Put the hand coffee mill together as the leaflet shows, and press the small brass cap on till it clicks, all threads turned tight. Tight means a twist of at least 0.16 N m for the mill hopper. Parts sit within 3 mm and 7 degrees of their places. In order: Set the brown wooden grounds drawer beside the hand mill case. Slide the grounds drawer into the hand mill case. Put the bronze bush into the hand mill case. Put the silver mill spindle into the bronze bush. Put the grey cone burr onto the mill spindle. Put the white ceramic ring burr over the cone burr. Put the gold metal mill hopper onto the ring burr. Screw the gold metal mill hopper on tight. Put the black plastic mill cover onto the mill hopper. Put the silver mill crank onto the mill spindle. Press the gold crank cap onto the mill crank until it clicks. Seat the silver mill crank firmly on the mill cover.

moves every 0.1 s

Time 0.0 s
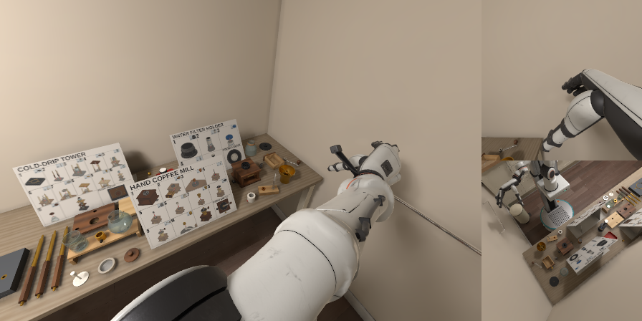C539 R598597373509559580588458521136t521485675i530648677m506649678r482650673l460647646e492541249

hold
Ri499500500m500498500
Ri497500500m500473498r500485502l500497502
Ri494500500m501437479r501441491l502469509
Ri493500499m502424446r502417458l508424494
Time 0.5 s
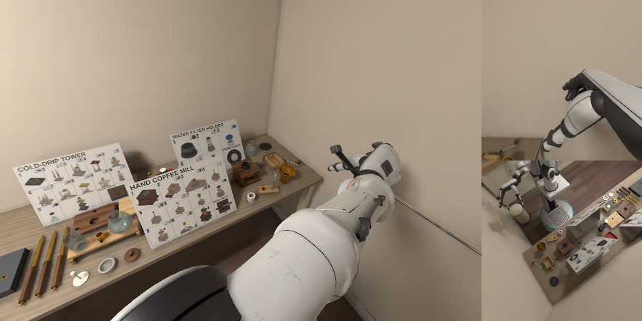C539 R598597373509559580588458521117t521484675i525648677m506597664r483604669l462624654e492541249

Rm503448440r503433425l510416454
Rm502480459r502471436l507449436
Rm501496485r501495469l501488452
Rm500499491r501500493l500501482
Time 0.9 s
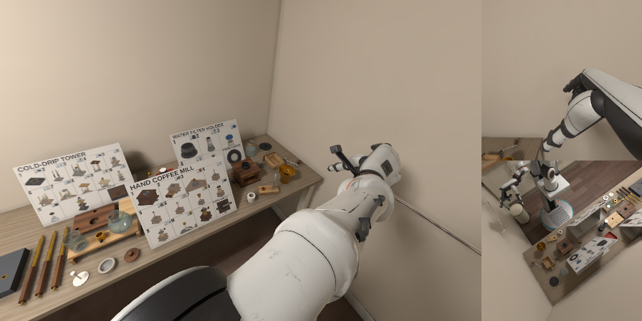C539 R598597373509559580588458521097t521484675i522643678m509562611r485556596l469554590e492541249

Ri500501500r500501497l501501493
R502501506499498499500t500506501i500496500r500501498l501501496
R504504516499495498500t500511501i500490500
R507508527498491497500t500514501i500488500
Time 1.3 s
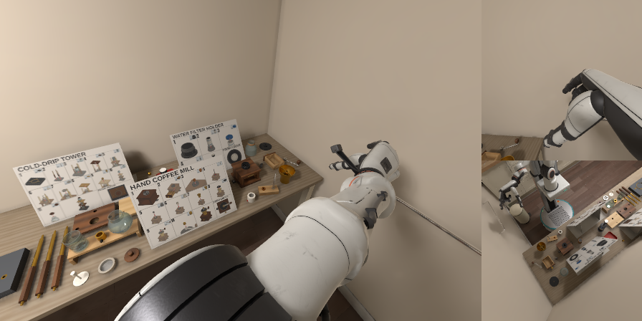C539 R600598378506560580586456526083t522493676i522635678m509562606r486557594l470555585e496539252

R509512535497488496500t500513500i500489500
R508520539497486496500t500512500i500488500
R506527543497484496500t500512500i500489500
R503532541497483497500t500512500i500489500
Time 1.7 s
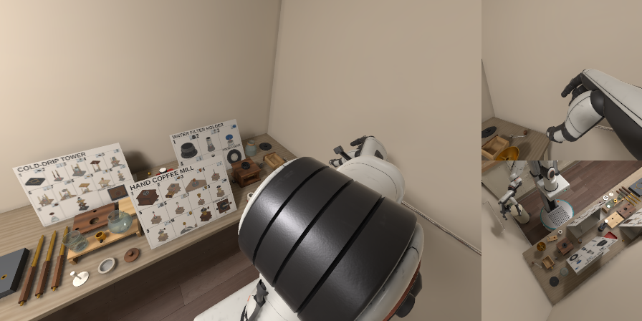C539 R602608395492565576575454547060t522510677i522620678m509562606r486557594l470556585e515534268

R500536537498482498500t500511500i500488494
R496540532499482498500t500509498i500488488
R493544528499483498500t500509493i500495493
R489547523499482499500t500507492i499501500
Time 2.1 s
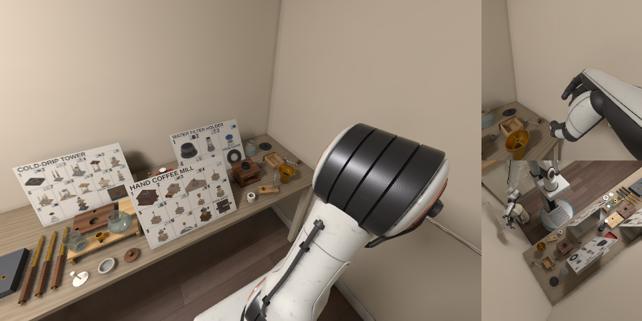C539 R599626409474568569558454567040t522523672i522608669m509562606r486557594l470556585e536536287

R486547518499482500500t500508502i500492499m500500497r500500498l500500498
R483547512499482501500t500494506i500498496m500500499r501500500l501500500
R480547508500483501500t500496502m500500501r500500501
R477546503500483501500t500501491r500500501l500500501
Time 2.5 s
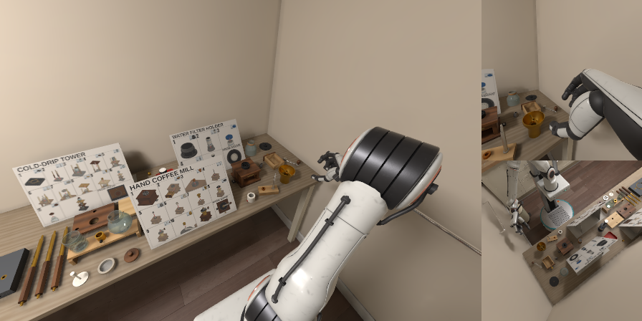C539 R590647413457569558538456581040t522522674i522606666m509562605r486557594l470555585e553545301

R473545498500481501500t500505489
R470541493500481501500t500512496i501491498m500500498r500500498l500500498
R468537488500482501500t499500498i500501500m500500499r499500500l501500500
R465528485501482499500r500500501
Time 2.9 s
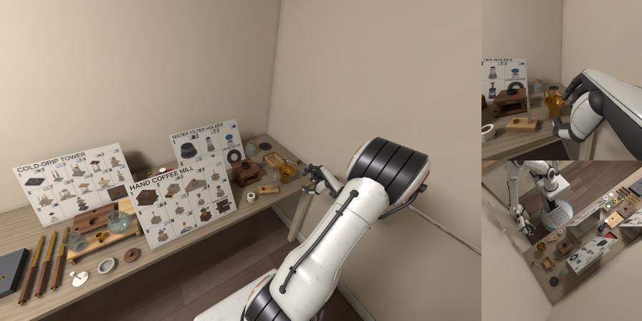C539 R576665409442569543514456589032t522529666i522604665m509562604r486557593l470555584e565556311

R462517483501482497500i499505501m500500501r500500501l500500501
R459501484499484494500
R456484486498486491500
R454474491496488488500
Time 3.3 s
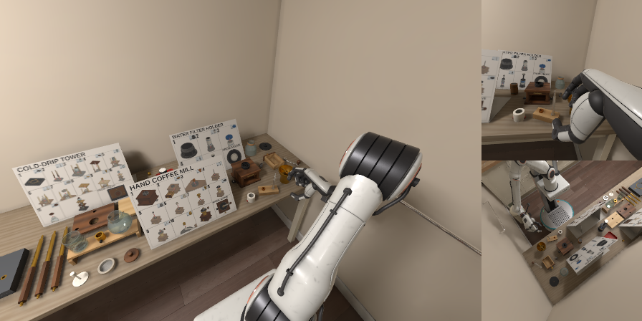C539 R558664402441576529489457590037t521526665i521607666m509562605r486557594l469555585e560553312

R453473497494490486500
R453481504493489487500
R456494509491488489500
R459508513490488491500
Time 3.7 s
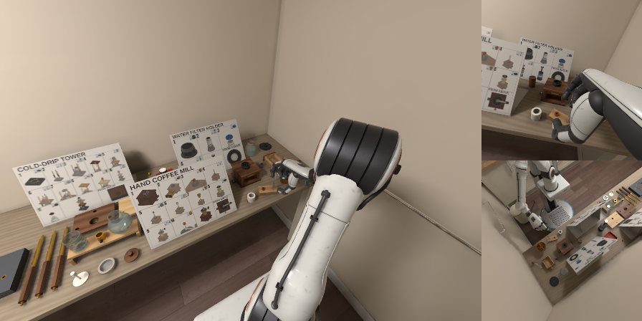C539 R539660404454588509467473590037t521526665i521607666m509562605r486557594l469555585e544544307

R462518514490487493500
R466526513490487495500
R470531513490488496500
R474532510491490496500
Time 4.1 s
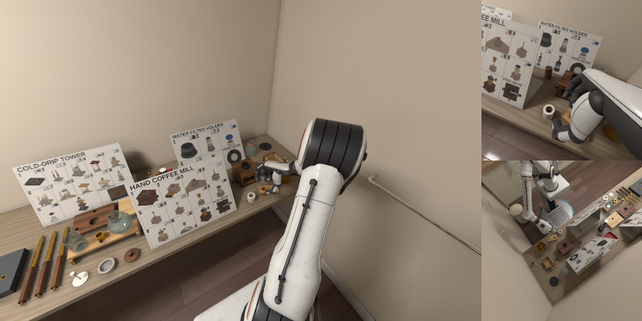C539 R525672408461591486448491585037t521526665i521607666m509562605r486557594l469555585e541549319

R479529506493492497500
R484524503495493498500
R488519502496495498500
R493512501498497499500
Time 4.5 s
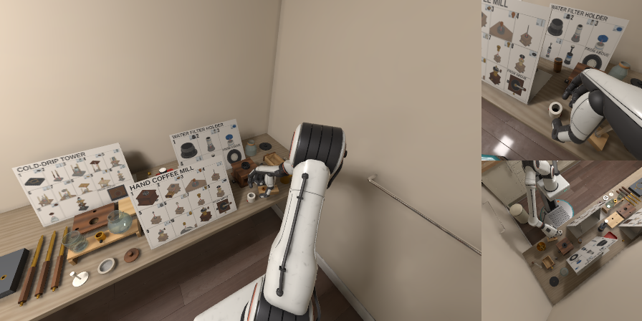C539 R519682409466591474440500580037t521526665i521607666m509562605r486557594l469555585e540557329

R497504500
hold
hold
hold
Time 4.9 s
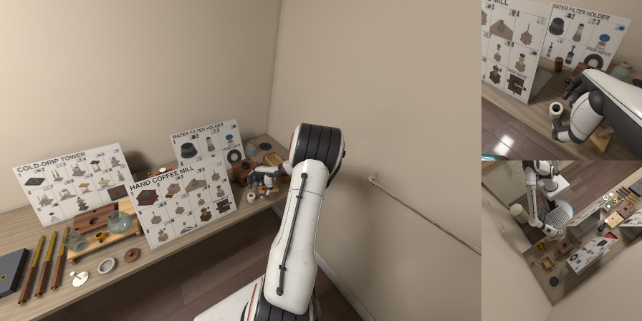C539 R519683409466591475440500580037t521526665i521607666m509562605r486557594l469555585e539557330

hold
hold
R500498498
hold
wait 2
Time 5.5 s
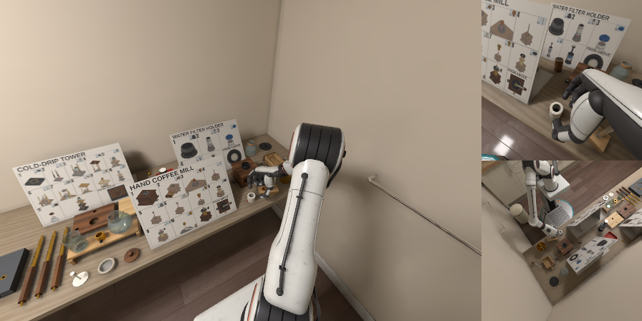C539 R519683409466591475440500580037t521526665i521607666m509562605r486557594l469555585e539557330

R493512502
R488524504
R488526502
R492520500
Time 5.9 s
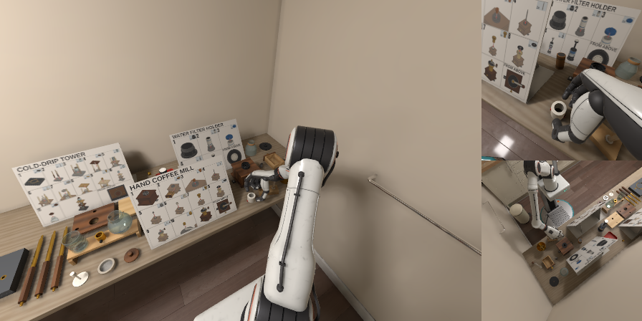C539 R515692410466590474439500580037t521526665i521607666m509562605r486557594l469555585e539561334

R494518498
R496515496
R498508497
hold
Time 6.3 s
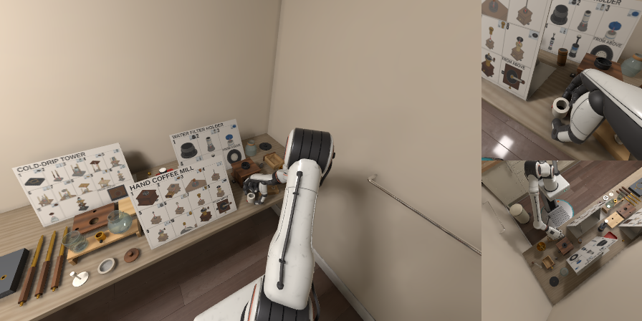C539 R513697410466591474440500580036t522526665i521607666m509562605r486557594l469555585e539564337

hold
Rt500503495i501497495
Rt502509490i503492491
Rt502512491i502489492
Rt501506497i500501500
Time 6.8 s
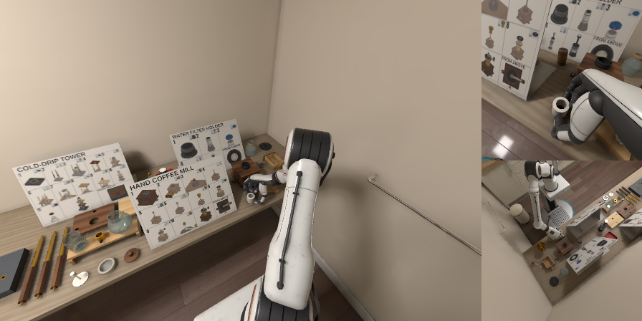C539 R513697410466591474440500580024t523535656i524598658m509562605r486557594l469555585e539564337

Rt500503499i501496497m500500498r500500498l501500498
Rt501511494i502487493m500500496r500500496l501500496
Rt502520490i504478488m500500495r500500496l501501496
Ri503482492m500500495r500500496l501501496
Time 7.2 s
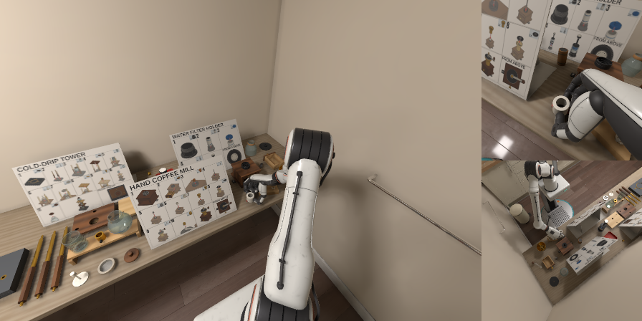C539 R513697410466591475440500580019t523538654i524595655m509562601r486557590l470556581e539564337

Rt503522492i504480492m500500496r500500496l501501496
Rm501500496r500501496
Rt503521492m501500496r500501496l500501497
R499495499t503519493m500500496r500501496l500501497
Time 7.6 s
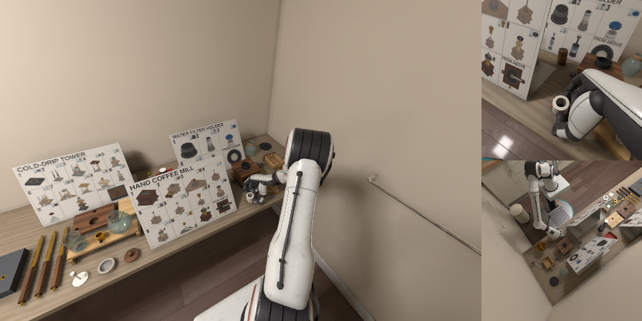C539 R513697410466591475440500580018t523539654i525595656m509562596r486558585l470557577e539564337

R499491499t502518493i502482492m500500496r500501496l500501497
R500488499t502517493i502483493m500500496r499501497l500501497
R500486499t502516494i502484494m500501497r499501498
R500481500m500502498r499502498l500501498
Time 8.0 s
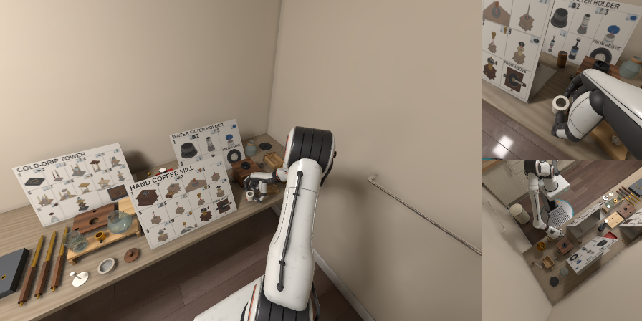C539 R513693410466591475440500580018t524539654i524595656m509562591r486558581l469559573e538562335

R500478500t502515494i502485494m500502498
R500485499r500502499
Rt502514495i502486495
hold
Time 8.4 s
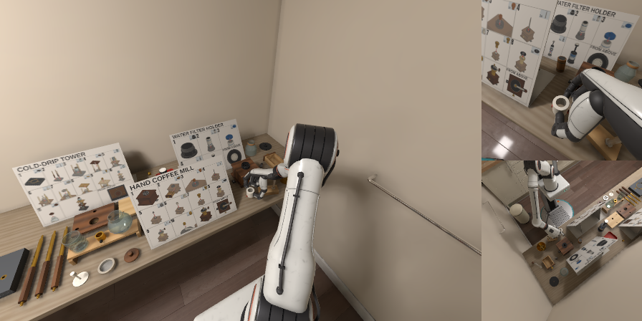C539 R513687410466591475440500580019t524539654i524595656m509564589r486561580l469559572e538559332

hold
R488501494499500502500
R478502489498500503500
R476504488498499503500t501513495i502487495
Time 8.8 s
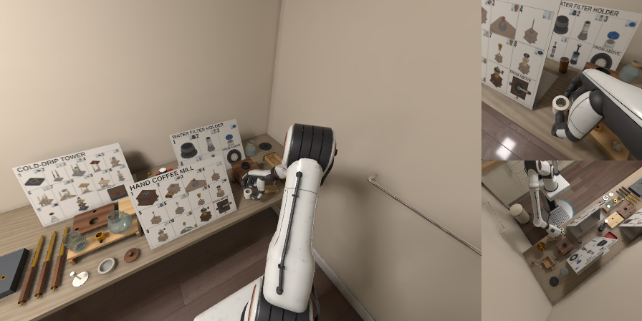C539 R508688408464589473440500580019t524539654i524595656m509564589r486561580l469559572e536559332

R482504491499499503500
R490506494
R495508497t502513495
R498508499
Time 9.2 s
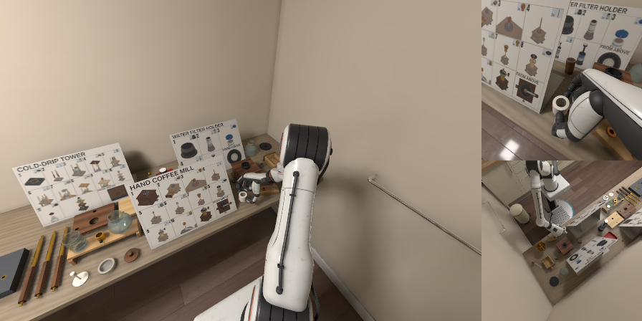C539 R503691405462588472439499579019t523539654i524595656m509564589r486561580l469559572e535560334

R499509499
R500508499
R501508499
R501508499
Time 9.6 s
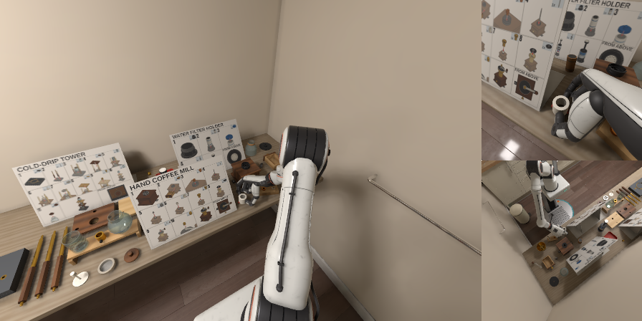C539 R503695405462588472439499579019t524539654i524595656m509564589r486561580l469559572e535562336

R500508499
R500504499
R500501499
hold
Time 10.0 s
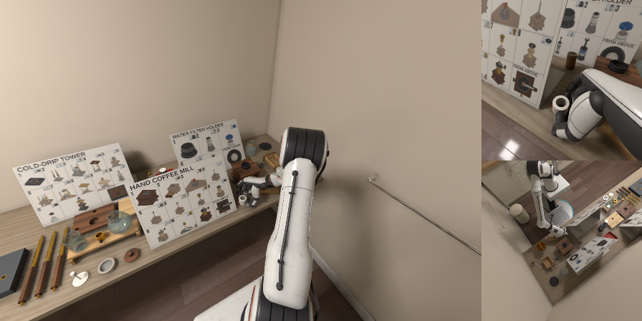C539 R503698405462588472439499579019t524539654i524595656m509564589r486561580l469559572e536563337

hold
Rt501510497i502490497
Rt500503499i500496499
Rt500499500i500501500
Rt500499500
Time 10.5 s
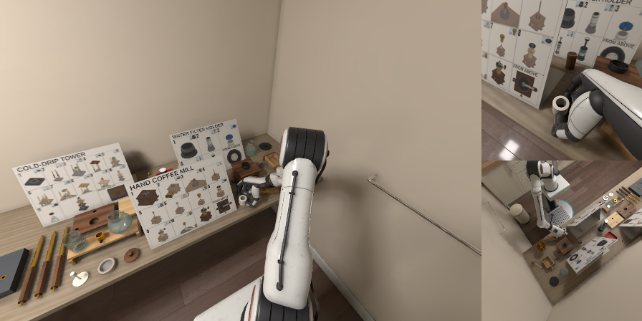C539 R503698405462588472439499579021t523537655i524596656m509564589r486561580l469559572e536563337

Rt500499500i500502500
Rt500498500i500502500
Rt499494502i499505502m500499503r500499502l500499502
Rt496491509i498507509m500499508r500496505
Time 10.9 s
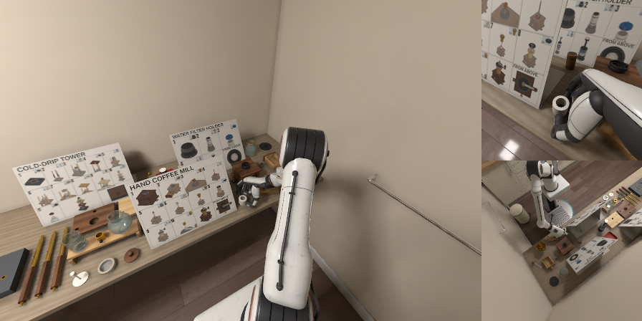C539 R503698405462588472439499579028t523533656i523601658m509563591r486560581l469559573e536563337

Rt496494508m500499508r500498508l501497507
Ri499504506m500500509r500499506l501499504
Rt501498503m500499508r500500503l501498507
Rt501498502m500499507r500500503l501499506
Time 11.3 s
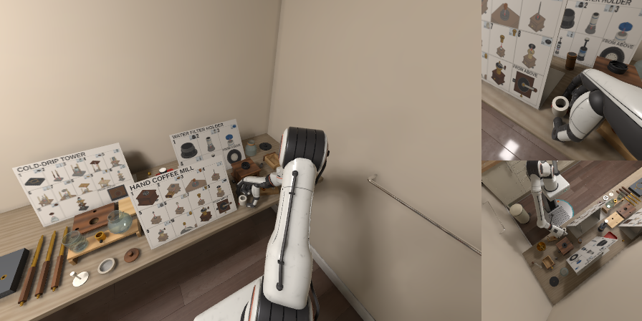C539 R503697406462588472439499579033t521529664i522606666m509562603r486558588l469556581e536563337

R500499499t498498501r500500503
R502489500t498497501r500500503
R506478503t499496501r500500503l500500501
R508470506t502498501
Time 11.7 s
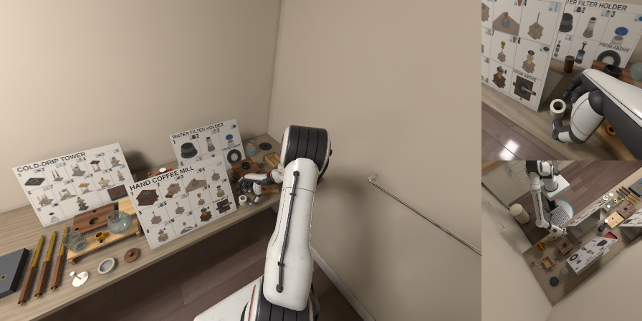C539 R505691407462588472439499579037t520526665i522607666m509562605r486558592l469555584e536561335

R508469506500501501500t502498504i500503505r500500502
R505473506502502501500t501495509i500504510
R502476507504504502500t496490510i500512510
R500474510506507503500t500485507i500513505
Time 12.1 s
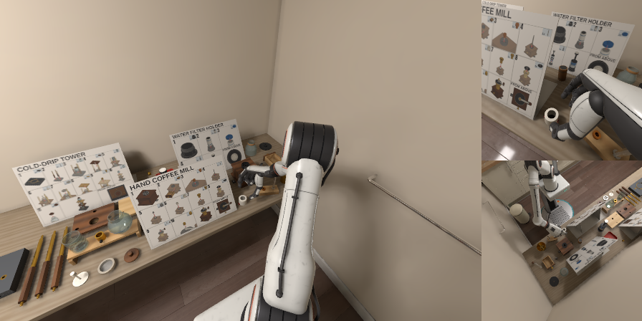C539 R506679410459588478443494582051t519517675i521617677m509562605r486557594l469555584e536556330

R501469513508510504500t498484503i500518502
R503463515509512503500t500483500i500518500
R505461516509514502500t503482500i500518500
R506462516508516501500t502485499i500509500
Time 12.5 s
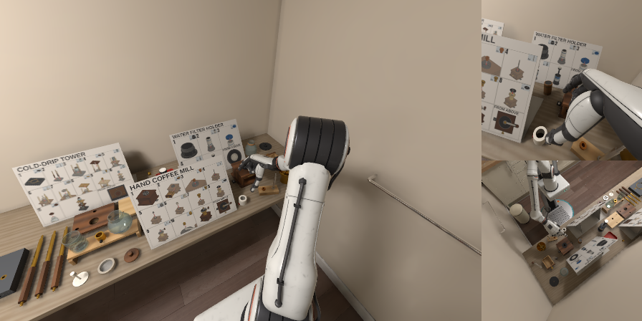C539 R508664419453588498461481590087t521493677i521642678m509562605r486557594l469555584e534548320

R507464516506517500500i500506499
R507467514504517499500t500497500
R508470513503518499500
R509474511501518498500
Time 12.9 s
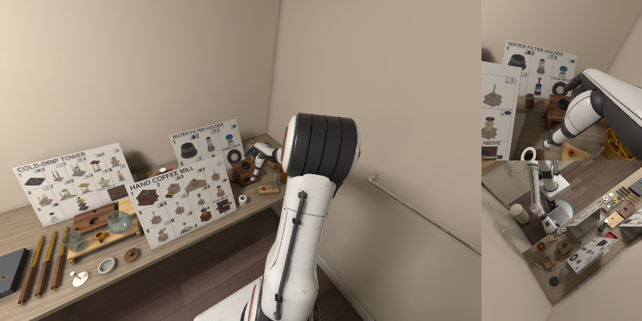C539 R511650426456588515486476596094t521488676i521645677m509562605r486557594l469555584e529541308

R510476510500518498500
R509478508500518498500
R509480507500518497500
R510480507500517497500
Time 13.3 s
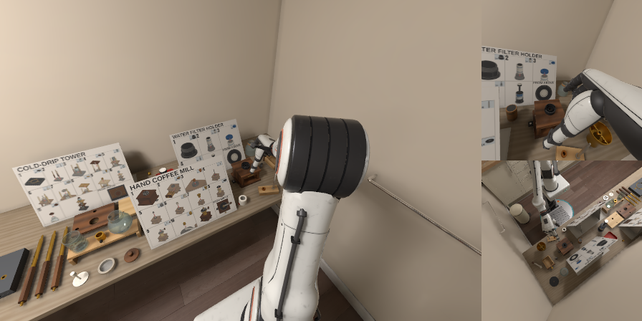C539 R516641431464590526512477597094t521488676i521645677m509562605r486557594l469555584e525537298

R510480506500517498500
R510479505501518498500
R510477505502518497500
R510475505504518498500
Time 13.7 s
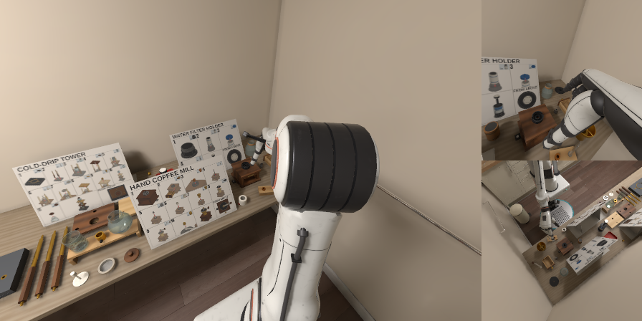C539 R521631434474590536537474589094t521488676i521645677m509562605r486557594l469555584e522535290

R510473505505518498500
R510472504506516498500
R509469504507515499500
R507469503508515499500
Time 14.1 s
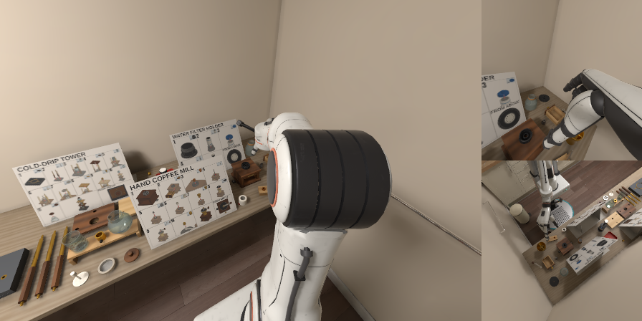C539 R527619437485586550557466575094t521488676i521645677m509562605r486557594l469555584e520534284

R506470503508514499500
R505472502508511500500
R504475502507509500500
R503480501506507500500
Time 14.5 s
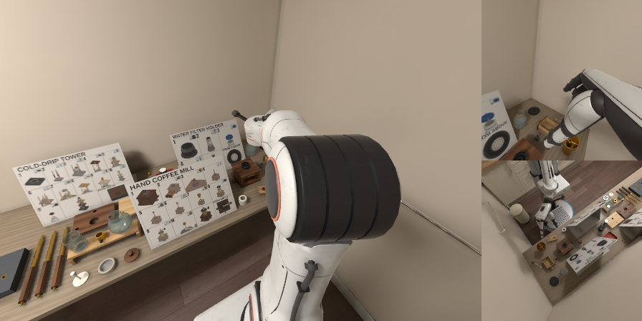C539 R529607438495579560568459560094t522488676i521645677m509562605r486557594l469555584e520534281

R502486500505505500500
R500492500
hold
hold
R501500499
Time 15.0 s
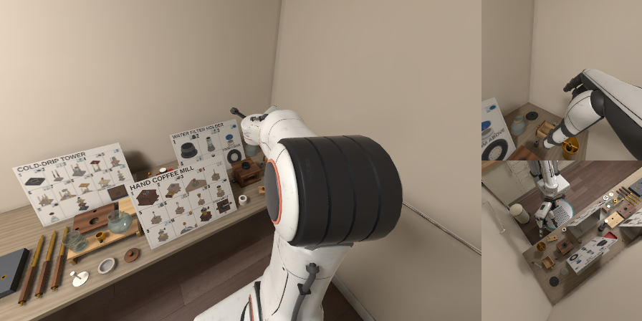C539 R529604438497577563570457557094t522488676i521645677m509562605r486557594l469555584e520534280

hold
R500502499
R500506499e500507500
R500511500e500514500
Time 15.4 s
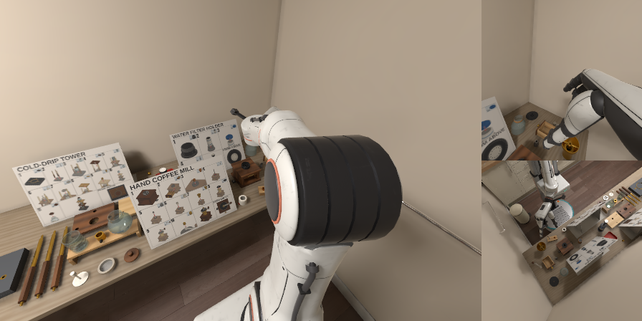C539 R529604438497577563570457557094t522488676i521645677m509562605r486557594l469555584e520534280

R500516500e500518500
R500520499e500519500
R500523499e500520501
R501524499e500521502
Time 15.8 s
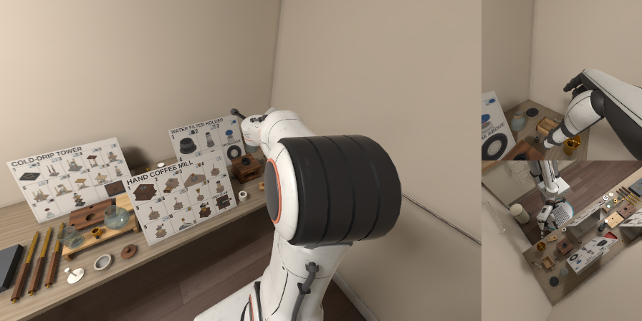C539 R529605438496577563570457557094t522488676i521645677m509562605r486557594l469555584e520534281

R501523499e500521501
R500521499e500521500
R500520499e500521500
R500520499e500520500
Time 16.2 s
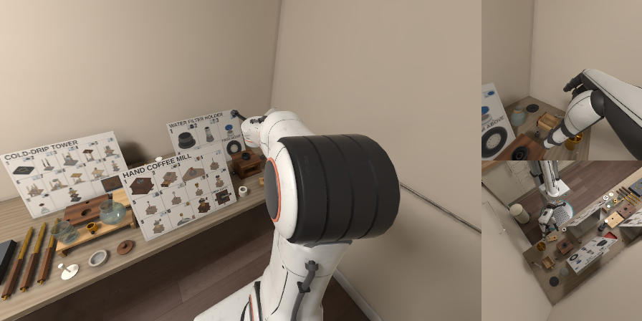C539 R530606438496577563570457557094t522488676i521645677m509562605r486557594l469555584e520534281

R500519499e500520500
R500518500e500520500
R500519500e500520500
R500520499e500520500
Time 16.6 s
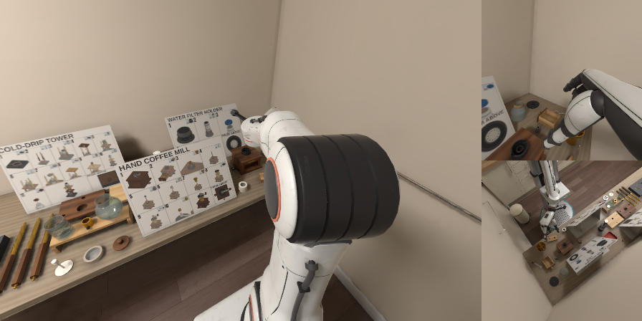C539 R529606438496577563570457557094t522488676i521645677m509562605r486557594l469555584e520534281

R500519499e500520500
R500518499e500520500
R501520499e500520500
R501519499e500520500
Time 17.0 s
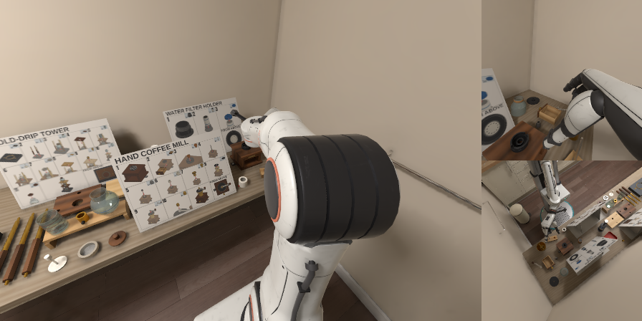C539 R530606438497577563570457557094t522488676i521645677m509562605r486557594l469555584e520534281

R500518500e500520500
R500518500e500520500
R500520499e500520500
R500520499e500520500
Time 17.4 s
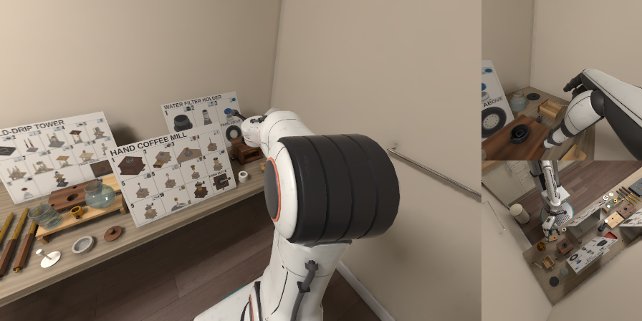C539 R530606438496577563570457557094t522488676i521645677m509562605r486557594l469555584e520534281

R500519499e500521500
R500519500e500520500
R500519499e500520500
R500517499e500520499
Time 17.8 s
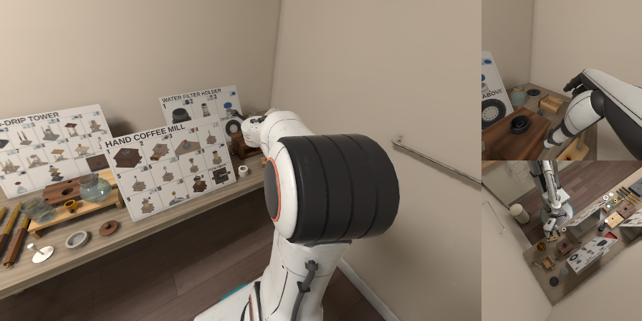C539 R529606438496577563570457557094t522488676i521645677m509562605r486557594l469555584e520534281

R500512499e500519497
R500507500e500513498
hold
R501499499
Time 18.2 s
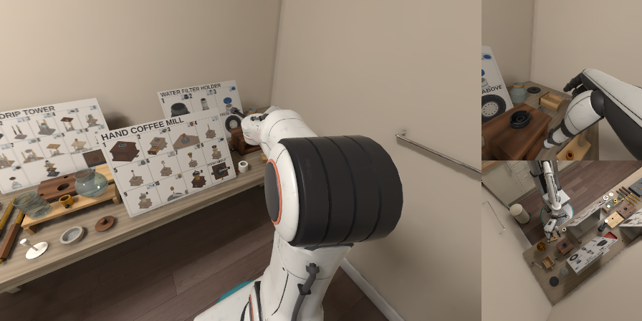C539 R529604438496577563570457557094t522488676i521645677m509562605r486557594l469555584e520534280

hold
hold
R500500500
R500501499500501501500
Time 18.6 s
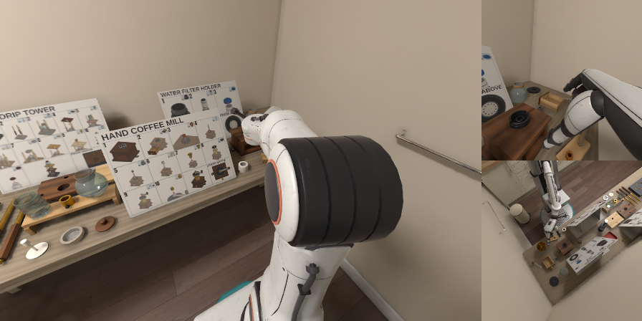C539 R530604438496577563570457557094t522488676i521645677m509562605r486557594l469555584e520534280

R503502492500503502500
R507504484499504504500
R510505476499506506500
R513507470498508508500
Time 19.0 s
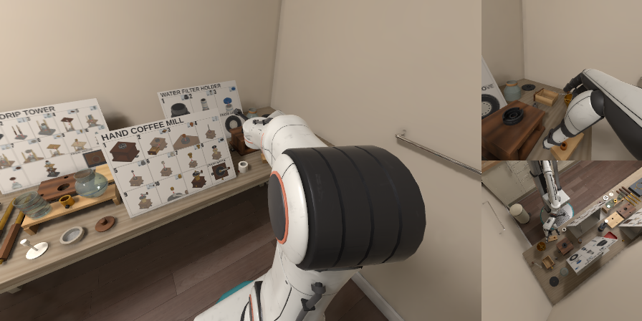C539 R533606430496578563578463551094t522488676i521645677m509562605r486557594l469555584e520533276

R513510465497509509500
R514512463496511510500
R513514465496512510500
R511515470495512510500
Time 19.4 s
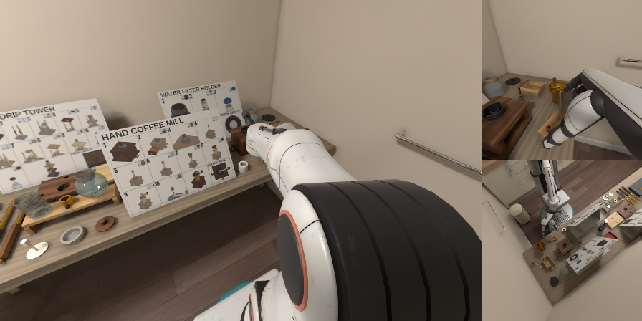C539 R538611415494579561590478538094t522488676i521645677m509562605r486557594l469555584e521534265

R509514477494512510500
R507513484494512510500
R504511493494511508500
R502510502494510507500
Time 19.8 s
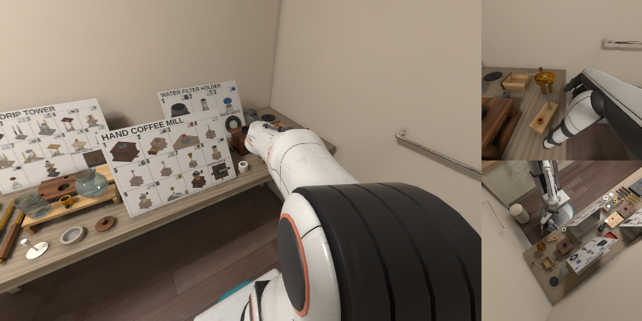C539 R541617410492583556597493523094t522488676i521645677m509562605r486557594l469555584e521534264

R499508511494509505500
R498506516494508504500
R497505517495506502500
R497504515497504501500
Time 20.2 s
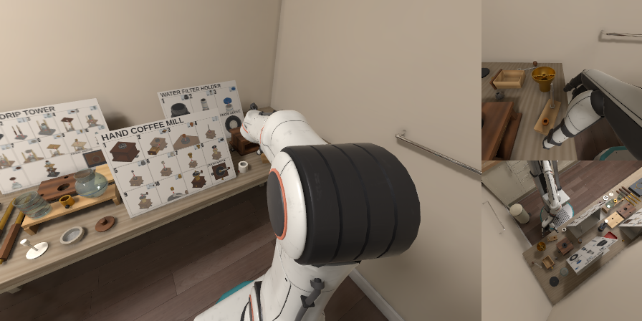C539 R540620416494586550599500513094t522488676i521645677m509562605r486557594l469555584e520533277

R499502509
hold
hold
R500499499500500500500
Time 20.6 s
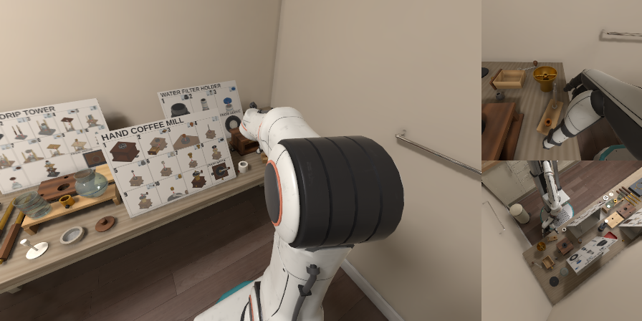C539 R540620417494587549599500512094t522488676i521645677m509562605r486557594l469555584e520534280

hold
hold
R499510505
R498520510501500500500
R498523511
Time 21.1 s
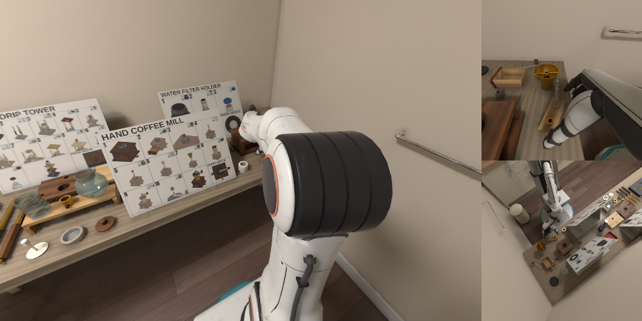C539 R539625420494587550599500512094t522488676i521645677m509562605r486557594l469555584e519534284

R499518507
R500514505
R500513504
R500508502
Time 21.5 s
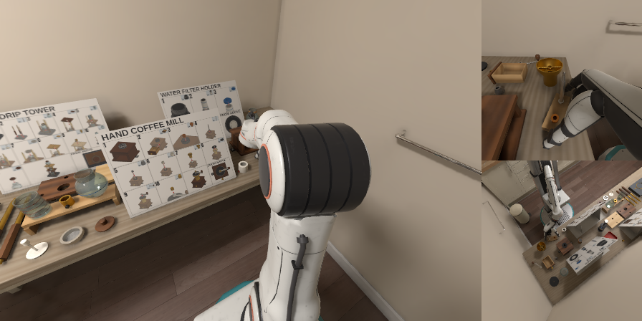C539 R539632423494586550599500512094t522488676i521645677m509562605r486557594l469555584e519535289

R500503500
hold
Rt500503500i500494501
Rt500509500i500489501
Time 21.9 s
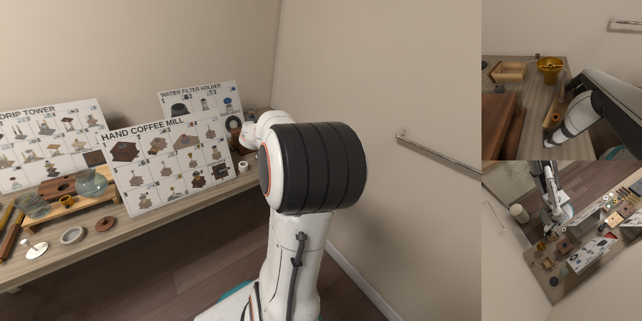C539 R539633423494586550599500512089t522491677i521640678m509562605r486557594l469555584e519535290

Rt500512500i500487500
Rt500511500i500489500
Rt500501500i500499500
Rt500503501i500497501m500500499r500500499l501500499
Rt500508501i501493501m500499495r500500496l501501496
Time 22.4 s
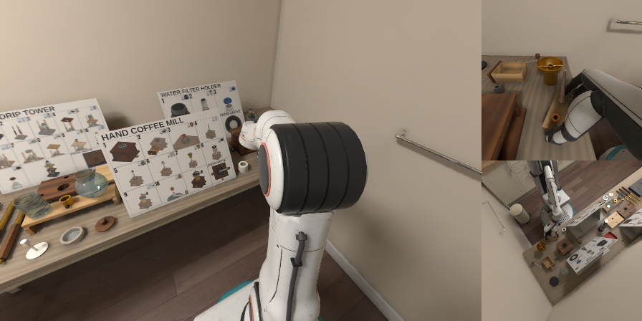C539 R539633423494586550599500512074t522500677i521630678m509562605r486557593l470555584e519535290

Rt500511501i501489501
Rm500500495r500500496l501501496
Rm500500495r500500496l501501497
Ri500491500r500500496l501501497
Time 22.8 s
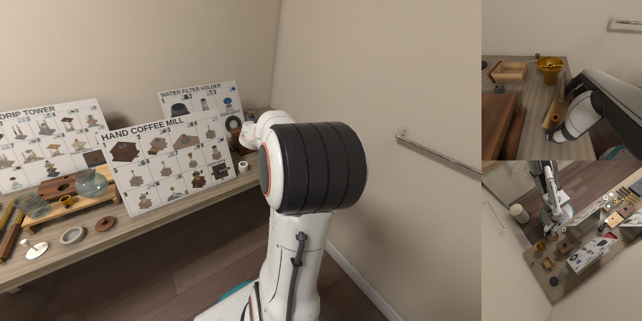C539 R539633423494586550599500512071t522502677i522629679m509561598r486557588l470557579e519535290

Rm500500496r500501496l500501497
Rm500500496r499501496l500501497
hold
Rm500501496r499501496l500501497
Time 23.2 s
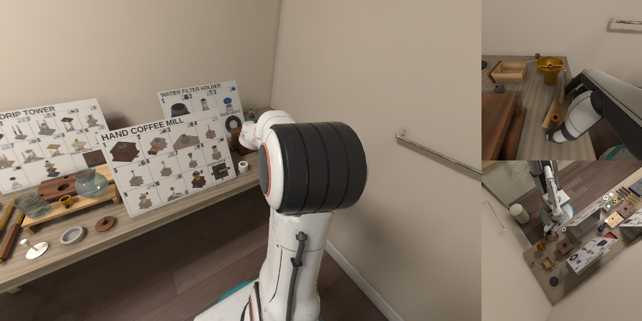C539 R539633423494586550599500512071t522502677i521629678m509561593r486558583l470558575e519535290

hold
R504499500
R507499500m500502498r500502498l500500499
R506499499
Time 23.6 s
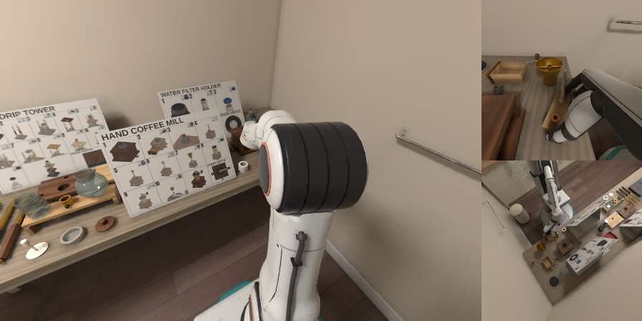C539 R541633423494586550599500512072t522502677i521628678m509563590r486559580l469559573e519535290

R502499499
hold
hold
R509499500500497499500
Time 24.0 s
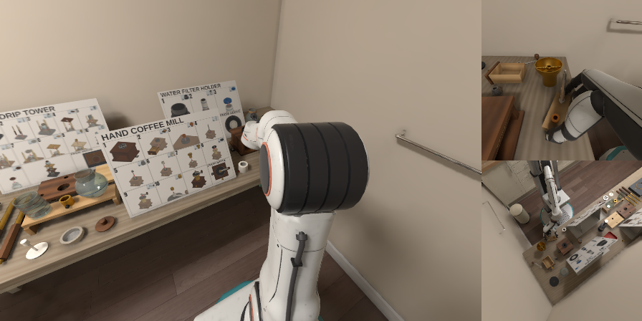C539 R541633423494586550599500512073t522502677i521628678m509564589r486560579l469559572e519535290

R518499500500495499500
R522499499500494500500
R522499499500494500500
R522499500500495500500
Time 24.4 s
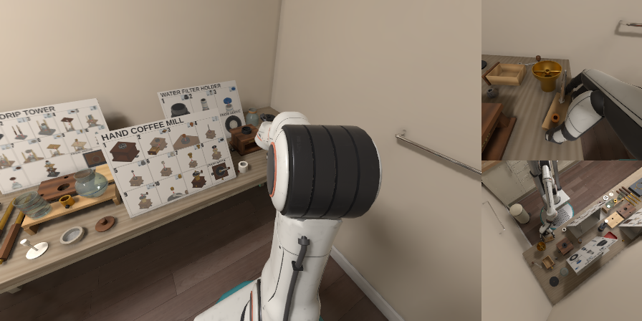C539 R550633423489587549598500521073t522502677i521628678m509564589r486560579l469559572e521535288

R521498500501495500500
R521498500501495499500
R519499500500495499500
R511499500500497500500
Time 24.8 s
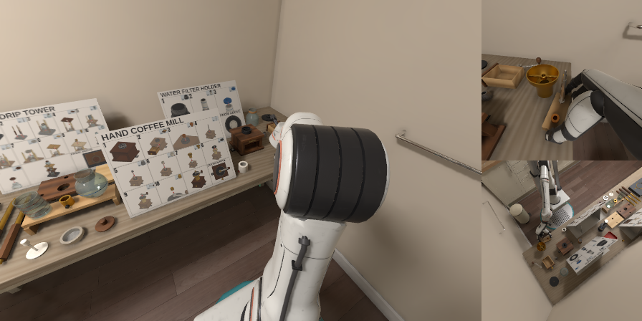C539 R559633423485587548596500529073t522502677i521628678m509564589r486560579l469559572e522535287

hold
hold
hold
Rt500505500i500496500
Rt499500500i500499500
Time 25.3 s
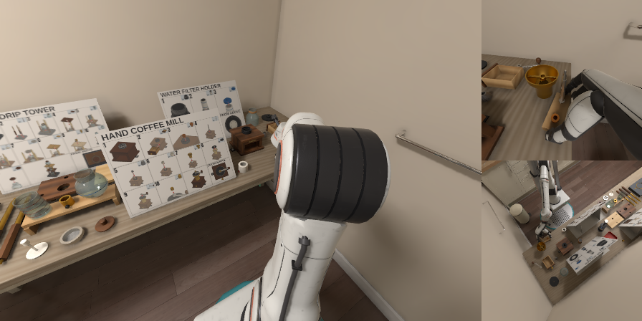C539 R559633423485586548596500529073t522502677i521629678m509564589r486560579l469559572e523535287

Rt500499500i500501500
Rt500498500i500501500
Rt500498500i500502500
R500499499t500497500i500503500
Rt500492500i500511500m500498506r500500504l501498504
Rt500489499i500508501m500497510r500498505
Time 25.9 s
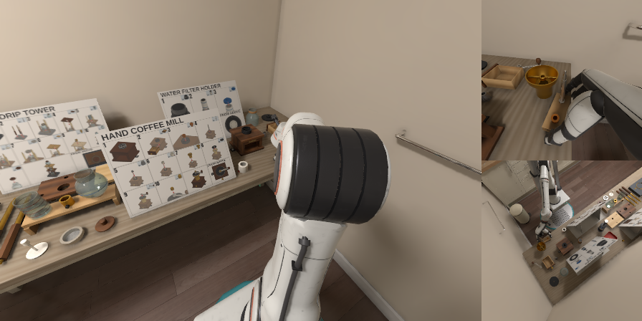C539 R559633423486586548596500529086t521493677i521639678m509562592r486560582l469558575e523535287

Rt500493499i500509499m500499512r500497510l501498508
Rm500500509
Rm499500506r500500505l500500504
Rr500500503l500500502
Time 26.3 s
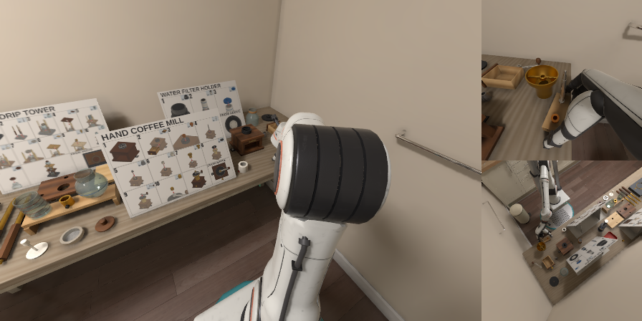C539 R559633423486586548596500529091t521489676i521640679m509561604r486558590l469556581e523535287

R500493497m500500502r500500503l501500502
R502480493l501500502
R502469491t500507500i500498499r500500502l501499502
R501464494498499499500i500493499
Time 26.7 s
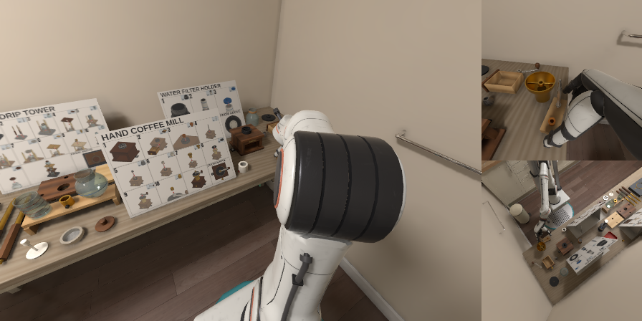C539 R560623421486586548596500529084t521493676i521636680m509562605r486557594l470556584e522534282

R499463502495497498500t500506500
R495464510492495497500t500505500i500502498
R493470514491495498500i500501499
R493476513493495498500
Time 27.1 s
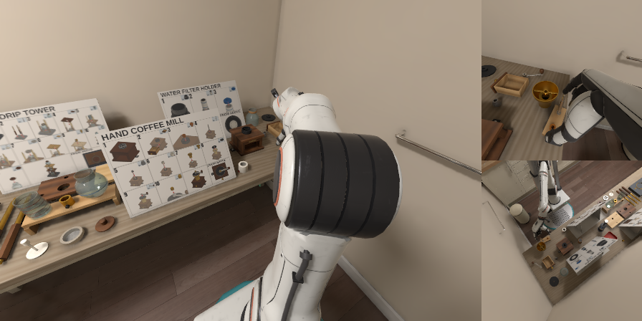C539 R558609424486592537594500535077t521499676i521634678m509562605r486557594l470555584e522534283

R496485509496496499500
R498493504
R500498501500500500500
R500499499
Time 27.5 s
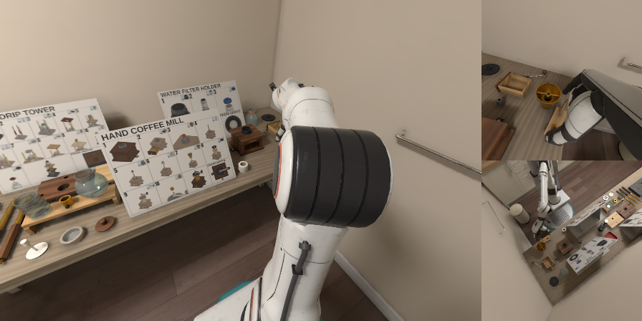C539 R557607426486593535593500537077t521499676i521633678m509562605r486557594l470555584e522534286

hold
B502497500
B509488500
B518476500
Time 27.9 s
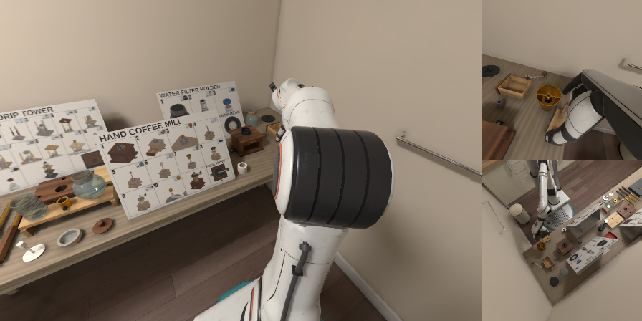C539 R557606426487593535593499537077t521499676i521633678m509562605r486557594l470555584e522534285

B526466500
B532459500
B534455500
B533457499
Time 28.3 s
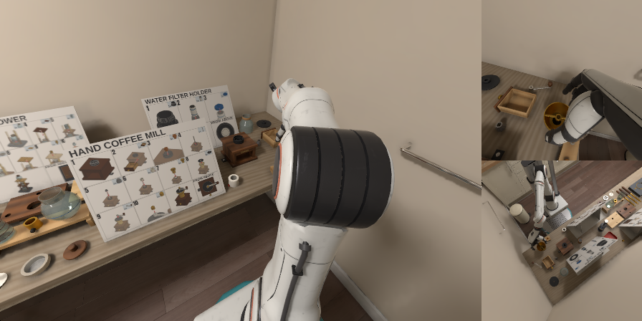C539 R557607426486593535593500537077t521499676i521633678m509562605r486557594l470555584e521534283

B530461499
B523470500
B514481500
hold
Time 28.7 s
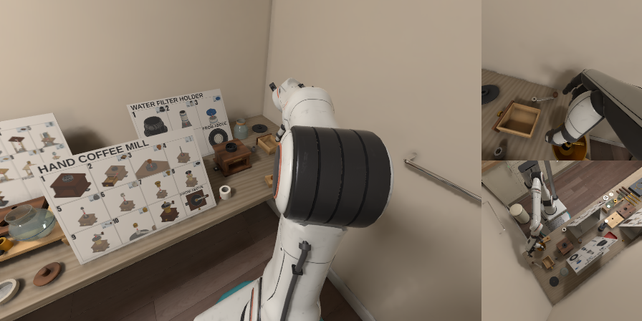C539 R557607426486593534593500537077t521499676i521633678m509562605r486557594l470555584e522534285

hold
hold
hold
hold
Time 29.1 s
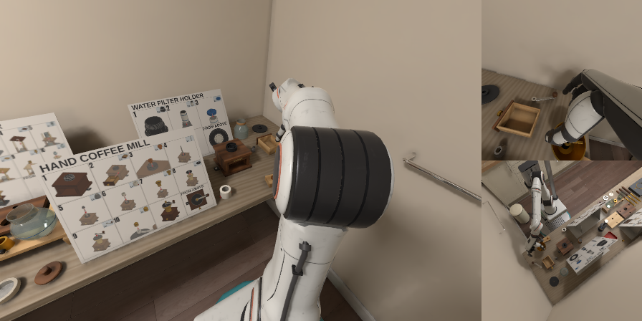C539 R557607426486593535593500537077t521499676i521633678m509562605r486557594l470555584e522534286

hold
R498499501499500500500
R489500510496498498500
R479502521492497496500
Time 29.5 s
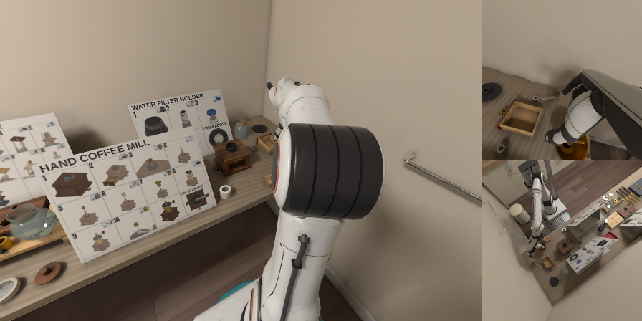C539 R554607429487594531592500539077t521499676i521633678m509562605r486557594l470555584e522535288

R472504530488496494500
R469506535487495494500
R469509536487495494500
R470510535487496494500
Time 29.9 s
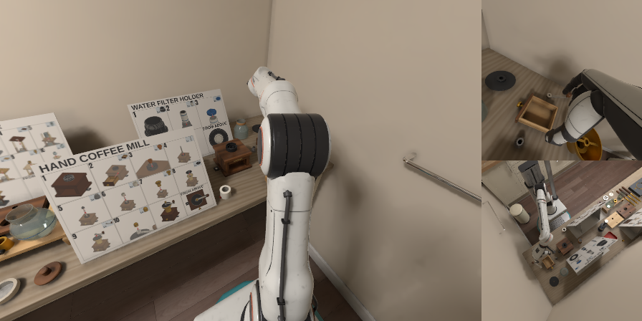C539 R541610443495599510589499545077t521499676i521633678m509562605r486557594l470555584e520542310

R471511534487496494500
R476512530489496494500
R481510524492497495500
R486507517494498497500
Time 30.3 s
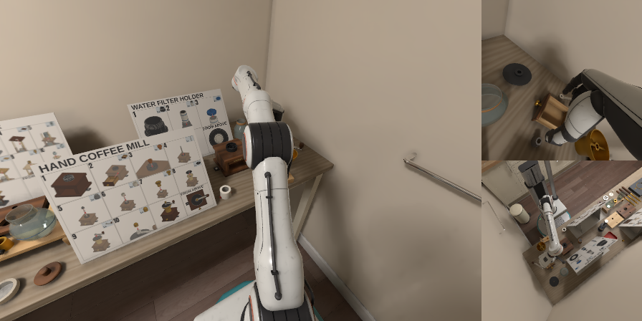C539 R532615454504600494587500549077t521499676i521633678m509562605r486557594l470555584e514557332

R493503509
hold
hold
hold
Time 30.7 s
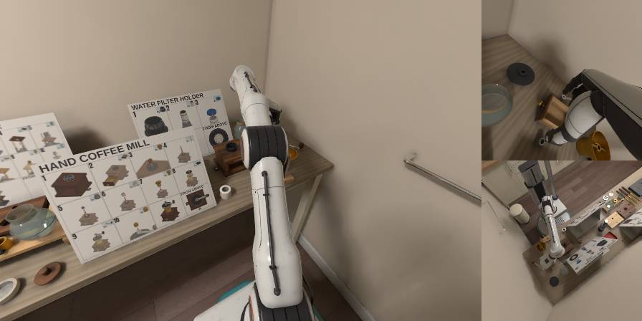C539 R531616455504600492587500549077t521499676i521633678m509562605r486557594l470555584e513561337

R505511502
R509523505
R508526504
R504520502501500500500
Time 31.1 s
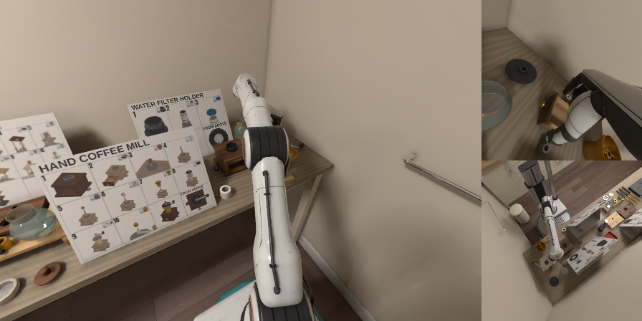C539 R534625457504600492587500549077t521499676i521633678m509562605r486557594l470555584e514563338

R502516499
R501514498
R500508499
hold
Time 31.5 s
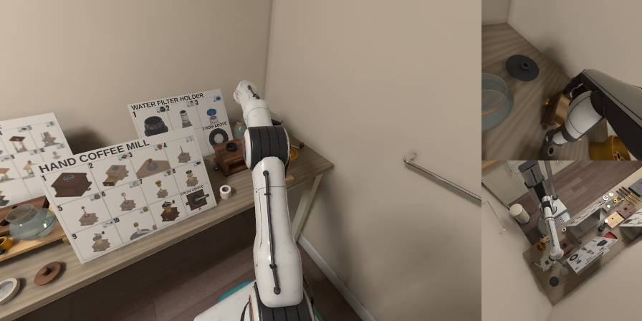C539 R534630457504600493587500549077t521499676i521633678m509562605r486557594l470555584e514562338

R500499499
Rt500504500i500496500
Rt500510500i500490500
Rt500513500i500487500
Rt500513500i500487500
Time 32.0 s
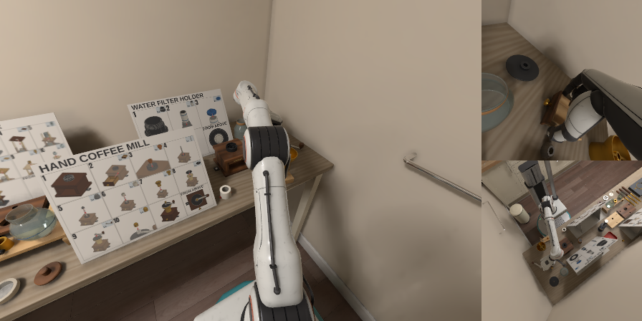C539 R534630457504600493587500549059t521511676i521621678m509562605r486557594l470555584e514562338

Rt500511500i500488497
Rt500509496i500499500
Rt500513499i501487500m500500498r500500498l500500499
Rt502526498i503471498m500499495r500500496l501500496
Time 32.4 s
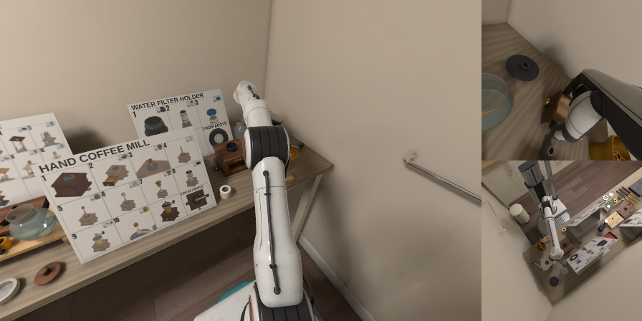C539 R534630457504600493587500549052t521516675i521618678m509562604r486557593l470555584e514562338

Rt502536496i504457493r500500496
Rt503539495i504460493m500500495r500500496l501501496
R500498499t503543492i504458491m500500495r500500496l501501496
R500494499m500500496r500500496
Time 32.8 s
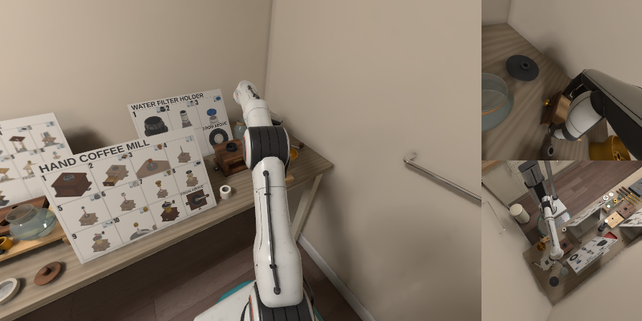C539 R534630457504600493587500549051t521515676i521616678m509561597r486557587l470556578e514562338

R500490499t503541493i504460492m500500496r500501496l500501497
R500486499t502539494i504462494m500500496r500501496l500501497
R500483499t502537494i504464494m500500496r499501496l500501497
R500479499t502535495i504466495m500501496r499501496l500501497
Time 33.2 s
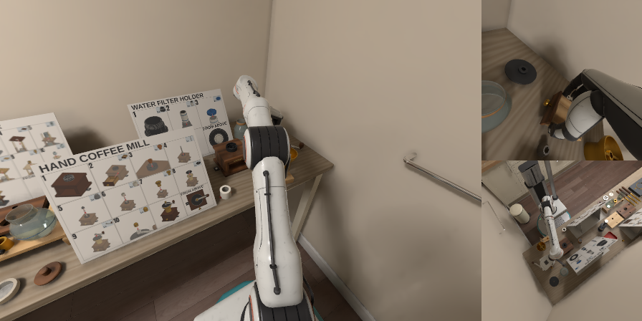C539 R534624457504600493587500549052t521515677i521616678m509561592r486558582l470558574e514562337

R500477498
R500484499t502534495i503467494m500502498r500502498l500501498
R500494499t502535495i503466494m500502499l500501499
Rr500502499
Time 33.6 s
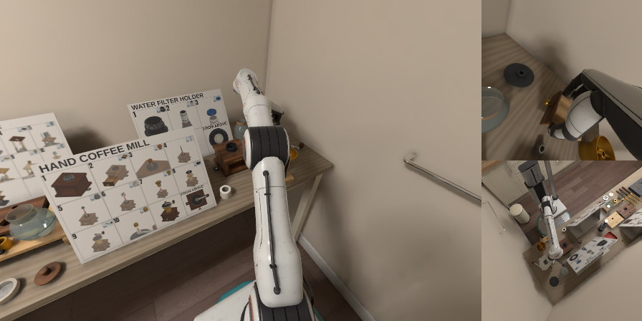C539 R534619457504600493587500549053t521515677i521616678m509564589r486560580l469559572e514562338

hold
R500497498
R498490496500495500500
R496482493500489500500
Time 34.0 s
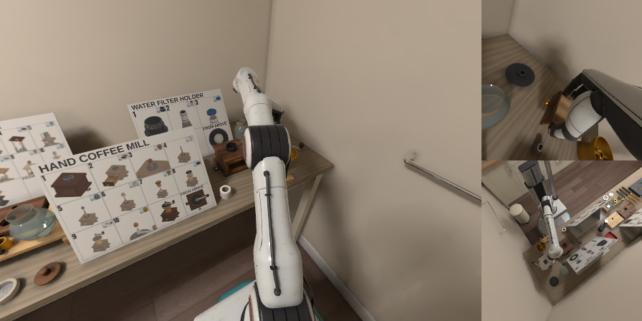C539 R533617456505600493584500554053t521515677i521616678m509564589r486560580l469559572e514561336

R494476490500485500500
R494475489500484500500
R493473489500483500500
R494473489500483501500
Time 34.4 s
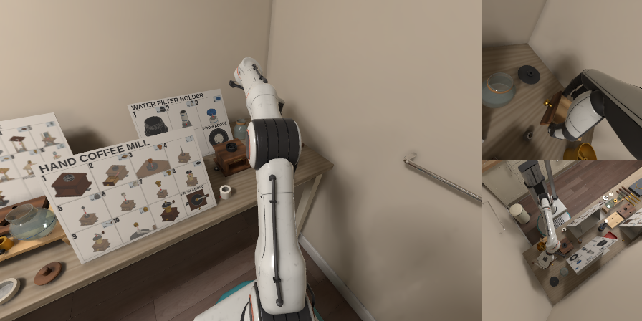C539 R530606452507600494568500573053t521515677i521616678m509564589r486560580l469559572e515552327

R494473489500483501500
R494473489501484500500
R493473489501484500500
R493473489500484501500
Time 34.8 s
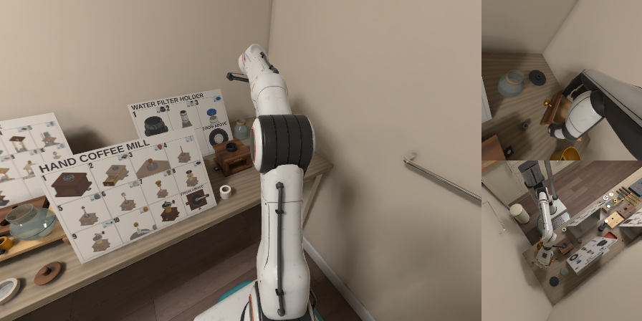C539 R528595448508600496548499588053t521515677i521616678m509564589r486560580l469559572e517545317

R493474489500483501500
R494473489500483501500
R494473489500483500500
R494474489500484500500
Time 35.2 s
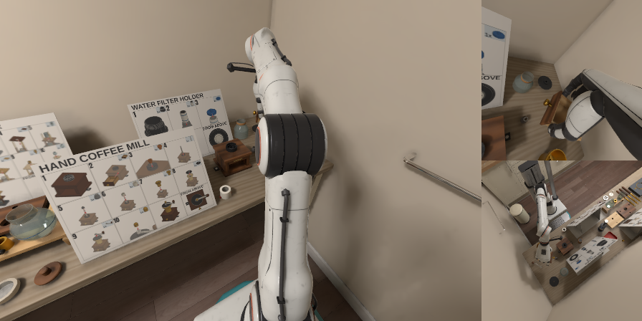C539 R525584444509600498523499597053t521515677i521616678m509564589r486560580l469559572e519542311

R494474489500485501500
R495476490500486501500
R496481492500488501500
R497487494500492501500
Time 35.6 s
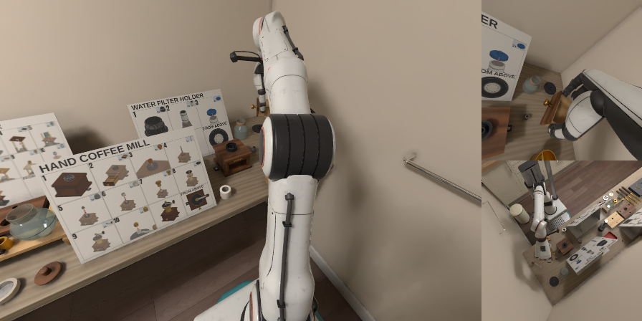C539 R523575440509600500503499600053t521515677i521616678m509564589r486560580l469559572e520541308

R499493496499496500500
hold
R500499499
hold
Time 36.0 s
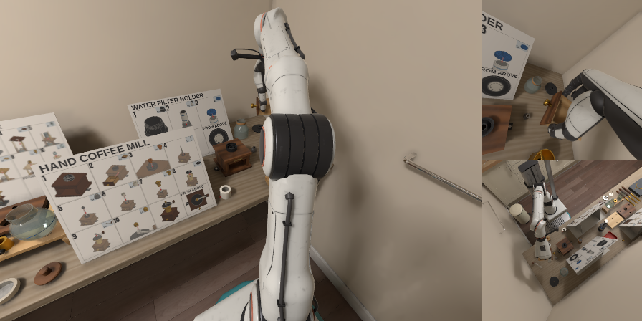C539 R522574440509600500501500600053t521515677i521616678m509564589r486560580l469559572e520541308

B499500500
B492496500
B479490500
R503498498501500501500 B465483500
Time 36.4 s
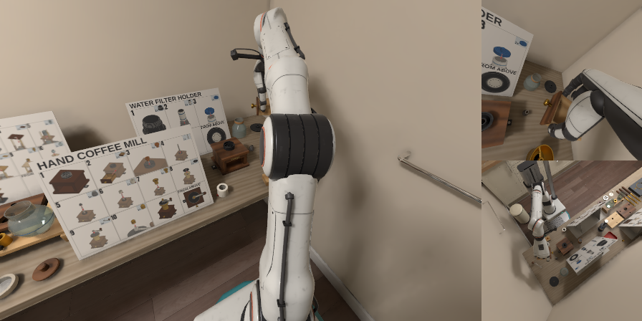C539 R523574439509600499501501600053t521515677i521616678m509564589r486560580l469559572e519541309

B456478500
B453476500
B456478501
B463482501
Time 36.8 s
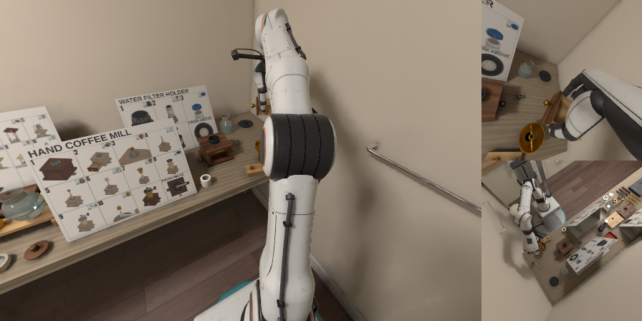C539 R522574440508600500501500600053t521515677i521616678m509564589r486560580l469559572e518541310

B476488500
B490495499
hold
hold
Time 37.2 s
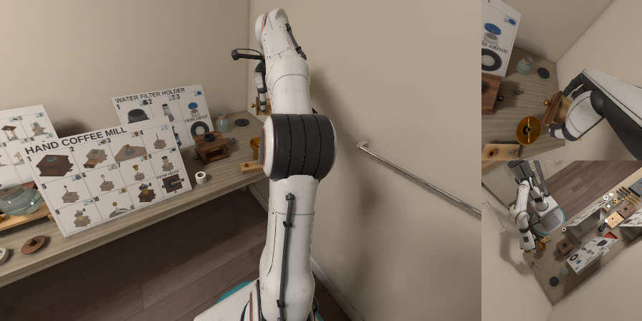C539 R522574440508600500501500600053t521515677i521616678m509564589r486560580l469559572e521541308

hold
hold
R495498492500494500500
R490497486500488500500
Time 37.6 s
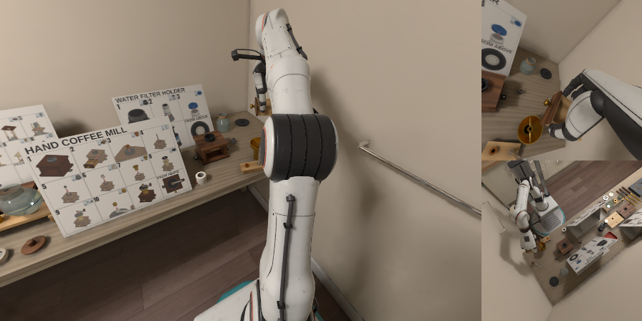C539 R521574438508600500495500600053t521515677i521616678m509564589r486560580l469559572e521540307

R488495482501485500500
R486495480500482500500
R485496480500482500500
R485497480500482500500
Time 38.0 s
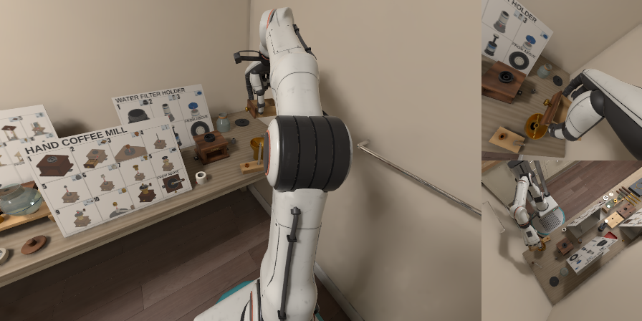C539 R515573430509600504469499595053t521515677i521616678m509564589r486560580l469559572e521538300

R485496479500482501500
R485496479499482501500
R486496480499482500500
R486497481499482500500
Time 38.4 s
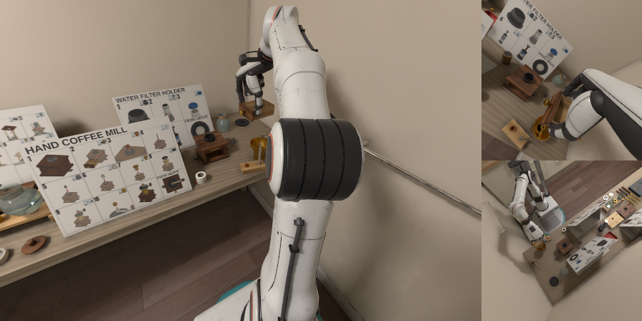C539 R508571422508599506444500583053t521515677i521616678m509564589r486560580l469559572e521536295

R486498481499482501500
R487499481499482501500
R487502481499482501500
R487504482499482501500
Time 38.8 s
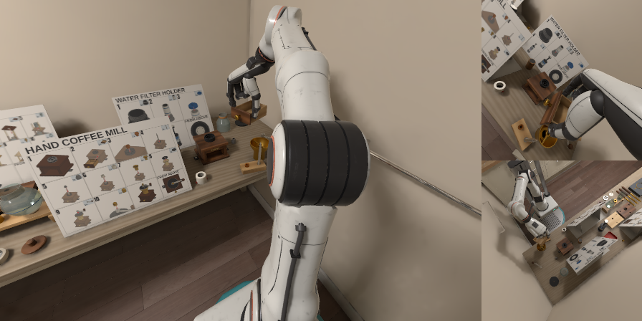C539 R502572414506599508424499565053t521515677i521616678m509564589r486560580l469559572e521536293

R488507483499482501500
R488510484499482500500
R489514485499482500500
R490516486499482501500
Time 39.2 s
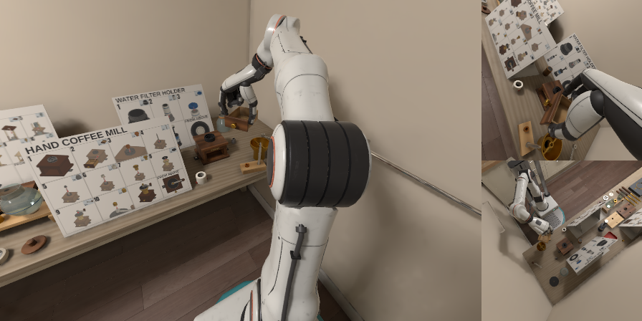C539 R497577408504599510409500541053t521515677i521616678m509564589r486560580l469559572e521535292

R491519487499482501500
R492522488499482500500
R492524489498482500500
R492526489499482500500
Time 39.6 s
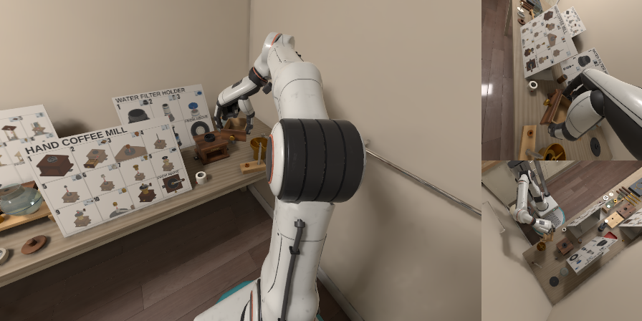C539 R493587403501599511401500515053t521515677i521616678m509564589r486560580l469559572e521536294

R492528489499482500500
R493528490499482501500
R494528490499482501500
R493528490499482500500
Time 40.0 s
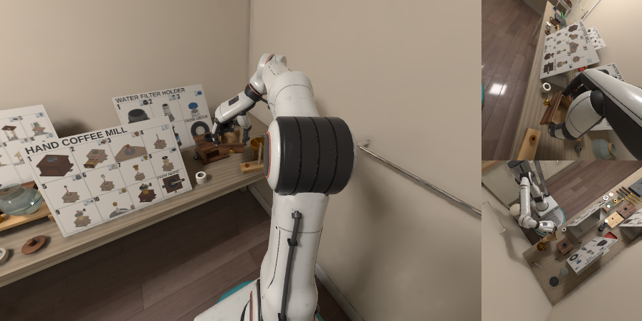C539 R490600399498599511401499487053t521515677i521616678m509564589r486560580l469559572e521537298

R493528490499482500500
R493527490499482500500
R493528490499482500500
R493527492499484500500
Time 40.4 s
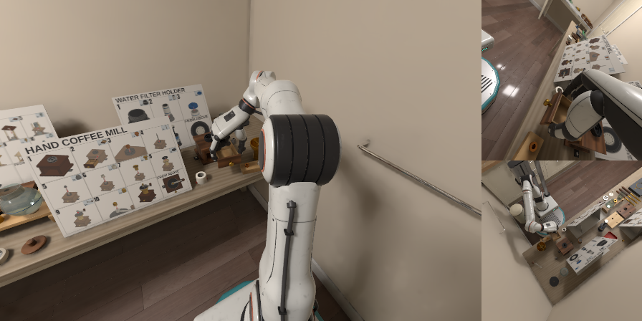C539 R486613395496599510408500460053t521515677i521616678m509564589r486560580l469559572e520539303

R492527498499488500500
R492524504500492500500
R492522509500496500500
R493517510500499500500
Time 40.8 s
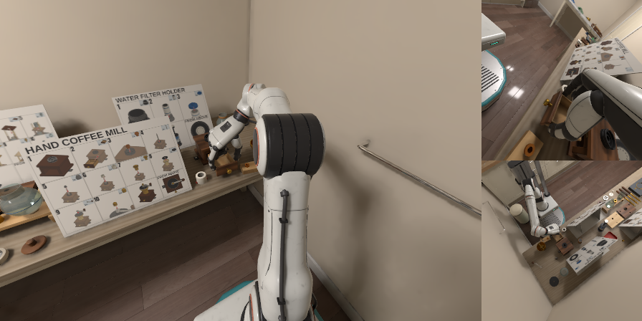C539 R483624397495600508413500451053t521515677i521616678m509564589r486560580l469559572e518542311

R496509506
hold
R501498499
hold
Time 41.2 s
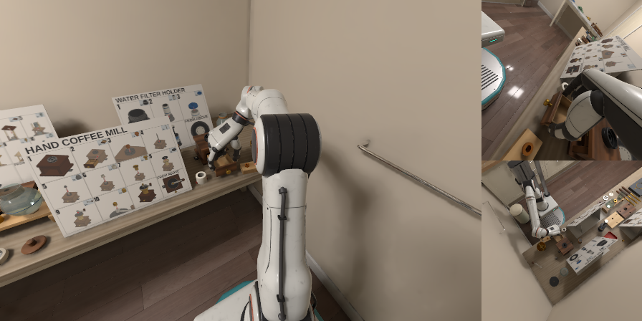C539 R482625399495599509413500451053t521515677i521616678m509564589r486560580l469559572e518543313

R500499500
R498499501500503500500
R496500503499506500500
R495500504499507500500
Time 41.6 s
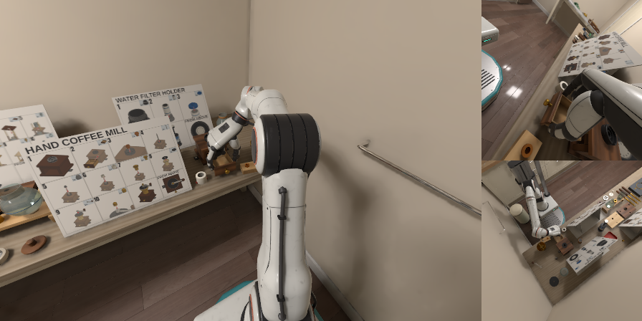C539 R481625400496600508410499456053t521515677i521616678m509564589r486560580l469559572e518543313

R496501504498506499500
R497502503497503499500
R498503503497501499500
R497502504
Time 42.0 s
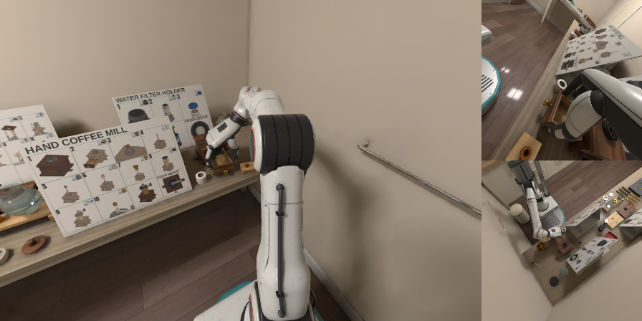C539 R479627401498600503408499460053t521515677i521616678m509564589r486560580l469559572e517545316

R495500505
R494499503500500500500
R495499500
R496499501500499500500
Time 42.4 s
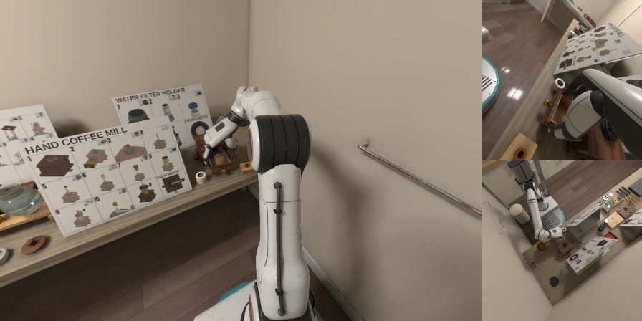C539 R477627403498600503408500461053t523515677i521615678m509564589r486560580l469559572e516546317

R498499504501498501500t501534495i504468495
R499500503501498501500
Rt499533495
hold
hold
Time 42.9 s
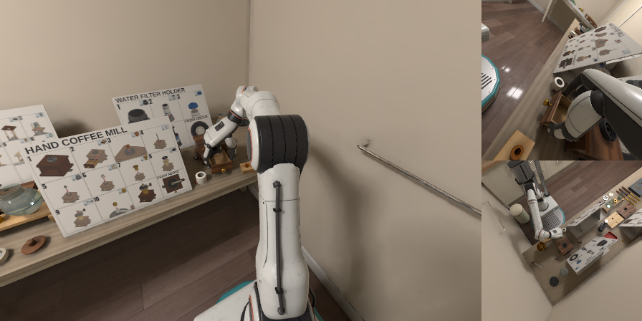C539 R477627404498600504409500459053t523515677i522615678m509564589r486560580l469559572e516546319

R500499503499496501500
R501500508499493501500
R501501512499492500500
R499501513499493500500
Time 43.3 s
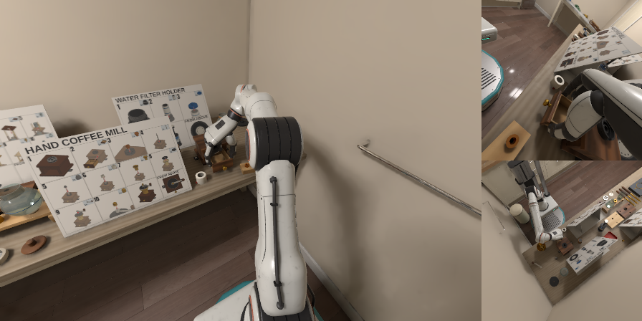C539 R477627408498600503413499452053t522515677i522616678m509564589r486560580l469559572e515550324

R495501515500495500500
R492501515t500526497i502475497
R494501510t500509500i500491500
R498501503t500499500i500501500
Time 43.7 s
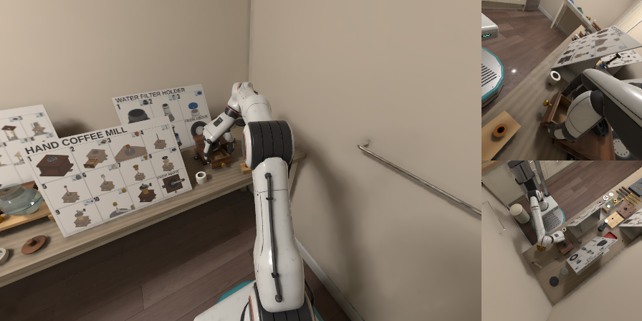C539 R475627414498600503414500449055t522514677i522616678m509564589r486560580l469559572e514555331

R500501499500500501500t500499500i500501500
R501500499t500499500i501502500
Rt499498500i500502500
Rt499494500i500505500m500499502r500499502l500499502
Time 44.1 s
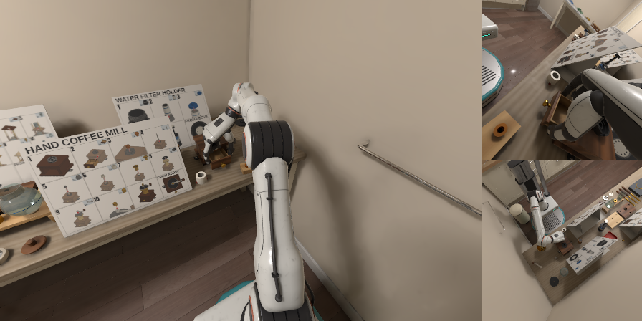C539 R475628413497600503414499449059t522512677i522619678m509564589r486560580l469559572e514555331

Rt499491500i499510500m500499508r500496504
Rt500491500i500510500m500497510r500498508l501497507
Rt500495500i500506500m500499510r500499506l501499504
Rm500500507r500500504l501498508
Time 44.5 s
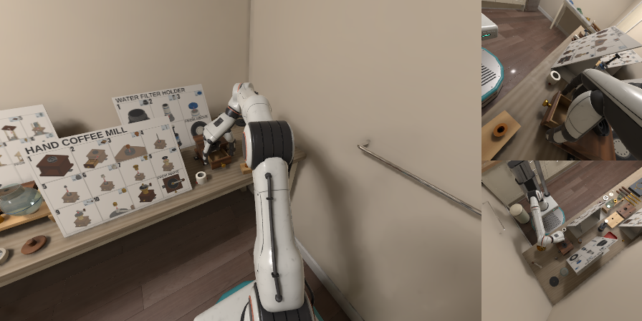C539 R475628413497600503414499449072t522502677i522630678m509561601r486558587l469557578e514555331

Rm500501505r500500503
R500499498501500500500t500501500r500500503l501499505
R502500495504501502500r500500503
R504501492507502504500r500500503
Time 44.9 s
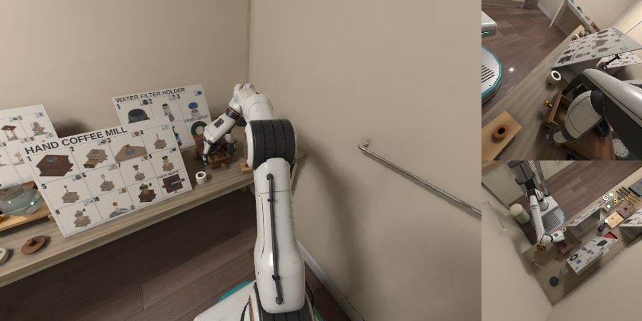C539 R475628413495600507413499450072t521503677i522630678m509562605r486557591l470555584e514553328

R507501488511502505500r499500504
R507501486513503506500
R507501485513503507500m500500501r500500501
R508502486513503507500
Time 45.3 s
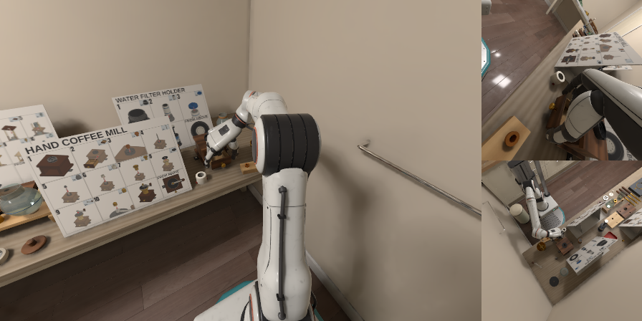C539 R478629408487596526411500454072t521503677i522630678m509562605r486557594l470555584e518543313

R507502487513503506500
R506502488511503506500
R505502490508502505500
R504501493506501503500
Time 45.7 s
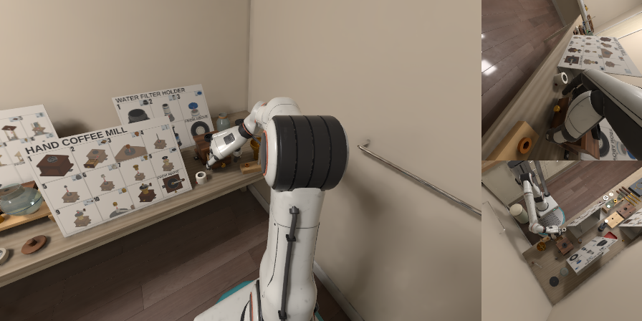C539 R480630405481589541409500458072t521503677i522630678m509562606r486557594l470555584e520538300

R502500496504501501500
hold
hold
Rt500503500i500498500
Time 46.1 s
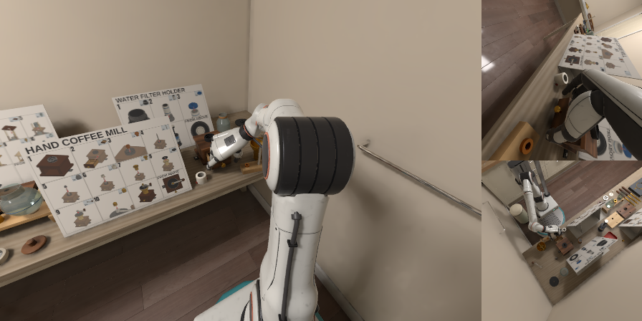C539 R480630404481588543409500458072t521503677i522630678m509562606r486557594l470555584e520537298

Rt500508500i500493500
Rt500512500i500489500
Rt500512500i500489500
R500499499t500510499i499489498
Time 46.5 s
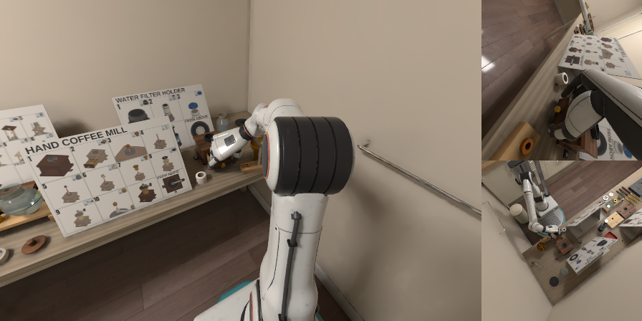C539 R480630404481588543409500458052t522516677i522617678m509562606r486557594l470555584e520537298

Rt500507496i499494497
Rt500509500i500490500m500500498r500500498l500500499
Rt501522498i502478498m500499495r500500496l500501497
Rt502533496i504466494r500500496l501501496
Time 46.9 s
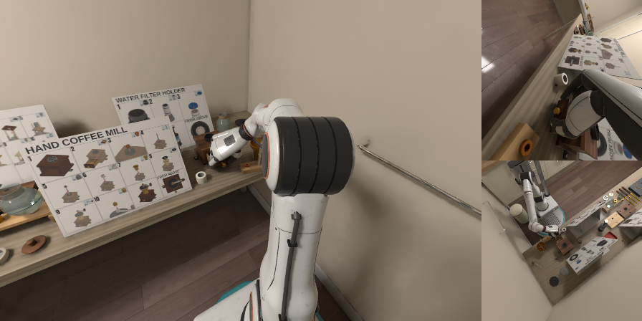C539 R480630404480588543409500458028t522535675i521608677m509561602r486557591l470556582e520537298

R501500500500500500500t502524496i504471494m500500495r500500496l501501496
Rt501510498i503475494m500500495r500500496l501501497
Rt500506499i502479495m500500496r500500496l501501497
Rm500500496r500501496l500501497
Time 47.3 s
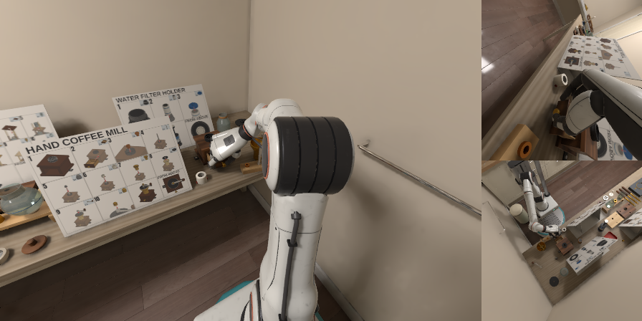C539 R479630404480588542409499458021t522541674i522606677m509561596r486557586l470557578e520537298

Rm500500496r500501496l500501497
Rm500500496r500501496l500501497
Rm500501496r499501496l500501497
Rm500501497l500501497
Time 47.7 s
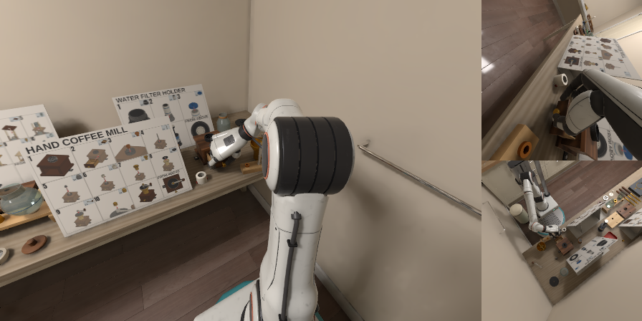C539 R479630404480588542409500458022t522541674i522606677m509562591r486559581l469559573e520537298

R503500502m500502498r499502498
R500500508m500502498
R496500515r500502499
R493501522
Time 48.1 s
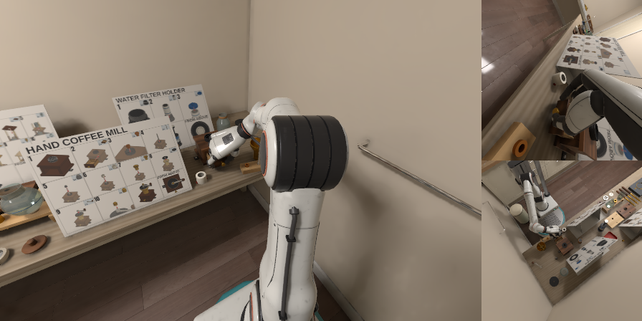C539 R477630407480589541410499457023t524541674i523606677m509564589r486560580l469559572e520538300

R492502523t499506498
R493501523i501479495
R494501522
R495501519t499504499
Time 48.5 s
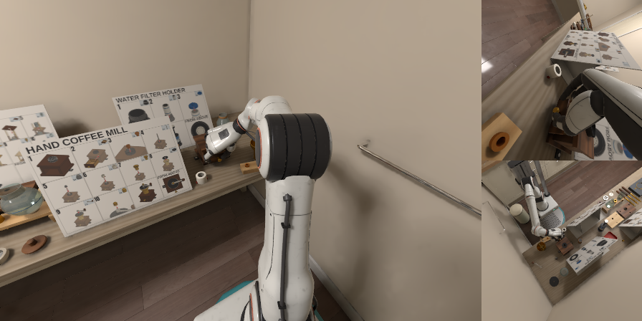C539 R473629415479589541410499457023t524542673i522608677m509564589r486561580l469559572e519540308

R497502516
R498503514t499505499i501479495
R499503514i500480496
R500504514t499505499
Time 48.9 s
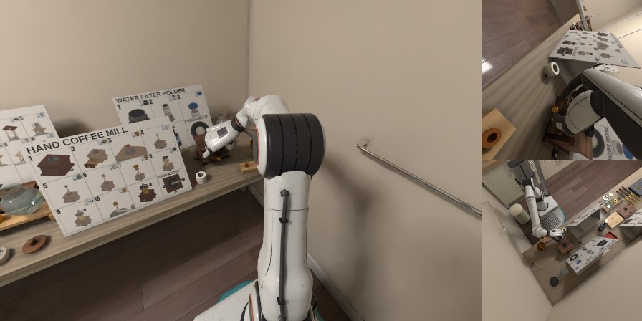C539 R472629417478589540410498456024t525540674i525607677m509564589r486561580l469559572e518542312

Ri499481496
hold
R503504506
R504503505t500503500i500485498
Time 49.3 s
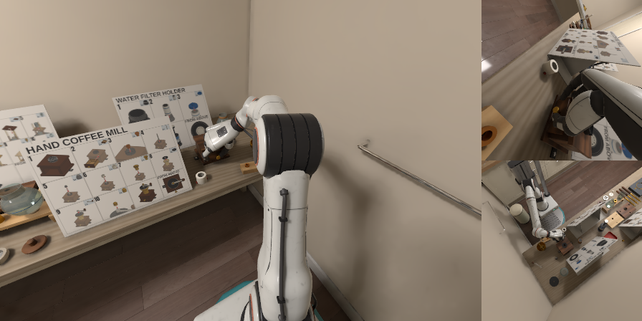C539 R471629418478589541410498456024t523541674i523607677m509564589r486561580l469559572e518542312

R508500497t500501500i500495500
R513497488t500499500i500500501
R515493480i501499501
R513490478t500489501i499504495m500497517r500496514l501496513
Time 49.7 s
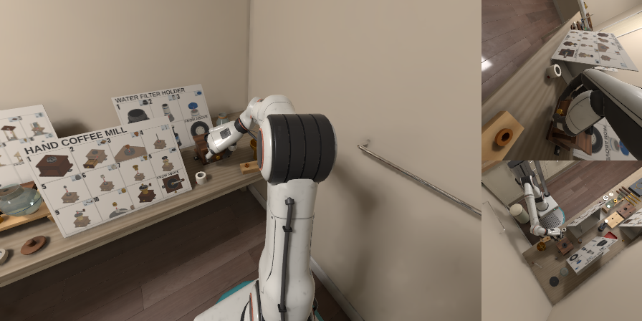C539 R476627412480588543409500458025t522540674i523608678m509564589r486560580l469559573e519540305

R507494485499503500500t500487494i499497484
R503498493497505500500t501494485i501493480
R501499496495508499500t501499481i502491486
R501497495494510499500t500499490i502490495
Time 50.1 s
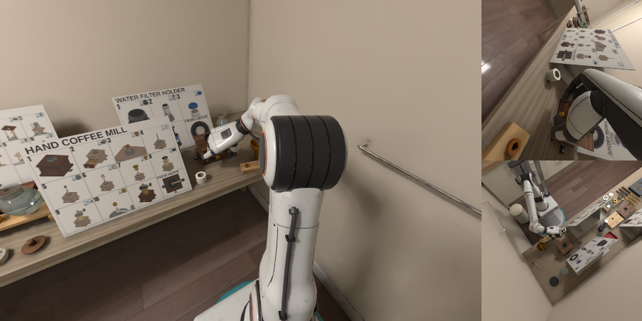C539 R477626408484590540406498467026t524532657i524598657m509561606r486557594l470555585e520538300

R503492493493512500500t500504495i501494499
R507487492493514501500t501510498i501495500
R511482491493515501500t501510497i500497498m500500498r500501499l500500498
R514479491492515500500t500497500i500499500m500501500r500501500l501500500
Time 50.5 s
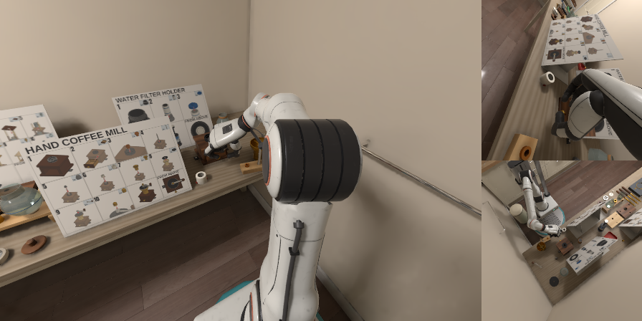C539 R481621405491594532401494488014t524541654i525592656m509561604r486557593l470555584e520536294

R519478492492514500500t500498500
R523479493492515500500t500501500i500498500m500500501
R527485496492515500500t501512497i502489496m500500497r500500497l500501497
R529490498493514500500t500503500i500499500m499500500r500499500l499500500
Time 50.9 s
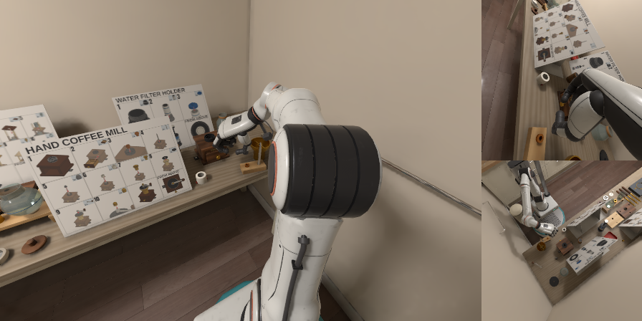C539 R492613402496598522401494511008t524544653i526586654m509562603r486557592l470556583e521535288

R530497501493513500500i499504501m500500501l500500501
R528503502493512500500m500500502r500500502
R525508503494511499500
R522510504496509499500
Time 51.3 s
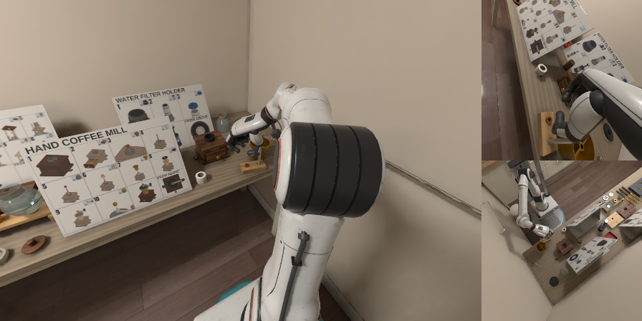C539 R504615403499599513405495529014t524541654i524592656m509562605r486557594l470555585e523535289

R518510504497507500500
R514509503497505500500
R508505501
R502501500500501499500
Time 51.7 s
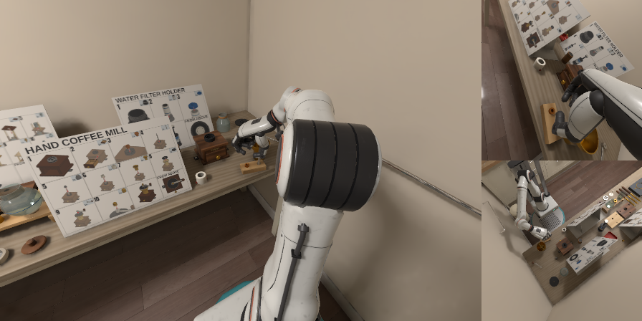C539 R509618404499600509407496535014t524541654i524592656m509562605r486557594l470555585e524535292

hold
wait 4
R500500500
hold
hold
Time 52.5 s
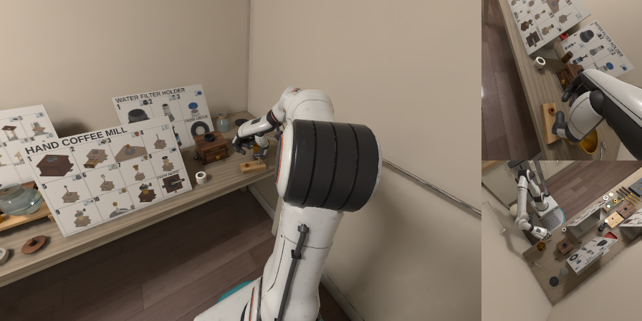C539 R509618404500600509407496536014t524541654i524592656m509562605r486557594l470555585e524535292

hold
R496512501
R492525503
R492528504
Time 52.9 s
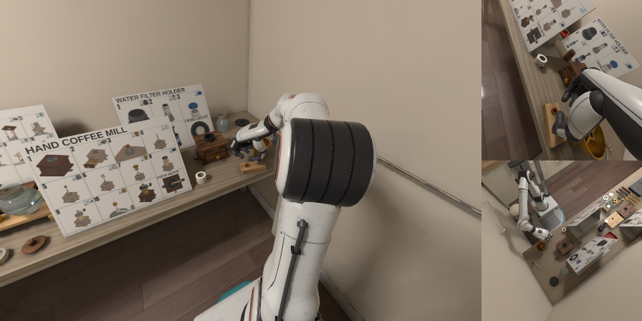C539 R507626405500600509407497536014t524541654i524592656m509562605r486557594l470555585e524536293

R496522503501500499500
R499518501
R500516500
R500509499
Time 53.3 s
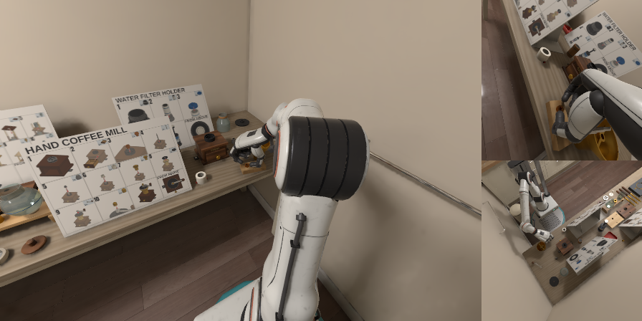C539 R506634406501600509407497536014t524541654i524592656m509562605r486557594l470555585e524537296

hold
hold
Rt500506500i500498500
Rt500508500i500496500
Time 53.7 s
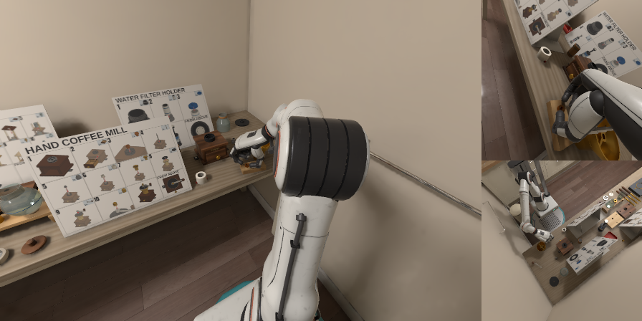C539 R506634406501600510407497536011t524544654i524591656m509562605r486557594l470555585e524537296

Ri500496500
Rt500502500i500495500
Rt500496500i500495500
Ri500495500
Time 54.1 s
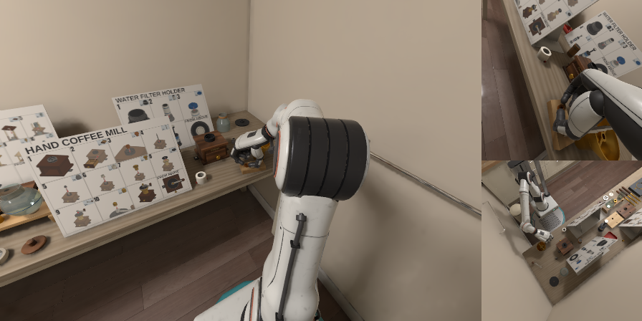C539 R506634406501600510407497536006t524546655i525586657m509562605r486557594l470555585e524537296

Ri501495500
Ri501495500
Ri501495500
Ri500495500
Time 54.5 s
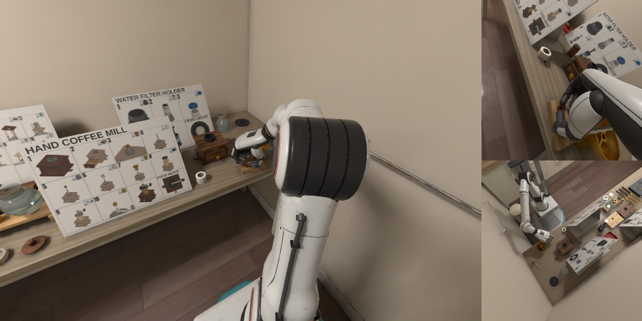C539 R506634406501600510407497536006t524544655i526580657m509562605r486557594l470555585e524537296

Rt501503500i500499499r500500499l500500499
Rt501506499i500498498m500500497r500500497l500500497
Rt501508498i501496497m500499495r500500496l501500496
Rm500500495r500500496l501501496
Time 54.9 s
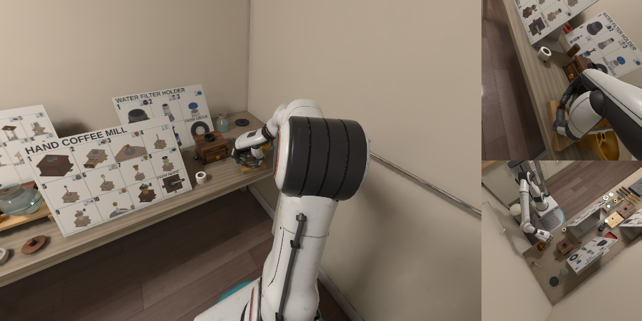C539 R506634406501600510407497536004t525546655i526581657m509561601r486557590l470556581e524537296

Rt500507498i501493497m500500495r500500496l501501496
Rm500500496r500500496l501501496
Rt500507497m500500496r500501496l501501497
Rm500500496r500501496l500501497
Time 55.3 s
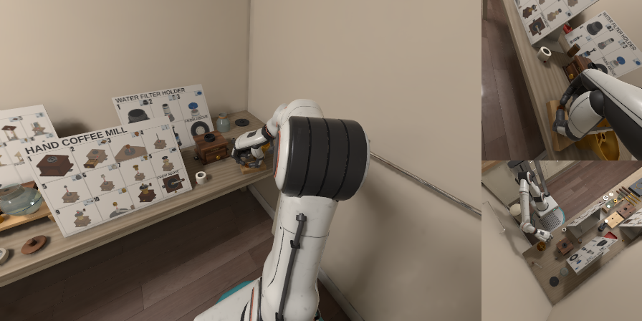C539 R506634406501600510407497536004t524546655i526581657m509562596r486557585l470557577e524537296

Rt500505498i501495497m500500496r500501496l500501497
Rt500503499i501496498m500501496r499501497
R500499500m500501499r499502499
R500496500m500501501r499502501l500500501
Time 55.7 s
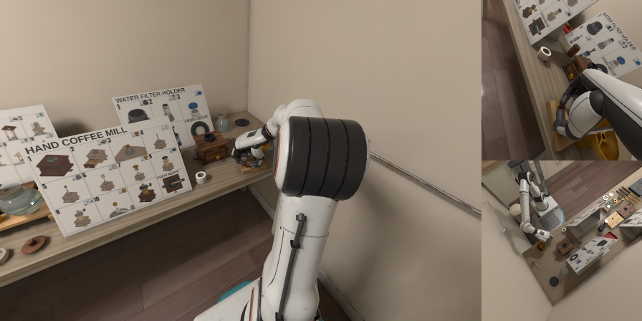C539 R506633406501600510407497536004t524546655i526581657m509563592r486559582l470558574e524537296

R500492499m500500502r500501501
R500488499
R501485499
R500481500
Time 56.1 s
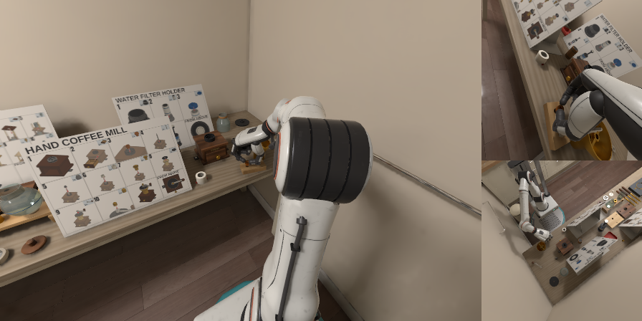C539 R506628406500600510407497536004t524546655i526580657m509562594r486559583l469558575e524536295

R500480500
R500486500
hold
Rm500500501r500500501l501499501
hold
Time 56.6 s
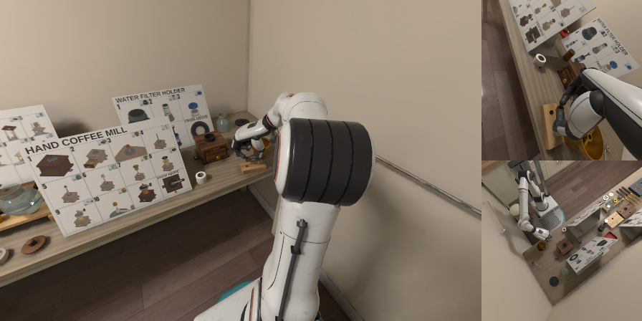C539 R506624406501600510407497536004t524546655i526580657m509562594r486559584l470558576e523536294

R498498500
R488491507499505501500
R477483516499509501500
R468478522499510500500t499504498
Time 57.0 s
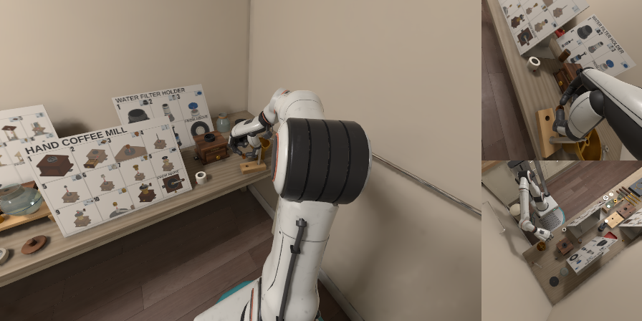C539 R501620409500600508409497542004t524546655i526580657m509562594r486559584l470557576e523536294

R463476525499509500500r499500499l500501499
R461476526499507501500t500505498i501495498m500501498r499501498
R461476526t501506497i501495497m500501497r500501497l500501498
R462478526499500501500i501494497m500501496r500501497l500501498
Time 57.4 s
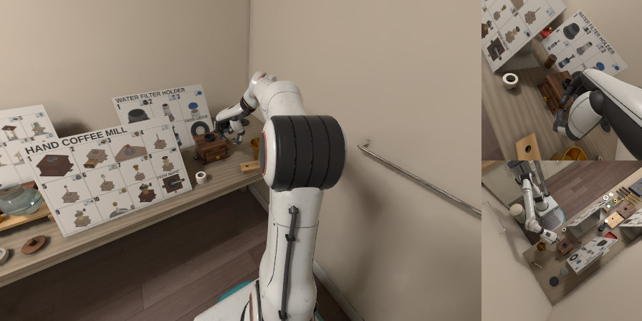C539 R485610420501600505414498551004t524546655i526580657m509563593r486560582l469558575e519538302

R462479527499497501500t501507497r500501497l500501498
R463483527499494501500
R464486526498491500500m500500499
R470496521498491499500l501500499
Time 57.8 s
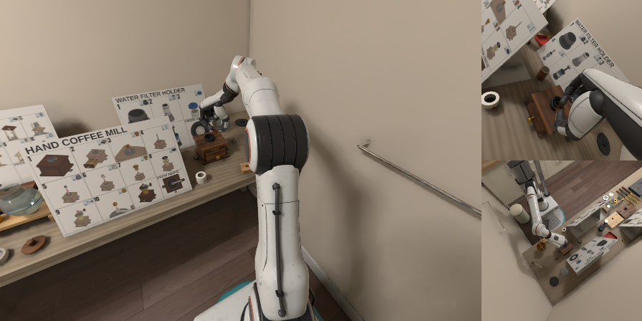C539 R469602432501600502410500543004t524546655i526580657m509564590r486561580l469559573e514547319

R478508515498493499500
R488517509499495500500
R496521503
R500516499
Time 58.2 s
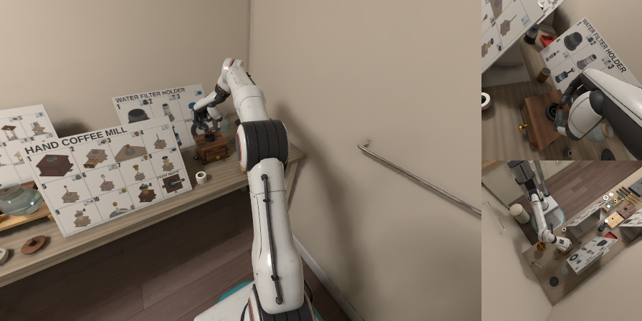C539 R462609436502600499407503536004t524546655i526580657m509564589r486560580l469559572e511554328

R501506499
hold
Rt500505498i500495498
Rt500503498i500497498m500500501r500500501l501500501
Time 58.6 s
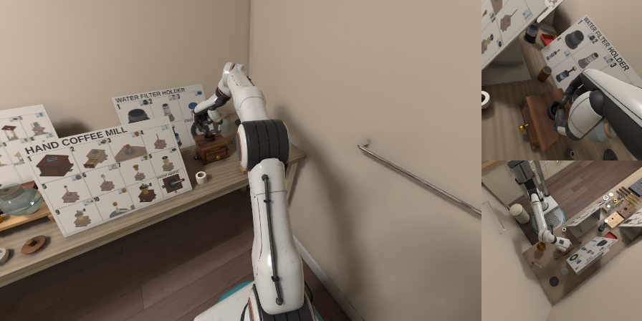C539 R462611436502600500407502536004t524546655i526580657m509564589r486560580l469559572e511553328

R500500499m500499503r500499502l501499503
R499501499500500499500m500499504r500499503
R499503500r500499503l501499502
R499506500
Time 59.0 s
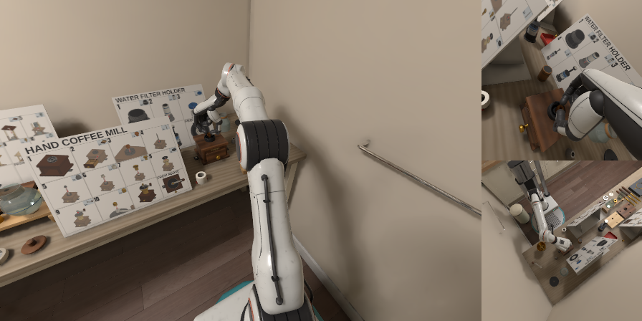C539 R462612437503600500407503536004t524546654i526581657m509563593r486559583l470558575e511554328

R501508499
R501507499m500500502l500500501
R501504499
hold
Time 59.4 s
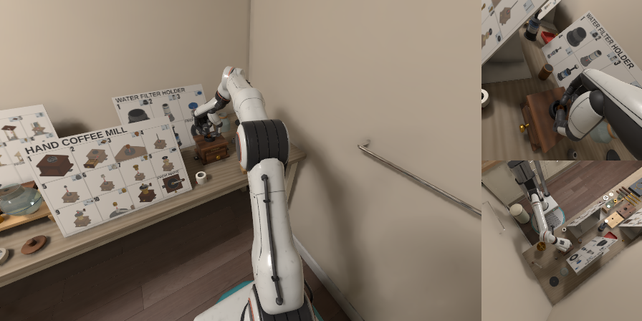C539 R462614437503600500407502536004t524546654i526580656m509562595r486559584l469558576e511554328

Rt500505499
Ri501496499m500500498r499501499l501500499
Rt501506498m500500497r499501498l500501498
Rt500503499i500498500m500500499r500500499l500500499
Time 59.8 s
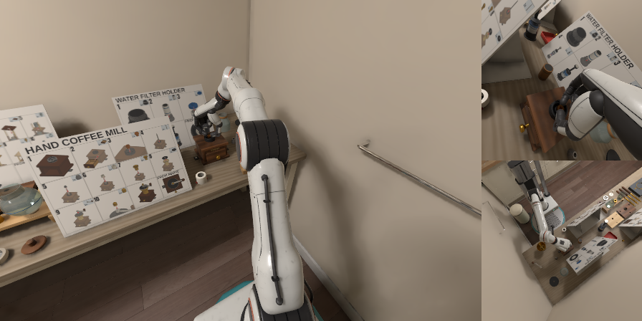C539 R462614437502600500407502536004t524546655i526580657m509563593r486560583l469558575e511554328

Rt500499500i500500499m500500502r501499501l500500501
Ri500501500
Rt500498500i500502500r500500501
Rt500497500i499503501
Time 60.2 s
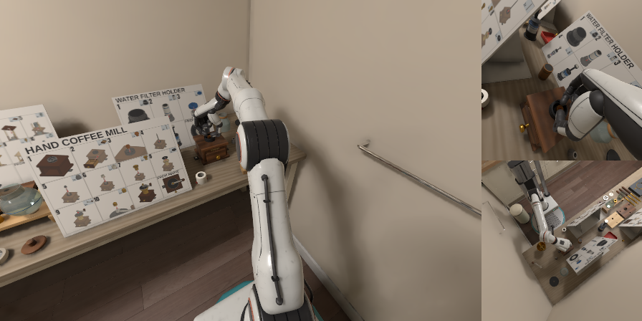C539 R462615437502600500407502536005t524545655i526581656m509562595r486559584l469558576e511554328

Rt500496500i499505501
R500501499t500498500i499505501
Rt500501499i499505501
Ri499504501
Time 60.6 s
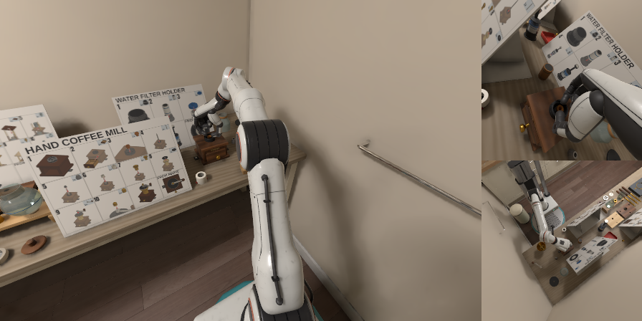C539 R462615437502600500407502536009t524543654i526584655m509563595r486559584l469558576e511554328

Rt500501500i499504502
R500491499
R500476499
R507467494499503501500t500495500i499508500m500499504r500499503l501499503
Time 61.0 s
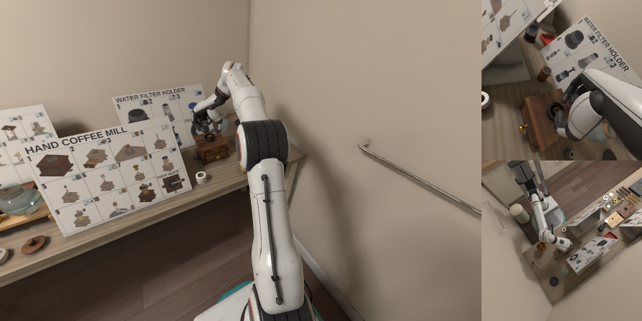C539 R462608436502600499407502537011t524543655i525588657m509562595r486559584l469558576e511554328

R517469486496507502500t500494500i499508499m500499507r500499506l501498505
R526477480494511503500m499500507r500499507l501498505
R531486475493514505500m499500505r500498504l501498504
R533491473493515505500m500500503r500500503l500500503
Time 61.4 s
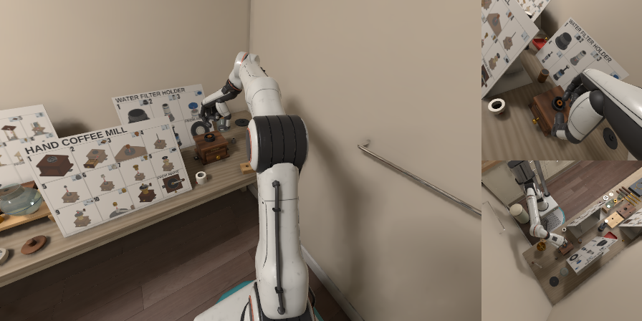C539 R473600427495599491415501553020t523537655i524595656m509562603r486557592l470555583e516547319

R534492473492516505500m500500502r500500502l500500502
R534492473492516505500
R535492473492515505500
R537493475492515505500t500501500m500500501
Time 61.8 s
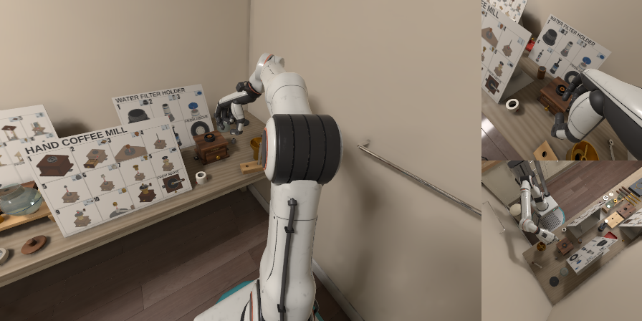C539 R488597415483597483430501571020t524537655i524596656m509562605r486557593l470555584e521539305

R541496478493515505500
R544499482493515505500
R546502486494515506500
R542504491495514507500
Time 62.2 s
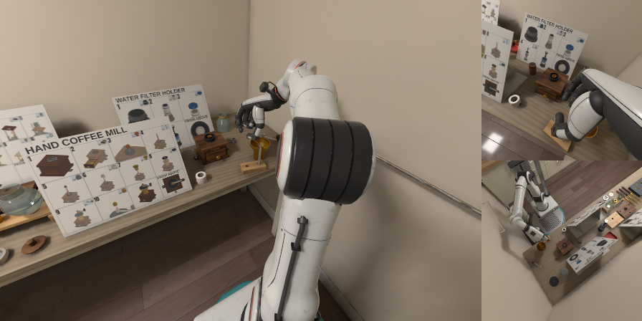C539 R506597408469593480449501586019t524538655i524596656m509561605r486557593l470555584e524536295

R535505494496514508500
R526507496497515508500
R519508496498515508500
R514507497499515509500
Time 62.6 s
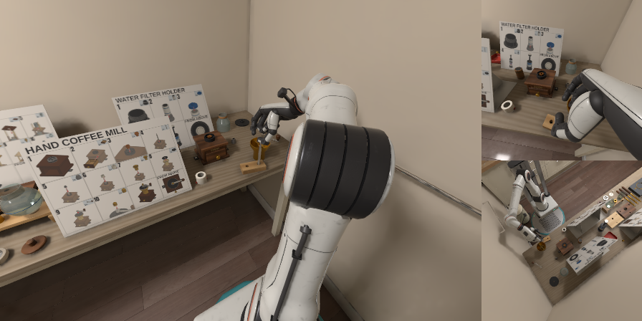C539 R516599407453587485469499595019t524538655i524596656m509561605r486557593l470555584e526535290

R513508497499515509500
R512508497499515509500
R512508497499515508500
R512507497500515508500
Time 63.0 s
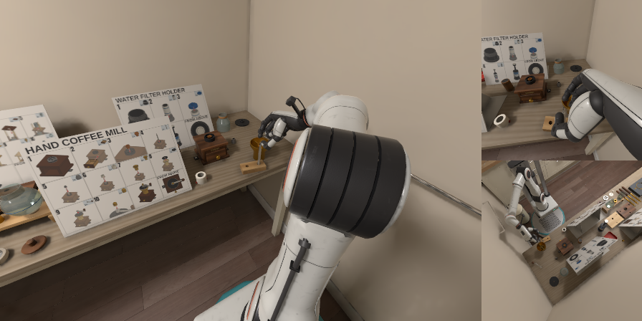C539 R520603406439579497492498600019t524538655i524596656m509561605r486557593l470555584e525534285

R512508497500515509500
R511508497499515509500
R511507497499514508500
R509505497500512506500
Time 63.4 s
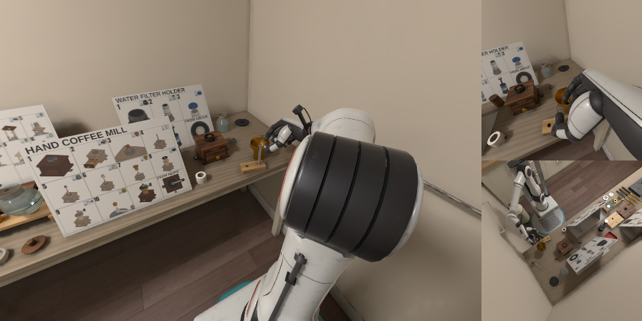C539 R525605406429570511514499599019t524538655i524596656m509561605r486557593l470555584e524534280

R507505497500509505500
R503503498500505503500
hold
R500500500
hold
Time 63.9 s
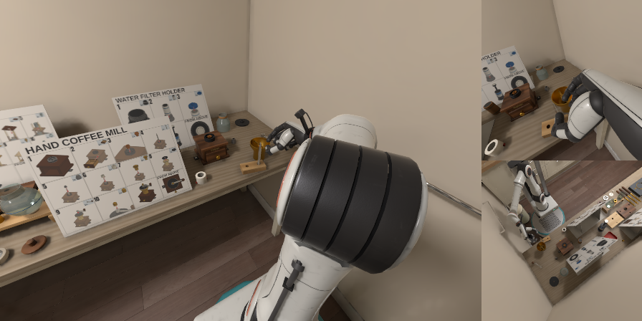C539 R526606406427567516521500598019t524538655i524596656m509561605r486557593l470555584e523533277

hold
R495506503
R489517508
R487522510500501500500
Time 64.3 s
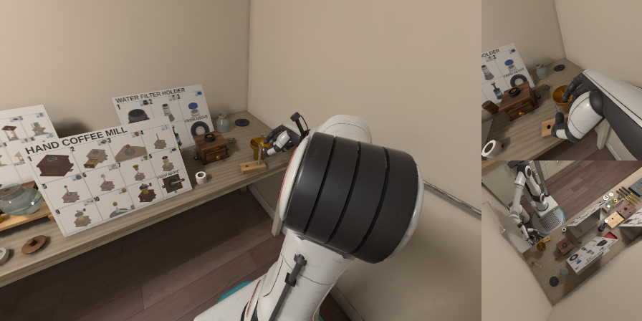C539 R523611408427567515520500598019t524538655i524596656m509561605r486557593l470555584e524534279

R488520507
R490516503
R491514502
R493510501
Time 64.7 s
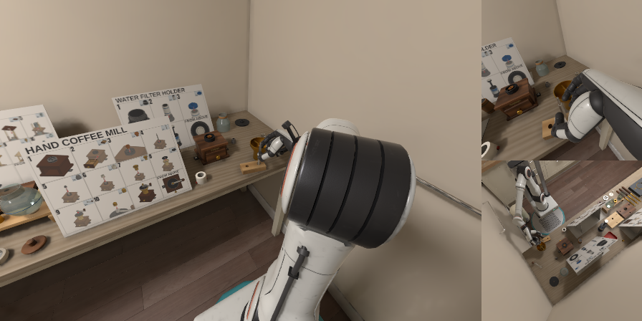C539 R519618410427567516521500598019t524538655i524595656m509561605r486557593l470555584e524534282

hold
hold
Ri500501501
Rt501505500i500496501
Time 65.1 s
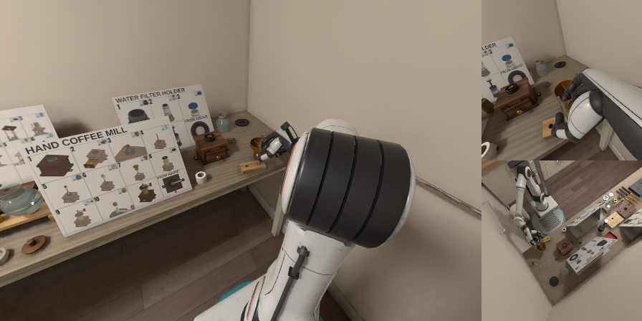C539 R519619410428567516521499598018t524538655i524595656m509561605r486557593l470555584e524534282

hold
Ri500496501
Rt500502500i500496500
Ri501495500
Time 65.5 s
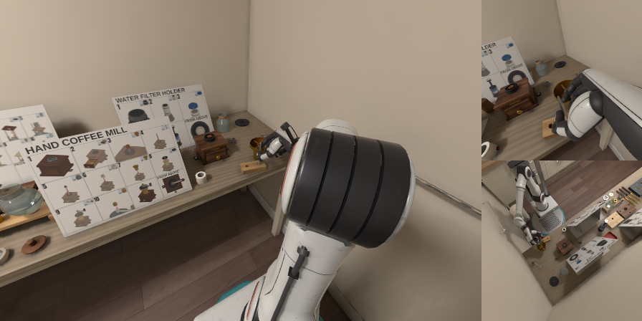C539 R519619410428567516521499598011t524543655i525589656m509561605r486557593l470555584e524534282

Rt500502500i501495500
Rt500503500i501495500
Rt500504500i500495500
Rt500504500i500495500
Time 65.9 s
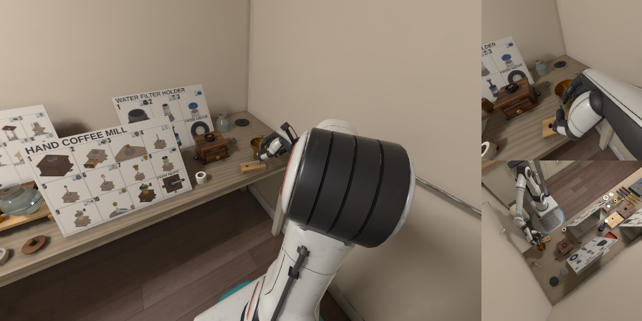C539 R519619410428567516521500598004t524547655i526583657m509561605r486557593l470555584e524534282

Rt500504500i500495500
Rt500504500i501495500
Rt500504500i501495500
Rt500500499i501495500
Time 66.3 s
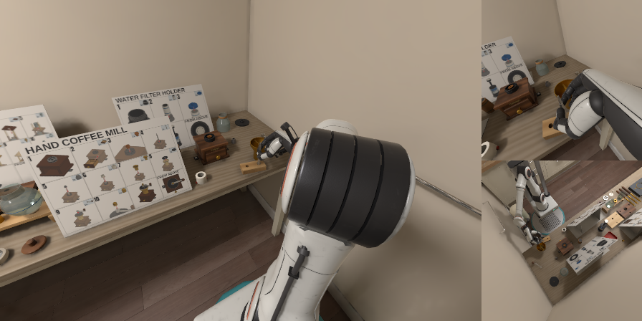C539 R519619410428567516521500598000t524550655i526579658m509561605r486557593l470555584e524534282

Rt500501498i500498498m500500499
Rt500504497i500496496m500500496r499500497l501501497
Rt501508497i501495496m500499495r500500496l501501496
Rm500500495r500500496
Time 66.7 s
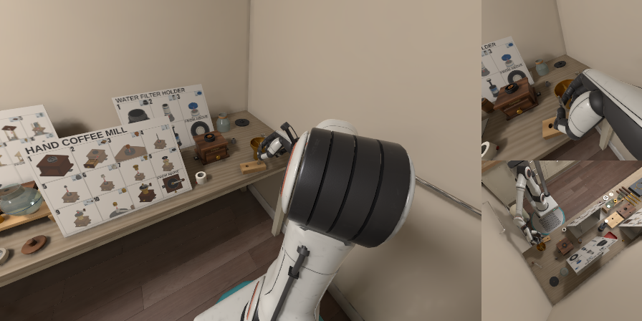C539 R519619410428567516521500598000t524551654i527577656m509561601r486557590l470556581e524534282

Rt501507498i501494498m500500495r500500496l501501496
Rm500500496r500500496
Ri501493497m500500496r500501496l500501497
R500497500m500500496r500501496l500501497
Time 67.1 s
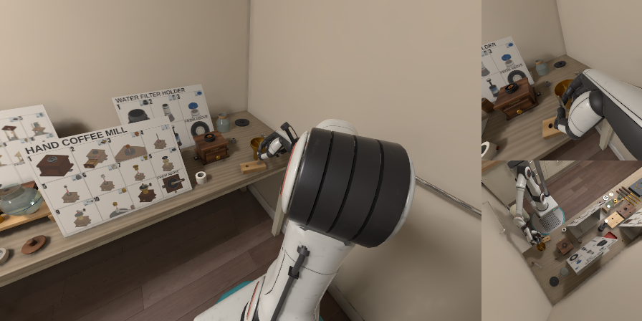C539 R519619410428567516521500598000t524551654i526577657m509561595r486558585l470558577e524534282

R500493500m500500496r500501496l500501497
R500488499m500501496r499501496l500501497
R500485499
R500481499t502507497m500502498r499502498l500501498
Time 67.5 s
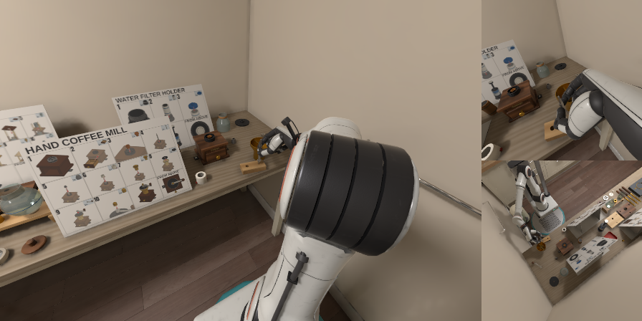C539 R519614410428567516522500598000t524551654i526577657m509562591r486559581l469559573e524534280

R500477500
R500481500
R500491499
hold
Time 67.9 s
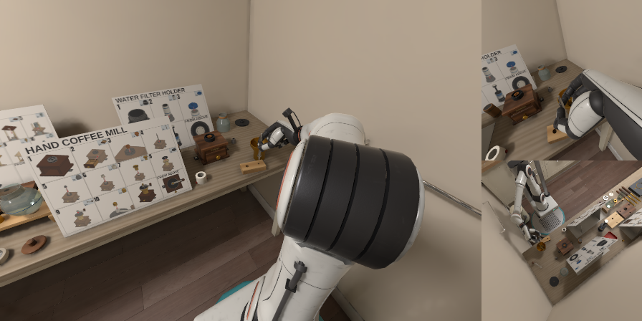C539 R519608410428567516521500598000t524551654i526577657m509564590r485560580l469559572e522533278

hold
R498499501
R486494505500504500500
R473487509500507499500
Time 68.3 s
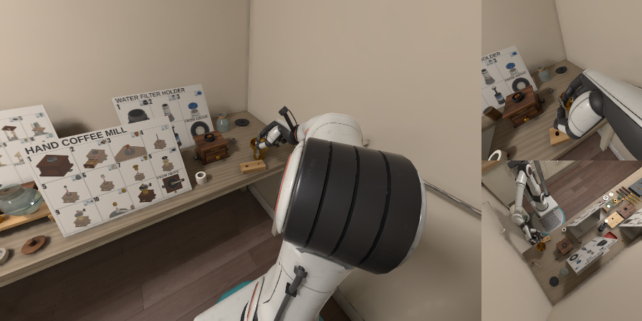C539 R515606412428567519525500597000t524551654i526577657m509564590r485560580l469559572e522533277

R463482512500508499500
R458481515500508499500
R456481517500506499500
R457480518
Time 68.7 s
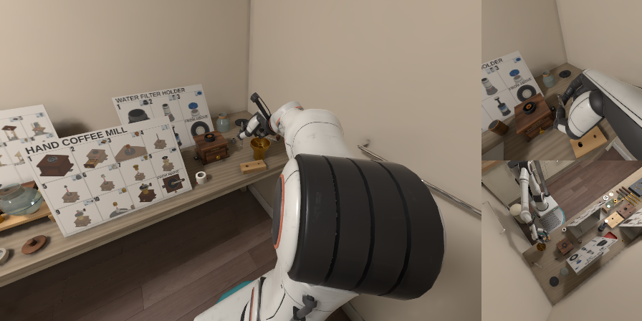C539 R497598419431568525534500594000t524551654i526577657m509564590r485560580l469559572e520533272

R458480519501499500500
R457481520501497500500
R457482520501495500500
R457481520501493500500
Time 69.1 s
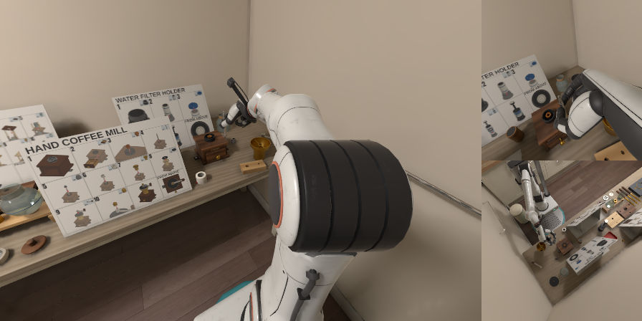C539 R479591428430569521528500596000t524551654i526577657m509564590r485560580l469559572e520534279

R458482521501491500500
R459484521501490500500
R467495517500491501500
R477505512501494501500
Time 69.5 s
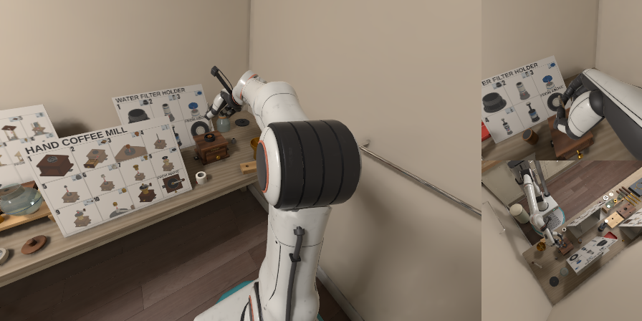C539 R463587435428569511515500599000t525551654i526577657m509564590r485560580l469559572e518535292

R489514505501497501500
R497517500
R501513499
hold
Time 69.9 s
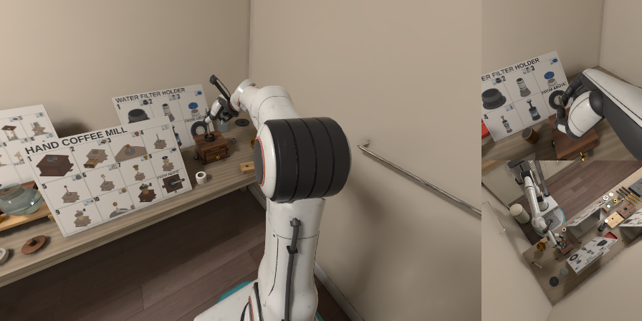C539 R461593436428568510513499599000t525551654i526577657m509564590r485560580l469559572e518536295

hold
hold
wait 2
R500500500501499500500
R500501500501497500500
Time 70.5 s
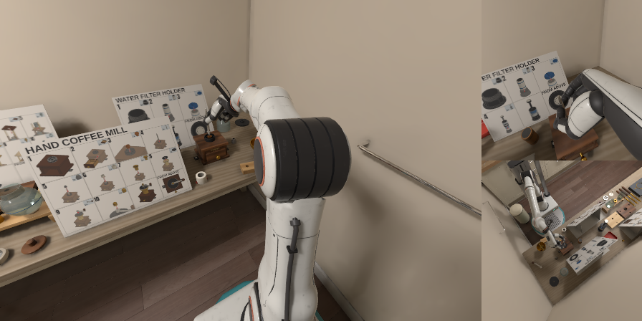C539 R461593437428568510512499599000t525551654i526577657m509564590r485560580l469559572e518536295

R501503500
R501505500
R500504499
hold
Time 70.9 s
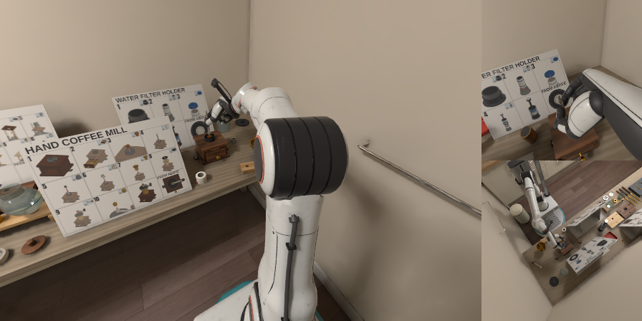C539 R461595437427568509511499599000t525551654i526577657m509564590r485560580l469559572e518537297

hold
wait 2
R501504499501501501500
R501509499
R501509499
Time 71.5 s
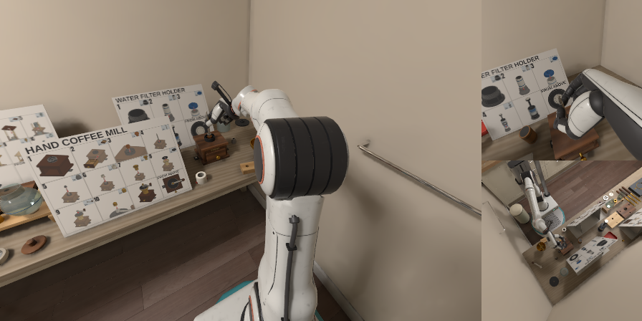C539 R461597437427568510512498599000t525551654i526577657m509564590r485560580l469559572e518537297

R501506499
R501503499500501500500
hold
hold
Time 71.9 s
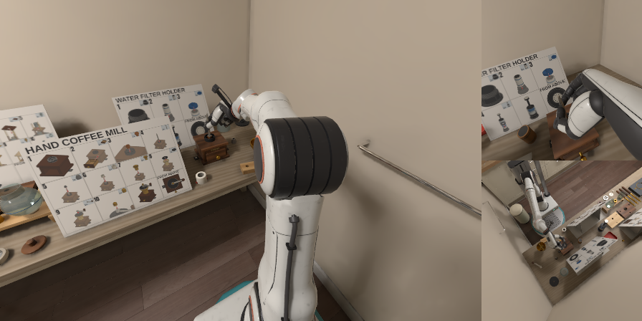C539 R461599437427568511513498599000t525551654i526577657m509564590r485560580l469559572e518537297

R500500499
Rt501505499i501495497m500500499r500501499
Rt500502500i500498499
Rt500499500i500501500m500500501r500499500
Rt500499500i500501500m500500501r500499500
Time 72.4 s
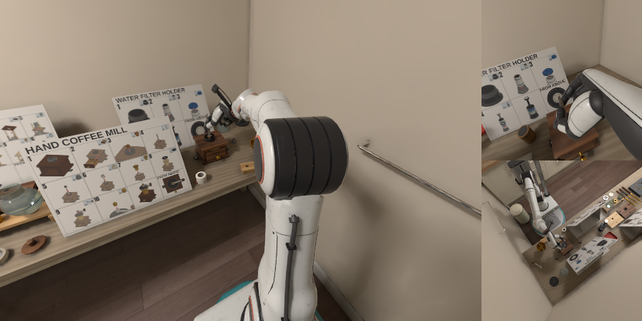C539 R461599437427568511513498599000t525551654i526578657m509564589r486560580l469560572e518537297

Rt500498500i500502500
Rt500497500i500502500
Rt500494500i499507500m500499502r500500502l500499502
Rt500492500i499511500m500499508r500499505
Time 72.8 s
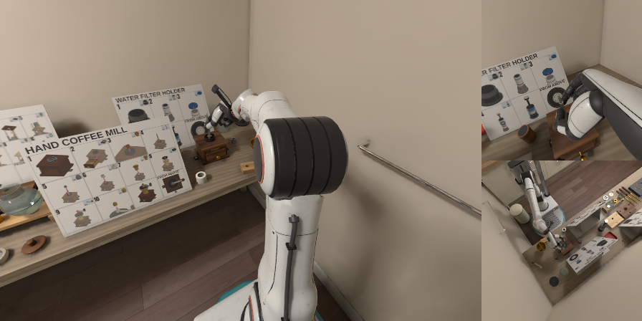C539 R461599437427568511513498599004t525547654i526582657m509563591r486559580l469559573e518537297

Rt500496500m500498510l501497507
Ri499504500m500499510r500498509l501499504
Rm500500507l501498507
Rr500499506l501499506
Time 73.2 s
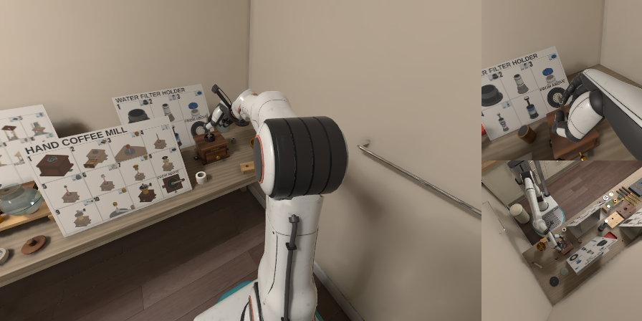C539 R461599437427568511513498599012t524543654i525591657m509561603r486557590l469557579e518537297

R501497499r500500503l501498504
R508487498m500500501r500500502l501500502
R516478498t500497500i500503500
R522482503500499497500t499495500i499505500r500500501l500500501
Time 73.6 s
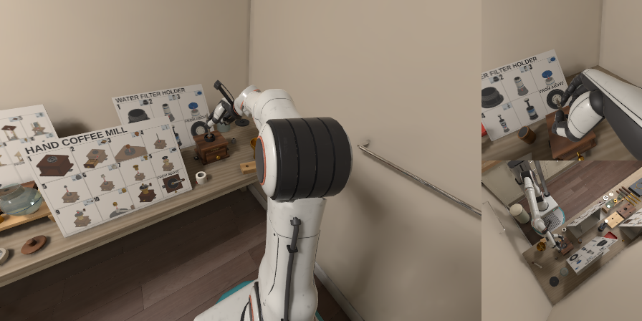C539 R464594436427568511513498599013t525542654i525591657m509562605r486557593l470555584e518536295

R525496509500499494500
R525514516499498492500
R525527520498498491500t500499500
R524534521498498490500
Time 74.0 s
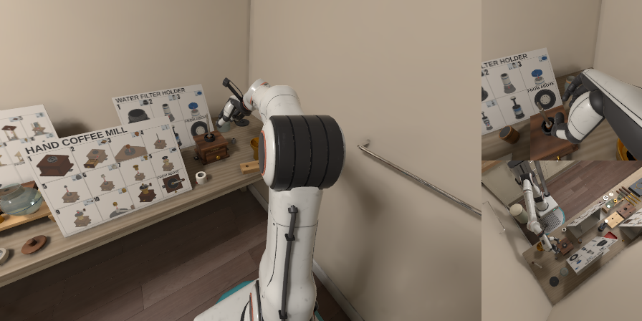C539 R475599443435576508510498599019t524538654i524596657m509562605r486557594l470555585e520539303

R524533521499499490500
R523532520499499490500
R523532520499499489500
R522530519500499490500
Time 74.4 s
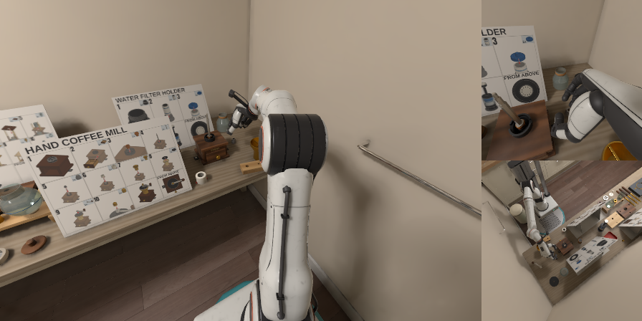C539 R486615452447585504507500600020t524537654i524596657m509562605r486557594l470555585e521544315

R520527517500499491500
R515522513500499492500
R511515510500500494500
R506507505
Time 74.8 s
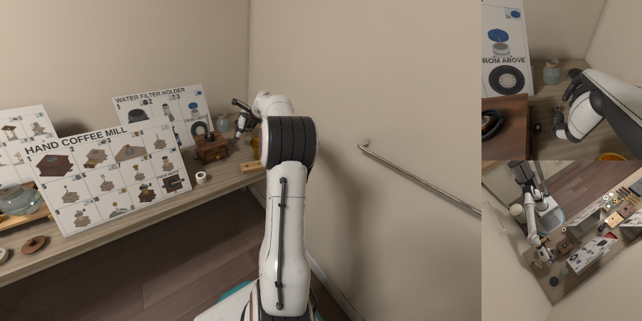C539 R494625458457590502505500600020t524537654i524596657m509562605r486557594l470555585e521549322

hold
hold
hold
hold
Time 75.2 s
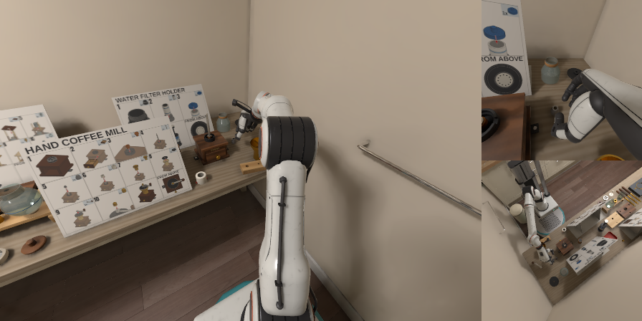C539 R494626459458591503506500600020t524537654i524596657m509562605r486557594l470555585e521549323

hold
R496512504
R493524508
R492527507
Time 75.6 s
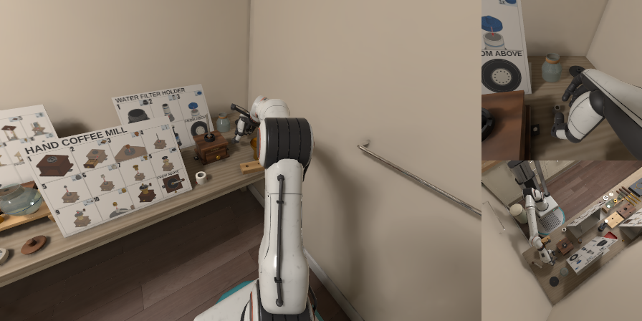C539 R492633461458591502506500600020t524537654i524596657m509562605r486557594l470555585e521551325

R494520504501500500500
R495516501
R495515499
R497508499
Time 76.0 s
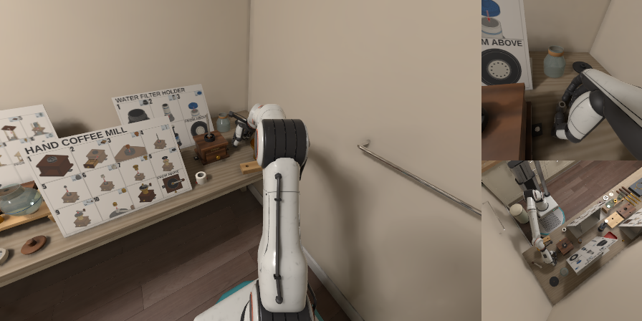C539 R490640462458591503506500600019t524537654i524595656m509562605r486557594l470555585e520553328

hold
hold
Rt500503500i500497500
Rt501509500i501492500
Rt500512500i501488500
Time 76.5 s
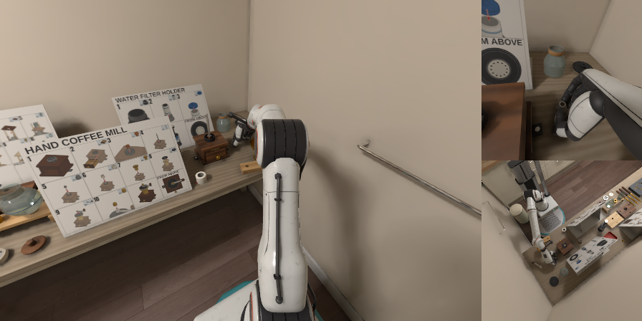C539 R490640462458591503506499600011t524543654i525590656m509562605r486557594l470555585e520553328

Rt500509500i501489500
Rt500499498i500497498
Rt501508494i502490493m500500496r500501497l501501497
Rt503517490i504482488m500499495r500500496l501501496
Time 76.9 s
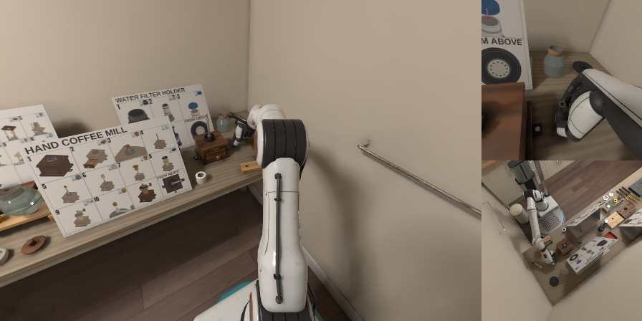C539 R490641462458591503506500600009t524543654i525587656m509562603r486557592l470556583e520553328

Rt502515494i503486493m500500495r500500496
Rt501514495i502487495m500500495r500500496l501501496
Rt501511497i501490497m500500496r500500496
Rm500500496r500501496l501501497
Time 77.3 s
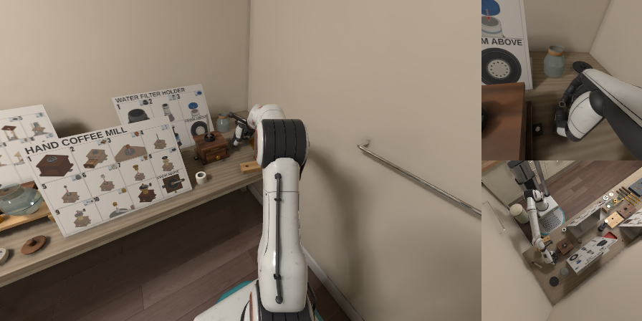C539 R490640462458591503506499600009t524544655i525587657m509561596r486557587l470557578e520553328

Rm500500496r500501496l500501497
Ri502490495m500500496r499501496l500501497
Rm500501496r499501496l500501497
hold
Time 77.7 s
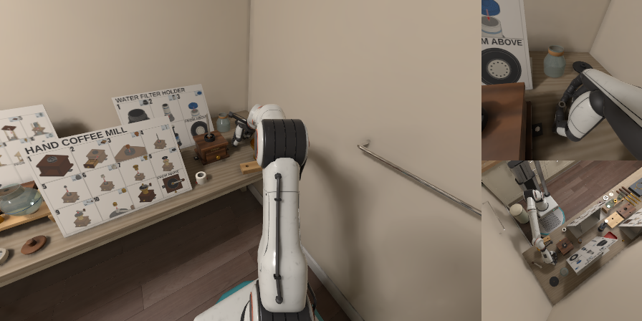C539 R490640462458591503506499600009t525544655i525587657m509562591r486558582l470559574e520553328

Rm500502498r500502497l500501498
hold
R500496499
R500492499m500501499r499502499
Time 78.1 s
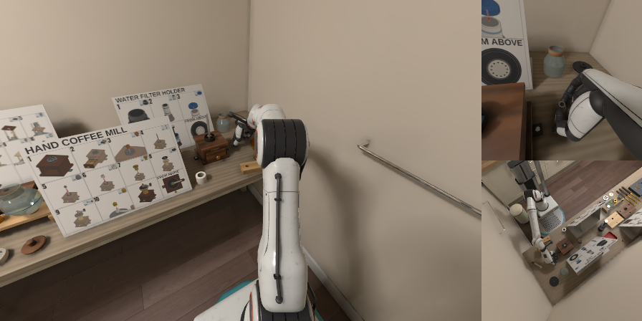C539 R490640462458591503506500600010t525544655i525586657m509564590r486560580l469559573e520553328

R500487500
R500484500
R500480499t501512495i502489495
R500479499t502514494i503487494
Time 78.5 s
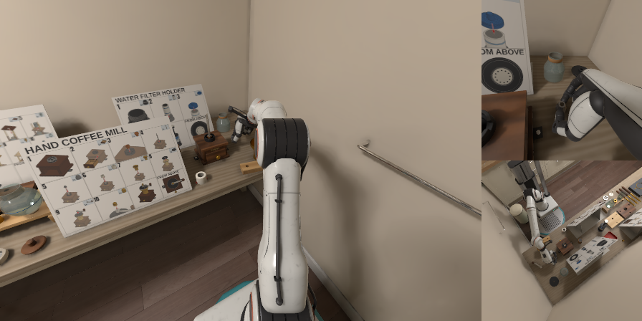C539 R490633462458591503506499600010t524544655i525586657m509564589r485561579l469559573e520552327

R500485499t502517492i503485492
Rt502519491i503483491
Rt503521490i503480489
Rt503523489i504478488
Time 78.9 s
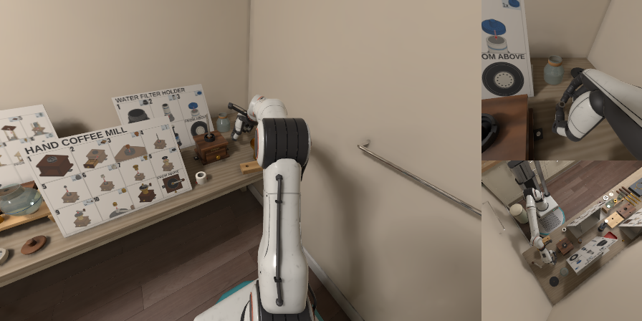C539 R490631462458591503506499600010t525544655i525586657m509564589r485561579l469559573e520551326

R499496498500499500500
R494484493500496500500
R489470488500492500500
R485458484500489499500
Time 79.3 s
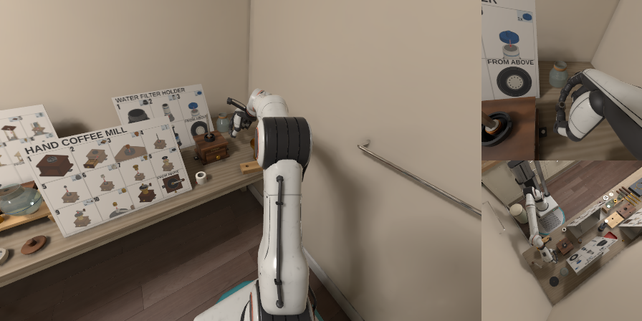C539 R487622459458591500498499600009t522545654i531586657m509564589r485561579l469559573e520550324

R483454481500487499500
R481453480499487500500t507522489
R481454481499487501500
R482453481499487501500
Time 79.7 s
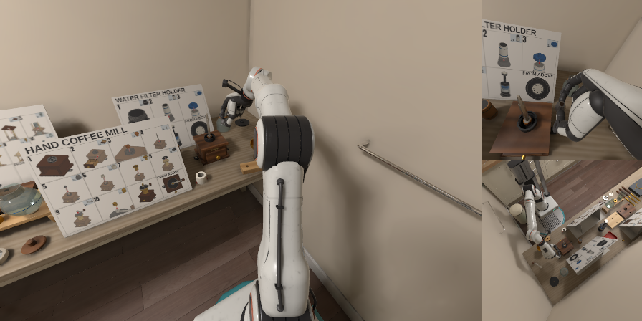C539 R479602450459591492478499598009t523545654i531586657m509564589r485561579l469559573e519548321

R482452481499487500500
R482453481499487500500
R481456481499487501500t507523489i498478486
R484465483499489501500
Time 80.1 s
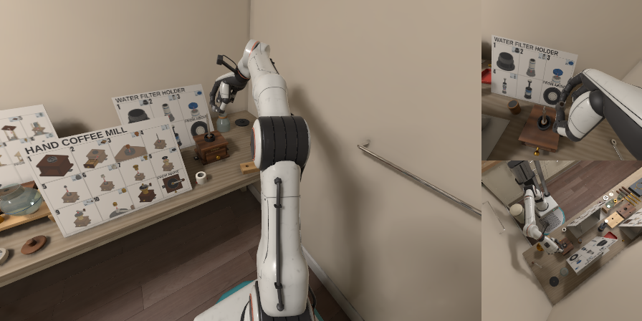C539 R471583442462591484461499592010t525544655i528586657m509564589r485561579l469559573e518548322

R488480487499491500500
R493498492499494500500i502479487
R497510496
R499509498
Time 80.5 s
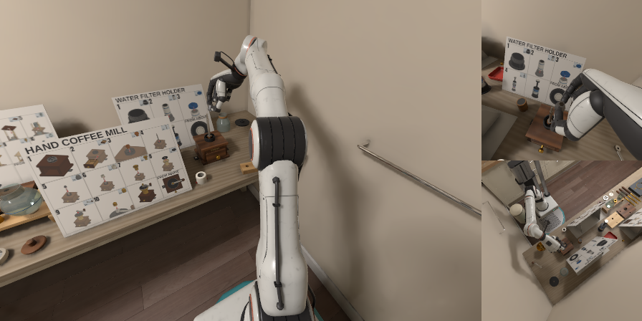C539 R468583439464591481455500589010t528544655i525586656m509564589r485561579l469559573e517549323

hold
hold
hold
hold
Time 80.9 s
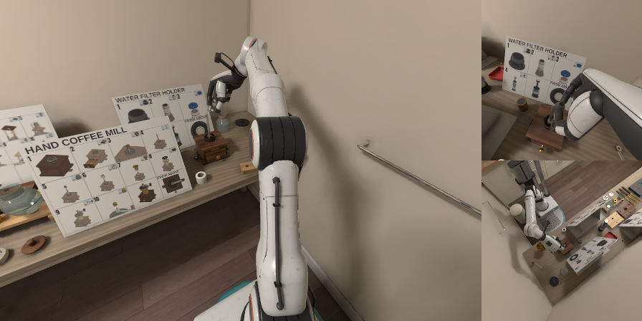C539 R468583439463591481455500589009t528544655i525586656m509564589r485561579l469559573e517549323

R497499497501497499500
R493499496503495496500
R491499495504494495500
R490499495504493495500
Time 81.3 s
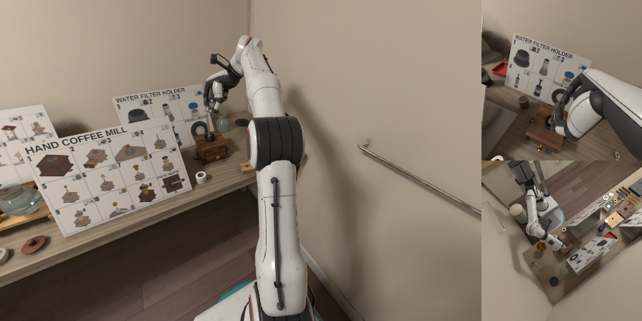C539 R465583437470594482448499585009t528544655i525586656m509564589r485561579l469559573e516549323

R492499496503494495500
R494500497502496496500
R497505497
R500511498t500523488i504480488
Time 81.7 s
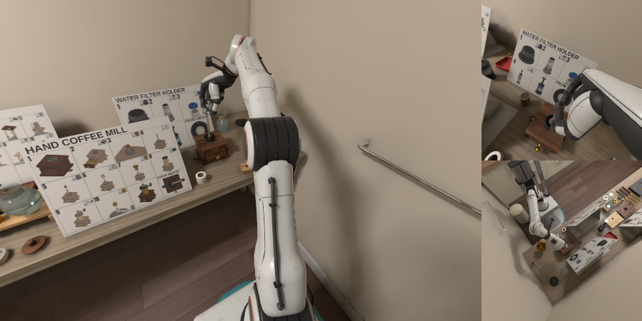C539 R463586437475595483444500583009t528544655i525586656m509564589r485561579l469559573e514549323

R501512499
R501509499
hold
hold
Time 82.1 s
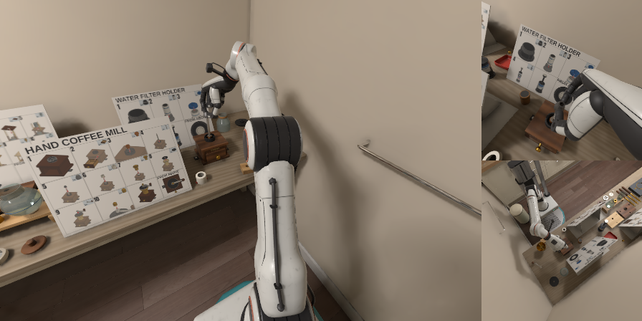C539 R463589437475595483444500583009t527544655i525586656m509564589r485561579l469559573e514549322

hold
hold
R500500499502500498500
R500501499503501496500
R499501499502501496500
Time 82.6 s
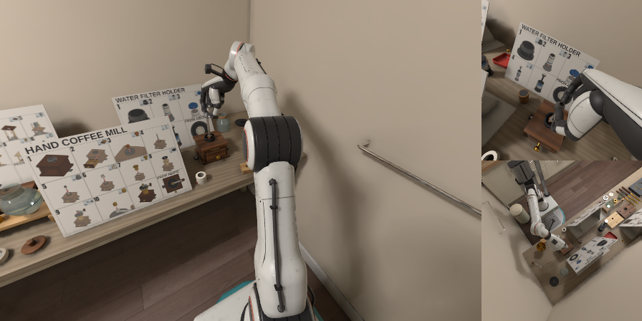C539 R464590437478596485444500583009t527544655i525586656m509564589r485561579l469559573e514548321

R499501499502501497500
R500503499
R501504498
R501504500500498500500
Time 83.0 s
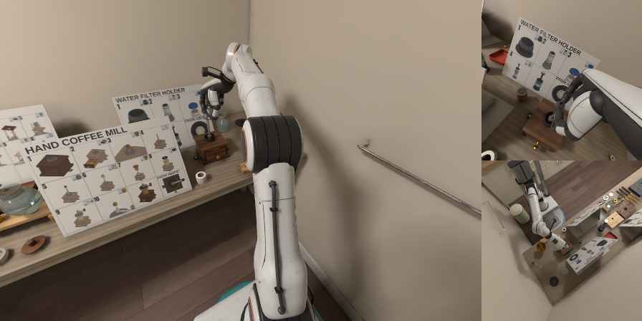C539 R463591437480597487445500584009t527544655i525586656m509564589r485561579l469559573e513547319

R500501500500497500500
R500501499500501500500
R501501498500505500500
R501501498500501500500
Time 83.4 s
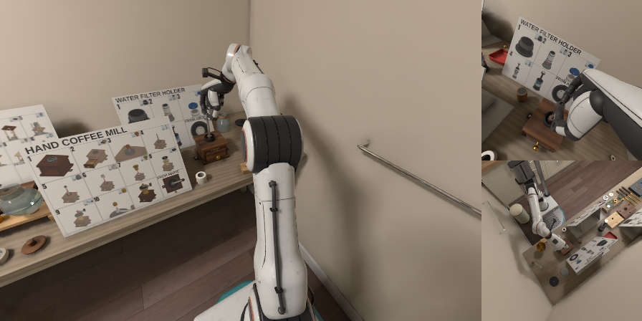C539 R463591437480597488446500584009t527544655i525586656m509564589r485561579l469559573e513547319

R500501499500496500500
R501502500500499500500
R501502500500505500500t499523488i504479488
R501502499500503499500
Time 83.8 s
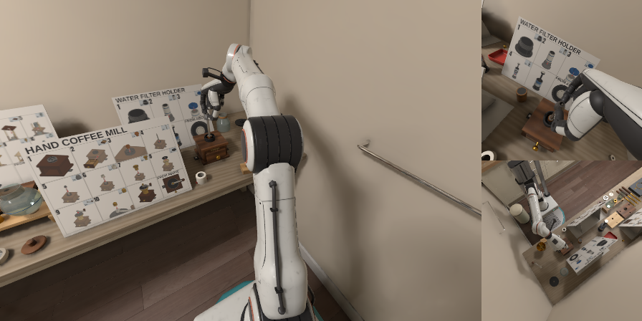C539 R464592437480597488447499585009t527544655i525586657m509564589r485561579l469559573e513547319

R500502499500498499500
R500503499
hold
hold
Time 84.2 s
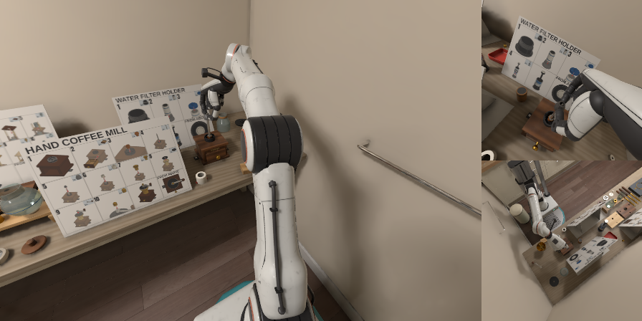C539 R463592437481597488445500584009t526545654i525586657m509564589r485561579l469559573e513547319

hold
R501500499
R501496499
hold
hold
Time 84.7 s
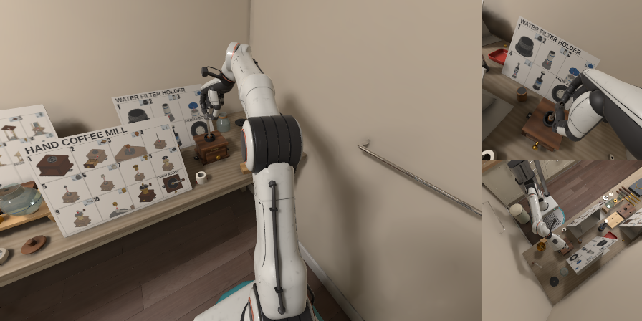C539 R464591437481597487445500584009t525545654i525586657m509564589r485561579l469559573e513547319

R501498499
hold
hold
R500499499
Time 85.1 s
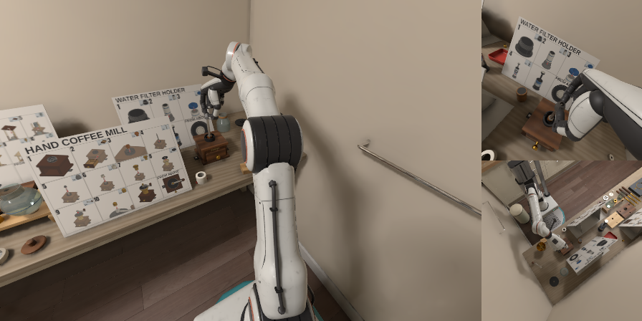C539 R464591437481597487445500584009t525545654i525586657m509564589r485561579l469559573e513547319

R500499499500498502500
R499500498500496503500
R500502498
R500502498499499501500
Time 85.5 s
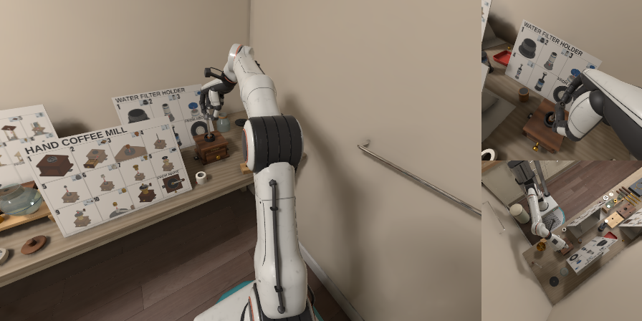C539 R463591437479597486442499582009t525545654i525586657m509564589r485561579l469559573e514547320

R500501499499497501500
R500500500500496500500
R500500500500502500500
R500499498500507500500
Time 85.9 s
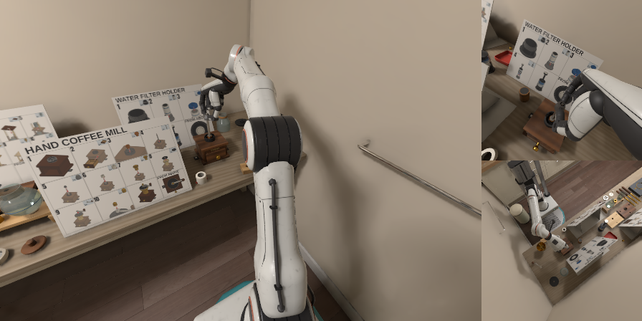C539 R463592437478597486442499582009t525545654i525586657m509564589r485561579l469559573e514548321

R501499498501501500500
R501499498501494500500
R501500500500499500500
R501499499500506500500
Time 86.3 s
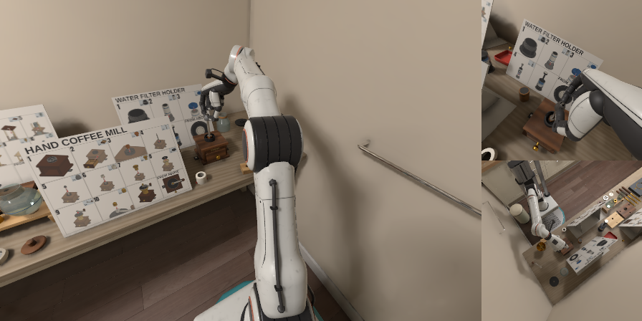C539 R463592437478597486442499582009t525545654i525586657m509564589r485561579l469559573e514548320

R501498498500504500500
R500500499500498500500
R500501500500497500500
R500500500
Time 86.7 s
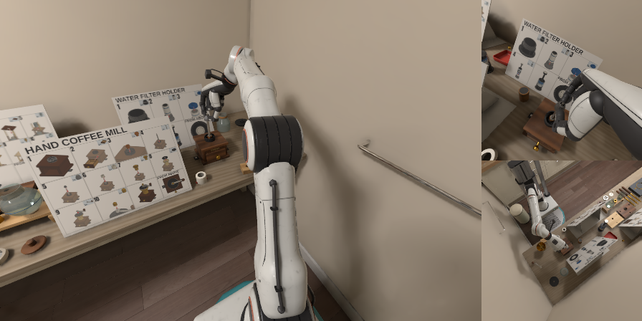C539 R463593437478597486442499582009t524545654i525586657m509564589r485561579l469559573e514547320

R500499499
hold
hold
hold
R500509499500499500500
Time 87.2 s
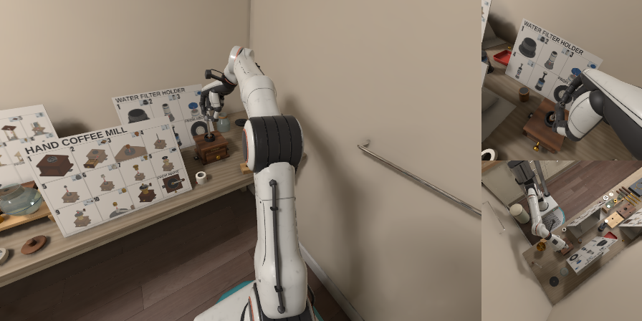C539 R463593437478597486442499582009t524545654i525586657m509564589r485561579l469559573e514547320

R500520499
R500526499500499500500
R501525499501499499500
R501526499t502522489
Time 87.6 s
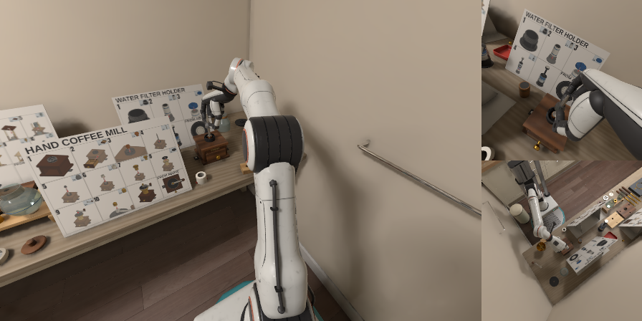C539 R463603437479597486441499581009t524545654i525586657m509564589r485561579l469559573e514547320

R500525499501499500500
R500520500t502518492i504481490m500500499r500501499l500500499
R501514500500499500500i504482490
R501507499t501517492i503483490
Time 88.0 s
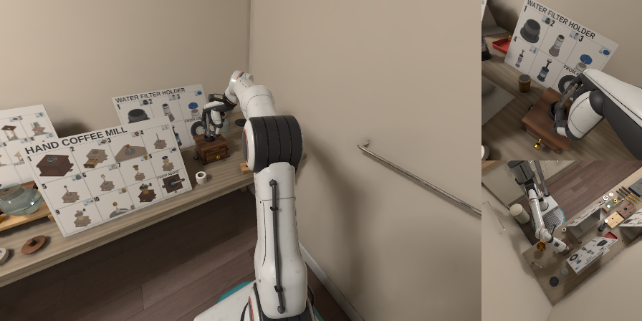C539 R463613437480597486439499580009t524545655i526586657m509564588r486562579l468560572e514548320

R500501499t501513494i501487493m500500499r500501499l500501499
Rt501512495r500500499
Rt501514493i503486492m500500501l501500500
Rt501512495i502488494m500500501
Rt501504498i501496498l500500501
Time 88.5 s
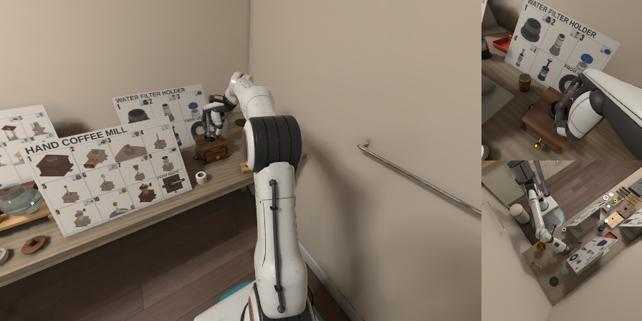C539 R463613437480597486439499580010t524544655i525586657m509564588r486562578l468560571e514548321

Rt500499500i500501500m500500499l499500500
Ri500502500
Rt500498500i500502500
Rt500497500i500503500l501500500
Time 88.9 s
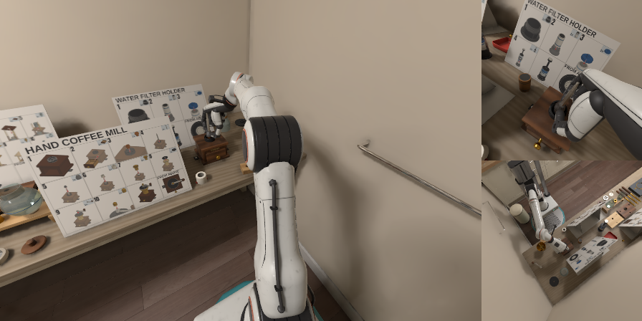C539 R463613437480597486439499580012t525543654i525588656m509564587r486562578l467560571e514548320

Rt500495500i499506500m500499504r500499502l501500502
Rm500499508r500497509l502497506
Rt499499500i499503500m500500510r500498506l502497508
Rt500501500m499500509r500498509l502496506
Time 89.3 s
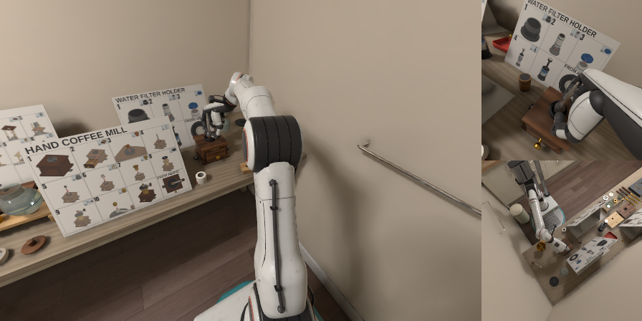C539 R463613437480597486439499580019t524538654i524594657m509563595r486559585l469557577e514548320

R501497499m499499508r500498507l501498504
R502484500m500498506r500499507l501498504
R504469501t500497500i500502500m500500503r500500503l501500502
R502458499499500502500t499492501i499508501m500500502r500500502l501500502
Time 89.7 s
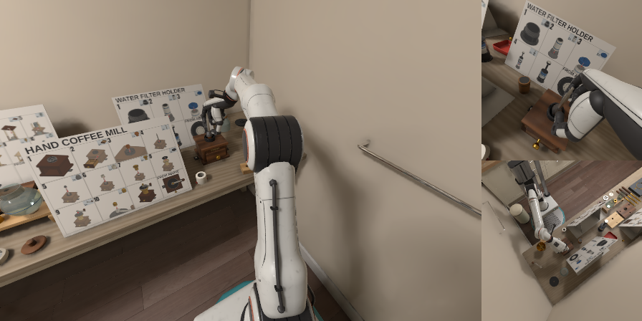C539 R464607437480597486439499580018t524539654i524595657m509562604r486557593l470555582e514548320

R499455495497499504500t495488510i498511509l500501502
R495453489495497506500t496491510
R494456483493496507500i498505506m500500501
R495464473491496510500i499501502
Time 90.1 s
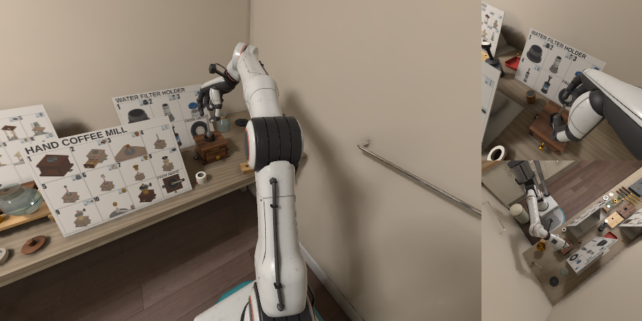C539 R462587433473594479437499578035t520527664i522606666m509562605r486557594l469555584e515549323

R499475464489496512500
R505491458489496513500t500499500
R509507455488497513500t501499500
R509521456489499512500
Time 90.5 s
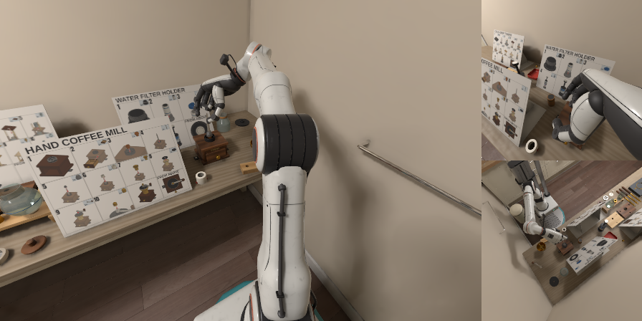C539 R462582415458583464433498575036t521527665i521606667m509562606r486557594l469555584e519543314

R508531459491501509500
R506539465494503505500
R503545471496506503500
R501548475497507501500
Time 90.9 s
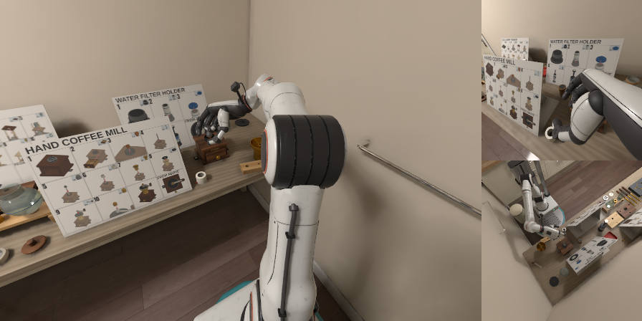C539 R464597400447575460438498578036t521526665i521606667m509562606r486557594l469555584e520538300

R501548477499507500500
R501546479500508499500
R501541481500507499500
R500532485499505499500
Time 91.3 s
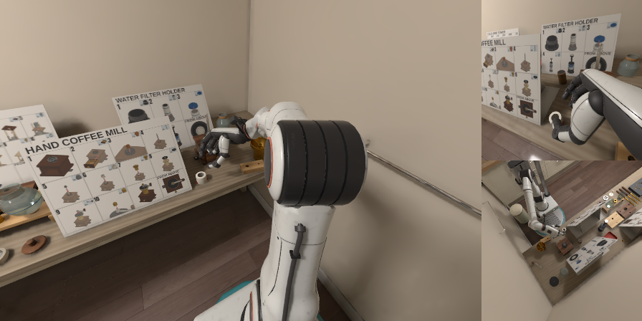C539 R464618391443574465447499585036t521526665i521606667m509562606r486557594l469555584e521535292

R500523489499504499500
R500513494
hold
R501499500
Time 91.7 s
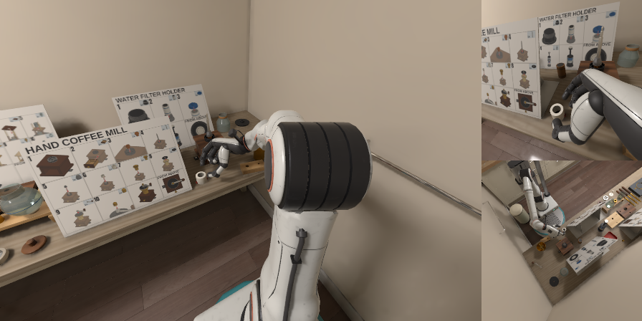C539 R464624389442574466450500587036t521526665i521606667m509562606r486557594l469555584e520535291

hold
hold
hold
R492511500501501500500
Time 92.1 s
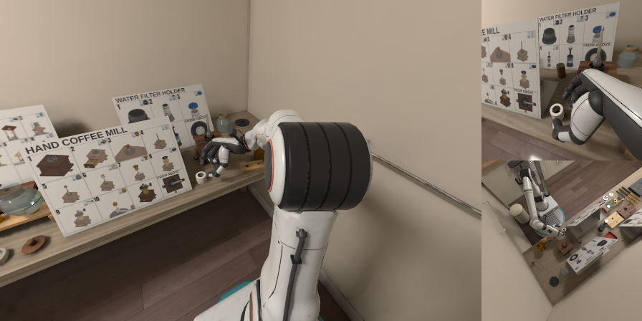C539 R464625389442574467450500587036t521526665i521606667m509562606r486557594l469555584e520535291

R485522500
R485523498501500500500
R489519497
R492516496
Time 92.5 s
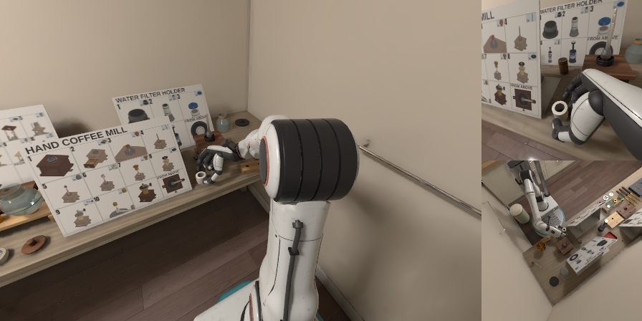C539 R458634388442575468450499587036t521526665i521606667m509562606r486557594l469555584e519536294

R494514496
R497508497
R499502498
hold
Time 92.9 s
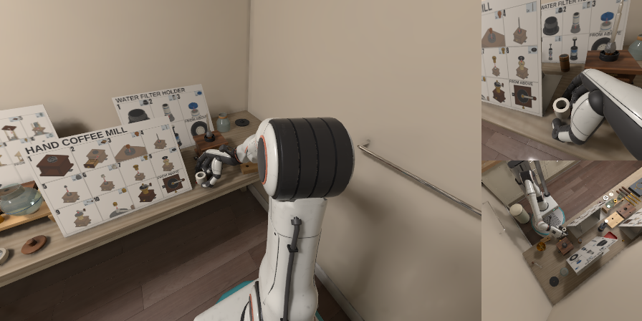C539 R456637388442575468451499587036t521526665i521606667m509562606r486557594l469555584e519536296

Rt501503495i501498495
Rt502508490i502492490
Rt503511491i503489491
Rt502510495i502491496
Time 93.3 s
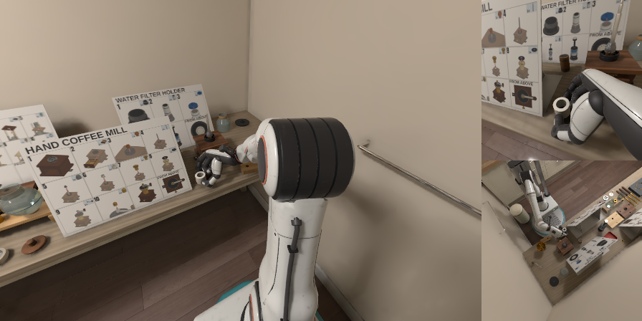C539 R456637387442575468451499587022t524536655i524597657m509562606r486557594l469555584e519536295

Rt499501503i500499501m500500498r500500499l501500499
Rt500508501i501492498m500500495r500500496l501501497
Rt501519497i502483494l501501496
Rt502521494i503482493m500500495r500500496l501501496
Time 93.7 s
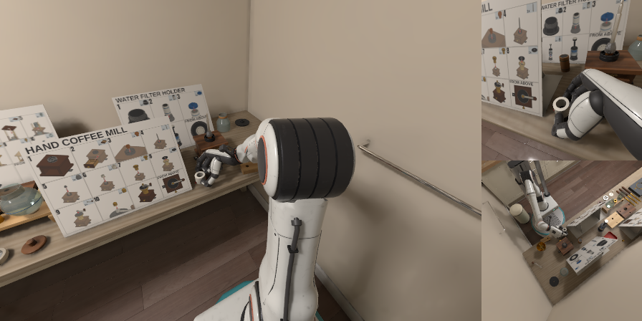C539 R456637387442575468451499587019t523538658i524596657m509562601r486557590l470556581e519536295

Rt502521489i504478488m500500496r500500496l501501497
Rt503522487m500500496r500500496l500501497
Rm500500496r500501496l500501497
R500495500t503519491i504482492m500500496r500501496l500501497
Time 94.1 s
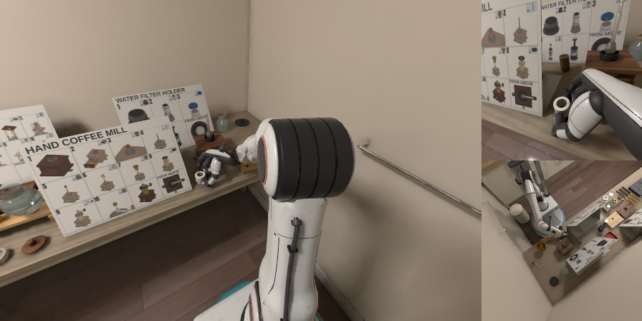C539 R456637387442575468451499587019t523538655i524595656m509562595r486558585l470558577e519536295

R500491500t502517493i503484493m500500496r500501496l500501497
R501488500t502516494i502486494m500500496r499501496l500501497
R501486499t502514494i502487494m500501496l500501497
R501481500r499502498
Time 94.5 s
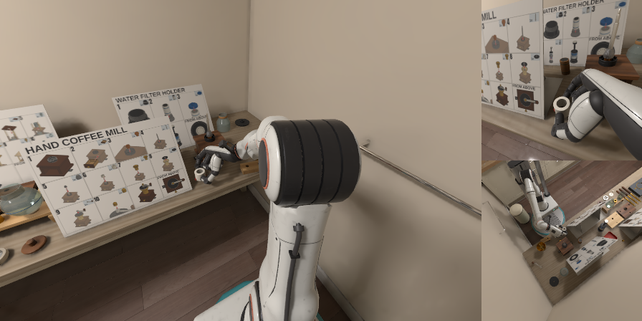C539 R456632387442575468451499587020t523537655i524595656m509563590r486559581l469559573e519536293

R500479500t502513495i502488495m500502498
R500486499r500502499
R500495499
hold
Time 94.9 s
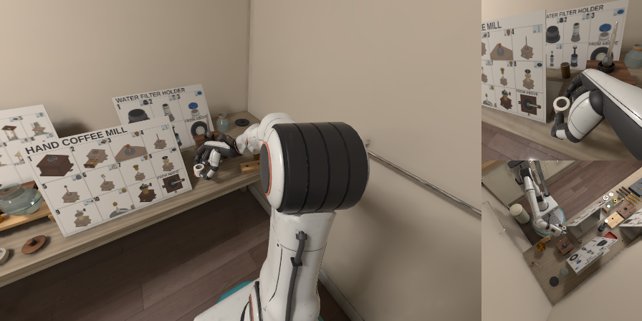C539 R456627388442575468451499587021t524537654i524595656m509564589r486561580l469559572e519535290

hold
hold
R504484506500505500500
R508468513500510500500
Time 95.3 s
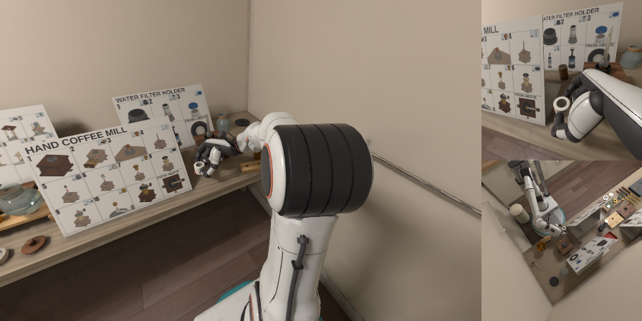C539 R457623390440575471455499589021t524537654i524595656m509564589r486561580l469559572e519535289

R511458517501514499500
R512455520501516499500
R511454523500515499500
R509456525500513499500
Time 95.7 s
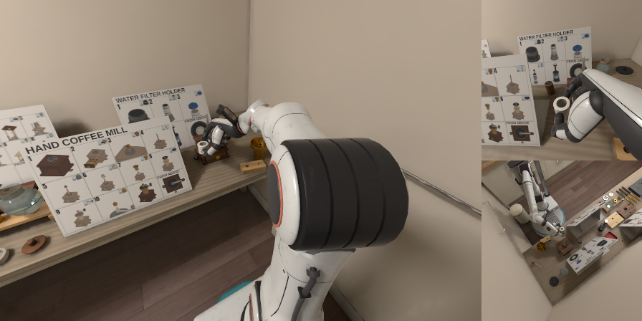C539 R462604400436575484476500597021t524537654i524595656m509564589r486561580l469559572e520534279

R506459529501509500500
R504461534
R501465539501498500500
R499467542502494500500
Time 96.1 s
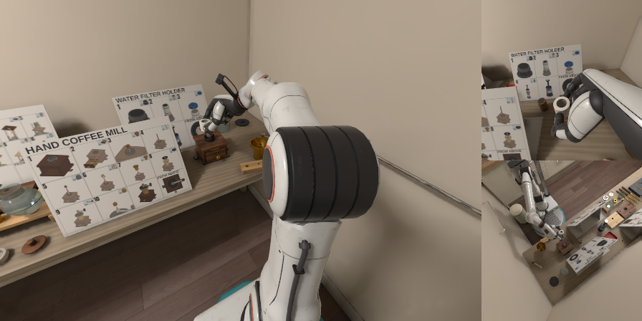C539 R463588415436576487479499598021t524537654i524595656m509564589r486561580l469559572e520534287

R497469542502493500500
R497470541501493501500
R497476536501493501500
R498486530502494501500
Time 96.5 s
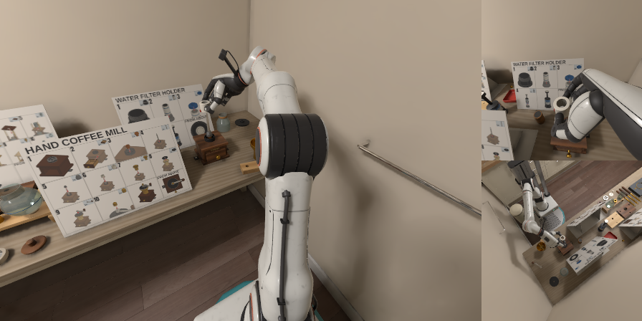C539 R462577432438576480467498594021t524537654i524595656m509564589r486561580l469559572e519542310

R499504517502497502500
R500521506
R500529500
R500529498
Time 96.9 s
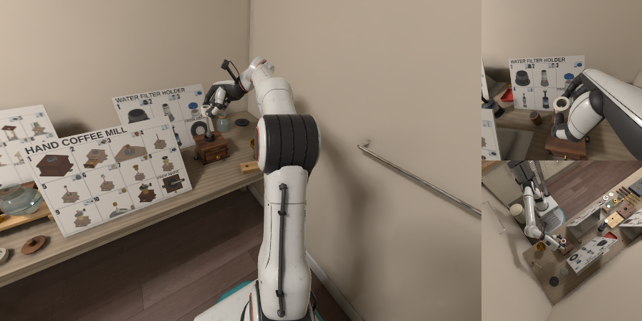C539 R461586435438575480466497594021t524537654i524595656m509565589r486561580l469559572e519545316

R501529498
R501529499
R501529499
R500528499
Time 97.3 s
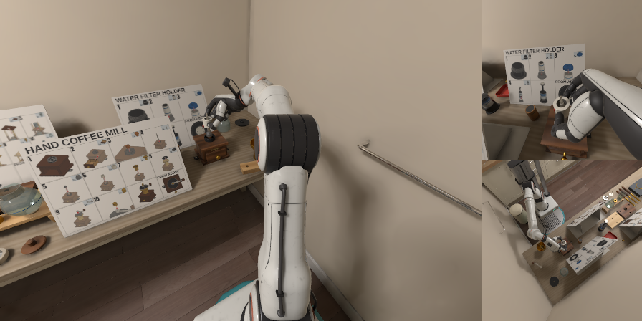C539 R462599435437575480466497594021t524537654i524595656m509565589r486561580l469559572e519545316

R500526499
R500523499
R501513499
R501504499
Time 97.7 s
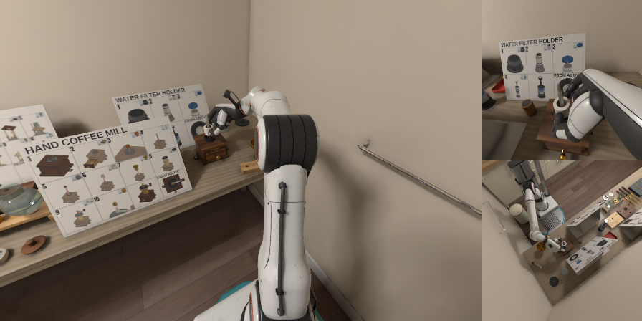C539 R462608435437575480466497594021t524537654i524595656m509565589r486561580l469559572e519545317

hold
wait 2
R500501499500499500500
R499504500
R500508500500499500500
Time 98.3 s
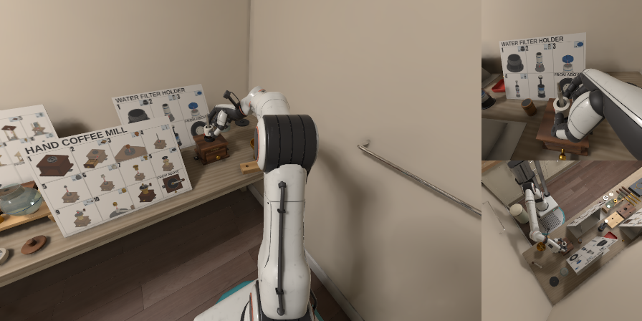C539 R461609436438575480465497594021t524537654i524595656m509565589r486561580l469559572e519546318

R500509499
R500506499500499500500
R500502499
R500500499500501500500
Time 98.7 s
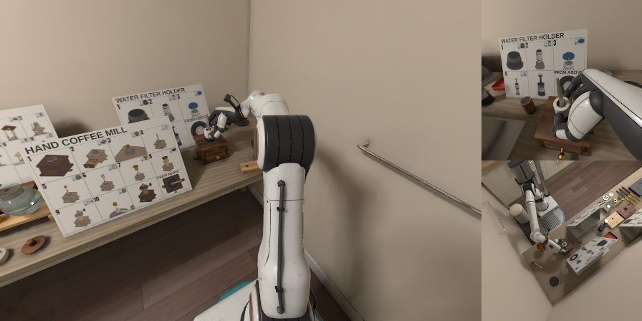C539 R461612436438575479464497593021t524537654i524595656m509565589r486561580l469559572e519546319

R501500498500502500500
R501500498500500500500
R501500499500498500500
R501500500500500500500
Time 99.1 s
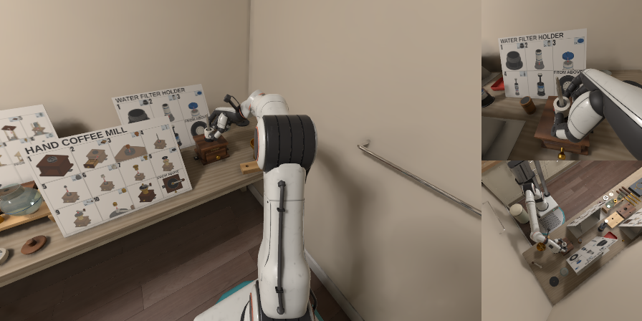C539 R462612435438575479464497593021t524537654i524595656m509565589r486561580l469559572e519546319

R500500499500502499500t501514495i502487495
hold
R499500499500499500500
hold
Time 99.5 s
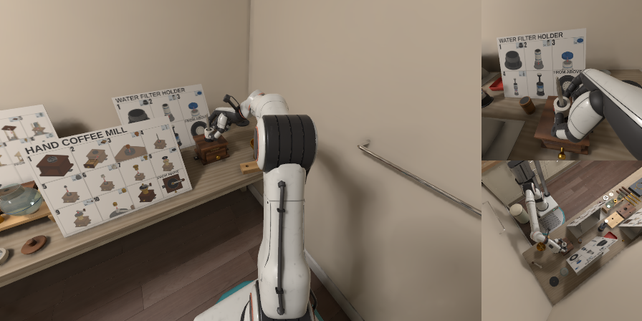C539 R462612436438576479465497594021t524537654i524595655m509565589r486561580l469559572e519546318

hold
hold
R500498499t502515494
R500495499
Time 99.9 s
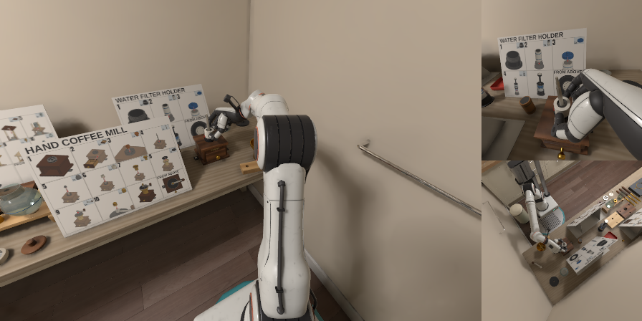C539 R462612436438575479465497594021t524537654i524595655m509565589r486561580l469559572e519546319

hold
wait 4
R501498499
hold
hold
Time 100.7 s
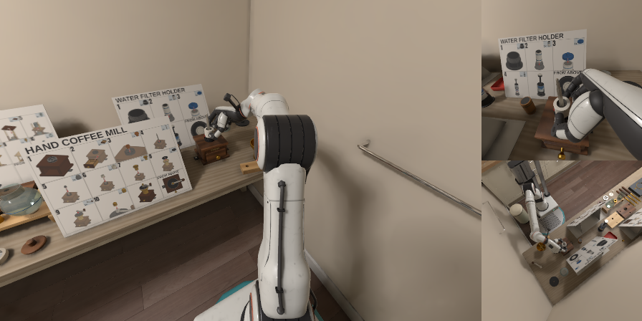C539 R462611436438575479465497594021t524537654i524595655m509565589r486561580l469559572e519546318

hold
R500500499501500498500
R499500499502501497500
R499500499502500498500
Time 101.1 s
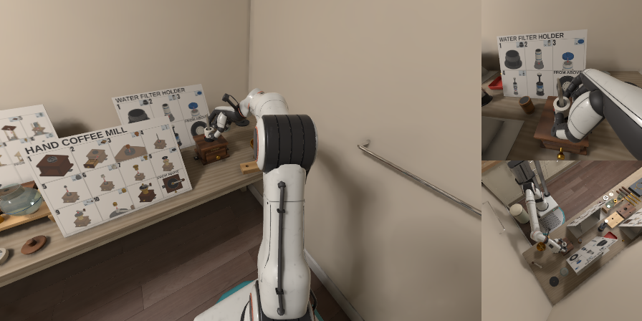C539 R462611436440577481465496594021t524537654i524595655m509565589r486561580l469559572e519546318

R499501499501498499500
R500501499500500500500
R500499498500503500500
R501500498500501500500
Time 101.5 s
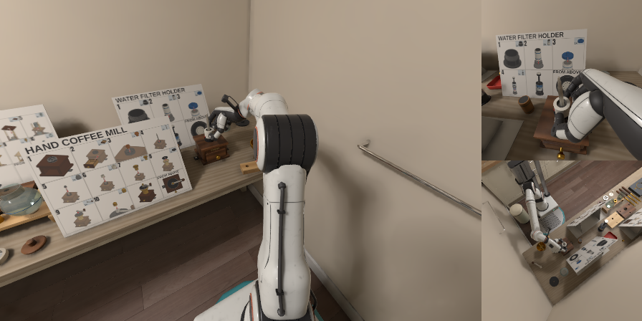C539 R461612435440578482466496594021t524537654i524595655m509565589r486561580l469559572e519545317

R501499499500498500500
R501499500500500500500
R501499500500503500500
R500499499500501500500
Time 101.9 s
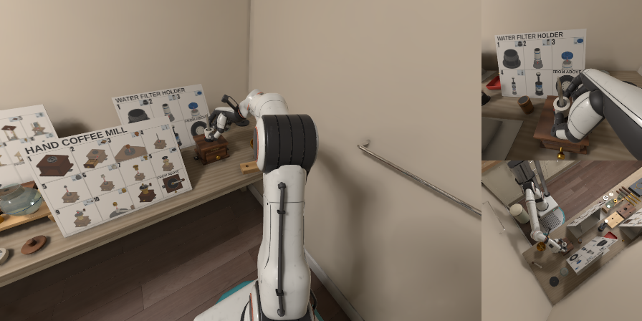C539 R462612436440578482467496594021t524537654i524595655m509565589r486561580l469559572e519545317

hold
R500500499500499500500
R500500499
hold
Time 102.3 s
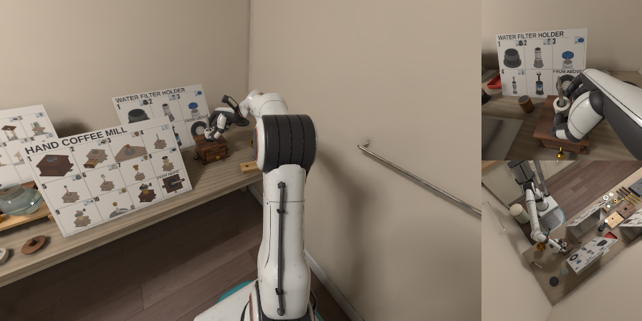C539 R462612436440578481466496594021t524537654i524595655m509565589r486561580l469559572e519545317

hold
R500501499500498500500
R500504499500496501500t501512496i502490496
Rt500504499i500496499
Rt500499500i500501500
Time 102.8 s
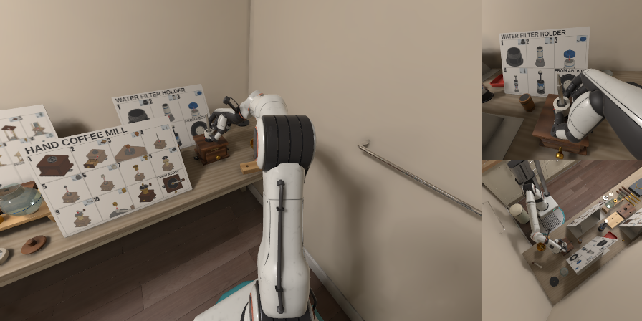C539 R461614435440577479462496592021t524537654i524595655m509565589r486561580l469559572e519547319

Rt500499500
Rt500498500i500502500
Rt500498500i500502500
Rt499495503i499506503m500499503r500499502l500499502
Rt496494507i498507507m500498509r500496504
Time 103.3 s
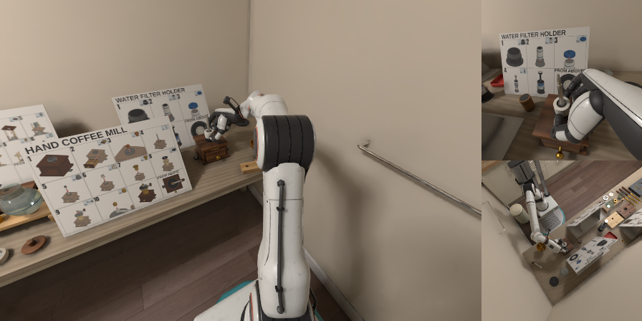C539 R462614436440577479462496593027t524533655i524599657m509564589r486560580l469559573e519547319

Rt498495506m500497510r500497509l501497507
Rt498496504m500499510r500500506l501499504
R501497500t500499501m500500507r500500504l501498507
R508484502m500500505r500499504l501499506
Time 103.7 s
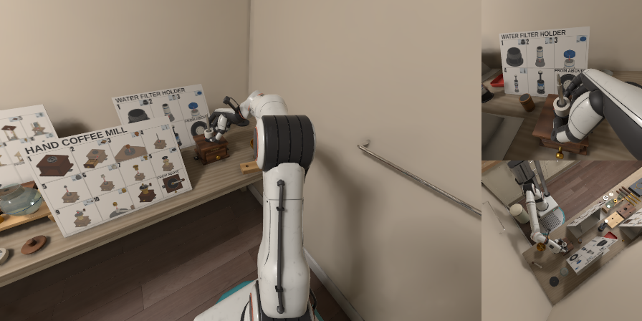C539 R462613436440577479462496593034t521528661i522605663m509562602r486558588l469557579e519547319

R516472504501500499500t500499503i500502503m500500503r500498504
R528471502503498495500t500495510i499507514r500500503
R537479498505495491500t500490514i499511514r500501502l500500501
R544488494507494487500t500487510i500510508r500501502
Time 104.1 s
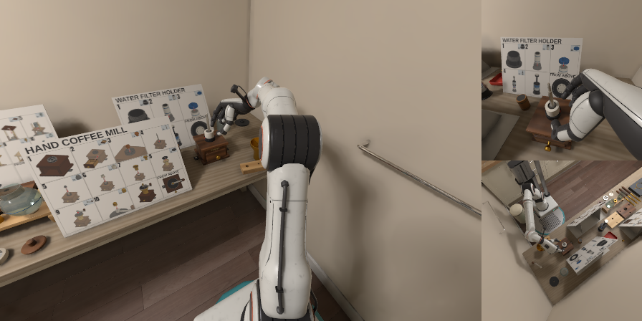C539 R473603437446582481459495591044t521522672i521614676m509562605r486557593l470556584e522546318

R546495491507493485500t498484505i501515502
R546499490507493484500t502482502i500518501
R547500491508492484500t504485500
R546500490508492484500t501492500
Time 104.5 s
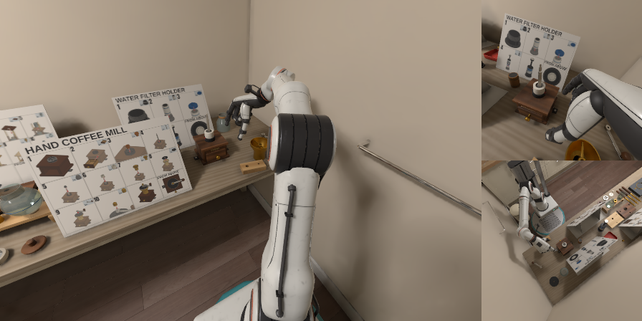C539 R495603434468594487449495586076t523500677i521634678m509562605r486557594l470556585e525543313

R547500490508493484500
R546500490507493484500
R542500491507493485500
R534501492505494487500
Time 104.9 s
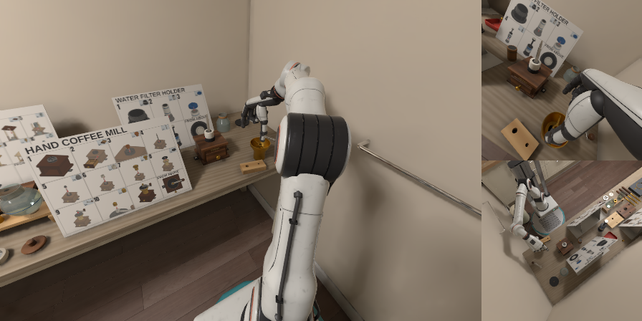C539 R515603430491600497440497580079t522498677i521635678m509562605r486557594l470556585e527541308

R525500493504496490500
R513500496
R504499498500499498500
hold
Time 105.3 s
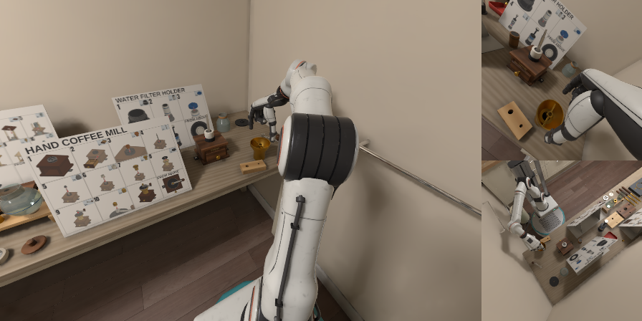C539 R523604429499600500437500578079t522498677i521635678m509562605r486557594l470556585e527540306

hold
hold
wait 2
R499500499
hold
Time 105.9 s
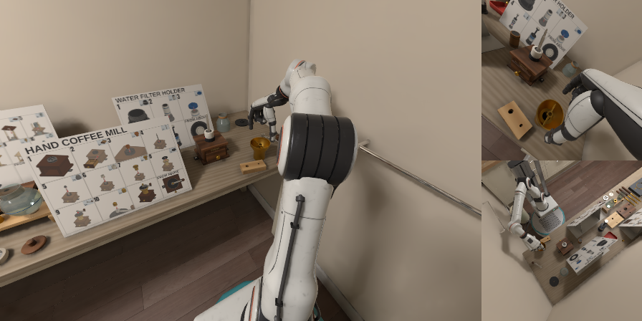C539 R523604429500600500437500578079t522498677i521635678m509562605r486557594l470556585e527540306

hold
hold
Ri501501500m500500502
Rt499497500i504505500m499501516
Rt500492500i508509500m498513545
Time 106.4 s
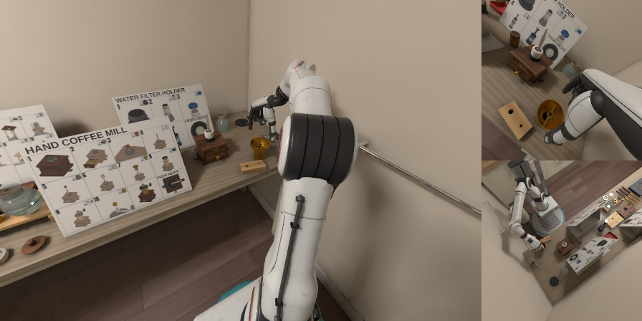C539 R522604429500600500437500578083t521495677i524639678m508561617r486557594l470556585e527540306

Rt500489499i509508500m499553564
Rt500491498i508508499m501582550
Rm502558524
Rm502532502
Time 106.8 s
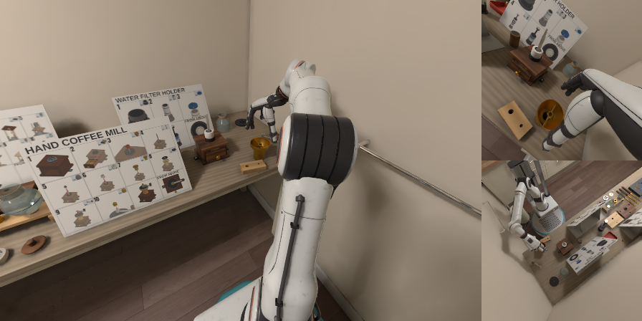C539 R522604429500600500437500578136t521485675i533647678m508638679r486557594l470556585e527540306

Rm501513499
hold
hold
hold
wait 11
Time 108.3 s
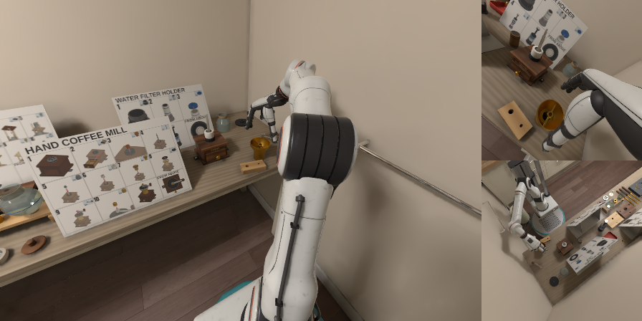C539 R523604429500600500437500578136t521484675i533647678m509649678r486557594l470556585e527540306

R501512500501500500500t500509502i500496501m500496500
R501525500t500510502i500490501m500490500
R500528499t500508501i500491500m500488500
R500521499t500504500m500495500
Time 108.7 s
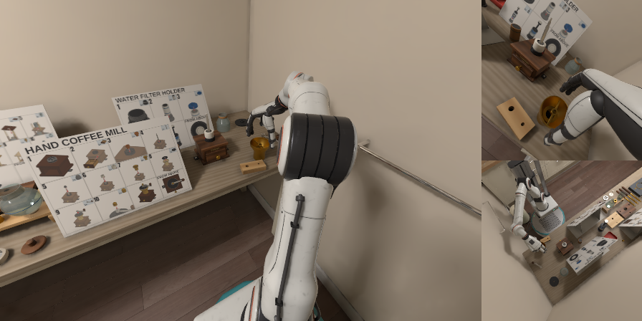C539 R523613429500600500437500578120t522495677i533635679m509638678r486557594l470556585e527540306

R500517499501500499500t500503500m500496500
R500514499t500501500i500501500m500498500
R500508499t500512502i500495501m500492500r500500497l501500498
R500502499t500501500i500501500m500499500r499500500l501500500
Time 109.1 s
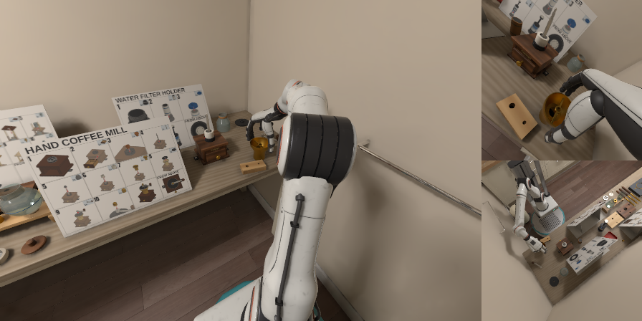C539 R523619429501600501437500578109t522502678i533633679m509632678r486557592l470556584e527540306

Rt500509501i500496500m500496500r500500498l500500498
Rt500495499i501502499r500500502l500500501
Rt500501499i500496499m500492500r500500501
Rt500505499i500492500m500488500
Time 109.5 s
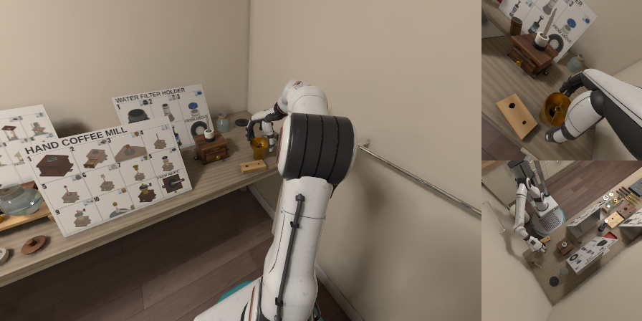C539 R523619429501600501437500578106t522502677i533631678m509627678r486557593l470556584e527540306

Rt500508499i500489500m500495500
Rt500509500i500490500m500495500
Rt500505500i500498500m500495499
Rt501519499i499493500m500488498r500501496l501501497
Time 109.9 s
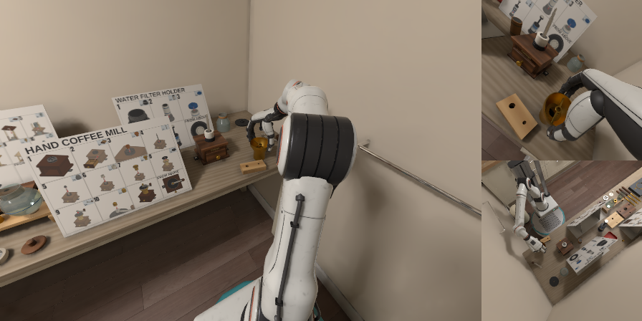C539 R523619429501600501437500578090t522510677i533622678m509620678r486557593l470556584e527540306

Rt502534497i499486500m500482497r500500496
Rt502538495i499483499m500480496r500500496l501501496
Rt501536495i499481498m500478496r500500496l501501496
R500498499t501531497i499484499m500480497r500500496
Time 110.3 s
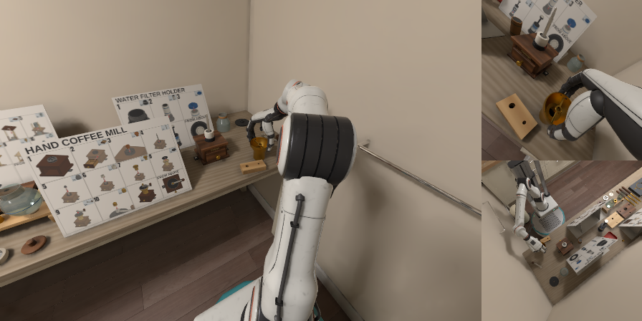C539 R523619429501600501437500578087t522511677i534620678m509619678r486557587l470557579e527540306

R500495499t501526498i499487500m500483498r500501496l500501497
R500491499t500523498i499490499m499486498r500501496l500500497
R500487499t500519499i499492500m500488499r500501496l500501497
R500485499t500517499i499493499m500489498r499501496l500501497
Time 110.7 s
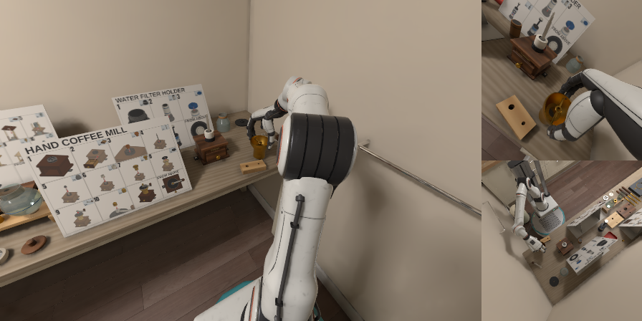C539 R523615429501600501437500578087t522511677i533620678m509619678r486558583l470558575e527540306

R500480499t500515500i500494500m500490499l500501497
R500477499t500514500r499502498l500501498
R500485499i500495500m500491499
R500494499t500516500i499495500m500490499r500502499
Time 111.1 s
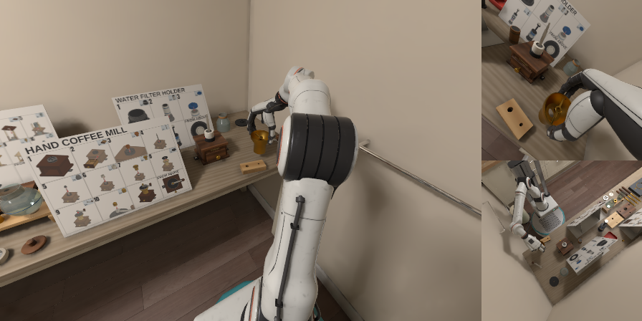C539 R523609429501600501437500578088t521510677i534620678m509619678r485560580l469560573e527540305

Rt501519499i499494500m500490498
Ri499493500m500489498
R499496498t501521499i499492500m500488498
R492482496500502500500t500520499
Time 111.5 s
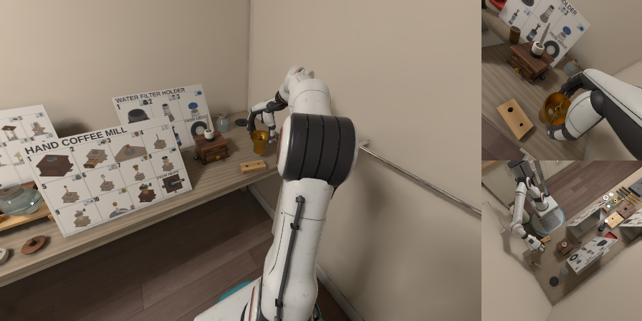C539 R522608429501600501437500578088t522510677i533620678m509619678r486561580l469560573e527540305

R485466494500504500500t500519499
R480457492500505499500i500493500m500489498
R479456491500505499500
R483463493501504500500
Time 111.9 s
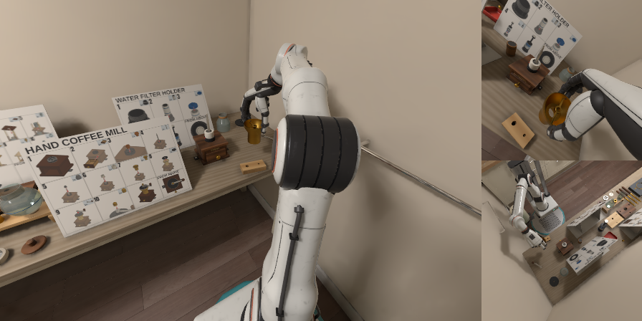C539 R514590426501600501443500582088t522510677i534620678m509619678r486561580l469560572e524538300

R488472495501502500500
R494486497500501500500t500518499
R498494498
hold
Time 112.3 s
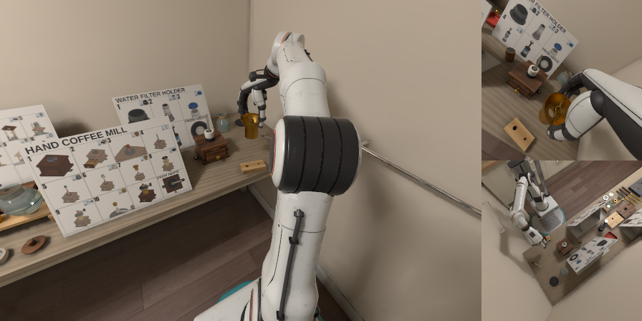C539 R512585425501600502445499583088t522510677i534620678m509619678r486561580l469560572e523537298

R500499499
Rt500517499 B501501500
B509504500
B522510500
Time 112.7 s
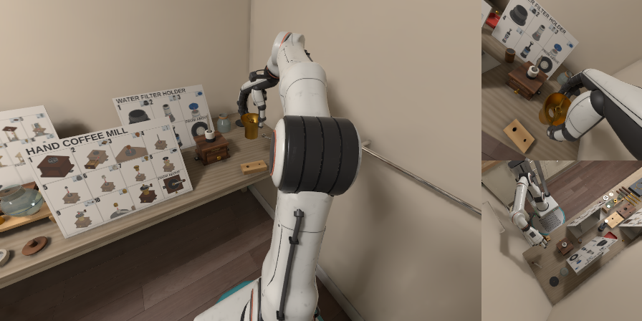C539 R511585426501600502444499583088t522510677i534620678m509618678r486561580l469560572e523537298

B535517500
B544522500
Rt500516500i499495500m500490499 B548524500
Rm500491499 B545522500
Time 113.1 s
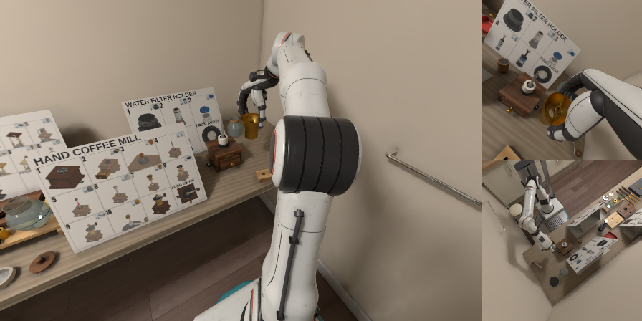C539 R512585425501600502444499583088t522510677i534620678m509619678r486561580l469560572e525537296

B537518500
Rt500517499i499494499m500490498 B524511501
R503497498500500500500t501520499i499492499m500488498 B510505501
hold
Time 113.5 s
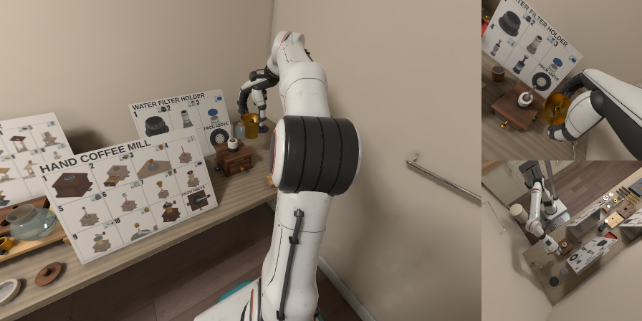C539 R512585425502600501444500583088t522510677i533620678m509619678r486561580l469560572e523537298

Rt500519499i500493500m500489498
R499499499t500517499
Rt500516499i500494500m500490498
hold
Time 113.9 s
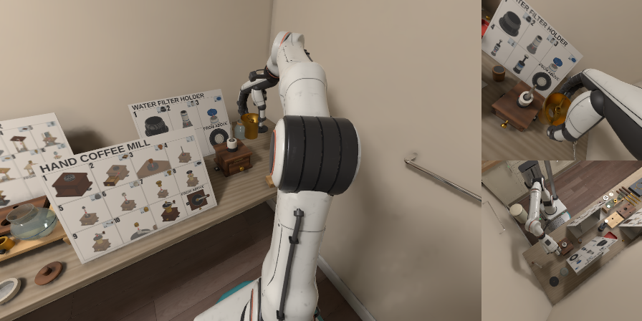C539 R512585425502600501444500583088t522510677i534620678m509618678r486561580l469560572e523537299

Rt500515500i499495500m500491499
Rt500514500
Ri499496500m500492499
Rm500491499
R499496498t500515500i500495500
R493485496500501500500
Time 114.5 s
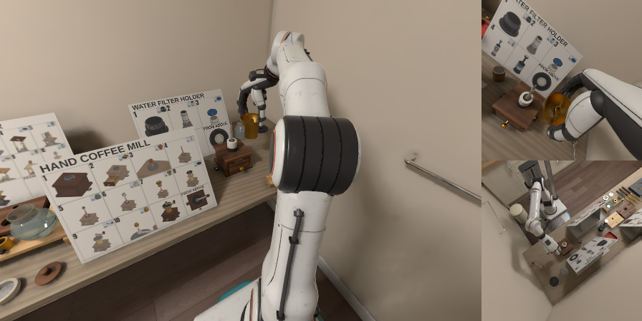C539 R511584425502600501445500583088t522510677i534620678m509619678r486561580l469560572e523537298

R486472494
R480461492501502499500t500517499i499494500m500490498
R478458490
R475457489m500489498
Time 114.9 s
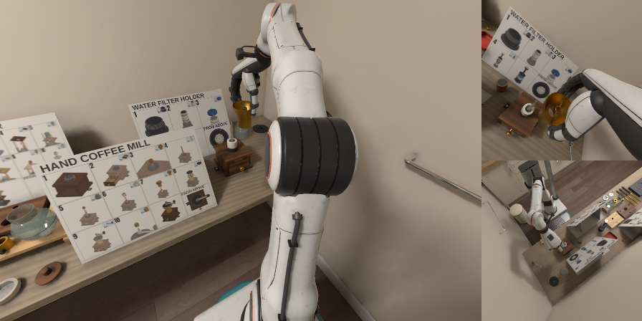C539 R502568422503600502446500584088t522510677i533620678m509619678r486561580l469560572e521537297

R474460488500498500500
R473467486500493500500t500516500m500490499
R474475486501490500500
R482496490501493500500t500515500i500495500
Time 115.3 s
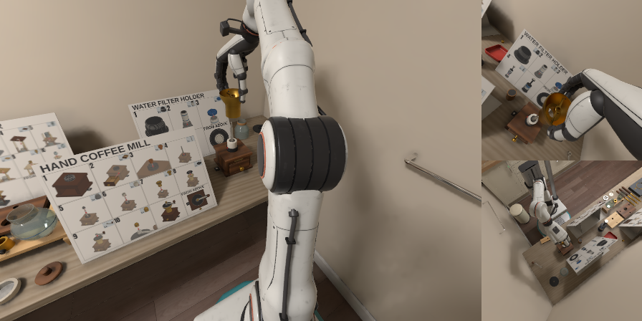C539 R491556416503600504438499579088t522510677i533620678m509619678r486561580l469560572e519537299

R492516495
R499527498499499501500t500517499i499494500m500490498
R501528499
R501526499
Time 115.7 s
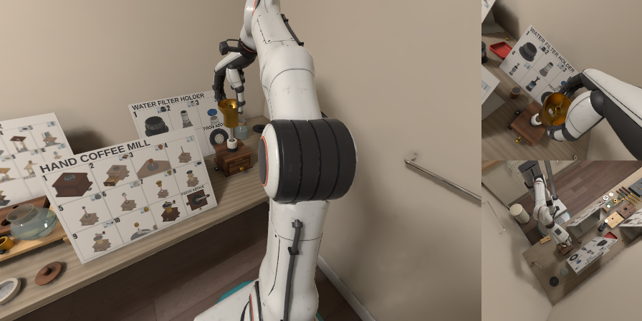C539 R490567416503600503437500578088t522510677i533620678m509619678r486561580l469560572e519536294

R501526499
R501524499
R500519499t500516500i500494500
R500511499
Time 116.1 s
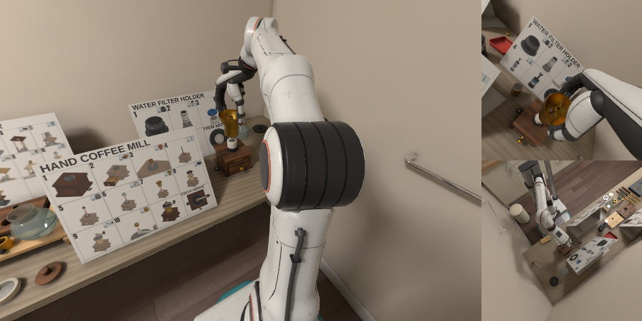C539 R490578416502600503437500578088t522510677i534620678m509619678r486561580l469560572e519535291

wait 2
Rt501518499i499493500m500489498
Rt501519499
hold
R501498499t500518499
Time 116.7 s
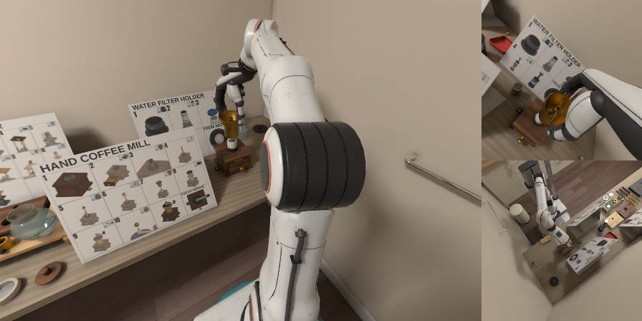C539 R490578416503600503437499578088t522510677i534620678m509619678r486561580l469560572e519535291

R502498499
hold
hold
hold
R500501499t500516500i500494500
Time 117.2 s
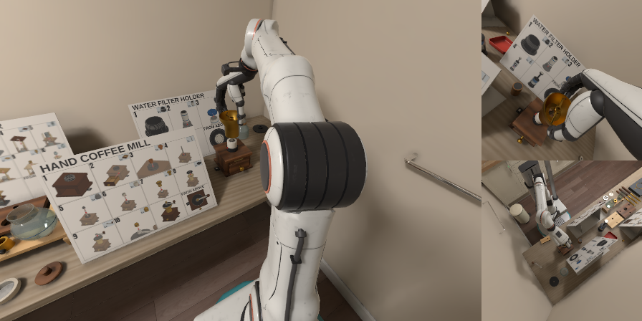C539 R490578416503600503437499578088t522510677i534620678m509619678r486561580l469560572e519535291

R500504500500500501500
R500510500
R501515500t500519499
R501516499t500521499i499492500m500488498
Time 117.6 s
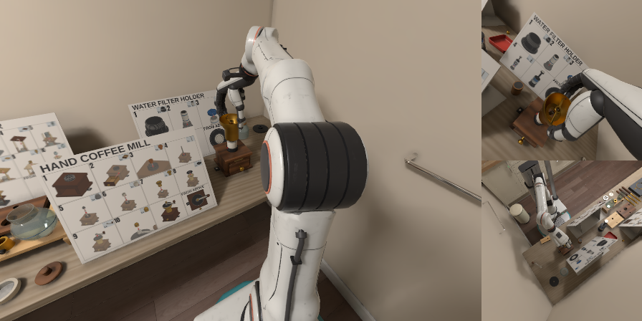C539 R490583416502600503437499578088t522510677i534620678m509618678r486561580l469560572e519535290

R500513499t500522499
R500507499t500521499
Rt501520499
R500499499
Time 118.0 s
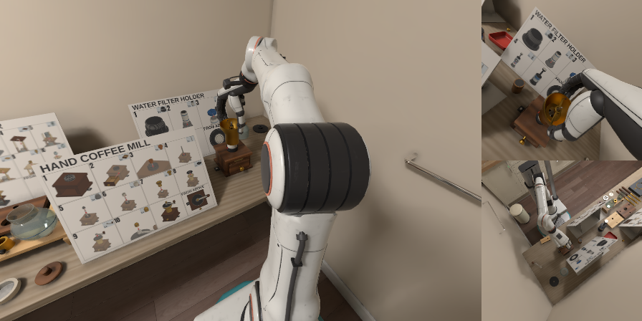C539 R490587416502600503437499578088t522510677i534620678m509618678r486561580l469560572e519535290

hold
hold
R501499498t500519499i499493499m499489498
hold
R501499499
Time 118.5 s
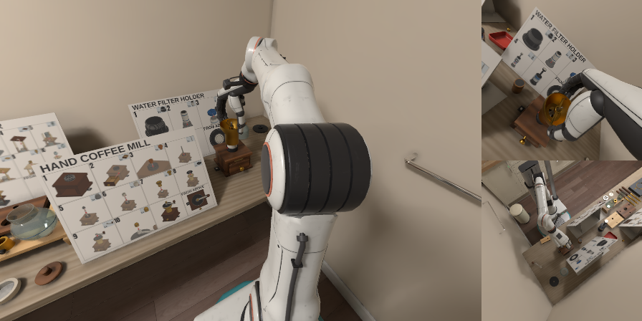C539 R490587416502600503437499578088t522510677i533620678m508618678r486561580l469560572e519535289

Rt500518499i500494500
R500499500t500517499m500490498
R500499500
R500500499t500516499
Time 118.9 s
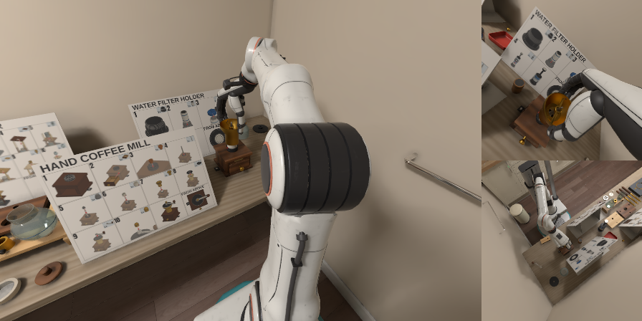C539 R490587416502600503437499578088t522510677i534620678m508618678r486561580l469560572e519535290

hold
Rt500515500i499495500m500491499
Rt500514500
hold
R500499499t500515500i500495500
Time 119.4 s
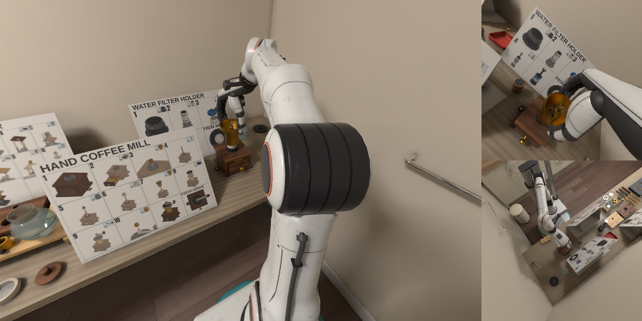C539 R490588416502600503437499578088t522510677i533620678m508618678r486561580l469560572e519535289

R500504499t500516500
R500510499
R500511500t500517499i500494500m500490498
R500507500t500518499i500493500
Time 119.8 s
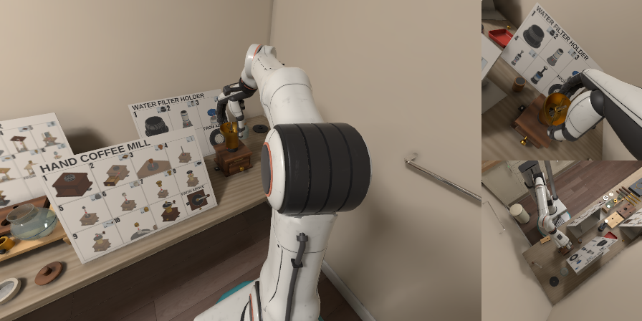C539 R490592416502600503437499578088t522510677i534620678m509619678r486561580l469560572e519535289

R501503499m500489498
R501501499t500517499
R500500499
Rt500516500i499494500m500490499
hold
R501500498t500514500i499495500m500491499
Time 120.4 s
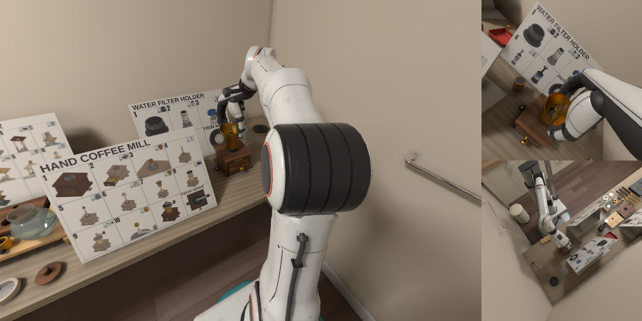C539 R490592417502600503437499578088t521510677i533620678m509619678r486561580l469560572e519535289

Rt500515500
R501501499t500517499i500493500m500489498
Rt500518499
Rt500519499
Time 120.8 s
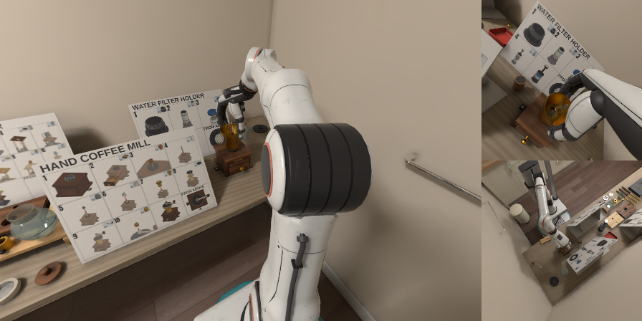C539 R490593416502600503437499578088t521510677i534620678m509619678r486561580l469560572e519535289

R500499500t500518499i499493500
Rt500517500
R500499499
hold
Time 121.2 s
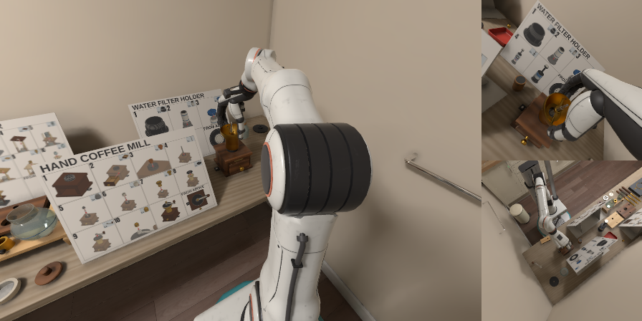C539 R490593416502600503437499578088t521510677i533620678m509619678r486561580l469560572e519535289

Rt501519499
Rt501522499i499492500m500488498
R500499499t501523499i499491500m500487498
R500503499499500500500
R500506500499502500500t501521499
R501504500500513500500
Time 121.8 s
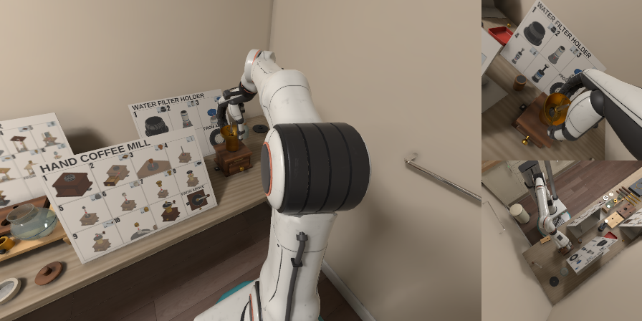C539 R490595416502600502438500579087t521510677i533619678m509618678r486561580l469560572e519535290

R501499499501524500500
R500499498501529500500t500520499i500493500m500489498
R500499498500529499500
R500499498500529499500
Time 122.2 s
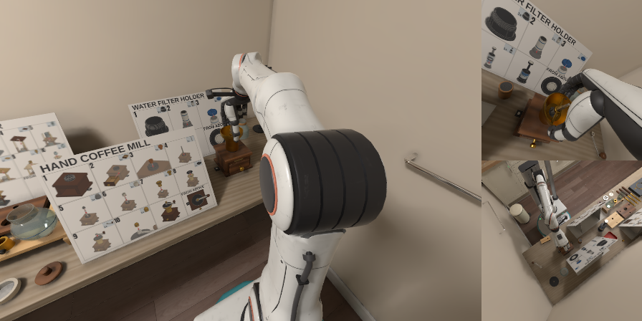C539 R490595416502600501473500596088t521510677i534620678m509619678r486561580l469560572e519534283

R500499498501530499500
R500498498500531499500
R500498498500531499500
R500497498500535499500
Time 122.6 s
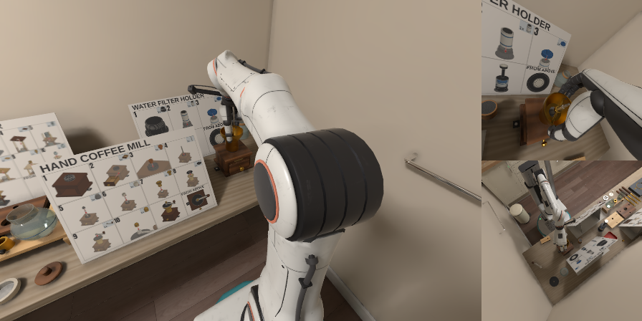C539 R490595416501600500519500598087t521511677i534620678m509619678r486561580l469560572e517534283

R501497498500541499500
R501497498500545499500t502519499i499491499m500486498
R500497499500545499500
R500497499499543499500
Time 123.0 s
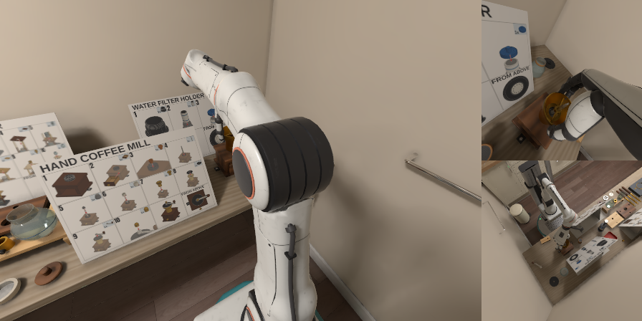C539 R491595416500600500575500566087t522511677i534620678m509619678r486561580l469560572e510537295

R500497499499539499500t500519499m500488498
R500497499499537499500t500518499i499492500
R501497499499535499500t500517499i499493500m500489498
R501497499499531500500t500516499
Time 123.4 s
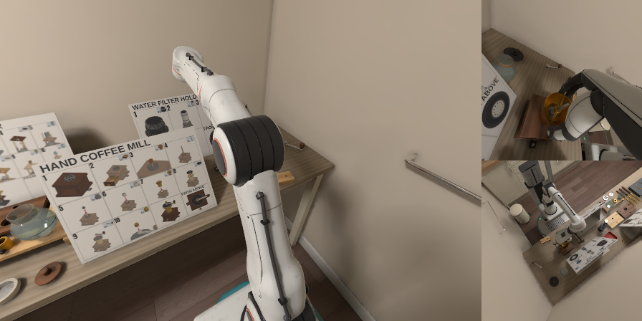C539 R491595415500600499599500515088t522510677i534620678m509619678r486561580l469560572e502545313

R501497499499526500500
R501497499499516500500
Ri499494500
R501497498499501500500
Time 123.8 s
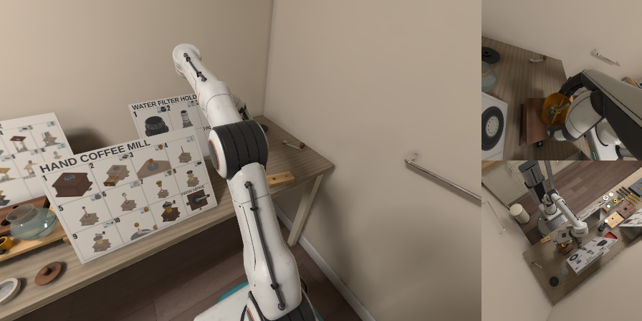C539 R491595415500600499599500490088t521510677i533620678m509619678r486561580l469560572e498552322

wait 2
R501498499t500513500i499495500m500492499
Rt500505500i500498500m500497500
Rt500499500i500501500m500501500
Rt500499500i500501500m500501500
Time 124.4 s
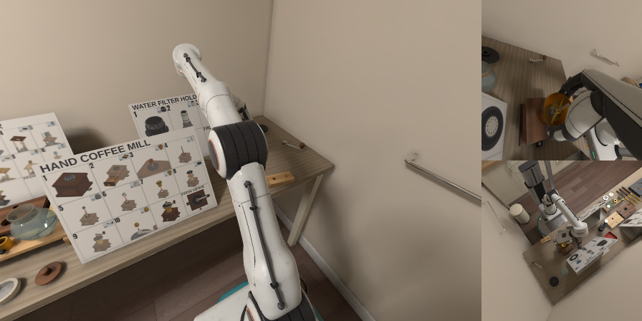C539 R491595415500600498599500489090t522509677i533621678m509620679r486561580l469560572e498552322

Rt500499500i500502500m500502500
Rt500498500i500503500m500502500
R500500499t500496500i500505500m500506500r500499501l500499501
Rt500492500i500508500m500510500r500499502l501497504
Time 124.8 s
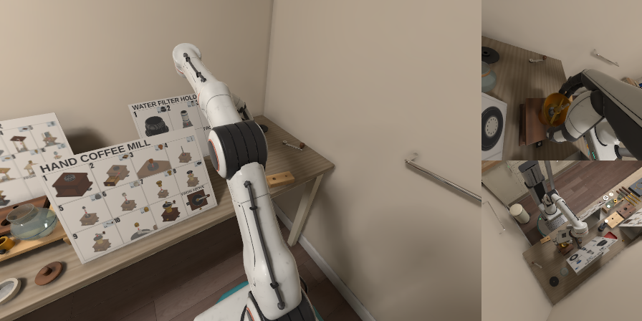C539 R491595415500600498599500489099t522505677i533626678m509625678r486560580l469559573e498552322

Rt500495500r500497509l502496505
Rt500498500r500498506l501498507
R501499499500499500500r500499504
R501499499500490500500t500501500r500500503l500500503
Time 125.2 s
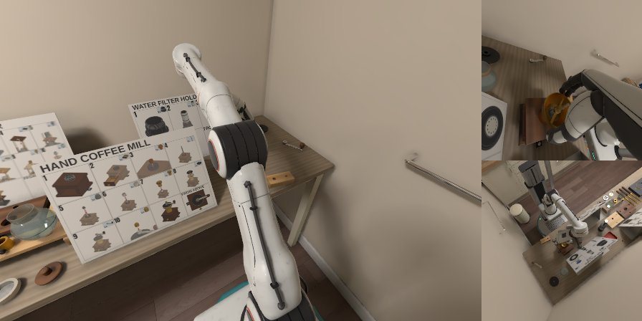C539 R491595415500600498600500492108t522501677i534630678m509631678r486558588l469556580e498552322

R501498499500479500500l501500502
R500497499501472500500r500500503l501500503
R500498499501467500500r500500503
R500498499501464501500r500500503l500500502
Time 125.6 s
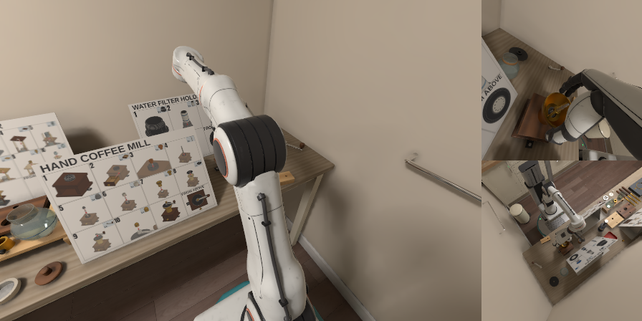C539 R491595415501600497593500536108t522502677i534630678m509631678r486558592l470556584e503543310

R500498499501461501500r500500503
R500498499501459501500
R500498499501456501500
R500498499502454501500
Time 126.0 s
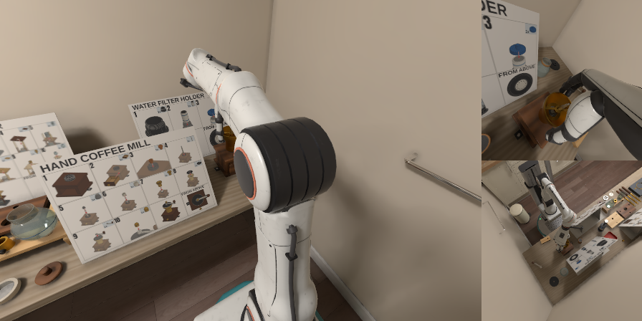C539 R490595416503600497554501584108t522502677i534630678m509631678r486558594l469556584e512536293

R501498499502457501500
R501499499502463501500
R501499500502468502500
R501499500501469502500
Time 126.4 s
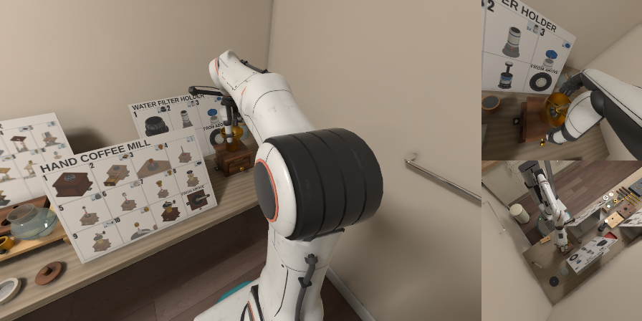C539 R490595416503600500500500600108t522502677i533630678m509631678r486558594l469556584e518534283

R501499500501470501500
R501499500501472501500
R501499500501472501500
R501500500500471502500
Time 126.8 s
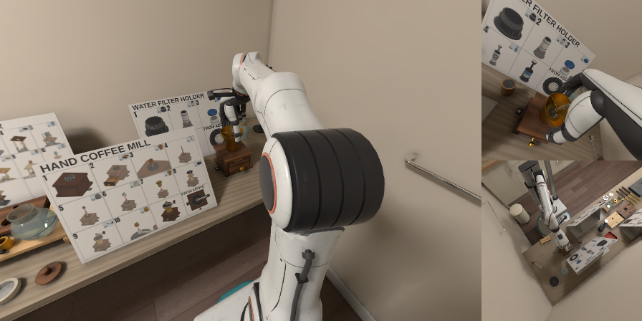C539 R490595416503600502457500590108t522502677i533630678m509631678r486558594l469556584e519534284

R501500500500470502500
R501499500500470501500
R500499500500469501500
R500500500499466501500
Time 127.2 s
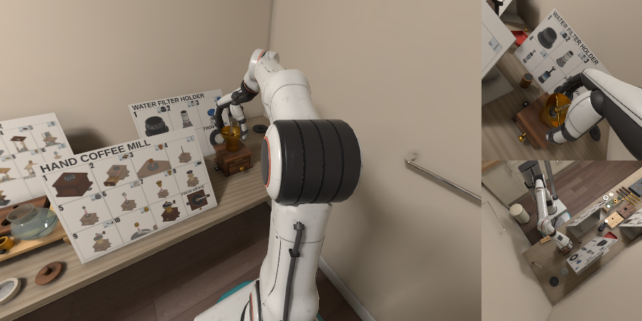C539 R490595416502600503421500561108t522502677i533630678m509631678r486558594l469556584e520536294

R501500500499464501500
R501499499499462501500
R501499499498460500500
R501500499498461500500
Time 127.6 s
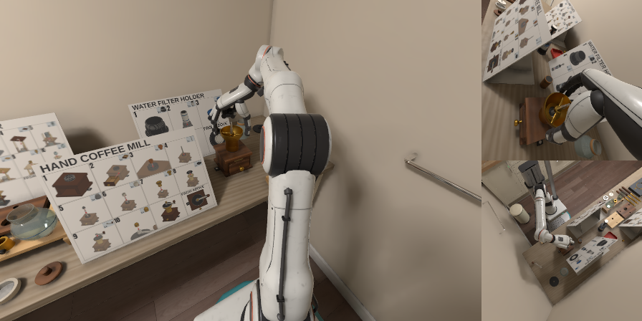C539 R490595416501600504400501507108t522502677i533630678m509631678r486558594l469556584e521542312

R500500499498466501500
R500499499498473501500
R500499499498485500500
hold
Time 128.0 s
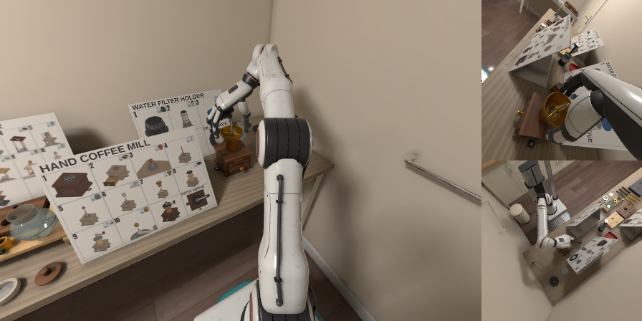C539 R490595416499600503403500475108t522502677i533630678m509631678r486558594l469556584e521551326

hold
Rt500502500i500499500m500498500
Rt500508500i500493500m500492500
Rt500512500i500489500m500489500
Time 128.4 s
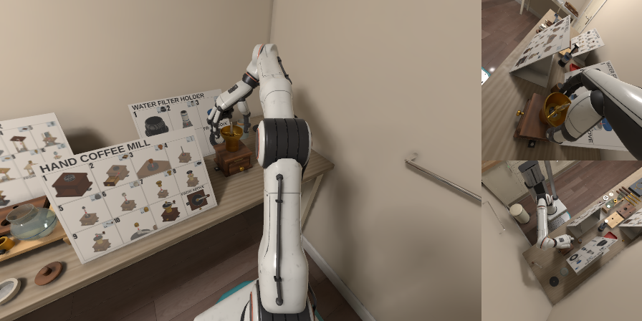C539 R490595416500600503403500475097t522507677i533626678m509626678r486558594l469556584e520552327

Rt500503500i500499500m500499499
Rt500514500i500495500m500494499r500500497l501500498
Rt501529498i499488500m500488498r500500496l501501496
Rt502541495i499481499m500482497r500500496
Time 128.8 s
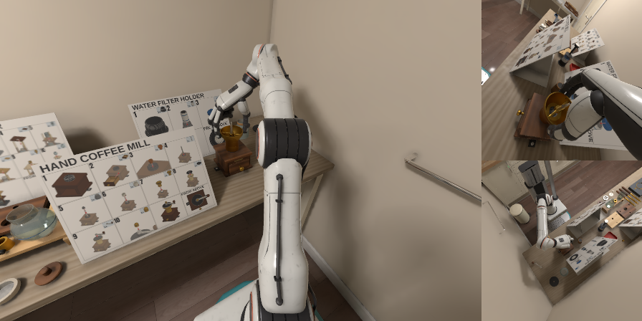C539 R490595416500600502403500475088t522512677i533622678m509621678r486557591l470556581e520552327

Rt502538495i499483499r500500496l501501496
R499500499500502500500i499481499m500482497r500500496l501501497
R499500499500512500500t502533496i499484499m499484498r500500496l500501497
R499500499500524500500t502529497i498486499m499486498r500501496l500501497
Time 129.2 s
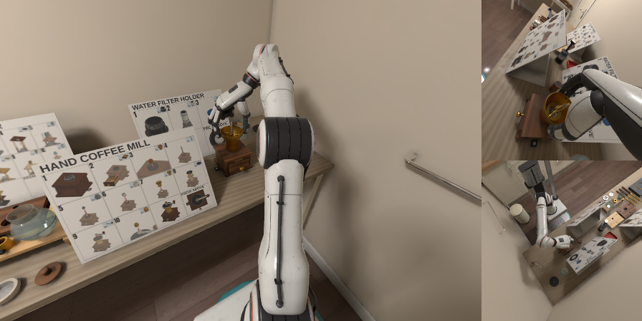C539 R490595416501600502401501488087t522512677i534621678m509620678r486558586l470558577e521550324

R499500499501534501500t501527497i498488499m499488498r499501496l500501497
R499500499502539501500t501525498i499489500m500489499r499501496l500501497
R499500499502539500500t501523498i499490500m500491499r499501496l500501497
R499500500502538500500t501522498i499491499
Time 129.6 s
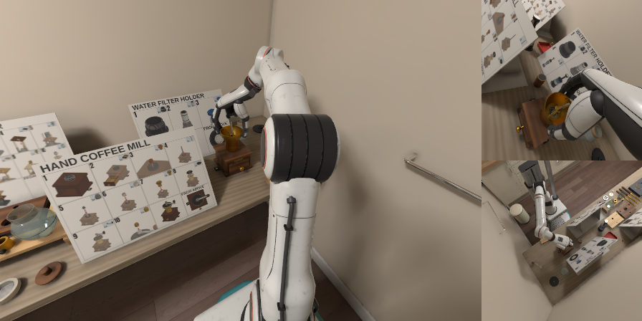C539 R490595416502600501410501543087t522511677i533621678m509620677r486559581l469559573e521540306

R499500500502538500500t501521498m500492499r500502498
R500500499502535500500t501521499i500493500l500500499
R500500499502532500500t500519499i500494500m500494499r500502499
R500500500502530500500t500517499
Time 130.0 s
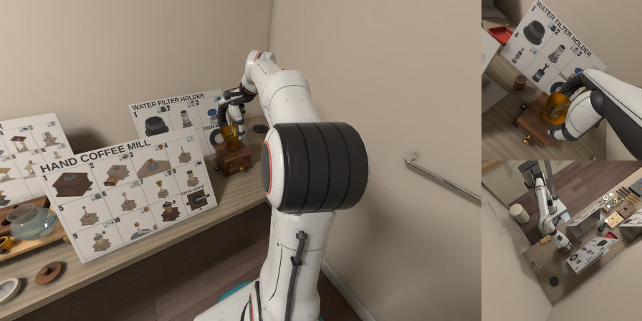C539 R490595416501600500443500582088t521511677i534621678m509620677r486561579l469559572e519535290

R500499500502530499500i499494500m500494500
R500499499501529499500t501516499
R500499499501528499500
R500499500501529499500
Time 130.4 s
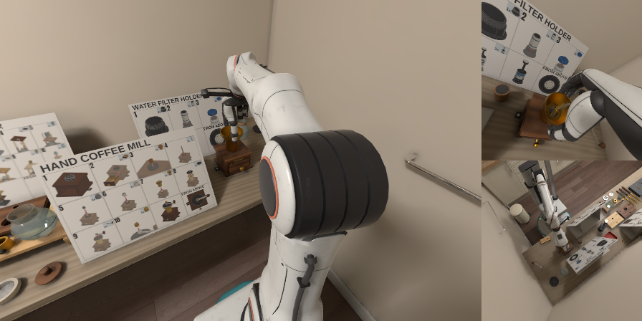C539 R491595416502600500483500599088t521512676i534621678m509621678r486561579l469559572e519534283

R500499499501530499500
R500498499501531499500
R500498499501532499500t501515500
R500498499500537499500t501514500
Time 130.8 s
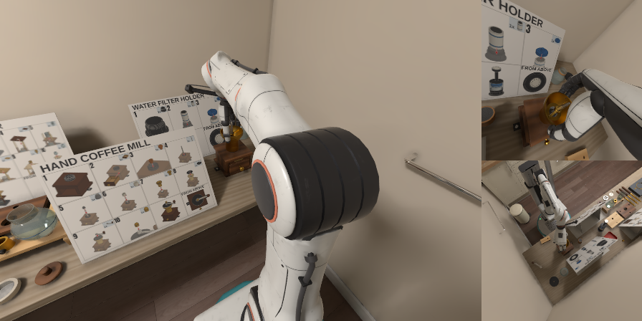C539 R490595416501600500531500595088t522512677i534622678m509621678r486561579l469559572e517534284

R501497500500543499500
R501497500500546499500t500515499i499492500
R501497499500544499500t500518499i499491500m500492499
R501497499500542499500t500519499m500491499
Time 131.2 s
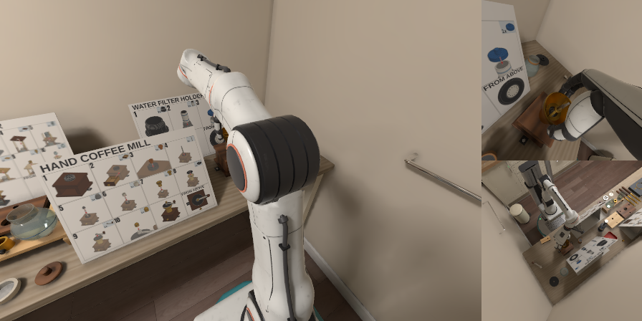C539 R491595415500600500583500555088t523512677i534622678m509621678r486561579l469559572e510537297

R501498499499539499500
R502498499499536499500m500492499
R502498499499533499500t499518499
R502498499499530499500
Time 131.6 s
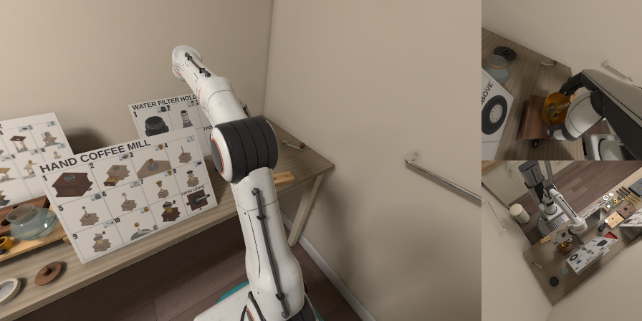C539 R491596415500600499600500505088t523511677i534621678m509620678r486561579l469559572e501546314

R502498499499523500500
R502499499499512500500
hold
hold
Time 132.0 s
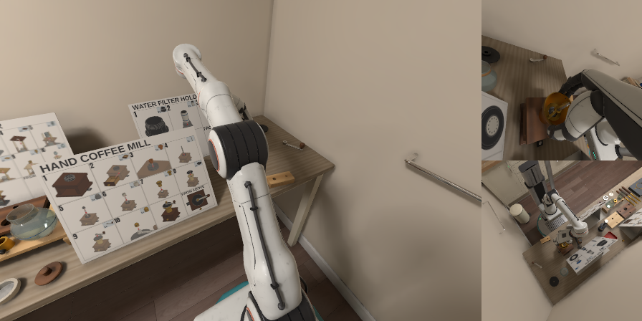C539 R491596415499600498599501489088t522511677i534621678m509620678r486561579l469559572e498552322

Rt500515499i499494500m500494499
Rt500506500i500498500m500498500
Rt499500500i500501500m500501500
Rt500499500
R501498499t500499500i500502500m500502500
Rt500499500i500503500m500503500
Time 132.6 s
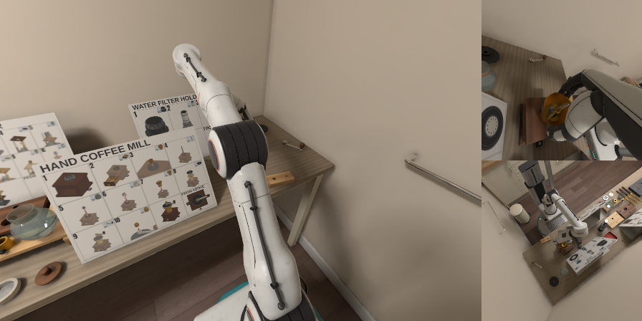C539 R491595415500600498599500489092t522508677i534622678m509622678r486561579l469559572e498552322

Rt500497500i500505500m500505500r500500501l500500501
Rt499492500i500508500m500509500r500499502l500499502
Rt499494500r500497509l501497507
Rr500498506l501498505
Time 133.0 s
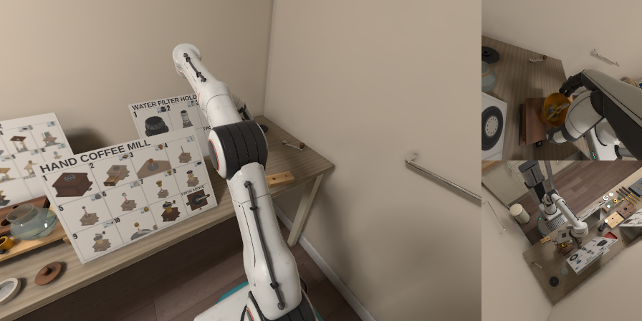C539 R491595415500600498599500489107t522502677i534630678m510630678r486559583l468558575e498552322

Rl501498507
R501499499500491500500r500498505l501499506
R501499499500480500500t500501500l501499505
R501497499501472500500r500499504
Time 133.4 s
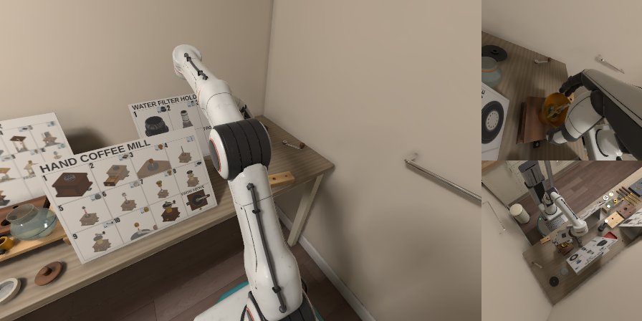C539 R491596415500600497600500504109t521501677i534631678m510631678r486556591l469555583e500548317

R500497499501468500500r500500503
R499498499501465501500r500501502
R500498499501462501500
R500498499501458501500
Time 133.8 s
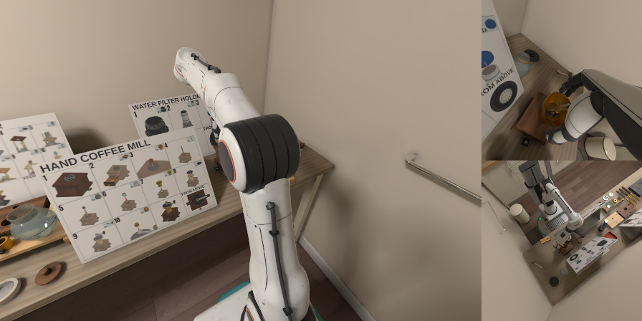C539 R491595416502600497584500554108t521502677i534631678m510631678r486557593l470555584e507539302

R500498499502456501500
R500498499502455501500
R501498499502456501500
R501499499502462501500
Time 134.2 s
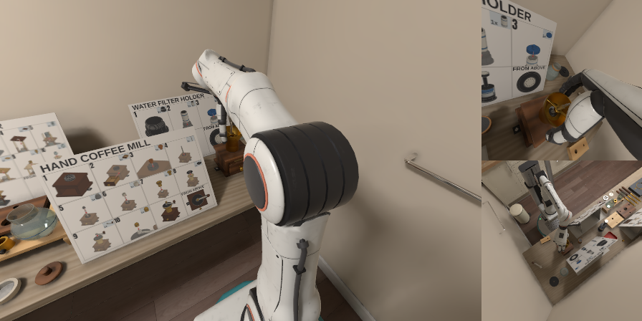C539 R490595416503600498532501595108t521502677i534631678m509631678r486557593l470555584e516534286

R501499500502467502500
R501499500501470502500
R501499500501471501500
R501499500501471501500
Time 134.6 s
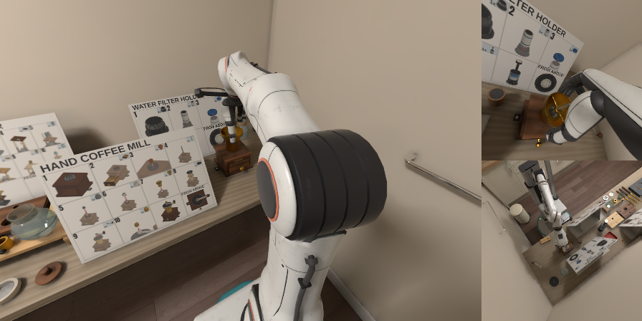C539 R490596416503600500485500599108t521502677i534631678m509631678r486557593l470555584e518534283

R501499500501471502500
R501499500500471502500
R500499500500471501500
R500499500500470501500
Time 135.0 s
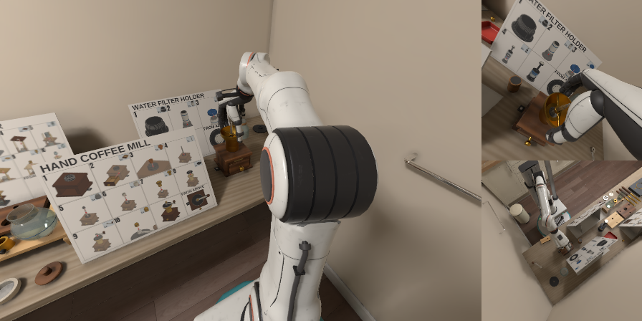C539 R490596416503600502444500583108t521502677i534631678m509631678r486557593l470555584e519535288

R501499500500469501500
R501499499499467501500
R500499499499464501500
R501500500499462501500
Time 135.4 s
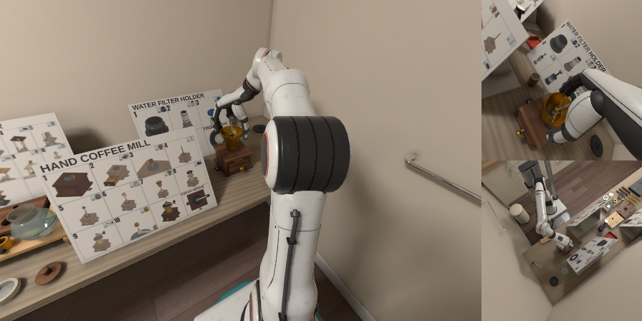C539 R490596416502600504411500545108t521502677i534631678m509631678r486557593l470555584e520538301

R501500499498460501500
R501500499498460500500
R500499499498465500500
R500499499498473501500
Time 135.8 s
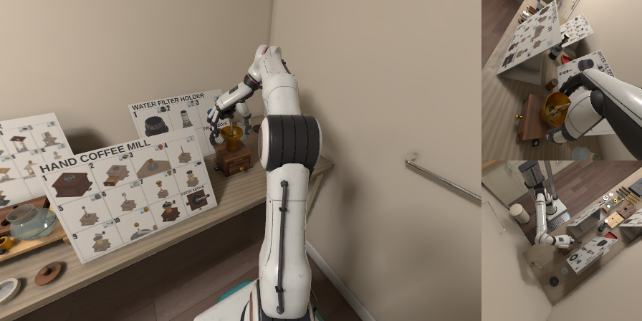C539 R490596416500600504401501489108t521502677i534631678m509631678r486557593l470555584e521547320

R500499499498484501500
R500500499498494500500
hold
Rt500502500i500499500m499498500
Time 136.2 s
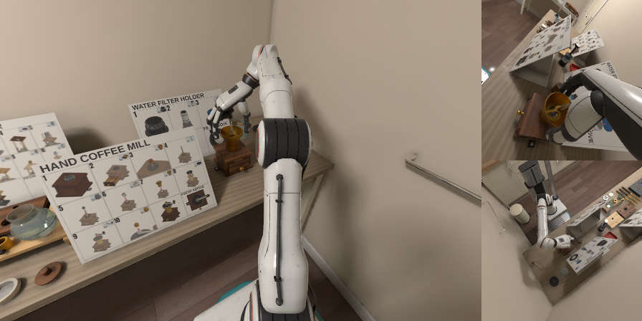C539 R490596416499600503403500474108t521502677i534631678m509631678r486557593l470555584e521552327

Rt500508500i500493500m499492500
Rt500511500i500489500m500488500
Rt500503500i500499500m500499500
Rt500514500i499495500m500495499r500500498l501501498
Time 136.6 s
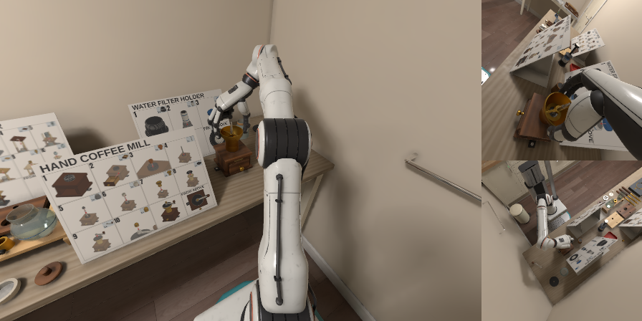C539 R490596416499600502403500475092t521509677i534623678m509623678r486557593l470555584e520552327

Rt501529498i499488500m500489498r500500496l501501496
Rt502541495i499481499m500481497r500500496
Rt502538495m500484498r500500496l501501496
R499499498500501500500i498481499m500483498r500500496l501501497
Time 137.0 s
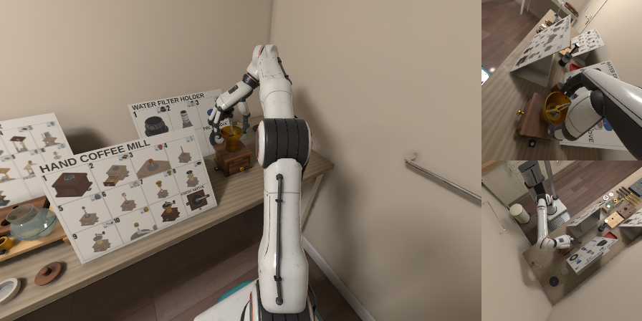C539 R490596416499600502403500475087t521513677i534622678m509621677r486557589l470557580e520552327

R499499499500511500500t502533496i498484499m500485498r500501496l500501497
R499499499501524500500t503529497i499486499m500487498r500501496l500501497
R499499499501533500500t502526497i499487499m499488498r499501496l500501497
R499499499501538500500t501524498i499489500m499490499r499501496l500501497
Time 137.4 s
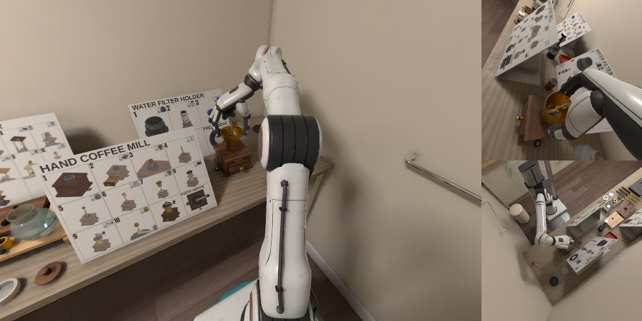C539 R490596416500600502400500505087t521512677i534621678m509620677r486558584l470558575e521545317

R499499499502540500500t501523498i499490500m500491499l500501497
R499499499502539500500t501521499i499491500m500492500r500502498
R499499499502538500500t501520499i499492500m500493500r500502498
R499499499502536499500
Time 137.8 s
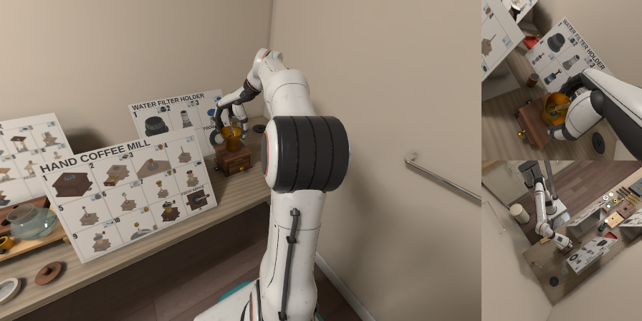C539 R490596416501600501420500560088t522511677i534621678m509620678r486560580l469559573e520537297

R499499499502532499500r499502499
R499499500502530499500
R499499500501529499500
R499499499501529499500
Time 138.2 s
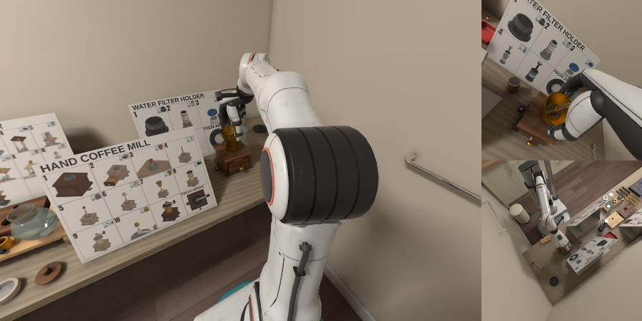C539 R490596416502600501456500590088t522511677i534621678m509620678r485561580l469559572e519534286

R500499499501529499500
R500498499501529499500
R500498499500529499500t501521499i499491500m500492499
R500498499500530499500
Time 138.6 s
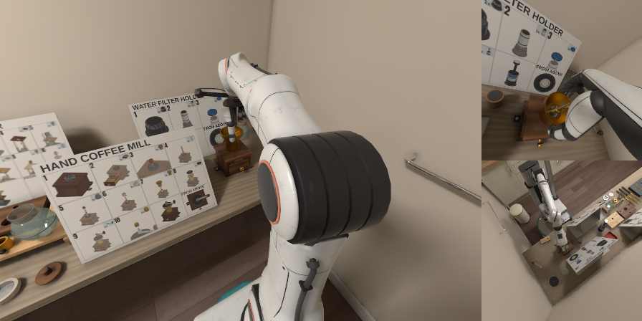C539 R491596416502600500499500600088t522512677i534622678m509621678r485561580l469559572e518534282

R500497500501532499500
R500497500500537499500t500522499i499490500m500491499
R500497499500542499500
R501497499500545499500
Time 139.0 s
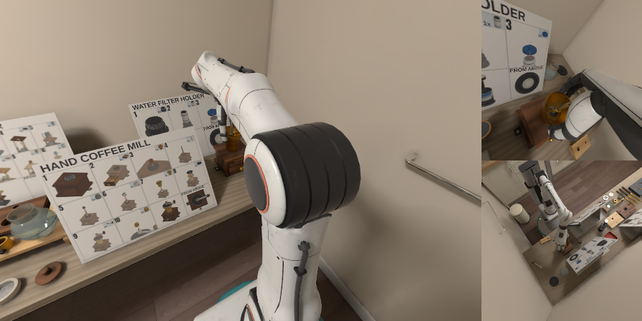C539 R491596415501600500552500585088t522512677i534622678m509621678r485561580l469559572e514535288

R501497500500544499500t500523498i499488500m500489499
R501497500499543499500t500524497m500489498
R502497500499540500500t501526497i499487499m500488498
R502498500499536500500
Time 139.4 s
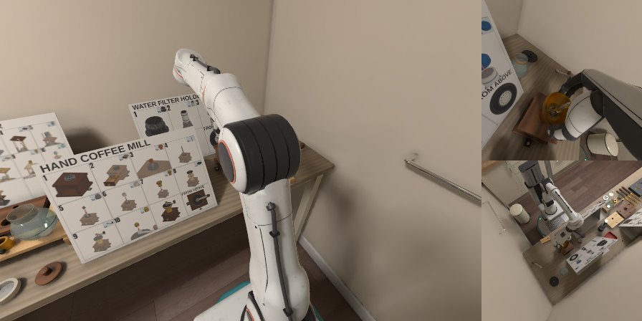C539 R491596415500600500593500537088t522512677i534621678m509620678r485561580l469559572e505541305

R502497499499533500500t500524498i499489499m500490498
R502497499499531500500t500522499i499491500m500492499
R502498499499525500500t500520499i499492500m500493499
R502498499499513500500t500519499i499493500
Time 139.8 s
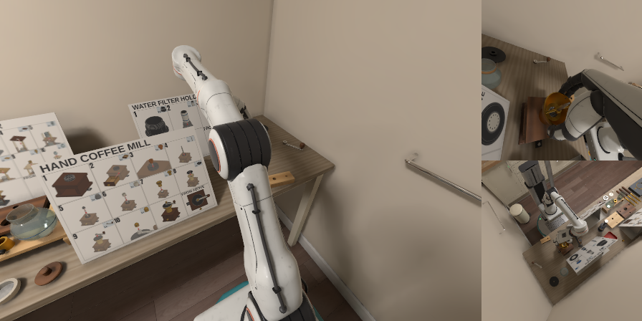C539 R491596415500600499600500492088t522511677i534621678m509620678r485561580l469559572e499550320

R502498499
hold
hold
Rt500513499i499495500m500495499
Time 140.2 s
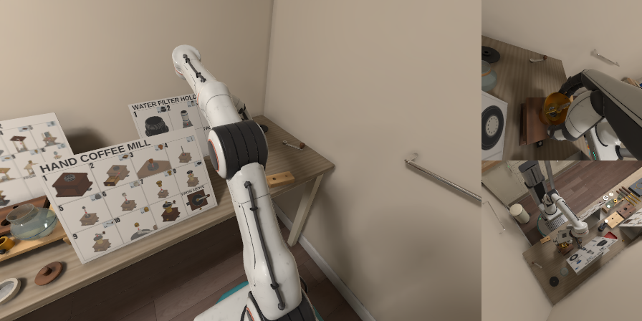C539 R491596415500600499599500490089t522511677i534621678m509620678r485561580l469559572e498552322

Rt500503500i500499500m500499500
Rt500499500i500501500m500501500
Rt500499500i500502500m500502500
Rt500499500i500502500m500503500
Rt500499500i500503500m500503500
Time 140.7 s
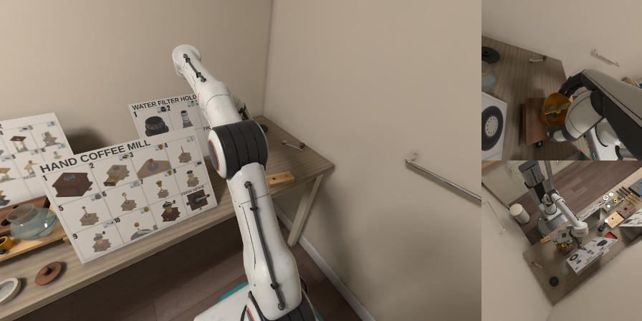C539 R491596415500600499599500490094t522508677i534623678m509623678r485561580l469559572e498552322

Rt500495500i500507500m500507500r500499502l500499502
Rt500492500i500507500m500508500r500500505l501496504
Rt500494500r500499506l500499506
Rt500498500i499502500r500499504l501499504
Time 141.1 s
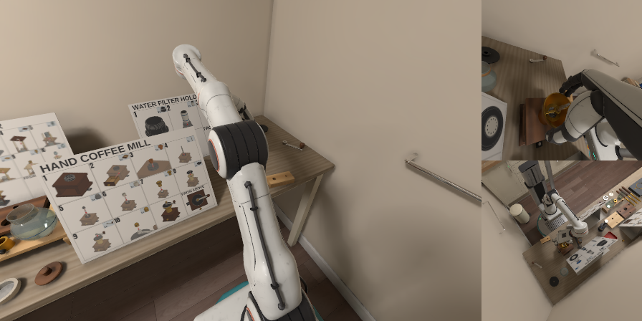C539 R491596415500600499599500490109t522501677i534631678m509631678r485560585l469557578e498552322

R501499499500497500500t500501500r501496506
R501499499500487500500r500497505l501500502
R501498499500477500500r500498505l500500502
R500497499500471500500r500500503l500500502
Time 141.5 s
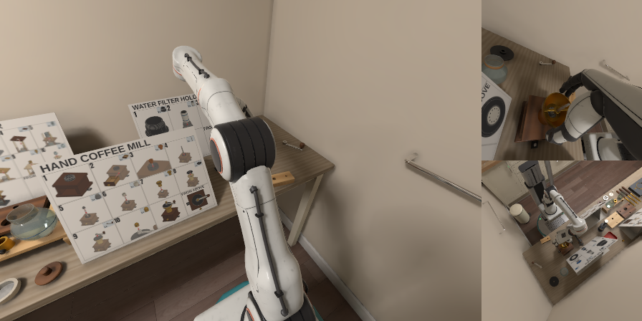C539 R491596415501600498599500514108t522501677i533631678m509631678r486557592l469557580e500547316

R500498500501466501500r500500503l500500502
R500498499501464501500l501500502
R500498499501461501500l501500502
R500498499501458500500l501500502
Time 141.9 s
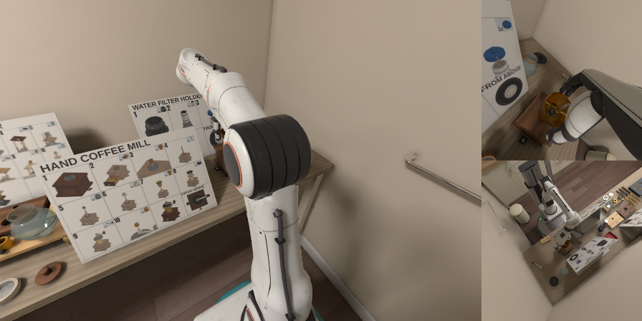C539 R491596416502600497576501565108t522501677i533631678m509631678r486557594l470556583e508538300

R500498499502457501500l500499502
R500499499502457501500
R501499499502459501500l501499501
R501499499501463501500
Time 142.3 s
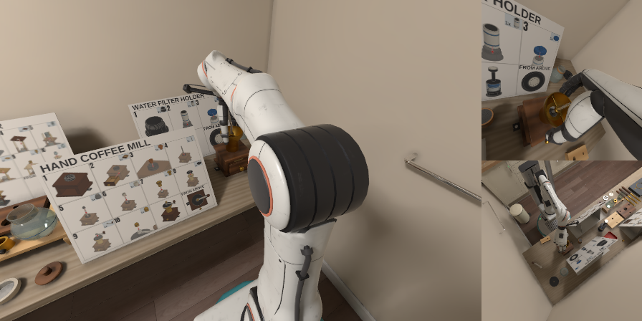C539 R490596416503600499522501598108t522501677i533631678m509631678r486557594l470555585e516534286

R501499500501468501500
R501500500501471502500
R501499500501471502500
R501499500501472501500
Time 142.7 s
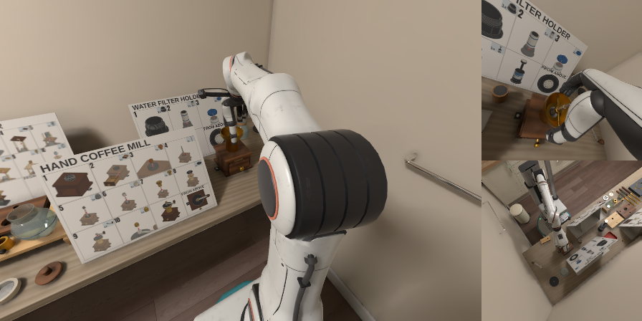C539 R490596416503600500477500597108t522501677i533631678m509631678r486557594l470555585e518534283

R501500500501472501500
R501500500500472501500
R501499500500470501500
R500499500500469501500
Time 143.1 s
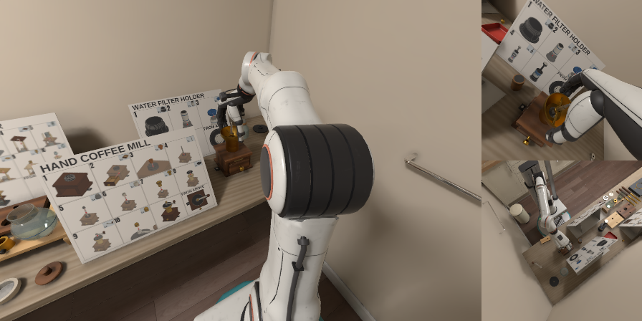C539 R490596416503600502437500578108t522501677i533631678m509631678r486557594l470555585e519535288

R501500500500468501500
R501500499499467501500
R501500499498464501500
R500500500498462501500
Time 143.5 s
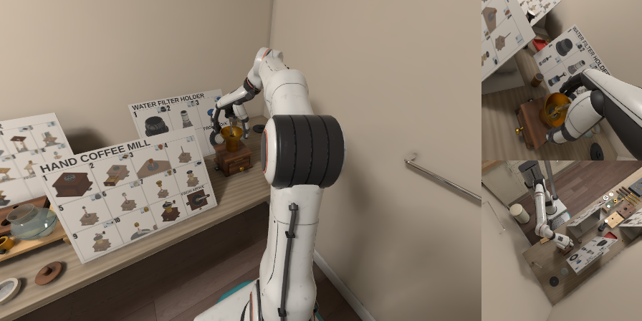C539 R490596416502600504406500535108t522501677i533631678m509631678r486557594l470555585e520538302

R501500500499462501500
R501500499499463501500
R501500498498464500500
R500500498498468500500
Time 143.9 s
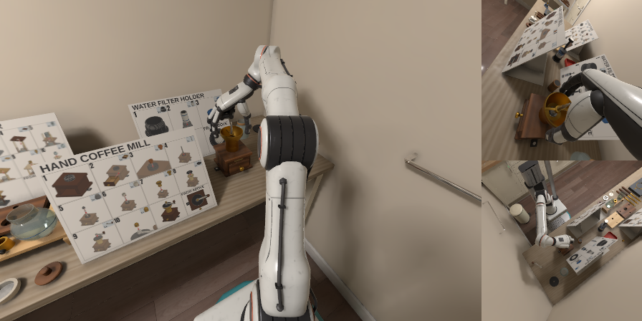C539 R490596416500600505402500480108t522502677i533631678m509631678r486557594l470555585e521548321

R500500498498472500500
R500499499498482499500
R500500499498493499500
hold
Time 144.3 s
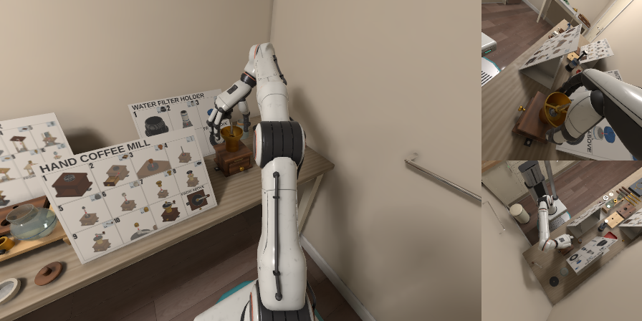C539 R490596416499600503409501459108t522502677i533631678m509631678r486557594l470555585e520556331

Rt500501500i500499500m500498500
Rt500507500i500493500m500493500
Rt500512500i500489500m500488500
Rt500502500i500499500m500499500
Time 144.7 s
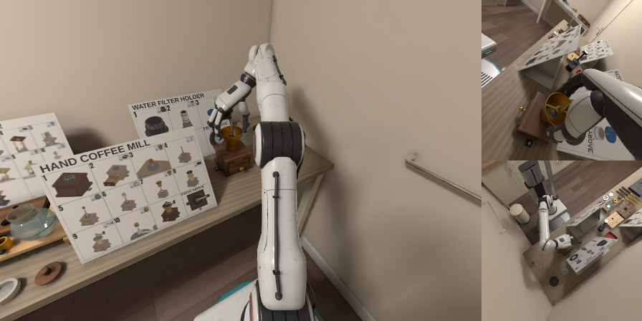C539 R490596416499600503408501460092t522510677i533623678m509623678r486557594l470555585e520556332

Rt500513500i500494500m500494499r500501497l500501498
Rt501528498i499487500m499487498r500500496l500500496
Rt502542495i499479499m499480497r500500496l501500496
Rt502538495i499483499r500500496l501501496
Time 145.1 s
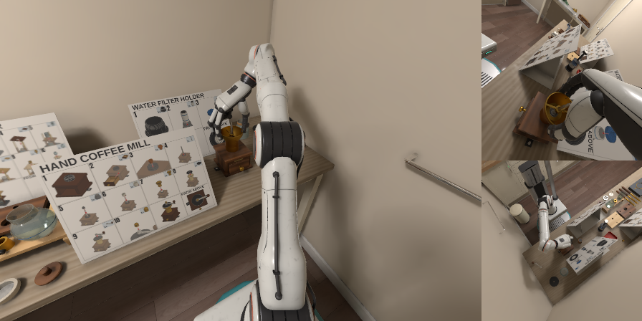C539 R490596416500600503408501460087t521513677i534621678m508621678r486557590l470556581e520556332

R499499499500501500500t502537495i499482499m500481497r500500496l501501496
R500499499500510500500t502533496i499484499m500483498r500501496
R499499500500521500500t501530497i499486499m500485498r500501496l500501497
R499500500501530500500t501526497i498488499m500487498r500501496l500501497
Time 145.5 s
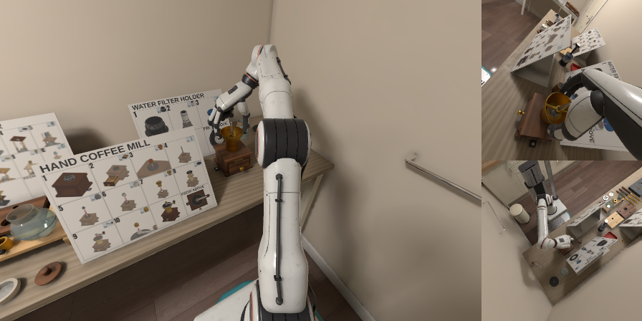C539 R490596416501600502402501480087t522512677i534621678m509621678r486557585l470557576e520552327

R500499500501535501500t500524498i498489500m500488499r500501496l500501497
R500499500502537501500t500522498i498490500m500489499r499501497l500501497
R500499500502538500500t499521499i499491500m500490499r499502498
R500500500502539500500t499520499m500491499r499502498l500501498
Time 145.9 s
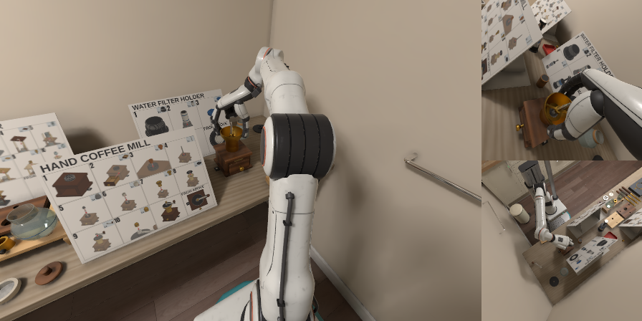C539 R490596416501600501407501536088t523511677i534621678m509620678r486559581l469559573e521541309

R500500500502538500500i499492500l500501499
R500499500502535499500t499522499i499492500r500502499
R500499500502533499500
R500499500502531499500t499524498i499491500m500490499
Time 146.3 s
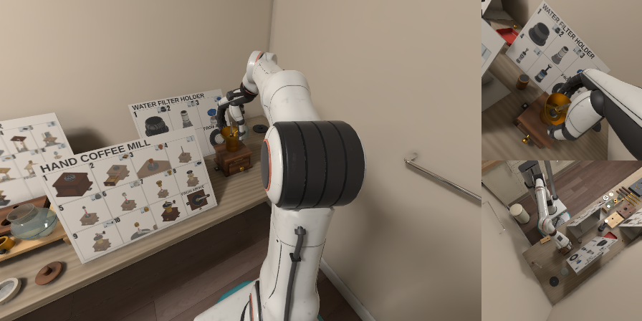C539 R490596416501600501438500579088t522511677i534620678m509620678r486561580l469560572e519535292

R500499500502530499500
R501499500501529499500
R501499500501528499500
R501499499501528499500
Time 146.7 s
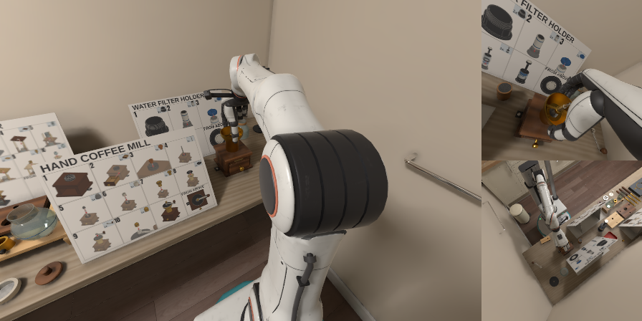C539 R490596416501600501478500598088t521512677i534621678m509621678r486561580l469560572e519534283

R501498499500529499500t501522498
R501498500500528498500
R501498499500530498500
R501497499500534499500t501520498i498491499
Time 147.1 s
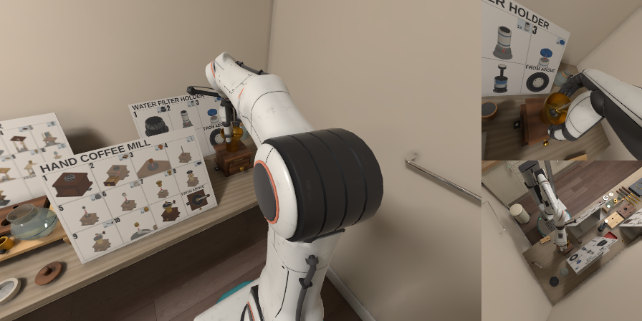C539 R490596416501600500523500597088t522512677i534621679m509621678r486561580l469560572e517534283

R502497499500536499500
R502496499500539499500t500518499m501490498
R502496499499543499500t499517500i498492500m501491499
R502496499499545499500t498515500i498493500m500492499
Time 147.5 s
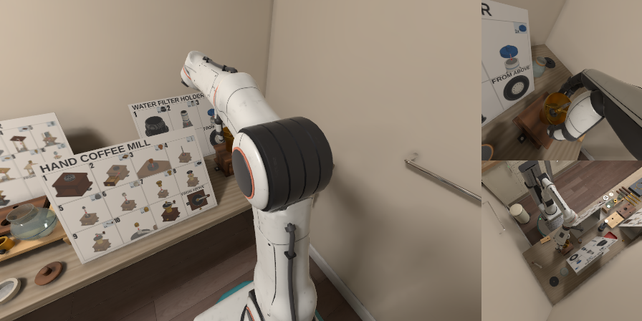C539 R491596416500600500576500566088t522512677i534621678m510621678r486561580l469560572e512536293

R502496499499542499500
R502497499499539499500t500520499i499491500m500491499
R502498499498535499500t503525498i499489500m500489498
R501498499498529500500t505526498
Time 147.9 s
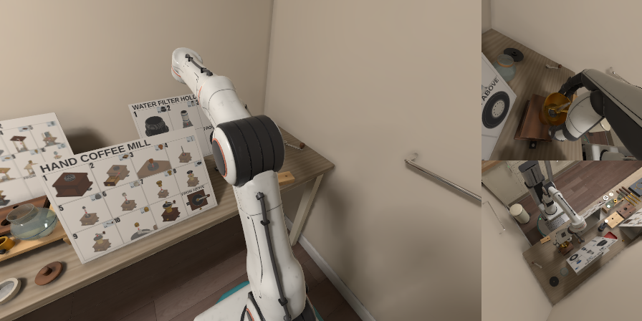C539 R491596415501600500599499516087t516512677i534620678m510620678r486561580l469560572e503544310

R501499499498518501500t506524498
R502499499498508501500t512522499i498491500m499490499
R502498499t516521499
Rt517520500i497492500m498491499
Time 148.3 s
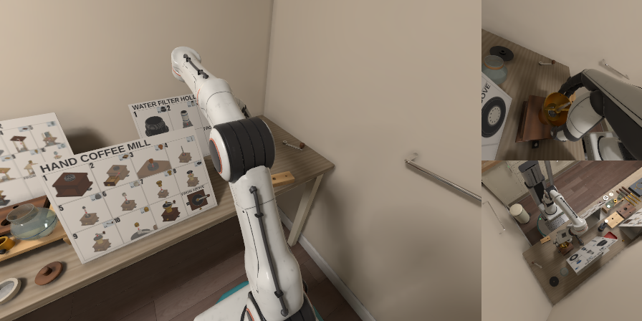C539 R491596415501600498600499507087t513512676i535620678m511620678r486561580l469560572e500547316

Rt515517500i497493500m498492499
Rt506507501i499497500m500497500
R502499500500503501500t499500500i501500500m501500500
Rt499499500i500501500m501501500
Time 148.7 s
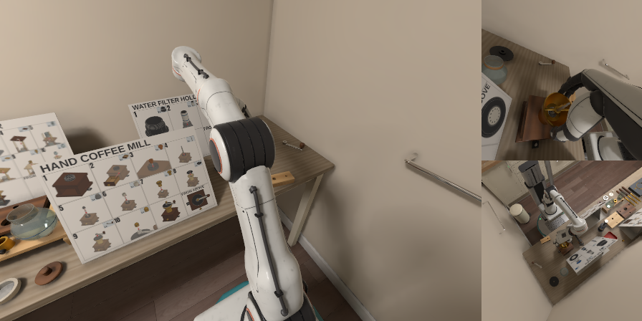C539 R491596415501600499600499507089t512510676i535621678m511621678r486561580l469560572e500547316

R501499499t499499500i500502500m500502500
R501499499t500499500i500503500m500503500
Rt501497500i500505500m500505500r500500501l500500501
Rt506491500i500508500m499508500r500500504l500499502
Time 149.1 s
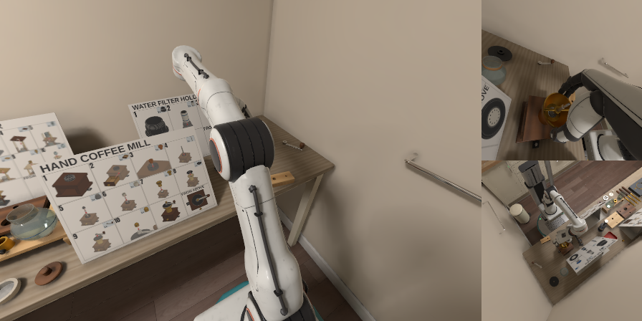C539 R491596415500600498600500505097t513507676i535626679m511626678r486561580l468560573e500548317

Rt508492500i499506500r500499506l501497507
Rt506496500r500495507l501498505
R500498499t503500500r500497508l501498507
R500487499502500500500t502501500m499501500r500499506l501499506
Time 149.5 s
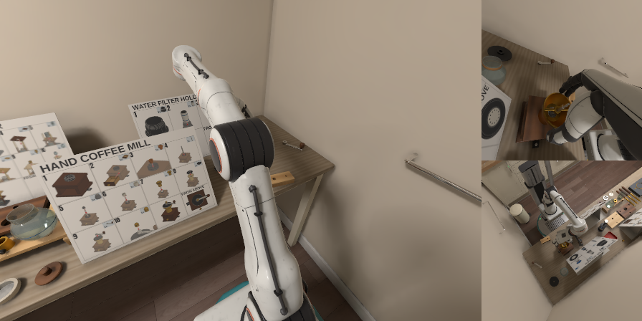C539 R491595415500600498600500505107t520501676i534630679m510631678r486557590l469556581e500548317

R501473498505500501500r500501504l501498504
R501463497506500501500r500500503l501500502
R501462497506500500500l500500501
R500467499506500500500
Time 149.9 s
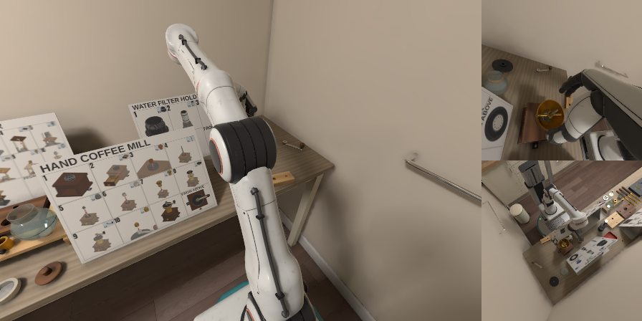C539 R491580415500600508600500505107t521502676i534630679m509631678r486557594l470555584e500546314

R500473499505500500500
R501484499
hold
hold
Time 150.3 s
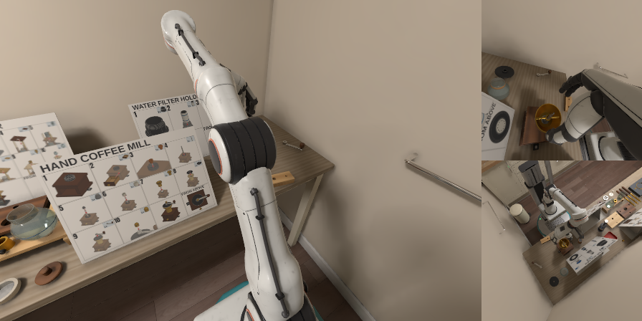C539 R491574415500599511600500505107t521502676i534630679m509631678r486557594l469555584e500546314

hold
hold
Rt500499500i498503500m500495499
R500499499t500494501i495508500m498470490
Rt500488500i491513499m498445467
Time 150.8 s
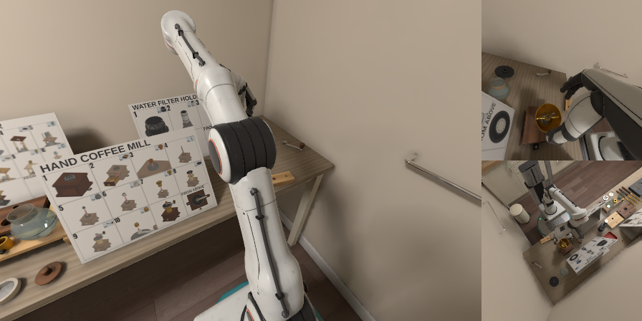C539 R491574415500599510600500505104t521497677i530637679m507609671r486557594l469555584e500546314

Rt501486499i491511499m500443446
Rt500489498i493509498m502466447
hold
Rm501496487
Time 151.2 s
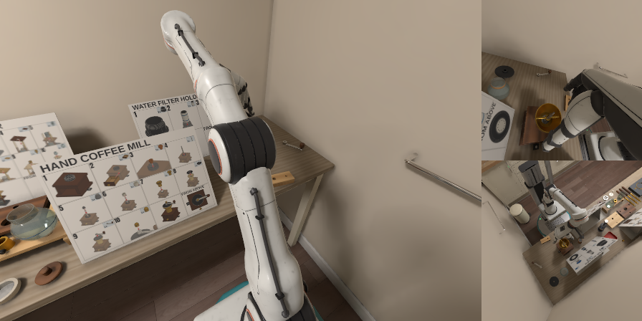C539 R491575415500599510600500505099t521484675i522647677m508562612r486557594l469555584e500546314

R501499499m500500492
R501500500t500502501i500498501
R506505509501497501500t500507501i500492501m500501497
R512512522502492501500t500512501i500488501
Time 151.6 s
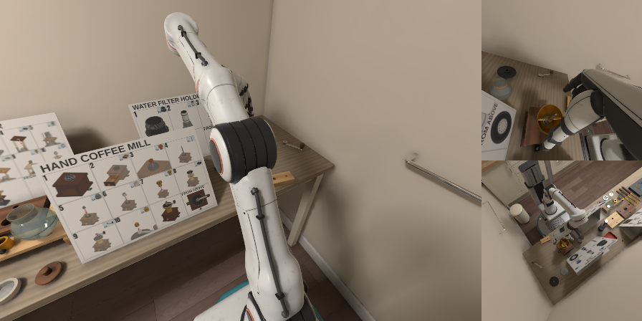C539 R492576418499599511600500508092t521488676i522640678m509562605r486557594l469555584e501546314

R518517531503489501500t500514501i500488500
R522520537505488502500i500488500
R523522539506487502500i500488500
R522522538508486503500t500500498i500488500
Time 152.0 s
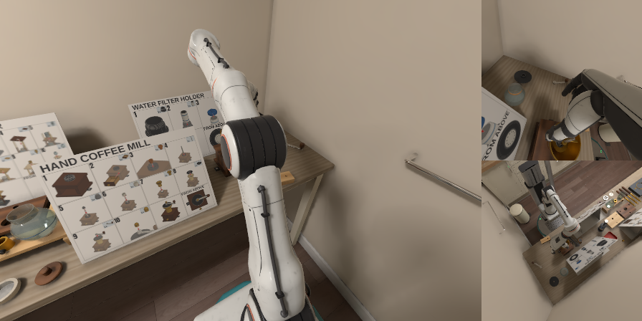C539 R501586435494599515596501527070t521502678i522623678m509562605r486557594l469555584e505546316

R522523537509487504500t500501498i500488500
R523522536510487504500t500508499i500488493
R524524537512487505500t500511500i500488487
R524524536513487506500t500512500i502488480
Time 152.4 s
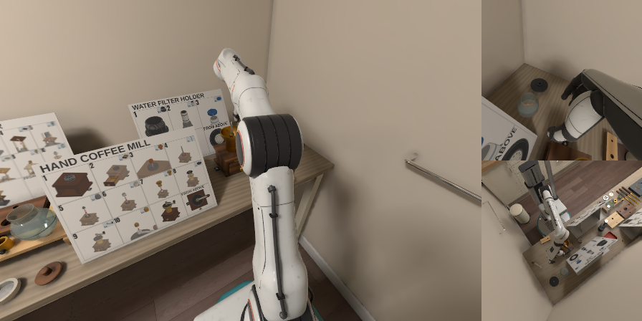C539 R510597452484595525589503546052t521510677i522605667m509562605r486557594l469555584e511545315

R524524536512487506500t500512500i501494489
R525524536511487506500t500511496i501497493
R525525536510487505500t500510491i500499498
R525525536510486505500t501511483
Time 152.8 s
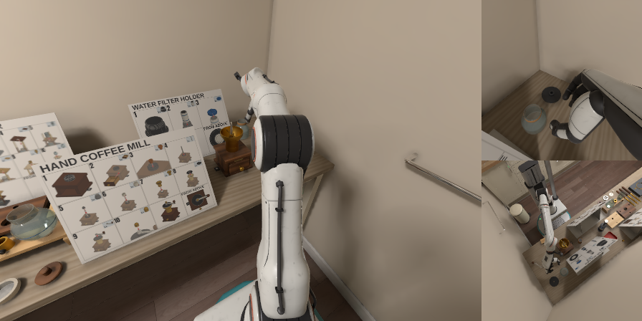C539 R519608469470590532577503564034t522525670i523600657m509562605r486557594l469555584e518546319

R525526537509486506500t501510482
R525525537508486505500t501508495i501495498m500500499r500500499l501500500
R525524536507486504500t499495505i500499500m500499500r499500500
R523522533506487504500t501500497m500500501
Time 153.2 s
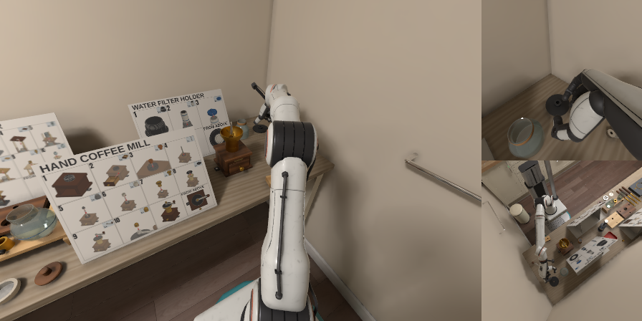C539 R528619484457585531561502580028t522530663i524598656m509562605r486557594l470555584e526556331

R519518527505489504500t500505496i501495499m500500498r500500498l500500499
R514513520504491503500t500500496i500501500m500501500r501500500l500500501
R508506511503495501500t500500497m500500501
R504502504r500500501
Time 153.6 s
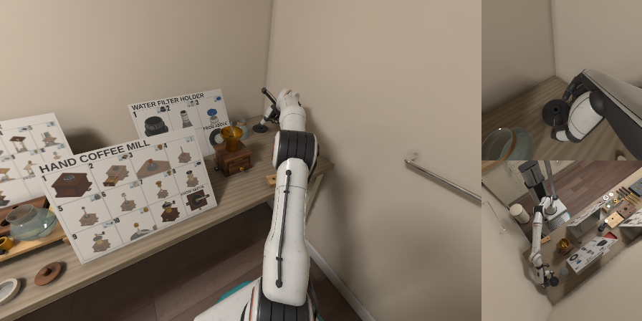C539 R533624492451582529551500586026t523533656i524599656m509562606r486557594l470555585e532567341

hold
hold
R498508505
R496516510501501500500
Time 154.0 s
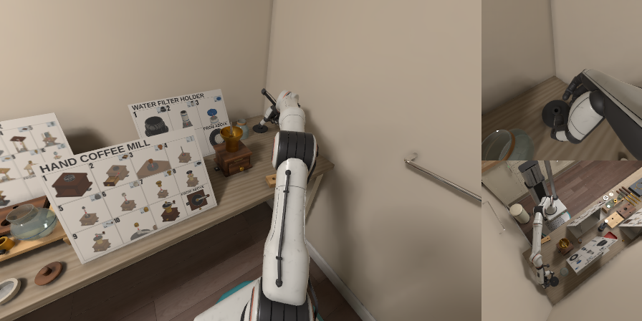C539 R533627494451582529551500586025t523534654i524599656m509562606r486557594l470555585e532568342

R494521511
R495516509
R496514506
R496512504
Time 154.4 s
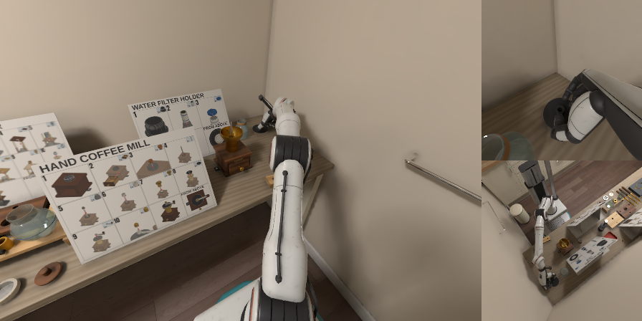C539 R530634498451582530552500585025t523534654i524599656m509562606r486557594l470555585e532574346

R495511502
R495509501
R497506500
hold
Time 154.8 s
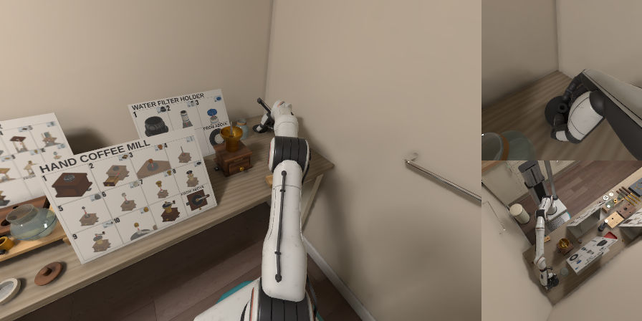C539 R529638499451582531552499585025t523534654i524599656m509562606r486557594l470555585e531575347

hold
Rt501505500i500498500
Rt501510500i501492500
Rt501513500i501488500
Ri501489501
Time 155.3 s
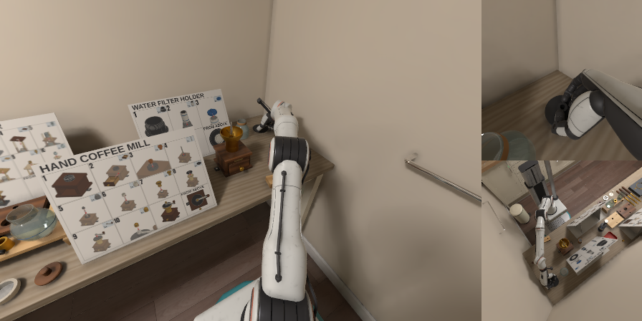C539 R529638499451582531552499585010t525545654i525590656m509562606r486557594l470555585e531575347

Rt499494500i499500500
Rt499496499i500500498m500500498r500500498l501500498
Rt500501498i501497497m500499495r500500496l501500496
Rt501509498i502490497r500500496
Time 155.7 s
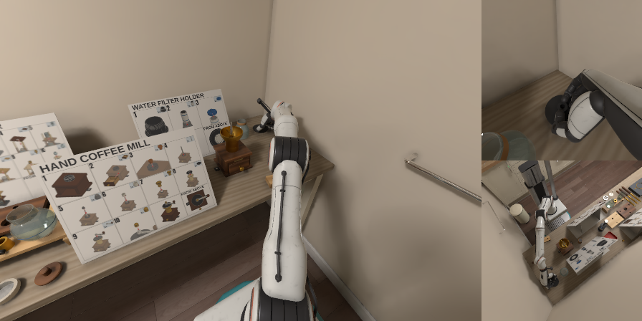C539 R529638499451582530552499585010t525543653i525588655m509561602r486557591l470556582e531575347

Rm500500495r500500496l501501496
Rt500508498i501492498m500500495r500500496l501501496
Ri501492497m500500496r500500496
Rt500509497m500500496r500501496l500501497
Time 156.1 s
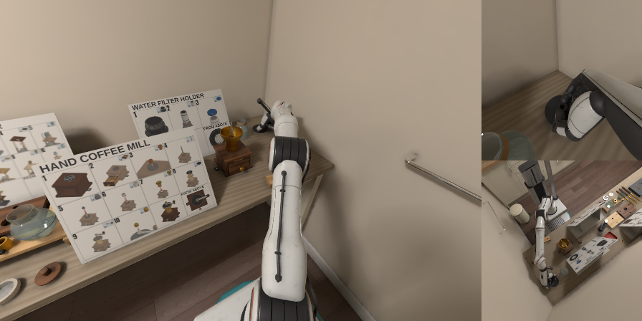C539 R529638499451582530552499585008t525544654i525586655m509561596r486557586l470557578e531575347

Ri501491497m500500496r500501496l500501497
Rm500500496r499501496l500501497
R499499499m500501496r499501497l500501497
R499496499
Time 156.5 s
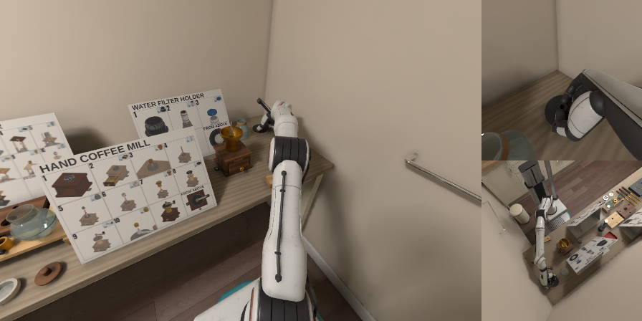C539 R529638499451582530552499585008t525544654i525586656m509562591r486558581l469558574e531575347

R499492499m500502498r500502498l500501498
R500487499t500505498i501494497m500502498
R500483499t500503499i501496498r500502499l500501499
R500480499r499502499
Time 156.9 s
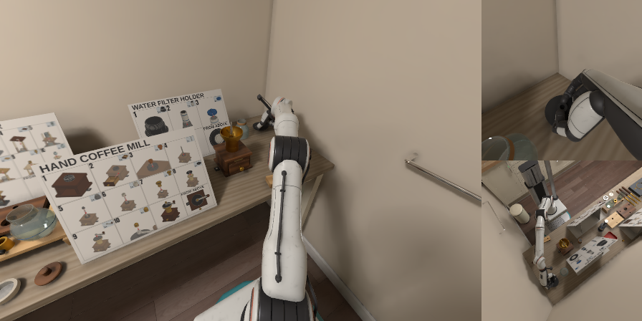C539 R529633499451582530552499585010t524544654i525586656m509564589r486560580l469560572e531575347

R500478499
R500485498
hold
R499499499
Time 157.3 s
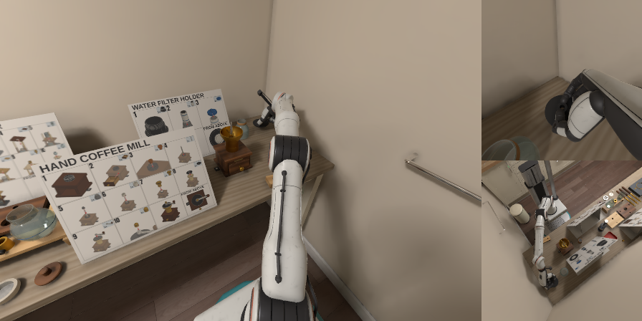C539 R529628498451582530552499585010t524544654i525586656m509564589r485561579l469560572e531574346

hold
R499496497
R497488487501496500500
R495476475501492500500
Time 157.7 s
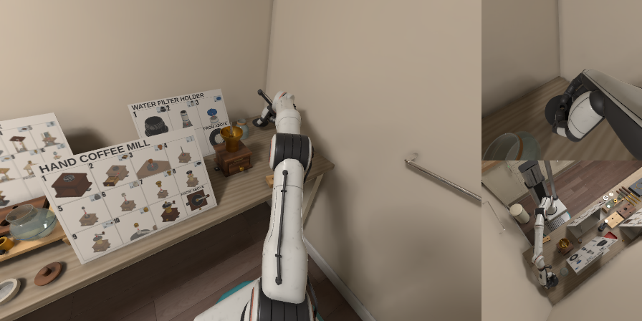C539 R528625495450582529549499587010t524544654i525586656m509564589r485561579l469560572e531571344

R494468466500490500500
R492466462499489500500t501505498i501495498
R491465461499488500500t501507498i501494498
R490464460499487500500i501493497
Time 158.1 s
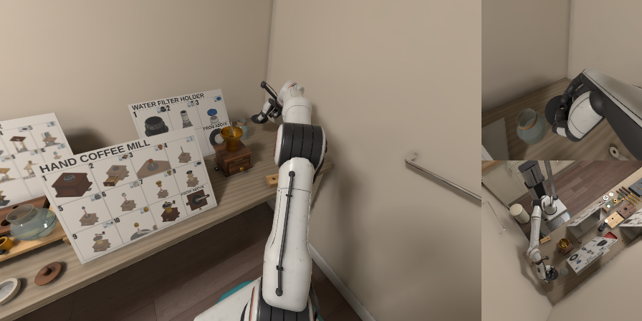C539 R524611479447582521534498594010t525544654i526586656m509564589r485561579l469560572e531558333

R488466460499487501500t501508497
R486468460499488501500t501509496i501491496
R482470459499489500500
R479472459499489500500t501510497i502490496
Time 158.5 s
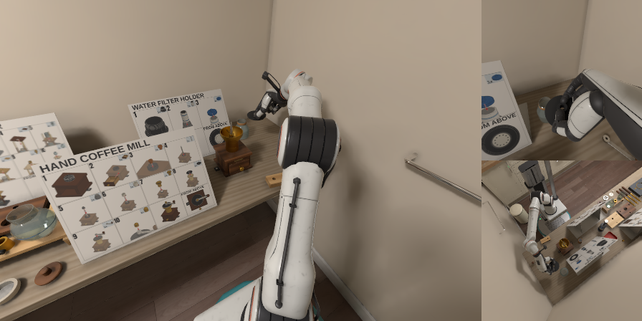C539 R517598461444582512519498598009t525544654i525586656m509564589r485561579l469560572e530548321

R476474459499489500500
R476475459498489500500
R474475459498488500500
R475476460498487500500
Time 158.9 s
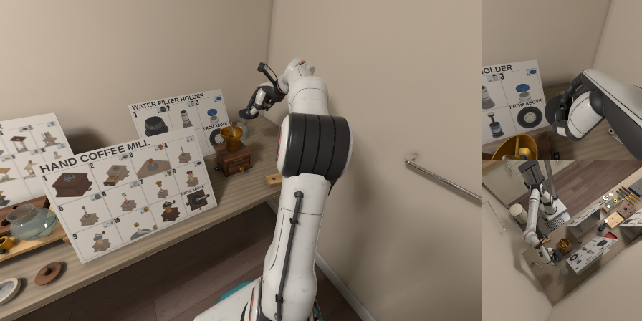C539 R507588444443582503503499600009t525544654i526586656m509564589r485561579l469560572e527541309

R475477459498486500500
R475477459498485500500
R473477459497484500500
R474478461497484500500
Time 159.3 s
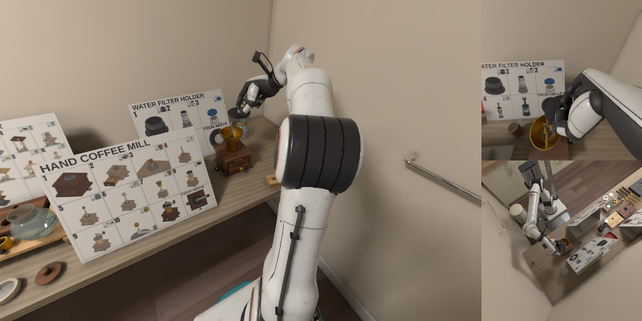C539 R495578426445583489482501598009t525544654i526586656m509564589r485561579l469560572e525538300

R478486466497485500500
R484496474497488500500
R490507484498493500500
R495514492
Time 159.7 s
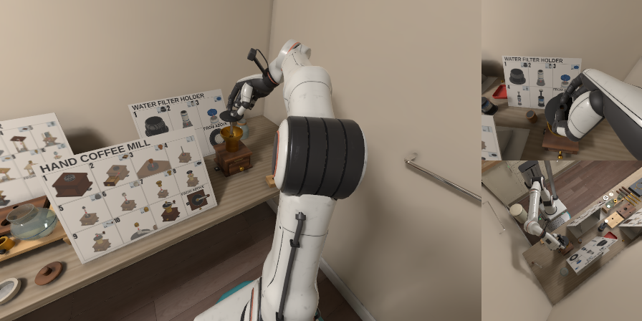C539 R489579416447583480469503595009t525544654i526586656m509564589r485561579l469560572e524537297

R499511497499498501500t501508497i501492496
Rt501505498i501494497
R501499500499500500500t501504499i501495498
R500499499
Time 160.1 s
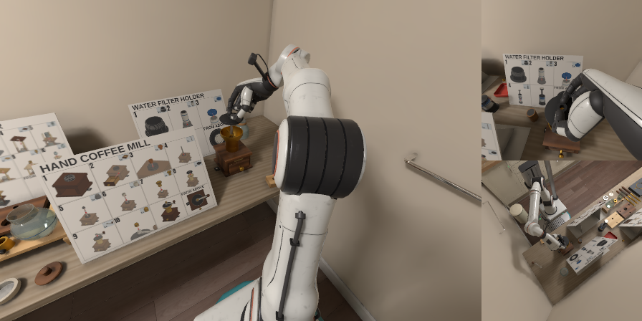C539 R489580416447582479468504595010t525544655i526586656m509564589r485561579l469560572e524537297

hold
Rt500505498
hold
R500500499499500500500
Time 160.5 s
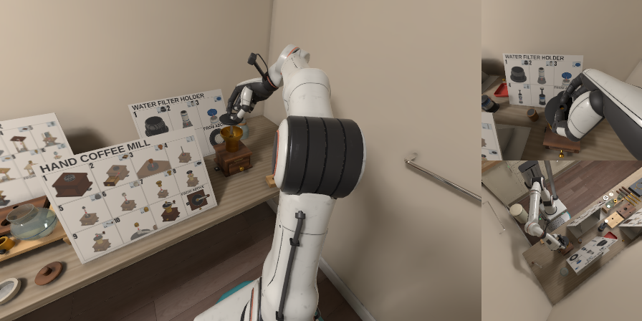C539 R489580416447582479468504595010t525544655i526586656m509564589r485561579l469560572e524537297

R500503500498500500500
R500509501498500501500
R500516500
R500518499
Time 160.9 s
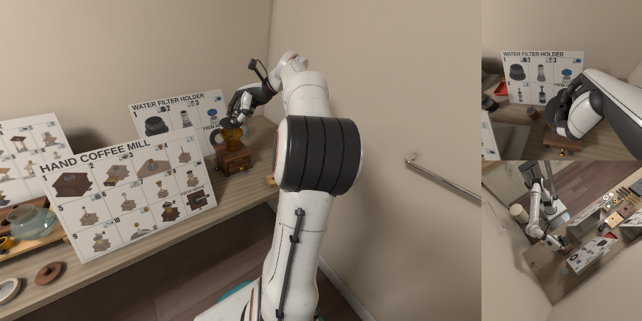C539 R489586416446581477468506595010t525544655i526586656m509564589r485561579l469560572e524537299

R500517499t501506498
R500512499t501507497i501494497
R500505499t501505498i500495498
R501500499500500499500
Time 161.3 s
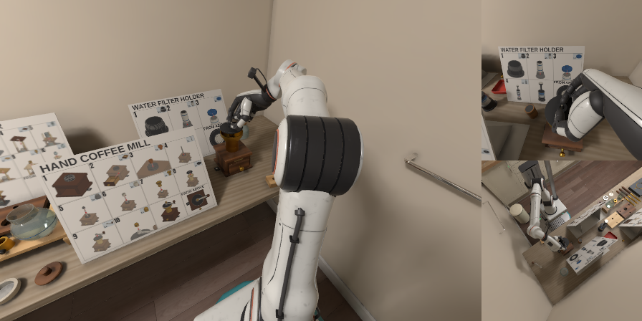C539 R489590416446581477468506595010t525544655i525586656m509564589r485561579l469560572e524537299

R500499499
R500500499
hold
R501499499
hold
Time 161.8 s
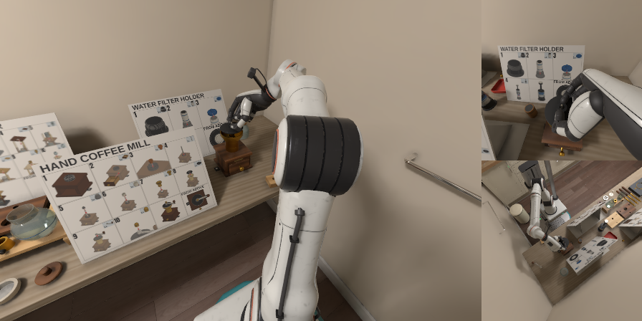C539 R489591416447581476468506595010t525544655i525586656m509564589r485561579l469560572e524537299

hold
R500500499
hold
R500500499
R500500499
hold
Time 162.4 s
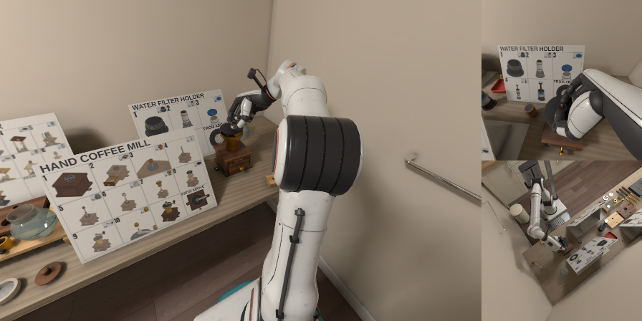C539 R489591416447581476468506595010t525544655i525586656m509564589r485561579l469560572e524537299

hold
hold
R500503499501500501500
R501506498502500501500
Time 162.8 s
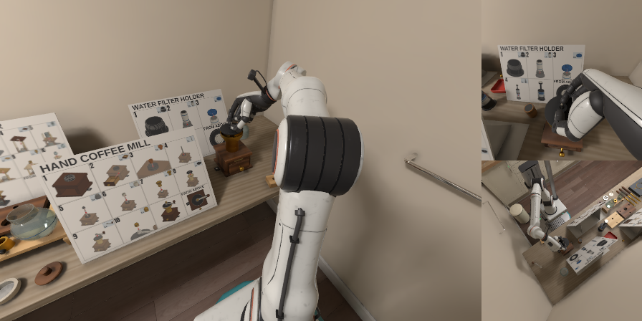C539 R489592416446581477468505595010t525544655i525586656m509564589r485561579l469560572e524537299

R501505498
R500501499
hold
R499500499
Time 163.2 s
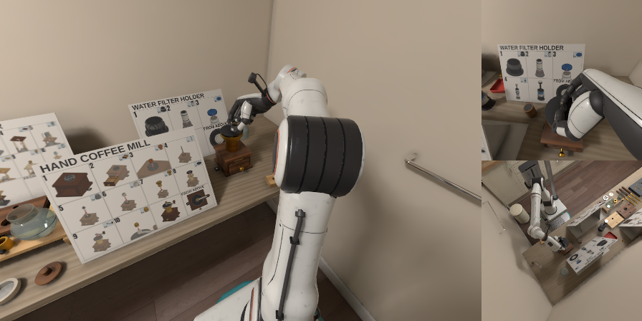C539 R489593416446581478468505595010t525544655i525586656m509564589r485561579l469560572e524537298

R500500499
R501500499
hold
hold
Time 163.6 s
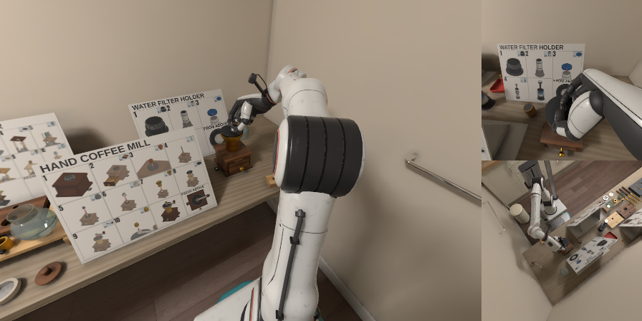C539 R489594416446581478468505595010t525544655i525586656m509564589r485561579l469560572e524537298

hold
R500500499
hold
R500500499
R500501499
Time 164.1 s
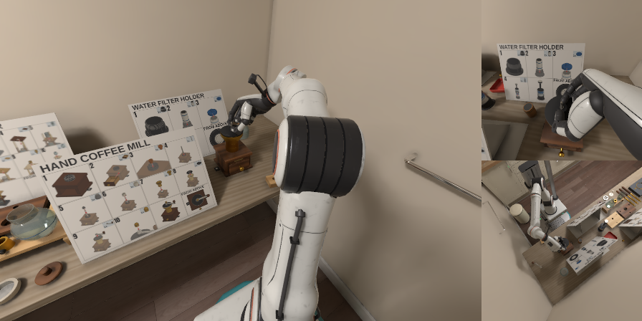C539 R489594416446581478468505595010t525544655i525586656m509564589r485561579l469560572e524537298

R500502499
hold
R500500499
hold
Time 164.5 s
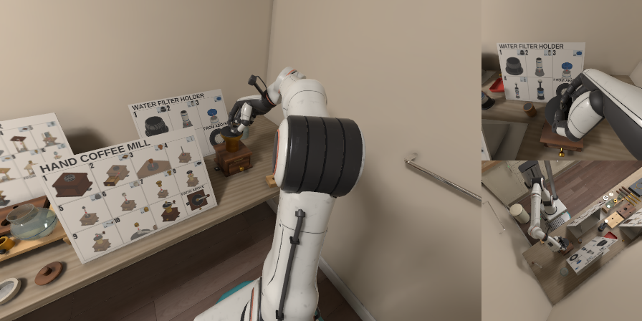C539 R489595416446581478468505595010t525544655i525586656m509564589r485561579l469560572e524537298

hold
Rt500504499i501496499
Rt500501500i500499500
Rt500499500i500501500
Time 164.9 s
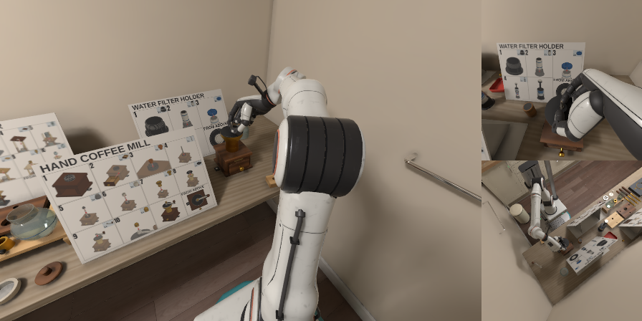C539 R489595416446581478468505595011t525543655i525586657m509564589r485561579l469560572e524537298

Ri500501500
Rt501498499i500502499
Rt500498500i499502500
Rt500495500i499507500m500499503r500499502l500499502
Rt499496500i499507500m500499508
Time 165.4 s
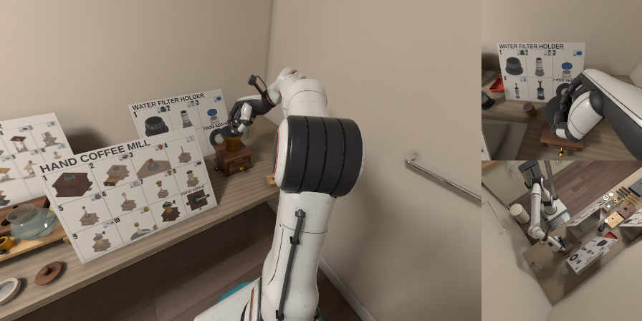C539 R489595416446581478468505595017t525539655i524592656m509563591r485560581l468559573e524537298

Rt499498500i499506500m500499508r500497508l501498505
Rm500500509r500498506l502497508
Ri500502500m500499508l501499505
Ri500502500m500499507r501498505l500501504
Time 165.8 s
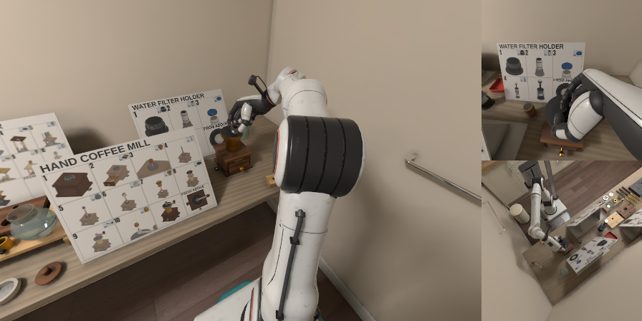C539 R489595416446581478468505595020t524537655i524596656m509562603r486558587l469557580e524537298

R501497500l500500502
R506485502r500499504l500500502
R513473503500501500500t499497500i499503500r500500502l501499502
R519475502500506500500t498491505i498507506r500501502
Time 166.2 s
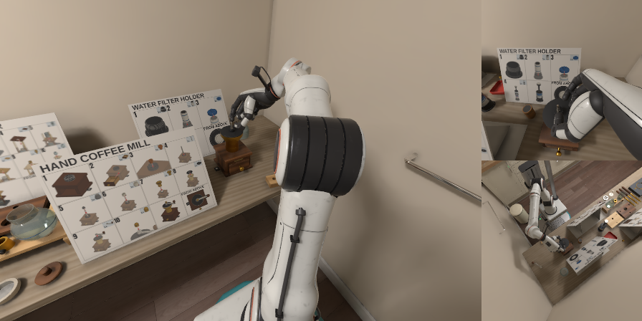C539 R493587417446581479470504595023t524536655i523599657m509562605r486556592l469556583e524537299

R522486500500511499500t495488514i497512516r500501502
R523497498500514498500t498487519i499514520l500499501
R522505496500517498500t501484515i500511512
R521509496500518498500t501483507i500515505
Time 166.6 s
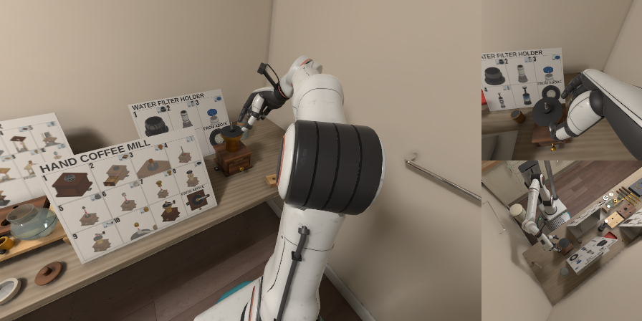C539 R503587417444582491492505600051t522516676i521616677m509562605r486557594l469555584e524535291

R521509496500518497500t501484502i500517501
R522510496499518497500t500483500i500519500
R521510496499518497500t501482500i501512501
R521510496500518496500t499483498i500515498
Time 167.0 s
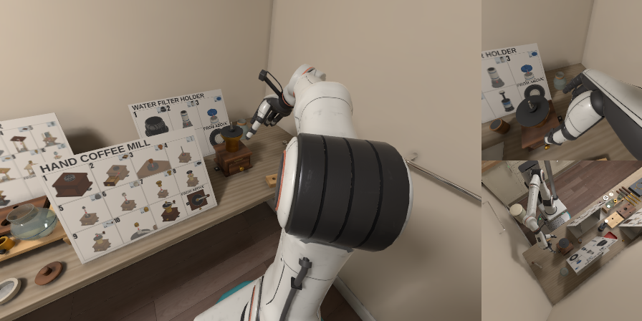C539 R512592417446584506520506598087t522492677i522640679m509562605r486557594l469555584e522534280

R521509496500518496500
R520509497499518497500t499495499
R520510497499518496500
R520510497499517496500
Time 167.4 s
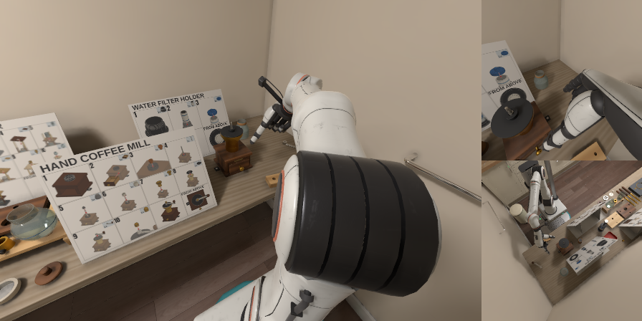C539 R522596416452586519546506589096t521485675i521644678m509562605r486557594l469555584e520533273

R519510497500517497500
R517511501499518497500
R514511505499518496500
R513510509499518496500
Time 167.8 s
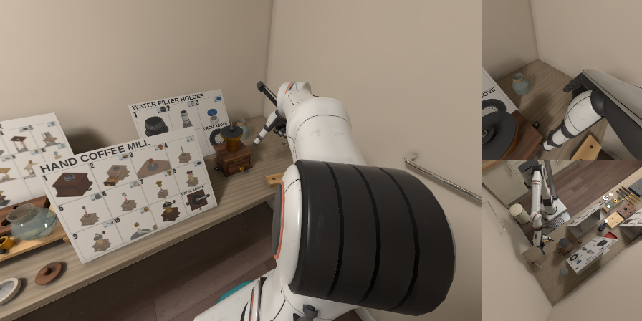C539 R530601418462588530568505573096t521485675i521644678m509562605r486557594l469555584e520533270

R513509512499518497500
R513508513499518497500
R514508512499518497500
R515507512499518497500
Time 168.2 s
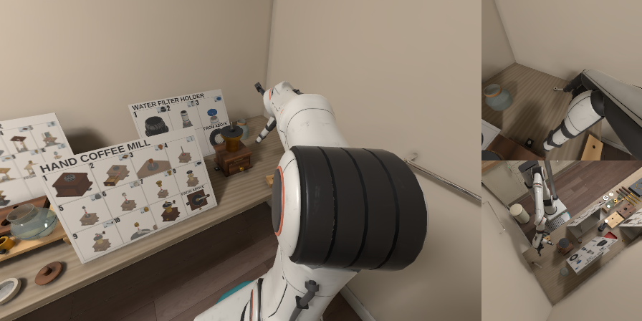C539 R537604423473589537585504552096t521485675i521644678m509562605r486557594l469555584e520533276

R515507513499518496500
R515507513500519496500
R514507513500519497500
R514507512500518497500
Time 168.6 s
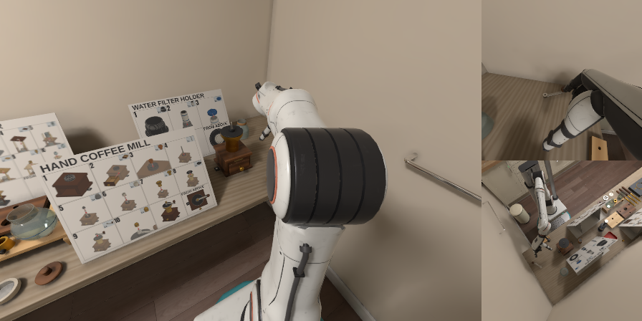C539 R544607429488590542596500527096t521485675i521644678m509562605r486557594l469555584e520534286

R515508513499518497500
R515508513499518497500
R514508513499519497500
R514507513499518497500
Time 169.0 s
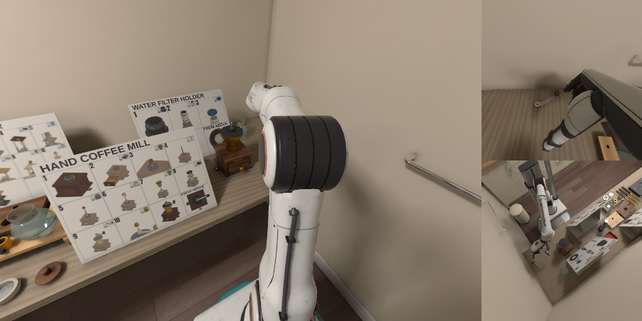C539 R552611435503591542600497499096t521485675i521644678m509562605r486557594l469555584e519538300

R515507513499518497500
R515508513499518497500
R514508513500518497500
R515508514500518497500
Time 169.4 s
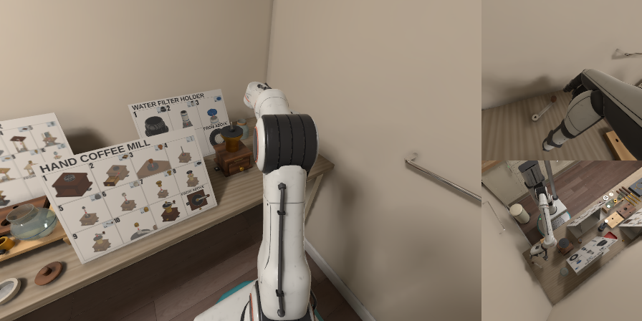C539 R559614440517591538596493472096t521485675i521644678m509562605r486557594l469555584e518545316

R515507513500518498500
R515507513499517498500
R513506512499515498500
R511506509500513498500
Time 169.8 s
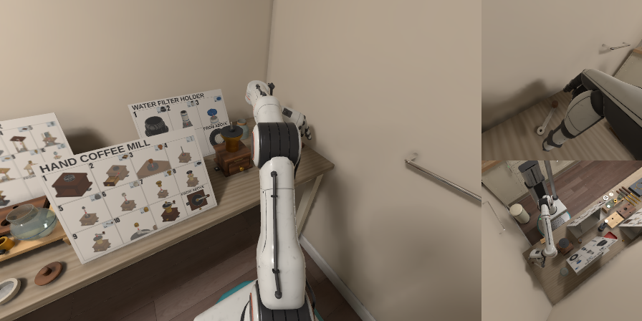C539 R566617446528591531586491450096t521485675i521644678m509562605r486557594l469555584e518558333

R508504506500509498500
R504501503500505499500
hold
R500499499
hold
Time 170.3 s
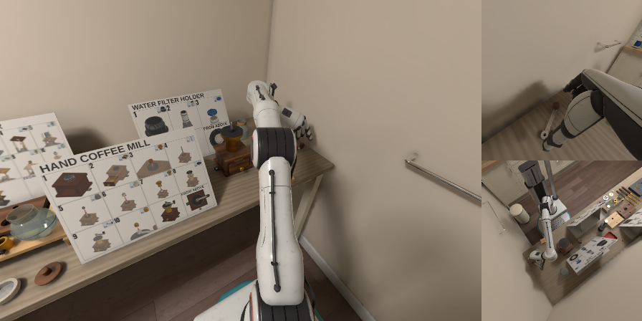C539 R567618447531590529582490444096t521485675i521644678m509562605r486557594l469555584e519564340

hold
hold
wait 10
R502510501
R503520502
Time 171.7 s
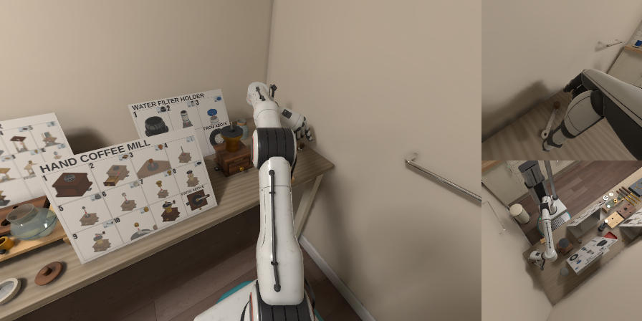C539 R568622448531590529582490444096t521485675i521644678m509562605r486557594l469555584e519564340

R503523503501501499500
R502518503
R502516503
R502514502
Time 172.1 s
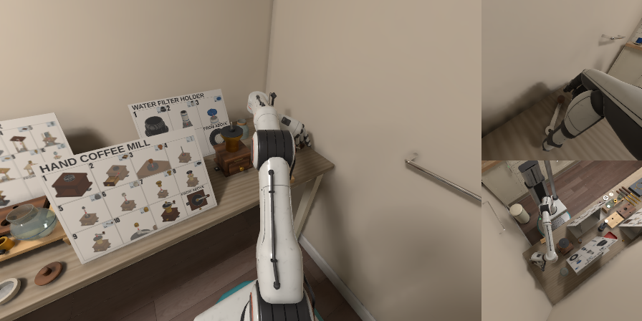C539 R569630449533590530582489443096t521485675i521644678m509562605r486557594l469555584e519567342

R502511502
R501510501
R501506501
hold
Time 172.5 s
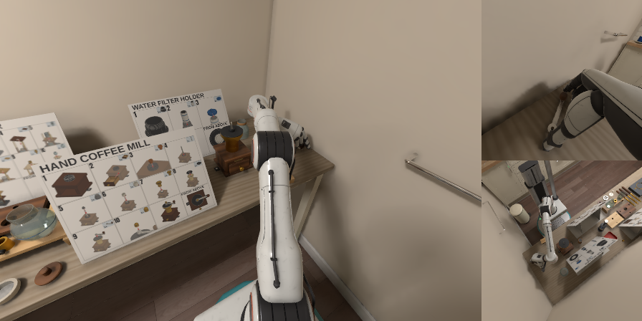C539 R570634450532590530582490443096t521485675i521644678m509562605r486557594l469555584e519569343

hold
Rt500506501i500499500
Rt500512501i500493500
Rt500516501i500491500
Rt499513501i500491499
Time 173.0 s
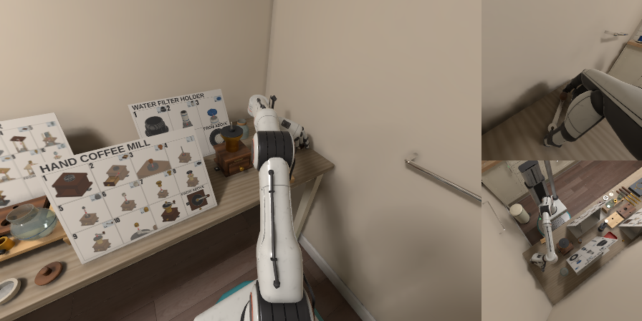C539 R570634450532590530582490443082t523495676i521635679m509562605r486557594l469555584e520569343

Rt499507501i500498500r500500499
Rt499518502i500486502m500500497r500501497l501501498
Rt500533501i501471502m500499495r500500496l501501496
Rt500542499i502461500r500500496
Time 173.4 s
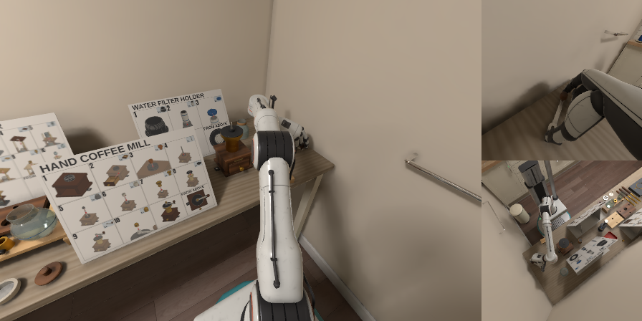C539 R570633450532590530582490443076t523500677i521632679m509561602r486558591l470556582e520569343

Rt500542498i502461499m500500495r499500496l501501496
Rt501543498i503460499m500500495r499500496l501501497
R500500498m500500496r500501496l501501497
R500497498m500500496r500501496l500501497
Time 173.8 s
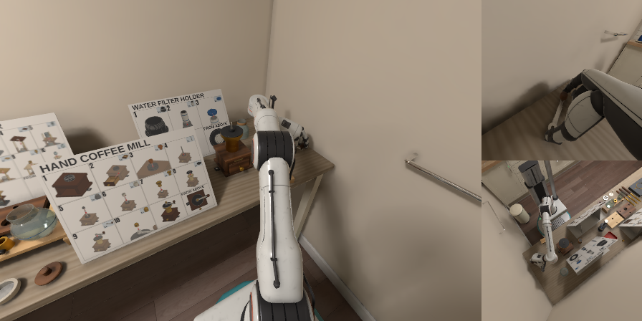C539 R570633450532590530582490443074t523500677i522632679m509561596r486557586l470557578e520568343

R500493499t500542498m500500496r500501496l500501497
R500488499m500500496r500501496l500501497
R500485499m500501497r500501497l500501497
R500480499
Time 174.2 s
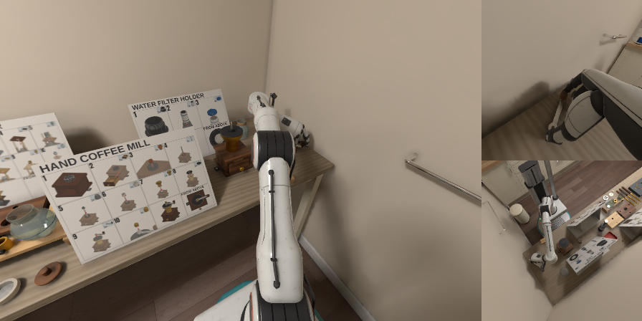C539 R570629450532590530582490443075t522501677i522632679m509561591r486559581l469559574e519568343

R500478499t502542498m500502498r499502498
R500485499
hold
hold
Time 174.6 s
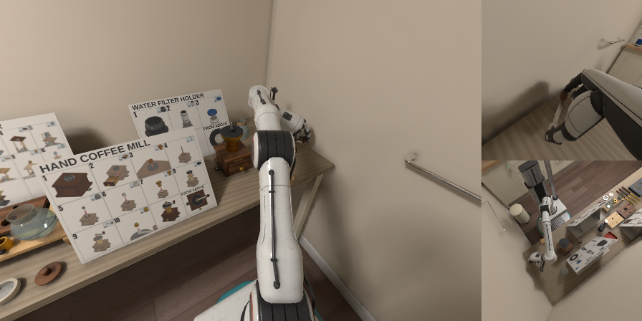C539 R570624450532590530582490443075t522501677i522632679m509563589r486560580l469559573e519568343

hold
R490489493500494500500
R479480487500488500500
R472472483500485500500
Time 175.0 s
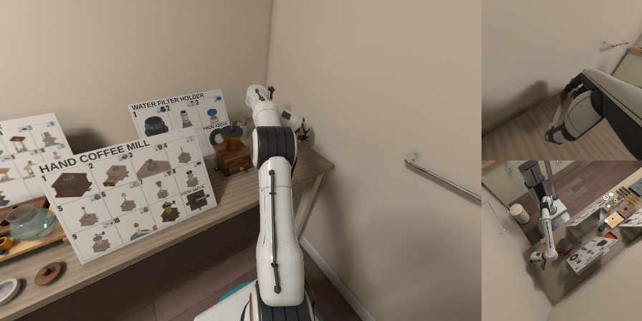C539 R565620448530590533586489451075t522501677i522632679m509563589r486560580l469559573e518560336

R471473482500483500500
R469471482500482500500
R469471482500483501500
R470472483499483501500
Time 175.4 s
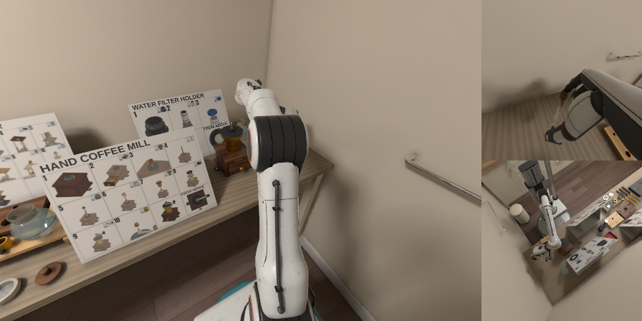C539 R551608441520590539596489475075t522501677i522632679m509563589r486560580l469559573e516546318

R470471482499483501500
R470471482500483501500
R471472483500482501500t503542498i501459498m500501500r500501499
R471472483500482501500
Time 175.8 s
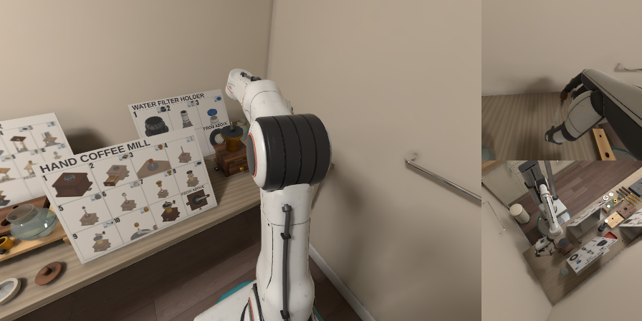C539 R538596434509590543599489502076t522501677i522632679m509564589r486560580l469559573e516538300

R470471483500483501500
R470471483499483500500
R470472483499482500500
R471473484500482501500
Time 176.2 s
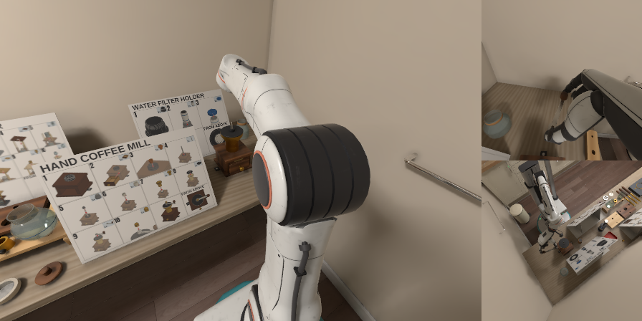C539 R523584427498590543595489528076t524501677i520632679m509564589r486561579l469559572e517534285

R471472484500482501500
R470471484500482501500
R472474484499483501500
R476483487500485501500
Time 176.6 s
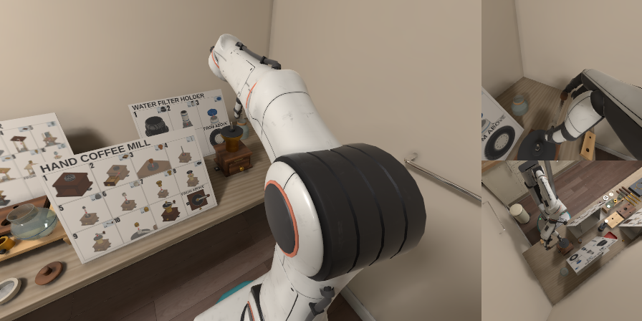C539 R510572420486590540584489552076t524501677i520632679m509564589r486561579l469559572e520533274

R481493490500488502500
R489506494500493501500t500542498
R496512497500497501500
R499511499
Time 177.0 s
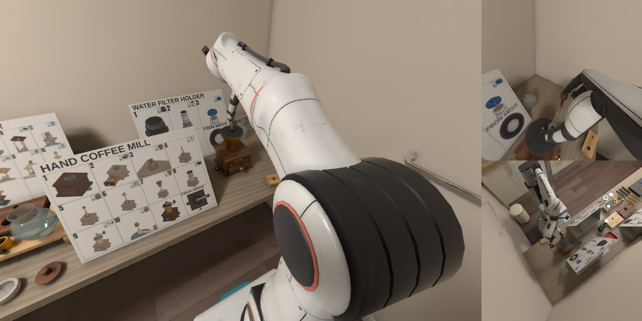C539 R504574417481590539578490562076t523500677i520632679m509564589r486561579l469559572e521533270

hold
hold
hold
R497500505
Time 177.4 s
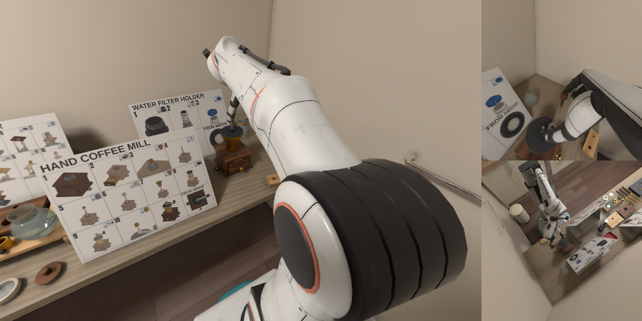C539 R503575417480590539578490562076t523501677i520632679m509564589r486561579l469559572e521533270

R494500510501500500500
R493501512502500500500
R493501510
R496506505t499542498i504459499
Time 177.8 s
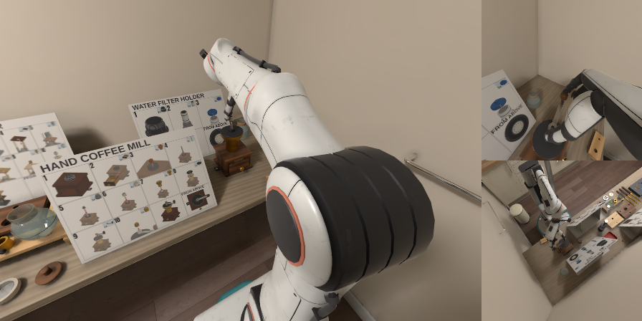C539 R500575422480590540578489562076t523501677i520632679m509564589r486561579l469559572e520533274

R499511501
R501508499
hold
hold
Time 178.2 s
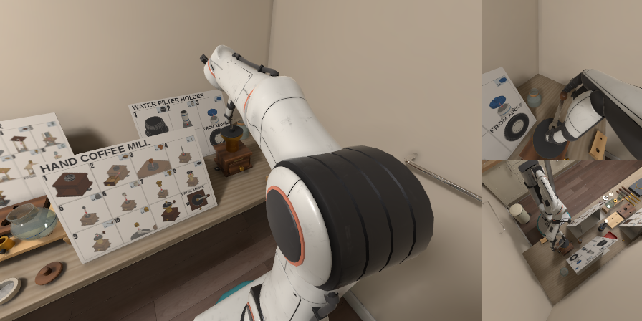C539 R500578422480589540578489562076t521501677i522632679m509564589r486561579l469559572e520533274

hold
hold
R500506499500501500500
R500511499500502501500t502542498
R500508500500502501500
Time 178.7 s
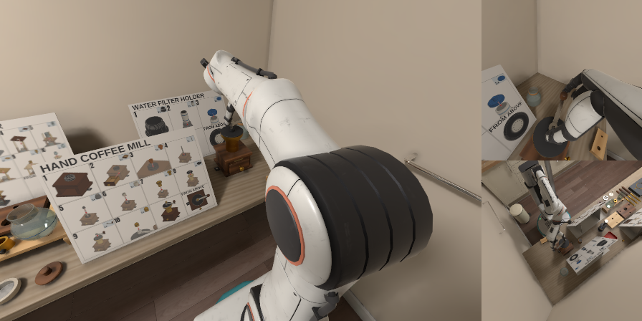C539 R500582422480589540579490561076t521501677i522632679m509564589r486561579l469559572e520533274

hold
hold
Rt503542498i501459498
hold
R501501499500501500500
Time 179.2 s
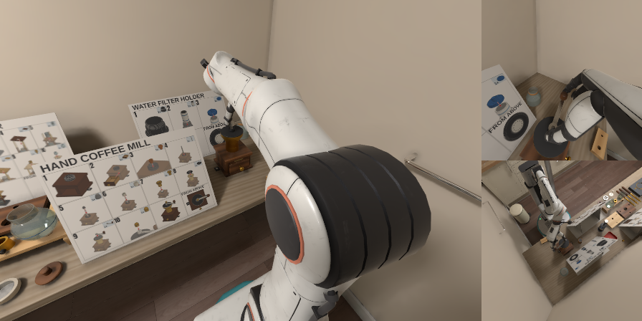C539 R500582422481589541579490560076t522501677i521632679m509564589r486561579l469559572e520533274

R501503497500505500500
R501504496500508499500
R501505497500508499500
R501505497500507500500
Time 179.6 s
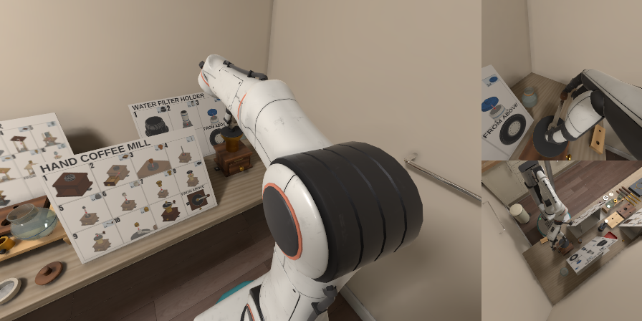C539 R501583421485589542585489552076t522501677i521632679m509564589r486561579l469559572e519533276

R501503497500506500500
R501501498500504499500
hold
hold
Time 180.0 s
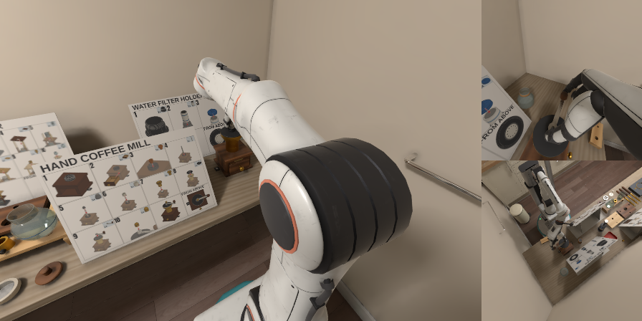C539 R501584421488589543588489547076t523501677i521632679m509564589r486561579l469559572e519533277

hold
hold
R500500500
R500501500
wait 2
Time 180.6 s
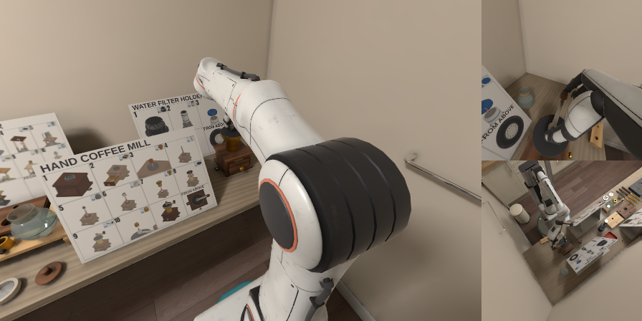C539 R501585421488589543588489547076t523501677i521632679m509564589r486561579l469559572e519533277

Rt500536499i502465500
Rt500515501i501486501
Rt500499500i500501500
Rt500499500i500501500
Rt500498500i500501500
Rt500498500i500501500
Rt500496500i500504500m500500501r500500501l500500501
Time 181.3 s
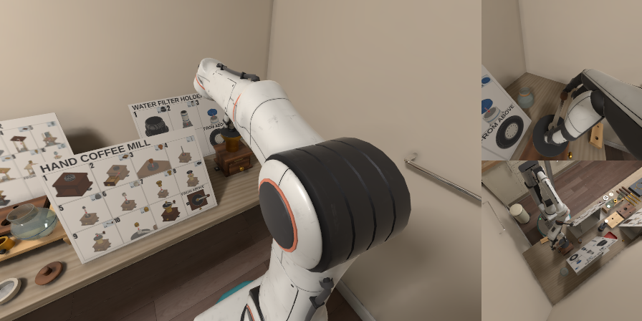C539 R501585421488589543588489547081t523497677i521635678m509564589r486561579l469559572e519533277

Rt499494500i500507500m500499507r500499502l500500504
Rm500499508r500497509l501497507
Rt499497500m500500508r500498506l501498504
R501499499t499499500m500499508r500496506l501498506
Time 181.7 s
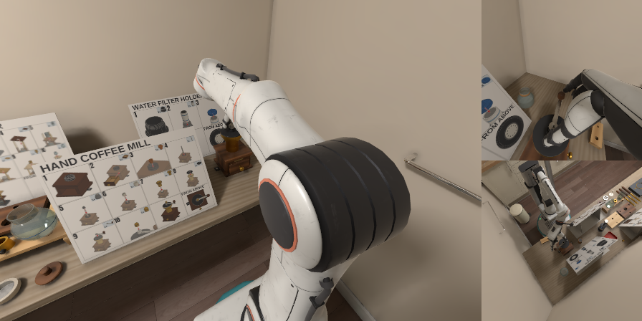C539 R501585421488589543588489547090t522491677i521642678m509563598r486558587l469557579e519533277

R502489497m500499507r500498505l501498504
R504477493t499501500i500499500m500499505r500500506l501499505
R505468491t500507500i501494500
R505467491499500500500t500511500i501489500
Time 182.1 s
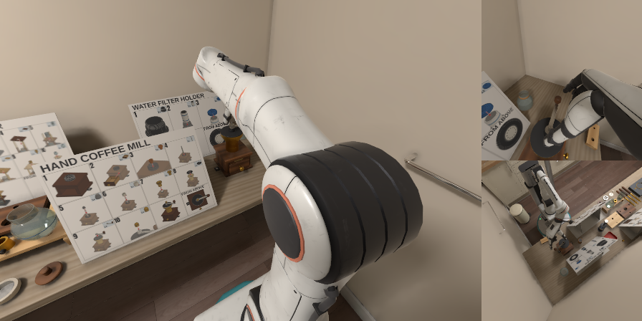C539 R503577418488589543588489547086t521493677i521639679m509562605r486557593l470556584e520533275

R504471493t500510499i500490499
R503477495499500500500t500510499i500490499
R501487497t500511500i500489500
Rt500513500i500487500
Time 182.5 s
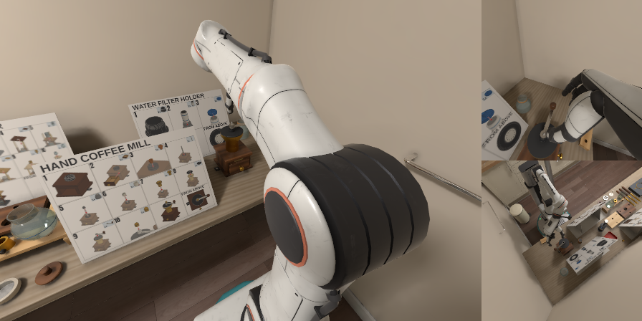C539 R504567416488590542588489547064t522508676i522624678m509562605r486557593l470556584e520533274

R500500500t500512500i500487496
Rt500509497i500488489
Rt500509492i502488480
Rt500510485i502489484
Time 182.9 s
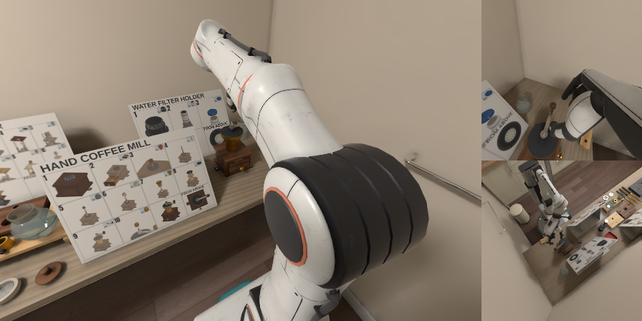C539 R504567416488590542588489547039t522522673i522605665m509562605r486557593l470556584e520533274

R501497499t501507487i502490492
R501492499t500503490i501491498e500493501
R500488500t501507492e499487501
R500485500t501511495e499483501
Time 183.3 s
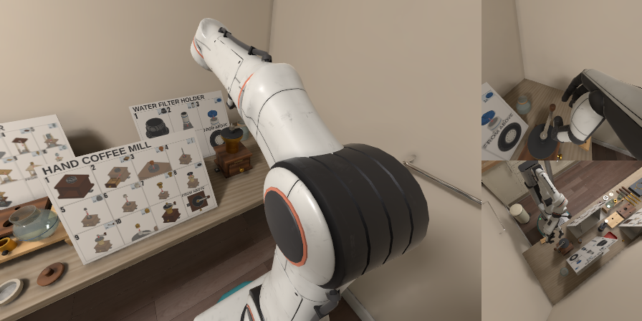C539 R504566416488590542588489547025t522531657i524593657m509562605r486557593l470556584e520533274

R500482499t502510497e500481501
R501477499t500498501i501497499e500479501
R501475499t500497500i500499500e499479502
R501474500t501503499e499479502
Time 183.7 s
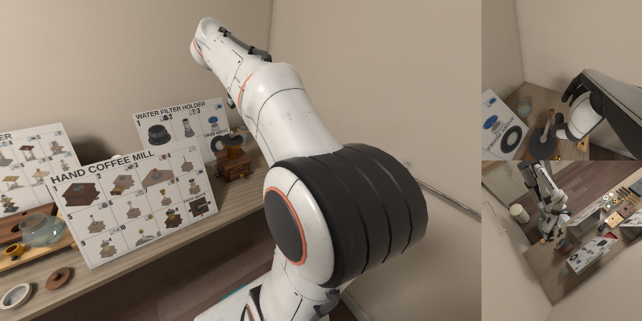C539 R504566416488590542588489547019t523536656i525591656m509562605r486557593l470556584e520533275

R500476500t501509497i501494498m500500498r500500498l500500499e499479502
R500479500t501514495i502488495m500499495r500500496l501500496e499480501
R500481499t500499500i500501500m500500501r500500501l500500501e500480501
R501480499t500496502l500500502e500480501
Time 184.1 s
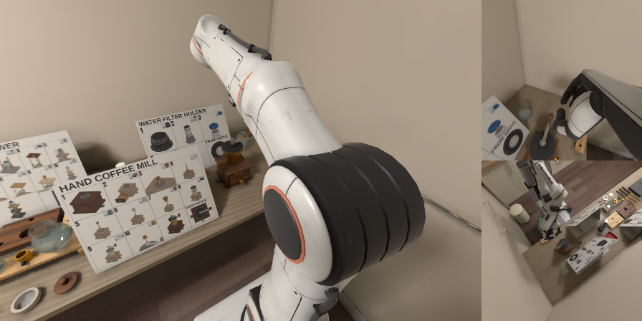C539 R504565416488590542588489547004t525547652i526584653m509561602r486557591l470556582e520533275

R501480499500500500500e500480501
R500479500t500499501i499503501e500480501
R500480500e500480501
R500479499e500480501
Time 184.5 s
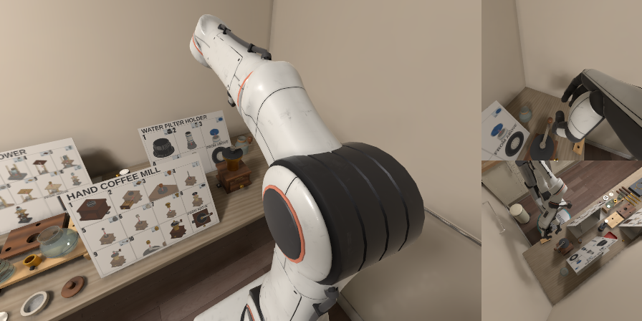C539 R504565416488590542588489547013t524542655i525591656m509562605r486557594l470556585e520533275

R501480499e500480500
R501479499e500479500
R501479499e500479500
R500480500e500480501
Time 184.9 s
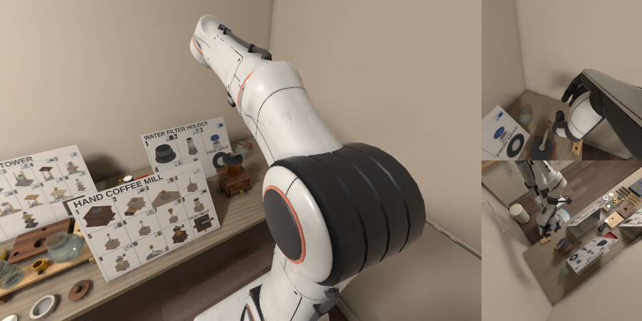C539 R504565416488590542588489547013t524542655i524592656m509562605r486557594l470556585e520533275

R500480500e500480501
R500480499e500480501
R501480499e500480500
R501479499e500480500
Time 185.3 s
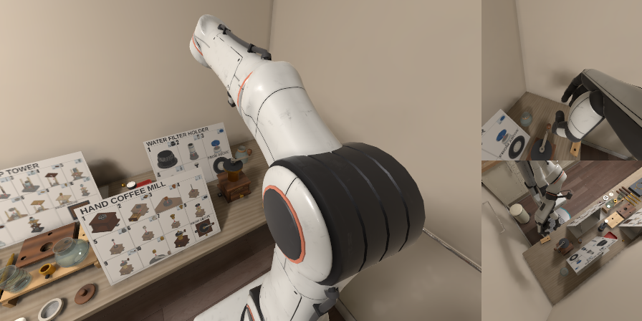C539 R504565416488590542588489547013t524542655i524592656m509562605r486557594l470556585e520533275

R501479500e500480501
R500479500e500480501
R500480499e500480500
R500481499e500480500
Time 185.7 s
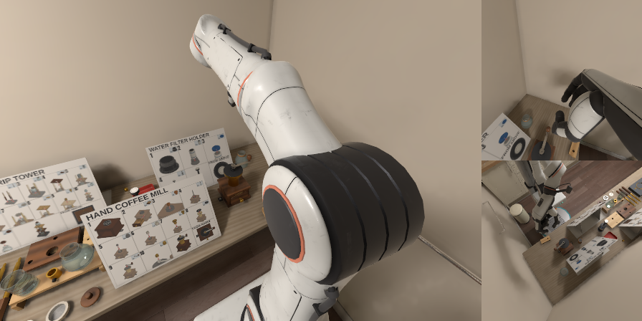C539 R504565416488590542588489547013t524542655i524592656m509562605r486557594l470556585e520533275

R501480499e500480500
R501480500e500480500
R501480499e500480501
R500480499e500480500
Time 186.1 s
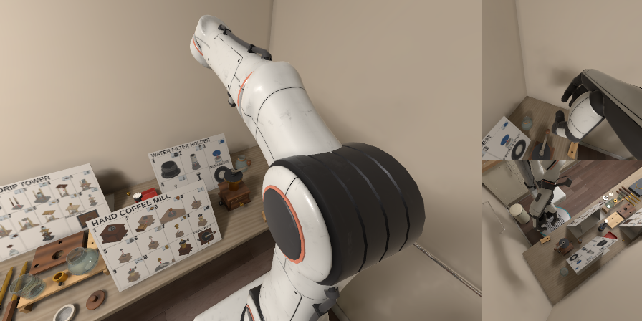C539 R504565416488590542588489547013t524542655i524592656m509562605r486557594l470556585e520533275

R500481499e500480500
R501483500e500480500
R501487500e500482500
R501492499e500489500
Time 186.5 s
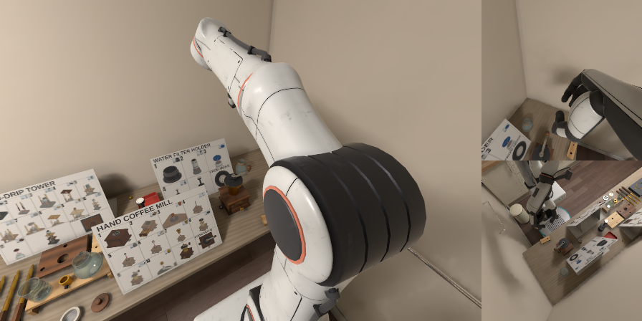C539 R504567416488590542588489547013t524542655i524592656m509562605r486557594l470556585e520533275

R500496499e500496500
hold
hold
hold
B500502500
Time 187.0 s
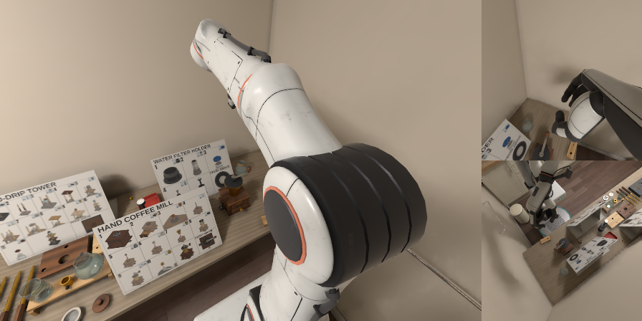C539 R504567416488590542588489547013t524542655i524592656m509562605r486557594l470556585e520533275

B500508500
B500518500
B500530500
B500541500
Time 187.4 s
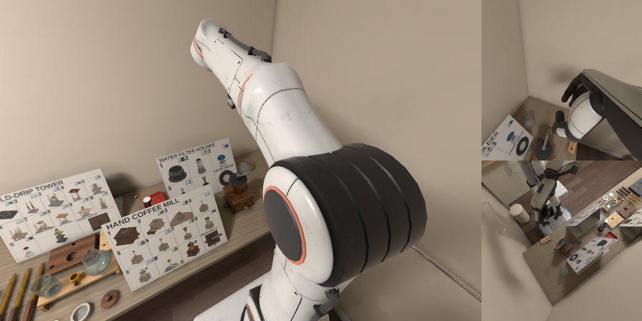C539 R503567416488590542588490547013t524542655i524592656m509562605r486557594l470556585e521533275

B500549500
B499555500
B499560500
B500564500
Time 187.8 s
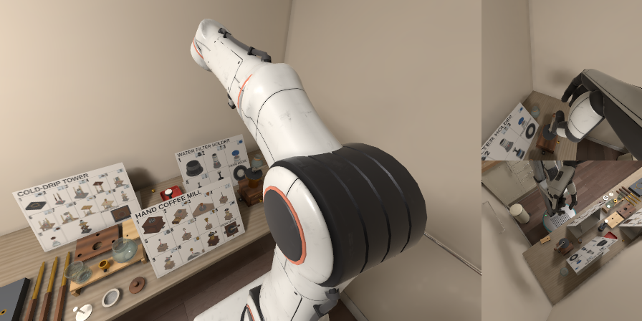C539 R504567416488590542588490547013t524542655i524592656m509562605r486557594l470556585e523533276

B500566501
B500566501
B500563500
B500558500
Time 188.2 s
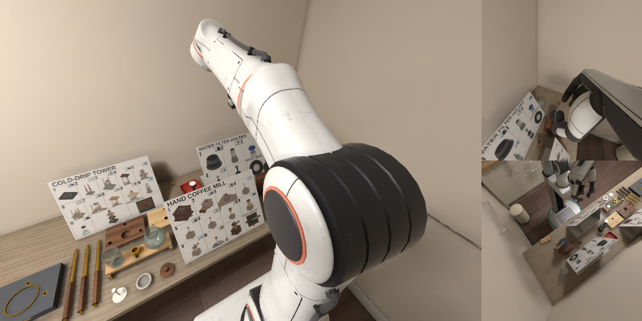C539 R504567416489590542588489547013t524542655i524592656m509562605r486557594l470556585e523533276

B499553500
B499545500
B500537500
B500527500
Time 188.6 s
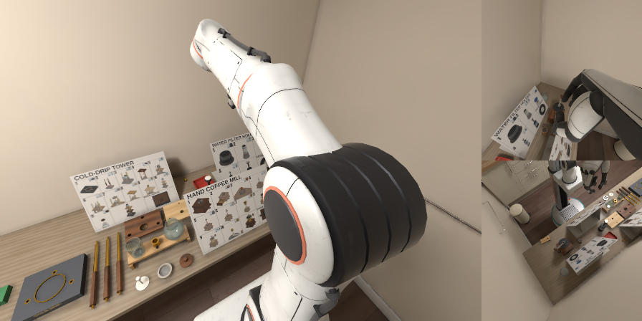C539 R504567416489590542588489547013t524542655i524592656m509562605r486557594l470556585e522533276

B500515500
hold
hold
hold
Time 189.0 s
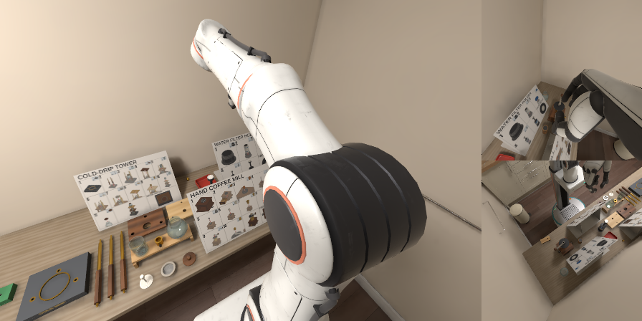C539 R504567416489590542588489547013t524542655i524592656m509562605r486557594l470556585e519533275

hold
hold
hold
hold
R492513504499497500500
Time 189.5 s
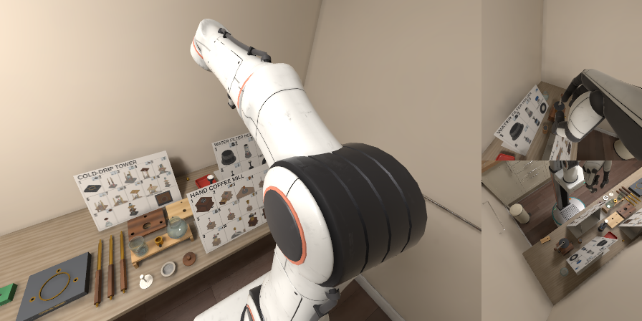C539 R504567416488590542588489547013t524542655i524592656m509562605r486557594l470556585e520533275

R482527509499494499500
R475538513498492499500
R473540513498492499500
R472541514499491499500
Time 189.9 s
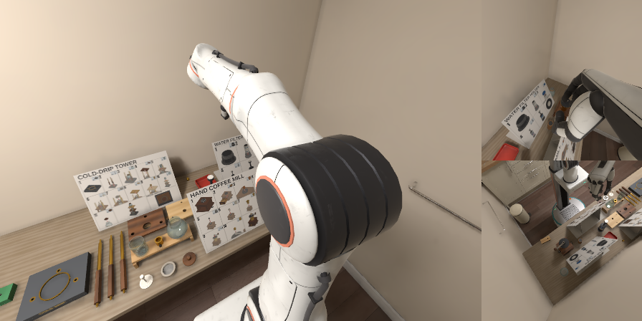C539 R494581421486592538582490556013t524542655i524592656m509562605r486557594l470556585e518534279

R472541513499491499500
R472541513498491499500
R472542514498491500500
R472541514499491500500
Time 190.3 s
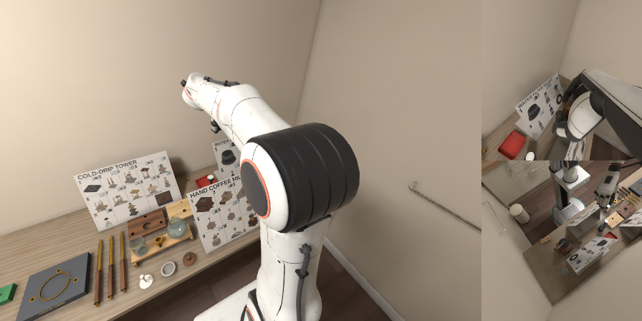C539 R481600427483593533574490567013t524542655i524592656m509562605r486557594l470556585e514535287

R473541513499491500500
R472541513498490499500
R472541514498490499500
R472540514499491500500
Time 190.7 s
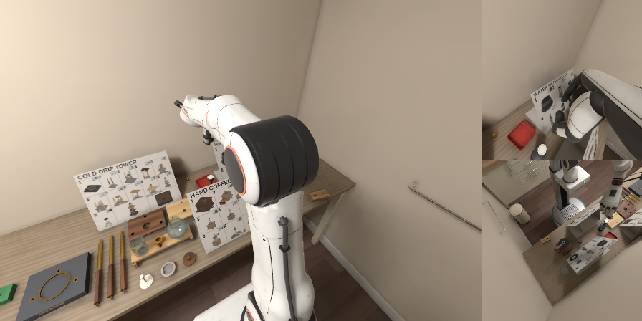C539 R469618433481594527563491577013t524542655i524592656m509562605r486557594l470556585e508538297

R472541514499491500500
R473541514499491500500
R472541514499491500500
R472541513499491499500
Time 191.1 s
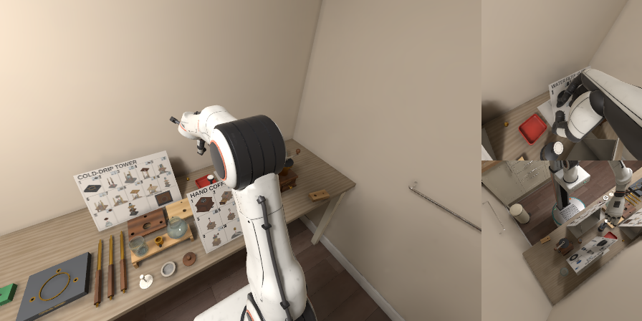C539 R456637439479595521552493585013t524542655i524592656m509562605r486557594l470556585e501544309

R472540513499491499500
R473539514499491500500
R473540514499491500500
R472541514499491500500
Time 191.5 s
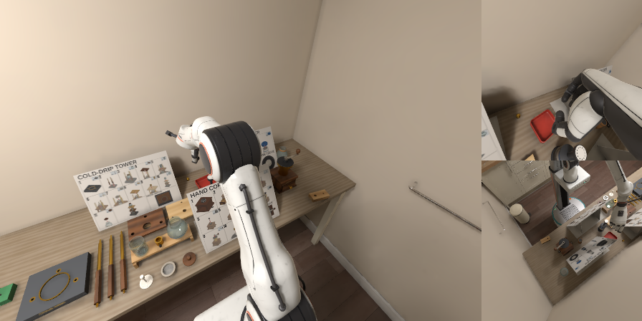C539 R443655445478596515540495591013t524542655i524592656m509562605r486557594l470556585e494553321

R472540514499491499500
R472540514499491499500
R471541515499491500500
R471541515499491500500
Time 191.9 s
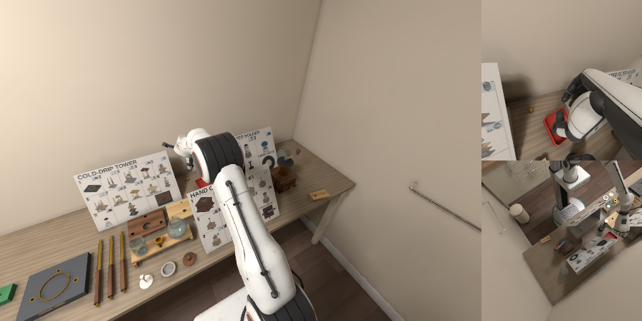C539 R431674451479597509527497596013t524542655i524592656m509562605r486557594l470556585e486566332

R472541514499491500500
R474538514499492500500
R477534513500493500500
R481527510500494500500
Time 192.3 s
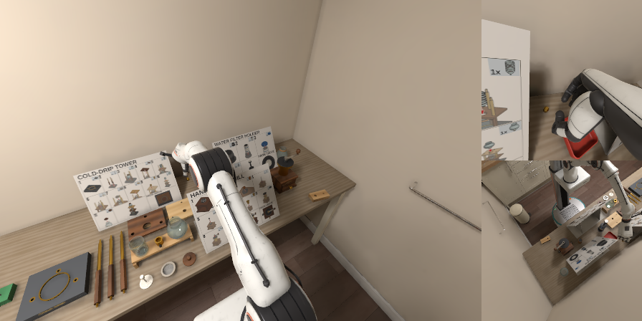C539 R419691457480598503515500599013t524542655i524592656m509562605r486557594l470556585e480584341

R486520507500496501500
R492509505501498501500
hold
hold
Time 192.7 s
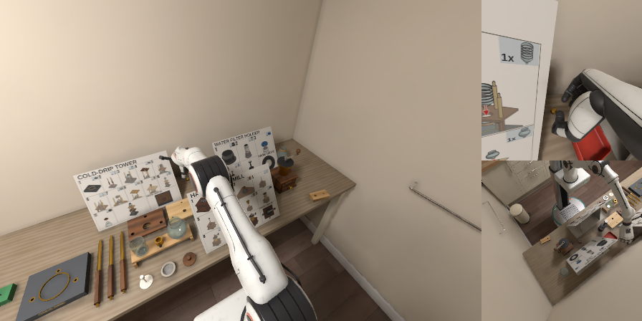C539 R415697459480598502511500599013t524542655i524592656m509562605r486557594l470556585e478591343

hold
hold
R501499499
R501506502
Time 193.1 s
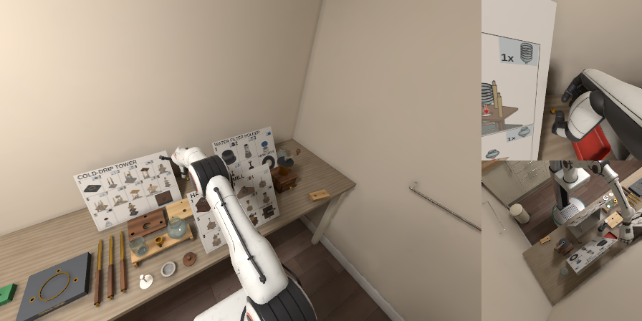C539 R415697459479598502511500599013t524542655i524592656m509562605r486557594l470556585e478590343

R500518507
R500526508
R499525506
R499519503501500501500
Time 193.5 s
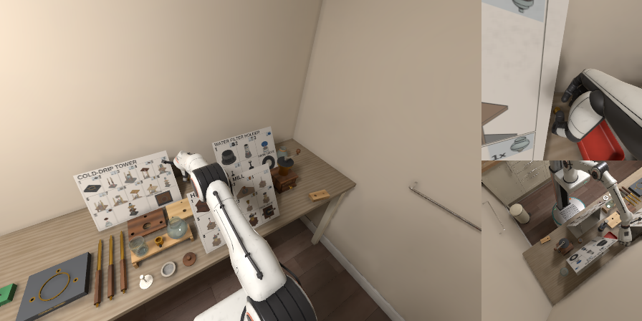C539 R414707462479598502511500599013t524542655i524592656m509562605r486557594l470556585e477600346

R499516501
R499511500
R500505499
hold
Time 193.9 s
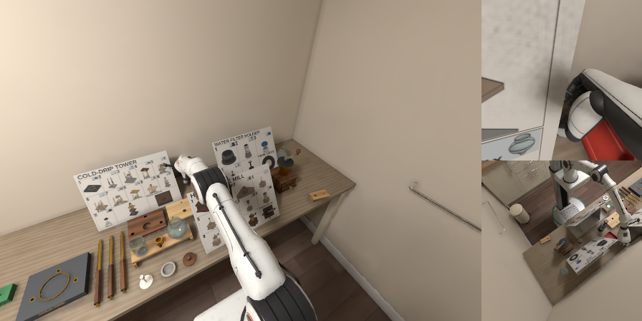C539 R414712462479598502511500599013t524542655i524592656m509562605r486557594l470556585e476604347

hold
Rt500506500i500495500
hold
Rt500505500i501495500
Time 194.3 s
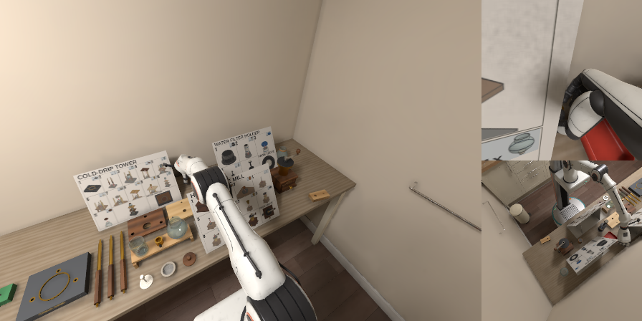C539 R414712462479598503511500599006t524547655i525588657m509562605r486557594l470556585e476604347

Ri501495500
Rt500501500i501495500
Rt500502500i500495500
Rt500503500i500495500
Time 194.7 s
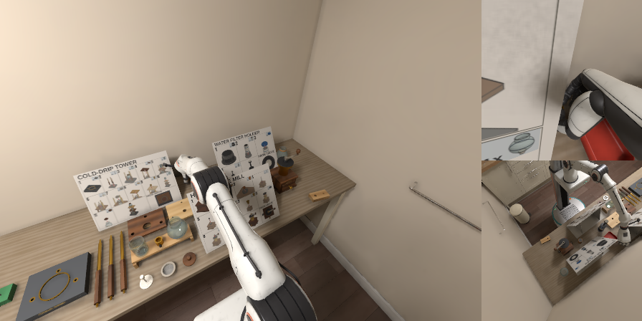C539 R414712462479598503511500599002t524549655i526582657m509562605r486557594l470556585e476604347

Rt500499500i500495500
Rt501507496i502492496m500500498r500500498l501500498
Rt502517491i503485490m500499495r500500496l501500496
Rt503525487i504480486r500500496
Rt503524487m500500495r500500496l501501496
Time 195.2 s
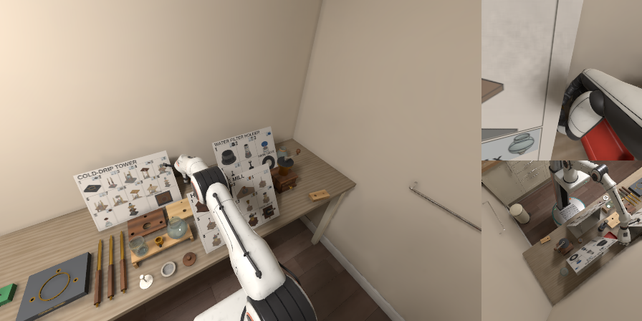C539 R414712462479598503511500599001t524548655i526581657m509561601r486557590l470556581e476604347

Rt503524488i504480488m500500495r500500496l501501496
Rt503520491i502483491m500500496r500500496
R501497500t503519491i502484491m500500496r500501496l500501497
R501494500m500500496r499501496l500501497
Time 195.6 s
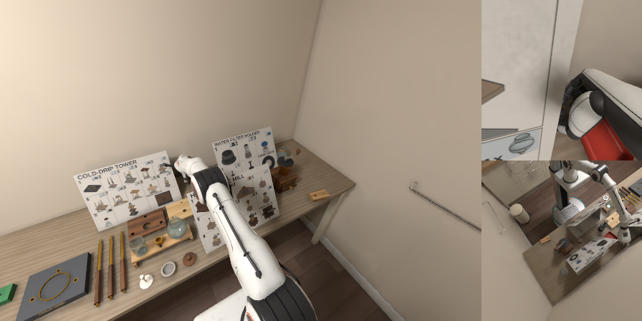C539 R414711462479598502511500599001t524549655i527581658m509561595r487557585l470557577e476604347

R500489499m500500496r499501496l500501497
R500486499m500501496l500501497
R501484499r500502498
R501479500
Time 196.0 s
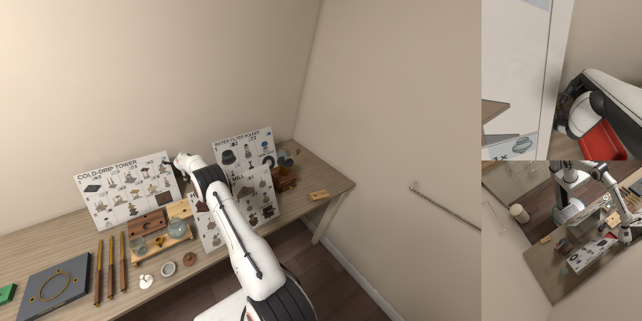C539 R414706462479598503511500599001t524549655i527581657m509562590r486558581l469559573e476600346

R501480500m500502499r500502499l500501499
hold
Rm500501499r499502499
R500500499
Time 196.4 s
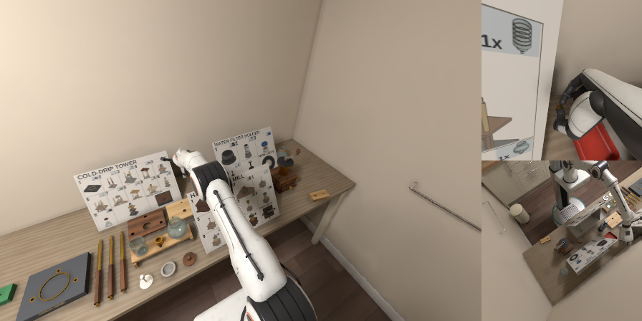C539 R414702462479598503511500599002t524549655i527581657m509564589r486560580l469560573e477598346

hold
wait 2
R501498499
hold
R501498499
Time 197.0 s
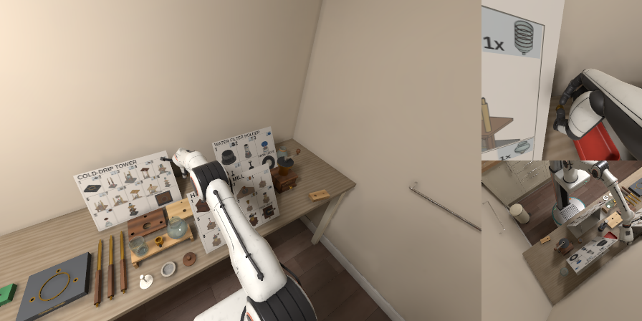C539 R414701462479598503511500599002t524549655i527581657m509564589r485561580l469560572e477597345

hold
Rt504518490
R503497498
R512488492500504500500
R523477485500508500500
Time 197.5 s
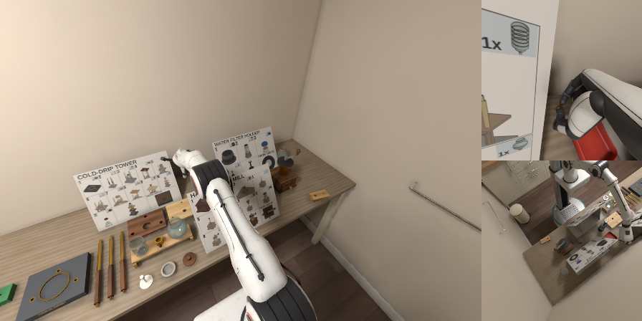C539 R416700461479598503513500599002t525549655i527581657m509564589r485561580l469560572e478594344

R531468480500510500500t504520490i502483490
R534467477500511499500t504522488i503481488
R536466477500512499500t504524487i504479487
R536466477499512499500t503525486i505478486
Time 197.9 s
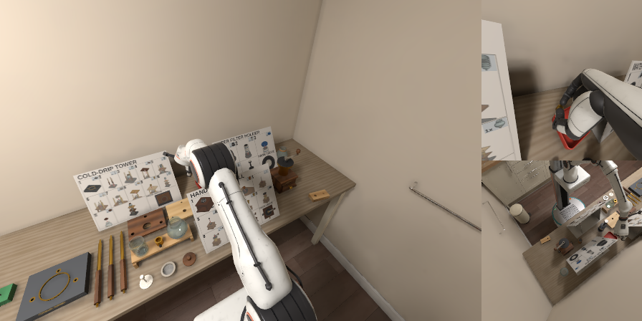C539 R429686452479597508529499596002t526549656i526581657m509564589r485561580l469560572e483573336

R538467478499511499500
R539468480499510499500
R542470484498508499500
R544471487498505499500
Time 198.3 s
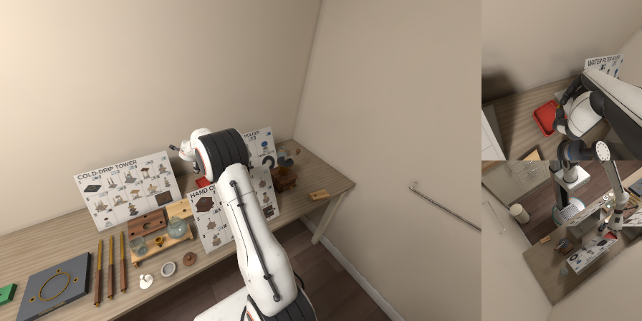C539 R446673444480598510543499590002t526549656i526581657m509564589r485561580l469560572e491559327

R546474490499503499500
R548475493
R549478498499499499500
R551481501499497499500
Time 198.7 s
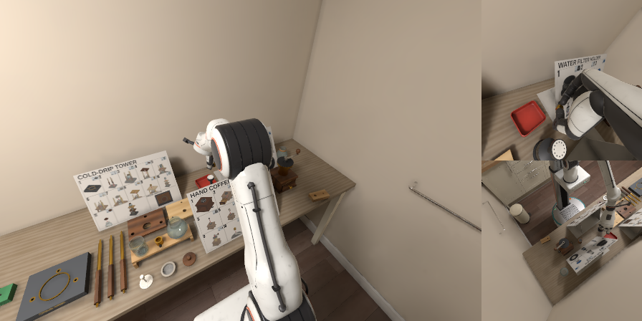C539 R466662441481598511545499589002t526549656i526581657m509564589r485561580l469560572e501549320

R552484504499495500500
R550486507499493500500
R550488509499492499500
R548489510500491499500
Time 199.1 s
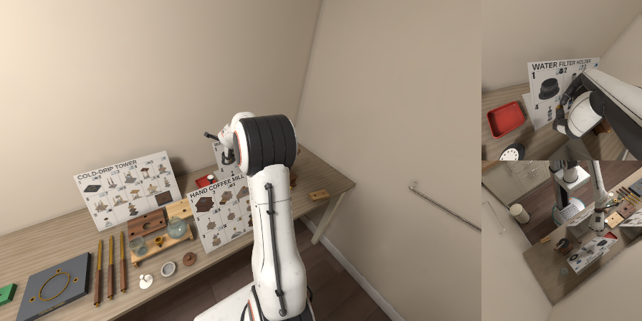C539 R488657444481598507536500593002t526549656i526581657m509564589r485561580l469560572e511546317

R545490510500491500500
R542490509500492500500
R542491508500492500500
R542491508500492500500
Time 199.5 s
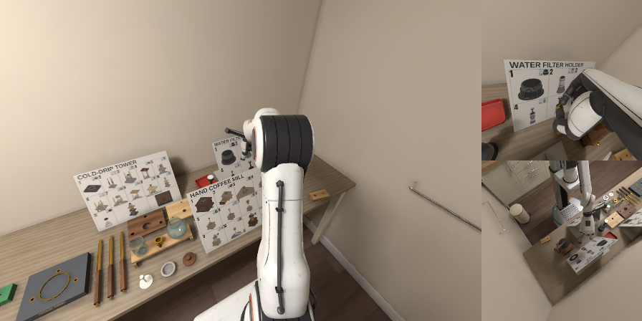C539 R507653449480598504523500597002t526549656i526581657m509564589r485561580l469560572e519546319

R543491509501492500500
R545491509501490500500
R548492508500488500500
R550492508500487500500
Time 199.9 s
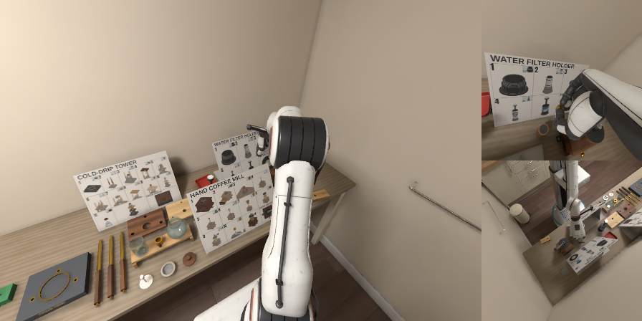C539 R527649453480598502509500600002t526549656i526581657m509564589r485561580l469560572e528550323

R551494507500486500500
R551495506500485500500
R551496505500484500500
R550497505500483500500
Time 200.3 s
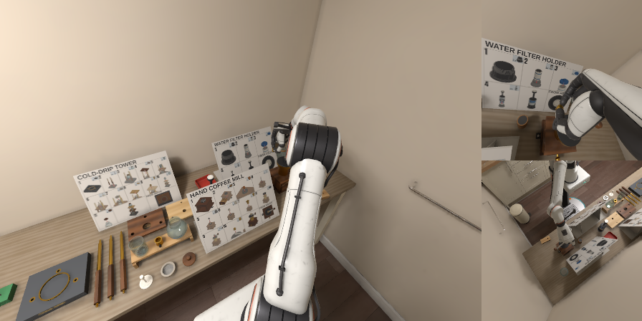C539 R549647456480598496485501599002t526549656i526581657m509564589r485561580l469560572e540559331

R547497504500484500500
R541502503500486500500
R535507502499487500500
R523514501499491500500
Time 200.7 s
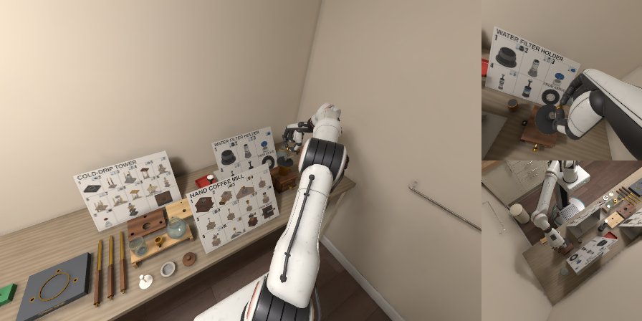C539 R568649458482598491463501593002t526549656i526581657m509564589r485561580l469560572e552576341

R510517500
R503513499
Rt502525486
Rt501523488i504480488r500501499
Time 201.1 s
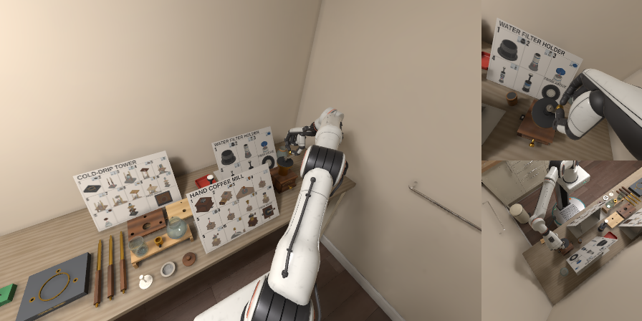C539 R571654458482598490460502592002t526549656i526581657m509564589r485561580l469560572e554581343

Rt501518491i503484491m500501499r500501498l500500499
Rt501514493i502488494m500501498l500500498
Rt502512494i501489494m500500499l500500499
R499498498500499500500l501500500
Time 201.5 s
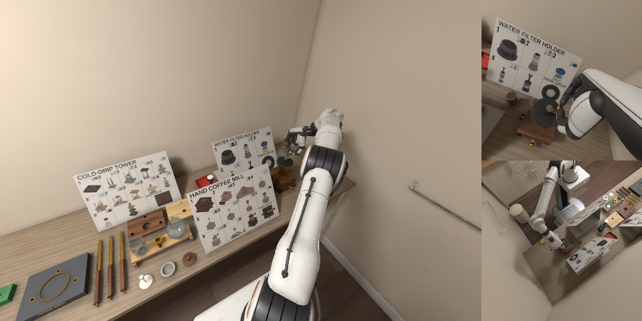C539 R571654458482598491461502592003t524549656i526581657m509565587r486562578l468560571e554581343

R498498498i502489494m500500501r500500501l501500501
R498499498
hold
hold
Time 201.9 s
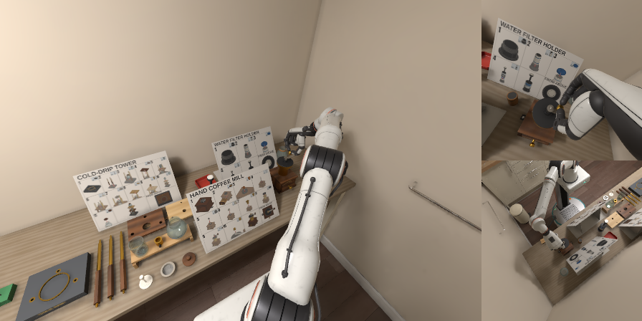C539 R570654458482598490460502592003t524549656i526581657m509565588r486561579l468560572e554581343

R495499497
R489499495
R487499494
R489500495
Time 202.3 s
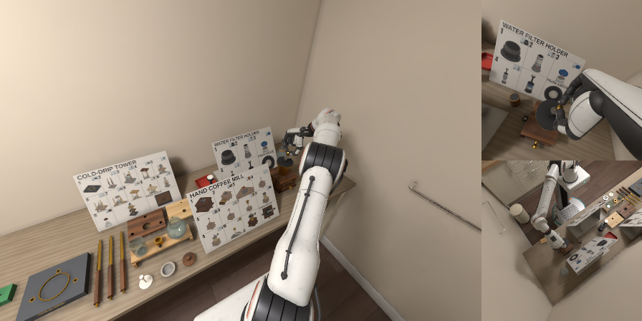C539 R567654456483598490460502592003t524549656i526581657m509565588r486561579l468560572e552577342

R494504496500500501500
R498508498
hold
R499501499
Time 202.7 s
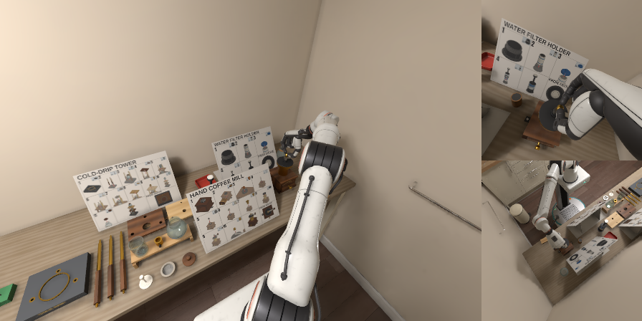C539 R565657456482598490460502592003t524549656i526581657m509565588r486562579l468560572e552577342

hold
hold
R499502498
R499506498
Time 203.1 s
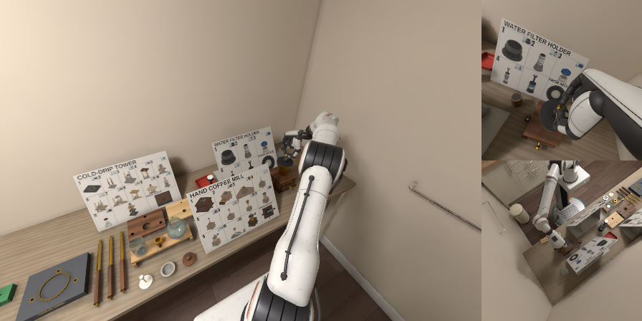C539 R565658456482598490460502592003t524549656i526581657m509565588r486561579l468560572e552577342

R499508499
R500507499
R500509498t502515493i503487493m500499501
R500512498499500500500t502518491i503485492
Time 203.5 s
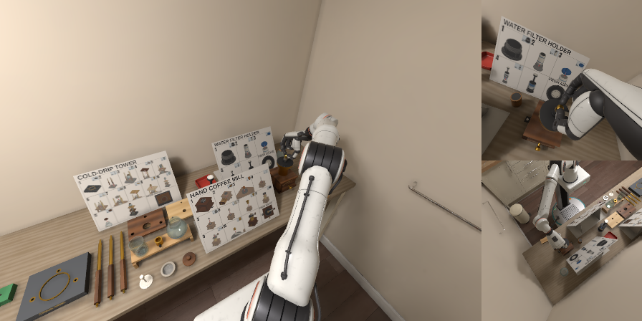C539 R565660457481598491460501592003t525548655i526581657m509564589r486561579l468560572e552577342

R500514498t502520490i503483491
R500516498t502522490i503480489
Rt502524489i504479488
Rt503525488i504478488
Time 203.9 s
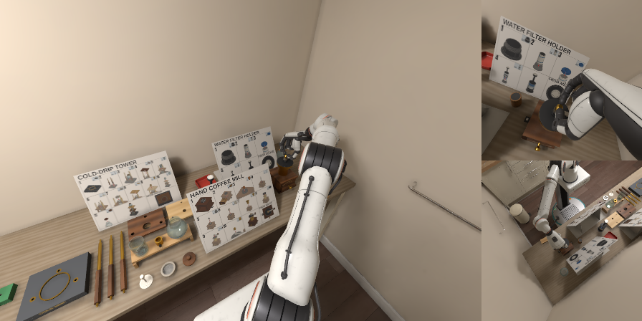C539 R565660457481598491460501592003t526548654i528581656m509564589r486561579l468560572e552578343

R499510497
R499505497
R500501497
R500497498
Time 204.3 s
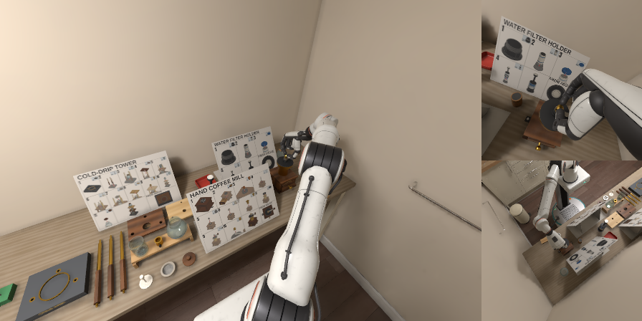C539 R565659456481598490460502592003t525548656i526580656m509564589r486561579l468560572e552578342

R500495498
R499494498
hold
hold
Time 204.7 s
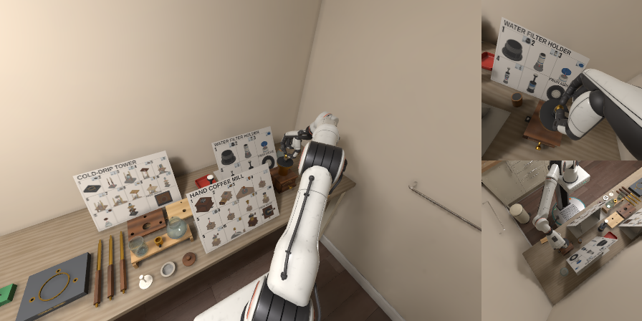C539 R565658456481598490460502592002t525548656i526580657m509564589r486561579l468560572e552577342

hold
R500499499500503500500
R500500498500506500500
R500500498501507499500
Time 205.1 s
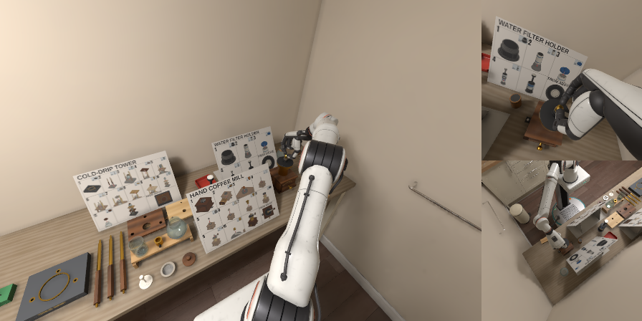C539 R565659456481598490465502594002t525548656i526580657m509564589r486561579l468560572e551576341

R500500498501506499500t502520490i503483490
Rt500507497i501494497
Rt500499500i500501500
Rt500498500
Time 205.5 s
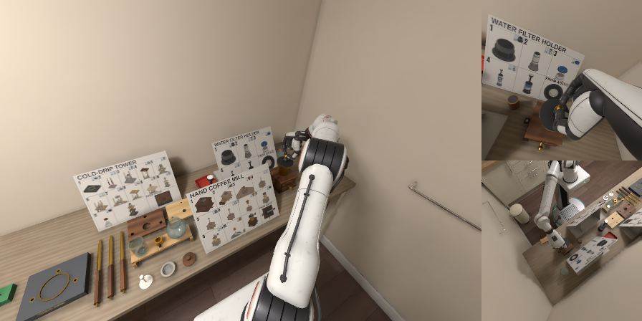C539 R565659456481598492469502595003t524548656i526581657m509564589r486561579l468560572e551573340

Rt501497500i500502500
Rt500497500i499503500
Rt500495500i499507500m500499503r500499502l500499502
Rt500496499i499508500m500499508r500498506l500499504
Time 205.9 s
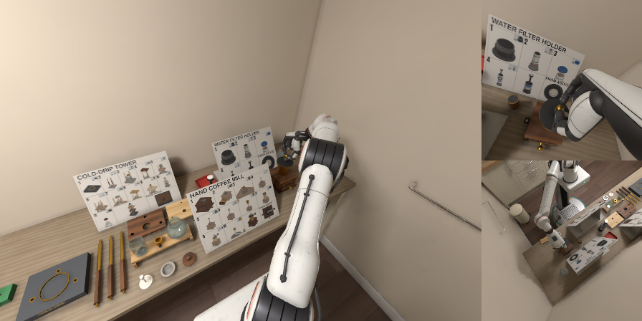C539 R565659456481598492469502595010t525543656i525586657m509563591r486561581l468559573e551573340

Rt500498499m500499508r500495507l501498505
Rm500500509r500498508l502497508
Rm500500508l501499504
Rm500499505r500500506l500500502
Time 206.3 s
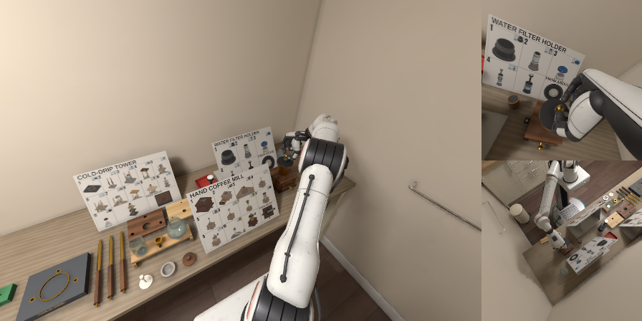C539 R565659456481598492469502595013t525542655i524591657m509562603r486558590l469557580e551573340

R500497499t500501500m500500503r500500503l500500502
R501489499m500500502r500500503
R502481499l501500502
R502476500l501500502
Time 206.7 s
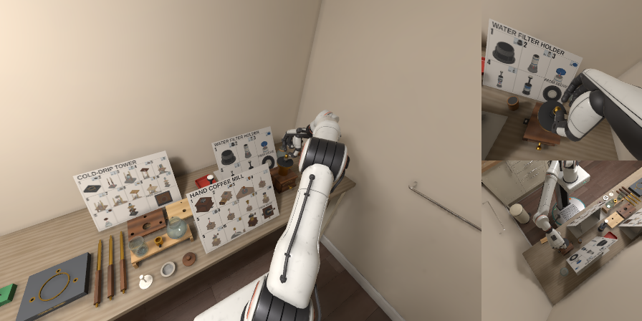C539 R566654456481598492469502595012t525543655i524591657m509562605r486558593l469557583e551572339

R502477500499501500500t500497500i500502500
R499481499499503499500t499492500i499508500l500499501
R495484498499506499500t498487505i498513505l500499501
R492484497498510498500t495485514i497516515
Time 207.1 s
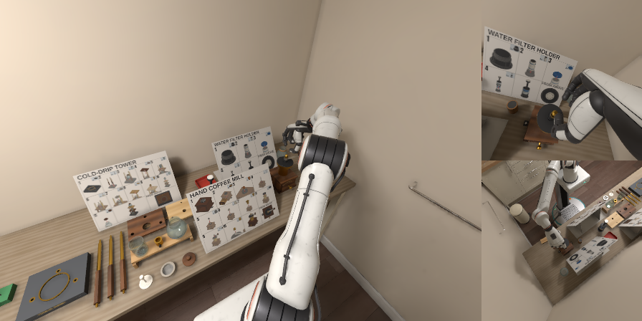C539 R565646456481598492476504597028t523532658i523602661m509562605r486558594l469556584e549569338

R491483496498513498500t497486518i498515519
R490482495499515497500t500485514i499511512
R490482494500516497500t502485507i500515505
R490485493501517498500t501482503i500517501
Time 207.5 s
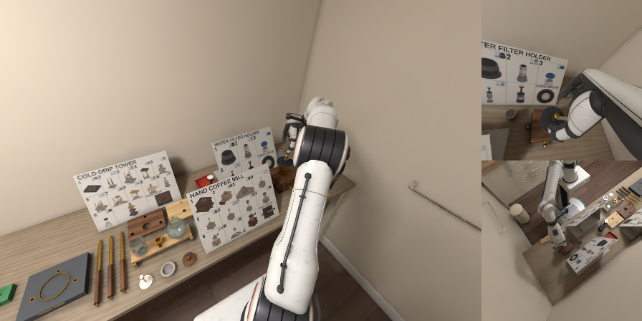C539 R561639455482598495500505600059t522512676i521623678m509562605r486558594l469555584e543559331

R491490491502517499500t501483501i500519501
R493496489503517499500t501481500i500517500
R495500488504517499500t499485499i500512499
R497506486505516500500
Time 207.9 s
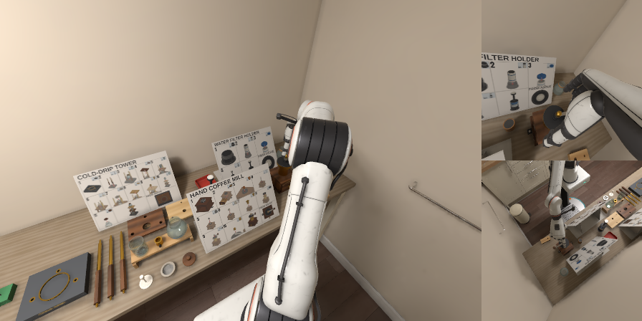C539 R559639451482598505526500597092t522489676i521643678m509562605r486558594l469555584e536550321

R500511484506516501500
R503517482506516501500
R505521480506516502500
R509527477507516503500
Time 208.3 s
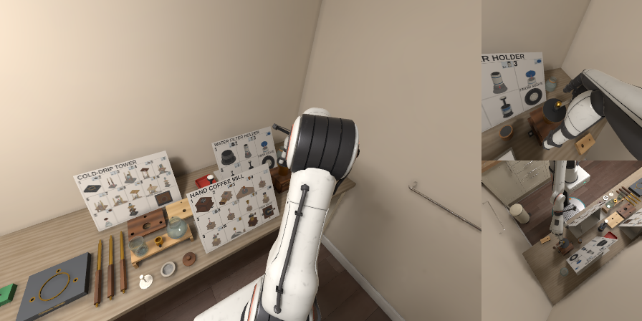C539 R561647444482596519549492587093t521487676i521642678m509562605r486558594l469555584e533544313

R513530476507515503500
R516530476507514503500
R518529477506513503500
R522531476507512503500
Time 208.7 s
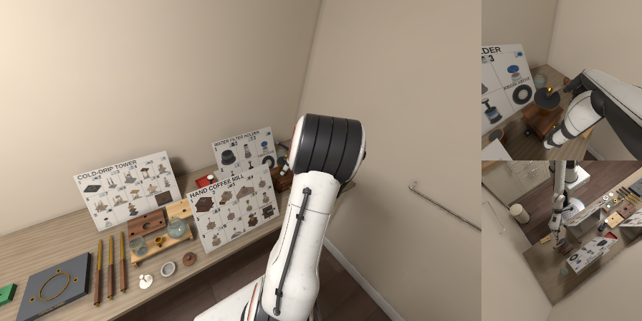C539 R568660435482593533567486573093t521487676i521642678m509562605r486558594l469555584e533543310

R527534474508512504500
R531536473509513506500
R534533476509514507500
R536532478509513507500
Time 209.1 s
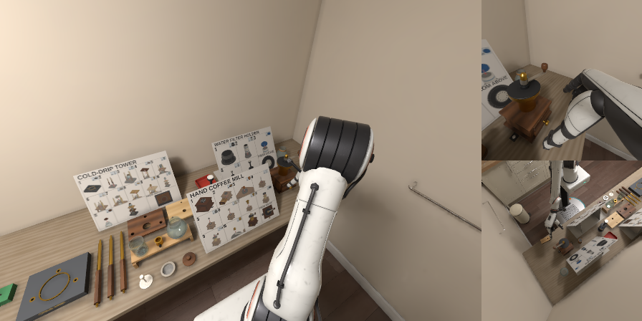C539 R581674426482585549580485557093t521487676i521642678m509562605r486558594l469555584e539546314

R538530481510512508500
R541529484511512509500
R542527487511511509500
R541524489510510510500
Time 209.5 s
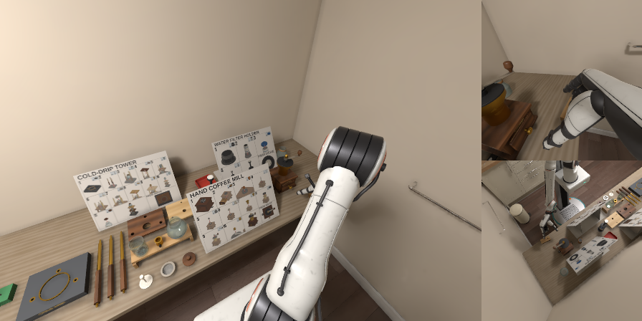C539 R599686420479573565590489541093t521487676i521642678m509562605r486558594l469555584e553555320

R540522490510508510500
R537519491509507509500
R533516493508506508500
R527512494506505506500
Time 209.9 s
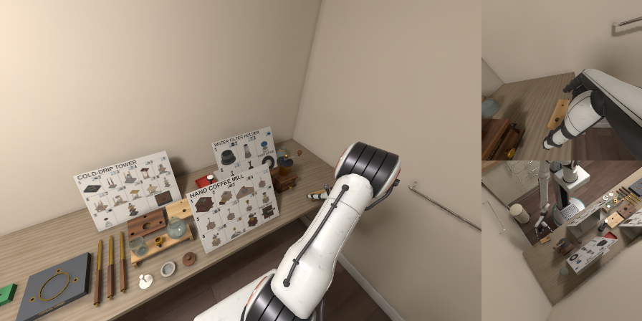C539 R614694417476561575595497532093t521487676i521642678m509562605r486558594l469555584e567566323

R521510494504504505500
R514506496503503503500
R506503498
R501500499
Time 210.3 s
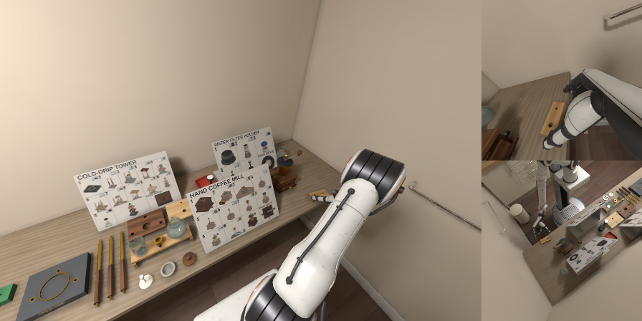C539 R619697416476557578596500529093t521487676i521642678m509562605r486558594l469555584e572571323

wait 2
R499499500
hold
R499499501
hold
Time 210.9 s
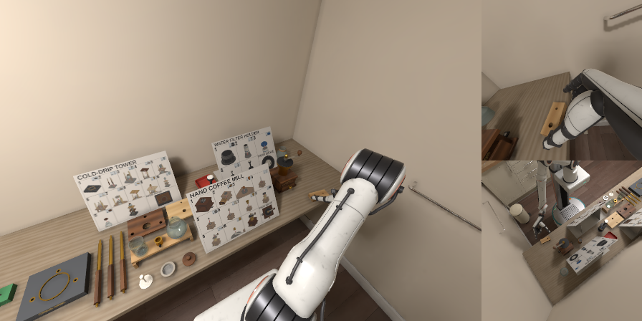C539 R619696417476557578596500529093t521487676i521642678m509562605r486558594l469555584e572571323

hold
hold
R497511507
R494522513501501500500
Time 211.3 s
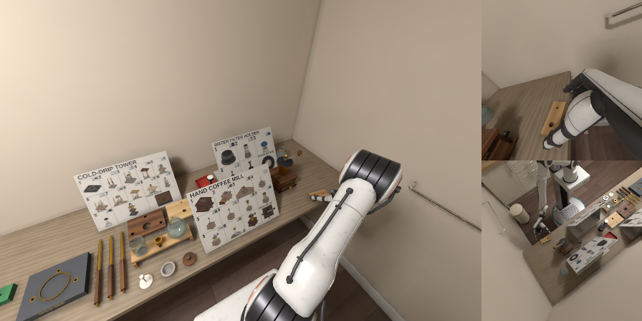C539 R619700419476557578596500529093t521487676i521642678m509562605r486558594l469555584e572572325

R493524515
R494518512
R496514510
R496512508500501500500
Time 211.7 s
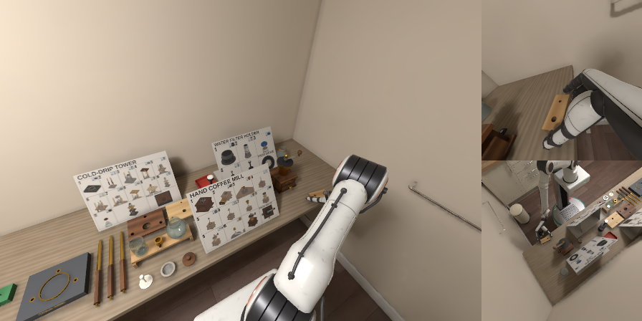C539 R617708424477557579596500528093t521487676i521642678m509562605r486558594l469555584e573581331

R497507505
hold
hold
Rt500505501i501500500
Rt500511501i500494500
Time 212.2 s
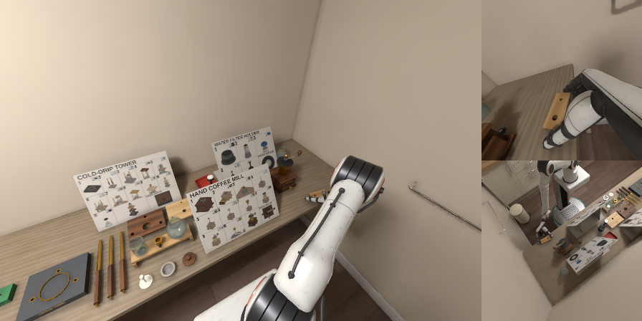C539 R616709425477557579596500528091t521489676i521641679m509562605r486558594l469555584e572582332

Rt500513500i500491499
Rt500510499i500498499
Rt500498500i500508498
Rt500505501i500501500m500500499r500500499l501500499
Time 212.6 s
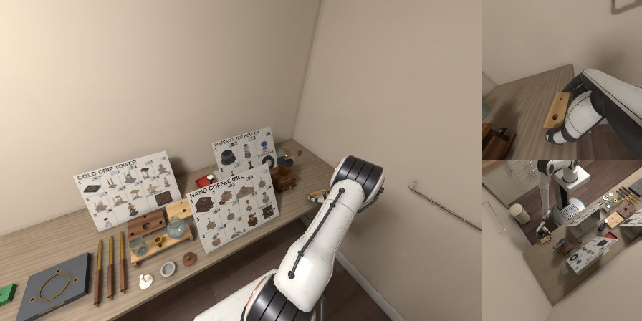C539 R616709425477557579596500528077t521501676i521637679m509562605r486558594l469555584e572582332

Rt500511501i500490501m500500496r500500496l501501496
Rt500514500i500486501m500499495r500500496
Rt500497499i500504499m499500502r500500502l500500502
Rt501500500i500501500m500500502r500500502l500499502
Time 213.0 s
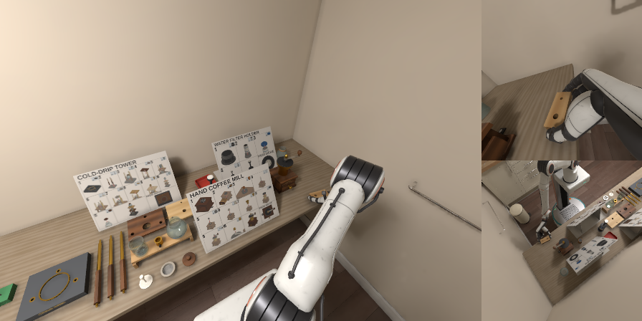C539 R616709425477557579596500528071t521504677i521633679m509561602r486557591l470556582e572582332

Rt501505501i501496501m500501498r500501498l500500499
Rt500510501i500490501m500500495r500500496l501501496
Rm500500495r500500496
Rm500500496r500500496l501501497
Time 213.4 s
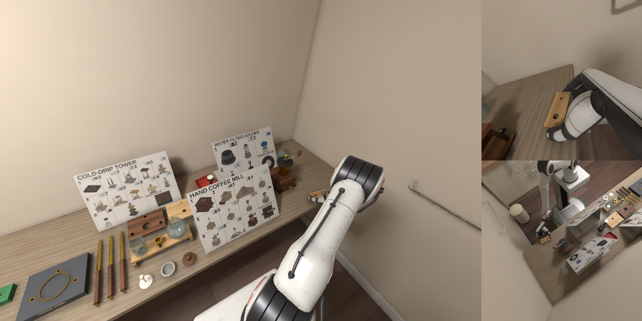C539 R616709425477557579596500528070t522505677i521632679m509562599r486558589l470557580e572582332

Rm500500496r500500496l501501497
Ri501493501m500500496r499501496l500501497
Rm500500496r499501496l500501497
Rm500500496r500501496l500501497
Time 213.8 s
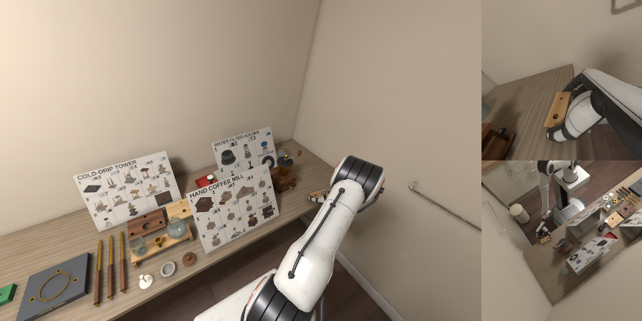C539 R617709425477557579596500528070t521505677i521632679m509562594r486558584l470558576e572582332

Rm500501496r500501496l500501497
R498499499
R490499499500502500500m500502498r499502498
R480498499500505499500
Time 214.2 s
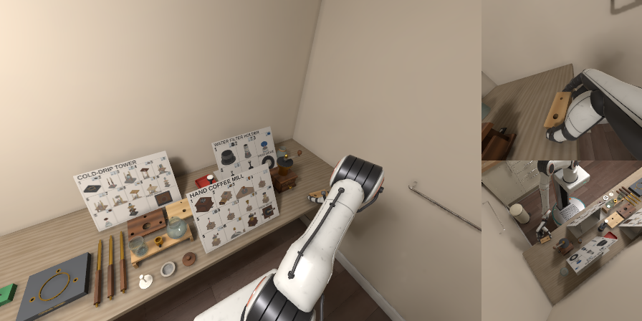C539 R615709425478557579596500527071t521505677i522632679m509563590r486560580l469559573e571582332

R475498498500506499500
R474499498500506500500
R475499499501505500500
R476499499501505500500
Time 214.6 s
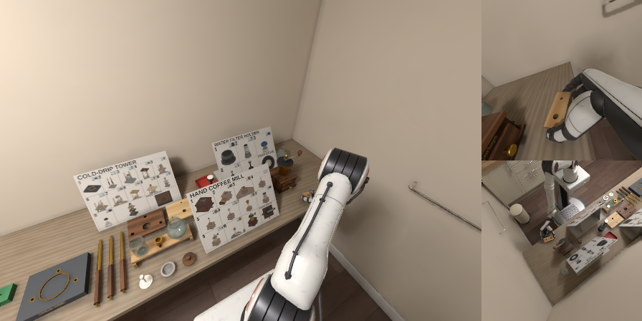C539 R605709424485557581598500518071t521505677i522632679m509564589r485560580l469559573e563579337

R476499498500505500500
R478499498500505500500
R487498499t502509500i500493501r500501499l500500499
hold
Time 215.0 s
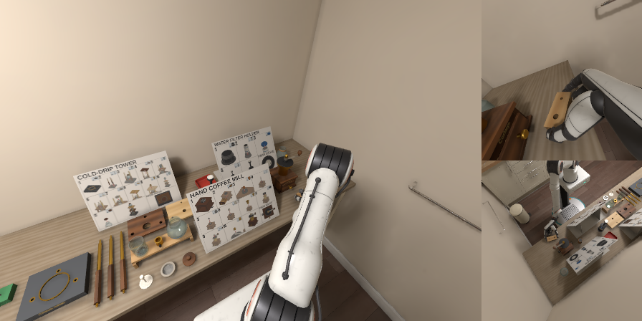C539 R597709424491557582599500511071t521505677i521632679m509564589r485561580l469559573e557578340

hold
R500499499
hold
hold
Rt500504500i500496500
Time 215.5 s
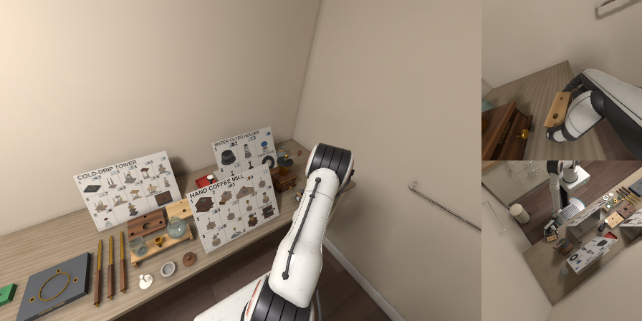C539 R597709424491557582599500512071t522506677i521633679m509564589r486561579l468559572e557578340

Rt500500501i500499500
Rt500499500i500501500
Rt500499500i500502500
Rt500498500i500502501
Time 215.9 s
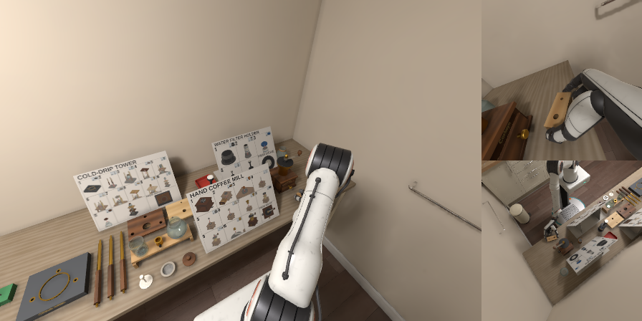C539 R597709424491557582599500512074t522504677i521635679m509564589r486561579l468559572e557578340

Rt500497500i500503501
Rt500488500i500508499m500498506r500498505l501498505
Rt500487500i500509498m500497510
Rt500490499i501507498m500498511r500498510l501498508
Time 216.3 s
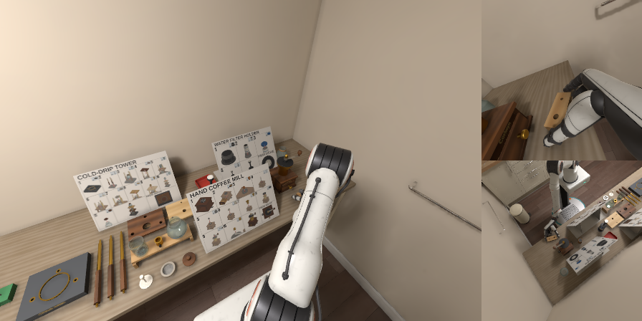C539 R597709424491557582599500512091t521490677i521643678m509561597r486559584l469557577e557578340

Ri500503499m500500509r500498507
R500493495i500501500r500500505l500500504
R501482486m500500503r500500503l501500502
R502472479m500500502r500500503l501500502
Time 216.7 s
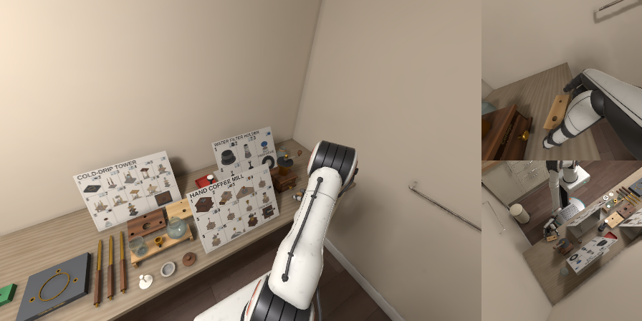C539 R597704420491557582599500511093t521488676i521645677m509562604r486558591l469556582e556574338

R502467477l501500502
R502465478r500499502l500499502
R502464480
R501466483
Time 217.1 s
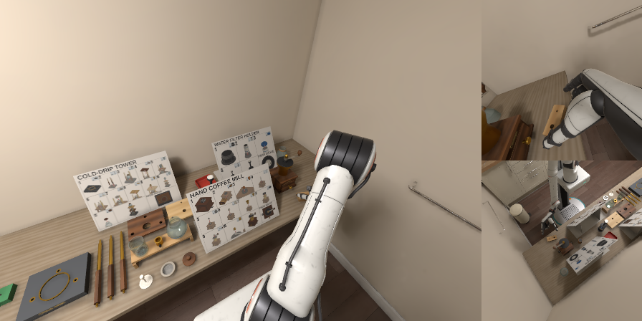C539 R599689411491557582599499511093t521488676i521645677m509562605r486557594l469555584e554560327

R501473487
R501482491l501500500
hold
hold
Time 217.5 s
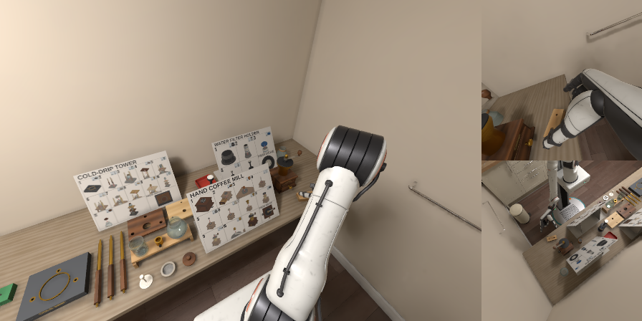C539 R599683408491557582599500511093t521488676i521645677m509562605r486557594l470555584e552554320

R499500500
hold
R499493508500497500500t500506500i500492500
R500483522500491500500t500512500i500487500
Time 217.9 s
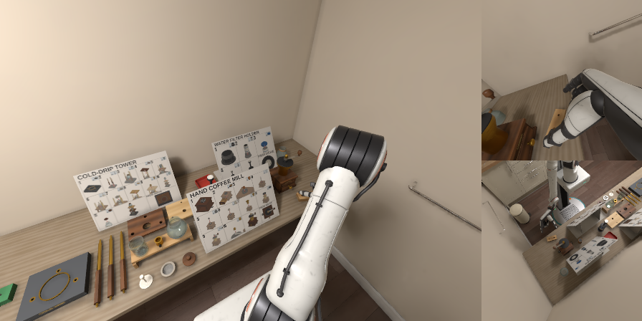C539 R599681411488556582599500515086t522493677i521638678m509562605r486557594l470555584e552554320

R500475534500486500500t500512500i500488500
R499472541499483500500t500511500i500488500
R496472546498481499500t500512500i500486500
R493475547498480499500t500512500i500487500
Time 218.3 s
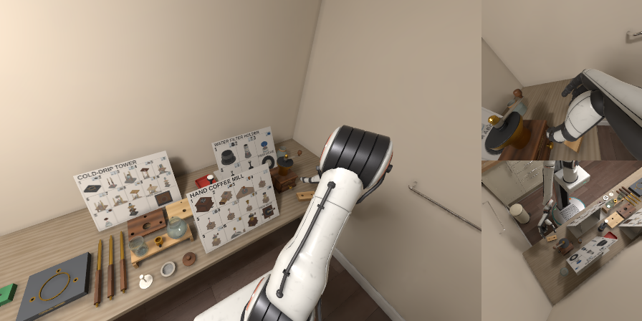C539 R596670430467558575592500540061t522509677i521620678m509562605r486557594l470555584e552553318

R492476547499481499500t500511500i500487495
R493475544500482499500t500510499i500487487
R494473541500483500500t500509494i502488480
R495469540501483501500t500510488i502491485
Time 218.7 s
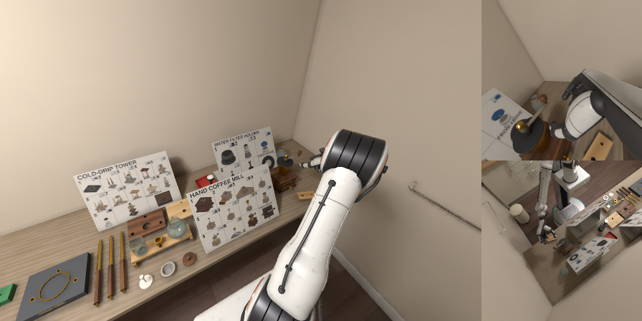C539 R592659448448558563577500564038t522523673i523602660m509562605r486557594l470555584e555557322

R496470536501485501500t500508486i501497493
R497475529501488500500t500504491i500498499
R497483519501492500500t501504490
R498491509501496500500t501504493
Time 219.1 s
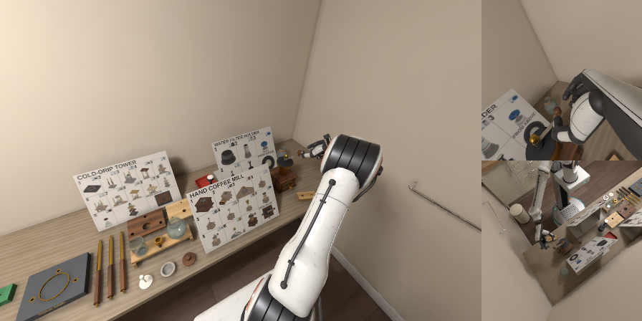C539 R590651459438558553566501576028t523531658i523599657m509562605r486557594l470555584e559563326

Rt501504495
Rt499500502i500498499
Rt500498502i500500499
Rt501501499i500501500
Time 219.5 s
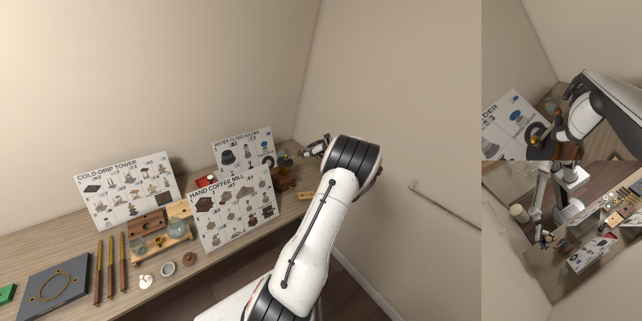C539 R590651459438558554565500576027t523532657i524599656m509562605r486557594l470555584e559564327

hold
R499498499
R499498498
hold
hold
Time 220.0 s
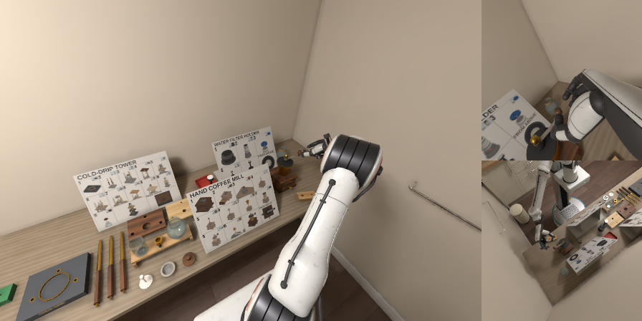C539 R590650459438557554566500576025t524534655i524599657m509562605r486557594l470555584e559563326

hold
R496509508
R493519515501499500500
R491522516
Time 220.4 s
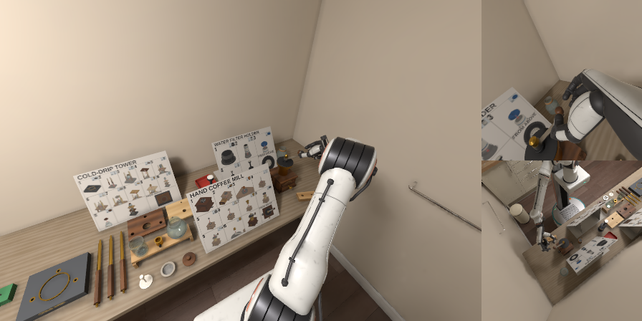C539 R588656463437557553565500576025t524534655i524599657m509562605r486557594l470555584e559567329

R492517511
R492513507
R492512505
R495507503
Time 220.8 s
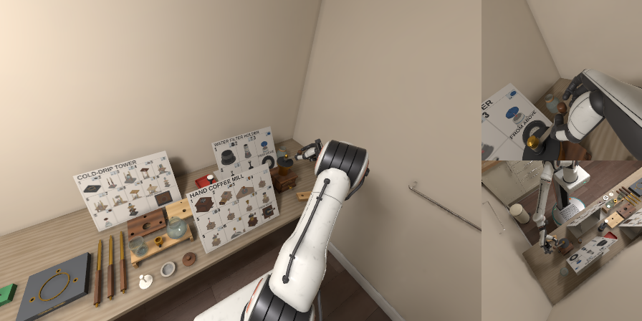C539 R585662467437557553565500576025t524534655i524599657m509562605r486557594l470555584e559571334

hold
hold
Rt500504500i500497500
Rt501509500i501492500
Rt501512500i502488500
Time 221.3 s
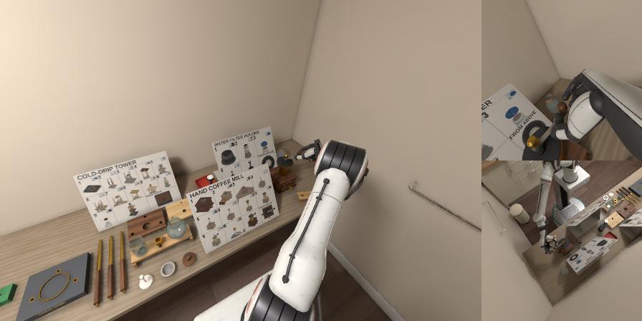C539 R585662467438557554565500576019t524538655i524596657m509562605r486557594l470555584e559572334

Rt500509500i501488500
Rt499497500i500500499
Rt499495499i500502499m500500499r500500499l500500499
Rt500499498i501499498m500500496r500500496l500501497
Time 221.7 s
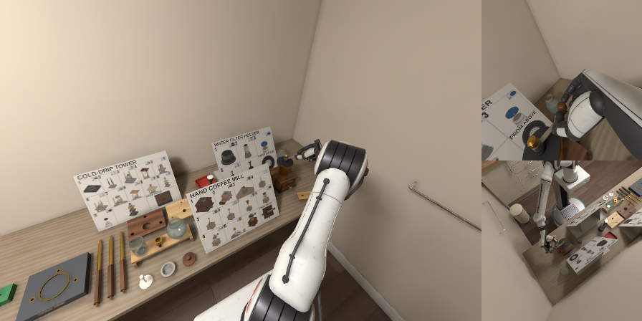C539 R585662467438557554565499576014t524541655i525590656m509562605r486557594l470555584e559572334

Rt501507497i501491497m500499495r500500496l501501496
Rt501508498i501492498m500500495r500500496l501501496
Rt500501501i499503502m500500504r500500503l500499503
Rt500502500i500501501m500501504r500500503l500499503
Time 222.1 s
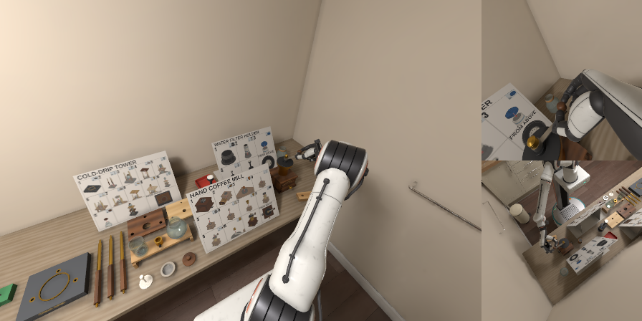C539 R585662467438557554565500576009t524543654i525586655m509561601r486557590l470556581e559572334

Rt500505499i500497499m500501499r500501499l500500499
Rt501507497i501494497m500500495r500500496l501501496
Ri501495498r500500496
Rt501508498i501494498m500500496r500500496l501501497
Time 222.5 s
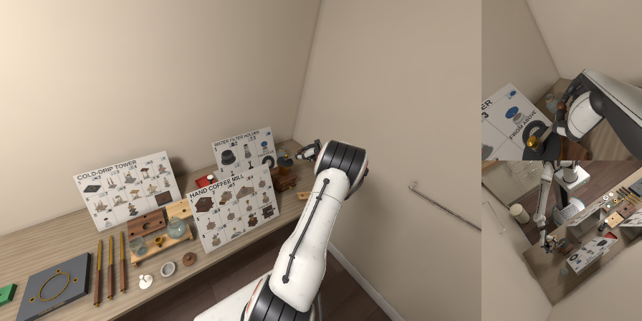C539 R585662467438557554565500576007t525545654i525586655m509562599r486557589l470556579e559572334

Rm500500496r500501496l501501497
Rm500500496r500501496l500501497
Rm500500496r500501496l500501497
Rm500500496r499501496l500501497
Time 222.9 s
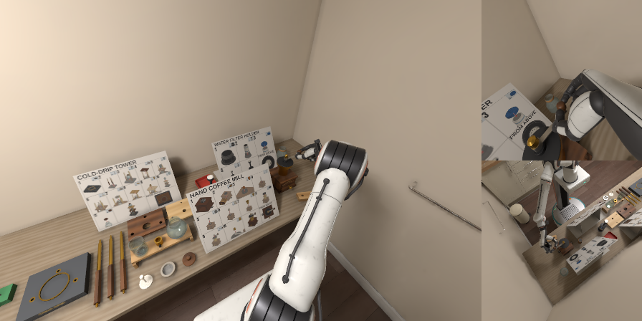C539 R585662467438557554565499576007t525545654i525586656m509562594r486558584l470558575e559572334

Rt500507497m500501496l500501497
R499499501500498500500r499502498l500501498
R498499503500495500500m500502498r500502498
R498499503500494500500
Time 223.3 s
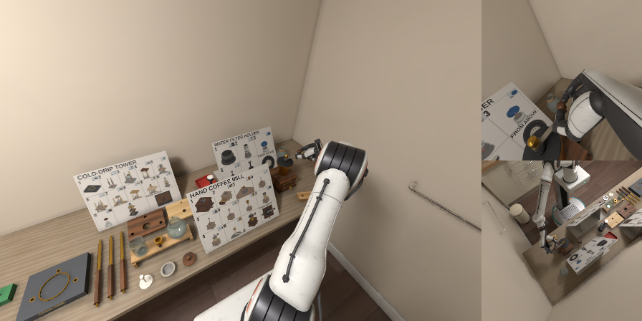C539 R585662468436557551562500578007t525545654i525586656m509563590r486560580l469559573e560573335

R498499502500495500500
R499499501
hold
hold
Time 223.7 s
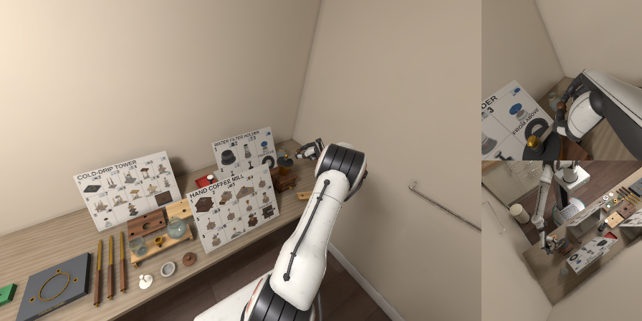C539 R584662468434557548559500581008t525545654i525586656m509564589r486560580l469559572e561575336

R501499497
R502499495
hold
hold
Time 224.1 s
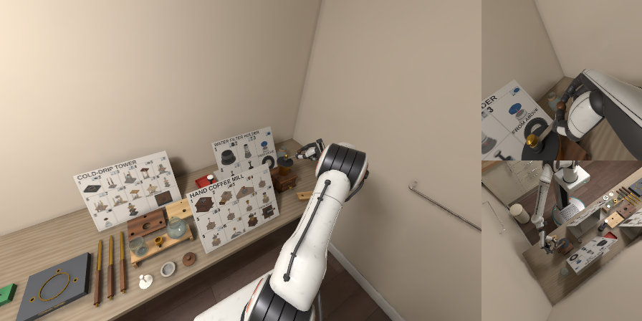C539 R585662467434557548559500581008t525545654i525586656m509564589r486560580l469559572e561575335

hold
Rt500504499i500497499
R500498498t500500501i500499500
Rt500499500i500501500
Rt500498499i500502499
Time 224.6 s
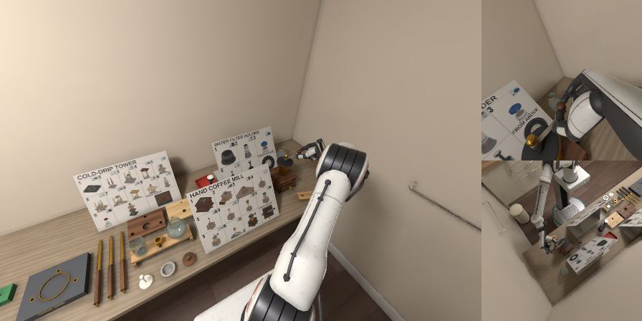C539 R585662467434557548559500581010t525544655i525587656m509564589r486560580l469559572e561575335

Rt500498499i500502499
R499499499t500497500i500503500
Rt499492500i499508500m500498506r500500504l501498504
Rt499491501i499510501m500499508r500498505l500498504
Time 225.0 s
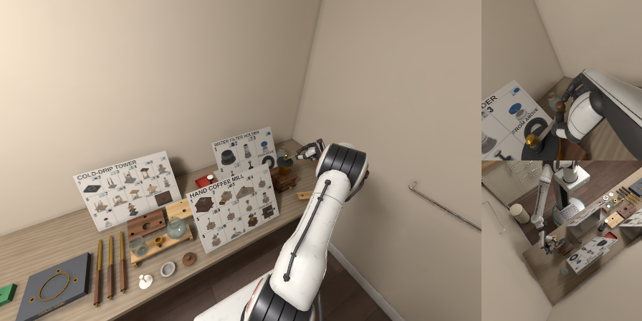C539 R585662467434557548559500581019t524538655i525593656m509563593r486560582l469558575e561575335

Rt499494500m500500508r500496506l501497505
Rm500500508r500498507l501498507
Rm500499507r500500506
Ri499501500m500499506r500501505l500500505
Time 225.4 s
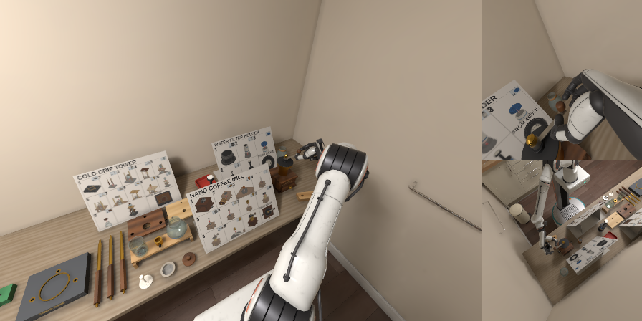C539 R585662467434557548559500581025t523534655i524599656m509562603r486557591l470555582e561575335

Rr500500503
Rr500500503l500500502
R503493496
R510482491
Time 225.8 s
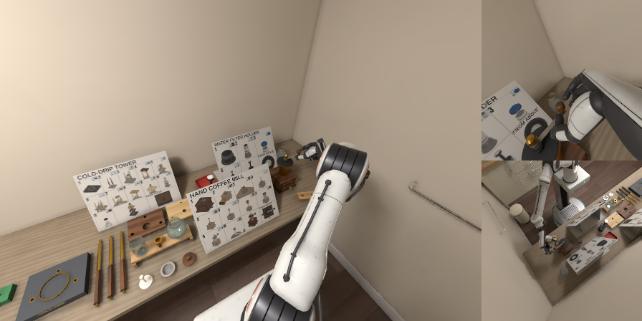C539 R586660466434557548559500581025t523534655i523599656m509562605r486557594l469555585e562574334

R517473486t499496505i499505505
R522469483t496491514i498510515
R527471480t498488519i499513520
R532474476t500486515i500510513
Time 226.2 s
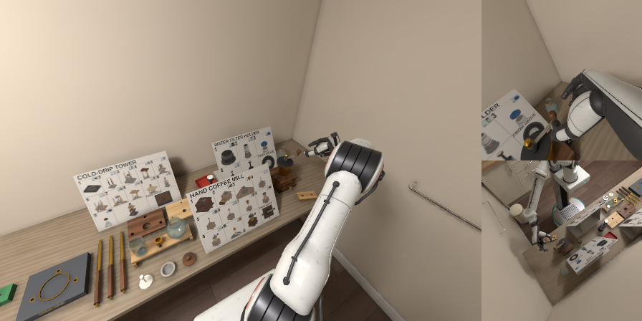C539 R597648459434557549559500581044t521522672i522613676m509562605r486557594l469555585e564569329

R532478475t502489507i500511505
R532478476500500501500t501493502
R526482480t500496500
R520486484t500497500
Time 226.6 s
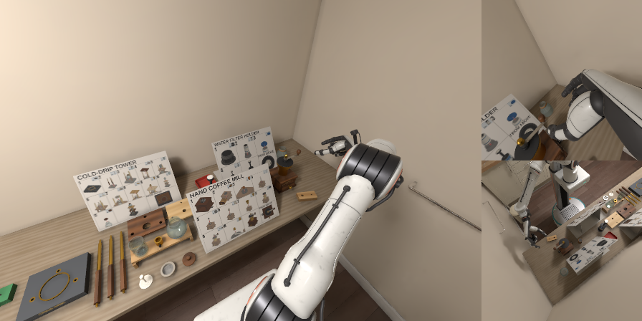C539 R610640450434557549559500581058t522512676i521622678m509562605r486557594l469555585e568567323

R512491490t499498500
R504496495
hold
hold
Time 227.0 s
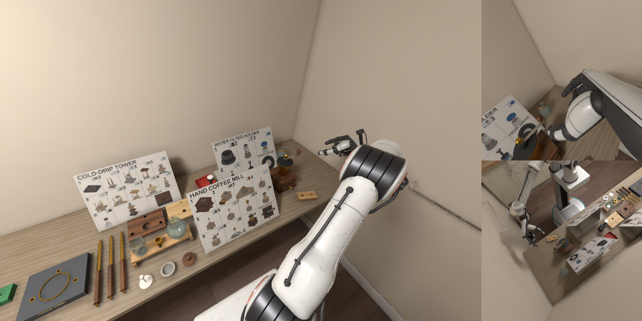C539 R612639448433557548559500581059t521511677i521622678m509562605r486557594l469555585e569567321

R491512495499503499500t500503500i500496500
R483527489499506498500t500509500i500491500
R477536486498508498500t500511495i500487491
R475540484498509498500i500495498
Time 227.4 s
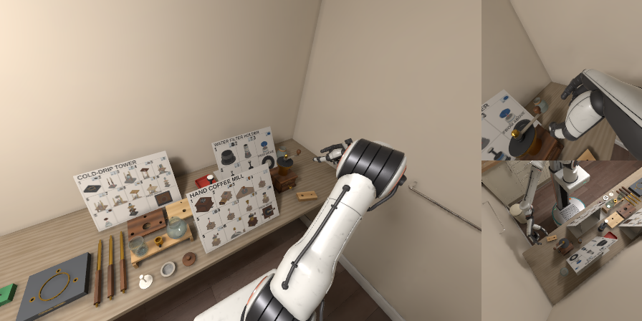C539 R605651444440559553566500575043t522521674i521609673m509562605r486557594l469555585e565562320

R473543483498509498500t500504501i500496502m500500498r500500498l501500499
R473543483497509498500t500498503i500498496m499500500r499500500l501500500
R474541484497508498500t500500499
R474542484497508498500t500502494m500500501r500500501
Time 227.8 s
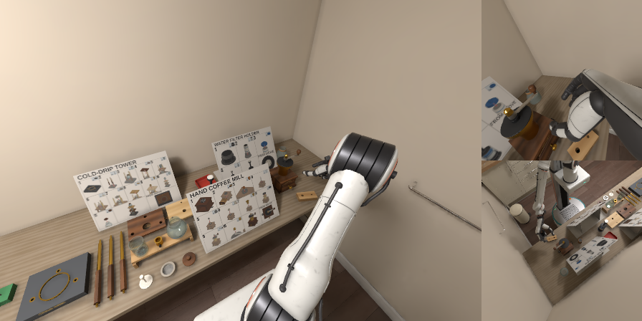C539 R595670437449563559576500565040t522522674i521607669m508562605r485557594l470555585e560559320

R474542484497509498500t500503497i500501500
R473542484497509498500t500505501i500495499m500500498r500500498l500501498
R474541484498509498500t499501497i500501500m500500501r500499500l500501500
R475541486498509498500t499500496i500502500m500500501r500500501l500500501
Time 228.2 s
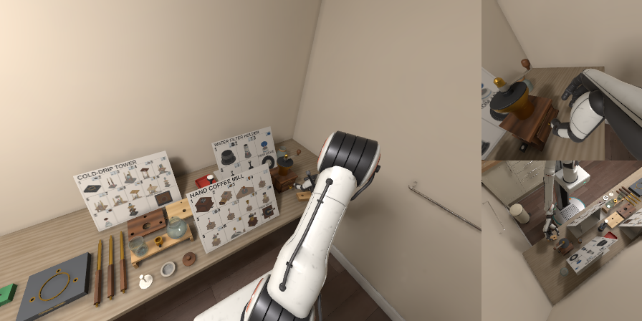C539 R584689430460566563585500553036t521526670i521606669m509562605r486557593l470556584e556560325

R479536493498507498500t500498496r500500501
R483530501498505499500
R487523508
R490516511
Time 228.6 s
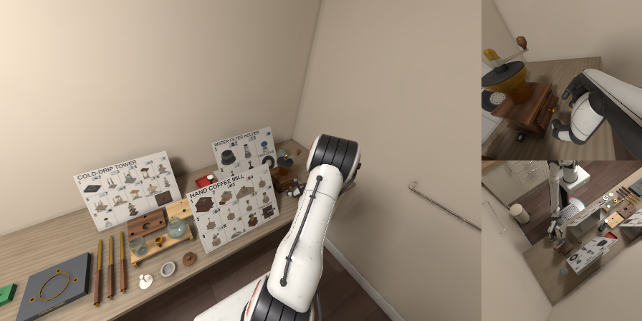C539 R578702432464568564588500548039t521525668i521608669m509562606r486557594l470556585e553567334

R495508507
R498502501
hold
hold
R497500505
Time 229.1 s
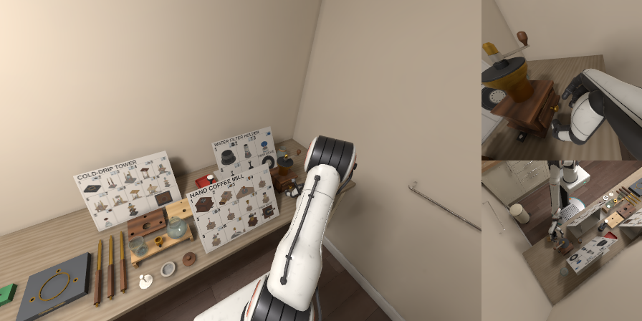C539 R577703433464568564588500548039t521525668i521608669m509562606r486557594l470556585e553569336

R494501511501500499500
R493501510
R494500506
R496499505
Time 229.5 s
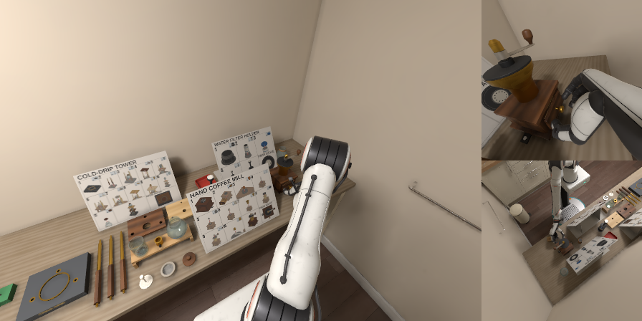C539 R575704437465568564588499548039t521525668i521608669m509562606r486557594l470556585e551571338

R497499505
hold
Rl501500499
hold
Rt502500500
R499499500t503500500
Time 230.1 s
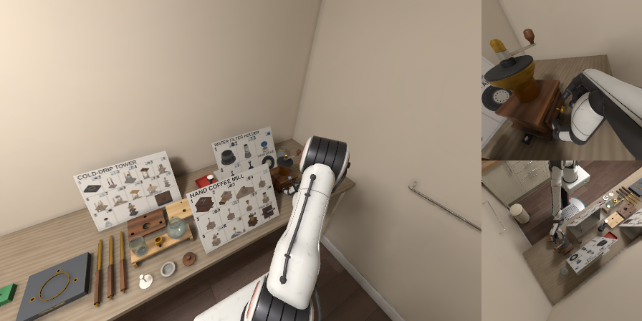C539 R574704438465568564587499548038t520525667i521608669m509562606r486557594l470556584e551571338

R504494491
R510488480t503498503i500503505
R514481474t501495508i500508509
R514476473t500488508i500508506
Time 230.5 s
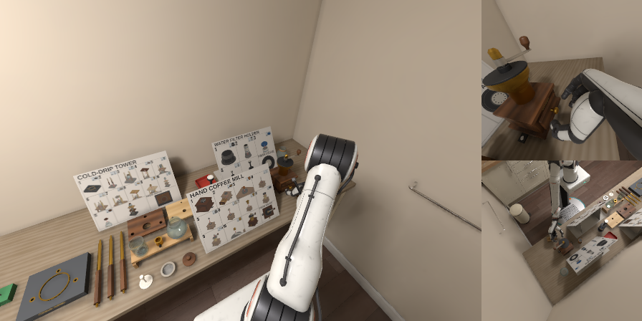C539 R578699431465568565588499548044t523522671i521613675m509562606r486557594l470556584e552566333

R514469474t498485505i500515503
R514462475t499483502i500516501
R513458475t503488500
R512458476t500494500
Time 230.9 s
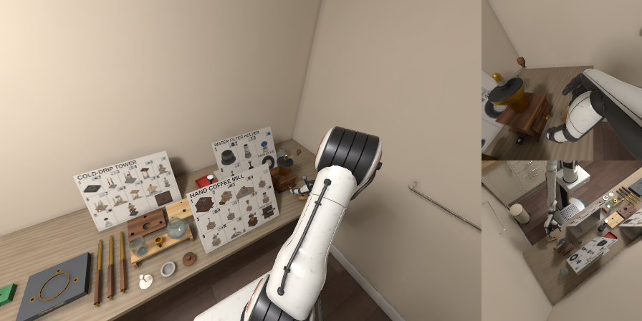C539 R584684420466568565588499548072t523503677i521631678m509562606r486557594l470556584e552554320

R511460478
R510464480
R509471483t499500500
R506479488
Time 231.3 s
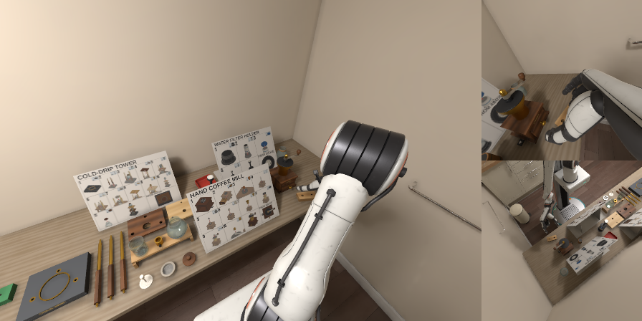C539 R589669412466568565588499548074t522501677i521632678m509562606r486557594l470556584e547545307

R503489494
R500496498
hold
hold
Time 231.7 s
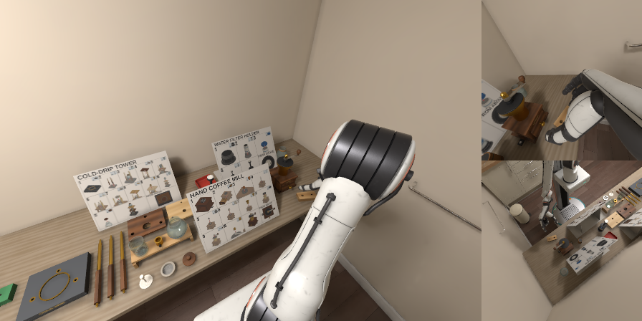C539 R590667410465568565588499548075t521501677i521632678m509562606r486557594l470556584e546543304

hold
hold
hold
hold
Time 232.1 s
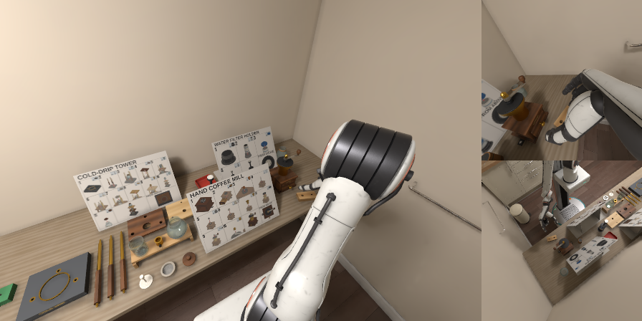C539 R590667410465568565588499548075t521501677i521632678m509562606r486557594l470556584e546543304

hold
hold
hold
hold
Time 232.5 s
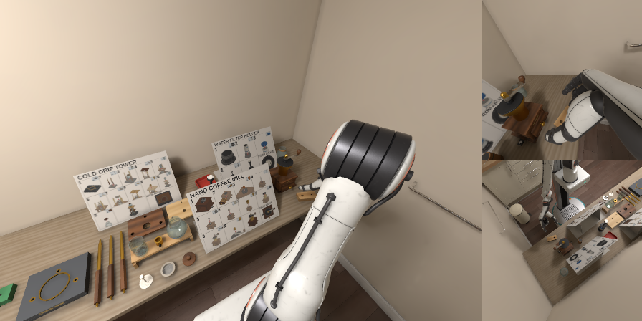C539 R590667410465568565588499548075t521501677i521632678m509562606r486557594l470556584e546543304

done
